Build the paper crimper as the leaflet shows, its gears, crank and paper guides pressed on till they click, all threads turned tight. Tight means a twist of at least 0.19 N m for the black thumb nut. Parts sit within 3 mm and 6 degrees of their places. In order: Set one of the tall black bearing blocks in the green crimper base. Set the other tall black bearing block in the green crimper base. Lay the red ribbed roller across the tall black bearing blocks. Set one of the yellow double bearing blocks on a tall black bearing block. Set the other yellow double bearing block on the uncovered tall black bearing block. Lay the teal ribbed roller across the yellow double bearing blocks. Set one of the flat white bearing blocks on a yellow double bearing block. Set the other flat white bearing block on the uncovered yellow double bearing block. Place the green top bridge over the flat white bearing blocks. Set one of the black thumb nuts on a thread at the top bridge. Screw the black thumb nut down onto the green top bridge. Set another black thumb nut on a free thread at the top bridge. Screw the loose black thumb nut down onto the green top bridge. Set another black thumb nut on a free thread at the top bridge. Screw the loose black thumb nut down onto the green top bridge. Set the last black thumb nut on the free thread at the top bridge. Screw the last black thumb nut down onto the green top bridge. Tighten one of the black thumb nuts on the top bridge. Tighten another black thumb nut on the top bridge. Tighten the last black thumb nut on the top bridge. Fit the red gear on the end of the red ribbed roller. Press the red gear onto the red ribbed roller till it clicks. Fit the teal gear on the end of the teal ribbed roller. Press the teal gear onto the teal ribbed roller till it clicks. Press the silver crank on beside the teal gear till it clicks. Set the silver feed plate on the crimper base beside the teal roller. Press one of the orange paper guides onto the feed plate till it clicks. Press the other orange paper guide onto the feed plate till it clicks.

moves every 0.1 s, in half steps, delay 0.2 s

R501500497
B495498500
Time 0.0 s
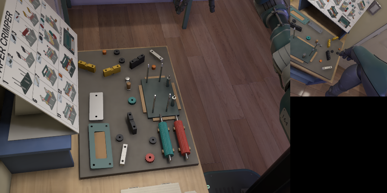C553 R552647458499600500401499489096t515488623i521606624m504606625r487607622l472604602e629657483

B484493500
B472487500
B468485499
B475489499
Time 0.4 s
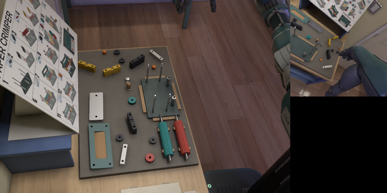C553 R557648461500600500401500489096t515488623i521606624m504606625r487607622l472604602e635658486

hold
hold
hold
hold
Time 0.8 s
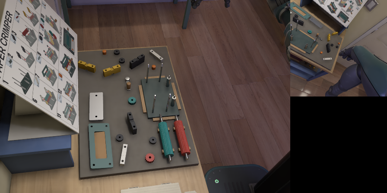C553 R564647464500600500401499490096t515488623i521606624m504606625r487607622l472604602e641657490

hold
hold
hold
hold
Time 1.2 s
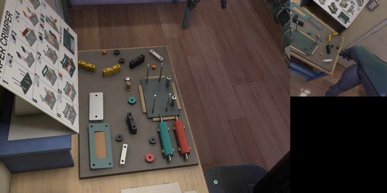C553 R564648465500600500401499490096t515488623i521606624m504606625r487607622l472604602e641658490

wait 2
Ri499500500m500490500r500497501
Ri497500500m500466493r500476499l501488505
Ri495500500m501445471r501442481l505457504
Ri495500500m502449457r502439455l507437481
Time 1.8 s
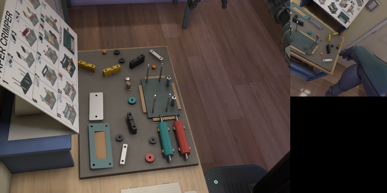C553 R564648465500600500401499490096t515488623i520606624m504594625r487601623l472602603e641658490

Rm502471460r503460449l506449455
Rm501491478l502476457
Rm501498492r501499487
Rm500500495l501500494
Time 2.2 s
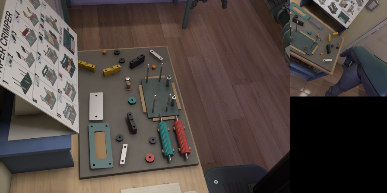C553 R564648465500600500401499490072t515488623i515605624m506544582r490540576l479538576e641657490

Rm500500496r500500496l501500496
hold
R500500500r500500498l500500498
R498504501497498499500r500500499l500500499
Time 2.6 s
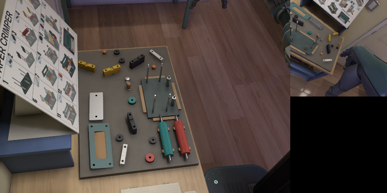C553 R564648465500600500401499490072t515488623i515605624m506544575r490540568l479538561e641657490

R496506501495498498500
R495508504493498498500e499514498
R493510505493496498500e495516498
R489512506490496497500e493518498
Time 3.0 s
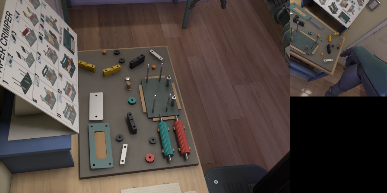C553 R563649465501600496401500488072t515488623i515605624m506544575r490540566l479539560e641659490

R487514505490496497500e489518498
R487516505489494498500e492520496
R486518507488494496500e492522496
R481522507486492497500e488522496
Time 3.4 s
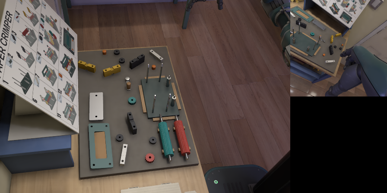C553 R561652467503599490401501485072t515488623i515605624m506544575r490540566l479539560e638662489

R479526506486490497500e483522496
R476528505484490497500e481524494
R473530502484490497500e481526494
R470532500483490496500e476524494
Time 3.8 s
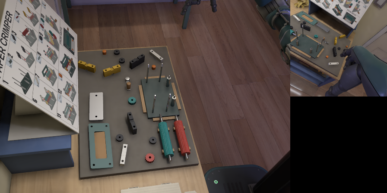C553 R557657468507598479402502479072t515488623i515605624m506544575r490540566l479539560e635667488

R468532499483488496500e472522493
R466534496482488498500e469522492
R463536492482488498500e467522491
R462536489484486497500e462520491
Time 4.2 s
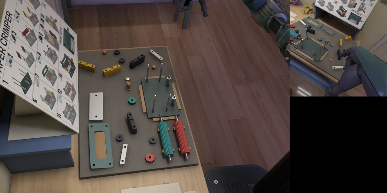C553 R550664468512594467405502470072t515488623i515605624m506544575r490540566l479539560e628671487

R460536485484484497500e460518489
R457536482485486499500e460516489
R456534480487486499500e457512488
R457534477489486498500e455508489
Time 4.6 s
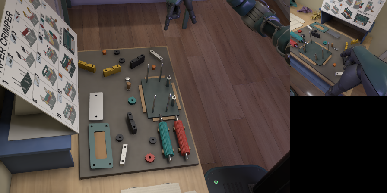C553 R540673465518588456409499459072t515488623i515605624m506544575r490540566l479539560e620674485

R457532476489486500500e455504489
R457530476489486500500e453500488
R457526476491486499500e450496487
R459524475496486500500e453492488
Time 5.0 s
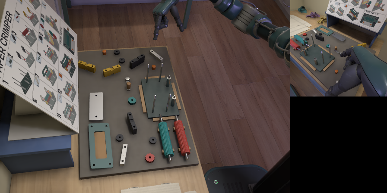C553 R530681461525584451414496449072t515488623i515605624m506544575r490540566l479539560e610675483

R459520477496488501500e455490487
R462518478498490501500e457486488
R463516480500490500500e457480488
R464512484501490502500e459478488
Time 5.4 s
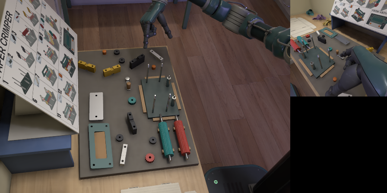C553 R520686456530582451420494441072t515488623i515605624m506544575r490540566l479539560e600673480

R468508488503492501500e462476489
R471506492503494501500e466476489
R473502495505496502500e469474490
R476500498506496504500e469476490
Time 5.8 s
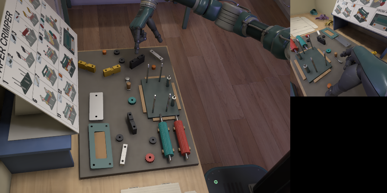C553 R513688454533583454423495436072t515488623i515605624m506544575r490540566l479539560e592668478

R477498502506496504500e475474490
R481496505508496504500e475472490
R484492508508498504500e476474492
R485492510507500502500e479476491
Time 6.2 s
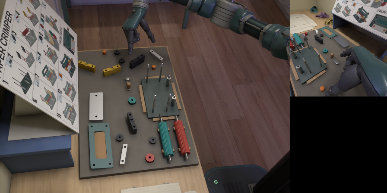C553 R508688454533585459426496433072t515488623i515605624m506544575r490540566l479539560e586662476

R486492509507500502500e482474492
R488490509506500504500e485474495
R492490512506500504500e487480494
R495492510505500502500e485486493
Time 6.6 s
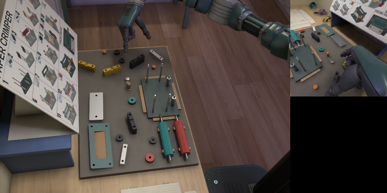C553 R504687457532587463426498432072t515488623i515605624m506544575r490540566l479539560e583656475

R496492508505500502500e489490493
R498492505e492490495
R500494504503500501500e492490495
R501496502503500501500
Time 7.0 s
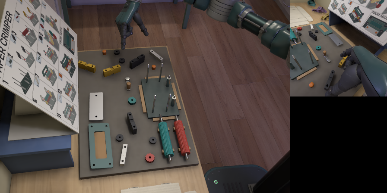C553 R502686460530589467426499432072t515488623i515605624m506544575r490540566l479539560e582653474

hold
hold
hold
hold
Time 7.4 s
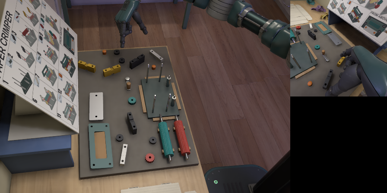C553 R501685461530590468426500432072t515488623i515605624m506544575r490540566l479539560e581653474

hold
R507496495
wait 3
R503502497i500498501
R503516497t500506502i500490502
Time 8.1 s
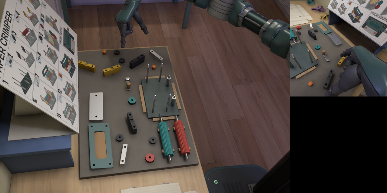C553 R502685460530590468426500432072t515488623i515605624m506544575r490540566l479539560e582653475

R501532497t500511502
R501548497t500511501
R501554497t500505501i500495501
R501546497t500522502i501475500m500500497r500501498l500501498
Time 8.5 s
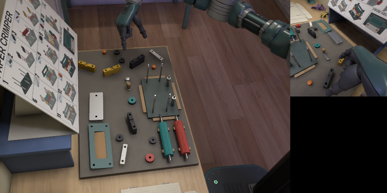C553 R502692460530590468426500432058t515497625i515596626m506544575r490540566l479539560e582655474

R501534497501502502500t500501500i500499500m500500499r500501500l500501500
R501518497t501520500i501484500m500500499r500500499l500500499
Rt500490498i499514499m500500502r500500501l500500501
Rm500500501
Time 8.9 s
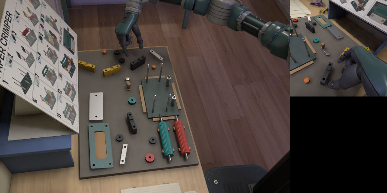C553 R501700460529590468426500433037t516511626i516582627m506544573r490540565l479539559e582658474

hold
R506498493
R516498475
R526500454500502500500
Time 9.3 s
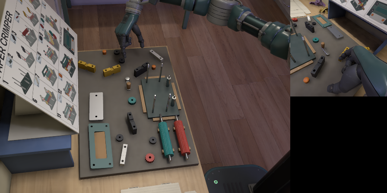C553 R501700460529590468426500433054t515500625i515594626m506544574r490540566l479539560e583658474

R529500446
R525500452498502501500
R515500471
hold
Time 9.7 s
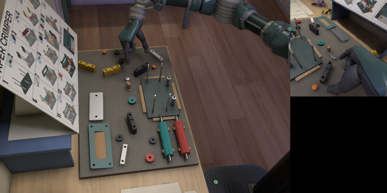C553 R506700449528590467425499434055t515499625i515594626m506544574r490541566l479539560e590659479

hold
hold
R510514492e503498503
R516532486
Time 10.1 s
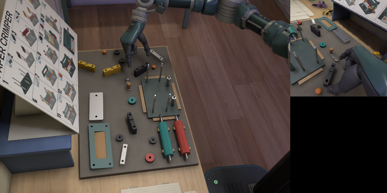C553 R507700449528590467425499434055t515499625i515594626m506544574r490541566l479539560e591659479

R515538484
R512534487
R510520492
hold
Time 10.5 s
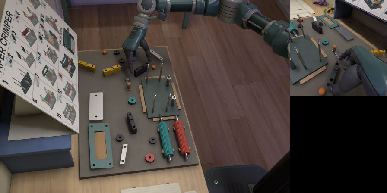C553 R509708446528590467425499434055t515499625i515594626m506544574r490541566l479539560e593660481

hold
R501498497t500501500i500499500
Rt500504500i500497500
hold
Rt500503500i500497500
Rt500503500i500497500
Rt500503500
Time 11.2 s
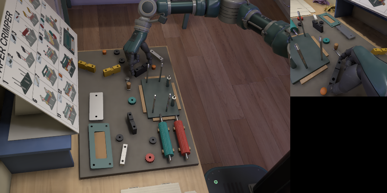C553 R509709446528590467425499434050t515503625i515591626m506544574r490541566l479539560e594660481

Rt500503500i500497500
Rt500503500i500497500
Rt500503500
Ri500498500
Rt500509500i500492500m500500498r500500498l500500498
Rt501516500i501485500m500500497r500500497
Rt501517499i501484499m500500497l501500497
Rt501517499i502483499m500500497r500500497
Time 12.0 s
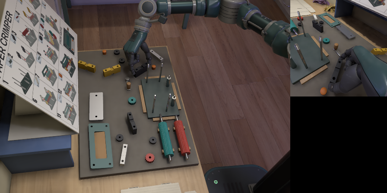C553 R509709446528590467425499434044t515506625i515588626m506544573r490541565l478540559e594660481

Rm500500497r500500497l501501498
Rm500500497l501500498
Rm500500497r500500497l500500498
R502494499
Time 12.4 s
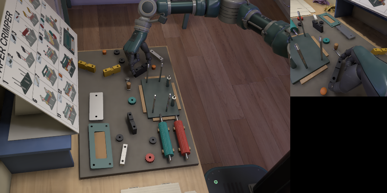C553 R509709446528590467425499434043t515507625i516587626m506544569r491540562l479540556e594660481

R497476503500502500500m500500497r499500497l500500498
R496456506500506500500
R507434495500520500500m500500497r500501498l500501498
R520418480500534500500
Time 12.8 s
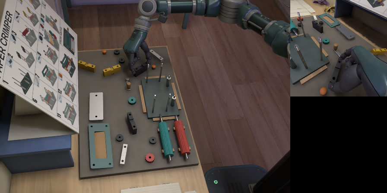C553 R509704447528590466424499436043t515507625i516587626m506544566r490540558l479540553e594659481

R531408469500544500500
R538410460500548500500t501517499m500501498r499501499l500501499
R543424450500546500500
R546440446498542501500
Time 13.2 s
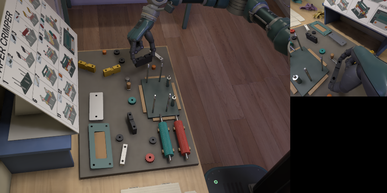C553 R513688442518590460410499457043t515507625i516587626m506544564r491541557l479541552e608650488

R537470456498532501500i500483499r500501499
R524494472500520500500
R510502486499508498500
hold
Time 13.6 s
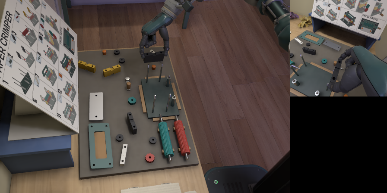C553 R520678432505590457401498483044t515507625i515587626m506545562r490542556l478542551e617645490

hold
R503498497500500500500
hold
hold
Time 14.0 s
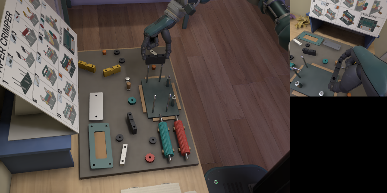C553 R521678432505590456401498485044t515507625i514587626m506545562r490542556l478542551e617645490

R504500499
R504504500501500502500
R504506500499500503500
R504508499499498503500
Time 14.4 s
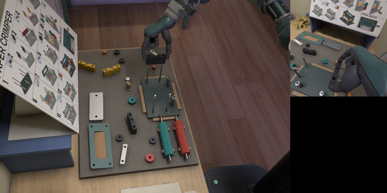C553 R521678432505590456401498485044t515507625i514587626m506545562r490542556l478542551e618644490

R504508499
R502508499501500502500
R501510497
R503510497
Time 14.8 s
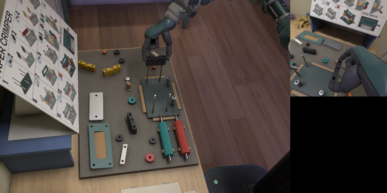C553 R521681432504590456401496485044t515507625i514587626m506545562r490542556l478542551e619644490

R503510497
R502510499
R502510499
R501508497
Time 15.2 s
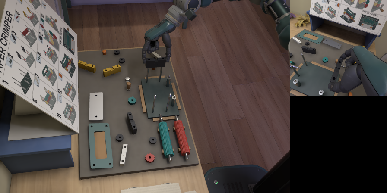C553 R521683432504590456401496485044t515507625i514587626m506545562r490542556l478542551e619644490

R503508497
hold
hold
hold
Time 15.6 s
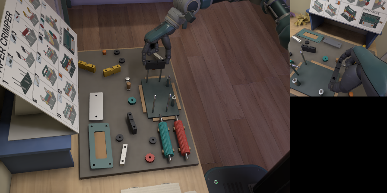C553 R521685432504590456401496485044t515507625i514587626m506545562r490542556l478542551e619644490

R501520497
R501542497
R501554497
R502554499t500517498i502483499r500501500
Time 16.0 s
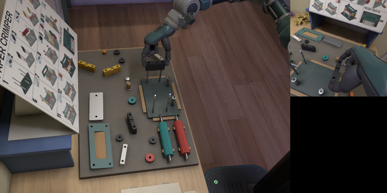C553 R521690432504590456401497485044t515507625i514587626m506545562r490542556l478542551e619645490

R502554499
R501550497
R503540497
R503528497t500513500i501488500
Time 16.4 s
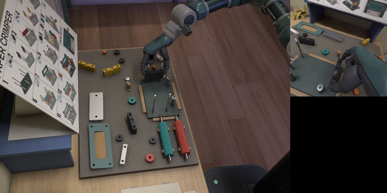C553 R521701432504590456401497485044t515507624i515586626m506545562r490543556l478542551e618646490

R501512497t500504500i500496500
Rt501499500i500501500
Rt500499500i500501500
Rt500498500i500502500
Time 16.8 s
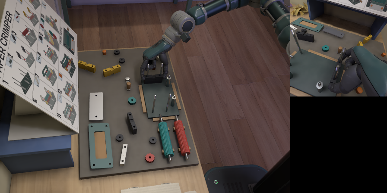C553 R521705432504590456401496485045t515506624i515587625m506545562r490543556l478542551e617647490

Rt500498500i500502500
Rt500494500i500506500m500499502r500499501l500499501
Rt500494500m500499506r500500503l500498504
Rm500500507r500498506l500499503
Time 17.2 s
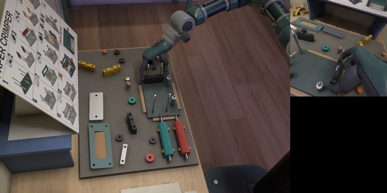C553 R521705432504590456401496485050t515503624i515591626m506545562r490543556l478541551e617647490

Rm500501507r500499503l501498503
Rm500500506r500497504l501499504
Rm500499505r500498504l501499504
hold
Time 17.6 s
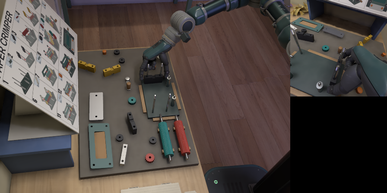C553 R521705432504590456401496485056t515499624i515594626m506544571r490541561l479539556e617647490

hold
Rr500501501l500500501
Rr500501501
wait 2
R501474497
R501450497
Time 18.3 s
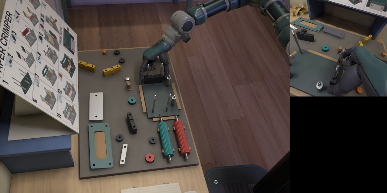C553 R521705432504590456401496485055t515499624i515594626m506543574r490540566l479539559e617647490

R501436497
R502432495500498500500
R498432490500492500500
R493438481502484499500t500501500
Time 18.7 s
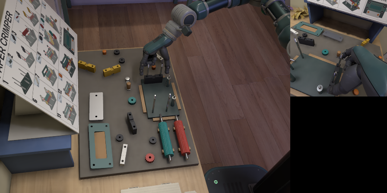C553 R521693432504590456401496484055t515499624i515594626m506543574r490540566l479539559e618645490

R486460467503472501500
R481482456503460501500
R479500448503452501500e425532477
R477512444505448502500e418530469
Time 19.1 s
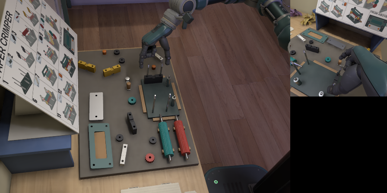C553 R519684427510590458405496469055t515499624i515594626m506543574r490540566l479539559e609650488

R476516443505446502500e413530460
R476518441505446502500e412532452
R476516441503446503500e413528445
R478516442503448503500
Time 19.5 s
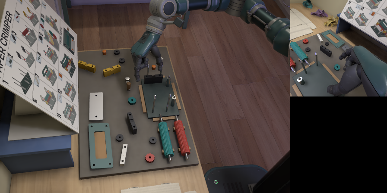C553 R513687416524592468424497435055t515500624i515594626m506543574r490540566l479539559e590656480

R478516442504448505500
R478518442504446505500
R478518442504446505500
R478516442501448504500
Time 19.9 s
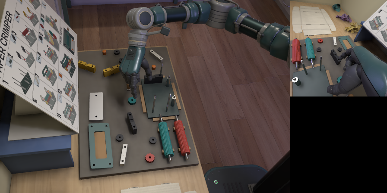C553 R508691404532593482456498410055t515500624i515594626m506543574r490540566l479539559e572661465

R480516441501448504500
R481516443502446506500
R482514445502448506500
R483514449502454506500
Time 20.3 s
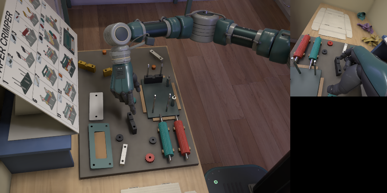C553 R503696390533594499500498400055t515500624i515594626m506543574r490540566l479539559e558661445

R486512458501464504500
R491508471501474504500
R499502485501486502500
hold
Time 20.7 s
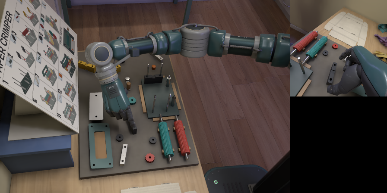C553 R499699382530595509528500404055t515500624i515594626m506543574r490540566l479539559e550658427

hold
hold
R508518499e501504504
R515538501
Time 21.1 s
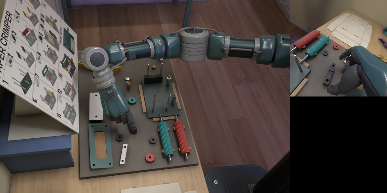C553 R499699382529595509530500405055t515500624i515594626m506543574r490540566l479539559e550658426

R516544503
R516536503
R511522500
hold
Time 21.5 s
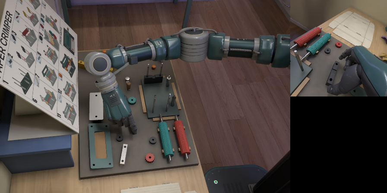C553 R501707382529595509530500405055t515500624i515594626m506543574r490540566l479539559e552662429

hold
Rt500504500i500498500
Rt500506500i500496500
Rt500506500i500496500
Rt500506500i500496500
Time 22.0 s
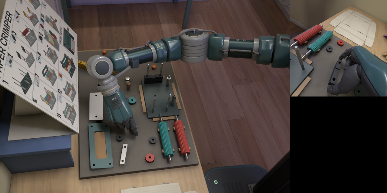C553 R502708382529595509530500405051t515502624i515593626m506543574r490540566l479539559e552663430

Rt500506500i500496500
Rt500505500i500496500
Rt500503500i500497500
Rt501509500i501491500m500500498r500500499l500501499
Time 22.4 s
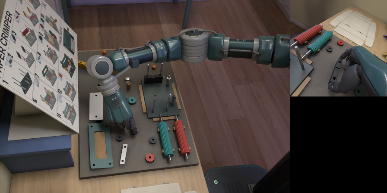C553 R502708382529595509530500405044t515507624i515589625m506543574r490540566l479539559e552663430

Rt501516499i501484500m500500497r500500497l501500497
Rt501518499i501483500m500500497
Rt501520498i501481499m500500497r500500497l501501497
Rm500500497r500500497l501501497
Rm500500497
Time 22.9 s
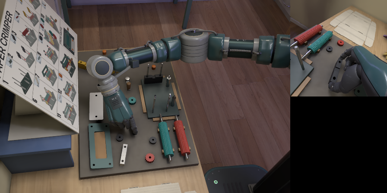C553 R502708382529595509530500405042t515508624i515588626m506543571r490540563l479539556e552663430

Rm500500497r500500497l500500498
hold
R502494499m500500497r500501497l500500498
R497476497500504500500
R494454496500510500500m500500497l500501498
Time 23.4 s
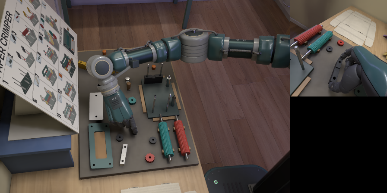C553 R502708382529595509530500405042t515509624i515588625m506544567r490540559l479540553e552663430

R500446500500526500500m500501498r499501499
R508446505500542500500
R514448510500550500500e532492580
R516446509500554500500m500501499r500501499l500501499
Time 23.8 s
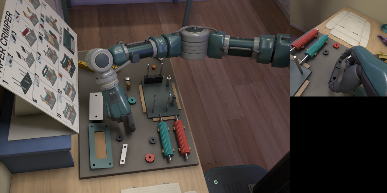C553 R501698382531595503512500401043t515509624i515588625m506544564r490541557l478541552e554661437

R517444506500556500500
R517446506500556500500
R519450510498556501500
R521454511498556501500
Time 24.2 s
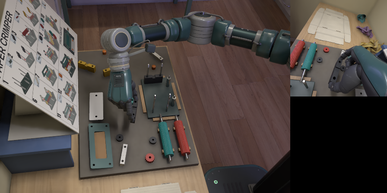C553 R504686384529595491471500404043t515509624i515588625m506545563r490542556l478542551e562658453

R527462515500556500500
R532470518500554500500e552480560
R540480521500554500500e558480559
R547490523499556498500e564484557
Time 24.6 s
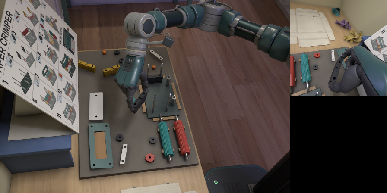C553 R508678387524595481439499421043t515509624i515588625m506545563r490542556l478542551e573654467

R550496524499556498500e564484551
R550498526500554500500
R550496524500552500500
R546496521499550498500
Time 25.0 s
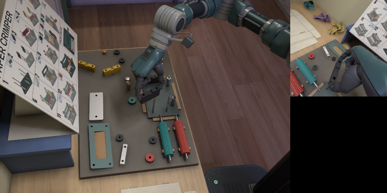C553 R517676392514595472412499452043t515509624i515588625m506545563r490542556l478542551e587651478

R535504515499538498500
R522512509500524500500
R512512504
hold
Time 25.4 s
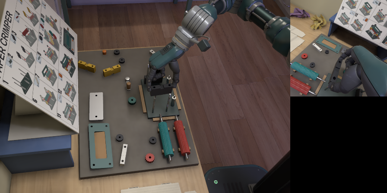C553 R526677396504595469401499484043t515509624i515588625m506545563r490542556l478542551e594649483

hold
hold
R503500497500502500500
R504504499501502502500
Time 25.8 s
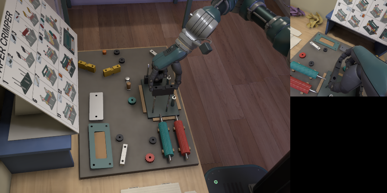C553 R526678397504595469401499485043t515509624i515588625m506545563r490542556l478542551e595649483

R504508500501502502500
R504510499
R503510497
R503510497
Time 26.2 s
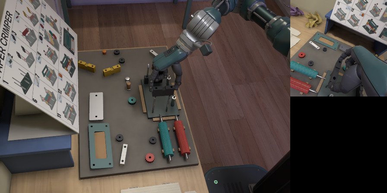C553 R527680397503595469401498486043t515509624i515588625m506545563r490542556l478542551e596650483

R502508499
R502508499
R501508497
R503510497
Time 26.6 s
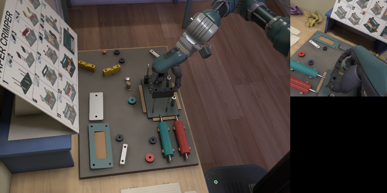C553 R527682397503595469401498486043t515509624i515588625m506545563r490542556l478542551e596650483

R503510497
R502510499
R502506499
hold
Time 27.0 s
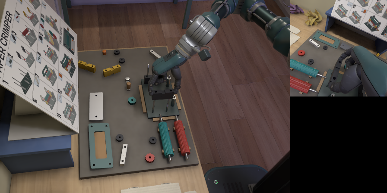C553 R527684397503595469401498486043t515509624i515588625m506545563r490542556l478542551e596651483

hold
R501520497
R501542497
R502554499
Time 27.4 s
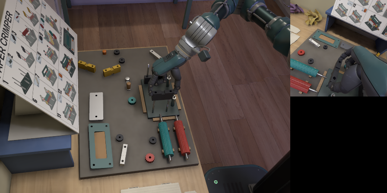C553 R527686397503595469401498486043t515508624i515588625m506545563r490542556l478542551e597651483

R502554499
R503554497
R503552497
R502540499
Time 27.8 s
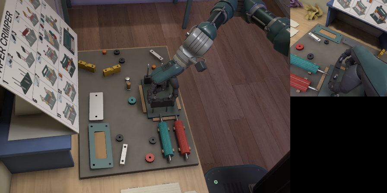C553 R527700397503595469401498486043t515509624i515588625m506545563r490542556l478542551e597654484

R502528499t501514500i501486500r500501500
Rt500505500i500495500r500501500
R503504497t500499500i500501500r500499500
Rt500499500i500502500r500499500
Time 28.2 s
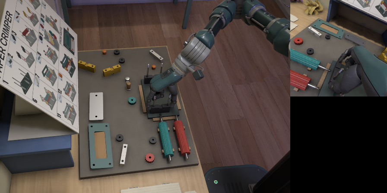C553 R527705397503595469401498486044t515508624i515588625m506545563r490543556l478542551e598656483

Rt500498500i500502500
Rt500498500i500502500
Rt500493500i500505500m500499502r500500501l500499501
R502498499t500493500i500505500m500499505r500498503l501497503
Ri500503500m500500506r500499506l500499504
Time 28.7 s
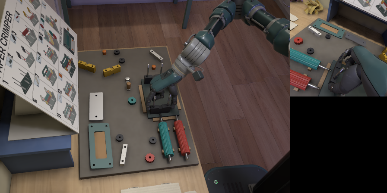C553 R527705397503595469401498486051t515503624i515593625m506545564r490542557l478541551e598656483

Rm500500506l500499503
Rm500500506r500500503l500500506
Rm500499505r500500502
Rm500499504r500500502
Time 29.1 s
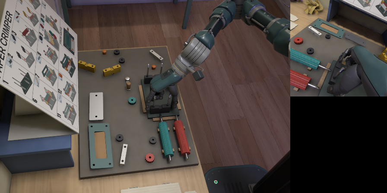C553 R527705397503595469401498486056t515499624i515595625m506544570r490541562l478540555e598656483

Rr500500502
Rr500500502
R501494497r500500502
R501474497
R504452494t500503500i500497500
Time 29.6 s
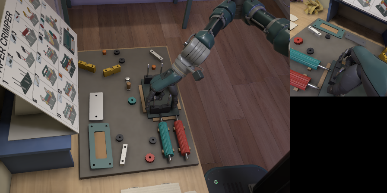C553 R527705397503595469401498486055t515499624i515595625m506543574r490540565l478540559e598656483

R514444480509500501500t500509500i500492500e481482494
R525450459518500502500t500512500i500488500e453492477
R542470424533498503500t500512500i500488500e408506447
R559492395543496505500t500511500i500488500
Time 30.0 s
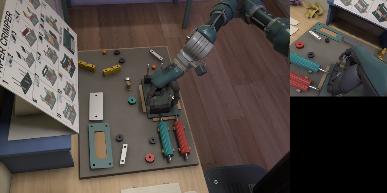C553 R528695394502596473401498486048t515504624i515590625m506543574r490541566l478540559e593654481

R561522385550496507500t500501500i500497500
R553540403547498506500t500504500i500495500m500500499
R544540430538500505500t500499500m500501500e410516373
R533530451527500505500t500503500i500495500e441498405
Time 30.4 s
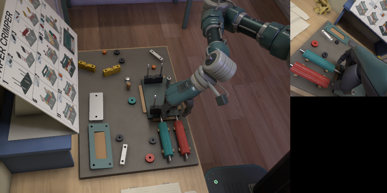C553 R539696375499600504401500485032t515514624i515579626m506543574r490541566l478540559e564658456

R518516474t500504500m500500501e472490448
R507506491504500500500t500505500e491494488
Ri500496500e501502502
Rt501509499i501489498m500500497r500500498l501500499
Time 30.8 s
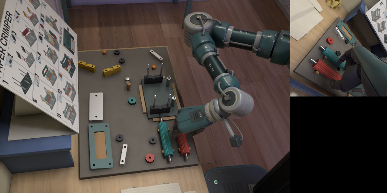C553 R544702367497598520401500485027t515517624i515574626m506544574r490541566l478540559e556658443

Rt500501500i499500500m500500499r500500501l501499500
Ri500503500
Rm500500502
R501508502t500497500i500504500m500500501
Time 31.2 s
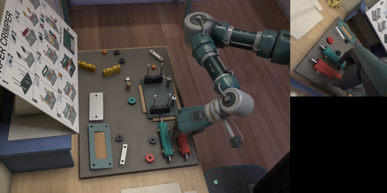C553 R544702367497598520401500485021t515522624i515571625m506543573r490540566l479539559e556658443

R500528504t500498500
R500540506
R500540506
R501530504
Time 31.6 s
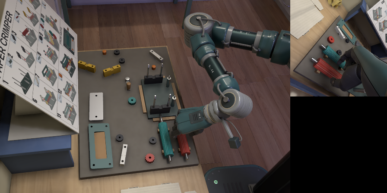C553 R544706368497598520401500485025t515519624i515575625m506543574r490540566l479539559e557661444

R501514502
hold
hold
Rt500506500i500496500
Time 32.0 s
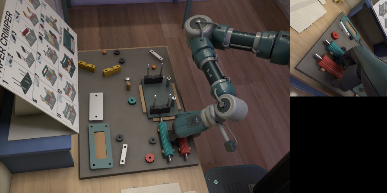C553 R544711369497598520401500485025t515519624i515574625m506543574r490540566l479539559e558663445

hold
Ri500496500
Rt500504500i500496500
Rt500504500i500496500
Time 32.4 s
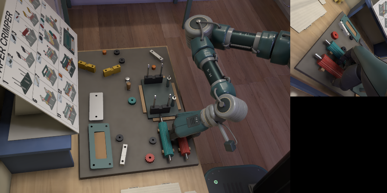C553 R544711369497598520401500485019t515524624i515571625m506543574r490540566l479539559e558663446

Rt500499500i500496500
Ri500496500
Ri500496500
Ri500496500
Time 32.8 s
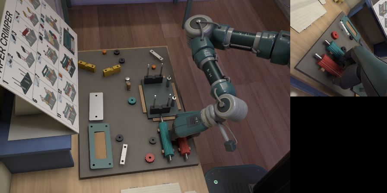C553 R544711369497598520401500485016t515525625i516567625m506543574r490540566l479539559e558663446

Ri500495500
Ri500495500
Rt500503499i500498499
Rt501509498i501494498m500500498r500500498l500501499
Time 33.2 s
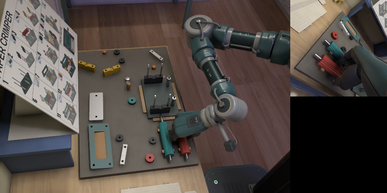C553 R544711369497598520401500485015t515523625i515563626m506543574r490540566l479539559e558663446

Rt501514497i502490496m500500497r500500497l500500497
Rt501514497i502488496
Rm500500497r500500497l501500497
Rm500500497r500500497l501501497
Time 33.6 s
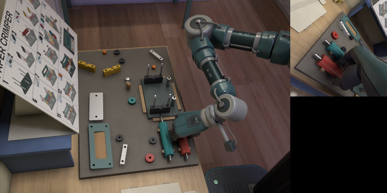C553 R544711369497598520401500485013t515525624i516562625m506544572r490540564l479539557e558663446

Rm500500497
Rm500500497r500500497l500500498
R503486497m500500497r500500497l500500498
R502464495
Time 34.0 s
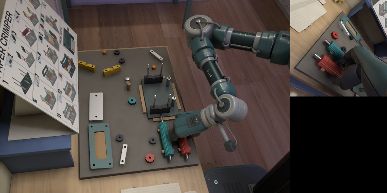C553 R544711369497598520401500485013t515525624i516562625m507544568r491540561l479540554e558663446

R502444493m500500497r499501497l500501498e490466495
R503434490e486442490
R501430497e491424499
R498428505m500501498r500501499l500501499
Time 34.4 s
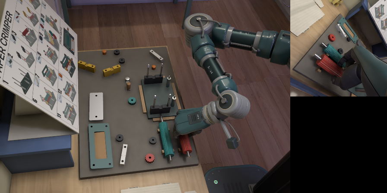C553 R544701368497598520401500485013t515525624i516562625m507544565r490541557l479540552e556656444

R489424523
R480418544
R473414564r500501499e547436570
R468418574e559442578
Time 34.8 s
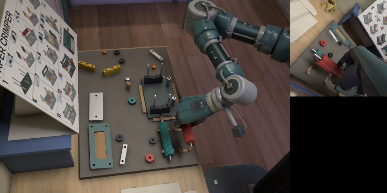C553 R542687372497598520401500485013t515525624i516562625m507545563r490542557l478541551e559644450

R464430582e565474578
R458450593e572498578
R454474598e577508576
R452498601
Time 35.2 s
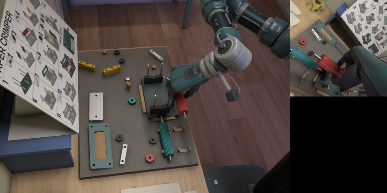C553 R534671389497598520401500485013t515525624i516562625m507545563r490542556l478541551e573636467

R460532587
R473570564
R484594536
R494602513
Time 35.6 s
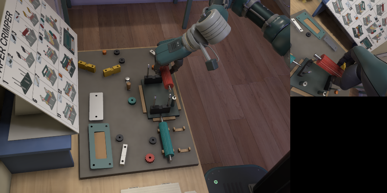C553 R524677411497598520401500485013t515525624i516562625m507545563r490542556l478541551e587642478

R503592501
R504570499
R503542497
R503516497
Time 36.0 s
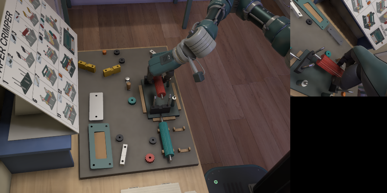C553 R523695413497598520401500485013t515525624i516562625m507545563r490542556l478541551e590649480

R503502497
hold
hold
R501504497
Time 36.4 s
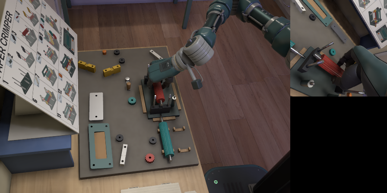C553 R523699413496598520401499485013t515525624i516562625m507545563r490542556l478541551e590649480

R501510497
R501514497498502501500
R501514497
R504514499500500500500
R504512499t501510498i501491497
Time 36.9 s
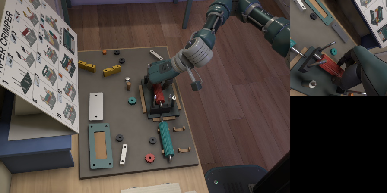C553 R523702413496598520401499486013t515525624i516562625m507545563r490542556l478541551e590650480

R502506499t500503499i500497499
Rt500499500i500501500
Rt500499500i500501500
Rt500498500i500502500
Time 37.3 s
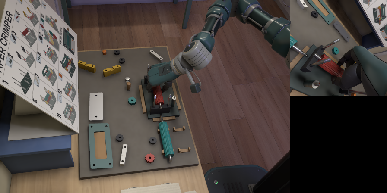C553 R523704413496598520401499485016t515523624i516564625m507545563r490542556l478541551e590651480

Rt500498500i500502500
Rt500494500i500508500m500500502r500499501l500499501
Ri500509500m500499506r500497503l501497503
Rt500497500r500498506l500498505
Rt500501500m500500506
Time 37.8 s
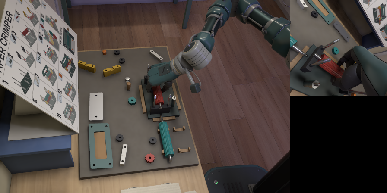C553 R523704413497598520401499485023t515519624i516570625m507544565r490541557l478540552e590651480

Rt500501500m500500506l500500503
Rr500500502l500501503
Rr500500502
Rr500500502l501500502
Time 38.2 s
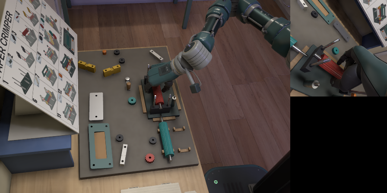C553 R523704413497598520401499485025t515519624i516573625m507544572r490540562l478539556e590651480

Rr500500502
R503496497r500500502l501500501
R501474497r500500502l500500501
R501450497
R500436500
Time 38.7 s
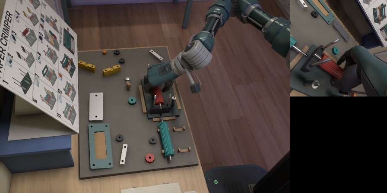C553 R523703413497598520401500485025t515519624i516574625m507544574r490540565l479539559e590650480

R497434503t500497500i500504500
R481436513495496498500t500491500i500510500
R463440527488492496500t500486500i500515500
R439450548481488494500t500483500i500517500
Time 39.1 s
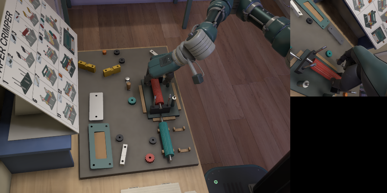C553 R522690414496598519401499485027t515518624i516575625m507544574r490540566l479539559e590647480

R419462562474482495500
R409482570470480494500e506496504
R409506570469480492500
R414536566471480492500
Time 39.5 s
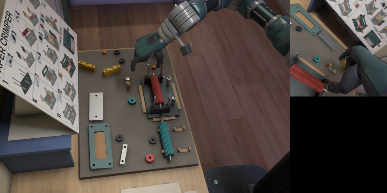C553 R507680425500600503403501474053t515501624i515593625m507544574r490540566l479539559e593645482

R420562560473482491500
R430570552478484491500
R438568547479484491500
R452556537483488494500
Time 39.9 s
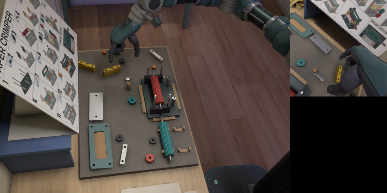C553 R487692440509598481408501460055t515499624i516594625m507544574r490540566l479539559e584650477

R465542526488492496500
R484522514493494498500
R499504503498498501500
R504498500
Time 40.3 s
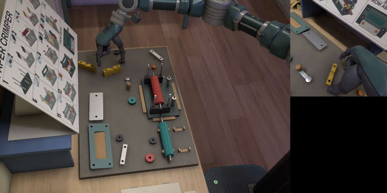C553 R479701446515595472411500454055t515499624i516594625m507544574r490540566l479539559e574655467

hold
R503502497
R505516492
R508532488
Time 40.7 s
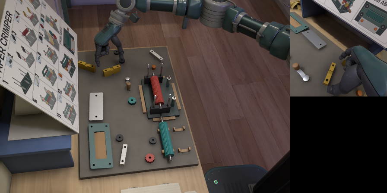C553 R479701447515595471412500453055t515499624i516594625m507544574r490540566l479539559e574656468

R510538486
R510534486
R507522491
hold
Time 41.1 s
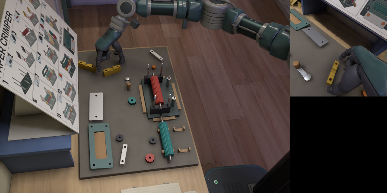C553 R480708444515595472412500453055t515499624i516594625m507544574r490540566l479539559e575659468

hold
Rt500504500i500496500
Rt500506500i500494500
Rt500506500i499494500
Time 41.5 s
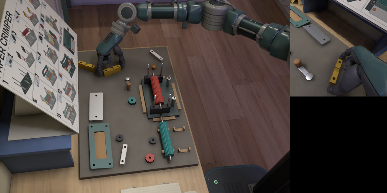C553 R481710444515595472412500453054t515500624i516593625m507544574r490540566l479539559e575659468

Rt500506500i499494500
Rt500506500i500494500
Rt500503500i500497500
Rt501509500i501491500m500500499r500500499l500500499
Rt501516500i501484500m500500497r500500497l501500497
Rt501519499i502481499
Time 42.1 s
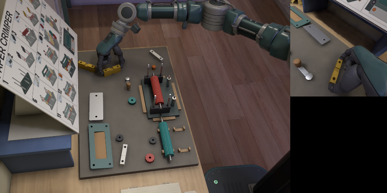C553 R481710444515595472412500453045t515506624i515587625m507544574r490540566l478539559e575659468

Rt500520499i501481499m500500497r500500497
Rm500500497r500500497l501500498
Rm500500497l500500498
Rt501519499m500500497r500500497l500500498
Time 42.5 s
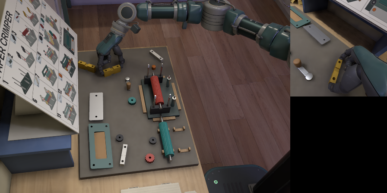C553 R481710444515595472412500453043t515507624i515586625m507544570r490540562l479539556e575659468

R504496499m500500497r500500497l500500498
R507476497500502500500e500486506
R513452495500504500500m500500497r500501497l500501498e510476515
R533428490500510500500e534470534
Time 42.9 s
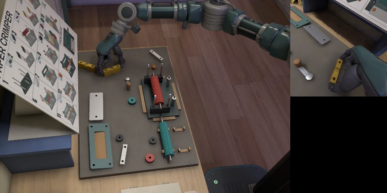C553 R481707443515595471411500454043t515507624i515586625m507544566r491540559l479539553e576658469

R556414483500514500500e561468550
R568406481500518500500m500501498r499501499l500501499e566464550
R571404480500520500500
R583418476500522500500
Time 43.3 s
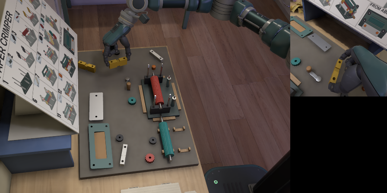C553 R490691441511595470407499463044t515507624i515586625m507544564r490541557l479541552e588651479

R594436471500522500500r500502499l500501499
R601462469499520498500
R600488469499518498500
R576508476499514498500
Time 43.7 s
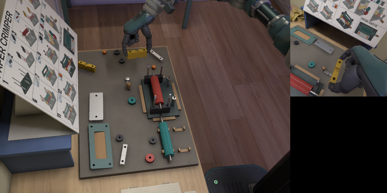C553 R509677435506595469402499478044t515507624i515586625m507545563r490543556l478542551e605646487

R549518484499508498500
R522516492
hold
R503500497
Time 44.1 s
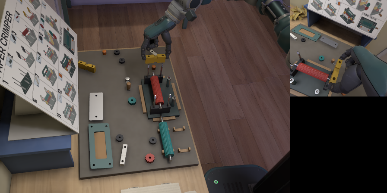C553 R521680432504595468401500486044t515507624i515586625m507545563r490543556l478542551e615645490

hold
hold
R502502499498500501500
R501506497
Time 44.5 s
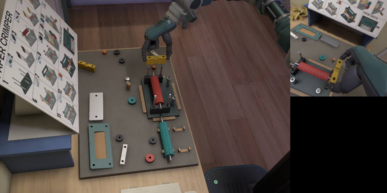C553 R521680432505595468401500485044t515507624i515586625m507545563r490543556l478542551e615645490

R501510497
R503510497
R503510497
R502508499
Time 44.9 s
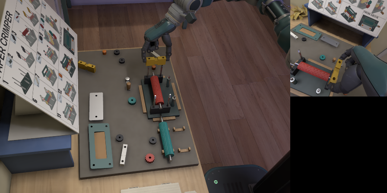C553 R521682431504594467401499485044t515507624i515586625m507545563r490543556l478542551e616645490

R502508499
R501508497
R503508497
R503508497
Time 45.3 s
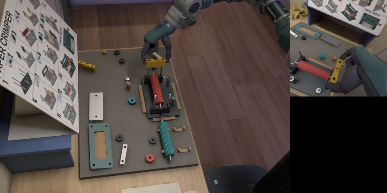C553 R521684432504594467401500485044t515507624i515586625m507545563r490543556l478542551e616645490

R502508499
R502508499
R502506499
hold
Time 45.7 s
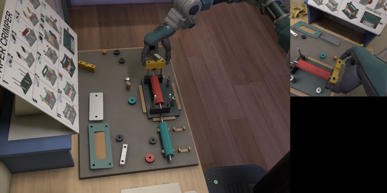C553 R521686432504594467401500485044t515507624i515586625m507545563r490543556l478542551e616645490

hold
hold
R503516497
R503534497
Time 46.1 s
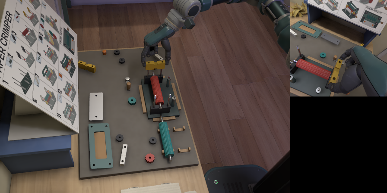C553 R521687432504594467401499485044t515507624i515586625m507545563r490543556l478542551e616645490

R501542497
R502538499
R504530499
R504522499t502515499i501486499
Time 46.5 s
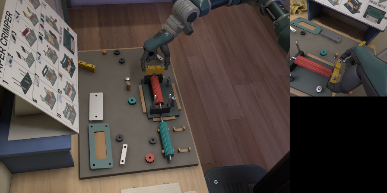C553 R521696432504594467401500485044t515507624i515586625m507545563r490543556l478542551e616646490

R501510497t500505500i500495500
Rt500499500i500501500
Rt499499500i500501500
Rt499498500i500502500
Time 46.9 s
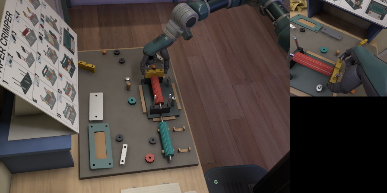C553 R521698432504594467401499485046t515505624i514587625m507545563r490543556l478542551e616646490

Rt500498500i500502500
Rt500494500i500506500m500499502r500499501l500499501
Ri500506500m500499506r500499502
Rm500498507r500498506l501498505
Rm500499507r500499504l501499503
Rm500500506r500497505l501498506
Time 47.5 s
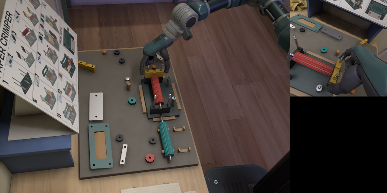C553 R521698432504594467401499485055t515499624i514594625m507544568r490542558l478541552e616646490

Rr500498503
Ri501500500r500499503l500499504
Rr500500502
hold
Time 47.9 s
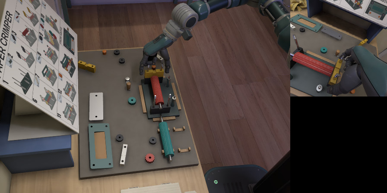C553 R521698432504594467401499485055t515499624i515595625m507543573r490539564l478539558e616646490

R502494499m499500501r500501501
R502476506r500501501
R494458513500502500500t501501500r500501501
R470464518500508500500
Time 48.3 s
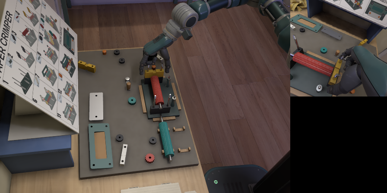C553 R521695433504594467401499485055t515499624i515595625m506543574r490540565l478539559e616646490

R441482520500514500500r500500501
R414504521500520500500
R400516523500526500500e426510479
R393520523503528501500
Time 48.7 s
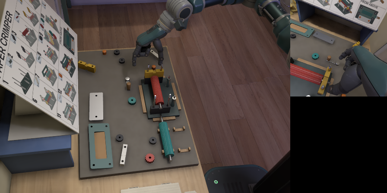C553 R506692438501594467400500497054t515500624i515595625m506543574r490540566l478539559e608648488

R391518523503528501500
R393522523501530502500
R393520523501530502500
R397518521503528501500
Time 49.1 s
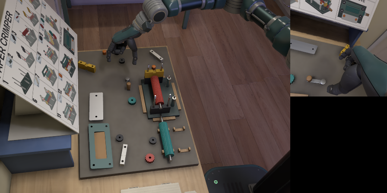C553 R482697443494594467402500518054t515500624i515595625m506543574r490540566l478539559e591651481

R407516520503524501500e428510444
R426512515501520502500e441506450
R448508511501516504500e456502461
R474504505
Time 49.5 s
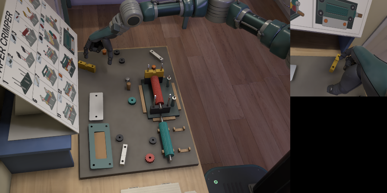C553 R464700447490594469406501533054t515500624i515595625m506543574r490540566l478539559e575653469

hold
hold
hold
R493516498500502500500
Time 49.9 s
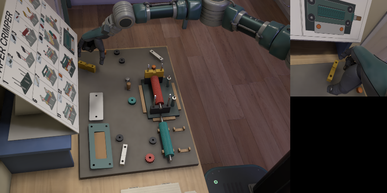C553 R461701448487594470407499536054t515500624i515595625m506543574r490540566l478539559e573653467

R485534495
R483540494
R485534495
R494518496500502500500
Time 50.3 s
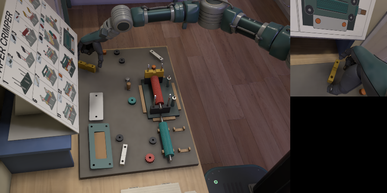C553 R458707448488594470407500537054t515500624i515595625m506543574r490540566l478539559e570655464

R501504497
hold
Rt500503500i500496500
Rt500506500i500494500
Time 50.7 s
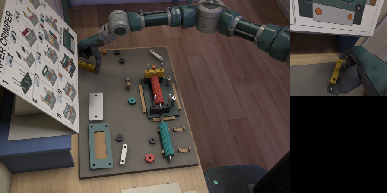C553 R457710448487594470407500538054t515500624i515594625m506543574r490540566l478539559e569657462

Ri500494500
Rt500505500i500494500
Rt500505500i500494500
Rt500501500i500498500
Rt500508500i500493500m501500499r500500499
Rt500515500i500486500m501500497r500500497l501501498
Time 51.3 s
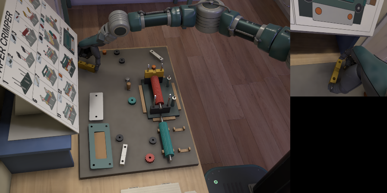C553 R457710448487594470407500538045t515505624i515587625m506543574r490540566l478539559e569657462

Rt501519499i501482499
Ri501482499m500500497r500500497l501501497
Rt501519499i502481499m500500497r500500497
Rm500500497r500500497l500500498
Rm500500497r500500497l500500498
R506494498
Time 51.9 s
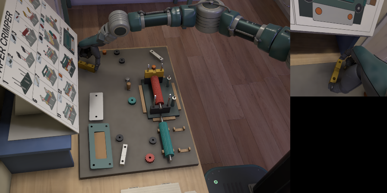C553 R457710448487594470407500538043t515507624i515586625m507544569r490540561l479540556e569657462

R520480501m500500497r500501497l500501498
R537466501
R553458489500496500500
R563460468500490500500m500500497r499501498l500501498
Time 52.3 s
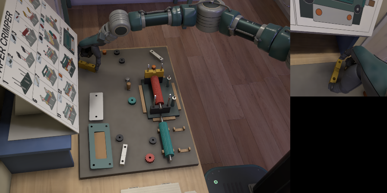C553 R460707448487594470407500538043t515507624i516586625m507544566r490541558l479541553e572655466

R572462447500484500500
R582462435500480500500
R589462428500480500500m500501499r500501499l500500499e545482534
R590464428499478498500e540484528
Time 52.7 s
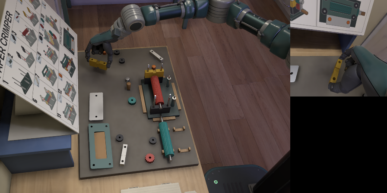C553 R473699440489595469405499530043t515507624i516586625m507544564r490541557l478542552e583652475

R590464426499478498500e540486526
R590464426499478498500
R588462427499478498500
R588462427499478498500
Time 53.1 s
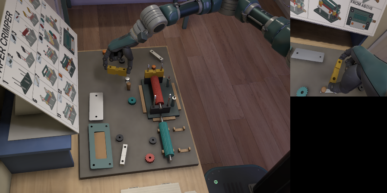C553 R492692425494595468401499515044t515507624i516586625m507545563r490542556l478542551e591649481

R590464426499478498500
R588462427499478498500
R583464431500480500500
R577470437500482500500
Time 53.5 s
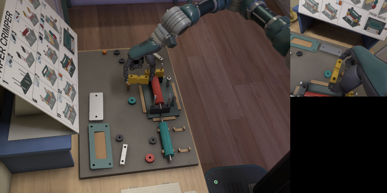C553 R511684409500594467400500499044t515507624i516586625m507545563r490542556l478542551e596647483

R557486453499486498500
R536500470499490498500
R518506485
hold
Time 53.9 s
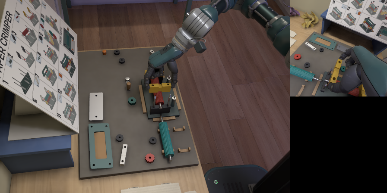C553 R526679397504595468401500487044t515507624i516586625m507545563r490542556l478542551e596646483

hold
hold
R501500497
R501504497498500501500
R502508499
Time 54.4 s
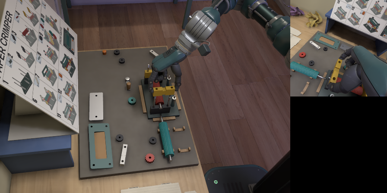C553 R526680397504594467401500486044t515507624i516586625m507545563r490542556l478542551e596646483

R502510499
R501510497501500502500
R503510497
R504508499
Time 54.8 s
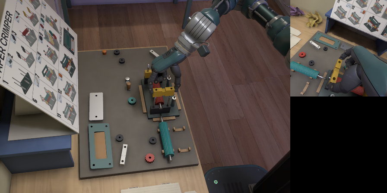C553 R526682397504594467401499486044t515507624i516586625m507545563r490542556l478542551e596647484

R502508499t502519499r500501500
R501510497
R501510497
R502508499
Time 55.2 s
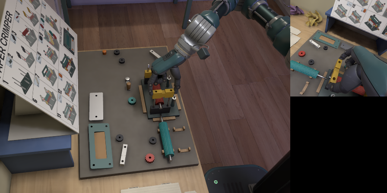C553 R526684397504594467401499486044t515507624i516586625m507545563r490543556l478542551e597648484

R504508499
R504510499
R502498499
hold
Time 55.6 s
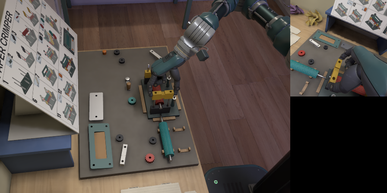C553 R526685397503594467401499486044t517507624i516586625m507545563r490543556l478542551e597648484

hold
hold
hold
hold
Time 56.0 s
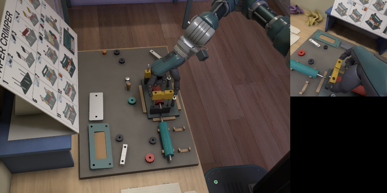C553 R526685397504594467401499486044t516507625i516586625m507545563r490543556l478542551e597648484

hold
R502500499
hold
R501500497502502499500
R500500496
R500500494500500500500t499519499
R502498495
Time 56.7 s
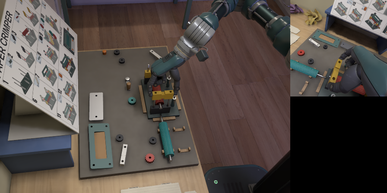C553 R526685397504595468401500487044t516506625i516586625m507545563r490543556l478542551e596648484

R505498496
R506498498
R506500500
R504500500
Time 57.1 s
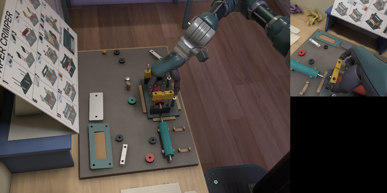C553 R526685396504594467401500487044t515506624i516586625m507545563r490543556l478542551e596648484

R501498502t502520499
hold
R501500497
R500502496
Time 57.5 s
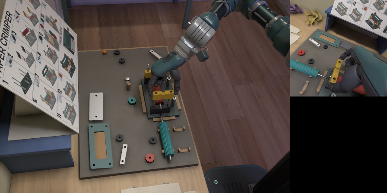C553 R526685397504594467401500487044t515507625i516586625m507545563r490543556l478542551e597648484

R500504496
R503504497
hold
hold
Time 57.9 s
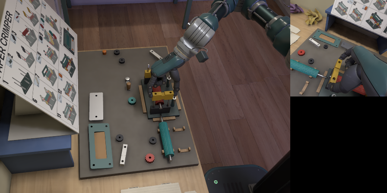C553 R526686397504594467401500487044t515507625i516586625m507545563r490543556l478542551e597648484

R502502499
R502516499
R502532499
R501540497
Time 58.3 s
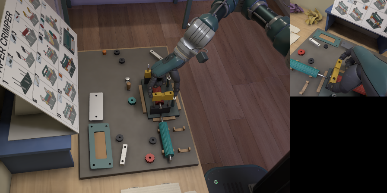C553 R526689397504594467401500487044t515507625i516586625m507545563r490543556l478542551e597649484

R502540499
R504532499
R504522499t501515499i500486499
R503510497t500505500i500495500
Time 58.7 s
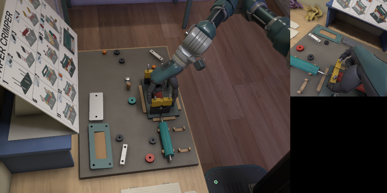C553 R526696397504594467401500487044t515507625i516586625m507545563r490543556l478542551e597651484

R501502497t500499500i500501500
Rt500499500i501501500
Rt500498500i500502500
Rt500498500i500502500
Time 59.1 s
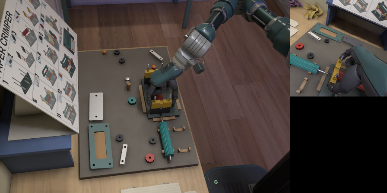C553 R526698397504594467401500487047t515505624i516588625m507545563r490543556l478542551e597651484

Rt500494500i500506500m500500502r500499501l500499501
Ri500506500m500499506r500500503
Rt500496500r500499504l501498505
Rm500500506r500498507l501499504
Rm500500506
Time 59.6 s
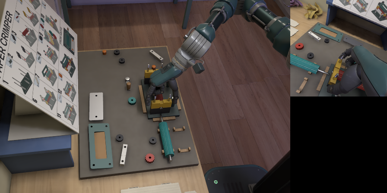C553 R526698397504594467401500487055t515499624i515594625m507544568r490542559l478540553e597651484

Rr500499504l501499503
Rr500500502l501499503
Rr500500502
Rm500500501l500500502
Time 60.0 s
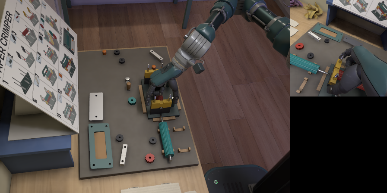C553 R526698397504594467401500487055t515499624i515595625m507544573r490540565l479539558e597651484

R502496499
R502478506
R502462506503500501500t500502500i500497500
R507470478514500508500t500508500i500491500
R516492445526500514500t500512500i500488500
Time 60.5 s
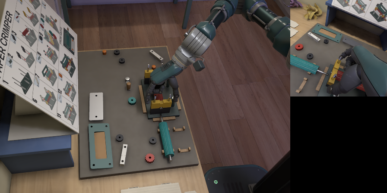C553 R526693398503595469401499487054t515500625i515593625m507544574r490540566l479539559e598650484

R521514413537502518500t500511500i500488500e396510439
R525530395543504523500t500511500i500488500
R524536393541504525500t500510500i500495500
R523534402538504522500t500508500i500495500
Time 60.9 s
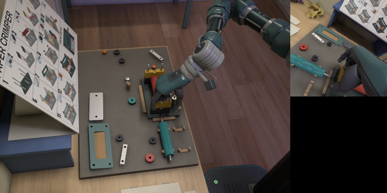C553 R530696383491599492401490487035t515511625i515580625m507544574r490540566l479539559e577652471

R523526423530504519500t500499500i500497500
R518518444522502513500t500504499i500490499m500500498r500500499l500500499
R511508472514502508500t500502500i500498500m499500500r500500501l500500501
R505502492t500507499i500495499m500500499r499500500l500501500
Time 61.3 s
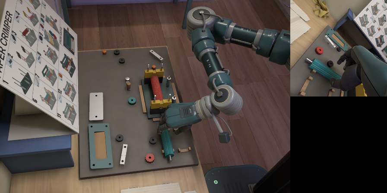C553 R533702366478596515403480486027t515517625i515573625m507544574r490540566l479539559e557658445

R502500499500500500500t500501500i500503500m500500501r500500501l500500501
hold
R499502498
R496518501
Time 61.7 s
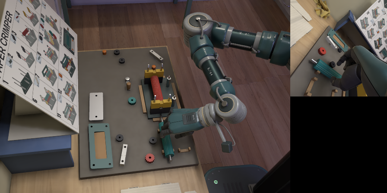C553 R533702366477596517403479486022t515521624i516573625m506544574r490540566l478539560e556658443

R494534507
R495540508e510512515
R494536507
R497522503
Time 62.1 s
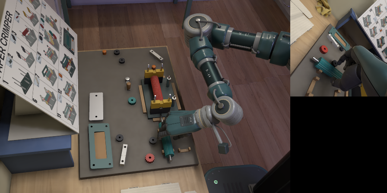C553 R532709367477596517403479486023t515520624i515573625m506544574r490540566l478539560e557661445

hold
hold
Rt500502500i500499500
Rt500504500i500496500
Rt500504500
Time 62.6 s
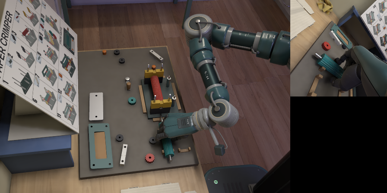C553 R531711368477596517403479486023t515521624i515573625m506544574r490540566l478539560e558662445

Rt500504500
Rt500503500i500497500
Rt500503500i500497500
Rt499503500i499497500
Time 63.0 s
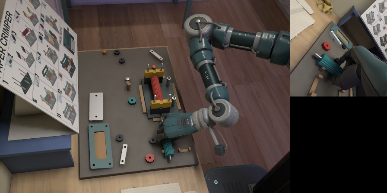C553 R531711368477596517403479486016t515525624i516569625m506544574r490540566l478539560e558662445

Rt499504500i499497500
Rt500499500i500496500
Rt500502500i500498500
Rt501507498i501493498m500500498r500500498l501501498
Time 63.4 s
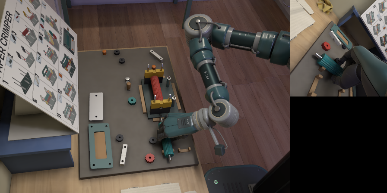C553 R531711368477596517403479486013t515527624i515567625m507544574r490540566l478539560e558662445

Rt501514497i501490497m500500497r500500497
Rm500500497l501500497
Rt501513497i502489497m500500497r500500497l501500497
Rm500500497r500500497
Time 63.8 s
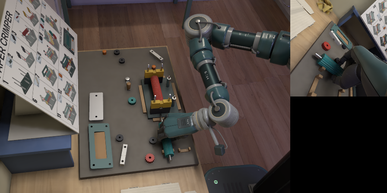C553 R531711368477596517403479486012t515528624i515566625m507544571r490540564l479539557e558662445

Rm500500497r500500497l500500498
Rm500500497r500500497l500500498
R501494497
R502474495m500500497r500500497l500501498
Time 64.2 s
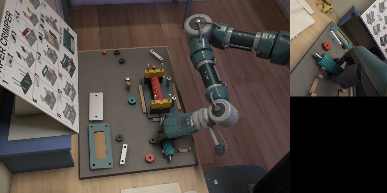C553 R531711368477596517403479486012t515528624i516566625m507544568r491540560l479539555e558662445

R504450492
R504436492m500500497r499501498l500501498
R502430495e493460498
R503426501501500497500e496458508
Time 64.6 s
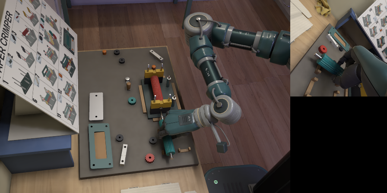C553 R531701367477596517403479486012t515528624i516566625m507544565r490540558l479541552e557658445

R499424515500500496500m500501499r500501499l500501499e506456517
R494418541502500493500e521454545
R488416566503500490500e538452567
R487434590502500489500r500502499
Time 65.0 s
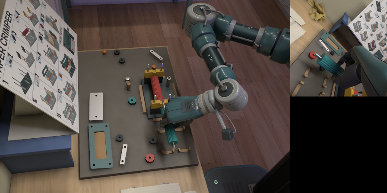C553 R530684373481597518402483486012t515528624i516566625m507545563r490541557l478542551e558648449

R483458604502500489500
R482490611502500489500
R482514611502500489500
R484542600502500489500
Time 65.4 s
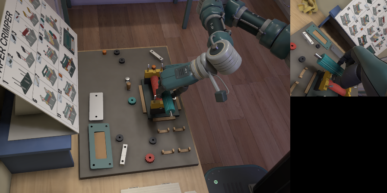C553 R526677396490598519401492486012t515528624i516566625m507545563r490543556l478542551e574644468

R487558580502500489500
R492558552
R496546529501500497500
R500526511
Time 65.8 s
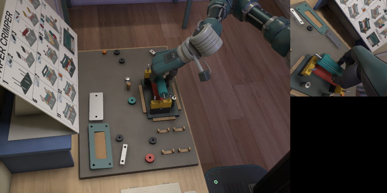C553 R524688412496598520401499486012t515528624i516566625m507545563r490543556l478542551e588648479

R503508501
hold
hold
R502508499
R502516499500502500500
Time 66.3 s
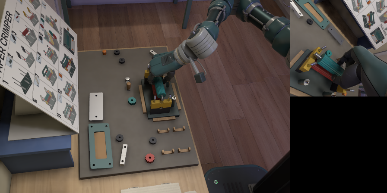C553 R524692413496598520401499485012t515528624i516566625m507545563r490543556l478542551e590649480

R503520497
R503520497t501510498i501492498
R501512497t500503499i500497499
Rt500499500i500501500
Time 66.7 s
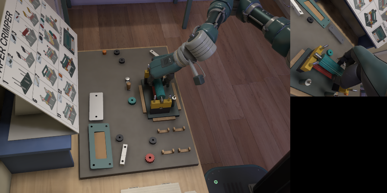C553 R524696413497598520401499486012t515528624i516566625m507545563r490543556l478542551e590650480

Rt500498500i500501500
Rt500498500i500502500
Rt500498500i500502500
Rt500494500i500506500m500500502r500499501l500499501
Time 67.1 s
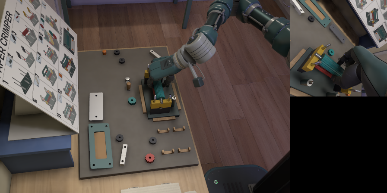C553 R524696413497598520401499486015t515526624i516567625m507545563r490543556l478542551e590651480

Rt500494500m500499505r500499502l500500503
Rm500500506r500498506l500499504
Ri500502500m500500506r500499504l501497504
Rm500500506r500497504l501498505
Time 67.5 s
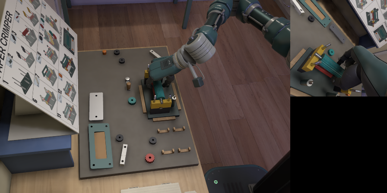C553 R524696413497598520401499486022t515521624i516573625m507544566r490542557l478541553e590651480

Rr500498503
Rm499499503r500499503
Rr500500502l500500502
Rr500500502
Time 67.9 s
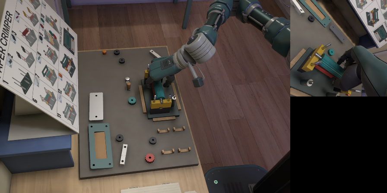C553 R524696413497598520401499486024t515520624i515574625m507544573r490539563l479539558e590651480

R503494497r500501502
R504474494e497486499
R502452495500502500500t500497500i499503500e495478498
R503442525494514500500t500491500i499509500
R505446560487528500500t500486500i499514500
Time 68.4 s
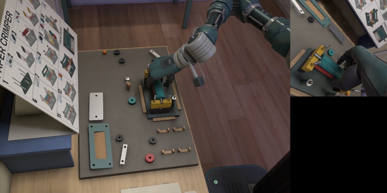C553 R524693413497598520401499487024t515520624i516574625m506543574r490540566l478539560e589648480

R507452593484540502500t500482500i500517500
R505460611480548503500
R507484615478550504500
R507512610479550506500
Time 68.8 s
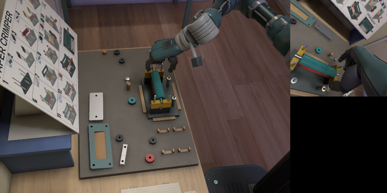C553 R525681431499600508401498515051t515502625i515592625m506543574r490540566l478539560e603645486

R507542604479550508500
R509564597482550509500
R508574591483548511500
R507574583485544510500
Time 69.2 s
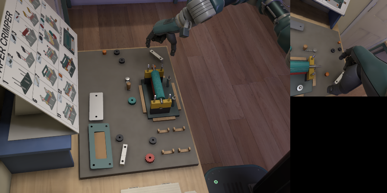C553 R526687451495600494412499547055t515499624i515594625m506543574r490540566l478539560e620644491

R507562566488536509500e529500504
R506544545492526507500e518502502
R504520522497514503500e509500501
R504504505e503500501
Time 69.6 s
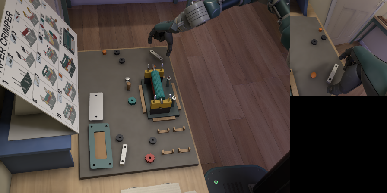C553 R527702469485598486431500572055t515499624i515594625m506543574r490540566l478539560e627644491

R503500497500500500500
hold
hold
R498516494
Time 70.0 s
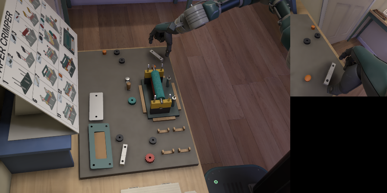C553 R527703469485598486432500574055t515499624i515594625m506543574r490540566l478539560e628644491

R495536491
R495542491
R497538493
R500522494
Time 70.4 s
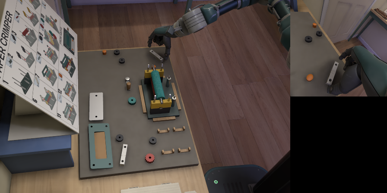C553 R526710468485598486432500573055t515499624i515594625m506543574r490540566l478539560e625645491

hold
hold
Rt500503500i500496500
Rt500505500i500494500
Rt500505500i500494500
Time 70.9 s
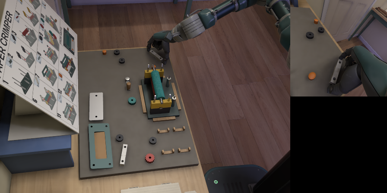C553 R526713468485598486432500573052t515500624i515592625m506543574r490540566l478539560e624645491

Rt500505500i500494500
Rt500505500i500494500
Rt500501500i500499500
Rt500506500i500493500l500500499
Rt501513500i501487500m501500497r500500497l501500497
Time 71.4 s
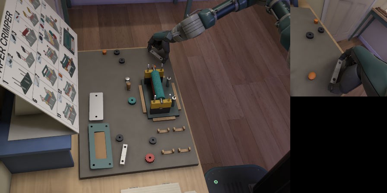C553 R526713468485598486432500573045t515505624i515586625m506543574r490540566l478539559e624645491

Rt501519499i501481499
Rm500500497
Rt501520499i502482498m500500497r500500497l501501497
Rm500500497
Rm500500497r500500497
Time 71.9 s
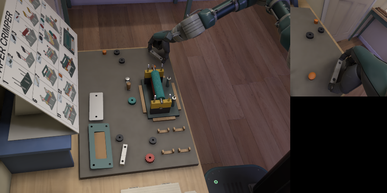C553 R526713468485598486432500573044t515506624i515585625m506543570r490540562l479539556e624645491

R501494497m500500497r500500497l500500498
R501474491500494500500
R499452481500486500500m500500497r500501497l500500498
R497440463500470500500
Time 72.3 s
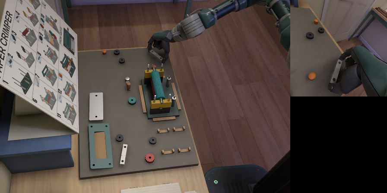C553 R526711467485598485431500572044t515505624i516585625m506543567r491540559l479540553e624645491

R494436443500452500500
R493436430500444500500m500501498r499501499l500501499
R492436426500442500500
R491440424500442500500
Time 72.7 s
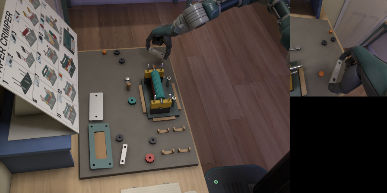C553 R524697456490598482412500548044t515505624i516585625m506544564r491541557l479540552e625644491

R491444424500442500500i500482499m500501499r500501499l500501499
R490448423500444500500
R492456426500448500500
R496474444498462501500
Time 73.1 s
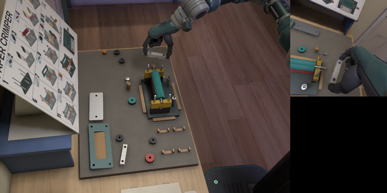C553 R522684438500598480400500502045t515506624i514585625m506545563r490542556l478542551e619645490

R499494464498476501500
R500502483500488500500
hold
R503500497
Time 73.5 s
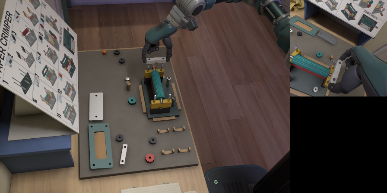C553 R521682431503598479401500486045t515506624i514585625m506545562r490542556l478542551e613646489

hold
hold
R502502499499498503500
R501508497500498504500
R501510497
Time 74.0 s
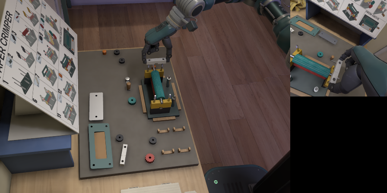C553 R521683431502598479401499485045t515506624i514585625m506545562r490542556l478542551e613646489

R501508497499500503500
R502508499
R504510499500500500500
R504510499
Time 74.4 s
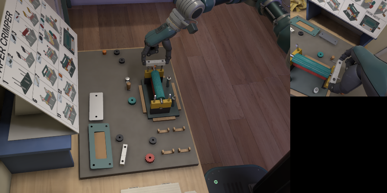C553 R521685431501598478401498485045t515506624i514585625m506545562r490542556l478542551e614646489

R501510497
R501508497
R501508497
R504508499t499519499i502481498r500501500
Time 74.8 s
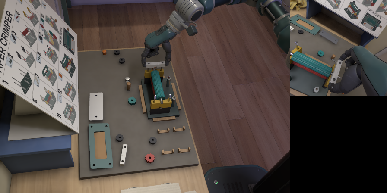C553 R521687431501598479401498485045t515506624i514585625m506545562r490542556l478542551e614646489

R504508499
hold
R501502497
hold
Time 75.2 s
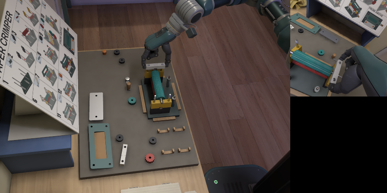C553 R521689431501598479401498485045t514505624i515585625m506545562r490543556l478542551e615646490

hold
R502506499
R502514499
R502518499t502519499
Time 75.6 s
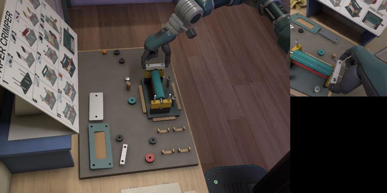C553 R521691431501598479401498485045t514505624i515585625m506545562r490543556l478542551e614646490

R502514499t501515500i501486499
Rt500505500i500495500
R504502499t499500500i500501500
Rt499499500i500501500
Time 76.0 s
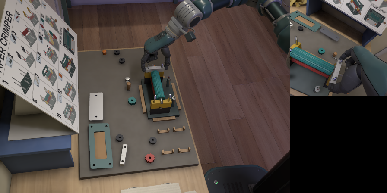C553 R521693431501598479401498485045t515505624i515585625m506545562r490543556l478542551e615646490

Rt499498500i500501500
Rt499497500i500502500
Rt500494500i500507500m500499502r500499501l500499501
Ri500508500m500499506r500498504
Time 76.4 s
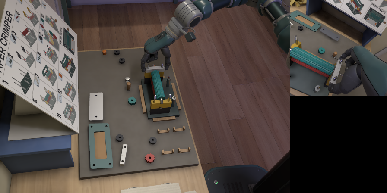C553 R521693431501598479401498485050t514502624i515588625m506545563r490543556l478542551e615646490

Rt501497500i500506500l500498505
Rt501500500i500502500m500500506r500498507
Rm500500506r500499505
Rr500500504l501499503
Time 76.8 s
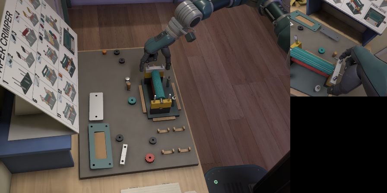C553 R521693431501598479401498485056t515498624i515595625m506544569r490540562l478539555e615646490

Rm500500504r500500502l501499503
Rr500500502
hold
R501494497l500501501
R501474497
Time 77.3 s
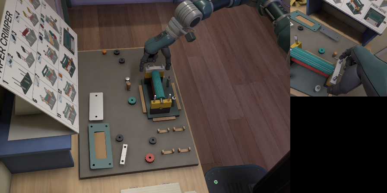C553 R521693431501598479401498485056t515499624i515595625m506544574r490540565l479538558e615646490

R500456496500498500500t500501500i500499500
R497450480500492500500
R489460459500482500500
R476484430500468500500
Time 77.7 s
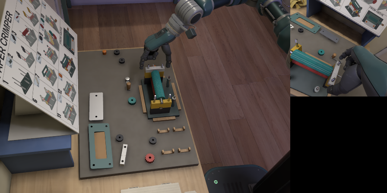C553 R520686430502598478402498482055t515499624i515594625m506544574r490540566l479539559e613646489

R469508405502456499500
R464520392502450499500e405504463
R465520389500450500500e406500454
R466518391501450502500e401508441
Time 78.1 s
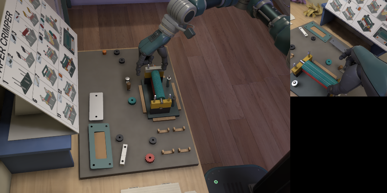C553 R515686414508598480409499458054t515500624i515594625m506544574r490540566l479539559e595648483

R466524391500448500500e401520430
R464524392500448500500e403522419
R466528391500450500500e411522411
R466532393501450502500
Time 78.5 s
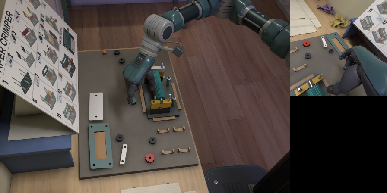C553 R506690391515598485432499427054t515500624i515594625m506544574r490540566l479539559e573651468

R467536395501450502500
R469536400500452500500
R472534408500456500500
R479528427501464502500
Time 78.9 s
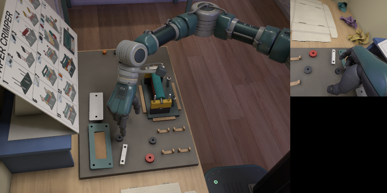C553 R498699366520598493468500405054t515500624i515594625m506544574r490540566l479539559e556657444

R485518448501474502500
R493508475499486503500
hold
hold
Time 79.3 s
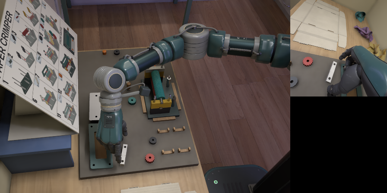C553 R494704354521598497488500401054t515500624i515594625m506544574r490540566l479539559e550659427

hold
R503500497
hold
hold
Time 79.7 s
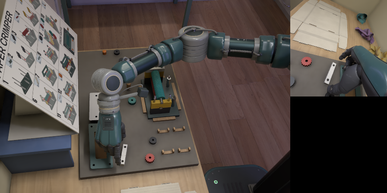C553 R494704354520598497488500401054t515500624i515594625m506544574r490540566l479539559e550659427

R504500499
hold
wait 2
R507518497e499504498
R511536496
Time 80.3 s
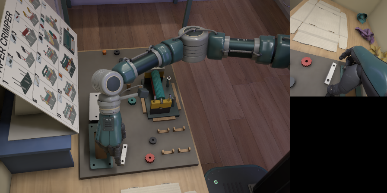C553 R494704354520598497488500401054t515500624i515594625m506544574r490540566l479539559e550659427

R512542498
R510536498
R507522497
hold
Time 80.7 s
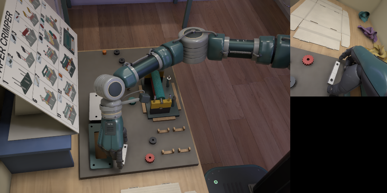C553 R496711354520598497488500401054t515500624i515594625m506544574r490540566l479539559e551663428

hold
R502498499t500503500i500497500
Rt500505500i500495500
Rt500505500
Rt500505500i500495500
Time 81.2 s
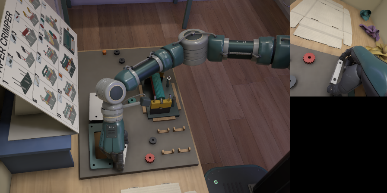C553 R496713354520598497488500401051t515502624i515592625m506544574r490540566l479539559e551663428

Rt500505500i500495500
Rt500505500i500495500
Rt500503500i500497500
Rt500510500i501491500m500500498r500500498l500500499
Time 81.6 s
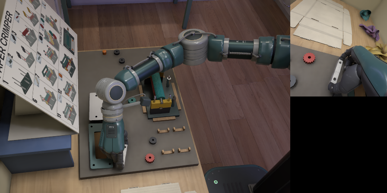C553 R496713354520598497488500401046t515505624i515588625m506544574r490540566l479539559e551663428

Rt501517500i502484500m500500497r500500497l500500497
Rt501519499i502482499l501500497
Rt501520499i501482499m500500497r500500497
Rm500500497r500500497l501501498
Ri501482499m500500497l500500498
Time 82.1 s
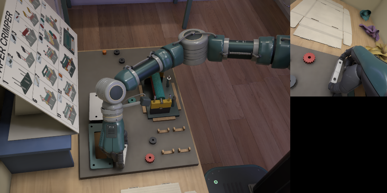C553 R496713354520598497488500401044t515507624i515586625m506544571r491540563l479539556e551663428

Rm500500497r500500497l500500498
Rm500500497r500500497l500500498
hold
Rm500500497r499501498l500501498
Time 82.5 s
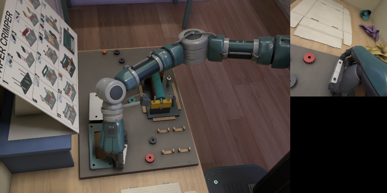C553 R496713354520598497488500401044t515507624i515586625m506544566r491540559l479540553e551663428

hold
R502500499
Rm500501498r500501499l500501499
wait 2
R506478504500506500500r500501499
R513456512500512500500
R525448531501528502500
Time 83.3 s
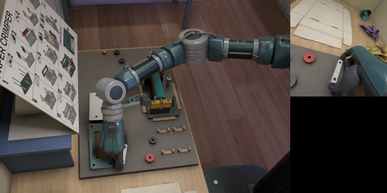C553 R496712354521598497486500401044t515507624i515586625m506545563r490542557l478542551e552663429

R536452546500544500500e534474598
R542452557500552500500e546466607
R543452559500554500500e552462598
R544454556499554498500
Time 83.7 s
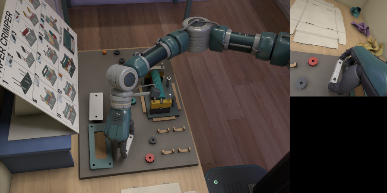C553 R501702362519598493463500407044t515507624i515586625m506545563r490542556l478542551e559656449

R546456555499554498500
R547458557500554500500
R546460560500554500500
R546462562499554498500t502519499r500501499
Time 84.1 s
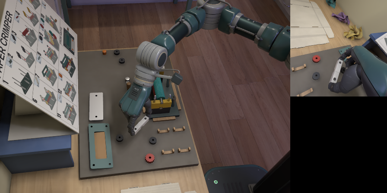C553 R512691376513598484426499433044t515507624i515586625m506545563r490542556l478542551e572649467

R548464561499554498500
R546468560500552500500
R542472555500548500500
R532488539499536498500
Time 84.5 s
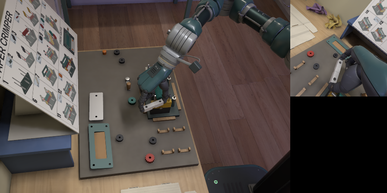C553 R521684388507598480407499463044t515507625i515586625m506545563r490543556l478542551e586645478

R521502522501522497500
R510506509502510499500
hold
hold
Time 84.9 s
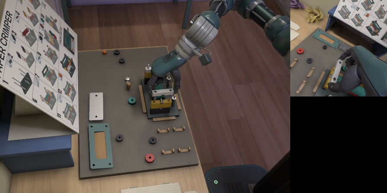C553 R526682396502598479401499486044t516507625i515586625m506545563r490543556l478542551e592645481

R503500497
hold
R503504497
R504508499503498501500
R504510499
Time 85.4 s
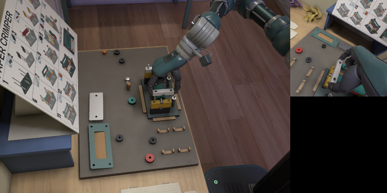C553 R526683396502598479401499485044t516507625i515586625m506545563r490543556l478542551e592645481

R504508499
R501508497
R501510497
R502510499
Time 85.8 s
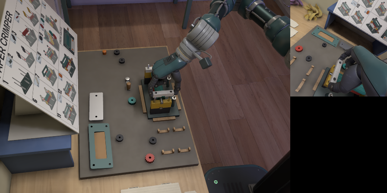C553 R526685396502598480401499485044t516507625i515586625m506545563r490543556l478542551e592646481

R504510499
R504510499
R501508497
R501508497
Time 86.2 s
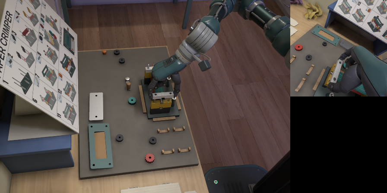C553 R527688396502598480401499485044t516507625i515586625m506545563r490543556l478542551e592647481

R501510497
hold
hold
hold
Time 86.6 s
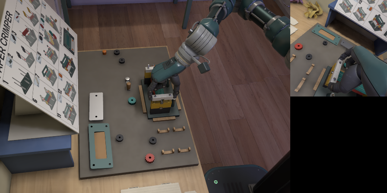C553 R526690396502598480401499485044t516507625i515586625m506545563r490543556l478542551e592647481

R504508499503500501500
R504516499
R501518497e504498505
R501514497t501514499i501486499
Rt500505500i500495500
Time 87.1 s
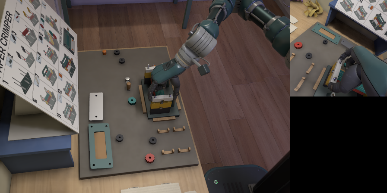C553 R527693396502598481401499485044t516507625i515586625m506545563r490543556l478542551e592647481

Rt500499500i500501500
Rt500499500i500501500
Rt500498500i500502500
Rt500498500i500502500
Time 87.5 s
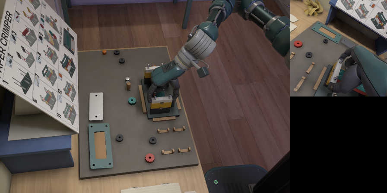C553 R526693396502598481401499485047t516505624i515588625m506545563r490543556l478542551e592647481

Rt500494500i500506500m500499502r500499501l500499501
Rm500499505r500499502l500499504
Rm500498507r500499505l500499503
Rt499498500m500499507r500499504l501498506
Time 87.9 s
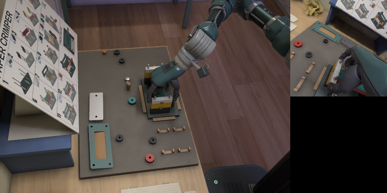C553 R526693396502598481401499485053t516501624i515593625m506544565r490542557l478541552e592647481

Rm500500506r500499507l500500503
Rl500500503
Rm500500503r500499505l500500502
Rl501499502
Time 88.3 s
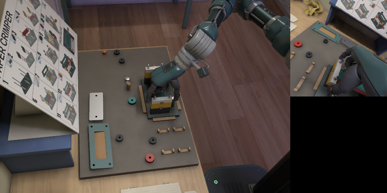C553 R526693396502598481401499485055t515499624i515594625m506543572r490541563l478540557e592647481

Rm500500501l501500501
R502496499l501500501
R504474499
R500452496t500501500
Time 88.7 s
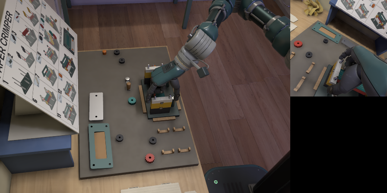C553 R526693396502598481401499485055t515499624i515594625m506543574r490540566l479539559e592647481

R483452483503500501500
R463470469504500500500
R437498451506500500500
R417522437509502501500
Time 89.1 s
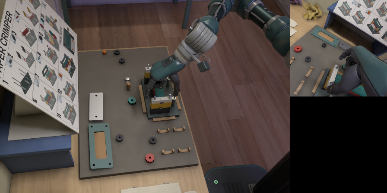C553 R522685393501598482401499485055t515500624i515595625m506543574r490540566l479539559e586645478

R408534432511502502500e409502423
R408536432511502502500
R408538432510502503500
R411542433510502503500
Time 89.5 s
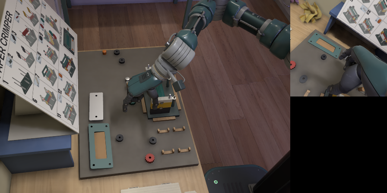C553 R503691380502599490401500486055t515500624i515595625m506543574r490540566l479539559e567646461

R414540436510502505500
R420538440510500503500e452514407
R435532452508500504500e468508425
R455522466505502502500
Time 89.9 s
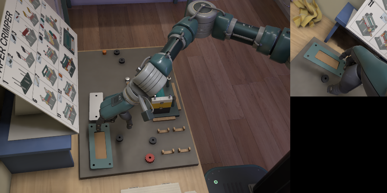C553 R482701365501600498401501486055t515500624i515595625m506543574r490540566l479539559e554649441

R479512484
R494504496
hold
R502498499501500502500
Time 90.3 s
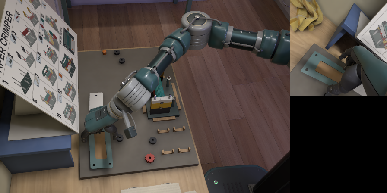C553 R477703362501600500401501487055t515500624i515595625m506543574r490540566l479539559e551650433

R503502497
R503518497
R502536499500498500500
R501542502
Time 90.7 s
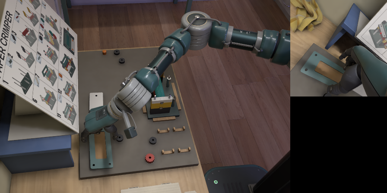C553 R477705362500600500401500487055t515500624i515595625m506543574r490540566l479539559e551651433

R502538499500498500500
R503522497
hold
R502498499
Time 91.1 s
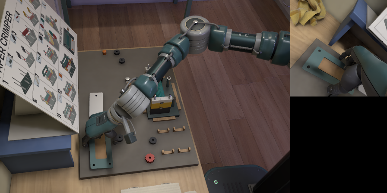C553 R477713362500600500401500486055t515500624i515595625m506543574r490540566l479539559e552655433

Rt500502500i500497500
Rt500504500i500495500
Rt500504500i500495500
Rt500504500i500495500
Rt500504500i500495500
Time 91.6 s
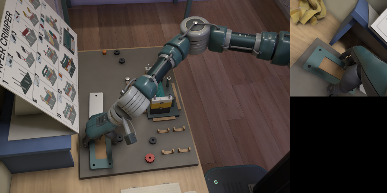C553 R477713362500600500401500486048t515504624i515589625m506543574r490540566l479539559e552655433

Rt500504500i500494500
Rt500504500i500494500
Rt500504500i500499500
Rt500506500i500493500m500500499r500500499
Rt501514499i501486499m500500497r500500497l500500497
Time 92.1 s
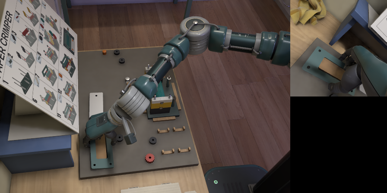C553 R477713362500600500401500486043t515506624i515585625m506543574r490540566l479539559e552655433

Rt502520499i502478498
Ri502481498m500500497r500500497
Rt501522497i501482497m500500497r500500497l501500498
Ri502481496m500500497l501501498
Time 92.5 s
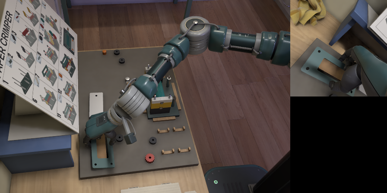C553 R477712362500600500401500486030t515515624i516576625m506544572r491540564l479539557e552655433

Rt501521496m500500497r500500497l501501498
Rt500515498i501487498
Rt501501500i500499500m500500501r500500501l500499500
Rt500495501i499504501l500499501
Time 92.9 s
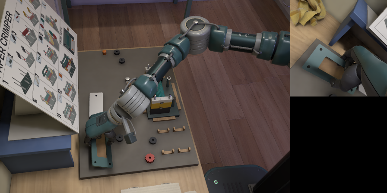C553 R477712362500600500401500486022t515520624i516571624m506544568r491540560l480540554e551655433

R504508499501500502500t501494500i500505500
Rt501493500i500506500l500500501
Ri500506500
Rt500493500i499509500m500500501r500500501l500500501
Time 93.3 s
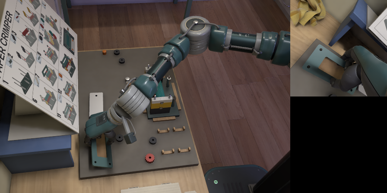C553 R477712362500600500401500486030t515514624i516575625m506544569r491540562l479539556e552655433

Rt500487500i499515500m500500503r500500502l500500502
Rt500481500i500521500m500500504
Rt500484499i500518499r499500502l500500502
Rt500496500i500507500m500500502l500500502
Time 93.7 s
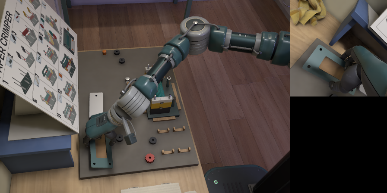C553 R477713362500600500401500486046t515505624i515588625m506543571r491540563l479539557e552655433

Rt500503500i500497500r500500502
Rt500505500i500494501
Rt500503500r500501501
hold
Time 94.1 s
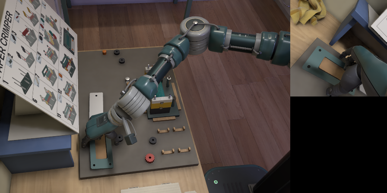C553 R477713362500600500401500486058t515497624i515597625m506543574r490540565l479539559e552655433

hold
R502480499
R504460499
R504452499
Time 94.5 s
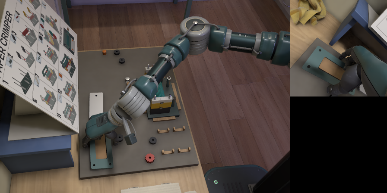C553 R477711362500600500401500486055t515499624i515594625m506543574r490540566l479539559e552654433

R504460499e499476503
R502474499
hold
hold
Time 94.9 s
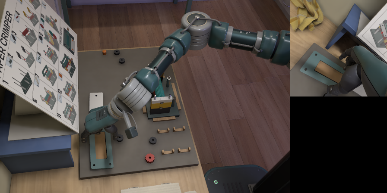C553 R477703362499600500401499486055t515499624i515594625m506543574r490540566l479539559e551650434

hold
R519484506
R540468515
R557450528
R570440534
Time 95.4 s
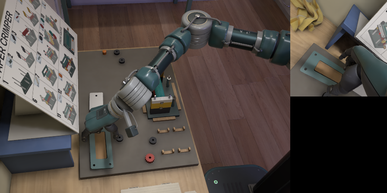C553 R479701363500600500401499486055t515499624i515594625m506543574r490540566l479539559e553648438

R575434536
R577432535e531466555
R579432535e536464555
R579434535
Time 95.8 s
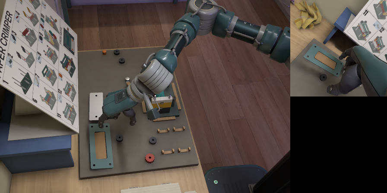C553 R494688371499600499401499486055t515499624i515594625m506543574r490540566l479539559e559642450

R572436533
R567442531
R553454523
R538468516
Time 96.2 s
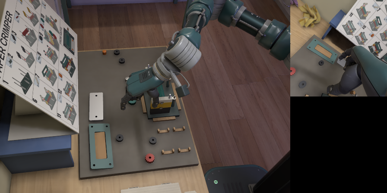C553 R512673379499600499401499486055t515499624i515594625m506543574r490540566l479539559e567637460

R520482508
hold
hold
hold
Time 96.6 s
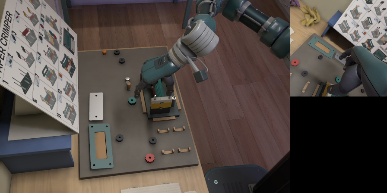C553 R517668382499600499401499486055t515499624i515594625m506543574r490540566l479539559e569635463

R488514490t500502500i500499500
R467532480499500503500t500507501i500494501r500500499
R448552470500500504500t500502500i500498500r500499500e476518475
R435562464500500504500r500500501
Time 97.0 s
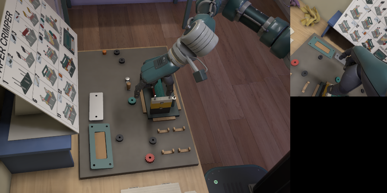C553 R514671381499600499401499486054t515500624i515594625m506543574r490540566l479539559e567637461

R430568460500500504500r500500501
R427570459498500505500
R427570459498500507500
R428568461e470530447
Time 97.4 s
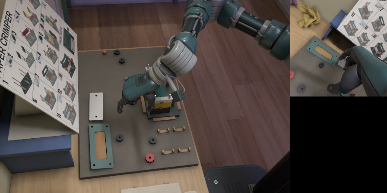C553 R500684373497600499401497486051t515502624i515592625m506543574r490540566l479539559e560643452

R432564461500498506500
R438558466498498507500
R452548473
R467532480500500504500
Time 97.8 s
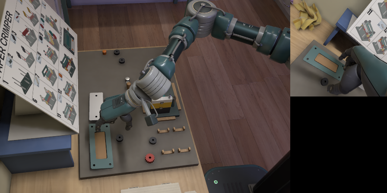C553 R482701365493600498401493485052t515501624i515592625m506543574r490540566l479539559e554650441

R482516487
hold
hold
hold
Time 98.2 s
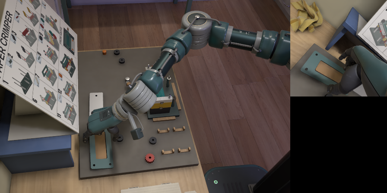C553 R477705362492600498402492485052t515501624i515592625m506543574r490540566l479539559e552652436

R504518499
R503536497500502500500
R501536497
R501522497
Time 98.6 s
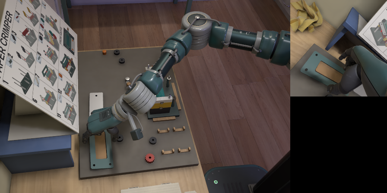C553 R477709362492600498401492485052t515501624i515592625m506543574r490540566l479539559e552655436

R502510499
R502502499
hold
hold
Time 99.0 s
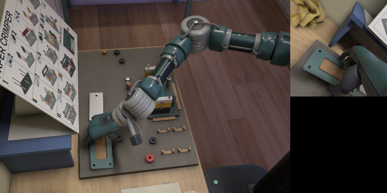C553 R477712362492600498401492485052t515501624i515592625m506543574r490540566l479539559e553656435

Rt500506500i500495500
hold
Rt500507500i500495500
R502502499t500507500i500495500
Ri500495500
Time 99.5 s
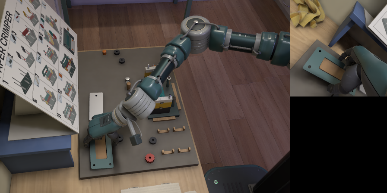C553 R477712362492600498401492485047t515503624i515588625m506543574r490540566l479539559e552656435

Rt500507500i500495500
Rt500504501i500498500r500500499
Rt500509500i500494500m500500498r500500498l500500499
Rt500511500i500491500m500500497r500500497l501500497
Rm500500497r500500497
Rt501509500i501493500m500500497r500500497
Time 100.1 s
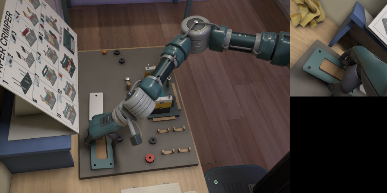C553 R477712362492600498401492485043t515506624i515585625m506544573r490540565l479539559e552656435

Ri501493500m500500497r500500497l500500498
Rm500500497r500500497l500500498
Rt500509500m500500497r500500497l500500498
hold
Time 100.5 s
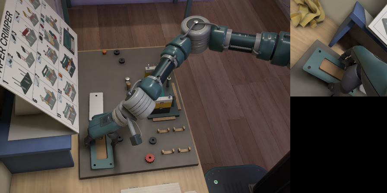C553 R477712362492600498401492485043t515507624i515585625m506544568r490540560l479540555e552656435

R502500499501500497500m500501498r500501498l500501499
R499496498502500489500
R499492496503500484500e490480478
R499490496504500482500t500508500i500491500m500500499r499501499l500501499e492482478
R499490498503500486500t500509500i500491500m500500498
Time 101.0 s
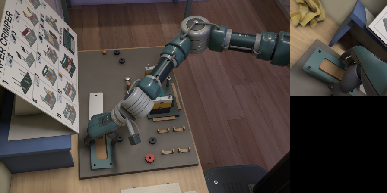C553 R477712362498600499401498486038t515511624i515582625m506545566r490541559l479540554e551654433

R501494497i500491499r500501498l500501498
Rt501510499m500500498r500501498
hold
Rr500501499
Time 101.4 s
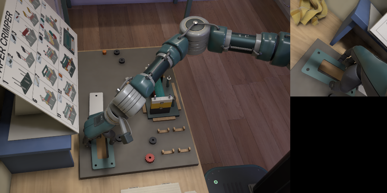C553 R477711362506600501401506485037t514511625i515581625m506545564r490542557l478542552e551653431

hold
R502498499499500498500
R500496500495500493500
R498494501492502490500
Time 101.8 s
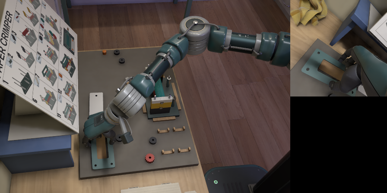C553 R477711362506600501401506485037t515511624i515581625m506544563r490542556l478542551e551653431

R494496500492508490500
R491498499495514493500
R493502498499512498500
R497504499500508500500t501507500i501494500
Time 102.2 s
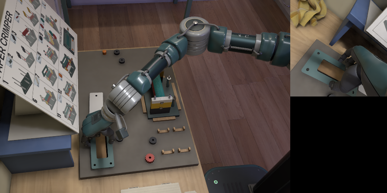C553 R475710362513599495401512491037t515511624i515581625m506544563r490542556l478542551e550653429

R500504500t500502500i500498500
Rt500499500i500501500
Rt500499500i500501500
Rt500498500i500502500
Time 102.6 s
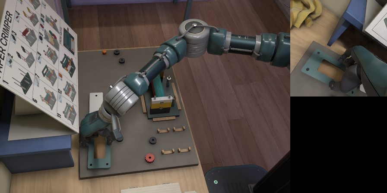C553 R475711362513599494401513494038t515510624i515582625m506544563r490542556l478542551e550654428

Rt500497500i500503500
Rt500494500i500506500m500500502r500499501l500499501
Rt500490500i500511500m500499506r500499504l500498504
Ri500509500m500498507l500499504
Rm500499507r500499507l500499502
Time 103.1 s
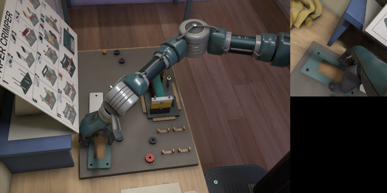C553 R475711362513599494401512494047t514504624i515589625m506544565r490542557l478541553e550654428

Rm500500505l501498503
Rm500501504r500499505l501498503
hold
hold
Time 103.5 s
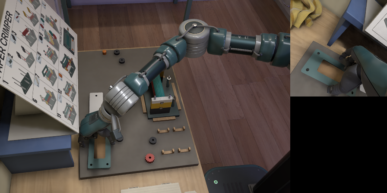C553 R475711362513599494401512494055t514499624i515594625m506543573r490540565l479538557e550654428

R508500499503500507500l500501501
R515502501505500513500
R515504499506500517500l500501501
R511506496506500517500l500500501
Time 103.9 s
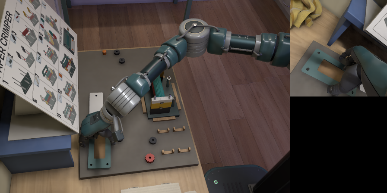C553 R476712362508600496400508494055t514499624i515594625m506544574r490540566l479539558e550654430

R507504497504500511500
hold
R502500499
Rt500503500i500497500
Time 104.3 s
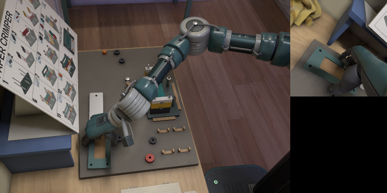C553 R477713362500600499400500494055t514499624i515594625m506544574r490540566l478539559e551654432

Rt500505500i500495500
Ri500495500
Rt500505500i500495500
Rt500505500i500495500
Ri500495500
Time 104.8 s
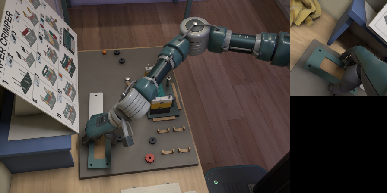C553 R477713362500600499400500494047t515505624i515588625m506544574r490540566l478539559e551654432

Rt501500500i500499500
Rt501507500i501492500m500500499r500500499l501500499
Rt501516500i501485500m500500497r500500497l501501498
Rt501522499i502479499l501501497
Rm500500497r500500497
Rt500521498i501479498m500500497r500500497l500500498
Rm500500497r500500497l500500498
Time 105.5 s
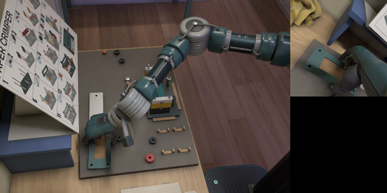C553 R477713362500600499400500494043t515507625i515586626m506544571r490540563l479540557e551654432

Rt501521498m500500497r500500497l500500498
hold
R502494499m500500497r500501497l500501498
R506476504
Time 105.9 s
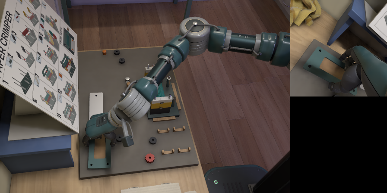C553 R477713362500600499400500494042t515507625i515586626m506544567r490540559l479540554e551654432

R514452510e505472519
R532434529500498500500m500500497r499501498l500501498
R548426548500496500500
R557422562
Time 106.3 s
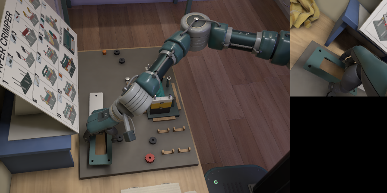C553 R480704365500600499400500494042t515507625i515586626m506544565r490541557l479541552e552649437

R560420563500496500500m500501499r500502499
R562424564e544464573
R566428567501496497500
R570442574501496497500
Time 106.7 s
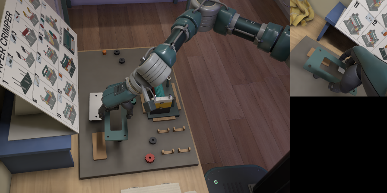C553 R494686381499600498400499491043t515507625i515586626m506545563r490543556l478542551e561642454

R576460578500496500500
R580484583500496500500
R580500583
R577510580501496497500
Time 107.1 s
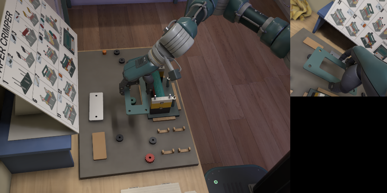C553 R508679396499600499401498488043t515507625i515586626m506545563r490543556l478542551e577640471

R570516572
R551522551
R530524529500498500500
R513516512
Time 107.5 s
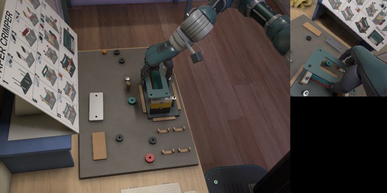C553 R523683412499600499401499486043t515507625i515586626m506545563r490543556l478542551e595643483

R505504502
hold
hold
hold
R501502497
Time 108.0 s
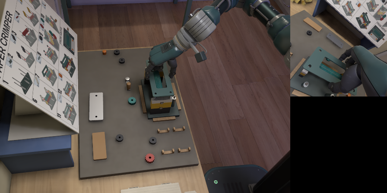C553 R524684413499600499401499486043t515507625i515586626m506545563r490543556l478542551e598644484

R501506497
R501508497501500502500
R504510499
R504510499
R501508497
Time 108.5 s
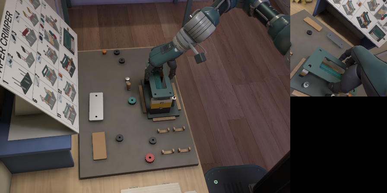C553 R524686413499600499401499486043t515507625i515586626m506545563r490543556l478542551e598645484

R501508497t500521498i502479498
R502508499
R502508499
R504508499
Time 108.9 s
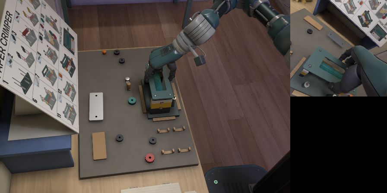C553 R524688413499600499401499486043t514507625i515586626m506545563r490543556l478542551e598645484

R503508497
R501508497
R502498499
hold
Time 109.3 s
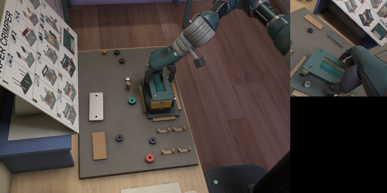C553 R524690413499600499401498486043t514507624i515586626m506545563r490543556l478542551e598645484

hold
hold
hold
hold
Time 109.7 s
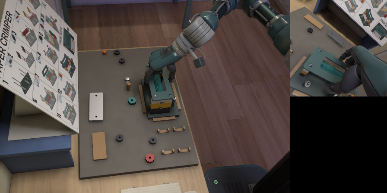C553 R524690413499600499401499486043t514508624i515586626m506545563r490543556l478542551e598645484

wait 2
R500500500
hold
R499500496
hold
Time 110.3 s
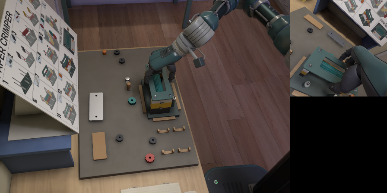C553 R524690414499600499401499486043t514508624i515585626m506545563r490543556l478542551e598645484

R502498495
R504498494
R507498495
R506498500
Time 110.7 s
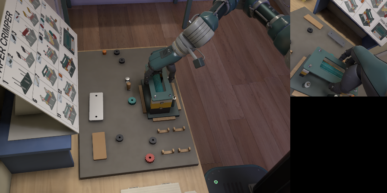C553 R524690413499600499401499486043t514507624i515585626m506545563r490543556l478542551e598646484

R504498500t502521498
R503498501
R501498502
R500500500
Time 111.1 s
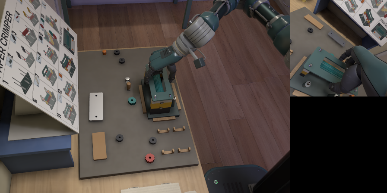C553 R524690413499600499401498486043t514508624i515585626m506545563r490543556l478542551e598646484

R500500496
R502502495
R503504497
hold
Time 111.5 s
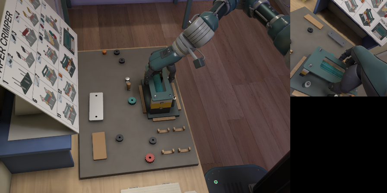C553 R524691413499600499401499486043t515508624i515585626m506545563r490543556l478542551e598646484

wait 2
Rt501512500i501488500
Rt500501500i500499500
Rt500499500i500501500
Rt500499500i500501500
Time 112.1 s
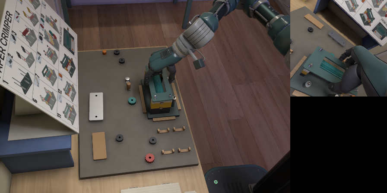C553 R524691413499600499401498486044t515507624i515586626m506545563r490543556l478542551e598646484

Rt500498500i500501500
Rt500498500i500502500
Rt500493500i500508500m500499504r500499502l500499502
Ri500507500m500498507r500498506l500499503
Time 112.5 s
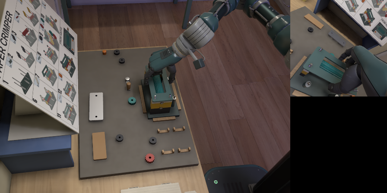C553 R524691413499600499401498486048t515504624i515589626m506545563r490543556l478542551e598646484

Rt500496500m500499509r500498504l501497504
Rr500497504l501499505
Rm500501505r500498504l500500503
Rl500500503
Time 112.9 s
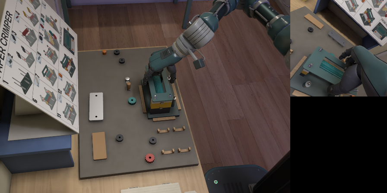C553 R524691413499600499401498486055t514499624i515595626m506543571r490541561l479539555e598646484

Rm500500502
Rr500500502l501499502
hold
R502490495t501504500i500496500r500501502
R502468489500498500500t501510500i500490500l500500501
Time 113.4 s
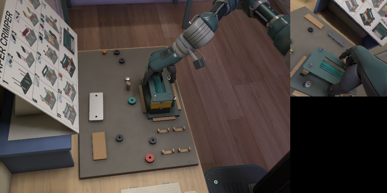C553 R524691413499600499401498486055t514499624i515595626m506544574r490539565l479539559e598646484

R499452468500492500500t500511500i500489500
R496452433500482500500t500511500i500489500
R493464402500472500500t500511500i500489500
R494484387500468500500t500510500i500489500e424488451
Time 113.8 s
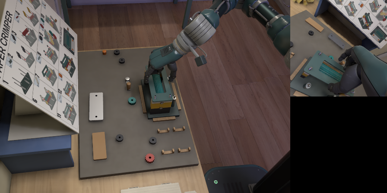C553 R523684409499600499402498482041t515508625i515585626m506544574r490540566l479539560e592644481

R493512390500466500500t500509500i500495500
R495548401500466500500t500502500i500495500
R496574416500470500500t500502500
R498582426500472500500i500496499
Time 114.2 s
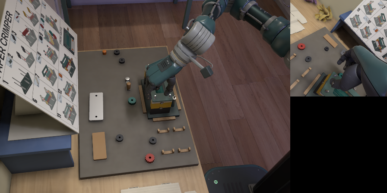C553 R521685383499600499410499455024t515520625i515574626m506544574r490540566l479539560e576644470

R498574437500476500500t501508498i501491498m500500499r500500498l500500499
R499558451500482500500t500501500i500498500m499500500r500501500l501500500
R501536468500488500500t500508499i500493499m500500499r500500499l500500499
R501514487t499498501i499504501m500500501r500500501l500500501
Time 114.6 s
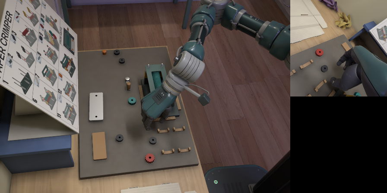C553 R520701369500600500420500440016t516524624i516567624m506543574r490540565l479539559e568651462

R503502497
hold
Rt500498500
R501508497t500498500i500502500e501496502
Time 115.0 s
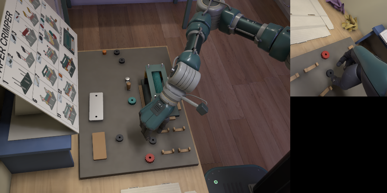C553 R520703368500600499421500438019t515523625i515571625m506543574r490540566l478539560e567652461

R501526497l500500499
R502538499
R502542499
R502534499
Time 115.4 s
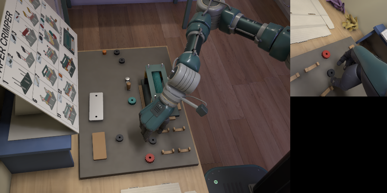C553 R520707367500600499421500438022t515521625i515572625m506543574r490540566l478539560e567654461

R504518499
hold
hold
Rt500506500i500495500
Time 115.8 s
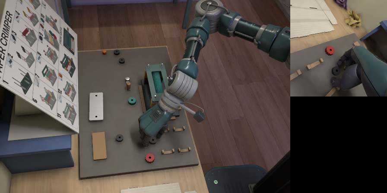C553 R520713368500600499421500438022t515521625i515572625m506543574r490540566l478539559e567656461

hold
hold
Rt500505500i500494500
Rt500505500i500494500
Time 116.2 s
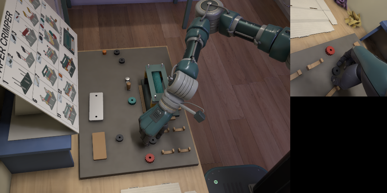C553 R520713368500600499421500438015t515526625i515569626m506543574r490540566l478539559e567656461

Ri500494500
Rt500505500i500493500
Rt501502499i501495499
R502500499500500500500t501507498i502491497m500500498r500500498l501500499
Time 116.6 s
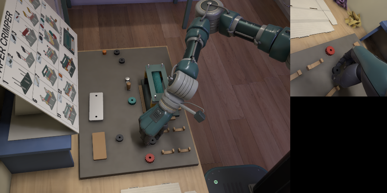C553 R520712367500600499421499438009t515530625i515565627m506543574r490540566l478539559e567656461

Rt501511497i502488496m500500497r500500497l501501497
Rt501513496
Ri501489497m500500497r500500497
Rm500500497r500500497l500500498
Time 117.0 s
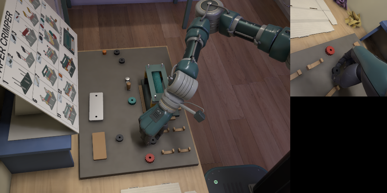C553 R520713368500600499421499438008t515530624i515564625m506544572r490540563l479540557e568656461

Rm500500497l500500498
Rt501511497m500500497r500500497l500500498
R501490497m500500497r500500497l500501498
R501468497
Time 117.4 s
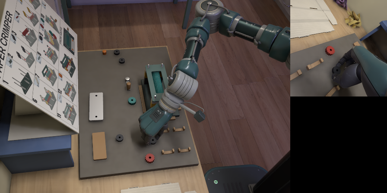C553 R520713368500600499421500438008t515531624i515564626m507544568r490540560l479540554e567656461

R501446504500494500500t501512497m500500497r500501497l500501498
R504436516500486500500
R502430529500474500500m500500497l500501498
R503424542500460500500m500501498r499501499
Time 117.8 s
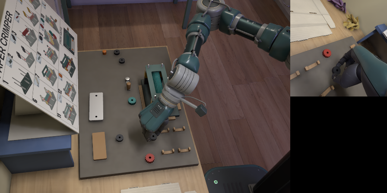C553 R520701370500600499426499433008t515531624i515564626m507544565r491541557l478541552e569652463

R500422551500452500500
R503428559500448500500
R503442565500450500500m500501499r500502499
R502458570500452500500e526492524
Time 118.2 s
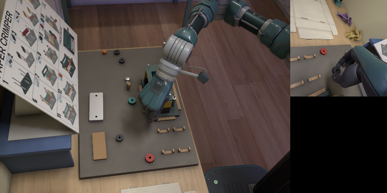C553 R520685382500600499454499411009t515531624i515564626m507545563r490542556l478542551e576646470

R502478563500460500500e520498518
R502498546500472500500e516504513
R503510525502484499500
R501506508
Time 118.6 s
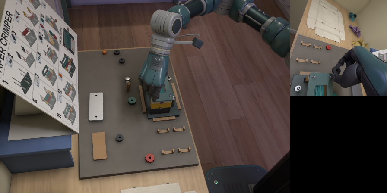C553 R520682394500600498476498403009t515531624i515564626m507546562r490543556l478542551e581646474

R502502499
hold
hold
R504502499
R504504499499500503500
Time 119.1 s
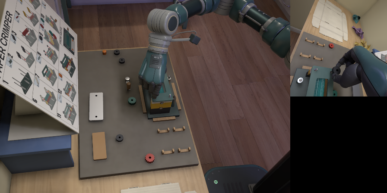C553 R520683395500600499479499402009t515531624i515564626m507546562r490543556l478542551e581646474

R504508499
R504510499
R502510499
R502508499
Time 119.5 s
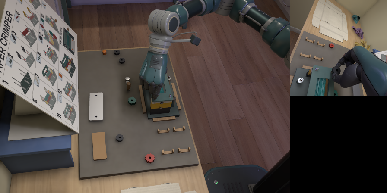C553 R520684395499600499479498402009t515531624i515564626m507546562r490543556l478542551e582647475

R502508499
R503510497
R501508497
hold
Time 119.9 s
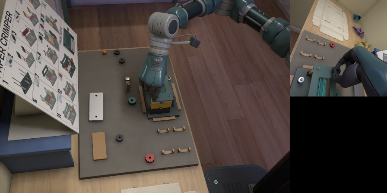C553 R520686395499600499479498402009t515531624i515564626m507546562r490543556l478542551e582647475

R502500499
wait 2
Rt500506498i501493498
Rt500501500i500499500
Rt500499500i500501500
Rt500498500i500501500
Rt500498500i500502500
Rt500497500i500502500
Rt500492500i500508500m500500502r500499502l500499501
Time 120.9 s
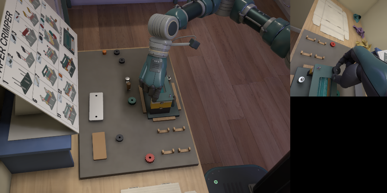C553 R520687395499600499479498402012t515529624i515566626m507546562r490543556l478542551e582648475

Rt500491500m500498507r500498506l500499503
R503498497m500498508r500499504
Rm500500506r500497505l501498506
Rm500500505r500498504l500499504
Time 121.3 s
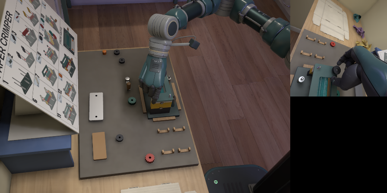C553 R520687396499600499479498402023t515521624i515574626m507544568r490541560l478541553e582648475

Rm500500504l500500503
Rr500500502l500500502
Rr500500502
Rl501499502
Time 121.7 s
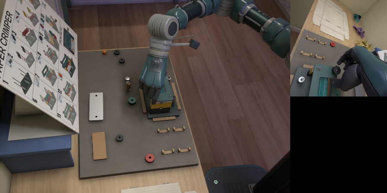C553 R520687395499600499479498402025t515519624i515575626m507544574r490539565l478539559e582648475

Rr500501501
Rr500501501
R503500501
R504500505
R505500509
R505500509
R503500509
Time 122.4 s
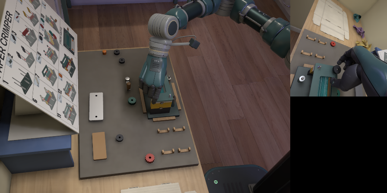C553 R520687397499600499479498402025t515519624i515575626m507544574r490540566l479539560e583648476

R503500509502500499500
R501500508
R496500506i500497499
R492500507i500495499
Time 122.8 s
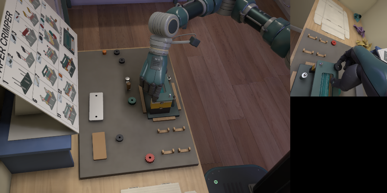C553 R520687399499600499479499402027t515519624i515578626m507544574r490540566l479539560e584648477

R492500507
R494500507i500493499
R496500508i501492499
R497498510i501492499
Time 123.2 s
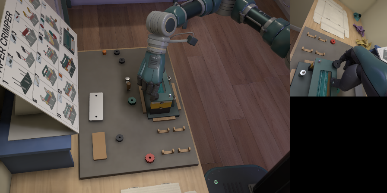C553 R519688400499600499479499402027t515519624i514578625m507544574r490540566l479539560e583648476

R498498511i501492499
R502500512i501491499
R506500511
R508498510i502493500
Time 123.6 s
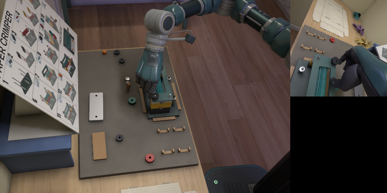C553 R518688403499600499478499402025t515519624i514575625m507544574r490540566l479539560e584648477

R511498507
R513500506
R513500506i501498500
R514500503i501500500
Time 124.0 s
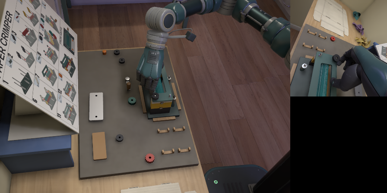C553 R519688405499600499478499402023t515519624i515569625m507544574r490540566l479539560e586648478

R515500501i501502500
R516500498i500504500
R516500496i500505501
R515500494i500506501
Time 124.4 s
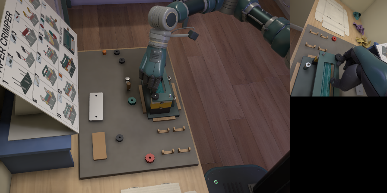C553 R521687406499600499478499402022t515519624i516569625m507544574r490540566l479539560e588648479

R514502493i500506501
R515502490i500507501
R515502488i500508501
R512500487i500509501
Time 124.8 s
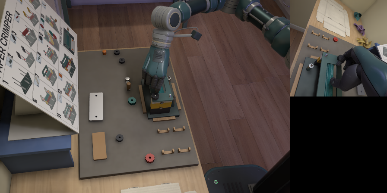C553 R524687406499600499478499402023t515519624i516570625m507544574r490540566l479539560e589648480

R508500486
R507500485i499509500
R506500483i499510500
R502500482i498510500
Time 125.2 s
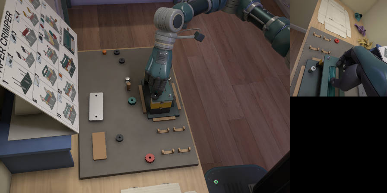C553 R525688404499600499478499402023t515519624i516571625m507544574r490540566l479539560e589648480

R498500484
R496500484500500500500
R495500487
R491498488i498503500
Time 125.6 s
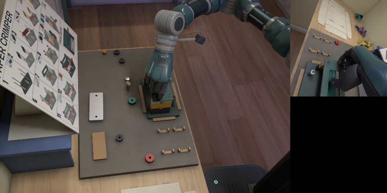C553 R525688401500600499479499402026t515519624i516577625m507544574r490540566l479539560e588648479

R490498491e492492496
R490498491i498500500
R491498493i499498500
R490498497i499496500
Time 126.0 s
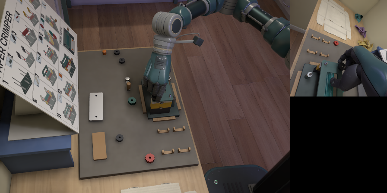C553 R523688399500600499479499402028t515519624i514581626m507544574r490540566l479539560e585647478

R491498499i500495500
R491500499i500495500
R492500501i501494500
R491500505i501494499
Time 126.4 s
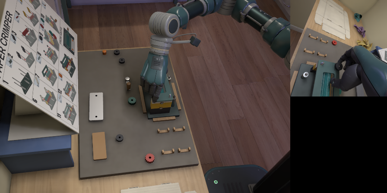C553 R521688399499600499479499402027t515519624i514579626m507544574r490540566l479539560e584647477

R492498507i501493499
R494498507i501492499
R496500508
R497500510i501492499
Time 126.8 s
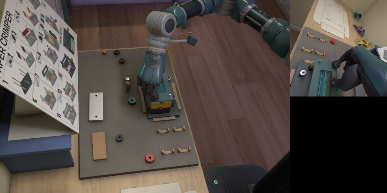C553 R518688400499600499479499402027t515519624i514577625m507544574r490540566l479539560e583647476

R500498511i501491499
R504498511
R506498511
R508500510i502493499
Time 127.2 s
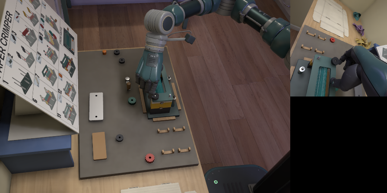C553 R518688403499600499478499402025t515519624i514574625m507544574r490540566l479539560e584648477

R510500509
R511498507i501496500
R513500506
R516500503i501499501
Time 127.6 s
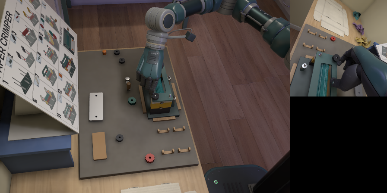C553 R518688405499600499478499402023t515519624i515570624m507544574r490540566l479539560e586648478

R517500500i501501501
R516500498i501503501
R516500496i500504500
R515500494i500505500
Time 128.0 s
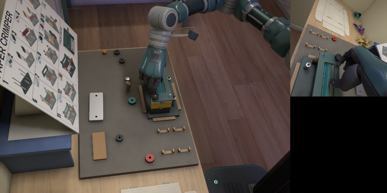C553 R521688406499600499478499402022t515519624i516568625m507544574r490540566l479539560e588648479

R514500493i500506500
R514500491i500507501
R515500488i500508501
R512500487i499509501
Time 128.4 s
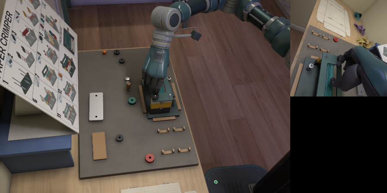C553 R523688406499600499478499402022t515519624i516569625m507544574r490540566l479539560e589648480

R510500486i499509501
R507500485i499510501
R506500483i499511500
R503500484i499511500
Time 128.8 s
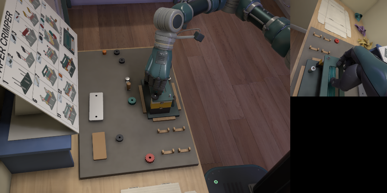C553 R525688404499600499479499402023t515519624i516570625m507544574r490540566l479539560e589648480

R498500484i498511500
R496500484
R495500487
R494498489i498504500
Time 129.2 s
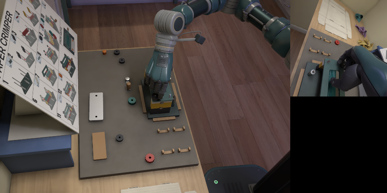C553 R525688401500600499479499402027t515519624i516578625m507544574r490540566l479539560e588648479

R492498490i498501500
R490498491i498499500
R491498493i499496500
R492498496i500495500
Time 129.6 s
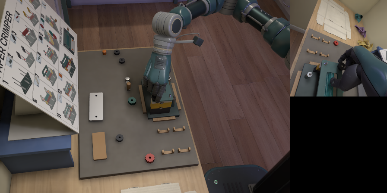C553 R523688399500600499479499402028t515519624i513581625m507544574r490540566l479539560e585648478

R493498498i501495500
R491500499i501494500
R490500502i501494500
R491500505i500493500
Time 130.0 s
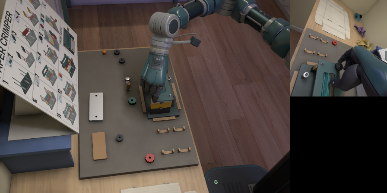C553 R521688399500600499479499402027t515519624i514578626m507544574r490540566l479539560e584648477

R492500507i500493499
R494500507
R496500508i501492499
R498498511i501492499
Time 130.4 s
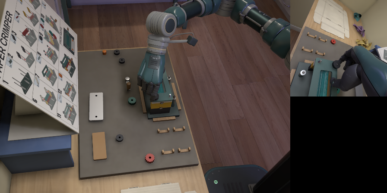C553 R518688400499600499479499402026t515519624i514577625m507544574r490540566l479539560e583648476

R500498511i502492499
R502500510i502491499
R506500511
R509498512
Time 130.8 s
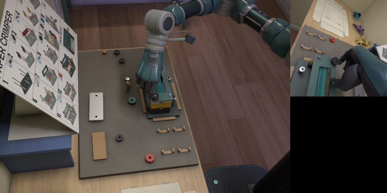C553 R517688402499600499479499402025t515519624i515575625m507544574r490540566l479539560e584648477

R510498509
R513500506
R515500505i501498500
R514500503i501500500
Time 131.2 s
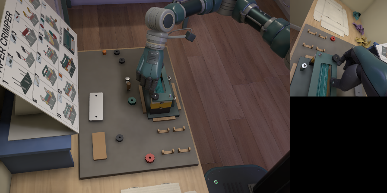C553 R518688405499600499478499402023t515519624i515570625m507544574r490540566l479539560e586648478

R515500501i501502500
R516502498i500504501
R515502499i500505501
R514500497i499506501
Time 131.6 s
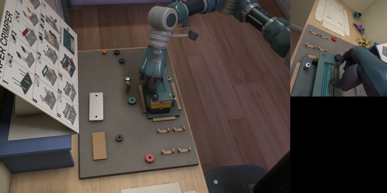C553 R521688406499600499478499402022t515519624i516569625m507544574r490540566l479539560e588648479

R514500493i499507501e506492504
R514500491
R513500489i500508501
R512500487i500509501
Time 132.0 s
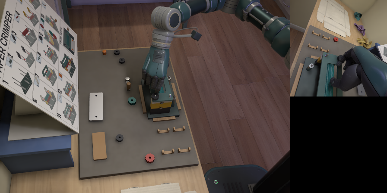C553 R524688406499600499478499402023t515519624i515570625m507544574r490540566l479539560e589647480

R510500486
R507500485i499510500
R505500485i499510500
R501500485i499510500
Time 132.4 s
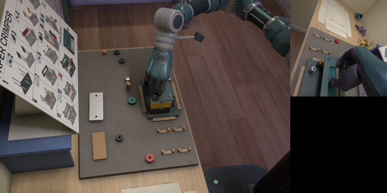C553 R525688404499600499479499402023t515519624i516572625m507544574r490540566l479539560e589647480

R496500484
R497498486i498507500
R497498486i498506500
R495498487i498504500
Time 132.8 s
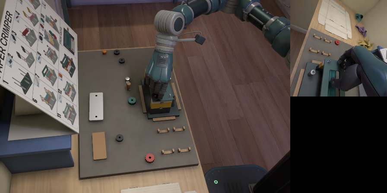C553 R525688401500600499479499402026t515519624i516577625m507544574r490540566l479539560e588647479

R495498487
R498498488i499497500
R500498487i501494500
R500498487i501494500
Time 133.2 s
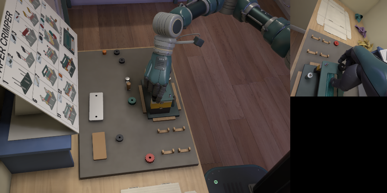C553 R524688398500600499479499402028t515519624i514581625m507544574r490540566l479539560e586647478

hold
R500500496
hold
hold
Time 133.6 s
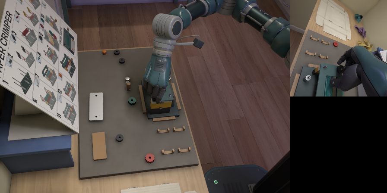C553 R523688397499600499479499402025t515519624i515575625m507544574r490540566l479539560e585648477

hold
R500498500
R495498504
R493498505
R493500505
R491500505i500499500
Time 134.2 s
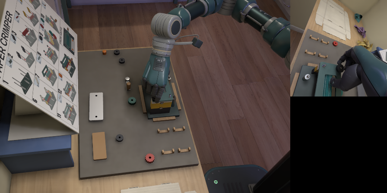C553 R522688398500600499479499402026t515519624i515575625m507544574r490540566l479539560e584648477

R489500506i500498500
R489500506i500496500
R489500506
R492500507i499494499
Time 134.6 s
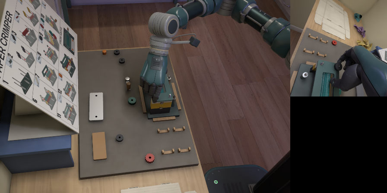C553 R520688399499600499479499402027t515519624i515578626m507544574r490540566l479539560e584648476

R495500508i499493499
R495498510i500492499
R498498511i501492499
R500500511i501492499
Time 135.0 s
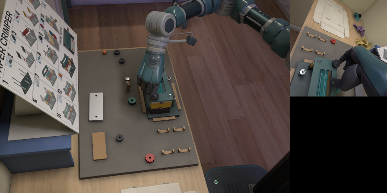C553 R518688401499600499479499402026t515519624i514577625m507544574r490540566l479539560e583648476

R503500509i501492499
R506498511i502492499
R508498510
R510500509
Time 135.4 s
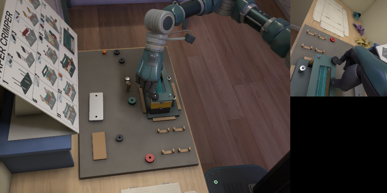C553 R518688403499600499479499402025t515519624i514574625m507544574r490540566l479539560e584648477

R514500508
R515500505i501498500
R516500503
R515500501i501502501
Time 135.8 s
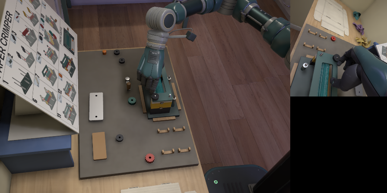C553 R519688405499600499478499402022t515519624i515569624m507544574r490540566l479539560e587648478

R515502499i501503501
R516502498i500504501
R515500494i500506501
R512500493i499506501
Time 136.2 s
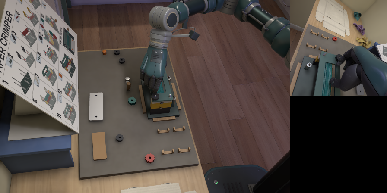C553 R522688406499600499479499402022t515519624i516569625m507544574r490540566l479539560e588648479

R512500491i499507501
R514500491i499508501
R510500488i500509501
R508500486
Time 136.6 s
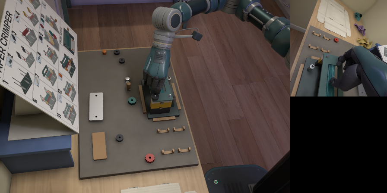C553 R524688405499600499479499402023t515519624i515570625m507544574r490540566l479539560e589648480

R507500485i499509500
R504500483i499510500
R501500485
R499500485i498510500
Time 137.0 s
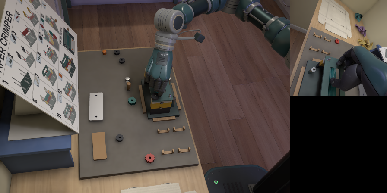C553 R526688403500600499479499402023t515519624i516572625m507544574r490540566l479539560e589648480

R497500486
R495500487
R491500488
R490498491i498502500
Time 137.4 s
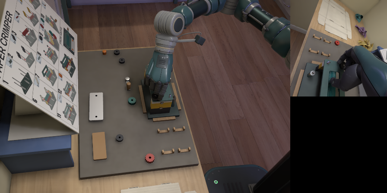C553 R525688400500600499479499402027t515519624i515579625m507544574r490540566l479539560e587648479

R491498493i499499500
R492498495i500495500
R492498496i501493500
R491498499i501493500e495492498
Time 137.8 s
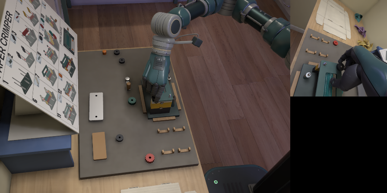C553 R522688399500600499479499402028t515519624i514580625m507544574r490540566l479539560e585648477

R490500502i501493500
R491500503i501493500
R491500505i500492499
R492500507i500492499
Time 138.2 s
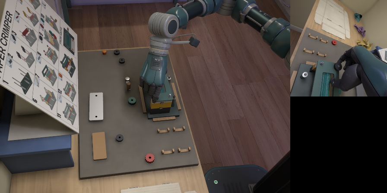C553 R520688399499600499479499402027t515519624i515578626m507544574r490540566l479539560e584648476

R493500509i500491499
R496500512
R498500511i501491499
R500500513
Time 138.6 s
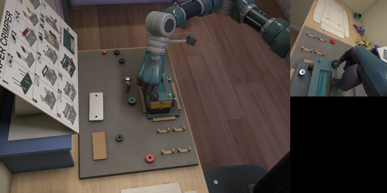C553 R518688401499600499479499402026t515519624i514576626m507544574r490540566l479539560e583648476

R504500511
R506500511i502492499
R508500510
R512500508i502495499
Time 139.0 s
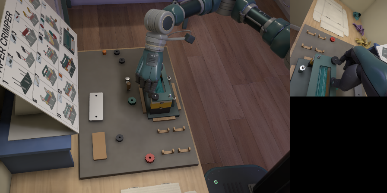C553 R518688403499600499478499402024t515519624i514573625m507544574r490540566l479539560e584648477

R514500508
R515500505i501499500
R514500503i500501500
R515500501i500503501
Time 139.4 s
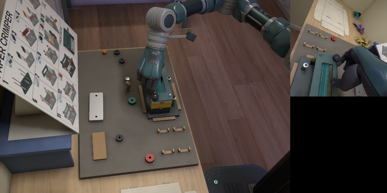C553 R519688406499600499478499402022t515519624i516568624m507544574r490540566l479539560e587648478

R516500498i500504501
R516500496i500506501
R513500495i500506501
R512500493i500507501
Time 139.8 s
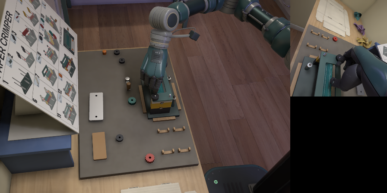C553 R522688406499600499479499402022t515519624i516569625m507544574r490540566l479539560e588648479

R512500491i499507501
R514500491i499508501
R510500488i499509501
R508500486i499509500
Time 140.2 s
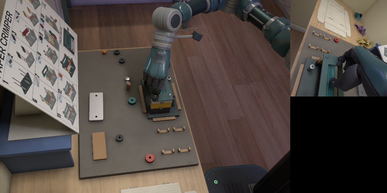C553 R524688405499600499479499402023t515519624i515571625m507544574r490540566l479539560e589648480

R505500485i499510500
R503500486
R501500485i499511501
R498500484
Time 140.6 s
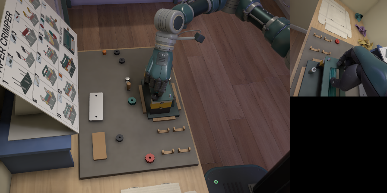C553 R526688403500600499479499402024t515519624i516573625m507544574r490540566l479539560e589648480

R497500486i499509500
R493500488
R492500490i498505500
R490498491
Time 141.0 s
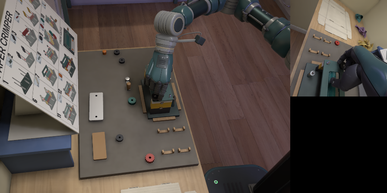C553 R524688400500600499479499402028t515519624i515581625m507544574r490540566l479539560e587648479

R493498492i500495500
R493498494i501493500
R492498496i501493500
R489498500i501494500
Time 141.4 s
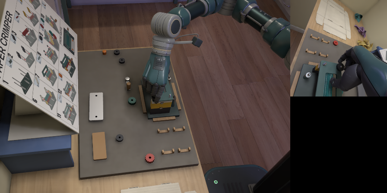C553 R523688399500600499479499402028t515519624i515579626m507544574r490540566l479539560e585648477

R488498502i500494500
R491500505i500493499
R491500505i500493499
R492500507i500492499
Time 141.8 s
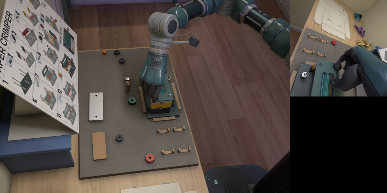C553 R520688399500600499479499402027t515519624i515578626m507544574r490540566l479539560e584648476

R495500508i500492499
R498500511i500491499
R498500511
R499500513i501490499
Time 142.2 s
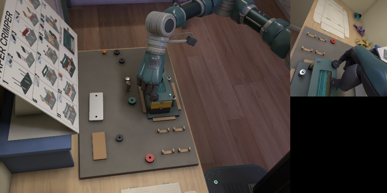C553 R518688400499600499479499402026t515519624i514577625m507544574r490540566l479539560e583648476

R503500514i502490499
R507500512i502490499
R508500510i502494499
R509500507
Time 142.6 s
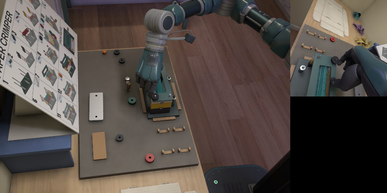C553 R518688403499600499478499402024t515520624i514572625m507544574r490540566l479539560e585648477

R514500508i502495499
R515500505i501500500
R512500504i500503501
R513500501i500504501
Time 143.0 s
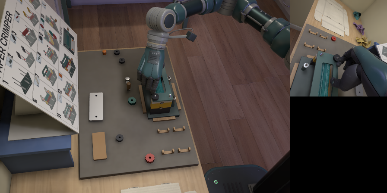C553 R520688405499600499478499402021t515519624i516567624m507544574r490540566l479539560e587648478

R515500499i500505501
R514498497i499506501
R513498495i499507501
R512500493i499507501
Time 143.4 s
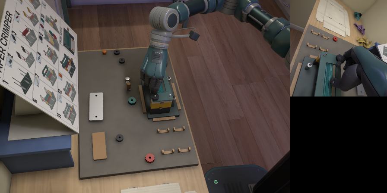C553 R522688406499600499479499402022t515519624i516569625m507544574r490540566l479539560e588648479

R512500491i499507501e506492504
R514500491i500508501
R512500487i500509501
R510502486i500510501
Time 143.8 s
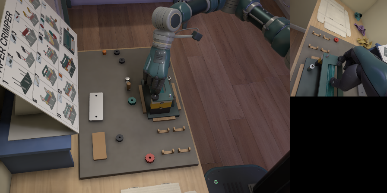C553 R524688405499600499478499402023t515519624i515570625m507544574r490540566l479539560e590647480

R507502485
R503500486i499510500
R499500485
R496500484i498510500
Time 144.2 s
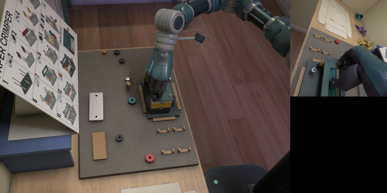C553 R526688403499600499479499402024t515519624i516572626m507544574r490540566l479539560e589647480

R496500484i498511500
R496500482i498513500
R494500483i497513500
R493498488
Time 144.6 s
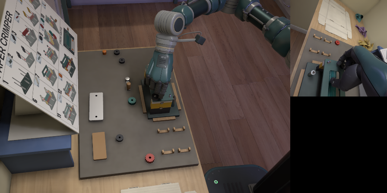C553 R525688400500600499479499402026t515519624i515577625m507544574r490540566l479539560e587648479

R498498490i500495500
R500496489i501492500
R500498487i501492500
hold
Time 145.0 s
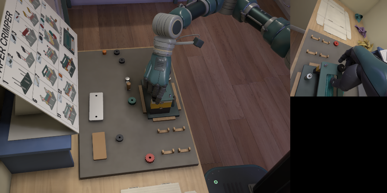C553 R524688398500600499479499402027t515519624i514579625m507544574r490540566l479539560e585648477

hold
hold
R501476497
R497458493t500502500i500498500
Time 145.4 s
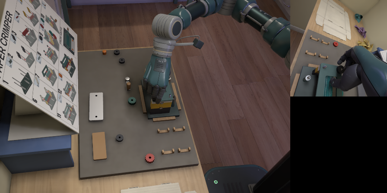C553 R524688397500600499479499402025t515519624i515575625m507544574r490540566l479539560e585648477

R476466475500498500500i501498500
R453488454500496500500t500506499i501494499m500500499r500500498l500500498
R433508435500494500500t500499500i500501500m499500500r499500500l500501500
R425526430500494500500t500504500i500497500r500500499e427506429
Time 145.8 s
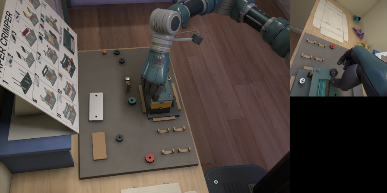C553 R518682392500600499480499402022t515521624i515573625m507544574r490540566l479539559e578646472

R428546433501494502500t500499501i500501501r500500501l500500501e435514428
R435558439501494502500t500502500i500498500e447522432
R444566446501496502500t500499500i500500501m500500501
R450562452501496502500i500499500
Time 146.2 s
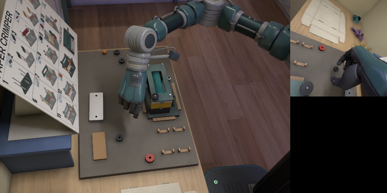C553 R500693377500600499485499401020t515523624i515572625m506544574r490540566l478539560e563649456

R463552463
R472538472501498502500
R486520486
hold
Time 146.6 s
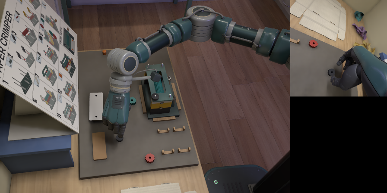C553 R493703370500600500487500401020t515522624i516571625m506543574r490540566l478539560e556655445

hold
hold
R503518497
R503538497
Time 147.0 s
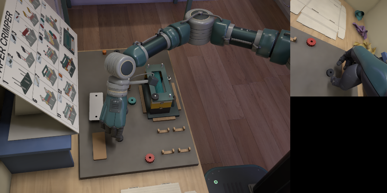C553 R492704370499600500487500401020t515522624i516571625m506543574r490540566l478539560e556655444

R501544497
R502538499
R504522499
R504506499500500500500
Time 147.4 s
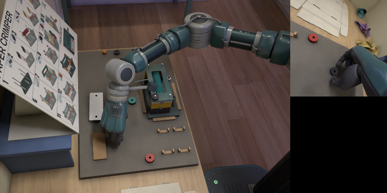C553 R492712369500600500487500401020t515522624i516571625m506543574r490540566l478539560e556659443

hold
Rt500503500i499498500
Rt500505500i499496500
hold
Rt500504500i500495500
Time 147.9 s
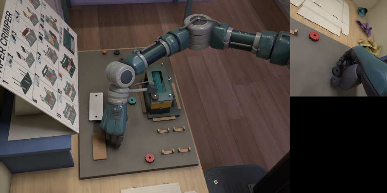C553 R492713369500600500487500401016t515525624i515570625m506543574r490540566l478539560e557660443

Rt500504500i500494500
Rt500504500
R502500499t500504500i501494500
Rt500499500i500497500
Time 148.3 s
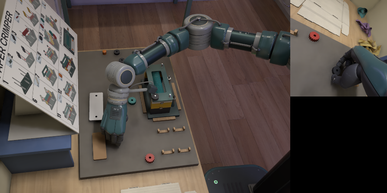C553 R492713369500600500487500401010t515529624i515566626m506543574r490540566l478539560e557660443

Rt500504499i501494498m500500499
Rt500508498i501490497m500500497r500500497l501500497
Rt501512496i502488496
Ri501490497m500500497r500500497
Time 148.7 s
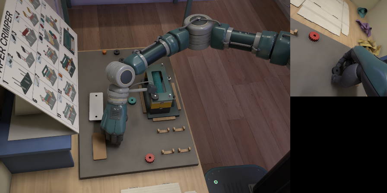C553 R492713369500600500487500401009t515529624i515563625m506544573r490540564l479539558e557660443

Rt501512497i501489497m500500497r500500497l501500497
Rm500500497r500500497
Rm500500497
R502496499m500500497r500500497l500500498
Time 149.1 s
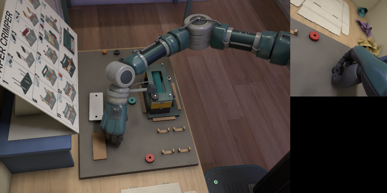C553 R492713369500600500487500401009t515530624i515563625m506544570r490540561l479539555e557660443

R504476500e500484504
R512454504i502489497m500500497r500501497l500500498e503474514
R529432515500502500500e515468535
R545422528500504500500t502512497m500500497l500501499e526464552
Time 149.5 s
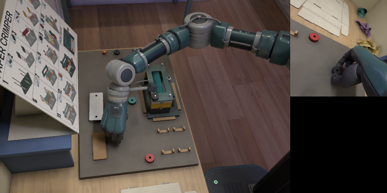C553 R493708370500600500487500401009t515530624i515563625m506544567r491540558l479539553e557657445

R554414535500504500500
R556412537500504500500m500501498r499501499l500501499
R560414540500504500500
R565424544499504498500
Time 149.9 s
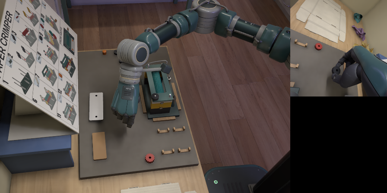C553 R505688378499600499484499401009t516530624i516564626m506544563r490541557l479540552e564649457

R576448550499504498500t501511497r500502499l500501499
R585472556499504498500e572488567
R585494556500504500500
R578510550502504499500
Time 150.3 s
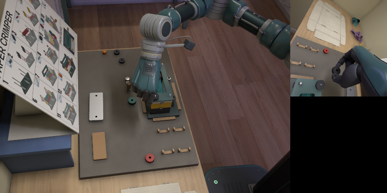C553 R519678388499600499481499402009t516530624i516564625m506545563r490543556l478541551e576645471

R556522535
R533524520
R515516507499500498500
hold
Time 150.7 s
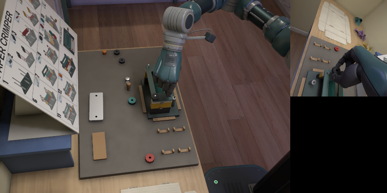C553 R532682397499600499479499402009t516530624i516564625m506545563r490543556l478541551e589646480

hold
R501500497
R502504499501500502500
R504508499500500504500
R506508498
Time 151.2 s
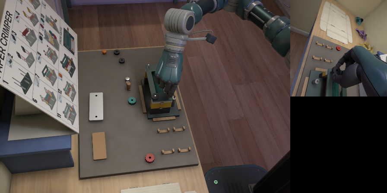C553 R532683397500600499479499402009t516530624i516564625m506545563r490543556l478541551e590646480

R504508499501500502500
R501510497
R501510497
R501508497
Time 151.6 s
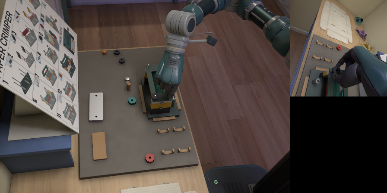C553 R532685397498600499479499402009t516530624i516564625m506545563r490543556l478541551e590647481

R502508499
hold
hold
hold
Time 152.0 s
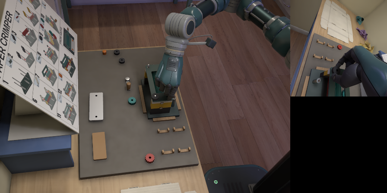C553 R532687397498600499479499402009t516530624i516564626m506545563r490543556l478541551e591647481

Rt501506499i501494499
Rt499500500i500499500
Rt500499500i500501500
Rt500498500i500501500
Rt500498500i500502500
Rt500497500i500502500
Rt500492500i500509499m500499504r500499504l500500502
Rt500492500m500498507l500499503
Rm500498508r500498507l501498506
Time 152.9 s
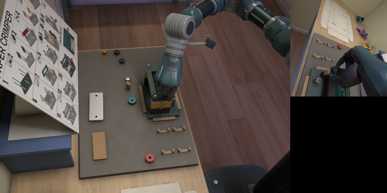C553 R532687397498600499479499402016t516526625i516568626m506545564r490543556l478541551e591647481

Rt499497500i499502500m500500506
Rm500501504r500500503l500500503
Rm500501503r500500502l500500502
Rr500500502l500500502
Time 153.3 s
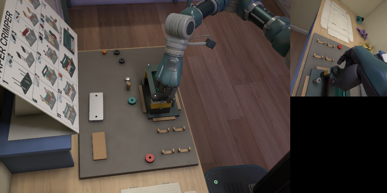C553 R532687397498600499479499402025t515519625i515575625m506544573r490541563l478540557e591647481

Rr500499503l501499502
Rr500500502
Rr500499501
hold
R504500499
R504500505
R505500509499500498500
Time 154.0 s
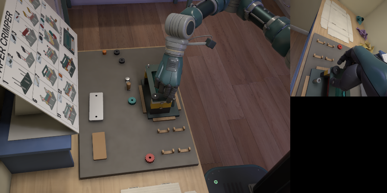C553 R532687397498600499479499402025t515519625i515575625m506544574r490540566l479539559e591647481

R503500509
R503500509501500497500
R505500509
R503500509
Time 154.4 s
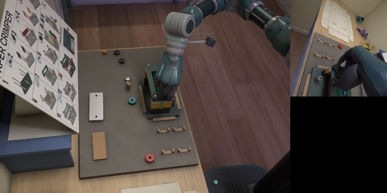C553 R533687400499600499479499402025t515519625i515575625m506544574r490540566l479539559e592647481

R498502507
R494500507i501495500
R491500505
R492500507i501493500
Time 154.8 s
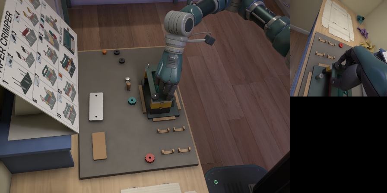C553 R532687401499600499479499402027t515519625i515579626m506544574r490540566l479539559e593647482

R493500509i500492499
R495500510i500491499
R500500511i500490499
R502500510i501491499
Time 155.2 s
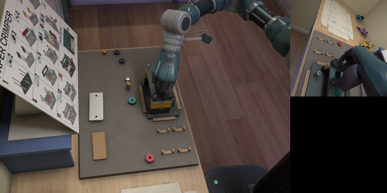C553 R530688403499600499479499402026t515519625i514577625m506544574r490540566l479539559e593648482

R504498511i502491499
R506498511
R510500509
R511500507
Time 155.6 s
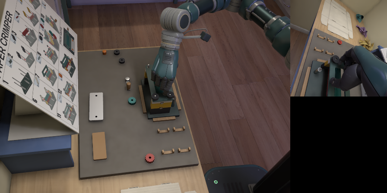C553 R530688406499600499479499402024t515519625i515572625m506544574r490540566l479539559e594648483

R513500506i501498500
R514500503i501500500
R515500501i500502501
R515500499i500503501
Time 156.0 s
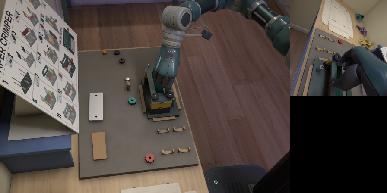C553 R532688408499600499479499402022t515519625i516569625m506544574r490540566l479539559e596647484

R516500498i500504501
R516500496i500504501
R514500493i500505500
R514500491i500506500
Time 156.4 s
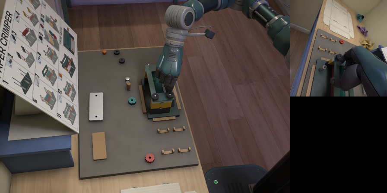C553 R534687408499600499479499402022t515519625i515570625m506544574r490540566l479539559e598647485

R515502490i500507500
R513502489i500508501
R510500486i500509501
R507500485i500509501
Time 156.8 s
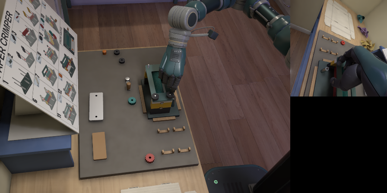C553 R537688407499600499479499402023t515519625i516571625m506544574r490540566l479539559e599647485

R506500483i499509501
R503500484i499510501
R500500483
R498500484i498509500
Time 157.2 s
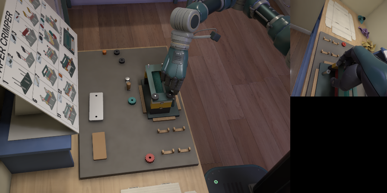C553 R538688405499600499479499402024t515519625i516572626m506544574r490540566l479539559e598647484

R494500485
R493500488
R491498488i497504500
R490498491i498501500
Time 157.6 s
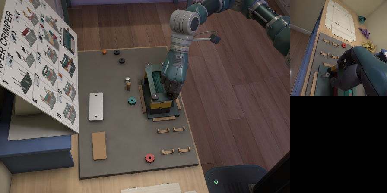C553 R537688402500600499480499402027t515519625i516580626m506544574r490540566l479539559e596648483

R489498493e490494495
R488498496i499497499
R489498498i499496499
R491500499500500500500i499494499
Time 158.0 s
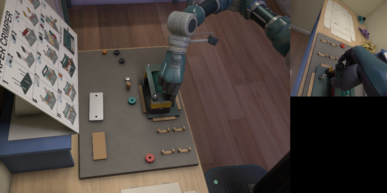C553 R534688401499600499480499402028t515519625i514581625m506544574r490540566l479539559e594647482

R492500501i500494500
R493498503i501493500
R493498503i501493500
R491500505i501492500
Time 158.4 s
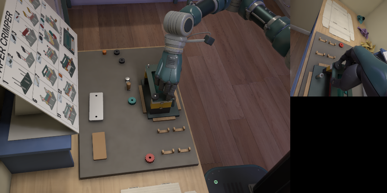C553 R532688401500600499480499402027t515519625i514579625m506544574r490540566l479539559e593647482

R495500508i501491499
R497498510
R500498511i501491499
R502500510i502491499
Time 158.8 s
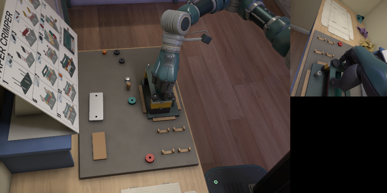C553 R530688403499600499480499402026t515519625i514577625m506544574r490540566l479539559e592647482

R504500511
R506500511
R510498509
R511498507
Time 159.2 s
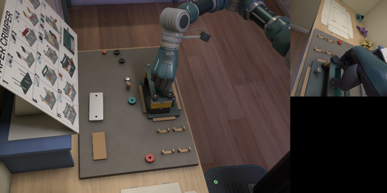C553 R530688406499600499479499402023t515519625i515571625m506544574r490540566l479539559e594647482

R513500506i501498500
R514500503
R515500501i500501501
R516500498i500502501
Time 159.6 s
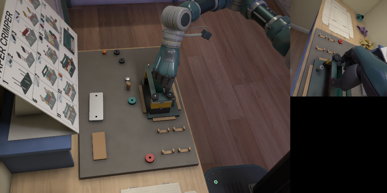C553 R531688408499600499479499402022t515519625i516569625m506544574r490540566l479539559e596647484

R516500498i500503501
R516502496i500504500
R517502494i500505500
R516500492i500506500
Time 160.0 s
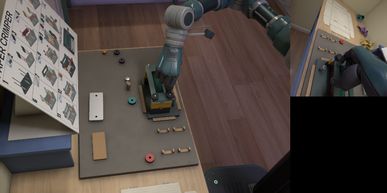C553 R534688408499600499479499402022t515520625i515570625m506544574r490540566l479539559e598647484

R515500490i500507501
R513500489i500507501
R510500486i500508501
R509500484i500508501
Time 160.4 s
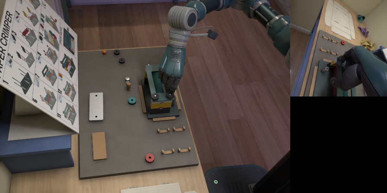C553 R537688407499600499479499402023t515520625i516571625m506544574r490540566l479539559e599647485

R508500482i500509501
R504500483i499510501
R501500485i499509500
R496500484i498508500
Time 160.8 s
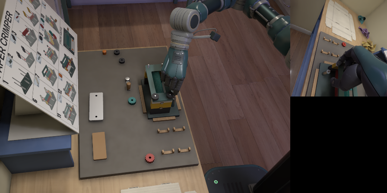C553 R538688404500600499480499402024t515520625i516574626m506544574r490540566l479539559e598647484

R496500484
R493500486
R491498488i497505500
R490498491i497503500
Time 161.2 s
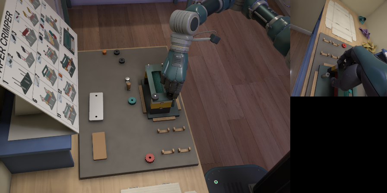C553 R537688402500600499480499402027t515520625i516579626m506544574r490540566l479539559e596647483

R489498493i498500499
R490498495i499497499
R490498497i499496499
R489498498i499495500
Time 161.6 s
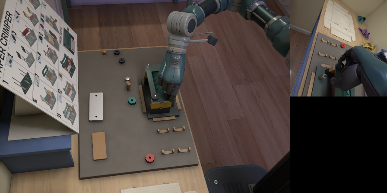C553 R535688401500600499480499402028t515519625i514581625m506544574r490540566l479539559e594648482

R490498502i500494500
R491498503i500493500
R491498505i501492500
R493500505i501491500
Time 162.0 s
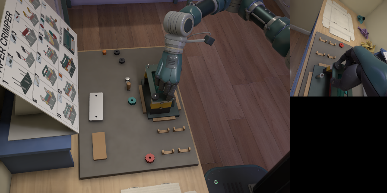C553 R532688401500600499480499402028t515519625i514580625m506544574r490540566l479539559e592648482

R495500508i501491499
R497500510i501491499
R500500511i501491499
R502500510
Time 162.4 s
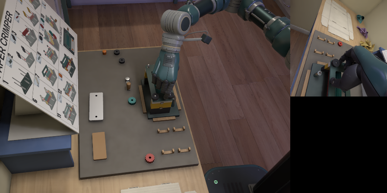C553 R530688403499600499480499402026t515520624i514577625m506544574r490540566l479539559e592648482

R504500511i502492499
R506500511i502493499
R510500509t500499500
R511500507
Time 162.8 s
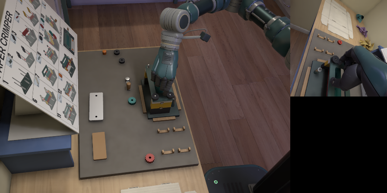C553 R530688406499600499479499402023t515520624i515572625m506544574r490540566l479539559e594648482

R513500506i501497500
R514500503i501499500
R515500501i500501500
R515500501i500503500
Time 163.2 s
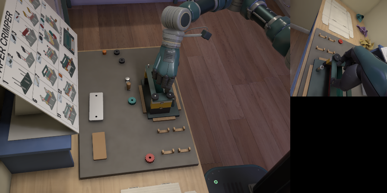C553 R531688408499600499479499402022t515519624i516568625m506544574r490540566l479539559e596648483

R516500498i500505501
R514500497i500505501
R513500495i500506501
R514500493i500506501
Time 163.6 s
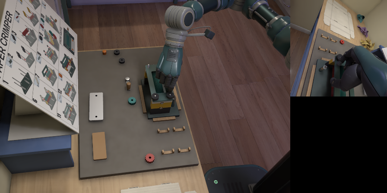C553 R534688408499600499479499402023t515519624i516570625m506544574r490540566l479539559e598648484

R515500490i500507501
R513500489
R510500488i499508501
R508500486i499508500
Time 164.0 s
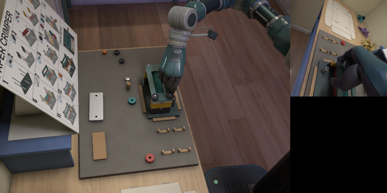C553 R536688407499600499479499402024t515519624i516571625m506544574r490540566l479539559e599648485

R507500485i499509500
R503500484i499509500
R498500484i498509501e493494498
R496500484i498509501
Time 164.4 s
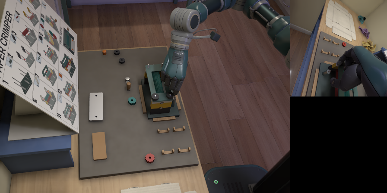C553 R538688405500600499480499402024t515519624i516573625m506544574r490540566l479539559e598648484

R496498484
R495500487i498506500
R495500487
R495498487i498501499
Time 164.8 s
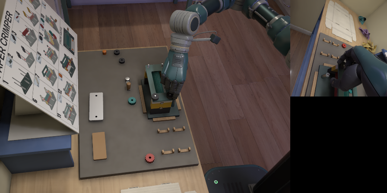C553 R537688402500600499480499402028t515519624i515579626m506544574r490540566l479539559e596647483

R498498488i499499499
R500498487i501495500
R500500489i501495500
Ri501495500
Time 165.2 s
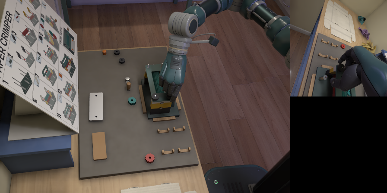C553 R536688400500600499480499402028t515519624i514579625m506544574r490540566l479539559e594647482

hold
hold
R502498499
R496498501
R493498503
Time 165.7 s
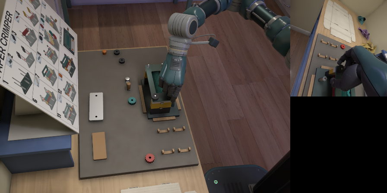C553 R536688399500600499480499402026t515519624i515575625m506544574r490540566l479539559e594647482

R493500503
R491500505
R492498507i500498500
R489498506
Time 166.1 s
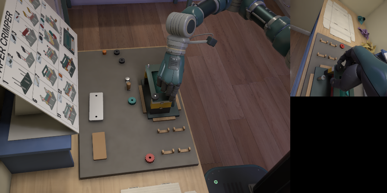C553 R534688400500600499480499402027t515519624i515577625m506544574r490540566l479539559e593647482

R489500506t500501500i500495500
R489500506i500493500
R492500507
R495500510i500491499
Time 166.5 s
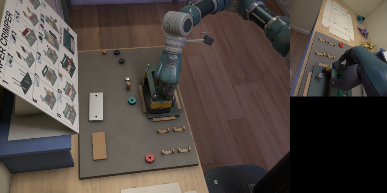C553 R531688401500600499480499402027t515519624i515579626m506544574r490540566l479539559e592647482

R498500511i500491499
R498500511i500490499
R500500511i501490499
R504500511
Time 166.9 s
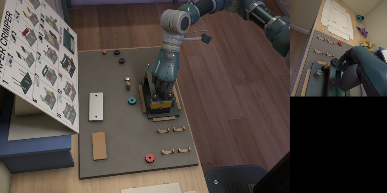C553 R530688404500600499479499402025t515520624i514576626m506544574r490540566l479539559e593648482

R506500511t500499500i502492498
R510500509
R512500508
R514500508i501498500
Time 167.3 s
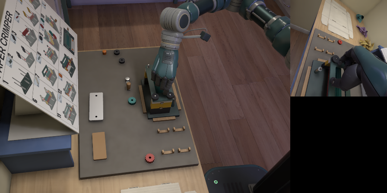C553 R530688406499600499479499402022t515519624i515570624m506544574r490540566l479539559e594647483

R513500506
R513500501i501502501
R515500499i500503501
R515500499i499505501
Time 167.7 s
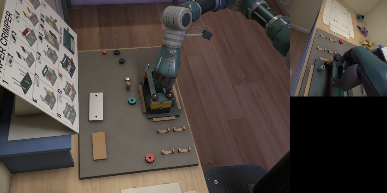C553 R532688408499600499479499402022t515519624i516568624m506544574r490540566l479539559e597647484

R514500497i499506501
R515500494i499506501
R514500493i500507501
R514500491i500507501
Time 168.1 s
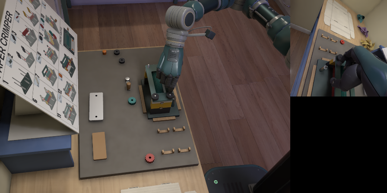C553 R535688408499600499479499402023t515519624i515570625m506544574r490540566l479539559e599647485

R512500487i500508501
R510500486
R507500485i499509500
R505500485i499509500
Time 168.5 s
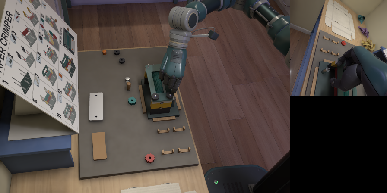C553 R537688406500600499480499402024t515519624i516571626m506544574r490540566l479539559e599647485

R503500484i499510500
R499500485
R496500484
R494498485i498506500
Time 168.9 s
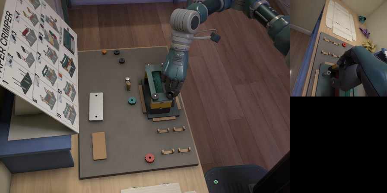C553 R538688404500600499480499402026t515519624i516576625m506544574r490540566l479539559e598647484

R493498488
R490498491i498505500
R488498492i498502500
R489498493i499499500
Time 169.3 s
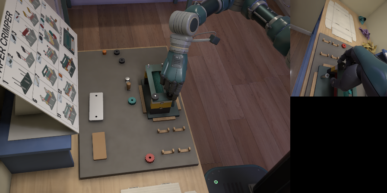C553 R537688402500600499480499402028t515519624i515580625m506544574r490540566l479539559e595648483

R488500496i499498500
R490500497i500495500
R491498499i500495500
R492498501i500494500
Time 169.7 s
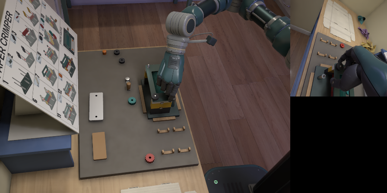C553 R534688401500600499480499402028t515519624i514580626m506544574r490540566l479539559e593648482

R491498503i500493500
R491500505t499501500
R492500507i501492499
R495500508i501491499
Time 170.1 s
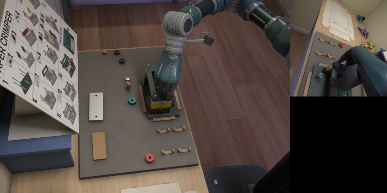C553 R531688401500600499480499402027t516519624i514579626m506544574r490540566l479539559e592648482

R495500510
R498500511t500503499i501493499
R502500512t500507499i501491499m500500498r500501498l500501499
R504500511t501511498i502488498m500500497r500500497l500500497
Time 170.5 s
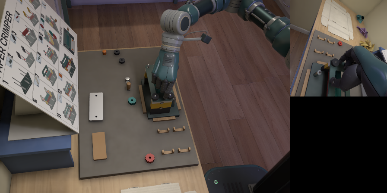C553 R530688403499600499480499402025t515520624i514577626m506544574r490540566l479539559e593648482

R506500511t500497501i501498500m500500501r500500501l500500501
R508500510m500500502r500500502
R512500508r500500502l500500502
R514500508t500495500i501500500
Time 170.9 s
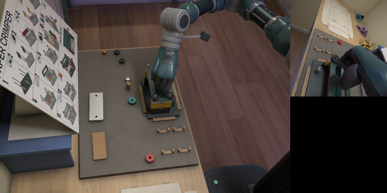C553 R530688406499600499479499402021t515523624i515574625m506543574r490540566l479539559e594648483

R515500505
R518500502t500498500
R518500497t499500500
R518500497t500501500
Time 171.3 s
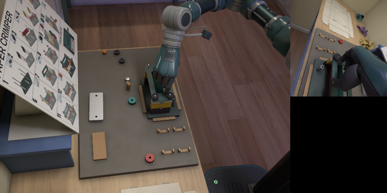C553 R532688408499600499479499402025t515519624i514574625m506544574r490540566l479539559e597648484

R518502496t500501500i501501501
R516502492i501502501
R515502490i501503501
R514502491i501505501
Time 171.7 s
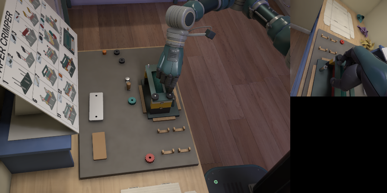C553 R535688408499600499479499402023t515519624i515571625m506544574r490540566l479539559e599648485

R513500489i500506501
R512500487i500507501
R510500486i499507500
R507500485i499508500
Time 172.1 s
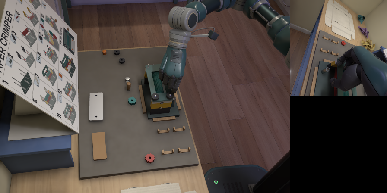C553 R537688406499600499479499402023t515519624i516571626m506544574r490540566l479539559e599648485

R503500484e496494500
R501500485i498509500
R498500484i498510500
R496500482
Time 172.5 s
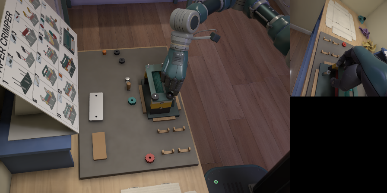C553 R538688404500600499480499402023t515519624i516571625m506544574r490540566l479539559e598647484

R493498486i497510501
R491498488i497509501
R488498490i497509501
R486500490
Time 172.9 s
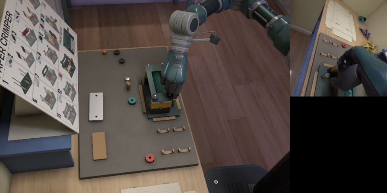C553 R537688402500600499480499402025t515519624i516574626m506544574r490540566l479539559e596647483

R501500497500500500500
Ri496510500
hold
Ri499500499
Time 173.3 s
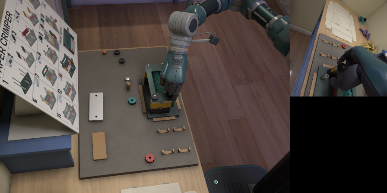C553 R537688401500600499481499402028t515519624i514581626m506544574r490540566l479539559e595647483

R504498499501502502500i502494500
Ri502492500
R503498497i502492500
R503498490500502500500i501493500
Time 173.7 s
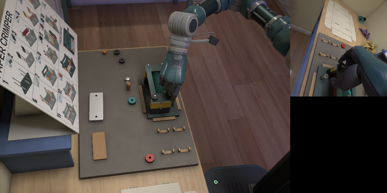C553 R536688401500600499480499402027t515519624i514579626m506544574r490540566l479539559e595647483

R503496484i501493499
R501496485501502502500i501494499
Ri500498500
Ri500501500
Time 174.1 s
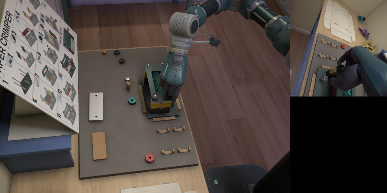C553 R536688399499600500478499402024t515519624i516572625m506544574r490540566l479539559e594647482

Ri499502500
Ri500502500
R502480499
R501456502t500501500i500499500
R483454523500502500500t500503500i500498500
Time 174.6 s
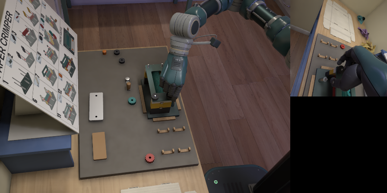C553 R536686399499600500478499402025t515519624i515574625m506544574r490540566l479539559e594647482

R460466553500504500500t500501500i499500500
R440478578500506500500t500502500i500499500
R429486590500508500500t500506499i500494499m500500499r500500499l500500499
R428496593500508500500t500501500i500499500m499500500r499500500l501500500
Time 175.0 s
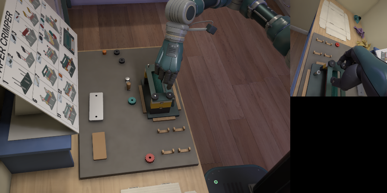C553 R528679410499600499476499403023t515521624i515573625m506544574r490540566l479539559e595646483

R428506593500506500500m500500501e487498494
R429522590500506500500m500500501l500500501
R430540588503508501500
R435556584503508501500r501500500
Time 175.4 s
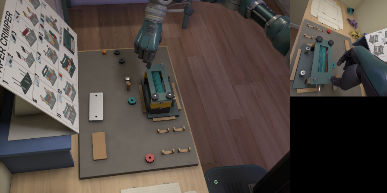C553 R510682433499600499470499405020t515522624i515572625m506544575r489540566l479539560e592646481

R440564578503508501500i500499500
R442568573502508499500
R445566570500506500500
R455556557501504502500
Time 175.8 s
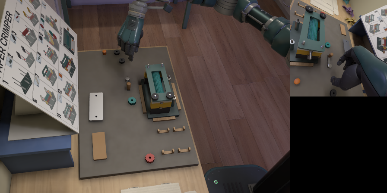C553 R498694449500600499465500406021t515522624i515572625m506544575r490540566l478539560e585650477

R467542542503504501500e462508467
R483522523
R495504508
R502498499
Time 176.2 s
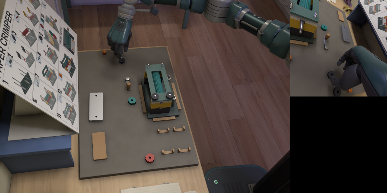C553 R490704459500600500462500407020t515522624i515572625m506544575r490540566l478539560e577652471

hold
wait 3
R505498496
hold
hold
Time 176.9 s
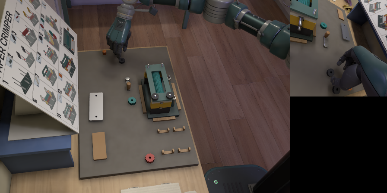C553 R490704460500600500462500407020t515522624i515572625m506544575r490540566l478539560e577652471

R501516497
R503536497
R503544497
R501538497
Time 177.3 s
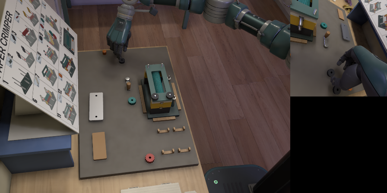C553 R491708459500600500462500407020t515522624i515572625m506544575r490540566l478539560e577654470

R501522497
hold
R503498497
Rt500503500i500498500
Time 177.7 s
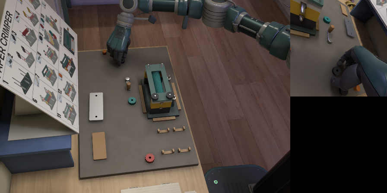C553 R490713459500600500462500407020t515522624i515571625m506544575r490540566l478539560e576656469

Rt500505500i500496500
hold
Rt500505500i500495500
Rt500504500i500495500
Rt500504500i500495500
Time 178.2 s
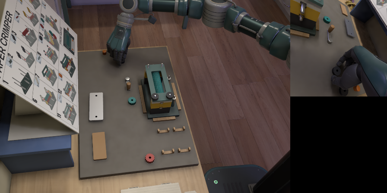C553 R490713459500600500462500407015t515526624i515568625m506544575r490540566l478539560e576656469

Rt500504500i500495500
Rt500502499i500497499
Rt501506498i501494498m500500498r500500499l501500499
Rt501510497i502490497m500500497r500500497l501500497
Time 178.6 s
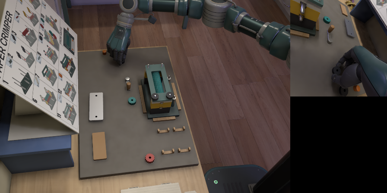C553 R490713459500600500462500407010t515529625i515565626m506544575r490540566l478539560e576656469

Rt501511497i502489497
Rt501511497m500500497r500500497
Ri501490497m500500497r500500497l501500497
Rm500500497
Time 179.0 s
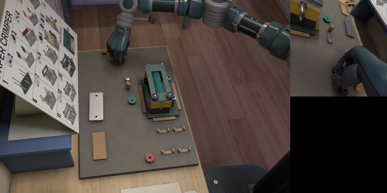C553 R490713459500600500462500407009t515530624i516564625m506544572r491540563l479539557e576656469

Rm500500497r500500497
R504494499m500500497r499500497l500500498
R507476495
R511454489500502500500m500500497r500501497l500500498
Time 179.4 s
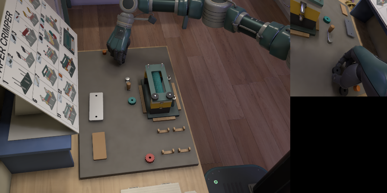C553 R490713459500600500462500407009t515530624i516564625m506544568r491540560l480539554e576656470

R523434475500504500500
R536422459500504500500m500500497l500501499
R544416452500504500500e547470534
R546416446498506501500m500501498r499501499l500501499e543466531
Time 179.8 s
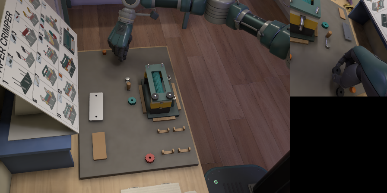C553 R493702456500600500461500408009t515530624i516564625m507544565r491540557l479539552e582652475

R554426439498506501500e545476528
R560438433500506500500
R561458430500506500500r500502499l500501499
R558474431
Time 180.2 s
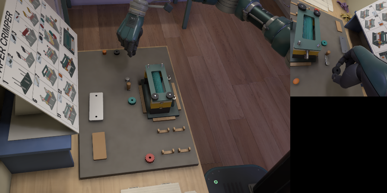C553 R504686443499600500457499410009t515530624i516564625m507545563r490541557l479540552e592646482

R545496449499502498500
R527510469499502498500
R512510487
R505502496
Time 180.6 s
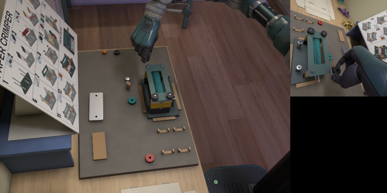C553 R514682431499600500454500411009t515530624i516564625m507545563r490543556l478541551e597646484

hold
hold
R503502497
R505506496499500503500
R506508498
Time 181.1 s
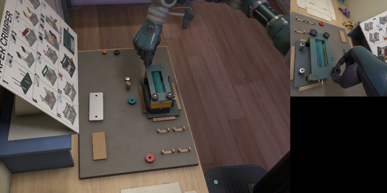C553 R515683430500600500454499411009t515530624i516564625m507545563r490543556l478541551e598646484

R504508499
R502508499
R502508499
R502510499
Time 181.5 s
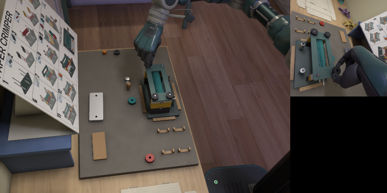C553 R515685430498600499454498411009t515530624i516564625m507545563r490543556l478541551e599647485

R503510497
R503506497
hold
R504498499501500502500
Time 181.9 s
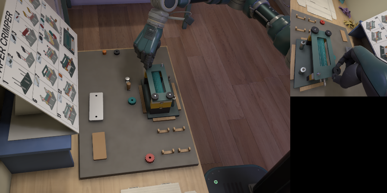C553 R515687430498600499454498411009t515530624i516564625m507545563r490543556l478541551e599647485

Rt503511497
hold
Rt501505499i500495499
Rt499500500i500499500
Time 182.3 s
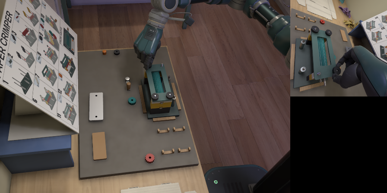C553 R515687430498600499454498411012t514528624i515566625m507545563r490543556l478541551e599647485

Rt500499500i500501500
R501500497t500498500i500501500
R501500497t500498500i500502500
Rt500497500i500503500
Rt500492500i500508500m500499504r500499504l500500502
Rt501492500m500499506l500499503
Rm500500507r500498507l501498506
Rm500500506l500499504
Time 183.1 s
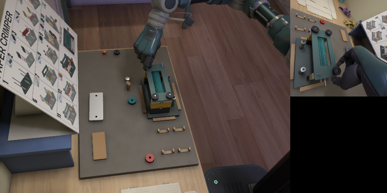C553 R515687430498600499454498411022t515521624i515573625m507544567r490542559l478541553e599647485

Rm500500505r500500504
Rm500499504r500500502l500500502
Rr500500502
hold
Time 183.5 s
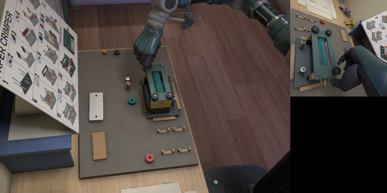C553 R515687430498600499454498411024t515520624i515574625m507543573r490541564l478540557e599647485

Rr500500502l500500502
Rr500499501
hold
R503498501l501500501
R504500505
R505500509501500497500
R505500509
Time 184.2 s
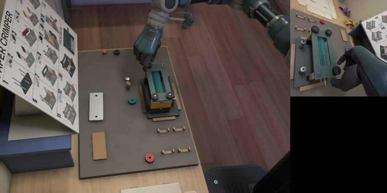C553 R515687431498600499454498411024t515520624i515574625m507543574r490540566l479539560e599647485

R505500507
R505500509
R501500508
R496500508
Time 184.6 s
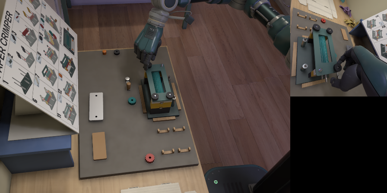C553 R516688433499600500454499411025t515520624i515577626m507543574r490540566l479539560e600647485

R495500508
R495498508i500496499
R497498510i500495499
R500498511i500494499
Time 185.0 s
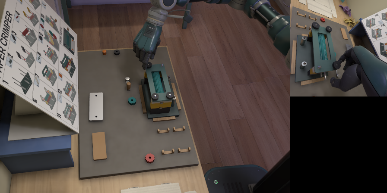C553 R515688435499600500454499411026t515520624i515578626m507543574r490540566l479539560e600647485

R502498510i500494500
R503498509i500493500
R506498511
R508498510i501493499
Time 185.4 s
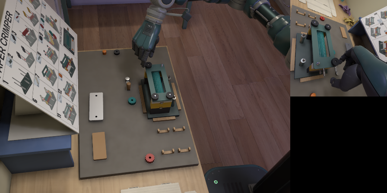C553 R514688437499600500454499411025t515520624i514577626m507543574r490540566l479539560e600647485

R510500509499500498500
R513500506i502494499
R514498503
R516498503
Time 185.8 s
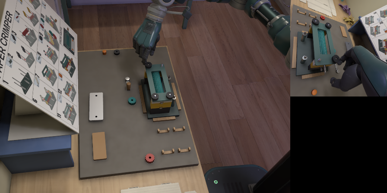C553 R515688439500600499454499411024t515520624i514573625m507543574r490540566l479539560e602647486

R517498500
R518500496i501499500
R516500492i501502501
R514500493i501503501
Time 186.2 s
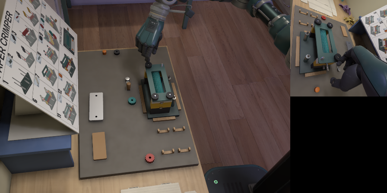C553 R518687440499600499453499412021t515520624i515568624m507543574r490540566l479539560e604647487

R514500491i501505501
R512502487i500506501
R511502485i500507501
R511500485i500508501
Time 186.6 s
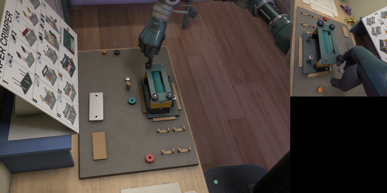C553 R520687439499600499453499411021t515520624i516569625m507543574r490540566l479539560e606647487

R509500484i499509501
R504500483i499510501
R502500482i499510501
R500500483i498511501
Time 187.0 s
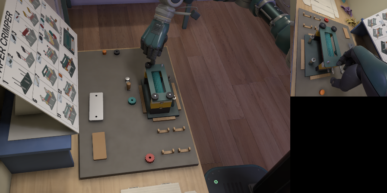C553 R522687438500600499454499411022t515520624i516570625m507543574r490540566l479539560e606647487

R496500484i498512500
R494500485
R493500486i498510500
R489500489i498507500
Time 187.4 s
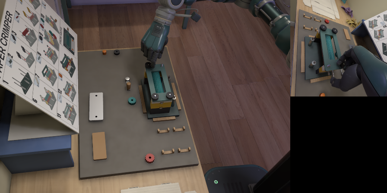C553 R522688435500600499454499411025t515520624i516576625m507543574r490540566l479539560e605647487

R488498492i498504500
R491498493i498499500
R493498494i500494500
R492498496i501493500
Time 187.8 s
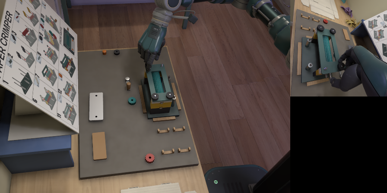C553 R519688433500600499454499411028t515520624i514582625m507543574r490540566l479539560e602647486

R491498499i502494500
R492498501i501494499
R491498505
R492498507i500495499
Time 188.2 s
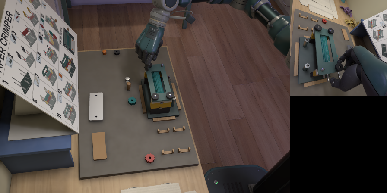C553 R516688433500600499454499411026t515519624i515577625m507543574r490540566l479539560e600647485

R495498508i500494499
R495498508i500493500
R497498510
R500498511i500493500
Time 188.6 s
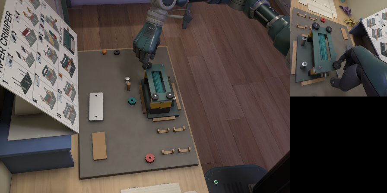C553 R515688435500600499454499411026t515519624i515577625m507543574r490540566l479539560e599648485

R502500512i500493499
R504500511i501492499
R506500511
R508500510
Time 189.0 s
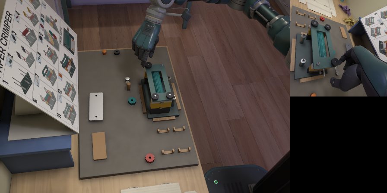C553 R514688437500600499454499411025t515520624i514575625m507543574r490540566l479539560e600648485

R512498508
R513498506
R514500503
R516500503i501497499
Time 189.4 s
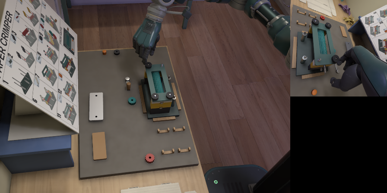C553 R515688439499600499454499411023t515520624i515572625m507543574r490540566l479539560e601647486

R517500500i501499500
R518500496i501501500
R517500494i501503501
R516500492i501504501
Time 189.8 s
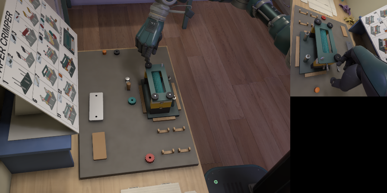C553 R518688440499600499453499412021t515520624i515569624m507543574r490540566l479539560e604647487

R514500491i501505501
R512502487i500506501
R512502487i500507501
R511502485i499509501
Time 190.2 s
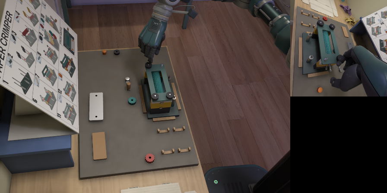C553 R520688439499600499453499412021t515520624i516568625m507543574r490540566l479539560e606647487

R509502484i499510501
R506500483
R503500484i499511501
R500500483i499512500
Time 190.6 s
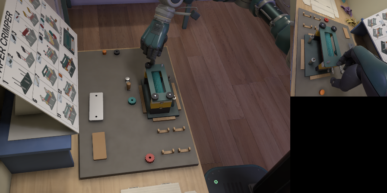C553 R522688437500600499454499411022t515520624i516569625m507543574r490540566l479539560e606647487

R498500484i498513500
R494500483i498513500
R493500486i498510500
R492500490
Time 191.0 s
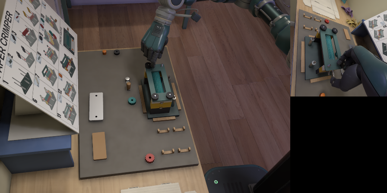C553 R521688435500600499454499411025t515520624i516577625m507543574r490540566l479539560e605647487

R491500493i498503500e491494499
R493498492i499496500
R493496494i501492500
R492498496i501492500
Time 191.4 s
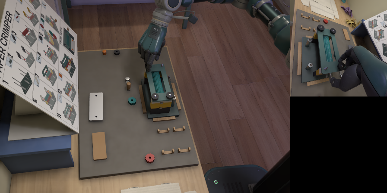C553 R519688433500600499454499411028t515520624i514583625m507543574r490540566l479539560e603646486

R491500499i501494500
R490500502i500495500
R491498505i500495500
R492498507
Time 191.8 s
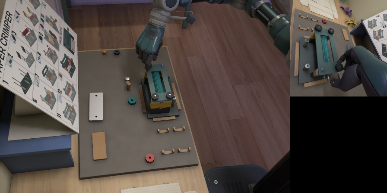C553 R517688433500600499454499411026t515519624i515577625m507543574r490540566l479539560e601647485

R493498509i500494500
R495500508
R497500510i500493499
R500500511
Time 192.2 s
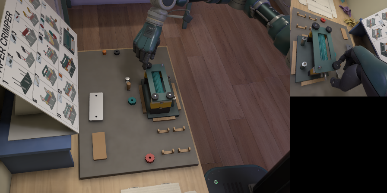C553 R515688434500600499454499411025t515520624i515577626m507543574r490540566l479539560e599647485

R502498512i500493499
R504498511
R507498512
R509500512i502494499
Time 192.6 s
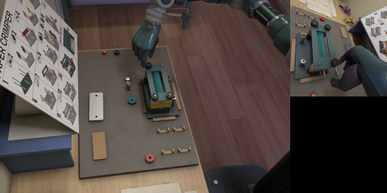C553 R514688437500600499454499411025t515520624i514575625m507543574r490540566l479539560e600647485

R510500509i502494499
R513500506
R515498505
R516498503
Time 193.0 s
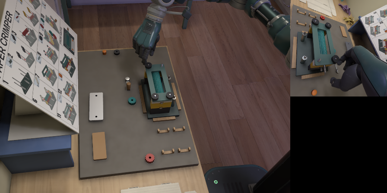C553 R515688439500600499454499411023t515520624i515572625m507543574r490540566l479539560e602647486

R517500500i501499500
R516500496
R515500494i501502501
R515502494i500504501
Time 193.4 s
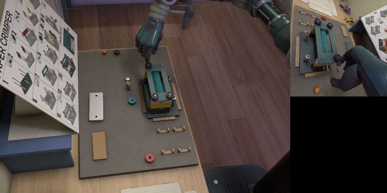C553 R518688440499600499453499411021t515520624i515569624m507543574r490540566l479539560e604647487

R516502492i500505501
R515502488i500506501
R512502487i500507501
R510502486i500508501
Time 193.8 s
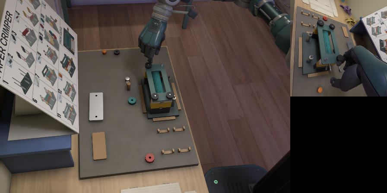C553 R520688440499600499453499411021t515520624i516569625m507543574r490540566l479539560e606646487

R509502484i500509501
R506502483i500510501
R504500483i499511501
R501500485i499512500
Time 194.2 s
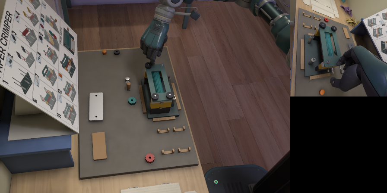C553 R522688437500600499454499411022t515520624i517570625m507543574r490540566l479539560e606646487

R496500484i498512500
R494500485
R493500488i497508500
R493500488
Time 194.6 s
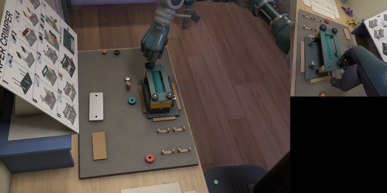C553 R521688435500600499454499411026t515520624i516577625m507543574r490540566l479539560e605647487

R493498488i498503500
R496498489i499500500
R498498488i500496500
R498498488i501493500
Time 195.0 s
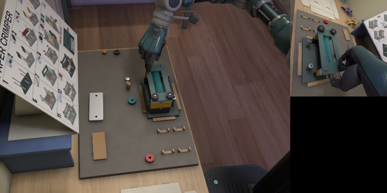C553 R519688432500600499454499411028t515520624i514582625m507543574r490540566l479539560e603647486

R497498491
R498498494i501496500
hold
hold
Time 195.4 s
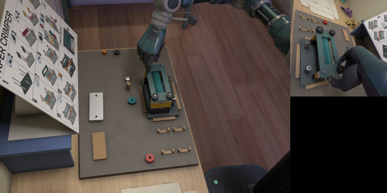C553 R518688431500600499454499411025t515519624i515575625m507543574r490540566l479539560e601647486

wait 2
R500500500
R497500503
R496500506
R494498507
R494498507i500499500
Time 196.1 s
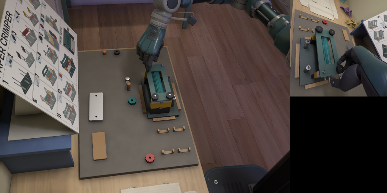C553 R518688432500600499454499411025t515519624i515575625m507543574r490540566l479539560e601647486

R494500507
R493500509
R493500509i500497500
R495500508i500495500
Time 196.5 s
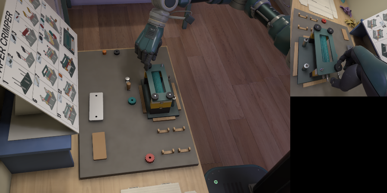C553 R516688433500600499454499411026t515520624i515577626m507543574r490540566l479539560e600647485

R496498508
R497498510i500494499
R500498511i500493499
R502500512i500493499
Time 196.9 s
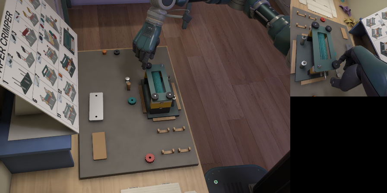C553 R514688435500600499454499411026t515520624i515577626m507543574r490540566l479539560e599648485

R506498511i500493499
R508498510i501493499
R510498509
R512498508
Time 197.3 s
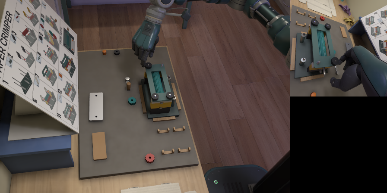C553 R514688438500600499454499411025t515520624i514575625m507543574r490540566l479539560e600647485

R515498505502500499500
R516500503
R515500501
R516500498i502499500
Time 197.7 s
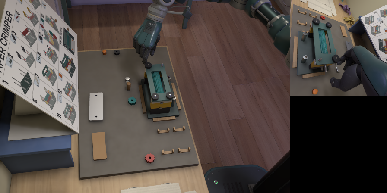C553 R516688440500600500453500412023t515520624i514572625m507543574r490540566l479539560e602647486

R515500494i501501501
R517500494i501502501
R516500492i501504501
R513500489i501505501
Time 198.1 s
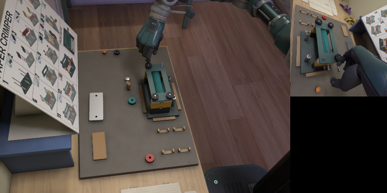C553 R518688440499600500453500412021t515520624i515569625m507543574r490540566l479539560e605647487

R512502487i500506501
R512502487i500507501
R510502486i499508501
R506500483i499509501
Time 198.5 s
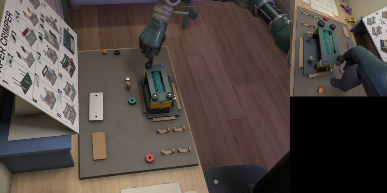C553 R521688439500600500453500412022t515520624i516569625m507543574r490540566l479539560e606647487

R504500483i499510501
R502500482i499511500
R500502483i499512500
R496500482i498513500
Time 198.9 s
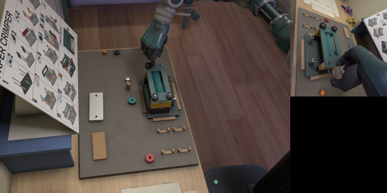C553 R522688437500600500454500411022t515520624i516570625m507543574r490540566l479539560e606647487

R492500484
R491500488i498509500
R491500493i498506500
R491500493
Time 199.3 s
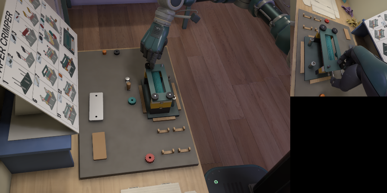C553 R521688434500600500454500411026t515520624i516578625m507543574r490540566l479539560e604647487

R491500493i498500501
R492500495i499497501
R491500499i499496501
R492500501i500495500
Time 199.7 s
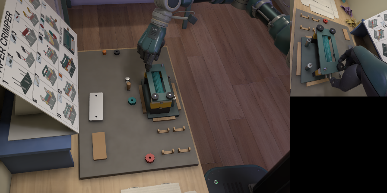C553 R518688433500600500454500411028t515520624i514582626m507543574r490540566l479539560e602647486

R493502503i500495500
R491502505i501495499
R494500507i501494499
R496498506i501494499e498494501
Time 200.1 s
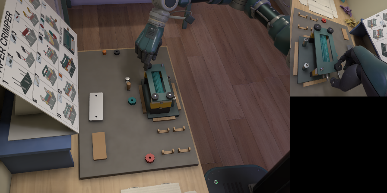C553 R516688434500600500454500411026t515519624i514578626m507543574r490540566l479539560e600648485

R496496508
R497496510i501494499
R500498511i501493499
R502498510
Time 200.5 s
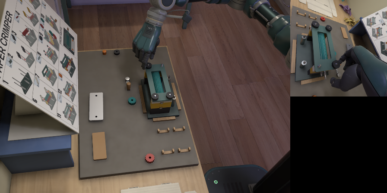C553 R514688435500600500454500411026t515519624i514577625m507543574r490540566l479539560e599647485

R506498511
R508498510i501493499
R510498509i501493500
R511498507
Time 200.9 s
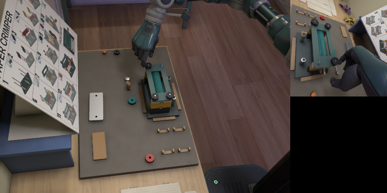C553 R514688438500600500454500411025t515519624i514576625m507543574r490540566l479539560e600647485

R515498505
R514498503
R515498501i501498499
R516500498i501500500
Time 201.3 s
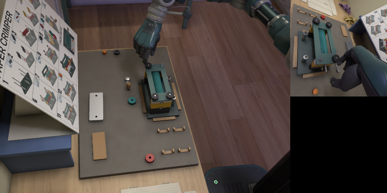C553 R516688440500600500453500412022t515520624i515570625m507543574r490540566l479539560e602647486

R515500494i501502500
R515500494i501503501
R514500493i501504501
R515500488i501505501
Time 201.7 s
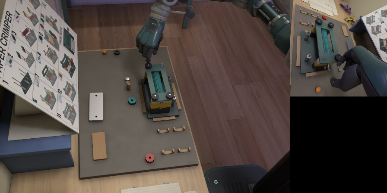C553 R518688440500600500453500412021t515520624i515569625m507543574r490540566l479539560e605647487

R514500486i500506500
R512500487i500507500
R510500486i499508500
R506500483i499509501
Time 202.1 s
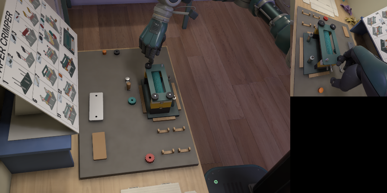C553 R521688439500600500453500412022t515520624i516569625m507543574r490540566l479539560e606646487

R504500483i499510501
R502500482i499511501
R500500483i499512501
R496500482i498513501
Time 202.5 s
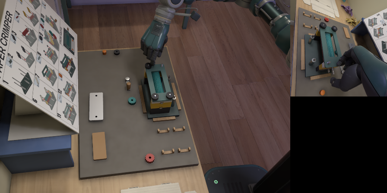C553 R522688437500600500453500412022t515520624i516570624m507543574r490540566l479539560e606646487

R494500483i498514501
R490500485
R501500502i497515501
hold
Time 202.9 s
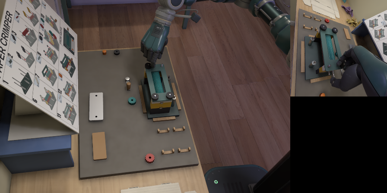C553 R521688434500600500454500411024t515520624i516573625m507543574r490540566l479539560e604647487

hold
Ri497505500
Ri497504500
Ri497503500
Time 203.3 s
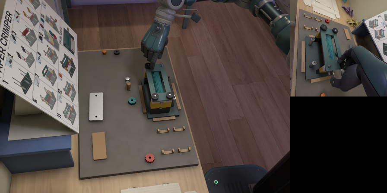C553 R522688435500600500454500411027t515520624i515580626m507543574r490540566l479539560e605647487

R499500496i497502500
R499502492i498501500
R500502489i498500500
hold
Ri499501500
hold
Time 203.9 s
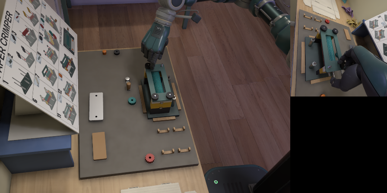C553 R522688434500600500454500411025t515519624i514576626m507543574r490540566l479539560e605647487

hold
R497476499i500501499
R490456508500504500500t500502500i501497499
R464474530501512502500i501495499
R444514555500520500500t500506499i501490499m500500498r500501498l500500498
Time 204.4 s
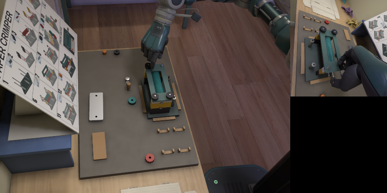C553 R520683436500600500452500412024t515520624i514575625m507543574r490540566l479539560e604646487

R428538570500524500500t501510498i502488498m500500497r500500497
R424546575501526502500t500500501i500501500m500500501r500500501l500499500
R422548576503526501500t500497501
R422546576503526501500r500500502
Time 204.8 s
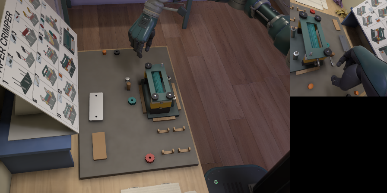C553 R506690449500600499439500421012t516527623i516565624m507543572r490540564l479539558e598648484

R423544574501526502500e442510470
R428542570501524502500i500500501
R444532555503520501500
R461524538503514501500
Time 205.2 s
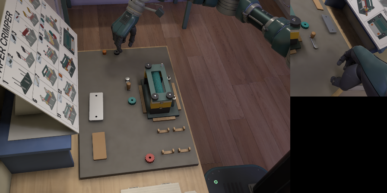C553 R488701468501600500424500435021t515522624i515572625m507543574r490540566l479539559e587651478

R479510518501508504500
R495500504
hold
hold
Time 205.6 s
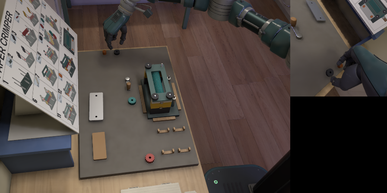C553 R484704472500600500421500439021t515522624i515572626m507543574r490540566l479539559e582652475

R504518494
R504536494
R505542496
R503536497
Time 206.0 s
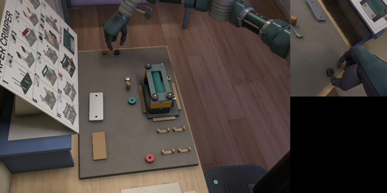C553 R484708472500600501421500439021t515522624i515572626m507543574r490540566l479539559e582654475

R503522497
hold
hold
Rt500503500i500496500
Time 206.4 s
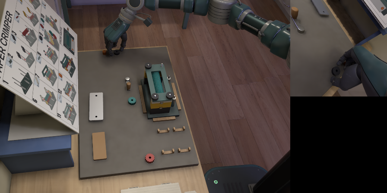C553 R484713471499600500421500439021t515522624i515571626m507543574r490540566l479539559e582656474

Rt500505500i500494500
hold
R504500499t500504500i500493499
Rt500504500i500493499
Rt499504500i500494500
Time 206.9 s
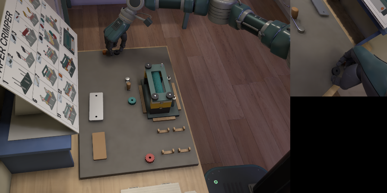C553 R484713471499600500421500439013t515527624i515567626m507543574r490540566l479539559e582656474

Rt500501500i500499500
Rt500504499i501496499m500500499
Rt501508498i501492497m500500497r500500497l500501498
Rt501511497i502489496l501500497
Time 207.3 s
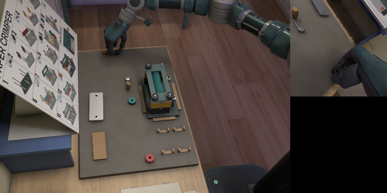C553 R484713471499600500421500439011t515528625i515564626m507543574r490540566l479539559e582656474

Rm500500497
Rt501512497i502489497m500500497r500500497l501501497
Rt501511497m500500497l501500497
Rm500500497r500500497
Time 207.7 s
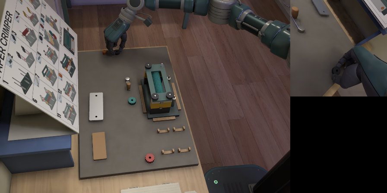C553 R484713472500600501421500439009t515529624i516563625m507543571r491540563l479539556e582656474

Rm500500497r500500497l500500498
R503496497
R506476493502498499500m500500497r499501497l500501498
R514452486500496500500
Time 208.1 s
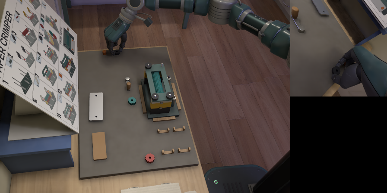C553 R484713471500600501421500439009t515529624i516563625m507543567r491540559l479539553e582656474

R536436470500490500500m500500497
R555430452500482500500m500501498r500501499l500501499
R564426442500480500500
R569426438500478500500e542470527
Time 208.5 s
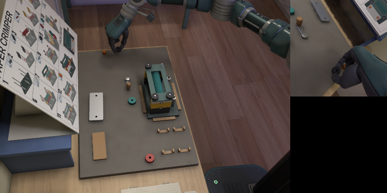C553 R489703467500600501424500434009t515529624i516563625m507543564r490540557l479540552e588652479

R572432435500478500500m500501499r500501499l500501499e543476523
R577440431497478499500e539486519
R582452427497476499500
R583466424499476498500r499502499
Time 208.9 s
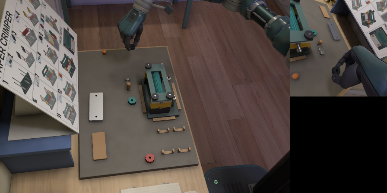C553 R506686452499600501437500422010t515529624i516563625m507545563r490542556l478542551e599647485

R581478425499478498500
R575486432499482498500
R558500449497486499500
R535512468497490499500
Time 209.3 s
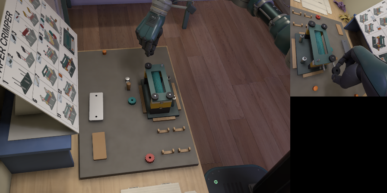C553 R522681436499600501451500413010t515530624i516563625m507545563r490543556l478542551e607646487

R515512484
R506504493
hold
hold
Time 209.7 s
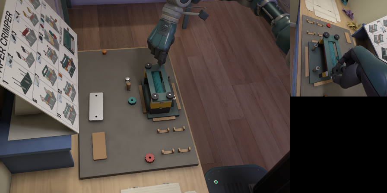C553 R527683432500600500455500411010t515530624i516563625m507545563r490543556l478542551e608646488

hold
hold
R500498500
hold
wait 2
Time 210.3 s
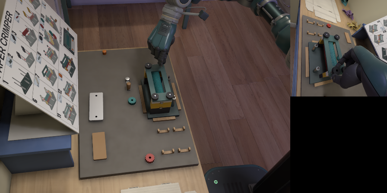C553 R527683432500600500455500411010t515530624i516563625m507545563r490543556l478542551e608646488

R503500497
R503504497
R504508499t502511497i501489497
R502510499
R502510499
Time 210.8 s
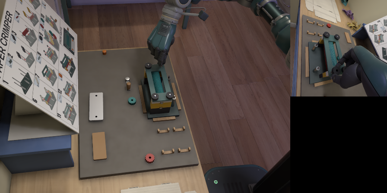C553 R527684432500600500455500411010t516530624i515563625m507545563r490543556l478542551e609646488

R503510497
R503510497
R502508499
R502506499
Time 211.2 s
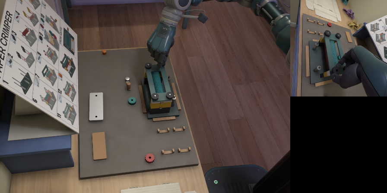C553 R527687432500600500455500411010t517530624i515563625m507545563r490543556l478542551e609646488

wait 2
Rt499508498i501491497
Rt500503499i501497499
Rt500499500i500501500
Rt500499500i500501500
Rt500498500i500502500
Rt500498500i500502500
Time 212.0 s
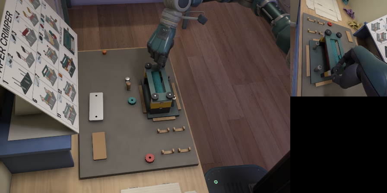C553 R527687432500600500455500411013t517528624i515565625m507545563r490543556l478542551e609646488

Rt500494500i500507500m500499502r500499501l500499501
Rt499492500i500509500m500499506r500499502
Ri500507500r500498506l501498505
Rt499496500m499500506r500499504l501499504
Rm499500506r500498507l501499506
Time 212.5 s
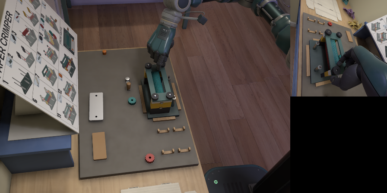C553 R527687432500600500455500411024t516520624i515574625m507544568r490541559l478540554e609646488

hold
Rt499500500m500500504r500499504l500499504
Rr500500502l500500502
Rm500500501l500500501
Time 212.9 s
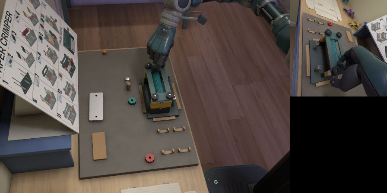C553 R527687432500600500455500411025t515519624i515574625m506544574r490540565l479539559e609646488

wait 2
R504498500
R506500504
R507500506
R507500508
R507498508
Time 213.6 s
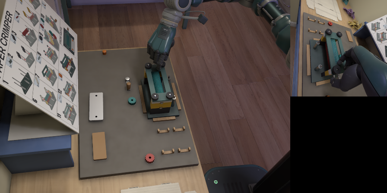C553 R527687433500600500455500411025t515519624i515574625m506544574r490540566l478539559e610646488

R507498508
R505500509
R501500508
R496500508i500496500
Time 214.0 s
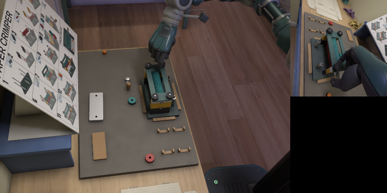C553 R528687435500600500455500411026t515519624i515577626m506544574r490540566l478539559e612646489

R495500508
R495500510i500494499
R498500511i500493499
R500500511i500492499
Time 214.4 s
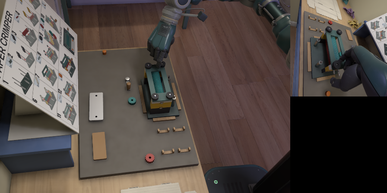C553 R527687437500600500455500411027t515519624i515578626m506544574r490540566l478539559e611646489

R502498510i500492499
R504498511i501492499
R508498510i501492499
R510498509
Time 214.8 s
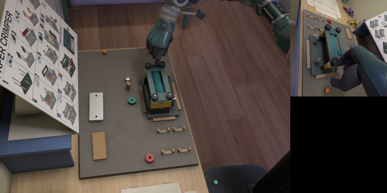C553 R526688439500600500454500411026t515519624i514576625m506544574r490540566l478539559e611646489

R511498507i501493499
R512500504i501494500
R514500503i501495500
R515500501i501497500
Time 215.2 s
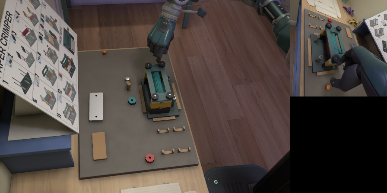C553 R528687442500600500454500411023t515519624i515572625m506544574r490540566l478539559e613646489

R516500498i501499500
R515500494i501501500
R514500493i501502501
R514500493i501504501
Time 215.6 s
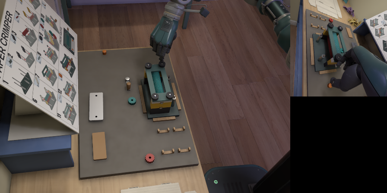C553 R530687442500600500454500411022t515519624i515568625m506544574r490540566l478539559e616645490

R514498491i501505501
R513500489i500506501
R512500487i500507501
R510500486i499508501
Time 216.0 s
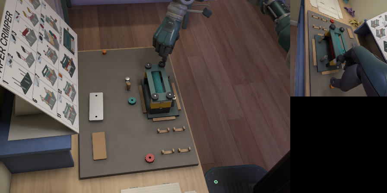C553 R533687442500600500454500411022t515520624i516569625m506544574r490540566l478539559e618645490

R506500483i499508500
R504500483i499508500
R502500482i499509500
R498498484i499510500
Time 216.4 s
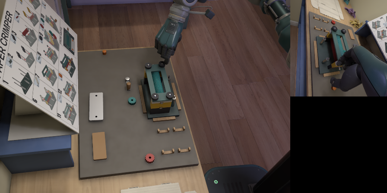C553 R534688439500600500454500411023t515520624i516571625m506544574r490540566l478539559e618645490

R494498483
R492498484i498509500
R491500486
R490498491i498506501
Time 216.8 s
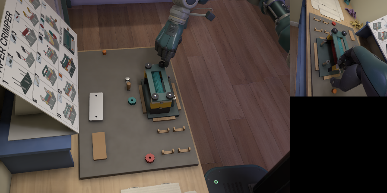C553 R534688437500600500455500411025t515520624i516576625m506544574r490540566l478539559e617645490

R489498493i498503501
R489498493
R488498496i498498500
R489498498i499497500
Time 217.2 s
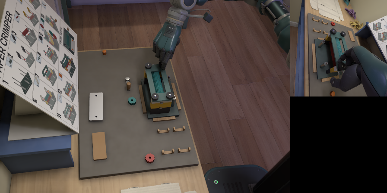C553 R531688435500600500455500411028t515519624i515581626m506544574r490540566l478539559e614646489

R491498499i499495499
R492498501i500494499
R493500503i500494499
R494500507i501494499
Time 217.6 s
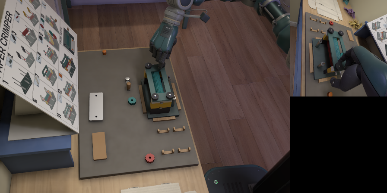C553 R528688435500600500455500411027t515519624i514579625m506544574r490540566l478539559e612646489

R495498508i501493500
R495498508i501493500
R497500510i501492500
R500500513i501492499
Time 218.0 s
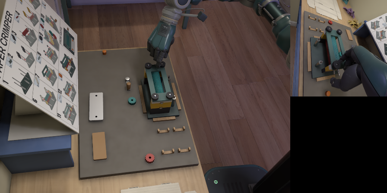C553 R527688437500600500455500411026t515519624i514577626m506544574r490540566l478539559e611646489

R502500512i501492499
R506500511
R510498509i501493499
R510498509
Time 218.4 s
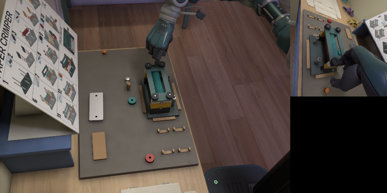C553 R526688439499600500454500411025t515519624i515575625m506544574r490540566l478539559e611646489

R512500508
R515500505
R516500503i501496500
R515500501i501497500
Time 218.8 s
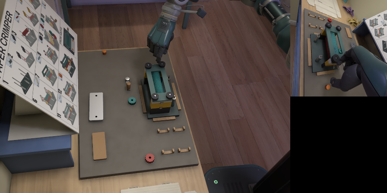C553 R528688442499600500454500411023t515519624i515571625m506544574r490540566l478539559e614646489

R516500498i501499500
R516500496i500501500
R515500494i500503501
R514500493i500504501
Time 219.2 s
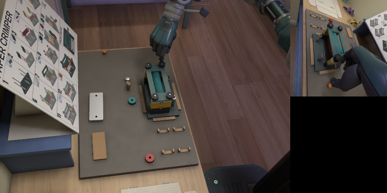C553 R530687442499600500454500411022t515520624i515569625m506544574r490540566l478539559e616645490

R515500490i500505501
R515500488i500506501
R512500487
R510502486i500507501
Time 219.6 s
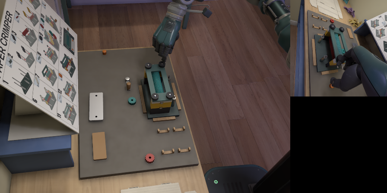C553 R533687442499600500454500411022t515520624i515570625m506544574r490540566l478539559e618645490

R509502484i500508500
R506500483i500509500
R502500482i499509500
R500500483i499509501
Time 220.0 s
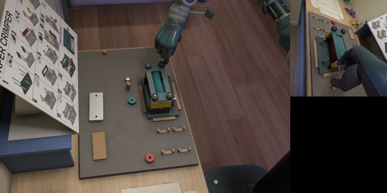C553 R534687439500600500454500411023t515520624i516571625m506544574r490540566l478539559e618645490

R496500484i498510501
R493500486i498510501
R491500486i498509500
R489500489i498507500
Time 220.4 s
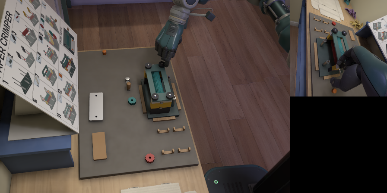C553 R534688437500600500455500411025t515520624i516575626m506544574r490540566l478539559e617645490

R488498492i498505500
R489498493i498502500
R490498495i498499500
R491498499i499496499
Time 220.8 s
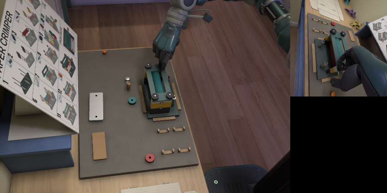C553 R531688435500600500455500411028t515519624i514582626m506544574r490540566l478539559e614646489

R492498501i501494499
R492498501i501493499
R493498503i501493500
R494498507i501493500
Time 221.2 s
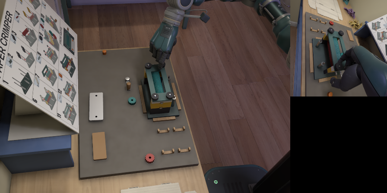C553 R529688435500600500455500411027t515519624i515579625m506544574r490540566l478539559e612646489

R495500508i501493500
R495500510i501492500
R498500511i500491499
R500500511
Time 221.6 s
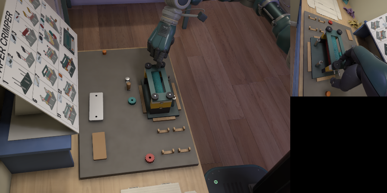C553 R527688437500600500455499411026t515519624i515577626m506544574r490540566l478539559e611646489

R502500512i500491499
R506498511
R508498510i501492499
R510500509
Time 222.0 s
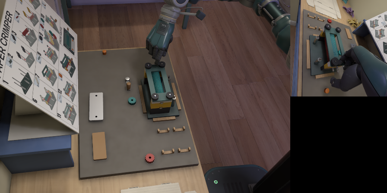C553 R526688439499600500454500411025t515519624i514574625m506544574r490540566l478539559e611646489

R512500508i502494499
R513500506
R514500503i501497500
R516500503i501499500
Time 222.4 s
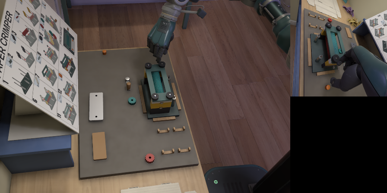C553 R528688442499600500454500411023t515519624i515570625m506544574r490540566l478539559e613646489

R517500500
R518500496i500502500
R515500494i500503501
R513500495i500505501
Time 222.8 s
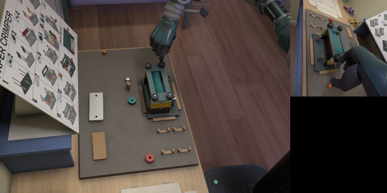C553 R531688442499600500454500411022t515520624i516569624m506544574r490540566l478539559e616645490

R512500491i500505501
R513500489i500506501
R512500487i499507501
R510500486i499508501
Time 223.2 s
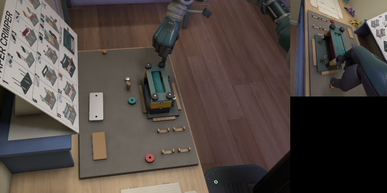C553 R533688441500600500454500411022t515520624i516570625m506544574r490540566l478539559e618645490

R507500485
R505500485i499509500
R503500484i499509500
R499500485i499510500
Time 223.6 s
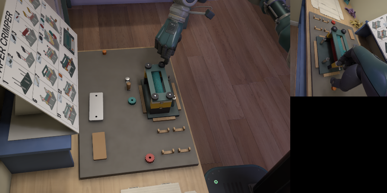C553 R534688439500600500455500411023t515520624i516571625m506544574r490540566l478539559e618645490

R494500485i499510501
R493500486
R493500486i498508500
R491498488i498506500
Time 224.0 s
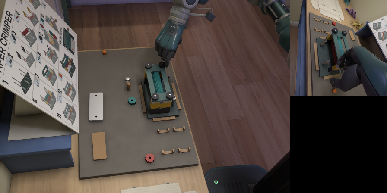C553 R534688437500600500455500411025t515520624i516576626m506544574r490540566l478539559e617645490

R492498490i498503500
R494498489
R496498489i500495500
R498498488i501494499
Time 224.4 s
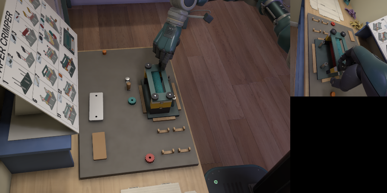C553 R532688434500600500455500411028t515519624i514581626m506544574r490540566l478539559e614646489

R498498490
Ri501496500
hold
hold
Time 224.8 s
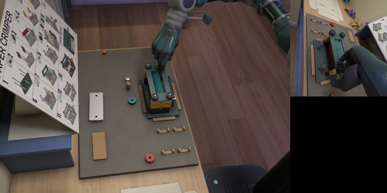C553 R531688433500600500455500411025t515519624i515575625m506544574r490540566l478539559e613646489

R500500500
R497500503
R495500504
R494498507
R492498507
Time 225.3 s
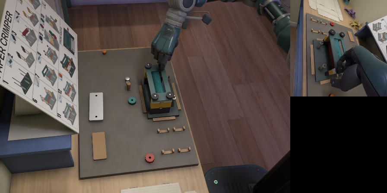C553 R530688434500600500455500411025t515519624i515574626m506544574r490540566l478539559e613646489

R493498509
R493500509i499498499
R493500509i499496499
R493498509
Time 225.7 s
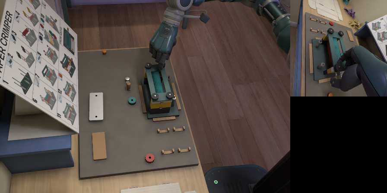C553 R529688435500600500455500411026t515519624i516578626m506544574r490540566l478539559e612646489

R493498511i499494499
R498498511i500493499
R500498513
R502498512i501493499
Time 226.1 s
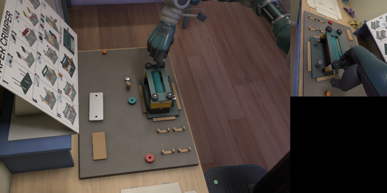C553 R527688437500600500455500411026t515519624i514577625m506544574r490540566l478539559e611647489

R504498511i501492499
R506498511i501492500
R509498512i501492500
R512498508
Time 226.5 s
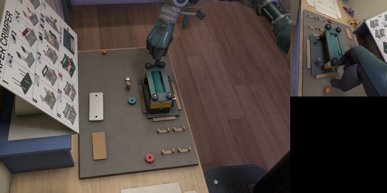C553 R527688440500600500454500411025t515519624i514575625m506544574r490540566l478539559e612646489

R513500506
R514500503i502495499
R516500503i502497500
R516500498
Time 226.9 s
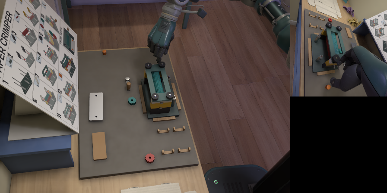C553 R528688442500600500454500411023t515519624i515571625m506544574r490540566l478539559e614646489

R516500496i501501500
R515500494i500503500
R513500495i499505500
R512500493i499506501
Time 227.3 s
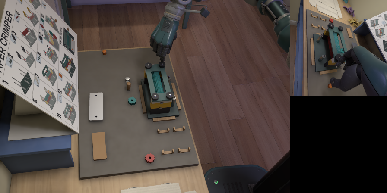C553 R531688442500600500454500411021t515520624i516568625m506544574r490540566l478539559e616645490

R511500489i499507501
R510500488i499507501
R510500486i499508501
R507500485i499509501
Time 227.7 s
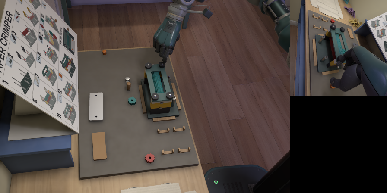C553 R533688441500600500454500411022t515520624i516569625m506544574r490540566l478539559e618645490

R503500486
R501500485i499510501
R498500484i499510501
R496500484i499511501
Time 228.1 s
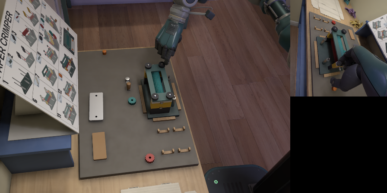C553 R534688439500600500455500411023t515520624i516571625m506544574r490540566l478539559e618645490

R493498486
R491498488i499508500
R490498491
R489500493i498504499
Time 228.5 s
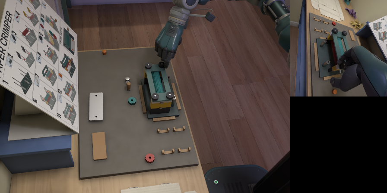C553 R534688436500600500455500411026t515520624i516577626m506544574r490540566l478539559e616645490

R487500494i498501499
R490500495i499498499
R491498499i500496500
R492498501i500496500
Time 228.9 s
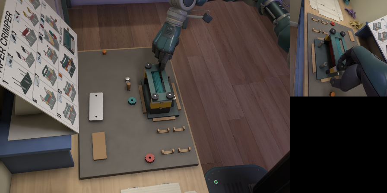C553 R531688435500600500455500411028t515519624i514581625m506544574r490540566l478539559e613646489

R492498501i500495500
R491498503i500494500
R492498507i501493500e496496501
R495500508e498494501
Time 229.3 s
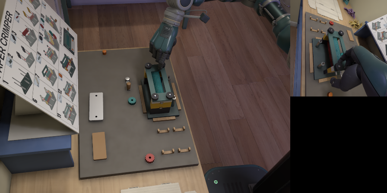C553 R528688435500600500455500411027t515519624i514579625m506544574r490540566l478539559e611647489

R496500508i501493499
R497500510i500492499
R500500511i500492499
R502498512i501492499
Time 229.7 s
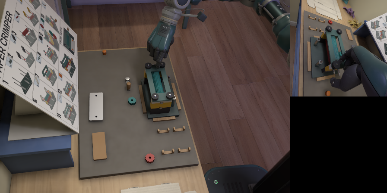C553 R527688437500600500455500411026t515519624i515578625m506544574r490540566l478539559e611646489

R504498511i501492499
R508498510i501492499
R510498509i501492500
R512498508
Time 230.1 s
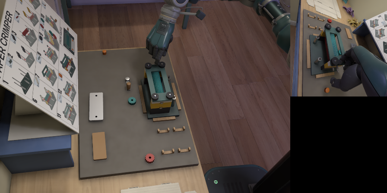C553 R526688440500600500454500411025t515519624i514574625m506544574r490540566l478539559e612646489

R513498506
R513500501i501497500
R515500499i501500500
R515500499i501502500
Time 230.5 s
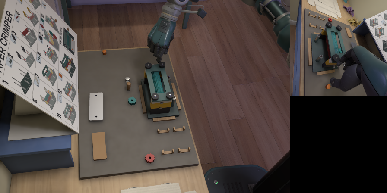C553 R528688442500600500454500411021t515519624i515568625m506544574r490540566l478539559e614645489

R514498497i500503500
R513498495i500505500
R515500494i500506500
R514500491i500507501
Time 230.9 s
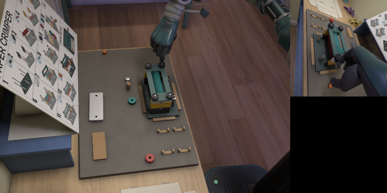C553 R531688442500600500454500411022t515520624i516568625m506544574r490540566l478539559e616645490

R513500489i500507501
R510500488i499507501
R508500486i499508501
R505500485i499508501
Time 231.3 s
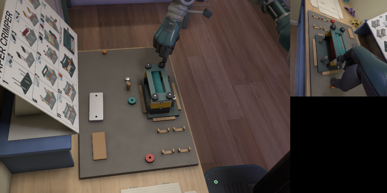C553 R533688441500600500454500411023t515520624i516570625m506544574r490540566l478539559e618644490

R504500483i499509501
R503500484i499510501
R498500484
R494500485i499510500
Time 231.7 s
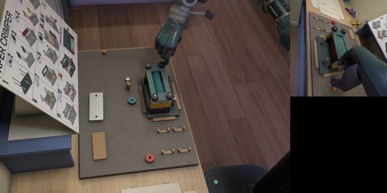C553 R534688439500600500455500411023t515520624i516572625m506544574r490540566l478539559e618644490

R493498486
R491498488i498508500
R489498489
R488498492i498504500
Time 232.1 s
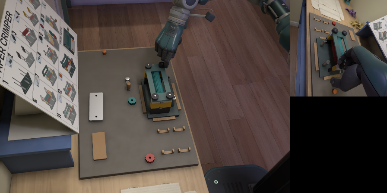C553 R533688436500600500455500411026t515520624i516578626m506544574r490540566l478539559e616645490

R489500493i498502500
R488500496i499499500
R489498500i500496500
R492498501i500496500
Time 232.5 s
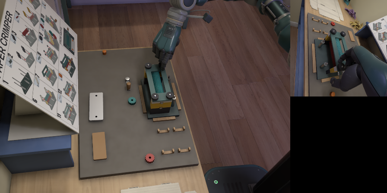C553 R531688435500600500455500411028t515519624i514581626m506544574r490540566l478539559e614645489

R492500501i500495500
R493500503i500494499
R491500505i500493499
R493500509i500493499
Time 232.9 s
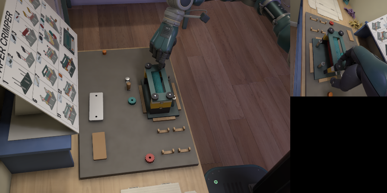C553 R529688435500600500455500411027t515519624i514579626m506544574r490540566l478539559e612646489

R495498508i501493499
R499498509i501493500
R500498511i501492500
R502500512i501492500
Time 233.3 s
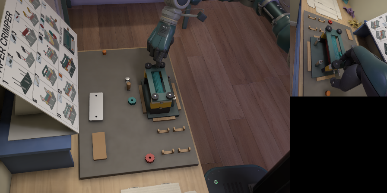C553 R527688437500600500455500411026t515519624i514577625m506544574r490540566l478539559e611646489

R504500511i501491499
R508500510
R510500509
R512498508
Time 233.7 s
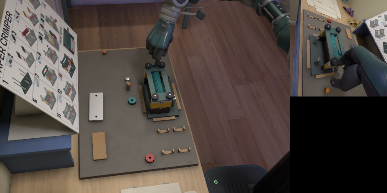C553 R526688439500600500454500411025t515519624i514575626m506544574r490540566l478539559e612646489

R513498506
R514498503
R515500501i501497500
R515500499i501500500
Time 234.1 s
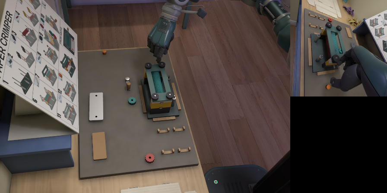C553 R528688442499600500454500411023t515519624i515570625m506544574r490540566l478539559e614645489

R514498497i501502500
R513498495i500503500
R513500495i500504501
R512500493i500506501
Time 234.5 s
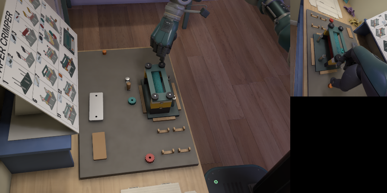C553 R531688442500600500454500411021t515520624i516568624m506544574r490540566l478539559e616645490

R512500491i500506501
R511500489i499506501
R508500488i499507501
R505500485i499508501
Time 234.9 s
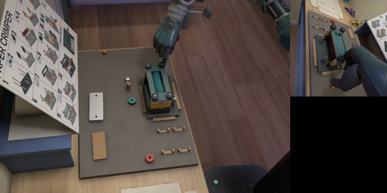C553 R533688441500600500454500411022t515520624i516570625m506544574r490540566l478539559e618644490

R504500483
R504500483i499509501
R501500485i499510501
R496500484i499511500
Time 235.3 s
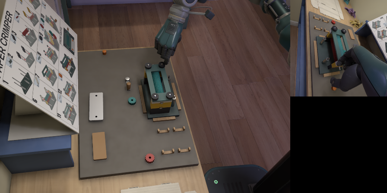C553 R534688439500600500454500411022t515520624i516570625m506544574r490540566l478539559e618644490

R493500486i498511500
R493498488
R491498486
R491498486
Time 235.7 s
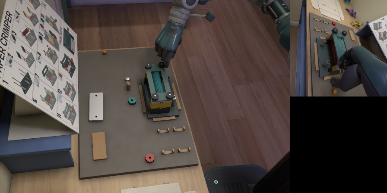C553 R534688437500600500455500411024t515520624i516573625m506544574r490540566l478539559e617645490

R489498489i498506500
R494498489i499499500
R496498489i500496500
R498498490i501495500
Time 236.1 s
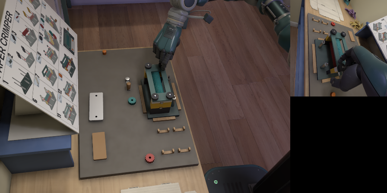C553 R532688434500600500455500411028t515520624i514582626m506544574r490540566l478539559e614645489

Ri501495500
Ri501496500
hold
hold
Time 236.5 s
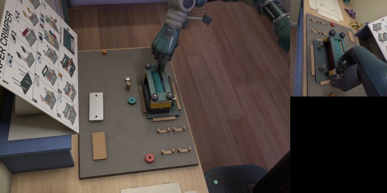C553 R531688433500600500455500411025t515519624i515576626m506544574r490540566l478539559e613646489

R501486497
R501474497i500499500
R502468499
R502472499
R503484497
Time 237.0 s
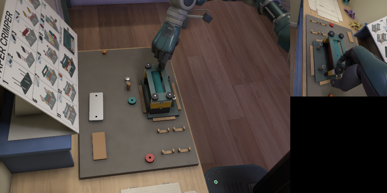C553 R531684433500600500455500411025t515519624i515575626m506544574r490540566l478539559e613645489

R503494497
hold
hold
hold
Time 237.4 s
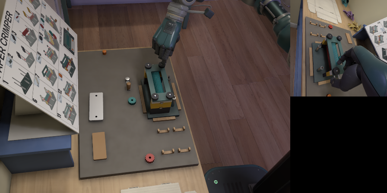C553 R531682433500600500455500411025t515519624i515575626m506544574r490540566l478539559e612645489

Rt500496501i500504501m500500504
Rt500487502i502514502m499501521
Rt500476501i506524500m498522542
Rt500474498i506523498m498555546
Rt500480497i504517497m500555530
Ri504509498m502543510
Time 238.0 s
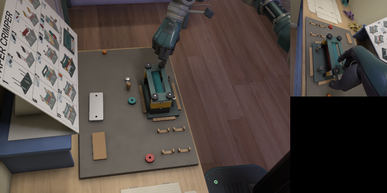C553 R531682433500600500455500411055t515502626i519593627m505552606r490540566l478539559e612645489

Rm502519500
hold
R497500497t500502501i501498501m500497500
R479502495t500508502i500492501m500489500
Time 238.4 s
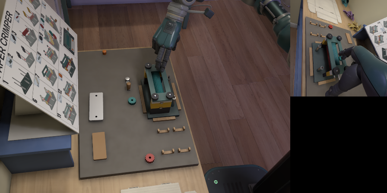C553 R531682433500600500455500411096t515488623i523606624m506605626r490540566l478539559e612645489

R458506490t500514502i500488501m500489500
R439510484t500513501i500488500m500489500
R432512485t500510500i500489500m500488500
R451522488i500489500m500488500
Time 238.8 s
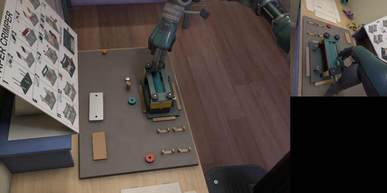C553 R524683432500600500455500411084t514496625i524596626m506595626r490540566l478539559e604648487

R476528494i500488500m500488500
R497520497t500501498i500489500m500488500
Rt500506499i500490500m500495500
Rt500510500i500495500m500495500
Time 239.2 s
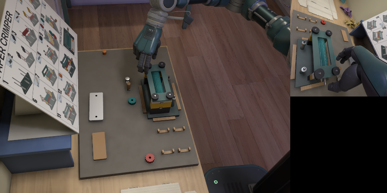C553 R515688430500600500455500411062t515504625i524582626m506581626r490540566l478539559e598650484

R502500499t500511500i500495500m500497500
Rt500506500i500499500m500499500
Ri500495499m500497499
Rt501510499i499490499m500492498r500500498l501500498
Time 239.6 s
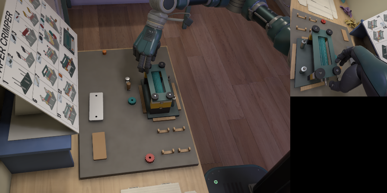C553 R515688430500600500455500411045t515514625i524575626m506574626r490540566l478539559e598650484

R502500499t502522495i499485497m500486496r500500497
R502500499t502524494i499486497m500487496l501500497
Rt503529490i498483495m500484495r500500497
Rt502523492m500487496r500500497l501500498
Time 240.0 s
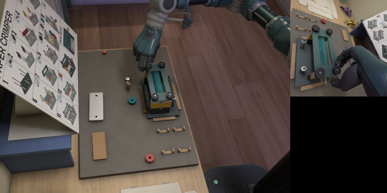C553 R515688430500600500455500411021t516529622i523565624m506564623r490540564l479539558e598650484

Rt503524491i498483495m499486495l500500498
R504500499500508500500t503526490i498482495m499485495r500500497l500500498
R504500499500528500500t503527489i498481494m499485494l500500498
R502500499502544499500t504528488m500484494r500501497l500501498
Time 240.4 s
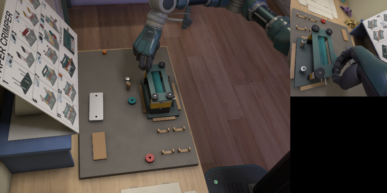C553 R515688430500600500454500411016t516531622i524562624m506561623r490540561l479539555e598650484

R502502499502552499500
R502502499501552502500
R503502501501552502500t507529488i495484494r500501498l500501498
R503502501500554500500
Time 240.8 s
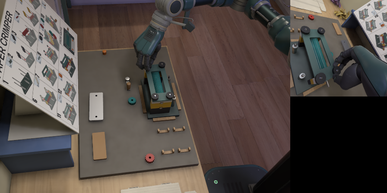C553 R515688430500600500429500430015t513531623i526560625m506561624r490541558l478540553e603649486

R503502501500554500500
R503502501502552499500t508529487i497482493m499484492r500502499
R503502501502552499500
R501502502500554500500
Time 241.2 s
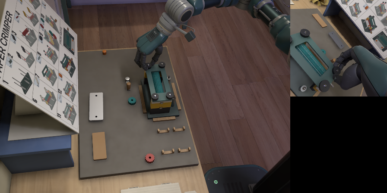C553 R515688430499600499408499462015t513531623i524561625m506561625r490541556l478541551e605648487

R503502501500554500500e483498494
R503502501502548499500t509529488l500501500
R502500499502534499500
R500500500502524499500t510529488i495481492m501487494
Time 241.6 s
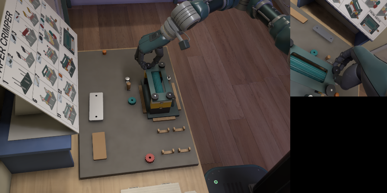C553 R515688430500600499400500499013t513531622i526561625m504558624r490543556l478541551e602648486

R500500500500520500500
R503500501501518502500
R502500499503518501500
R500500500502524499500
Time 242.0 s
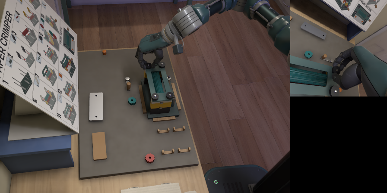C553 R515688430499600499402499517013t515531623i527559625m505559624r490543556l478542551e599649485

R501500502500536500500
R503500501500542500500
R501500502502534499500t510530487m500485492
R501500502502524499500
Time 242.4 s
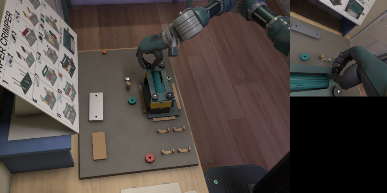C553 R515688430499600500408500539013t514531623i527558625m505559624r490543556l478542551e594650482

R503500501500520500500
R503500501500518500500
R503500501500518500500
R503500501500518500500t511530486i493483492
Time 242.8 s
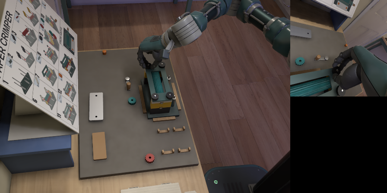C553 R515688430499600500415500553013t514531623i527557625m505559624r490543556l478542551e590651480

R503500501502520499500
R503500501502520499500e484496491
R503500501500518500500t510530486i498482492m500486493
R504498500500518500500
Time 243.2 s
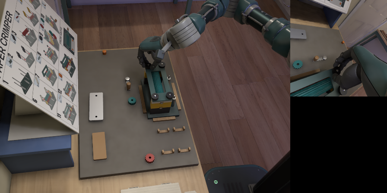C553 R515688430499600500422500562014t517530623i522560625m505559624r490543556l478542551e587651478

R504498499500496500500
R501498497
hold
Rt506530487i495481492
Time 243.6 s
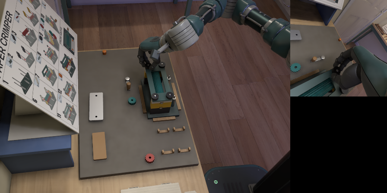C553 R515688430499600500423500564013t519530623i525559625m504558623r490543556l478542551e587651478

hold
R502498499500504500500
R502498499500516500500t506530487i498482493
R504498499500526500500
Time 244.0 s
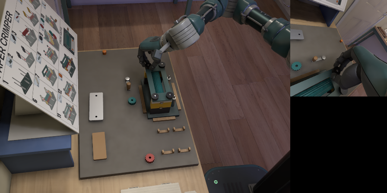C553 R515688430499600500423500564014t518530623i522560625m504558624r490543556l478542551e587651478

R504498499500522500500
R502498499502516499500
R502498499502512499500
R502498499500512500500
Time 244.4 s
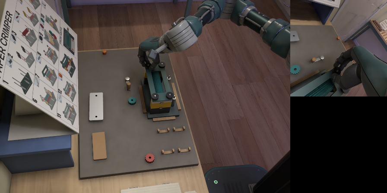C553 R515688430499600500432500574014t516530623i523560625m504559624r490543556l478542551e583652476

R504498500500512500500
R504498500500512500500
R504498499500512500500
R504498499500512500500
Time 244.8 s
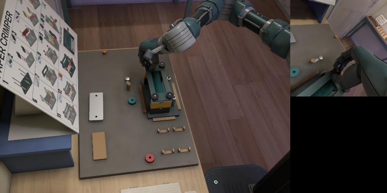C553 R515688430499600500439500579014t514530623i523559625m504559624r490543556l478542551e582652475

R504498500500512500500
R504498500500512500500
R504498499500512500500e491492493
R502498499500512500500
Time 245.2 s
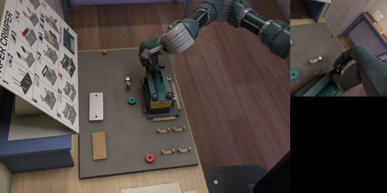C553 R515688430499600500444500583014t514530623i523559625m504560624r490543556l478542551e580653473

hold
R504498500t512531486i497483492m501484492
hold
hold
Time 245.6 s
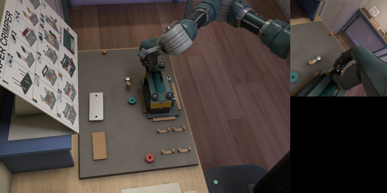C553 R515688430499600500449500586014t514530623i524559625m506560624r490543556l478542551e579652473

Rt509523492i497488495m500489495
Rt502507499i499496499m499497499
Rt500499500i500501500m499500500
R504496499t500499500i500501500m499501500
Rt501499500i499502500m500502500
Rt500499500i499502500m500503500
Rt500498499i499502500m500503500
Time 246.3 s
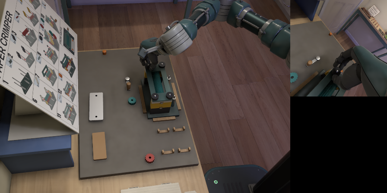C553 R515688430499600500449500586020t513527624i524561625m505561624r490543556l478542551e579651473

Ri500502500
R501500497t500497500i500505500m500504500r500499501l500499501
Rt501495501i500508500m501507501r500499502l501498504
Rt501496501i500508500m501507501r500498506l500499503
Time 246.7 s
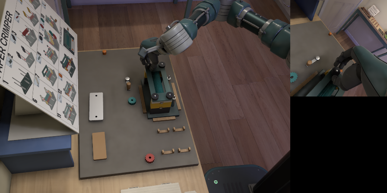C553 R515688430499600500449500586024t513525623i524564625m505564624r490543556l478542551e579651473

Rr500499504l501498506
Rt501499501m500503500r500497504l500499503
Rr500498504l500500503
Rm500501500l500500502
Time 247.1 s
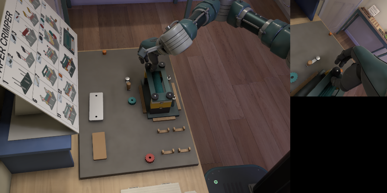C553 R515688430499600500449500586035t514521624i524572625m506571625r490541561l478540556e579652473

Rl501499502
Rr500501502l501499502
hold
hold
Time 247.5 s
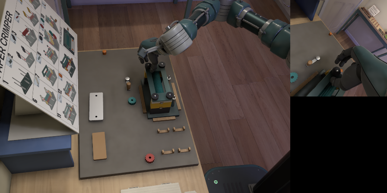C553 R515688430499600500449500586037t515521625i524572625m506573625r490540565l479539559e579652473

R504484499500490500500t500499500i500501500m500501500
R506472498500480500500
R510476498500468500500
R513490500500456500500
R513496501500450500500
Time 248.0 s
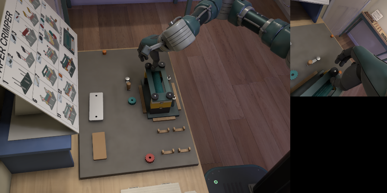C553 R515684430499600499438500578038t515520625i524573625m506573625r490540566l479539559e582650475

R513498500501448502500
R513498500501446502500
R513498500500446500500
R513498500500448500500
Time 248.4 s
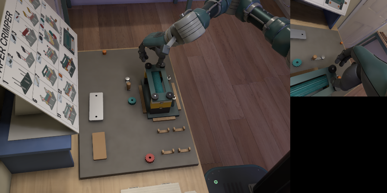C553 R518684430499600500412499548038t515520625i524573625m506573625r490540566l479539559e593649482

R513498500500448500500
R513500500500446500500
R513500500500446500500
R513498501500446500500
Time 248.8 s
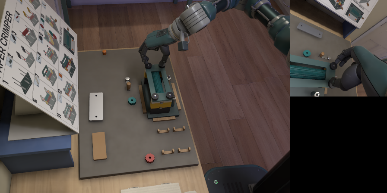C553 R520684431499600500401499510038t515520625i524573625m506573625r490540566l479539559e604647486

R513498500500446500500
R513498500500446500500
R515500499500446500500
R513500501500448500500
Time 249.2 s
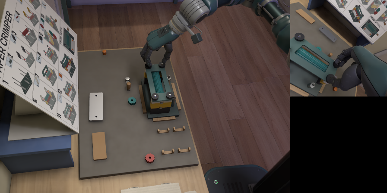C553 R523684431499600500406499465038t515520625i524573625m506573625r490540566l479539559e611646489

R513498501500448500500
R513498500500446500500
R513500500500446500500
R513502500500450500500
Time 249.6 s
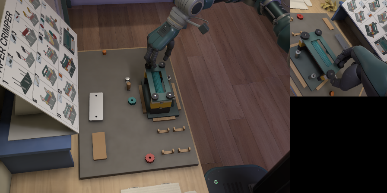C553 R525684432499600500427499432038t515520625i524573625m506573625r490540566l479539559e613646489

R513504500500456500500
R510514498500464500500
R508524499502474499500
R506518498502486499500
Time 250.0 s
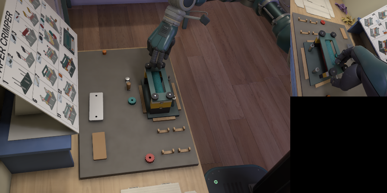C553 R527685432499600499448499414038t515520625i524573625m506573625r490540566l479539559e610647489

hold
hold
hold
hold
R502500499t500505500i500495500m500495500
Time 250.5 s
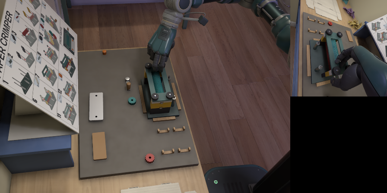C553 R527688432500600500454500411038t515520625i524573625m506573625r490540566l479539559e609647488

R502502499t501509499i499496500m500496499
Rt500503500i500498500m500498500
Rt500505500i500495500m500495500
Rt500503500
Rt500504500i500495500
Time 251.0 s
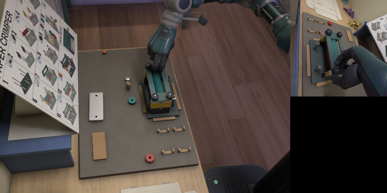C553 R527688432500600500454500411027t515526624i524569626m506568625r490540566l479539559e610647488

Rt500504500i500494500m500495500
Rt500504500i500494500m500495500
Rt500499500i500499500m500495500
Rt500506498i499496499m500497499
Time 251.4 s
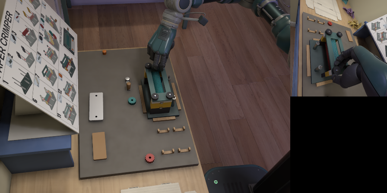C553 R527688432500600500454500411019t515529624i524563626m506562626r490540566l479539559e610647488

Rt502520493i498490497m500492496r500501498l500500498
Rt504533487i498484494m499486493r500500497
Rt504536484i497482493m499484492l501500497
R504500499500502500500m499484492r500500497l501501497
R503500497500520500500m500484492r500500497
R501500497500542500500l500500498
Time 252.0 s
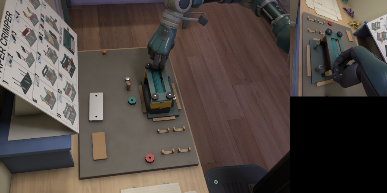C553 R527688432500600500453500412014t515532624i524562625m505562625r491540562l479539556e610647488

R501500497501550502500r499500497l500500498
R502500499501552502500
R500500500500552500500r500501497l500501498
R500500500502552499500
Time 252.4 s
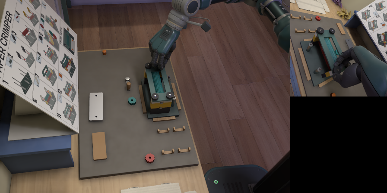C553 R528688432499600500423499436014t514533624i523562625m505562625r490540559l479540554e615645490

R500500500502552499500
R500502500500552500500r499501499l500501498
R500500500501552502500
R499500503500550500500
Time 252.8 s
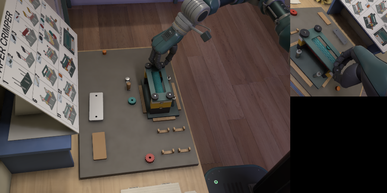C553 R528688432499600499405499468014t512533624i524562625m505562625r490541557l478541552e617645490

R499500503500538500500t509533485m500483492r500501499
R499500503502526499500
R499500503502520499500t512534484r500502499
R501500502502518499500
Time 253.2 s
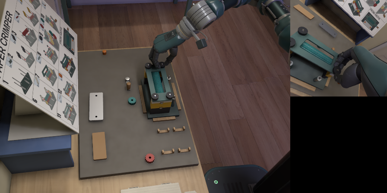C553 R528688432499600499400499491014t510533624i524561625m506562625r490542556l478541551e614646489

R501500502502518499500
R501500502500518500500
R501500502500518500500
R501500502502520499500t513534484
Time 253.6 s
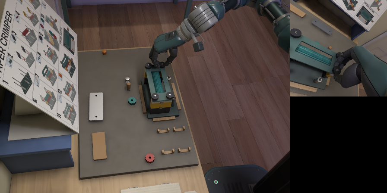C553 R528688432499600499400499504014t510532624i524561625m506562625r490543556l478541551e612646489

R501500502502520499500
R501500502502518499500
R501500502500518500500e489494498
R501500502500518500500
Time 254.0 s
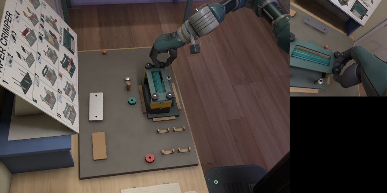C553 R528688432499600500402499518014t511532624i524561625m506562625r490543556l478541551e610648488

R501500502502518499500t513535483i497482493
R500500500501518497500
R500500500499518498500
R501500502500520500500
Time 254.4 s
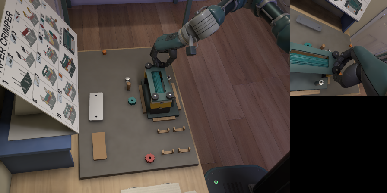C553 R528688432499600500405499530014t512532624i524561625m506561625r490543556l478541551e607647487

R501500502502520499500t514535483
R500500500502518499500
R501500502502518499500e486498497
R501500502500518500500
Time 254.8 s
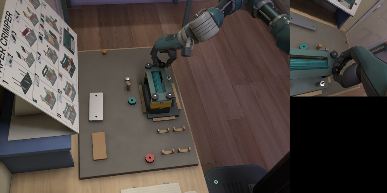C553 R527688432499600500409499541014t511532624i524561625m506561625r490543556l478541551e603648486

R500500500499520498500t515536483
R500500500501520497500
R500500500502518499500
R500500500500520500500
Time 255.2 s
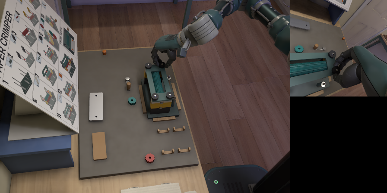C553 R528688432499600500416499554014t512531624i524561625m506561625r490543556l478541551e599649485

R501498497500498500500
hold
hold
hold
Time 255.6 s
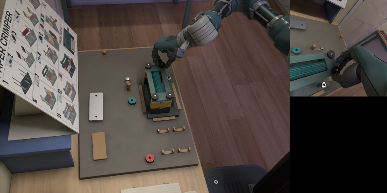C553 R528688432499600500416499554015t515531624i524562625m506560624r490543556l478541551e599649485

hold
R501500497500514500500
R501498497500526500500
R501498497502530499500
R499498498500532500500
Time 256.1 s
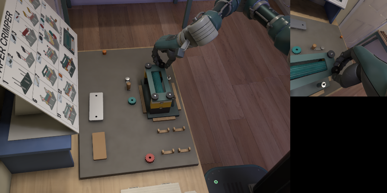C553 R528688432499600500421499561015t515531624i524562625m506560624r490543556l478541551e597649484

R499498498500532500500
R499498498500530500500
Rt515536482i496481492m500489494
R499498496502508499500
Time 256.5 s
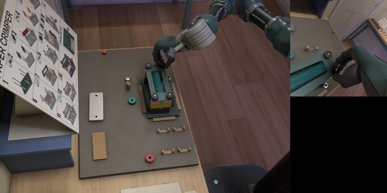C553 R528688432498600500434499576013t512532624i524562625m506558624r490543556l478541551e591651481

hold
hold
R501498497500500500500t518536482
hold
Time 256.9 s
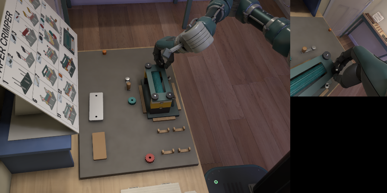C553 R528688432499600501439499579013t511532624i523562625m506558624r490543556l478541551e590651480

hold
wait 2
R501498497500500500500
hold
hold
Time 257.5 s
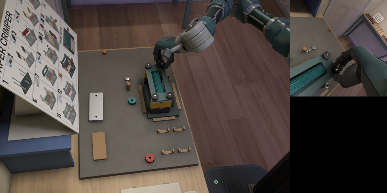C553 R528688432498600500438499578013t512532624i523562625m506559624r490543556l478541551e590651480

hold
Rt515528488i498484494m499491496
Rt505510498i499495499m500497499
Rt500499500i500501500m500501500
Rt500499500i499502500m501502500
R501498497t501499500i499502500m500502500
Rt501499500i499502500m500502500
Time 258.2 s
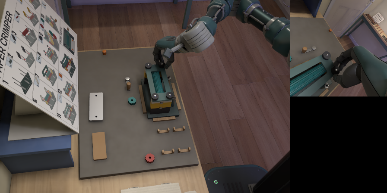C553 R528688432498600500438498578017t511530624i524564626m506560624r490543556l478541551e590651480

Rt502497500i500504500m500504500
Rt502496500m500504500
Rt502497499i500501500m500504500
Rm500501500r500499501l500499501
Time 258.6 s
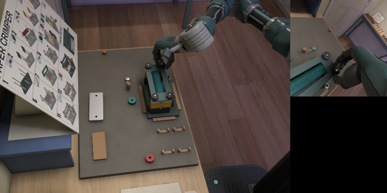C553 R528688432498600500438499579024t512527624i523568626m506564624r490543556l478541551e590651480

Rt501497500i500501500m500504501r500500503l501498503
Rt502495501i500505500m500506501r500499504l501498505
Rt502496501m500506501r500497505
R501498497500502500500r500498506
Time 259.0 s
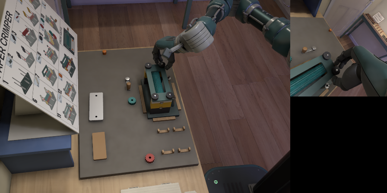C553 R528688432498600500438499578030t513523624i523569626m506568625r490543559l479539553e590651480

Ri501501500m500502500r500500504l500501503
Rr500501503l500500504
Rr500500502l500500503
hold
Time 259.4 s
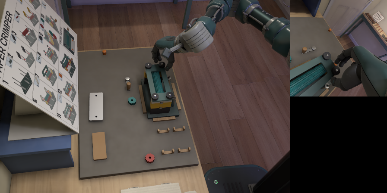C553 R528688432498600500439499579036t515521624i524572626m506572625r490541564l479539558e590651480

Rr500499501
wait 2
R504482494500492500500t500499500i500501500m500501500
R504466488500480500500
R506468476500466500500
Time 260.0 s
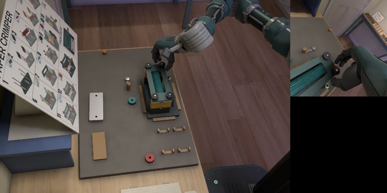C553 R528686431498600500435499576037t515521624i524573626m506573625r490540566l478539559e590651480

R508478469502454499500
R506482466500446500500
R506484466500444500500
R508486465500444500500
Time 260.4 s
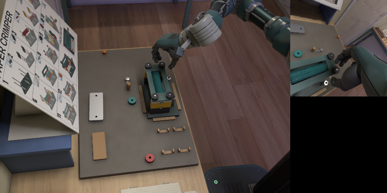C553 R528681426499600500416499554038t515520624i524573626m506573625r490540566l478539559e593649482

R506486466499444498500
R506490464499444498500
R508494463500444500500
R508496465500444500500
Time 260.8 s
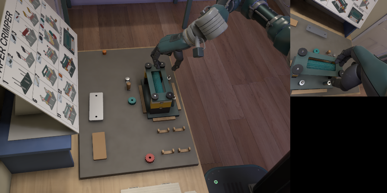C553 R530678418499600500400499509038t515520624i524573626m506573625r490540566l478539559e598648484

R508498465498444501500
R506502466498446501500
R506506466500446500500
R506508466500444500500e503496503
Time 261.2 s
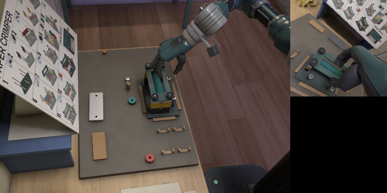C553 R531679410499600499405499468038t515520624i524573626m506573625r490540566l478539559e600648485

R508512465500444500500
R508512465500444500500
R508514465500444500500
R506514466500446500500
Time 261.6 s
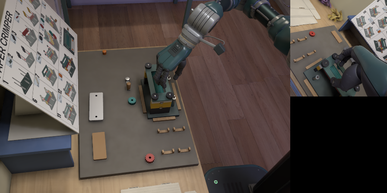C553 R532681403500600500427499432038t515520624i524573626m506573625r490540566l478539559e599648484

R506516470500450500500
R506526476500464500500
R505532485500478500500
R504522494
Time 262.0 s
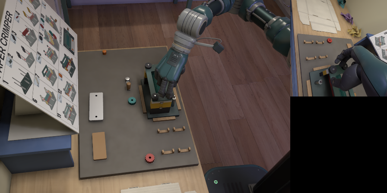C553 R532685398500600499450499413038t515520624i524573626m506573625r490540566l478539559e594651482

R503506497500496500500
hold
R501498497
Rt500503500i500496500m500498500
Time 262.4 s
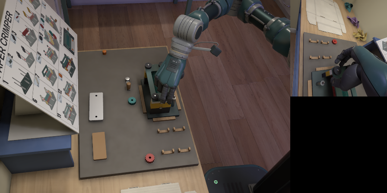C553 R533688397500600499455500411038t515520624i524573626m506573625r490540566l478539559e593652482

Rt501504500i499497500m500499500
R500500500t502515497i499492498m500493498r500500498l501500499
Rt500503500i500498500m500496500r500500501l500500501
Rt501511497i500493498m500494498r500500499l500500499
R502498499t502520493i499489497m499488496r500500497l500500498
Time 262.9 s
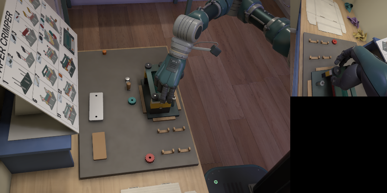C553 R532688397500600499455499411026t516528623i523567625m506572625r490540565l479539559e593652482

Rt502525491i498487496m499486495r500500497l501500497
Rt503526490i498489497m499484494r500500497l501501497
R502498499500502500500t503528488m499482493r500500497
R500498500500510500500t504530487i498487496m499479492l501501498
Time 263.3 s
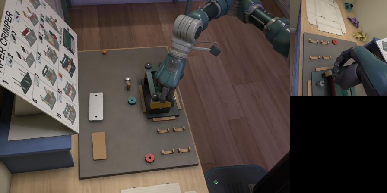C553 R533688397500600499455499410021t515531623i523562624m506571625r490540563l479539556e593652482

R499498498501516502500i498486495r500500497l500500498
R497498499503518501500t506530487m499478492r500501497l500500498
R498498501502518499500
R498500501502520499500i499488496r500501498l500501498
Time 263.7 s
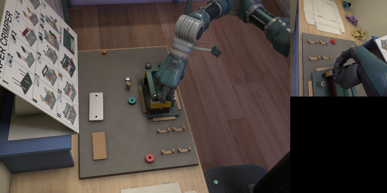C553 R533688397500600499449499414020t513531623i523561624m507571626r490540560l479540554e594652482

R502500499500498500500
hold
Rt510531486r499501499l500501499
hold
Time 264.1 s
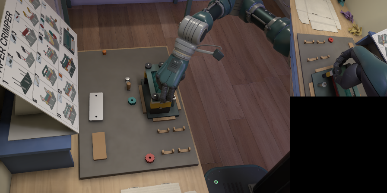C553 R533688397500600499447499415019t512532623i524560624m509570626r490541557l478541552e594652482

hold
Rt508527489i498491496m497482492r500501499
R499498498t504512497i499496499m498492498
Rt500499500i500501500m500501500r500499500
Rt500499500r500499501
Rt500499500i500501500m500502500
R501498497t500499500i500502500m500503500
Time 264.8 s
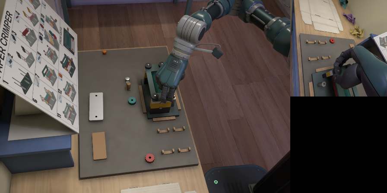C553 R533688397500600499447499415022t512530623i524562624m508571626r490542556l478542551e594652482

Rt500496500i500505500m500505500l500500501
Rt502492500i500509500m499503499r500500503l500498503
Rt502493501i500509501m498500500r500499503l501497505
Ri500506501m498497500r500497504l500499504
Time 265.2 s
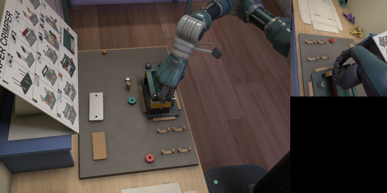C553 R533688397500600499446499416030t513526623i524566624m508575626r490541558l478542552e594652482

Ri500502501m499497500r500499506l500500502
Rt501500500l500500502
hold
Rr500500502
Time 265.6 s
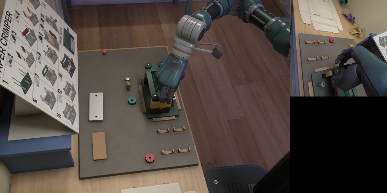C553 R533688397500600499447499416037t514521624i524572625m507573626r490540565l478540557e594652482

Rr500500501l501500502
R502498499t500499500i500501500m500500499
R495486498
R483472496501498502500
R460476491501492502500m500501500
R439492491502486499500
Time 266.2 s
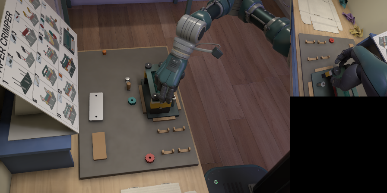C553 R532686397500600499447499415037t515521624i524573625m507573625r490540566l479540559e592651481

R448512492502488499500
R472526493501494502500
R492520496
hold
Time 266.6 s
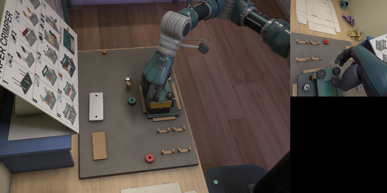C553 R521686395500600500454500411038t515521624i524573625m507574625r490540566l479540559e584654476

R502500499
hold
Rt500501500i500498500m500499500
R504500499t500504500i500495500m500496500
R503502497i500495500
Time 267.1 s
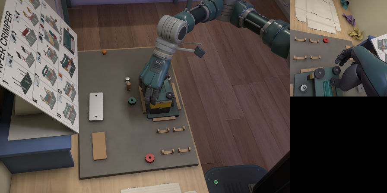C553 R520688396500600500454500411038t515521624i524573625m507574625r490540566l479540559e584654476

Rt500504500i500495500m500496500
Rt500503500i500495500m500496500
Rt500499500i500495500m500496500
Ri500495500m500496500
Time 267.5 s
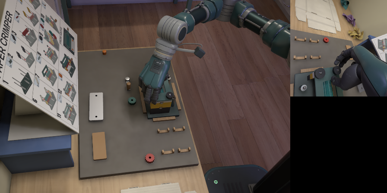C553 R520688395500600500454500411029t515524624i524566625m507569625r490540566l479540559e584654476

Ri500494500m500496500
Ri500494500m500496500
Ri500499499m500496500
Rt501502500i499497499m499500500
Rt501513498i498493498m499496498r500500499l500500499
Rt503525493i497486496m499490495r500500497l500500498
Rt504536486i497480492m499484492l500500497
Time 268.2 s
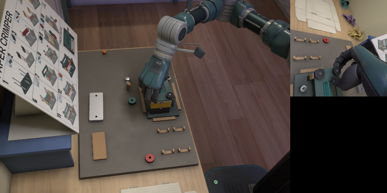C553 R520688395499600500454500411025t514523624i524561626m506564625r490540566l479540559e584654476

Rt506535486r500500497
Rt507536486i496479491m500483493r500500497l501501498
Ri494480492r500500497l501501498
Rr500500497l501501498
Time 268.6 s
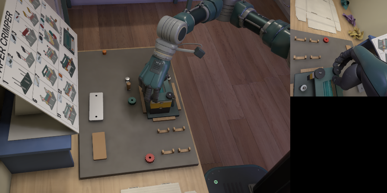C553 R520688395500600500454500411019t513526624i526559625m505561624r490540563l479540556e584654476

Rt506536485i494481492r500500497l500500498
Rl500500498
Rr500501497l500500498
R504500500500518500500t510533486l500501498
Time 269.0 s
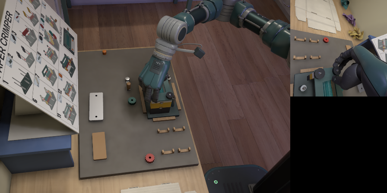C553 R520688395500600500454500411017t509528624i525559626m506560624r490540559l479541553e584654476

R504500500500538500500t511533486m499485492
R504500500498550501500i496480491m499484492r500501499
R504498500498552501500t514532486r500502499
R504498499500552500500t516532487m500486493
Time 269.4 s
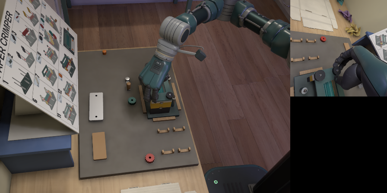C553 R520688395500600500439500421015t506529623i525559626m505560624r490541557l478542551e586654477

R506498498500552500500t518531487i492481492e498492501
R505498496498542501500t520530488
R505496496498528501500t515529488i491483493m501489494
R507496495500522500500
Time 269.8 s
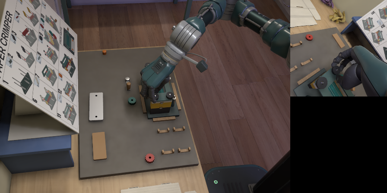C553 R520689396500600500415500448009t502533621i529557625m505557623r490542556l478542551e585653477

R505498496502520499500t513523490m500490495
R505498496500518500500m499488494
R505498496500518500500i493481492
R505498496502528499500
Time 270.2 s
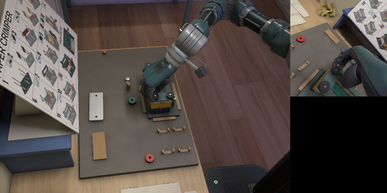C553 R520689396500600500408499462005t503538620i527559626m506557623r490542556l478542551e584653476

R505498496502542499500
R505498496500552500500
R506496498500552500500
R505496496502540499500
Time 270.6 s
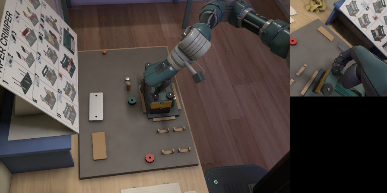C553 R520689396500600499401500485005t503538620i527558626m506557623r490542556l478542551e580654473

R506496493503526501500m499491495
R505496492501520502500t514525489i493476491m499488495
R505496492500518500500
R504496492502516499500
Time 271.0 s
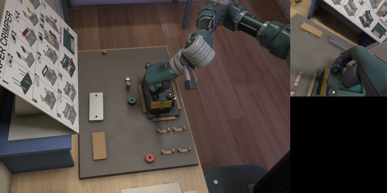C553 R520689396499600500401499512000t504540620i526559626m505553621r490542556l478542551e575655469

R505496492502516499500t514523490i490476491m501490496
R505498492499528498500e480496480
R505498492499542498500
R506500493499548498500t515522490i490475489m503487493e468490465
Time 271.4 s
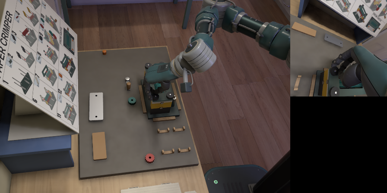C553 R520688396499600499405499530000t503545618i528556627m502551623r490542556l478542551e572655466

R506504493499550498500m503487493e468478467
R506504493500550500500m502485492e470470464
R505504492502550499500e471462468
R507504491502550499500t514517492e472450466
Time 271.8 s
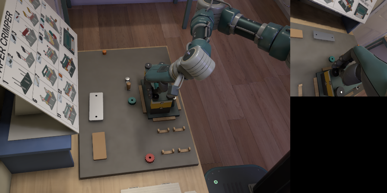C553 R520688396499600499419500559000t504550617i527554627m507553625r490542556l478542551e565650458

R507502491499550498500t514517492
R507502491497550499500t514518492i491478490m498482490
R509502490500550500500
R509502490500534500500
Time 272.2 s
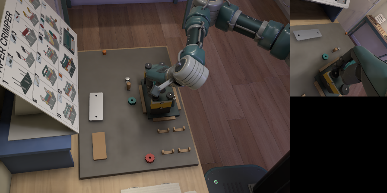C553 R519688397499600500447500585000t504552617i525550626m507554625r490542556l478542551e560639451

Rt514517491m498478488
R509502490499502498500
hold
hold
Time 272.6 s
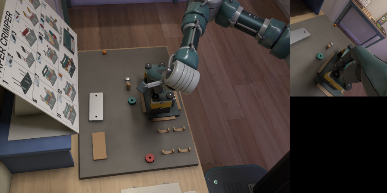C553 R519688397499600500465499594000t504553617i525548625m507556627r490542556l478542551e558634448

R508492488
R508484488t513514494i493484492m497479489r499501500
R509476490t511503499i496493497m498488493r499500502l500500501
R512474491t508484505i500509500m499504497r500499503l501498503
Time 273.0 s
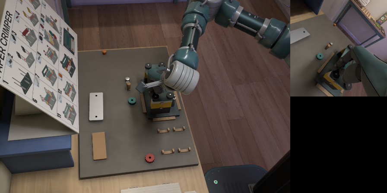C553 R519687396499600501466499594000t507553617i525548625m508556627r490543556l478542551e558632448

R507484495t506470507i503529504m500516498r500498508l501498507
Rt506469507m500516499r500499505
Rt503478503i500521501m499513500
R500500500m499505500r500500502l500500502
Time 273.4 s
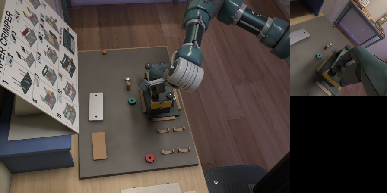C553 R521683395499600500465500594012t513535623i524559625m507565625r490541561l479540556e559630447

Rr500500502
hold
R501498497500498500500r500500502l500500501
R501498497500486500500r500499501e509482507
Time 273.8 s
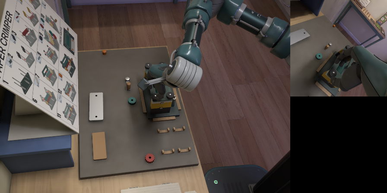C553 R520683395500600500465500594038t515520624i524573625m506573625r490541564l479539559e559630448

R503500497500472500500r500499501e518464515
R504498499500458500500e524468525
R504498499500448500500
R504500499500444500500
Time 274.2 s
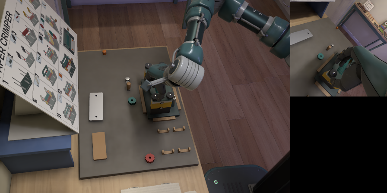C553 R520683395500600500448500585039t515520624i524574625m506573625r490540566l478539560e562624450

R501500497498442501500
R501500497498442501500e535506547
R504500499500442500500
R506500498500444500500
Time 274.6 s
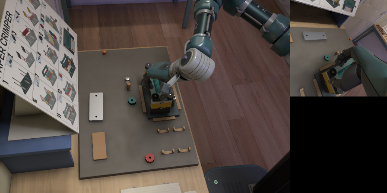C553 R520684395500600499420500560039t515520624i524574625m506573625r490540566l478539560e569625460

R503500497500444500500
R501498497501442502500
R504500499500442500500e543514541
R504500499500444500500
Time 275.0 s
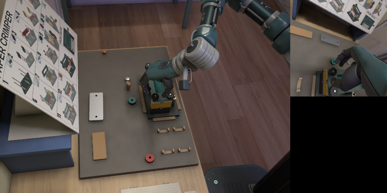C553 R520684395500600500402500520039t515520624i524574625m506573625r490540566l478539560e576628469

R501498497498444501500
R501500497498442501500
R504500499500442500500
R504500499500442500500
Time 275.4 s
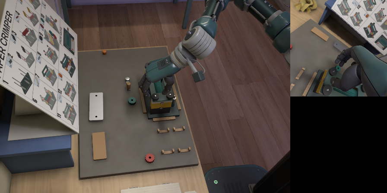C553 R520683395500600499403499478039t515520624i524574625m506573625r490540566l478539560e584632476

R501500497500442500500e518506513
R502500499500444500500
R504498499501444502500
R504500499501446502500
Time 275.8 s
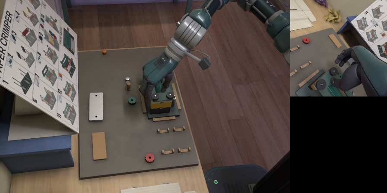C553 R520684395500600499424499435039t515520624i524574625m506573625r490540566l478539560e588633478

R501504497500452500500
R501516497500464500500
R503526497500478500500
R504518499500490500500
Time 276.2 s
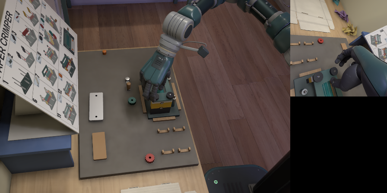C553 R520684395500600499448499414039t515520624i524574625m506573625r490540566l478539560e586636477

hold
R502500499
hold
hold
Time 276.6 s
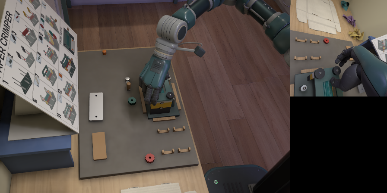C553 R520688395500600499454499411039t515520624i524574625m506573625r490540566l478539560e586637477

hold
Rt500504500i500495500m500495500
R503500497
Rt500504500
Rt500503500
Rt501514497i499494499m500494498r500500498l501500498
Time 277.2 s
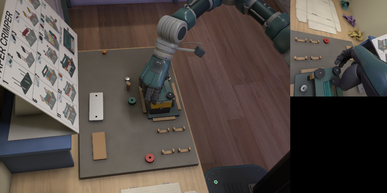C553 R520688395500600499454499411031t515523624i524569625m506568625r490540566l478539560e586637477

Rt503526492i499488496m499488495r500500497l501500497
Rt503527491i499488496r500500497
Rt505531488i499488496m499489495r500500497l501500497
Rt506531488i498488496m500489495r500500497
Rl500500498
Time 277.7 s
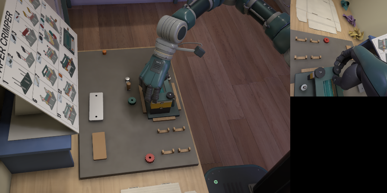C553 R520688396500600499454499411020t511528623i524564624m505563623r490540563l479539557e586637477

Rr500500497l500500498
Rt509533486i497483495m500485495l500500498
Rr500501497l500501498
Rt509534486l500501498
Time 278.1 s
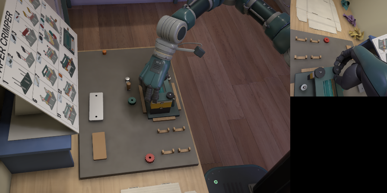C553 R520688396500600500454500411018t510530623i524564624m506562623r490540559l479540554e586637477

Rr500501498l500501498
Rr500501498
R505498496500512500500t510534485l500501499
R505498496500532500500i498484494r499501499e511492507
R503498497498546501500
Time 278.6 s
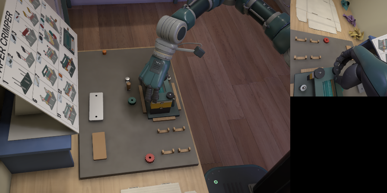C553 R520688395500600500454500411017t509530623i523563625m506561624r490541557l478541552e586637477

R504498499498552501500t512531486m499486493r499502500
R504498499500552500500
R504498499500552500500
R503498497501554502500e494488496
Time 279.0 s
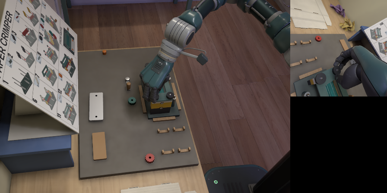C553 R520688395500600499427499431013t507534622i524562624m506561624r490542556l478542551e587635478

R503496497501554502500t515529487m499485492r500500499
R504496499502552499500
R502496499500552500500
R504496499500546500500t517528488m499484492
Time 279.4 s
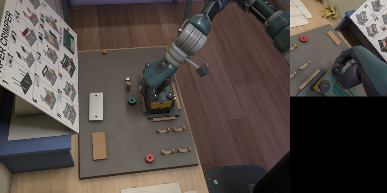C553 R520688395499600499407499463012t506534622i524561624m506561624r490543556l478542551e585633476

R505496496501532502500i496484494m499488495
R502496495503522501500
R502496495502518499500e487488488
R502496495500518500500t517527488i496482493m500490495
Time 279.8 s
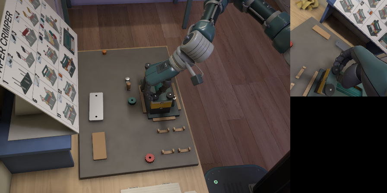C553 R520688396499600499400499491009t506536621i525562625m506557622r490543556l478542551e581632473

R502496495500520500500
R502496495500518500500
R502496495500518500500t519527488
R502496495500518500500
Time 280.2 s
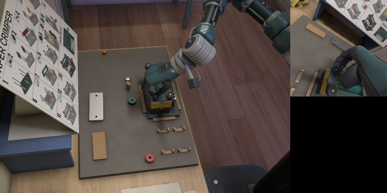C553 R520688396499600499400499504009t506536621i524562625m506557623r490543556l478542551e579630471

R504496494502518499500
R503496490500518500500i497481492m500494496
R500496489500518500500i497479491m500500501
R500496489500524500500t516525488i497481491m500498499
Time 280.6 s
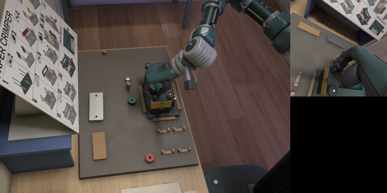C553 R521689397500600499402500519004t509538622i524562625m506550619r490543556l478542551e576630469

R500496489500538500500
R500494489500548500500e467488463
R500494487501550502500e466486459
R500494489499552503500t511528487i496482494m500494498e469486458
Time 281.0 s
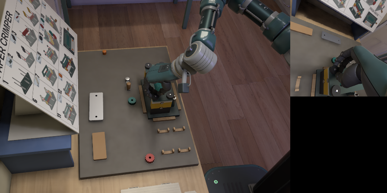C553 R521689397500600500408500539002t508538621i524561624m506550619r490543556l478542551e571628463

R500494489498552501500
R500492487500544500500
R500494487500530500500t513522490i497481493m499492496
R500498489500520500500i497480493m498488495
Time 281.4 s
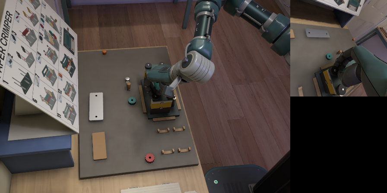C553 R521688396500600500431500572000t505548618i524560625m507553622r490543556l478542551e564627455

R502498489500516500500e493490486
R502498489498516501500t512516492m498484492e494484485
R502498489498516501500t512517492i494482492m500482491e494486485
R502500489500524500500e492480478
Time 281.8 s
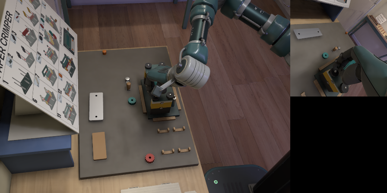C553 R520688396500600500441500581000t506551617i526557625m504557625r490543556l478542551e563625451

R502500489500538500500t512517492i495481492e489468466
R503498490498534501500e493470469
R503498490498518501500
Rt513517492i498481492m496481490
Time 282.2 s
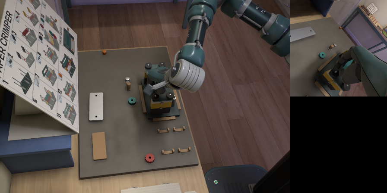C553 R520688396500600500462500593000t505553617i521556625m508557626r490543556l478542551e561619446

hold
hold
R504490488t513512495i500484494m496483492e503490497
R504480488t512509496i500486494m497485492e505482496
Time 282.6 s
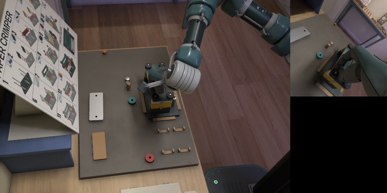C553 R520688396500600500465500594000t505553617i520555625m509557626r490543556l478542551e561619445

R505474490t511500500i500492496m498491495r500499502l500500501e506482500
R505472492t508482505i500507499m501505498r500499503l500499503
R505484496t506469506i502523502m499513498r500498508l501497506
Rt505470506i502524503m500515499r500499505l501498507
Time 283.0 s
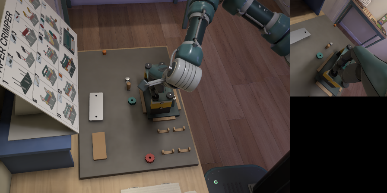C553 R521683394499600499464500593000t512547620i522553623m506559625r490542558l478541553e562615444

hold
Rr500500502
Rr500500502
hold
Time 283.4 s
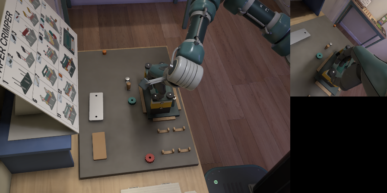C553 R521683395500600499464501593037t515521624i524573625m507573625r490541563l478539559e562615445

R501498497500498500500r500500502
R501498497500486500500
R502498499500472500500
R504500499500458500500
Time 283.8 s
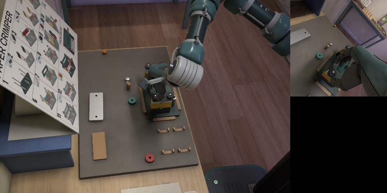C553 R520683395500600499460501592038t515520625i524573625m507573625r490541565l478539559e562615446

R504500499501448502500
R501500497501444502500e527500539
R501500497500444500500
R503500497500444500500
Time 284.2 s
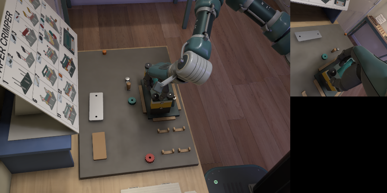C553 R520683395500600499426500568038t515520625i524573625m507573625r490541566l478539559e567615453

R504500499500442500500
R504500499500442500500
R504498499500444500500e539516547
R503500497500444500500
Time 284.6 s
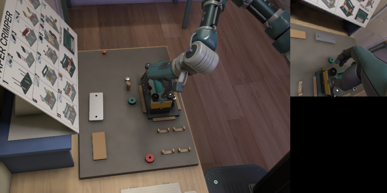C553 R521683395500600499406500535038t515520625i524573625m507573625r490541566l478539559e574618463

R501500497500442500500
R502500499500442500500
R502500499500444500500e537518537
R503500497500444500500
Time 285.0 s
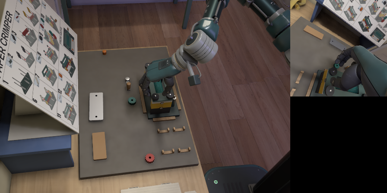C553 R521683395500600500400500493038t515520625i524573625m507573625r490541566l478539559e582623471

R503498497500442500500
R502500499500442500500
R502500499500442500500
R502500499498444501500
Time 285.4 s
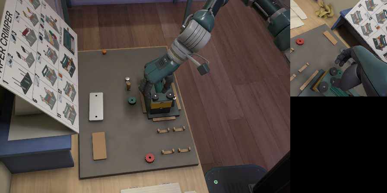C553 R521684395500600500412500452038t515520625i524573625m507573625r490541566l478539559e587626476

R502500499500446500500
R502500499500448500500e495506498
R503504497501452502500
R503516497501464502500
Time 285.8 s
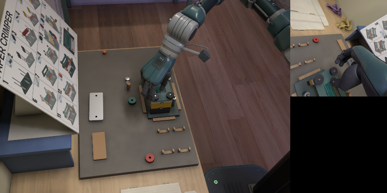C553 R520684395500600500438500421038t515520625i524573625m507573625r490541566l478539559e587629477

R504526499500476500500
R502518499500488500500
R502506499
R503500497
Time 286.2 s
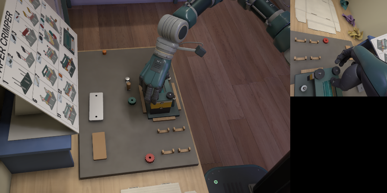C553 R520688395500600500454500411038t515520625i524573625m507573625r490541566l478539559e586631477

hold
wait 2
Rt500505500i500495500m499495500
R503500497t500508498i500497499m499497499
Rt500502500i500499500m500499500
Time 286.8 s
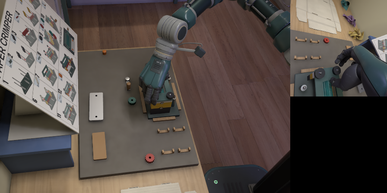C553 R520688395500600500454500411038t515520625i524573625m507573625r490541566l478539559e586631477

Ri500496500m500496500
Rt500497501i500497501
R502500499i500496500
Ri500495500m500496500
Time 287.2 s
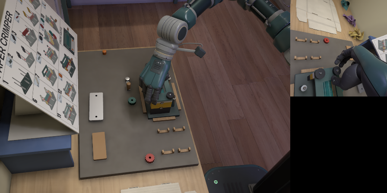C553 R520688395500600500454500411028t515524624i524567626m506567625r490541566l478539559e586631476

Rt500499500i500495500m500496500
Ri500495500m500496500
Ri500495500m500495500
Rt501511498i499495498m500496498
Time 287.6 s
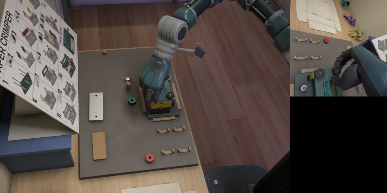C553 R520688395500600500454500411025t515523624i524563626m506563625r490541566l478539559e586631476

Rt502524493i498489496m500490495r500500497l501500498
Rt504535486i497484493m499485492
Rt503531487i498484493l501500497
Rt502530488i497482493m499484493r500500497
R502498499500504500500l501500498
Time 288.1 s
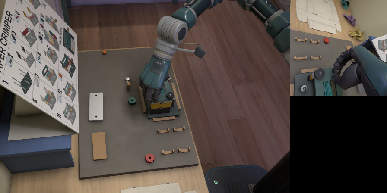C553 R520688395500600500454500411015t517531623i523561625m506562624r490541563l479539557e586631477

R502498499500522500500r500500497l500500498
R502500499500540500500t502530487m499484492r500500497l500500498
R500500500501550502500
R501500502501552502500m499483492r500501497l500501498e506484500
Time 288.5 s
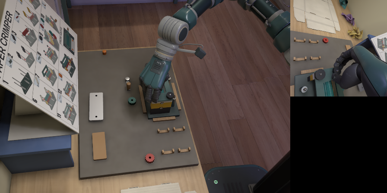C553 R521688395500600499445499416015t515531623i523560625m506562625r490540560l479539555e587631477

R499500503500554500500
R497498503502552499500t508530487i498485494m499481491l500501498
R498498505503540501500
R500498504501526502500t512530487i498487494m498480490r500501499l500501499
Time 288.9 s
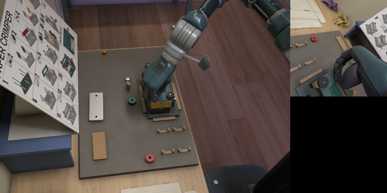C553 R521688394500600499416500446014t509531623i523558624m507563625r490541557l478540552e587628476

R500498504500520500500
R500498504502520499500
R502498499500500500500t514530487i498488495m497479490r500501499
hold
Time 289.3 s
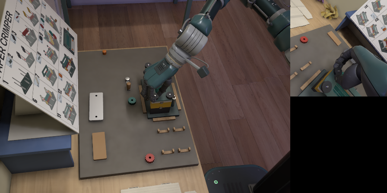C553 R521688394500600499409499458014t509531623i523557624m508564625r490542556l478541551e586627475

Rt515531486
hold
hold
Rt511528489i498489496m498481491
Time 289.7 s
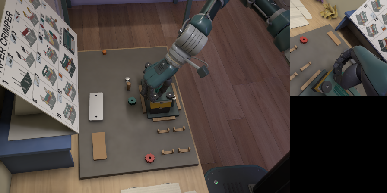C553 R521688394500600499410499455014t513531623i523557624m507564625r490543556l478541551e586627476

Rt505513496i499495498m499491496
Rt499500500i500501500m501500500
Rt499499500m500501500
Rt500498500i500502500m500501500
R502498499t501498500i500502500m499501500
Rt501497500i500502500m500502500
Ri500502500
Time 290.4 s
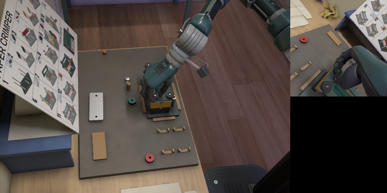C553 R521688394500600499410499456020t512529623i524560625m507566626r490543556l478541551e586627476

Rm500502500
Rt501494501i499510500m500506500r500498503l500499503
Rt502495501i500511500m499504500r500498506
Ri500508501r500499505l501498504
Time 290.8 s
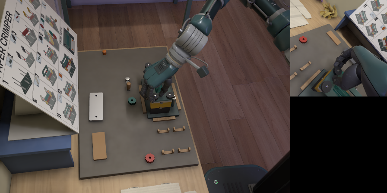C553 R521688395500600499410499456026t513526623i523564625m507569626r490542556l478541552e586627476

Rr500499503l501499504
Rt501499500r500500502l500500503
Rr500500502l500500503
Rr500500502
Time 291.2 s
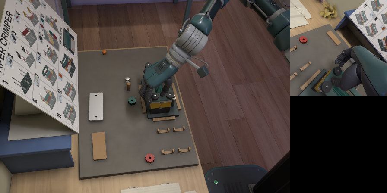C553 R521688394500600499410499456035t514522624i523572626m506572626r490540562l479539557e586627476

Rr500500502l501499502
Rr500500502
Rr500500502
hold
R503500497
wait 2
R503480497
R506462498500502500500t500498501i500501500m500501500
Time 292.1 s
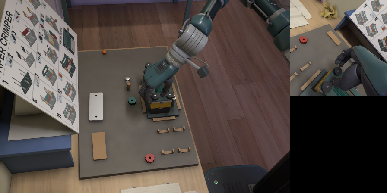C553 R521688394500600499410499456035t515522624i523572626m506572626r490541566l479539559e586627476

R520466503501514502500
R539484507501524502500
R550500509500532500500i500501500
R552512508502532499500t500501500e511500507
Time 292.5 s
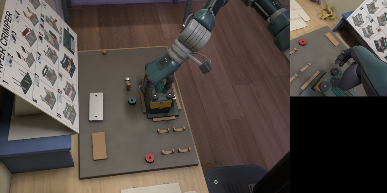C553 R524682395499600499407499463038t515520625i523573626m506573626r490541566l479539559e588626477

R536526506502524499500e503502501
R520530501500512500500e501508502
R508522499
hold
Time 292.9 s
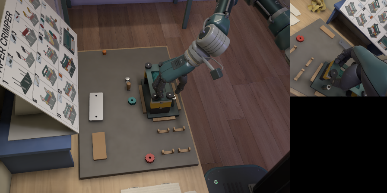C553 R532686396499600499402499482038t515520625i523573626m506573626r490541566l479539559e589627478

Rm500501500
hold
Rt500505500i500496500m500497500
R502502499t501507498i500497499m500498499
Rt501516496i500492498m500493498r500500498l500501498
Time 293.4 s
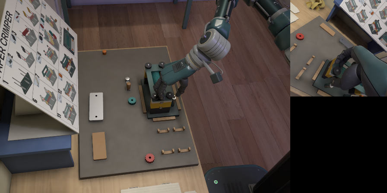C553 R533688397499600499402499482038t515520625i523573626m506573625r490541566l479539559e589627478

Rt502525492i499487497m499487496r500500497l500500497
Rt503532487i498483495m499483494l501500497
Rr500500497l501501497
R499500496500504500500t504529488i498486496m500488496r500500497l501501498
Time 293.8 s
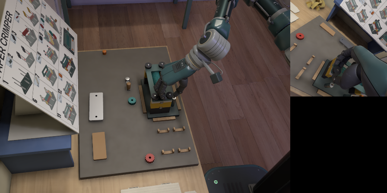C553 R533688397500600499402499482018t515532622i523565624m506565623r490541563l479539557e589627478

R499498498500518500500l500500498
R497498499500534500500t505529487r499500497l500500498
R499500498500540500500i498485495m500488495l500500498
R499500498502542499500i498486495r500501497l500501498
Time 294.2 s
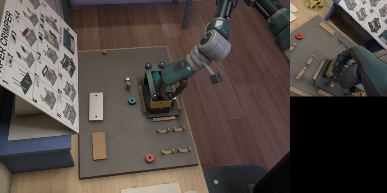C553 R533688397500600499400500491016t515533623i523564624m506564624r491540560l479540554e587626476

R499500498503542501500e465478468
R499498498501544502500
R500498500500544500500t506530486r499501499l500501499
R500498500500544500500
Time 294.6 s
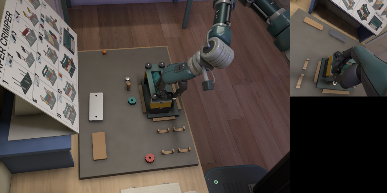C553 R533688396500600499403500525016t513533623i523563624m506564624r490541557l479540552e579622469

R500498500501544502500
R501498502503542501500t507530486r500501499l500501499e472486464
R501498502502542499500
R501498504500544500500t506529487i498489496m499486494r500501499
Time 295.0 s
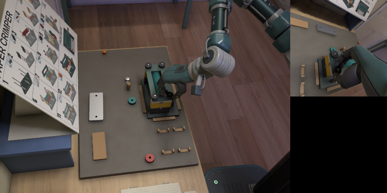C553 R533688396499600499414500550015t515534623i523562624m507565624r490542557l478541551e572619462

R501498504500544500500
R503498503502544499500e477492468
R503498503502544499500
R504498505502542499500
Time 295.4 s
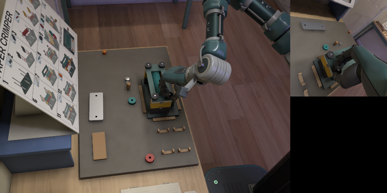C553 R532688396500600499433501574015t515533623i523562624m507565624r490543556l478542551e567618455

R506498504500526500500
hold
R506498504502504499500
hold
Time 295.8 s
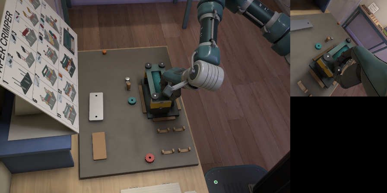C553 R532688396499600499451501587015t514533623i523561624m507565624r490543556l478542551e565618451

hold
R505498502500512500500e500484487
R504500500500524500500e495476476
R504500500502528499500
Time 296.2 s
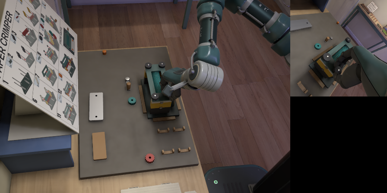C553 R532688396500600499453501588015t514533623i523561624m507565624r490543556l478542551e564617450

R504500500502526499500t509529487m498484493
hold
R507500502499508498500
hold
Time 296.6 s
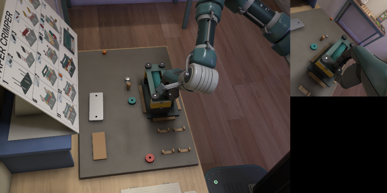C553 R532689396499600499468500595014t512534622i523560624m507566624r490543556l478542551e563615446

hold
R504498499500500500500
hold
hold
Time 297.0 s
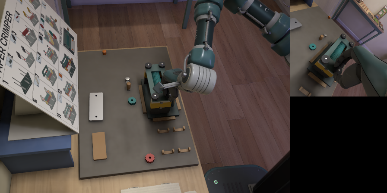C553 R532689396500600499469501595014t513534623i523560624m506566624r490543556l478542551e563615447

hold
R502498499500500500500t510529487i499491497
hold
R504498499
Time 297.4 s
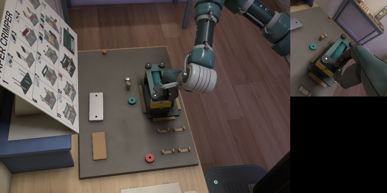C553 R532688396500600499468501595014t514534623i523560624m506566624r490543556l478542551e563615447

hold
R502500499500500500500
hold
hold
hold
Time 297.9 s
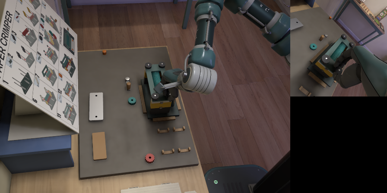C553 R532689396500600499467501594014t515534623i523560624m506566624r490543556l478542551e563615447

hold
R504498499t505516494i499495498m500490496
R506498500500506500500t500502500i500499500m500499500e501494497
R507498502t500499500i500501500m500501500e502488495
R506498500502504499500t500499500i500502500m500501500
Rm500501500
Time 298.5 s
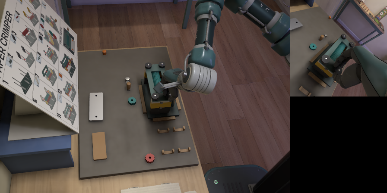C553 R532688396500600499469501595017t515532623i523561624m506567625r490543556l478542551e563614446

hold
Rt500494500i500505500m500505500r500500501l500500501
Rt500490500i500509500m500507500r500498504l500498503
Rt500489501i500511501r500499504l501498505
Rt500494501i500505501m500502501r500498507l501498506
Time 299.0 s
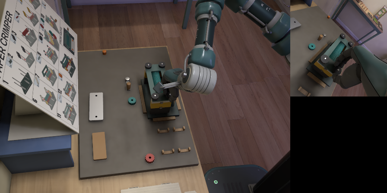C553 R532688396500600499470501595028t515527623i524567624m506572625r490542557l478542552e563613446

Rm500498501
Rr500500503
Rr500500502l500500502
Rr500500502
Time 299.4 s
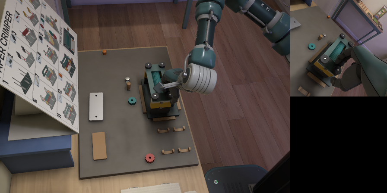C553 R532688396500600500470501595037t515521624i524572625m506573625r490541564l478540558e563613446

hold
R501488497
R500464496r500500501l501499501e514470497
R502456495500498500500e519456493
R504472494e513472495
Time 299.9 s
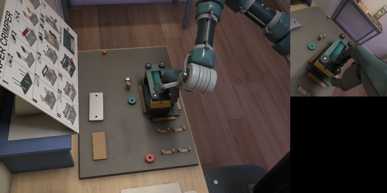C553 R532685396500600499470501595036t515521624i524572625m506572626r490540566l478540559e564611445

hold
hold
R500500500
Ri500501501
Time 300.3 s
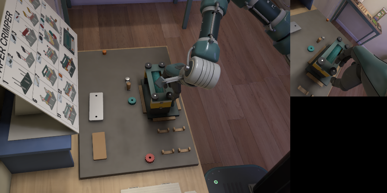C553 R532682395500600499469501595036t515521624i524572625m506572626r490540566l479539560e566607444

Rt500493501i499509502m500493497
Rt500482502i496521502m499478480
Rt500472500i495528499m500472460
Rt500473498i494524497m500479458
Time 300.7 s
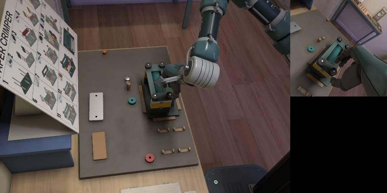C553 R532682395500600499469501595043t515515625i523582627m506563621r490540566l479539560e566607444

Ri495513496m501493470
hold
Ri498503499m500501494
hold
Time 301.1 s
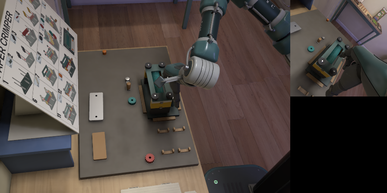C553 R532682395500600499469501595069t515489623i516602625m506543577r490540566l479539560e566607444

Rt500505501i499499500m500500498
R497500480503492497500t500511501i500492501
R485502454505482492500t500516501i500488501
R474506424509470484500t500513500i500492499
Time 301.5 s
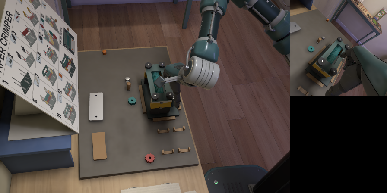C553 R532682394501600500467500594064t515493624i515599626m506544574r490540566l479539560e565607443

R468508403514460480500t500512500
R466514393516454479500t500513500i500494499e462510393
R467522395516452479500t500514500i500489500e468516390
R469538400518452478500t500511500i500487500e473528393
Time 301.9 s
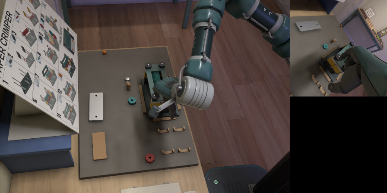C553 R525684375514598512442499582043t515509624i515590625m506544574r490540566l479539560e557608423

R472552408521454482500t500503500i500488500
R473564416520454484500t500501500i500495500
R478570423520456486500t500501500i500496500
R483562438517464489500t500499500
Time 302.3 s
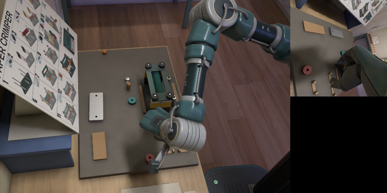C553 R518694356521592532417499556027t515518624i515575625m506544574r490540566l479539560e552616400

R487546454512472493500t501510498i501488498m500500499r500500498l500500498e494554451
R493526475507484497500t500501500i500499500m500500501r500499500l500501500e495542481
R499510492502494499500m500500501r500500501l500501500e497520493
Rm500500501r500500501l500500501
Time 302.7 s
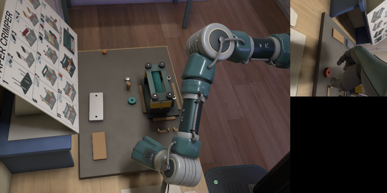C553 R515704346519587546407500538018t516523623i516568624m506543574r490540565l479539559e550627388

hold
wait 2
R501500502
hold
R501500502
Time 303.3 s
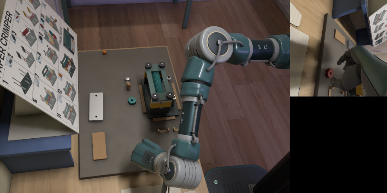C553 R515705346519587546407500537024t515520624i515573625m506543575r490540566l479539560e550627388

hold
hold
R505516509e493520511
R511532517e489536521
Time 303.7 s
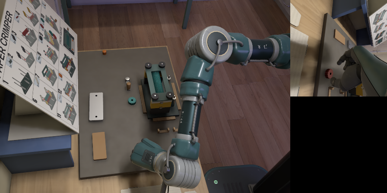C553 R515705347518587545407500537024t515520624i515573625m506543575r490540566l479539560e550627389

R512540521e490536525
R511534517e494524513
R508520510
hold
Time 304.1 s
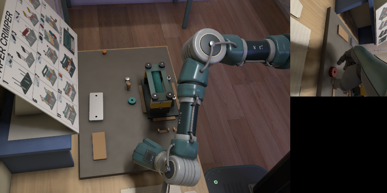C553 R517712351519587545407500537024t515520624i515573625m506543575r490540566l479539560e548634393

hold
Rt500503500i500498500
Rt500505500i500496500
Ri500496500
Rt500505500i499495500
Rt500504500i499495500
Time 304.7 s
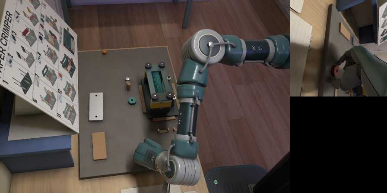C553 R517713351519587545407500537019t515524624i515571625m506543574r490540566l479539560e548634393

Rt500504500i500495500
Rt500504500i500495500
Rt501504499i501495499
Rt502512497i502488497m500500497r500500498l500500498
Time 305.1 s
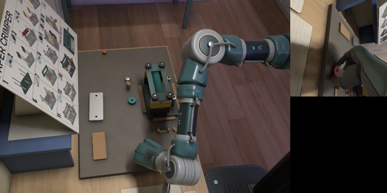C553 R517713351519587545407500537014t515526625i515567626m506543574r490540566l479539560e548634393

Rt502520494i503480493r500500497l501500497
Rt502521493i503480493m500500497
Rt502522493i503479493m500500497r500500497l501501497
Rt502518495i503482495m500500497r500500497
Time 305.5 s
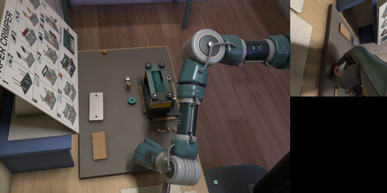C553 R517713351519587545407500537012t515528624i515565625m506543572r490540564l479539558e548634393

Rt501511497i502488497m500500497l501500498
Rt500509498i501490498m500500497r500500497l500500498
R501496504m500500497l500500498
R499480520498500501500i501490497m500500497r500501497l500500498
R498460541492498501500m500500497l500501498
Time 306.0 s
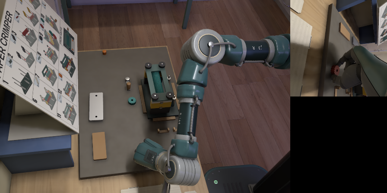C553 R517713351519587545407500537012t515528624i515566626m506544568r490540560l479540554e548634393

R499438566479494501500
R502424587466492500500t501511497i502489497m500501498r500501498
R505416599458490501500t501514496i502487496l500501499e539450684
R505414600456490502500t501516496i502485496m500501499r499501499e562462688
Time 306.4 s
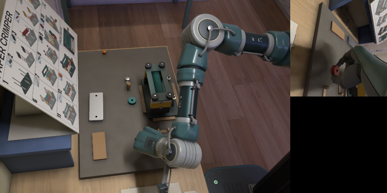C553 R516701364516593533406505533013t515527624i515566625m506544564r490541558l479541552e550624416

R506416602454490502500t502518495i503483495r499501499l500501499e584486684
R505422605453490500500t501520494i503481494e603512677
R504438614454490498500t502521493i504478492r500502499e619534665
R503454623454492496500
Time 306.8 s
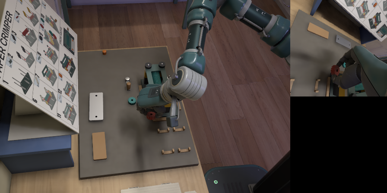C553 R517685383513599504404512524012t515528624i515566625m506545563r490542556l478542551e567620456

R503472629455494493500
R502488632455496493500i503479493
R502498632457496493500
R503504633457496493500t502517495i502482494
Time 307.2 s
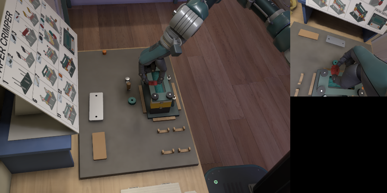C553 R518676409517594471403521513012t515529624i516566625m506545563r490543556l478542551e595633482

R502512632454496492500t502519494i503479493
R503526623454496492500t502517495i503481494
R503562593453496488500t502520494i503480493
R503596559452498486500i503478492
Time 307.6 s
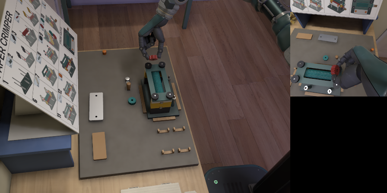C553 R518678437522578442404529502012t515528624i516566625m506545563r490543556l478542551e611642489

R501612525457500488500t502517495i502481494
R503604501466500489500t502520494i503480493e458512490
R505570474478500493500t502521493i502479492
R508534459
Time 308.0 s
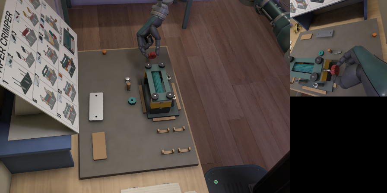C553 R519698448529553420407536490012t515528624i516566625m506545563r490543556l478542551e606646487

R510512469
R506500487500500500500t501514496i502485496m500500499
Rt501509498i502490498
hold
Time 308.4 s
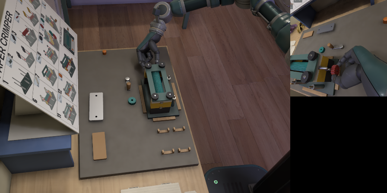C553 R520705443530547417408537488012t515528624i515565625m506545563r490543556l478542551e605646487

R501498497
hold
R503498497
R504498492503500501500
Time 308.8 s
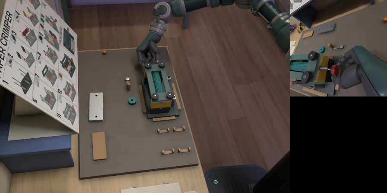C553 R519705442530547417408538488013t515528624i516566626m506545562r490543556l478542551e605646487

R503496490
R502496489
R502496489
R504498488
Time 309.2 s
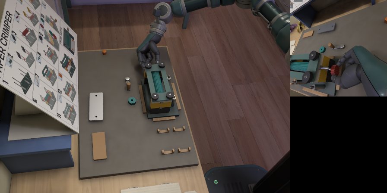C553 R520705441530548417408537488013t515528624i516566626m506545562r490543556l478542551e605646487

R504498488
R504498488
R504498488
R504498488
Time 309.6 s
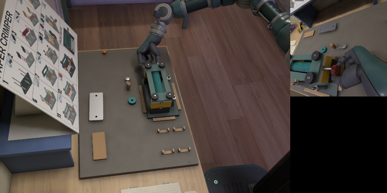C553 R520705439530548417408537488013t515528624i516566626m506545562r490543556l478542551e606646487

R505498490
hold
hold
Ri501490497
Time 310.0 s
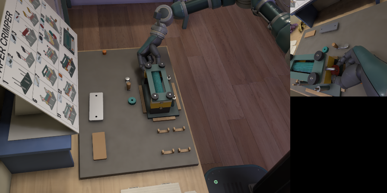C553 R520705437530548417408537488013t516528624i515566625m506545562r490543556l478542551e606646487

hold
Rt500505499i500495499
Rt500501500i501500500
Rt500499500i500501500
Rt500498500i500502500
Rt500498500i500502500
Rt500497500i500503500
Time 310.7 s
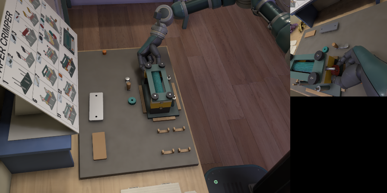C553 R520705437530548417408537488016t515525624i515568626m506545562r490543556l478542551e606646487

Rt500494500i500506500m500499504r500498504l501498502
Rt500495500i500505500m500499506l500499503
Ri500503500r500498507l501498506
Rm500500506r500500504l500500504
Rm500500506r500500504l500499502
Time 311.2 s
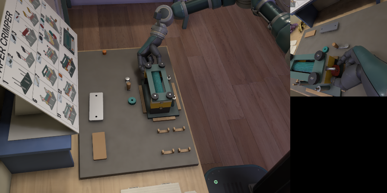C553 R520705437530548417408537488023t515521624i515574626m506544567r490541559l478541553e606646487

Rr500500502l500500502
Rm500500503r500500502
Rr500500502
Rm500500501l500500501
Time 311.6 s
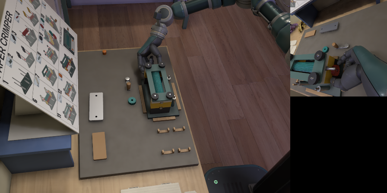C553 R520705437530548417408537488024t515520624i515574626m506543573r490541565l478540558e606646487

Rr500499501l500500501
Rr500499501
R503498497
Rl501499501
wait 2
R503490514502500499500
R505482526503498497500
R517474522504498494500
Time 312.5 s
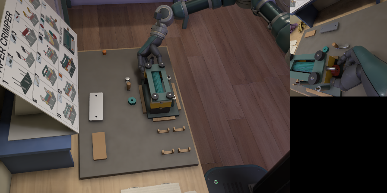C553 R520703439531548418408538488024t515520624i515574626m506543574r490540566l479539560e606646487

R526470507505498492500
R526478495
R519490487
R511500483
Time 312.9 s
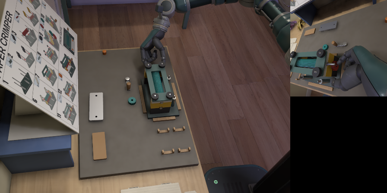C553 R524699441533549419410542488024t515520624i515574626m506543574r490540566l479539560e610645489

R510504475
R510508471
R511510468i501498500
R510506469
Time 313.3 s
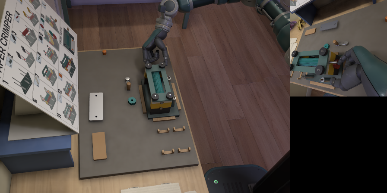C553 R525699440531549419410542490024t515520624i514575625m506543574r490540566l479539560e612645489

hold
hold
hold
R511506468i502499501
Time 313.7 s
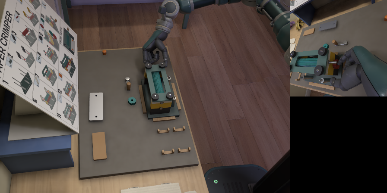C553 R525700440530550419409541492024t515520624i514574625m506543574r490540566l479539560e612645489

R513508465
R515508465i503499502
Ri503500502
hold
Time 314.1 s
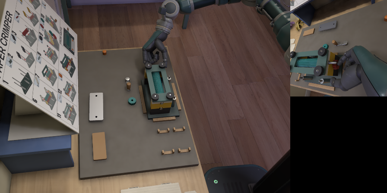C553 R525700438530550419409541491023t515520624i515572625m506543574r490540566l479539560e612645489

Ri502502501
R508504482i502503501
R505500496499496498500i501504501
R499494515500500500500
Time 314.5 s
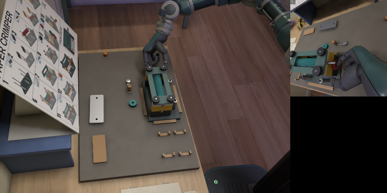C553 R525701437531550419409541490022t515520624i516571625m506543574r490540566l479539560e612645489

R497492527501500502500i500504501
R497496531i499501500
R499498520500500500500i499499499
Ri499499499
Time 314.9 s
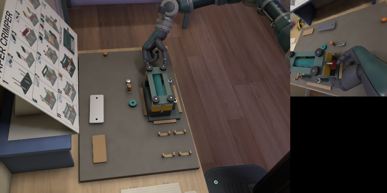C553 R525700442531550419409541491025t515520624i516575627m506543574r490540566l479539560e612645489

hold
hold
R506496493499498498500
R510494492497496497500
R508494493
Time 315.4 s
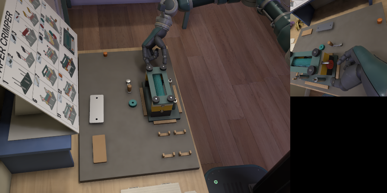C553 R525700443531550419409541491024t515520624i515574626m506543574r490540566l479539560e612645489

hold
hold
hold
R507500472
R510502447
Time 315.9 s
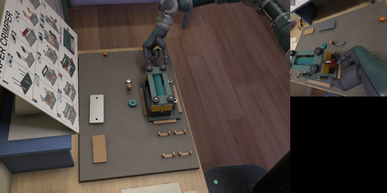C553 R526699442533548419410542489024t515520624i515574626m506543574r490540566l479539560e612645489

R511510438
R512518442
R515516449499494498500
R513504472
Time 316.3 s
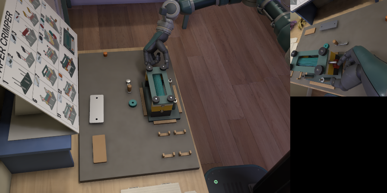C553 R526700436530549418409541492022t515520624i515569624m506543574r490540566l479539560e613645489

R507498508i500507502
R501492538i500509502
R498494535i500508502
R501498519i500501500
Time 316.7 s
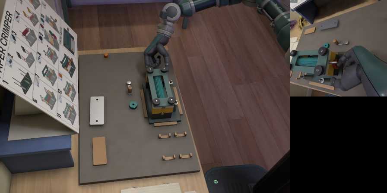C553 R526700436533549419410542489024t515520624i515574626m506543574r490540566l479539560e612646489

Ri500498500
Ri500496499
hold
R501498497
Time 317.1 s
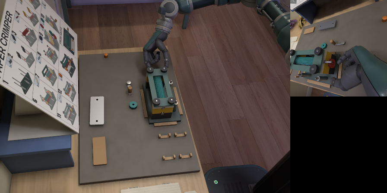C553 R526700439533549419410542488025t515520624i515575626m506543574r490540566l479539560e612646489

R499492509
R497480531503500501500
R489462523515502505500
R482446487531504510500
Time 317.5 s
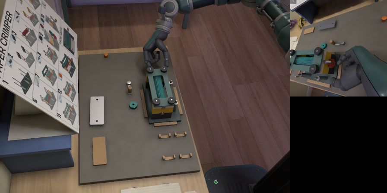C553 R525698442533549420410542489024t515520624i515574625m506543574r490540566l479539560e612645489

R475438452546506515500
R473442433553508516500
R468454425554510514500
R464470422557512509500
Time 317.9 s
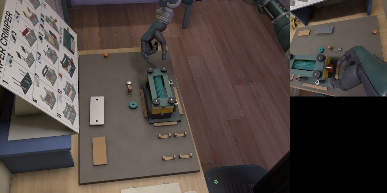C553 R520687436525574437406535504024t515520624i515574625m506543574r490540566l479539560e611643489

R461486418558514506500
R461496418557516504500e390462445
R464508422556516502500e386454429
R466518427556516501500
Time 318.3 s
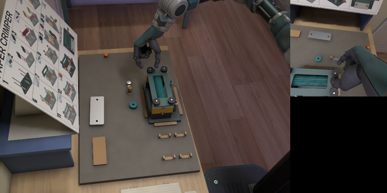C553 R511684420517594471407525526024t515520624i515574625m506543574r490540566l479539560e591637480

R469534435554518497500
R474548441555520492500
R477558449554520490500
R478564453552520489500
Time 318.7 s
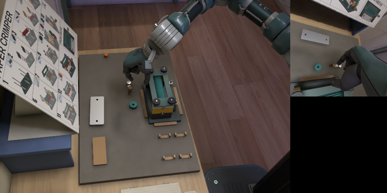C553 R504691407519598509412513546024t515520624i515574625m506543574r490540566l479539560e566631458

R483558461543518490500
R489544470534514494500e457522401
R496526482520508497500e476512436
R499510492508502499500
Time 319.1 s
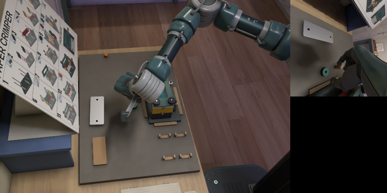C553 R500703400529588537420502559024t515520624i515574625m506543574r490540566l479539560e552634433

hold
hold
hold
R508516505
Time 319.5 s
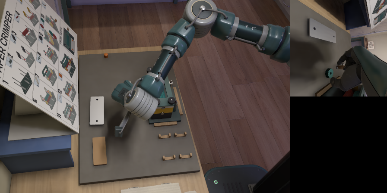C553 R499705399530587540420500560024t515520624i515574625m506543574r490540566l479539560e551635430

R516532513
R517538517
R514532516
R511518507
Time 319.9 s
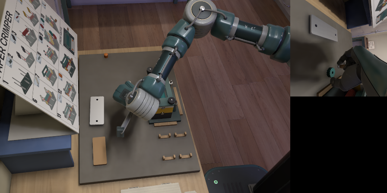C553 R502710402530587540420500560024t515520624i515574625m506543574r490540566l479539560e551638432

R505506502500502500500
hold
Rt500503500i500498500
Rt500505500i500496500
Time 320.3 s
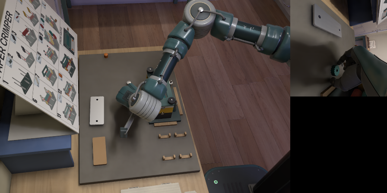C553 R503713403530587539421500561024t515520624i515574625m506543574r490540566l479539560e551639433

Ri500496500
Rt500505500i500496500
Rt500505500i500496500
Rt500505500i500496500
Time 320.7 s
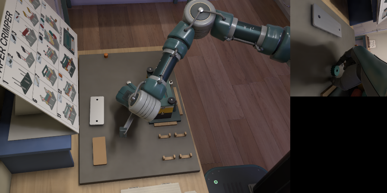C553 R503713403530587539421500561018t515524625i515570625m506543574r490540566l479539560e551639433

Rt500505500i500495500
R503498497t500504499i500496499
Rt501511497i501489497m500500498r500500498l500501498
Rt502519494i503482494m500500497r500500497l500500497
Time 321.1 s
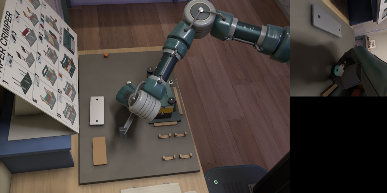C553 R503713403530587539421500561013t515527625i515568626m506543574r490540566l479539560e551639433

Rt502521493i503480493m500500497l501500497
Rt502522493i503479493m500500497r500500497l501500497
Rt502521493m500500497r500500497
Rm500500497l500500498
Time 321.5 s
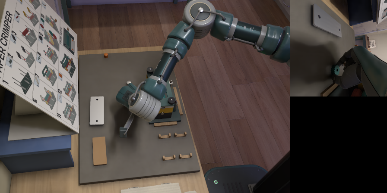C553 R503713403530587539421500561011t515529624i516566625m506544571r490540563l479539557e551639433

Rm500500497r500500497l500500498
R502494499
R502472499m500500497r500501497l500501498
R504448500496498501500
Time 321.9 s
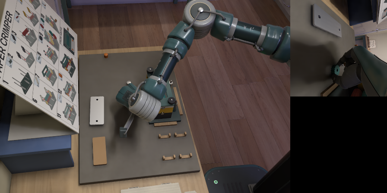C553 R503713403530587539421500561011t515529624i515566625m507544567r490540560l479539554e551639433

R511434511487494505500m500500497r500501498l500501498
R515428524474488510500e542458583
R520424537463482514500m500501498r499501499l500501499e565462612
R525422544455480517500e586480628
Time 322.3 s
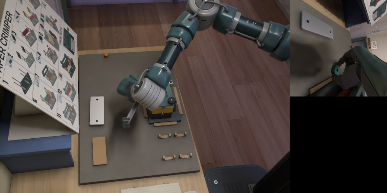C553 R504698406523593528417504555011t515529624i515566625m507544564r491541557l479541552e556632444

R526424548451478516500e603496628
R525428548451478516500t503521493r500501499
R527440554450478514500
R529454562449480513500
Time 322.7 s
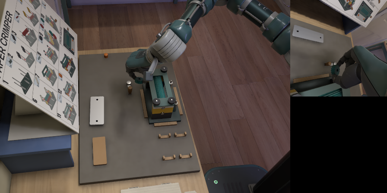C553 R508684415510600500409509540012t515529624i515566625m507545563r490542557l478541551e578630471

R533470571448480509500
R538484578448480504500
R536500578448482503500
R532516574448482503500
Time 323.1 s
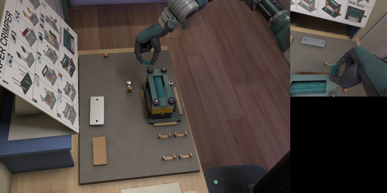C553 R515676429506593464403514521012t515529624i515566625m507545563r490542556l478541551e605639487

R525538557446482499500
R517558539445482497500
R508574521449482495500
R503578507453484494500
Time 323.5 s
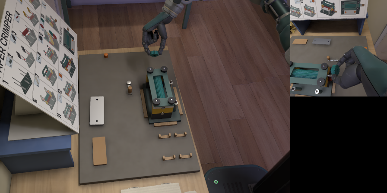C553 R521683441512572431402519502012t515529624i515566625m507545563r490542556l478541551e620645490

R502562493464490494500
R503538484478494498500
R504516483
hold
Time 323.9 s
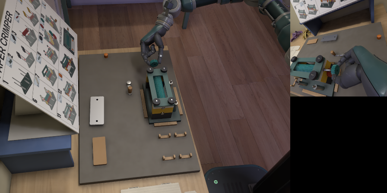C553 R521697440521550416403521488012t515529624i515566625m507545563r490542556l478541551e614646489

R503498497500500500500
hold
hold
R503498497
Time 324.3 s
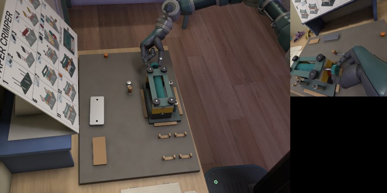C553 R521697440521550416403521488012t515529624i515566625m507545563r490542556l478541551e613646489

R504496492
R505496490498500501500
R504496488
R504498488
R504498488
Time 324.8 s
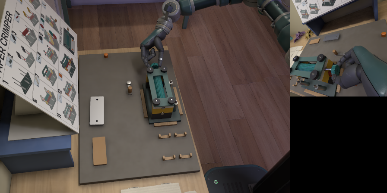C553 R521697438521549415403521488012t515529624i515566625m507545563r490542556l478541551e613646489

R504498488
R504498488
R504498488
R504498488
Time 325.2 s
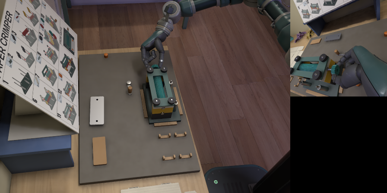C553 R522697436521549415403521488012t515529624i515566625m507545563r490542556l478541551e614646489

R504498488
R503498486
R503498486
R504498488
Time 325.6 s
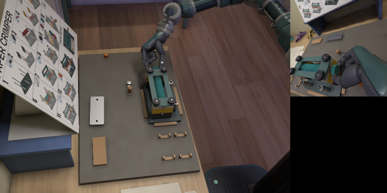C553 R522697434521549415403521488012t515529624i515566625m507545563r490542556l478541551e614646489

R504498488
Rt501521493r500501499
hold
hold
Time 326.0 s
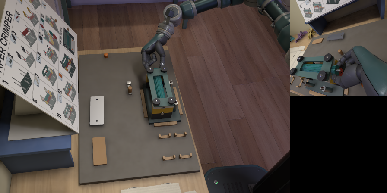C553 R522697432521549415403520488012t515529624i515566625m507545563r490542556l478541551e614646489

Rt501511497i501489497
Rt501500500i500499500r500499500
Rt501499500i500501500
Rt501499500i500502500
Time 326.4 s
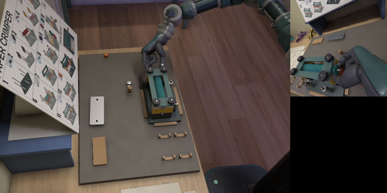C553 R522697432521549415403520488013t514528624i515567625m507545563r490543556l478541551e614646489

Rt501498500
Rt500498500i500502500
Rt500493500i500506500m500499504r500499502l500499501
Rt500494500m500499507r500499506l500498505
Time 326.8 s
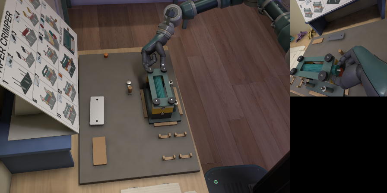C553 R522697432521549415403520488016t515526624i515569625m507545563r490542556l478541551e614646489

Ri500503500m500498507
Rm500500506r500499504l500499503
Rm500500505r500500502l501500502
Rr500500502l501500502
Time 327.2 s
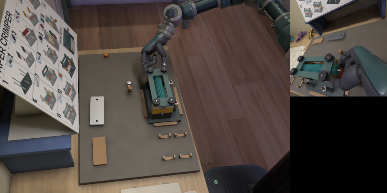C553 R522697432521549415403520488023t515520624i515574625m507543570r490541561l478539556e613646489

Rr500500502
Rr500500502l500500502
Rr500500502l500500502
R502498506r500500502
R501496521
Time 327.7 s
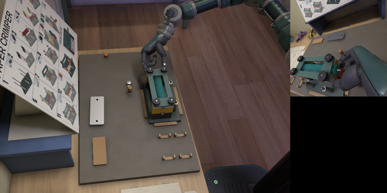C553 R522697432521549415403521488024t515520624i515574625m507543574r490540565l479539559e613646489

R508488527498500505500
R518476521493502511500
R528476517493502511500
R527486522
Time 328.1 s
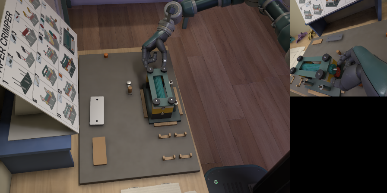C553 R523694436519548414402517488024t515520624i515574625m507543574r490540566l479539559e617646490

R518496521
R508500510
hold
hold
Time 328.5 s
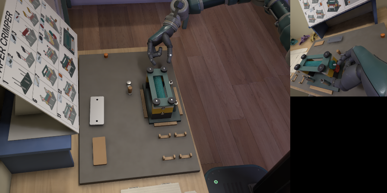C553 R527693440517547413402514488024t515520624i515574625m507543574r490540566l479539559e622645491

hold
R507498474
R510500447
R511510438
R511522443500498500500
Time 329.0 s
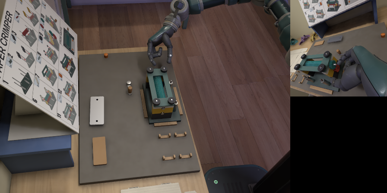C553 R528693437517547413402514488023t515520624i515574625m507543574r490540566l479539559e622645491

hold
R515514466i500504502
R511506500i500506503
R505502530i500507503
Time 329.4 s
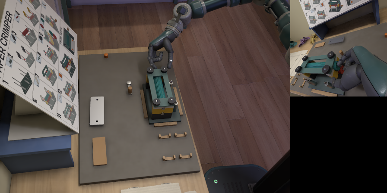C553 R527693433513547413401512491022t515520624i515570623m507543574r490540566l479539559e622645491

R500502530
Ri499504501
Ri499499500
Ri499498499
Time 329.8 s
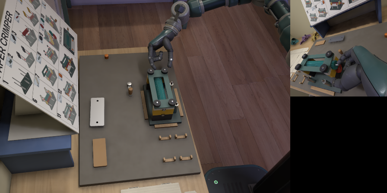C553 R527694436518547414402514488025t515520624i515576626m507543574r490540566l479539559e621646490

Ri500497499
hold
R499492509501498502500
R494484530503496503500
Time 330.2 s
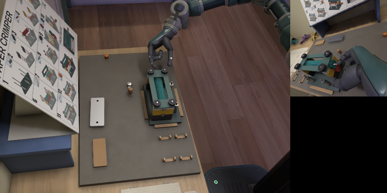C553 R528694437518547414402514488024t515520624i515574626m507543574r490540566l479539559e621645491

R488484530509486507500t500494500i500505500
R483492511516474515500t501489500i500511500
R477498489523464521500t501485500i500515500
R477500479528460524500t500488500
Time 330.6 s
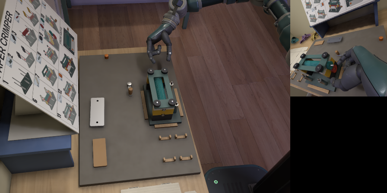C553 R525692443523554419403509478030t515515624i515578626m507543574r490540566l479539559e617645490

R478502476529458526500
R480502475527458526500
R480504475527458526500
R480504475526458529500
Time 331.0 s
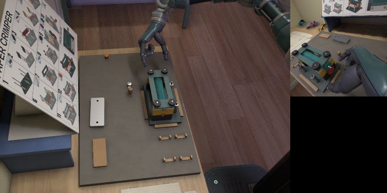C553 R521693439533572439412501453047t515504624i515589626m507543574r490540566l479539559e604645487

R480504475525458531500
R480506475521458533500e457492482
R480506475517458534500
R482506475516458537500
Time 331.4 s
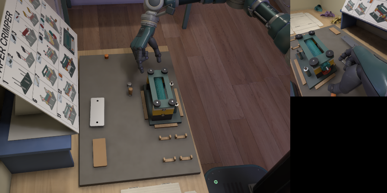C553 R515695435530590467435494424048t515503624i515589626m507543574r490540566l479539559e594644483

R483508477512460538500
R483508478508460538500
R483508478506460538500
R483506478505460541500
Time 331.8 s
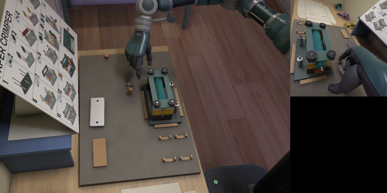C553 R510697431511598483464488407048t515503624i515589626m507543574r490540566l479539559e589645480

R484508480502460540500
R484508480501462538500e484504491
R487508483502468533500
R491504488502476527500
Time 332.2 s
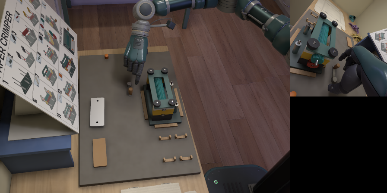C553 R505700427487598485497485401048t515503624i515589626m507543574r490540566l479539559e586646478

R495502493502484516500
hold
R501500497
R503500497500500500500
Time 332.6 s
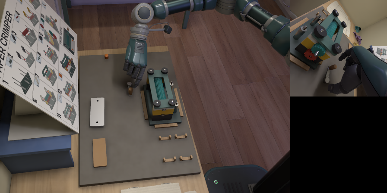C553 R502700425476596484512487402048t515503624i515589626m507543574r490540566l479539559e585647477

hold
R499510496
R493532492
R489548489500498500500
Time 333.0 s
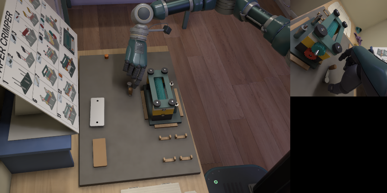C553 R502701425476596484512487402048t515503624i515589626m507543574r490540566l479539559e585647477

R488552490
R490538491
R498516494
hold
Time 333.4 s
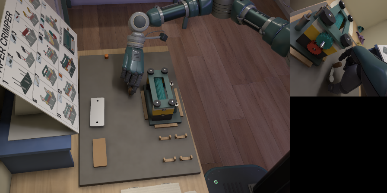C553 R499711423476596484513487402048t515503624i515589626m507543574r490540566l479539559e581651474

hold
Rt501505500i500496500
hold
Rt501506500i500496500
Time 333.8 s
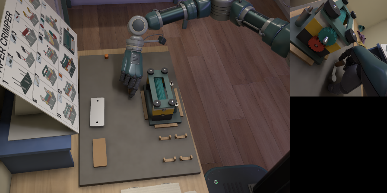C553 R499712423476596484513487402048t514503624i515589626m507543574r490540566l479539559e581651474

Rt501506500i500496500
Ri500496500
Rt501506501i500496500
Ri500495500
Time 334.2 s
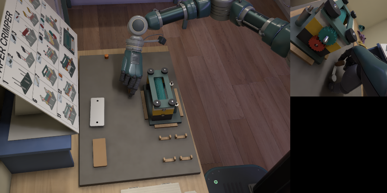C553 R499712423476596484513487402041t514508624i515584626m507543574r490540566l479539559e581651474

Rt501503500i500498500
Rt502511499i501490499m500500498r500500498l500500498
Rt502519498i501483498m500500497r500500497
Rt502522498i501480497m500500497l501500497
Rt502523497i502479497m500500497r500500497
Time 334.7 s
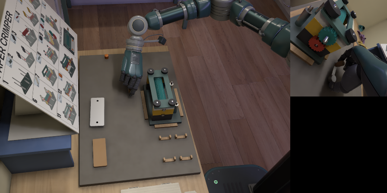C553 R499712423476596484513487402037t514510624i515581625m507543572r490540564l478539558e581651474

Rm500500497r500500497l501501498
Rm500500497l501501498
Rm500500497r500500497l500500498
R504490499499502498500m500500497l500500498
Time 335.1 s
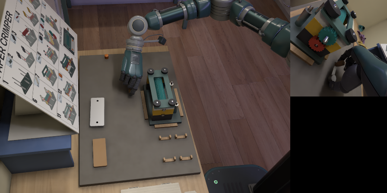C553 R499712423476596484513487402036t514511624i516581625m507543569r490540561l479540555e581651474

R504472500501508491500
R506466504504518483500m500500497r499501497l500501498
R509476507505528474500e498480501
R510488509506536466500e492478496
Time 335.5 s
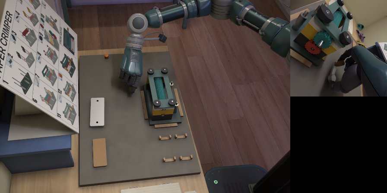C553 R500707424483598488502488401036t514511624i516581625m507543565r490541558l479540553e582650475

R508492510508538463500m500501499r500501499l500501499
R510492509508538463500
R511492511508538463500
R511492513506540464500m500501499r500501499l500500499
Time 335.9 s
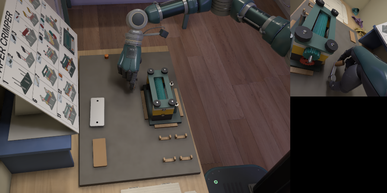C553 R503706427508599493472496404037t514511624i516581625m507544563r490542557l478542552e580646474

R509494514505540462500
R510496515503540463500
R511496513499540464500
R512496515497542465500e498496501
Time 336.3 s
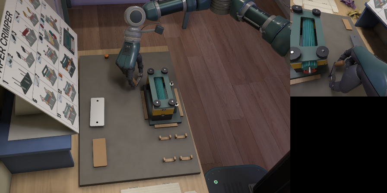C553 R505705430531595490448508415037t514511624i516581625m507545563r490542556l478542551e579644473

R512494515496542465500
R512496515492542467500
R513498517490542467500
R513496519489542470500
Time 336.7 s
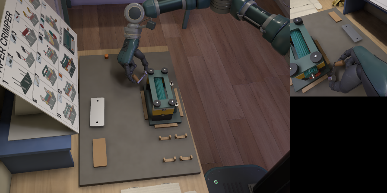C553 R509704433550581470426523437037t514511624i516581625m507545563r490542556l478541551e580644474

R514496516487542471500
R516498515485544471500
R516498515483544472500e527500520
R514496516484544474500
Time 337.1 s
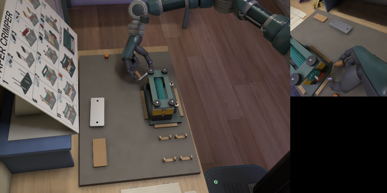C553 R511703436553567449416534457037t514511624i516581625m507545563r490542556l478541551e585645478

R514496516482546475500
R518498515482546475500
R518498515483544477500
R518498513483542477500
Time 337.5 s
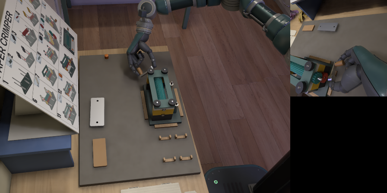C553 R514702439540547421414548484037t514511624i516581625m507545563r490542556l478541551e594645483

R518498513483542477500
R517498504486536480500
R514498493489526487500
R510498488493516492500
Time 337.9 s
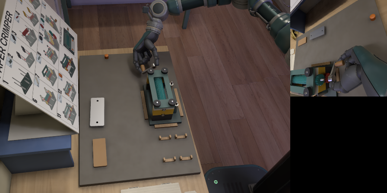C553 R516701441523532408419559501037t514511624i516581625m507545563r490542556l478541551e604646487

hold
hold
hold
R504498494500500500500
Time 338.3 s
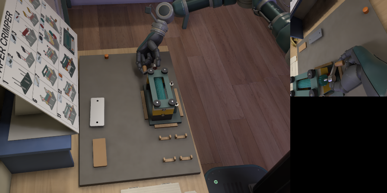C553 R517701439518528406422562504037t514511624i516581625m507545563r490542556l478541551e607646488

R505498492500502500500
R505496490500504500500
R505496490
R504498488
R504498488
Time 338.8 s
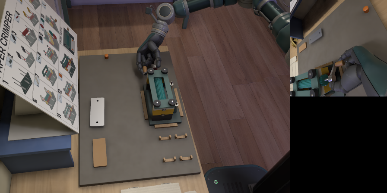C553 R517701438516528405422562505037t514511624i516581625m507545563r490542556l478541551e608646488

R504498488
R504498488
R504498488
R504498488
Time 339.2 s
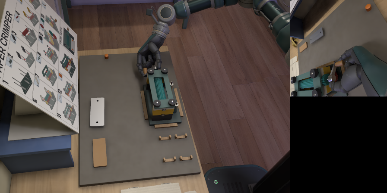C553 R518701435516528405422562505037t514511624i516581625m507545563r490542556l478541551e608646488

R504498492
Rt503522497r500501500
R503498497
hold
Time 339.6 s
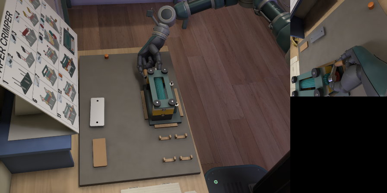C553 R518701434516528405422562505037t514511624i516581625m507545563r490542556l478541551e608646488

hold
R502498495503502501500
R504496492503504501500
R505496490
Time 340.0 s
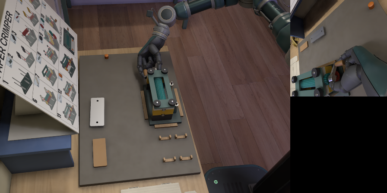C553 R518701434516528405422562506037t514511624i516581625m507545563r490543556l478541551e609646488

R503498490
R503498490
hold
hold
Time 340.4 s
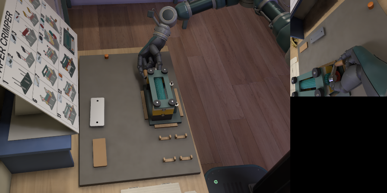C553 R518701433514529405422562507036t513512624i516581626m507545563r490543556l478541551e609646488

R502498499
R500498506501500497500
R503500507503502486500
R504502505505502474500
R503502501505500468500
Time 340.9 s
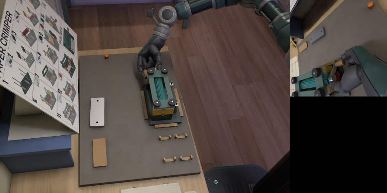C553 R518701434516529406427567508036t514512624i516581626m507545563r490543556l478541551e608646488

R502502499505500466500
R504502499505500468500e469490490
R506502500505500468500
R506502500505500466500t504521497
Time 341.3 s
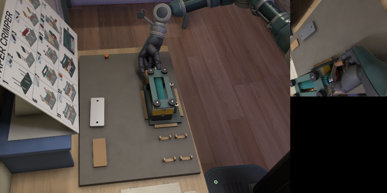C553 R519702435523527406445583510036t514512624i516581626m507545563r490543556l478541551e603645486

R506502500506500466500
R506502498507500467500
R506500498505500468500
R504500500505500468500
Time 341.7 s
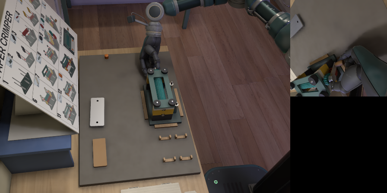C553 R520702435529524407465593513037t514512624i516581626m507545563r490543556l478541551e596644483

R506500500504500466500
R506500500506500466500
R506500498506500470500t503516499i500484498
R504500499504500482500t501505500i500494500
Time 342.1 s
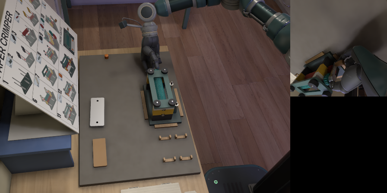C553 R522702435534518408492598516037t514512624i516581626m507545563r490543556l478541551e588644479

Rt500499500i500501500
Ri501501500
Rt501498500i501502500
Ri500502500
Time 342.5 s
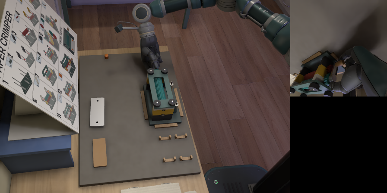C553 R522703435535517408497599517040t513510624i516583626m507545563r490543556l478541551e586644478

Rt501494500i500505500m500499502r500499501l500499501
Rt501496500m500499506r500499502
Rm500498507r500498506l501498505
Rm500499507r500499504l501499504
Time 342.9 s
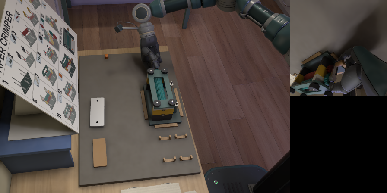C553 R522703435535517408497599517045t514505624i516588626m507544565r490542557l478541551e586644478

Ri499500500m500500506r500497504
Rr500499505l501500505
hold
hold
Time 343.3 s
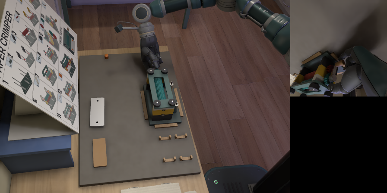C553 R522703435535517408497599517046t515505624i515588626m507543573r490540562l479540556e586644478

R493494522m500500501l500500501
R481492539503498501500t500503500i500499500r500500501
R469492520512488508500t500506500i500496500
R459492488523476515500
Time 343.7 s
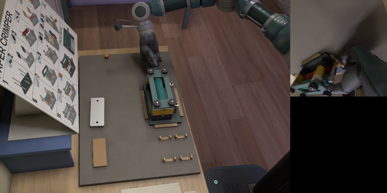C553 R520702439536518408497598518046t515505624i515588626m507544574r490540566l479539559e584644477

R454492462529468521500e443466451
R453494447533466524500t500503500i500498500e444460448
R452494445535464525500t501509500i501491500m500500498r500500498l500500499e450466446
R454496445535464525500t500502500i500498500m499500500r499500500l500499500
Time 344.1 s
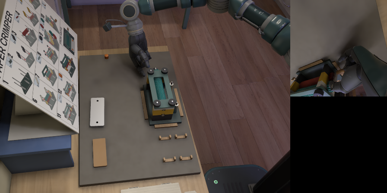C553 R508702433552544427475590536038t515511624i515584626m507544574r490540566l479539559e573638467

R453498443532464529500t500498500i500501500
R455498442531464531500m500500501r500500501l500500501
R456496444527464533500
R457498443523464534500
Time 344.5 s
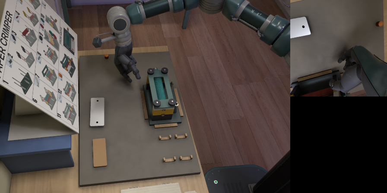C553 R498703422556570456446571545037t515511624i515583626m506544574r490540566l478539560e564632457

R457500443518464538500
R458500445517464539500e488482473
R461500448513464540500e490484478
R461500448510464539500e494492485
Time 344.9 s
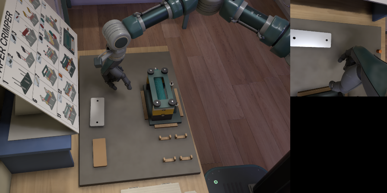C553 R489703413545587479421550536038t515511624i515583626m506544574r490540566l478539560e560628449

R462500450506464540500e495500491
R462500450505464541500e495500493
R465502453505464541500
R469502458505466537500
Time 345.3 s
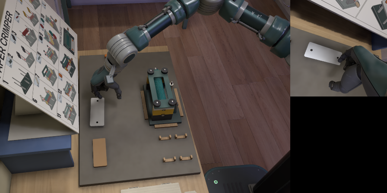C553 R479704402521598494403522514038t515511624i515583626m506544574r490540566l478539560e559626447

R477502466504474528500e497526503
R484502474501482521500
R491500488500490513500
hold
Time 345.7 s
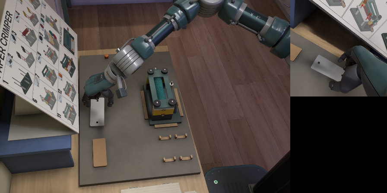C553 R472705395500600499400500493038t515511624i515583626m506544574r490540566l478539560e559629447

hold
R504516499
R502534499
R502538499
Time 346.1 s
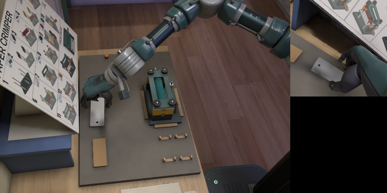C553 R471706395498600500400498492038t515511624i515583626m506544574r490540566l478539560e559630447

R502530499
R504516499
hold
hold
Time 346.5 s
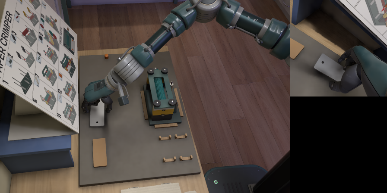C553 R471712395498600499400498492038t515511624i515583626m506544574r490540566l478539560e558634447

Rt500504500i500498500
Rt500506500i500496500
Ri500496500
Rt500504500i500495500
Rt500503500i500495500
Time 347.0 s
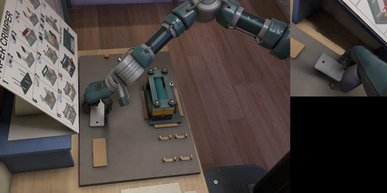C553 R472713395498600499400498492032t515515624i515580626m506544574r490540566l478539560e558634447

Rt500503500i500495500
Rt500504500i500498500
Rt500503500i500496499
Rt501508499i501490498m500500498r500500498l501500498
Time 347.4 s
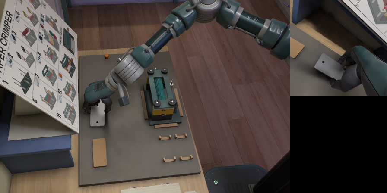C553 R472712395498600499400498492028t515517624i515577626m506544574r490540566l478539560e558634447

R501500497t501513498i501485497m500500497r500500497
Rt501514498l501500497
Rt501515497i502485497m500500497r500500497l501500497
Rm500500497r500500497
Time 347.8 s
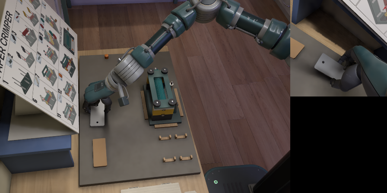C553 R471713395498600499400498492027t515518624i514575625m506544571r490540563l479539557e557634446

Ri502486498m500500497r500500497l501500498
Rm500500497r500500497l500500498
R504494499
R509476497m500500497r500501497l500500498
R518454491
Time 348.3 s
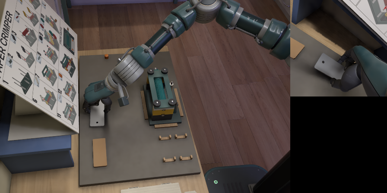C553 R472712395498600500400498492026t515518624i515575625m506544567r491540560l479539554e558634446

R543438478i502485497m500500497l500501498e517462517
R569430468e524454523
R582428461500498500500m500501498r499501499e525454523
R586428457e524458519
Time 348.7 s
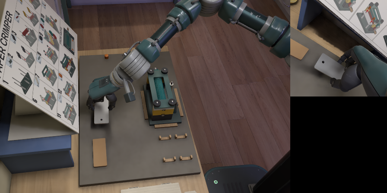C553 R482699390497600499400497492026t515518624i516575625m507544564r491541558l479540552e561626450

R589436454m500501499l500501499e522462513
R594446448501498497500r500501499e517464504
R598460442e509470497
R601472439499498498500e504472488
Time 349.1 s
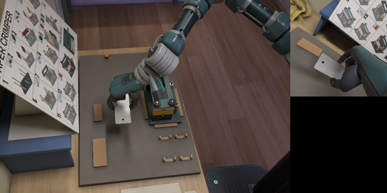C553 R499687381498600499400498490027t515518624i516575625m506545563r490541557l478541551e566617453

R602486436e496476478
R601498434500498500500e487480466
R594522437502496499500e478490457
R580546447e470506454
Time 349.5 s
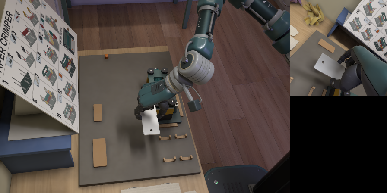C553 R523684366498600499401497489027t515518624i516575625m506545563r490542556l478541551e565612449

R551576466499498498500e466532461
R522596485499498498500e467550476
R507588497e474552482
R504568499e481544488
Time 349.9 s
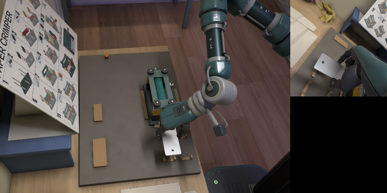C553 R532698360499600499401499487027t515518624i516575625m506545563r490542556l478541551e558617440

R503546497e487532494
R503530497t501511498i500489498r500501499e492522496
R501514497t500504500i500496500r500501500e497512497
R502504499t500499500i500501500r500499500e500502500
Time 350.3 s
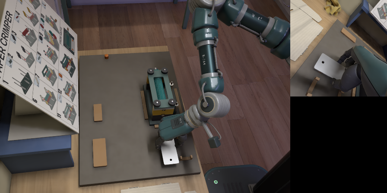C553 R532710359499600499401499487027t515518624i515575625m506545563r490542556l478541551e555624438

Rt500499500i501501500r500499500
Rt500498500i500502500
Rt500498500i500502500
Rt500494500i500506500m500500502r500500502l500499501
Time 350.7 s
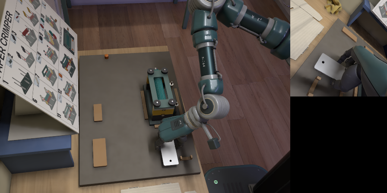C553 R532711360499600499401499487031t515516624i515577625m506545563r490542556l478541551e555625438

Rt500494500i500507500m500499506r500499504l501498503
Ri500505500m500498507r499501505l500499505
Rm500499507r500499506l500499504
Rm500500506
Rr500498503l501500502
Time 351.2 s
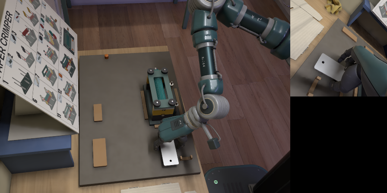C553 R532711360499600499401499487039t514510624i515584626m506543569r490541560l478540555e555625438

Rr500500502
Rr500500502l501500502
Rl500500502
R501494497
R501476497500502500500r500500501
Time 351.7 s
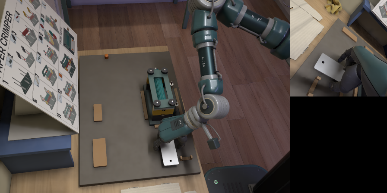C553 R532711360499600499401499487040t515509624i515584625m506544574r490540565l479539558e555624438

R502458499500508500500l500500501
R504466499500524500500
R503486497500540500500
R502498495500550500500e482500453
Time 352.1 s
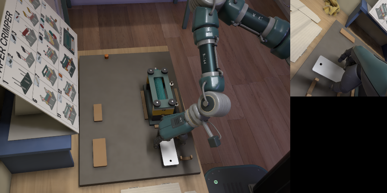C553 R532705360499600499400499492040t515509624i515584625m506544574r490540566l478539559e556621437

R503500497500554500500
R504498499500556500500
R504500499502556499500e486510450
R502500499502556499500
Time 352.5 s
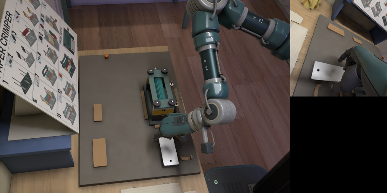C553 R532704359499600499406500535040t515509624i515584625m506544574r490540566l478539560e552622427

R504498499502556499500
R504498499500556500500e492512460
R501498497500556500500
R503500497500556500500e496500461
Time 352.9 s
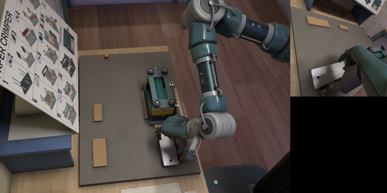C553 R533704359500600499425500567040t515509624i515584625m506544574r490540566l478539560e550625418

R504500499500556500500e499490462
R502498499500554500500
R502498499502550499500
R502500499502540499500
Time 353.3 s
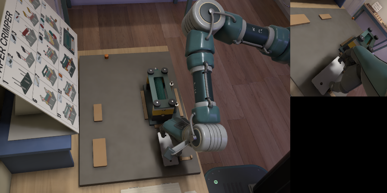C553 R533704359499600499460500592040t515509624i515584625m506544574r490540566l478539560e549625410

R502500499500528500500
R504498499500514500500
hold
hold
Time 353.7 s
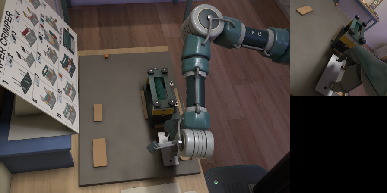C553 R533704359500600500486500599040t515509624i515584625m506544574r490540566l478539560e548627409

R501500497
Ri500501500
Rt500494501i500508499m499501505r500500501
Rt500479498i501523494m498512524r499502514l501499504
Rt500466492i504535488m497546541r496524541l499506529
Rt498463484i505534486m498577531r494564545l494540545
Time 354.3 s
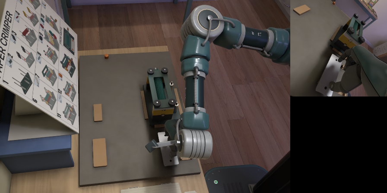C553 R533704359500600500486500599045t515506625i515588625m506544576r490540567l478539560e548627408

Rt500473484i505525486m499576510r498587523l488577527
Rr499569500l491577500
Rt501493493r503534489l494550480
Rt501498497r501511494l501517487
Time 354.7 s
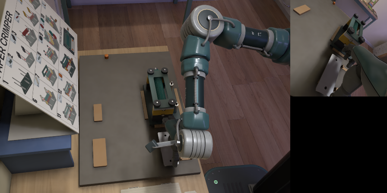C553 R533704359500600500486500599096t514466609i521628608m504626611r486620610l469606600e548627408

R502502499t501503502i500498502m500497502r501498502l504498502
R503516497t500509507i500492507m500491507r500491508l504497503
R503532497500498500500t500510509m500493506r500494505l502499501e498512494
R504532499t500503502i500499501m501500500r500497503l500501499
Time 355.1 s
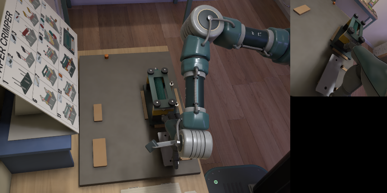C553 R533705359500600500486500599096t515465608i521628608m504629609r487628607l471619590e548628408

R502526499t500497498i500499501m500499501r500499501l500498502
R502522499t500499500i500496504m500495504r500496503
R502520499t500501501i500495504m500495504
R503512497t500503503i500495504m500495504
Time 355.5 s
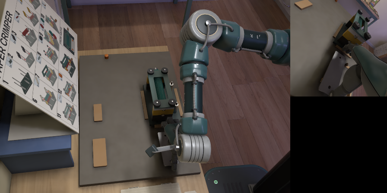C553 R533712359500600500485500599096t515470612i521623613m504623614r487622612l472616593e548631407

R503504497t500503502
Rt500503502
Rt500505502i500496502m500497502r500497502l500497502
Rt500510505i500493504m500495503r500496503l500495504
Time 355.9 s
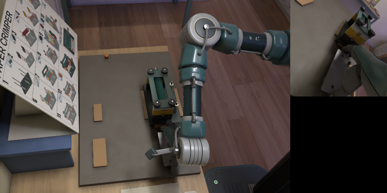C553 R533714359500600500485500599096t515474616i521618617m504618618r487619614l472616594e547632407

Rt500505503r500496503
Ri500497502m500495503r500495503l500495504
R502500499t500499499i500498501m500500499r500494503l500496503
Rt500503500i500496501m500500499r500495503
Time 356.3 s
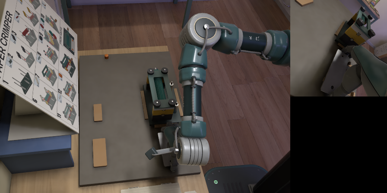C553 R533714359500600500485500599096t515478618i521615619m504613621r487614617l472610598e548632407

Rt500505501
Rt500506502i500496502m500498501r500498501l500498501
Rt500505502i500496502
Ri500494502r500499501
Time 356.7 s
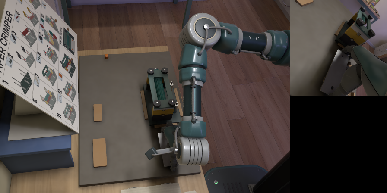C553 R533714359500600500485500599096t515481618i521614619m504613621r488609620l472607600e548632407

Ri499492503r500499501l500499501
R502496499t500502501
R501474497
R503446497
R504418499e513438506
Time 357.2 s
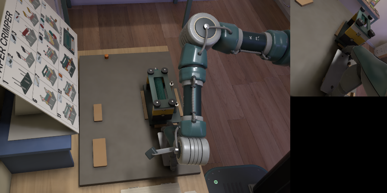C553 R533712359500600500485500599096t515481619i521614620m504612621r488608621l472605602e548631407

R503398501e524408502
R505386507e534394506
R508388521e541398519
R515408552e551400539
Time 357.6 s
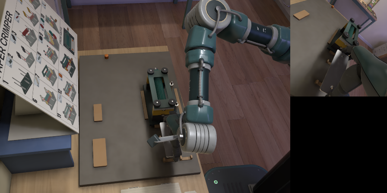C553 R533688360500600500485500599096t515481619i521614620m504612621r488608621l472605602e553613408

R522436581500502500500e554416565
R525464602e546452590
R527488612e537484604
R528498615e539500609
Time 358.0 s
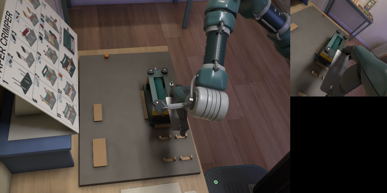C553 R538676379500600499486501599096t515481619i521614620m504612621r488608621l472605602e564596422

R529502611e542508608
R530520602t499503501i500494503m500499501e538520597
R525544589e525540585
R514572555e497552550
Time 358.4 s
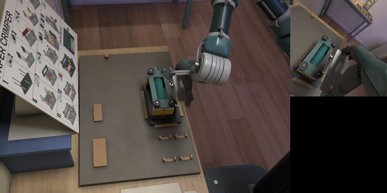C553 R543678401500600499486501599096t515481619i521614620m504612622r488608621l472605602e573597446

R505590519
R496578500
R490552495
R492524496
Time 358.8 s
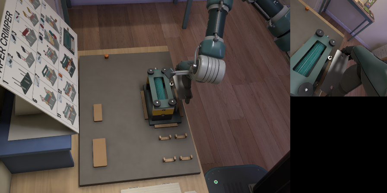C553 R544695408500600500486500599096t515481619i521614620m504612622r488608621l472605602e569607451

hold
hold
hold
R495498498501500497500
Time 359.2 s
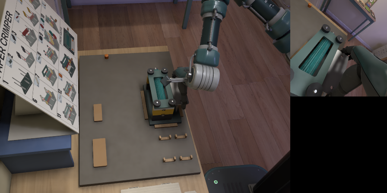C553 R543698408500600500486500599096t515481619i521614620m504612622r488608621l472605602e568609450

R489500498502500493500
R484500497502500493500
R486500497502498493500
R493500498502498495500
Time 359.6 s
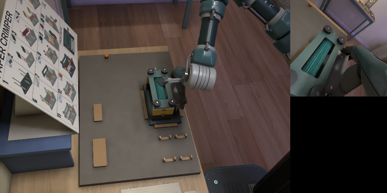C553 R540698408504600501486500599096t515481619i521614620m504612622r488608621l472605602e567610449

R499498498
hold
hold
hold
R502504499
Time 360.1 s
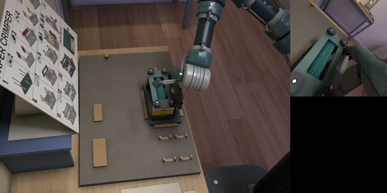C553 R539698408506600502485499599096t515481619i521614620m504612622r488608621l472605602e566610448

R502508499
R501508497
R503508497
R504508499
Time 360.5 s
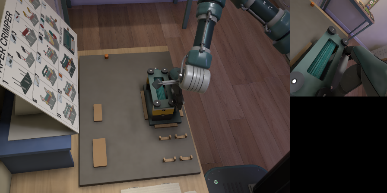C553 R539700408506600502485499599096t515481619i521614620m504612622r488608621l472605602e565611448

R502508499
R502508499
R502508499
hold
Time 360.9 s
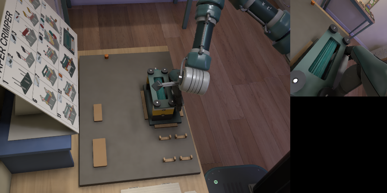C553 R539702408506600502485499599096t515481619i521614620m504612622r488608621l472605602e565612447

R501500497
hold
hold
Rt499502501i500495502
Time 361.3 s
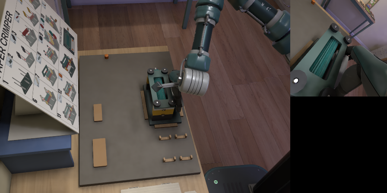C553 R539702408506600502485499599096t515481619i521614620m504612622r488608621l472605602e564612447

Rt500501500i500498501m500499500
Rt500499500i500501500m500501500r500501500
Rt500499499i500501499m500502499r500502499l500502499
Rt498498499i500502499m500503499r500503499l500503498
R504500499t501497498i500502498m500503497r500503498l500503498
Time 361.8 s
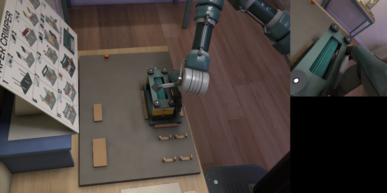C553 R539702408506600502485499599096t515480619i521616619m504613622r488608621l472605602e564612447

Rt500495497i500506495m500506495r500507496l500505496
Rt499496497i500504496m500505496r500509494l500508494
Rt500498498i500502498r500509494
Rr500505496l500505496
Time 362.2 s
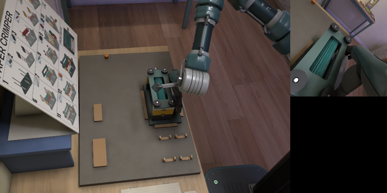C553 R539703408506600502485499599096t514475616i521620615m504618617r487615617l472609599e564612447

Rl500504496
hold
hold
R517480500e511484507
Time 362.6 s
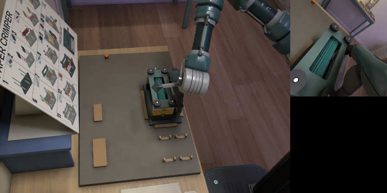C553 R539703408506600502485499599096t515475615i521620615m504619617r487620613l472616593e564612447

R530458501
R527434503
R516426503
R508450499500500500500
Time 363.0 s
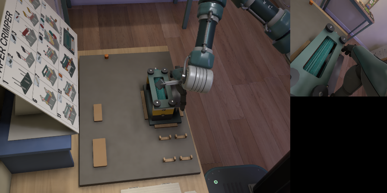C553 R544694409506600502485499599096t515475615i521620615m504619617r487620613l472617592e569607450

R503482497
R501498497500500500500
hold
Ri500499500
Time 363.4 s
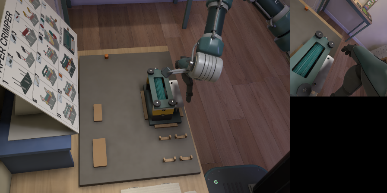C553 R544688409506600501485500599096t515475615i521620615m504620617r487620613l472617592e571605451

Rt500501501i499498502m500493502r500498501
Rt503504504i497494505m500469501r499481504l500493506
Rt502509506i495489507m501435481r500438493l503462514
Rt500512507i495488507m502434461r502425467l506430498
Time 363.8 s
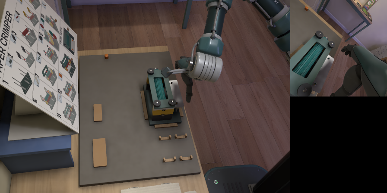C553 R544688409505600501485500599096t515476616i520618617m504610619r487616615l472616593e571605452

Rt500510505m503457459r503443450l507431467
Rt499506503m502485475l505459454
Rr501496484l502489468
Rm500499496r501500498l500500491
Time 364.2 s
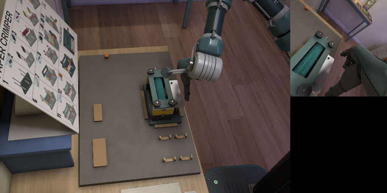C553 R544688409505600501485500599072t516488623i515605624m506544578r489540570l479538566e571605452

R502496499t499502501i499497501r500500497l500501496
R496478501t499508501i499492501
R485462510t500513501i500488501r500500497
R459464532t500513501i500488501
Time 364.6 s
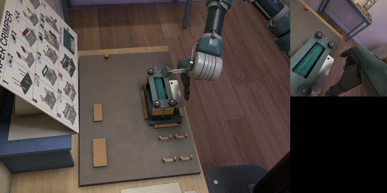C553 R543685409505600501485500599065t515491624i515599625m506543575r490540567l478539560e572604452

R431476556499502503500i500489500e522506530
R414482566t500504499i500488500e519510527
R410482568t500502498i500490500e512512521
R411486570501500504500t500507499i500489500e504516516
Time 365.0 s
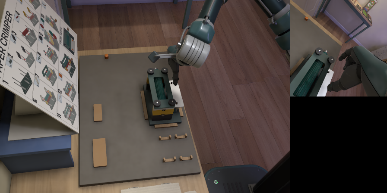C553 R528680422505600500486500599045t515503625i515584626m506543574r490540566l478539559e577605458

R411494570500500504500t500511500i500488500e495528515
R411508570500500504500t500511500i500488500e485540512
R410522568t500511500i500494500e477550507
R413538564501500504500t500510500i500495500e470556500
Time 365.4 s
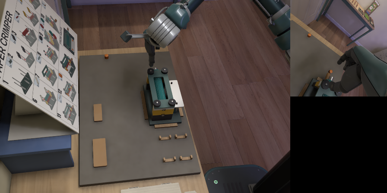C553 R508680438503600500486501599028t515514625i515571626m506543574r490540566l478539559e576610460

R417550563500500504500t500510500e470564499
R419556562500500504500t500500499i500495499e468558488
R422558559t500504499i501492498m500500498r500500498l501500499e464560479
R424556554502500506500t500503500i500500499m500501500r500500499l501500500e462564473
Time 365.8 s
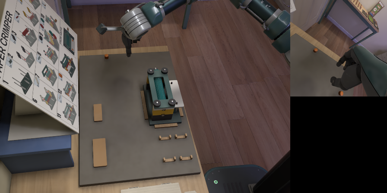C553 R489691452502600500487501599018t515522624i515566625m506543574r490540566l478539559e569622459

R432554551t500504500i500498500m500500499e461558465
R447544541500500504500t500506499i500496499m500500498r500501498l500500498e465544464
R461530527t500506499m500500497r500500497
R481516511t500500501i500504501m500500501r500500501l500500501
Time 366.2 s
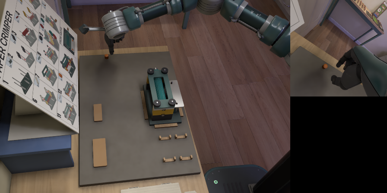C553 R477700462501600500487500599013t515526624i515564625m506544573r490540565l479539559e561633453

Rt500498501l500500502
Rr500500502
Rr500500501l500500501
R501502497
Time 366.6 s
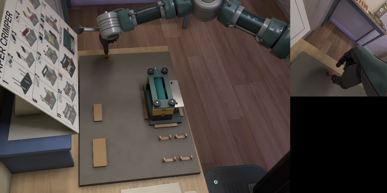C553 R474703464500600500487500599013t515527624i516567626m506544574r490540566l479539559e560635451

R501518497
R503536497
R504542499
R504536499
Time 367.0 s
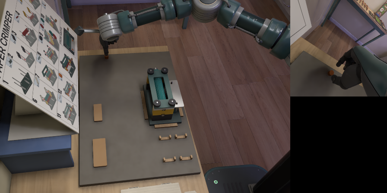C553 R474707464500600500487500599014t515527624i516567626m506544574r490540566l479539560e559638450

R503522497
hold
hold
Rt500503500i500497500
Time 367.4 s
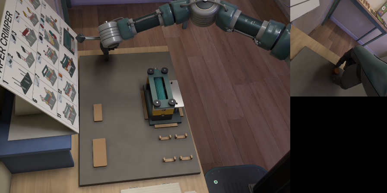C553 R474712464499600500487500599014t515527624i516567626m506544574r490540566l479539560e559640450

Rt500505500i500495500
Ri500494500
Rt500504500i500494500
Rt500504500i500494500
Rt500504500i501494500
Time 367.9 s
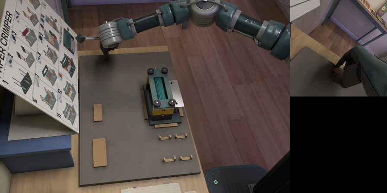C553 R474712464499600500487500599006t515531624i516562626m506544574r490540566l479539560e559640450

Rt500502499i501496498
Rt500507498i501492497m500500499r500500498l500500499
Rt501512496i502488495m500500497r500500497l501500497
Rt501514496
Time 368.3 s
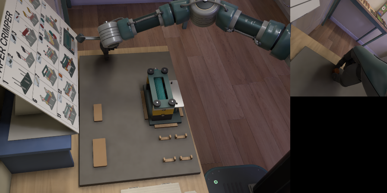C553 R474712464499600500487500599005t515531625i516559626m506544574r490540566l479539560e559640450

Ri502488496m500500497r500500497
Rm500500497r500500497l501500498
Rt502513496m500500497l500500498
Rm500500497r500500497l500500498
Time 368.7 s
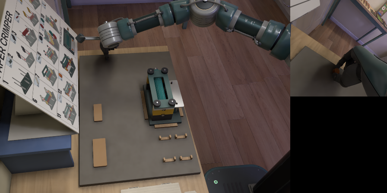C553 R474712464499600500487500599003t515533624i516558625m506544570r490540562l479539556e559640450

Rm500500497r500500497l500500498
R504494499
R509472495t502512496m500500497r500501497l500501498
R519448487
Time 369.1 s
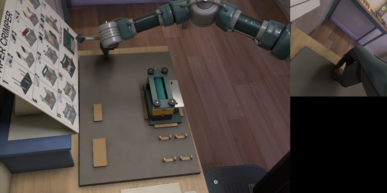C553 R474712464499600500487500599003t515533624i516559625m507544567r491540559l479539554e559640450

R541428472e524450530
R562418460m500501498r499501499l500501499
R572412452
R575412449
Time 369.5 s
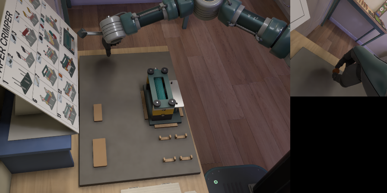C553 R482698459499600500487500599003t515533624i516559625m507544564r490541557l479541552e565630457

R580418445r500502499l500501499
R586428440e535466525
R595446435e534468522
R600464431
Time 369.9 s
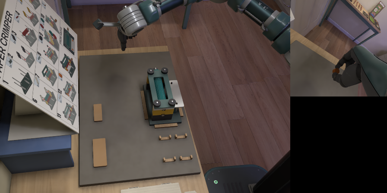C553 R496683449498600500487500599004t515533624i516559625m507545563r490542556l478542551e574622464

R603482427
R605494427e514492508
R605500427e509474497
R601510428e503472490
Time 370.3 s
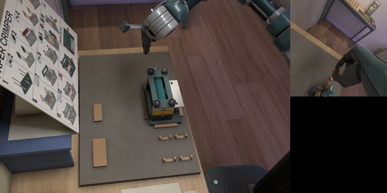C553 R517676434498600500487500599004t515533624i516559625m507545563r490543556l478542551e579618468

R578542445
R547574465
R522580483
R509562495
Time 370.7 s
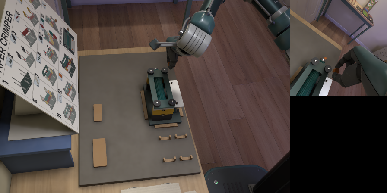C553 R536684420499600499487500599004t515533624i516559625m507545563r490543556l478542551e577617465

R506534498
hold
hold
R501498497
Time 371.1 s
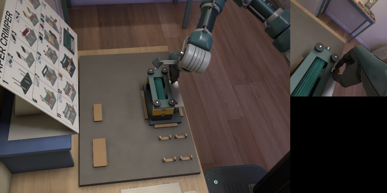C553 R537693420500600499487501599004t515533624i516559625m507545563r490543556l478542551e575621465

hold
hold
R501500497
R503506497500500504500
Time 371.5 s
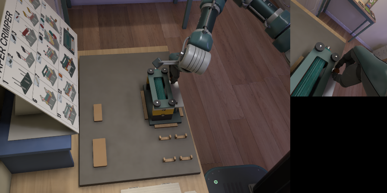C553 R537693420500600499487501599004t515533624i516559625m507545563r490543556l478542551e575621465

R504510499
R502510499
R502508499
R501508497
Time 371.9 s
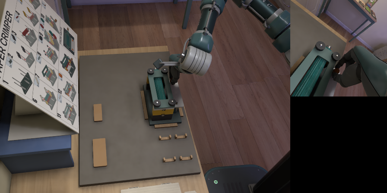C553 R537695420498600499487501599004t515533624i516559625m507545563r490543556l478542551e574622465

R503508497501500502500
R501508497
R502506499
hold
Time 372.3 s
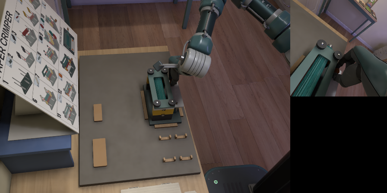C553 R537697419497600499487501599004t515533624i516559625m507545563r490543556l478542551e574622465

R502498499
hold
hold
hold
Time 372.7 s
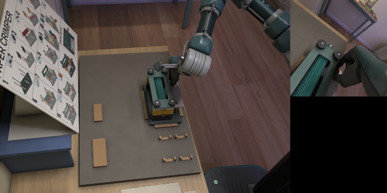C553 R537697420497600499487501599004t515533624i516559625m507545563r490543556l478542551e574622465

hold
hold
R504504499501500502500t503515495i502485494
R506508498501500504500t504524491i504477490
R506510498t505527489i505474488
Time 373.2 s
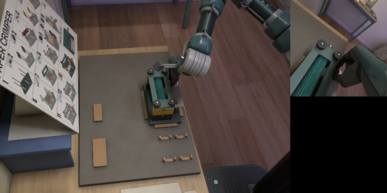C553 R537697420497600499487500599004t515533624i516558625m507545563r490543556l478542551e574623465

R504510499t504527489
hold
hold
R504502499
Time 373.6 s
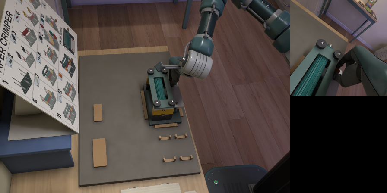C553 R537697420495600500487500599003t516534624i516558625m507545563r490543556l478542551e574623465

R504498499t502520493i503480492
Rt501507498i501493498
Rt500499500i500501500
Rt500499500i500501500
Rt500499500i500502500
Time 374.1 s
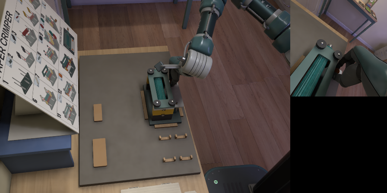C553 R537697420496600500487500599005t516533624i516559625m507545563r490543556l478542551e574623465

Rt500498500i500502500
Rt500495500i500506500m500500502r500499501l500499501
R501498497t499493500i499507500m500501504r500499502l500500503
Rt499496500m500499506r500498506l500499504
Rm500499503r500499504l501498506
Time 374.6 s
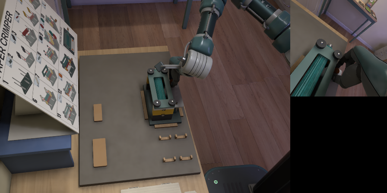C553 R537697420496600500487500599013t516527624i516565625m507545565r490542557l478541552e574623465

Rm500497505r500497504
Rm500499505r500498503l500499502
Rm499500505r500499503l500500502
Rm500500502r500500502
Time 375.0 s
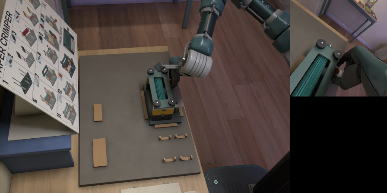C553 R537697420496600500487500599015t515526624i515568626m507543571r490539562l478539558e574623465

Rm500501502r500500502
R502494499r500500502
R502474499r500501501
R502450499i500499500r500501501l501499501
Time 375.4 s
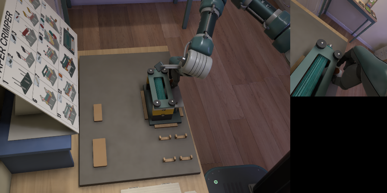C553 R537696420496600500487500599015t515526624i515568626m507544574r490539565l478540559e574623465

R498432507500496500500
R492426520500490500500
R476432550499478498500e557490543
R462450576501468497500
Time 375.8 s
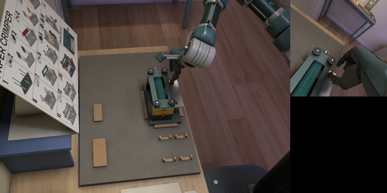C553 R535682423496600499481500598015t515526624i515568626m507544574r490540566l479539560e579619468

R461500583501462497500
R465554573501460497500
R474590550501462497500
R483602530502466499500
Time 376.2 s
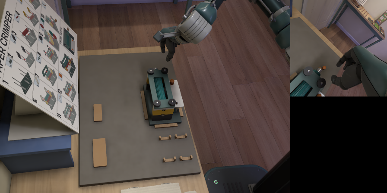C553 R527685440499600498455501589015t515526624i515568626m507544574r490540566l479539560e592625479

R492588518503474501500e520550518
R496566512500482500500e516544513
R500536504500490500500e512528510
Re506510504
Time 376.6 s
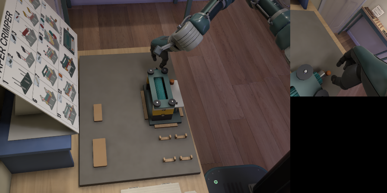C553 R525701444500600499441501580015t515526624i515568626m507544574r490540566l479539560e597635483

hold
hold
R502500499
R502500499
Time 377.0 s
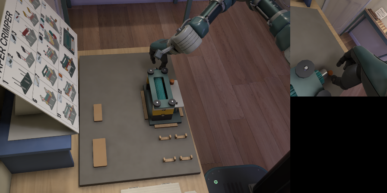C553 R525703445500600499439501579015t515526624i515568626m507544574r490540566l479539560e597636483

hold
R501500497
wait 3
R502518499
R502538499
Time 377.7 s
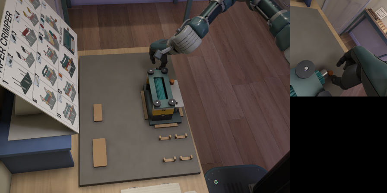C553 R525703445500600499439500580015t515526624i515568626m507544574r490540566l479539560e597636483

R502544499
R503536497
R504520499
hold
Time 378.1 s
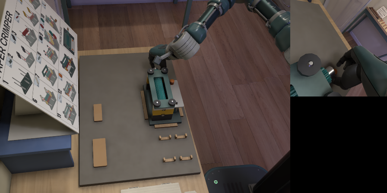C553 R525711445500600499439501579015t515526624i515568626m507544574r490540566l479539560e595638483

hold
R501498497t500502500i500496500
Rt500504500i501494500
hold
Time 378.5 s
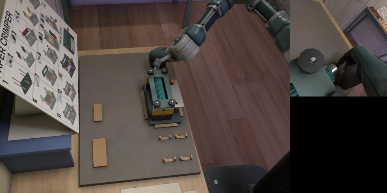C553 R525712445500600499439501580013t515526624i515566626m507544574r490540566l479539560e595638483

Rt500504500i501494500
Rt499504500i500494500
Ri500494500
Rt500499500i500497500
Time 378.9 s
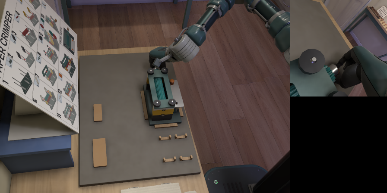C553 R525712445500600499439501580006t515531624i516559626m507544574r490540566l479539560e595638483

Rt501504499i501495498m500500499r500500499l500500499
Rt502510497i502490496m500500497r500500497l500500498
Rt502514496i502488495l501500497
Ri502489496m500500497r500500497
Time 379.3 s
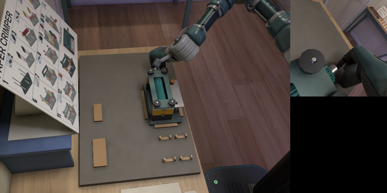C553 R525712445500600499439501580005t515531624i516557625m507544573r490540564l479539559e595638483

Rt501513496i502489496m500500497r500500497l501501497
Rm500500497r500500497
Rm500500497r500500497l500500498
Ri501488496m500500497r500500497l500500498
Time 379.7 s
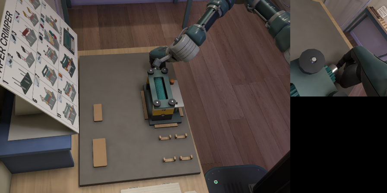C553 R525712445500600499439501580004t515532624i517557625m507544569r490540561l479540555e595638483

hold
Rm500500497r500501498l500501498
hold
R501498497m500500497r499501498l500501498
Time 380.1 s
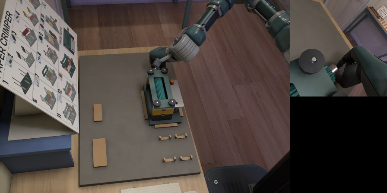C553 R525712445500600499439501580004t515532624i516557625m507544566r491540558l479540553e595638483

hold
hold
Rm500501499r500502499l500501499
hold
R502486499
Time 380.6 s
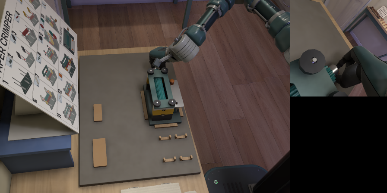C553 R525712444500600499439501580004t515532624i516557626m507545563r490542556l478541551e595638483

R501464497
R504442492500502500500
R507430485500506500500
R511418472500512500500
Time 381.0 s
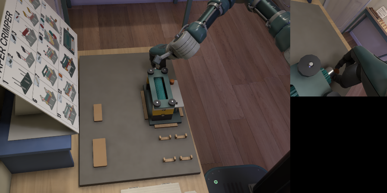C553 R525705444500600499440501580005t515532624i516557626m507545563r490542556l478542551e596637483

R513406461500520500500
R517402449500524500500e462456472
R522410434500524500500e454448464
R529430417500526500500e445438450
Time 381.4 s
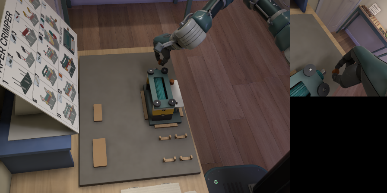C553 R527686436499600499451501587005t515532624i516557626m507545563r490542556l478542551e591631480

R534460402501526497500e437420429
R535490395501526497500e437410412
R535516395500526500500e437432406
R535540404500524500500e439456405
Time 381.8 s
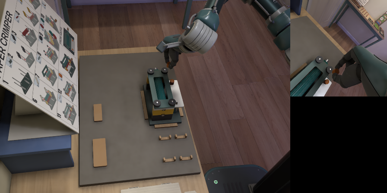C553 R533677416499600499468501595005t515532624i516557626m507545563r490542556l478542551e578614465

R528560421499522498500e441484411
R521564441499518498500
R514556463497512499500
R508538482498506501500
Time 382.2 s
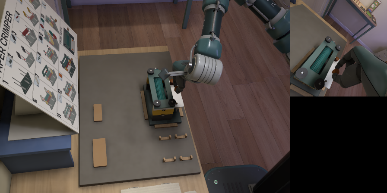C553 R539688399500600499484501599005t515532624i516557626m507545563r490542556l478542551e565609446

R506516493
hold
hold
hold
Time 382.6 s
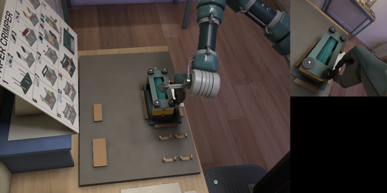C553 R540693397499600499487501599005t515532624i516557626m507545563r490542556l478542551e563612444

R501502497
R502504499500500504500
R504508499500500506500
R504508499
R502510499501500502500
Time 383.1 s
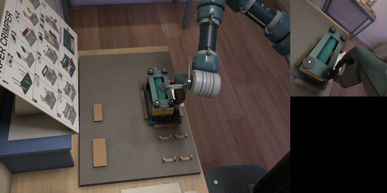C553 R540694397497600498487501599005t515532624i516557626m507545563r490542556l478542551e562612444

R502510499501500502500
R503508497
R503508497
R502506499
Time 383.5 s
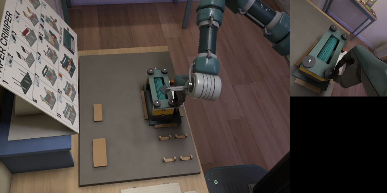C553 R540696397496600499487501599005t515532624i516557626m507545563r490542556l478542551e562613443

hold
R502502499
hold
Rt502512497
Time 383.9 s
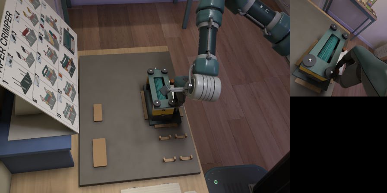C553 R540697397496600499487501599004t515532624i516557626m507545563r490542556l478542551e562614443

Rt503519494i503481492
R503504497501500502500t504526490i505474488
R503506497t504527489i505474487
R501508497t504527489i506473487
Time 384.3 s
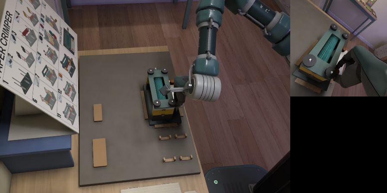C553 R540697397495600499487500599004t515533624i516557625m507545563r490542556l478542551e561614443

hold
R502508499i505473487
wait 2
R502502499
R502496499t503520493i504479491
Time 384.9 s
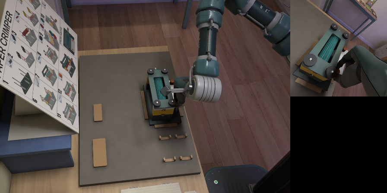C553 R540697397495600499487500599003t515533624i516557625m507545563r490542556l478542551e561614443

Rt501507498i501493498
Rt500499500i500501500
Ri500501500
Rt500499500i500502500
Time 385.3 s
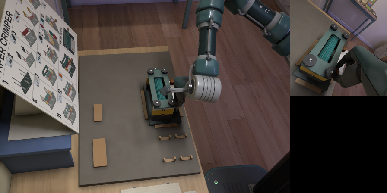C553 R540697397495600499487500599006t515531624i516558626m507545563r490542556l478542551e561614443

Rt500499500i500502500
Rt501495500i500507500m500500502r500499501l500499501
Rt501493500i500508500m500501504r500497503
Rt500495500i499507500m500499505r500498506l501498505
Rt500499500m499498507l501499504
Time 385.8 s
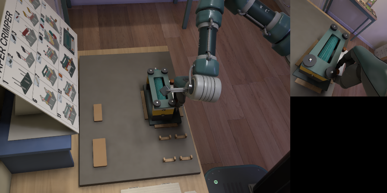C553 R540697397495600499487500599011t515528624i516563626m507545564r490542557l478541551e561614443

Rl501498504
Rm499499505r500500502l500499504
Rm500500502r500500502l500500504
Rm500500502r500500502
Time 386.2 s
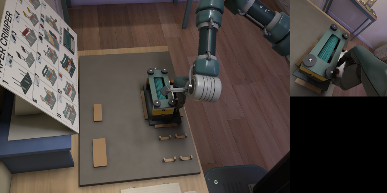C553 R540697397495600499487500599016t515525624i515568626m506543571r490540562l479539556e561614443

Rr500500502
R504494499t500498500i500502499r500500502
R503476503500494500500t500492500i500508499r500500502
R502456512500488500500t500486500i500513500
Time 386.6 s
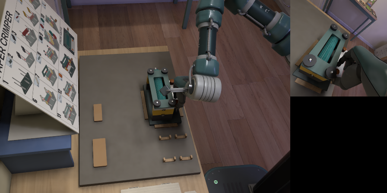C553 R540697397495600499487500599016t515525624i515569626m506543573r490540565l479539559e561614443

R501452532502472499500t500483500i500517500m500500501e542474549
R499456549502456499500t500485500i500514500
R501458559501448497500t500491500
R500458564501446497500
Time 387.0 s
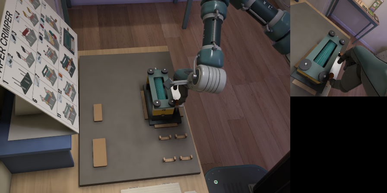C553 R540688402496600499471500596038t515511624i515583625m506543574r490540566l479539560e570609454

R501460566502446499500
R500464564502444499500
R499470566502444499500
R500476568502444499500
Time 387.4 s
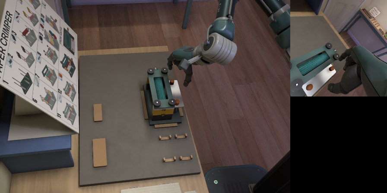C553 R539679416497600498436500577047t515504624i515589625m506543574r490540566l479539560e591616475

R499482571502444499500
R499486573502444499500
R500488575502444499500
R501490577504446499500
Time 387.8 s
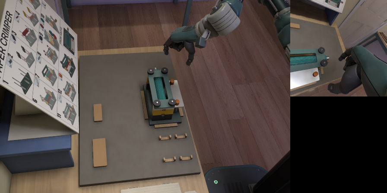C553 R539674432499600498410500544047t515504624i515589625m506543574r490540566l479539560e615639489

R500492575504448500500e570574504
R501492566503450501500
R502494552502460499500
R501494536502470499500
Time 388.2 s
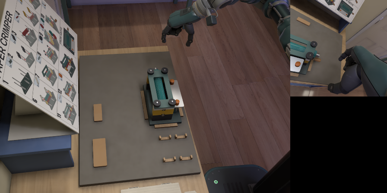C553 R539673449500600499400500506047t515504624i515589625m506543574r490540566l479539560e629655491

R501496519503484501500
hold
hold
R501500497500500500500
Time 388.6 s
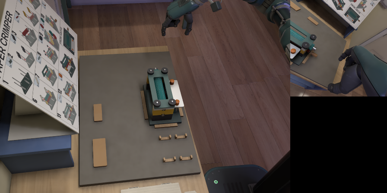C553 R539672457499600500401499487047t515504624i515589625m506543574r490540566l479539560e631657490

R501500497
hold
hold
hold
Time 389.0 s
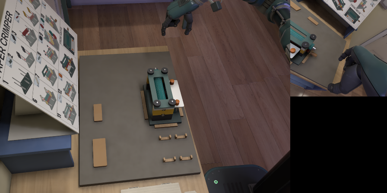C553 R538672457499600500401499487047t515504624i515589625m506543574r490540566l479539560e631657490

hold
hold
hold
hold
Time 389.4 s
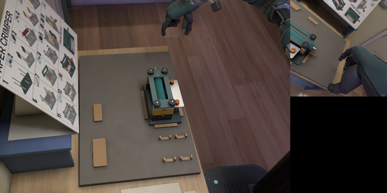C553 R538672456499600500401499487047t515504624i515589625m506543574r490540566l479539560e631657490

hold
hold
hold
hold
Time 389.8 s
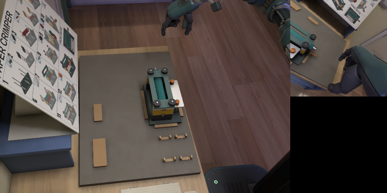C553 R538672456499600500401499487047t515504624i515589625m506543574r490540566l479539560e631657490

done
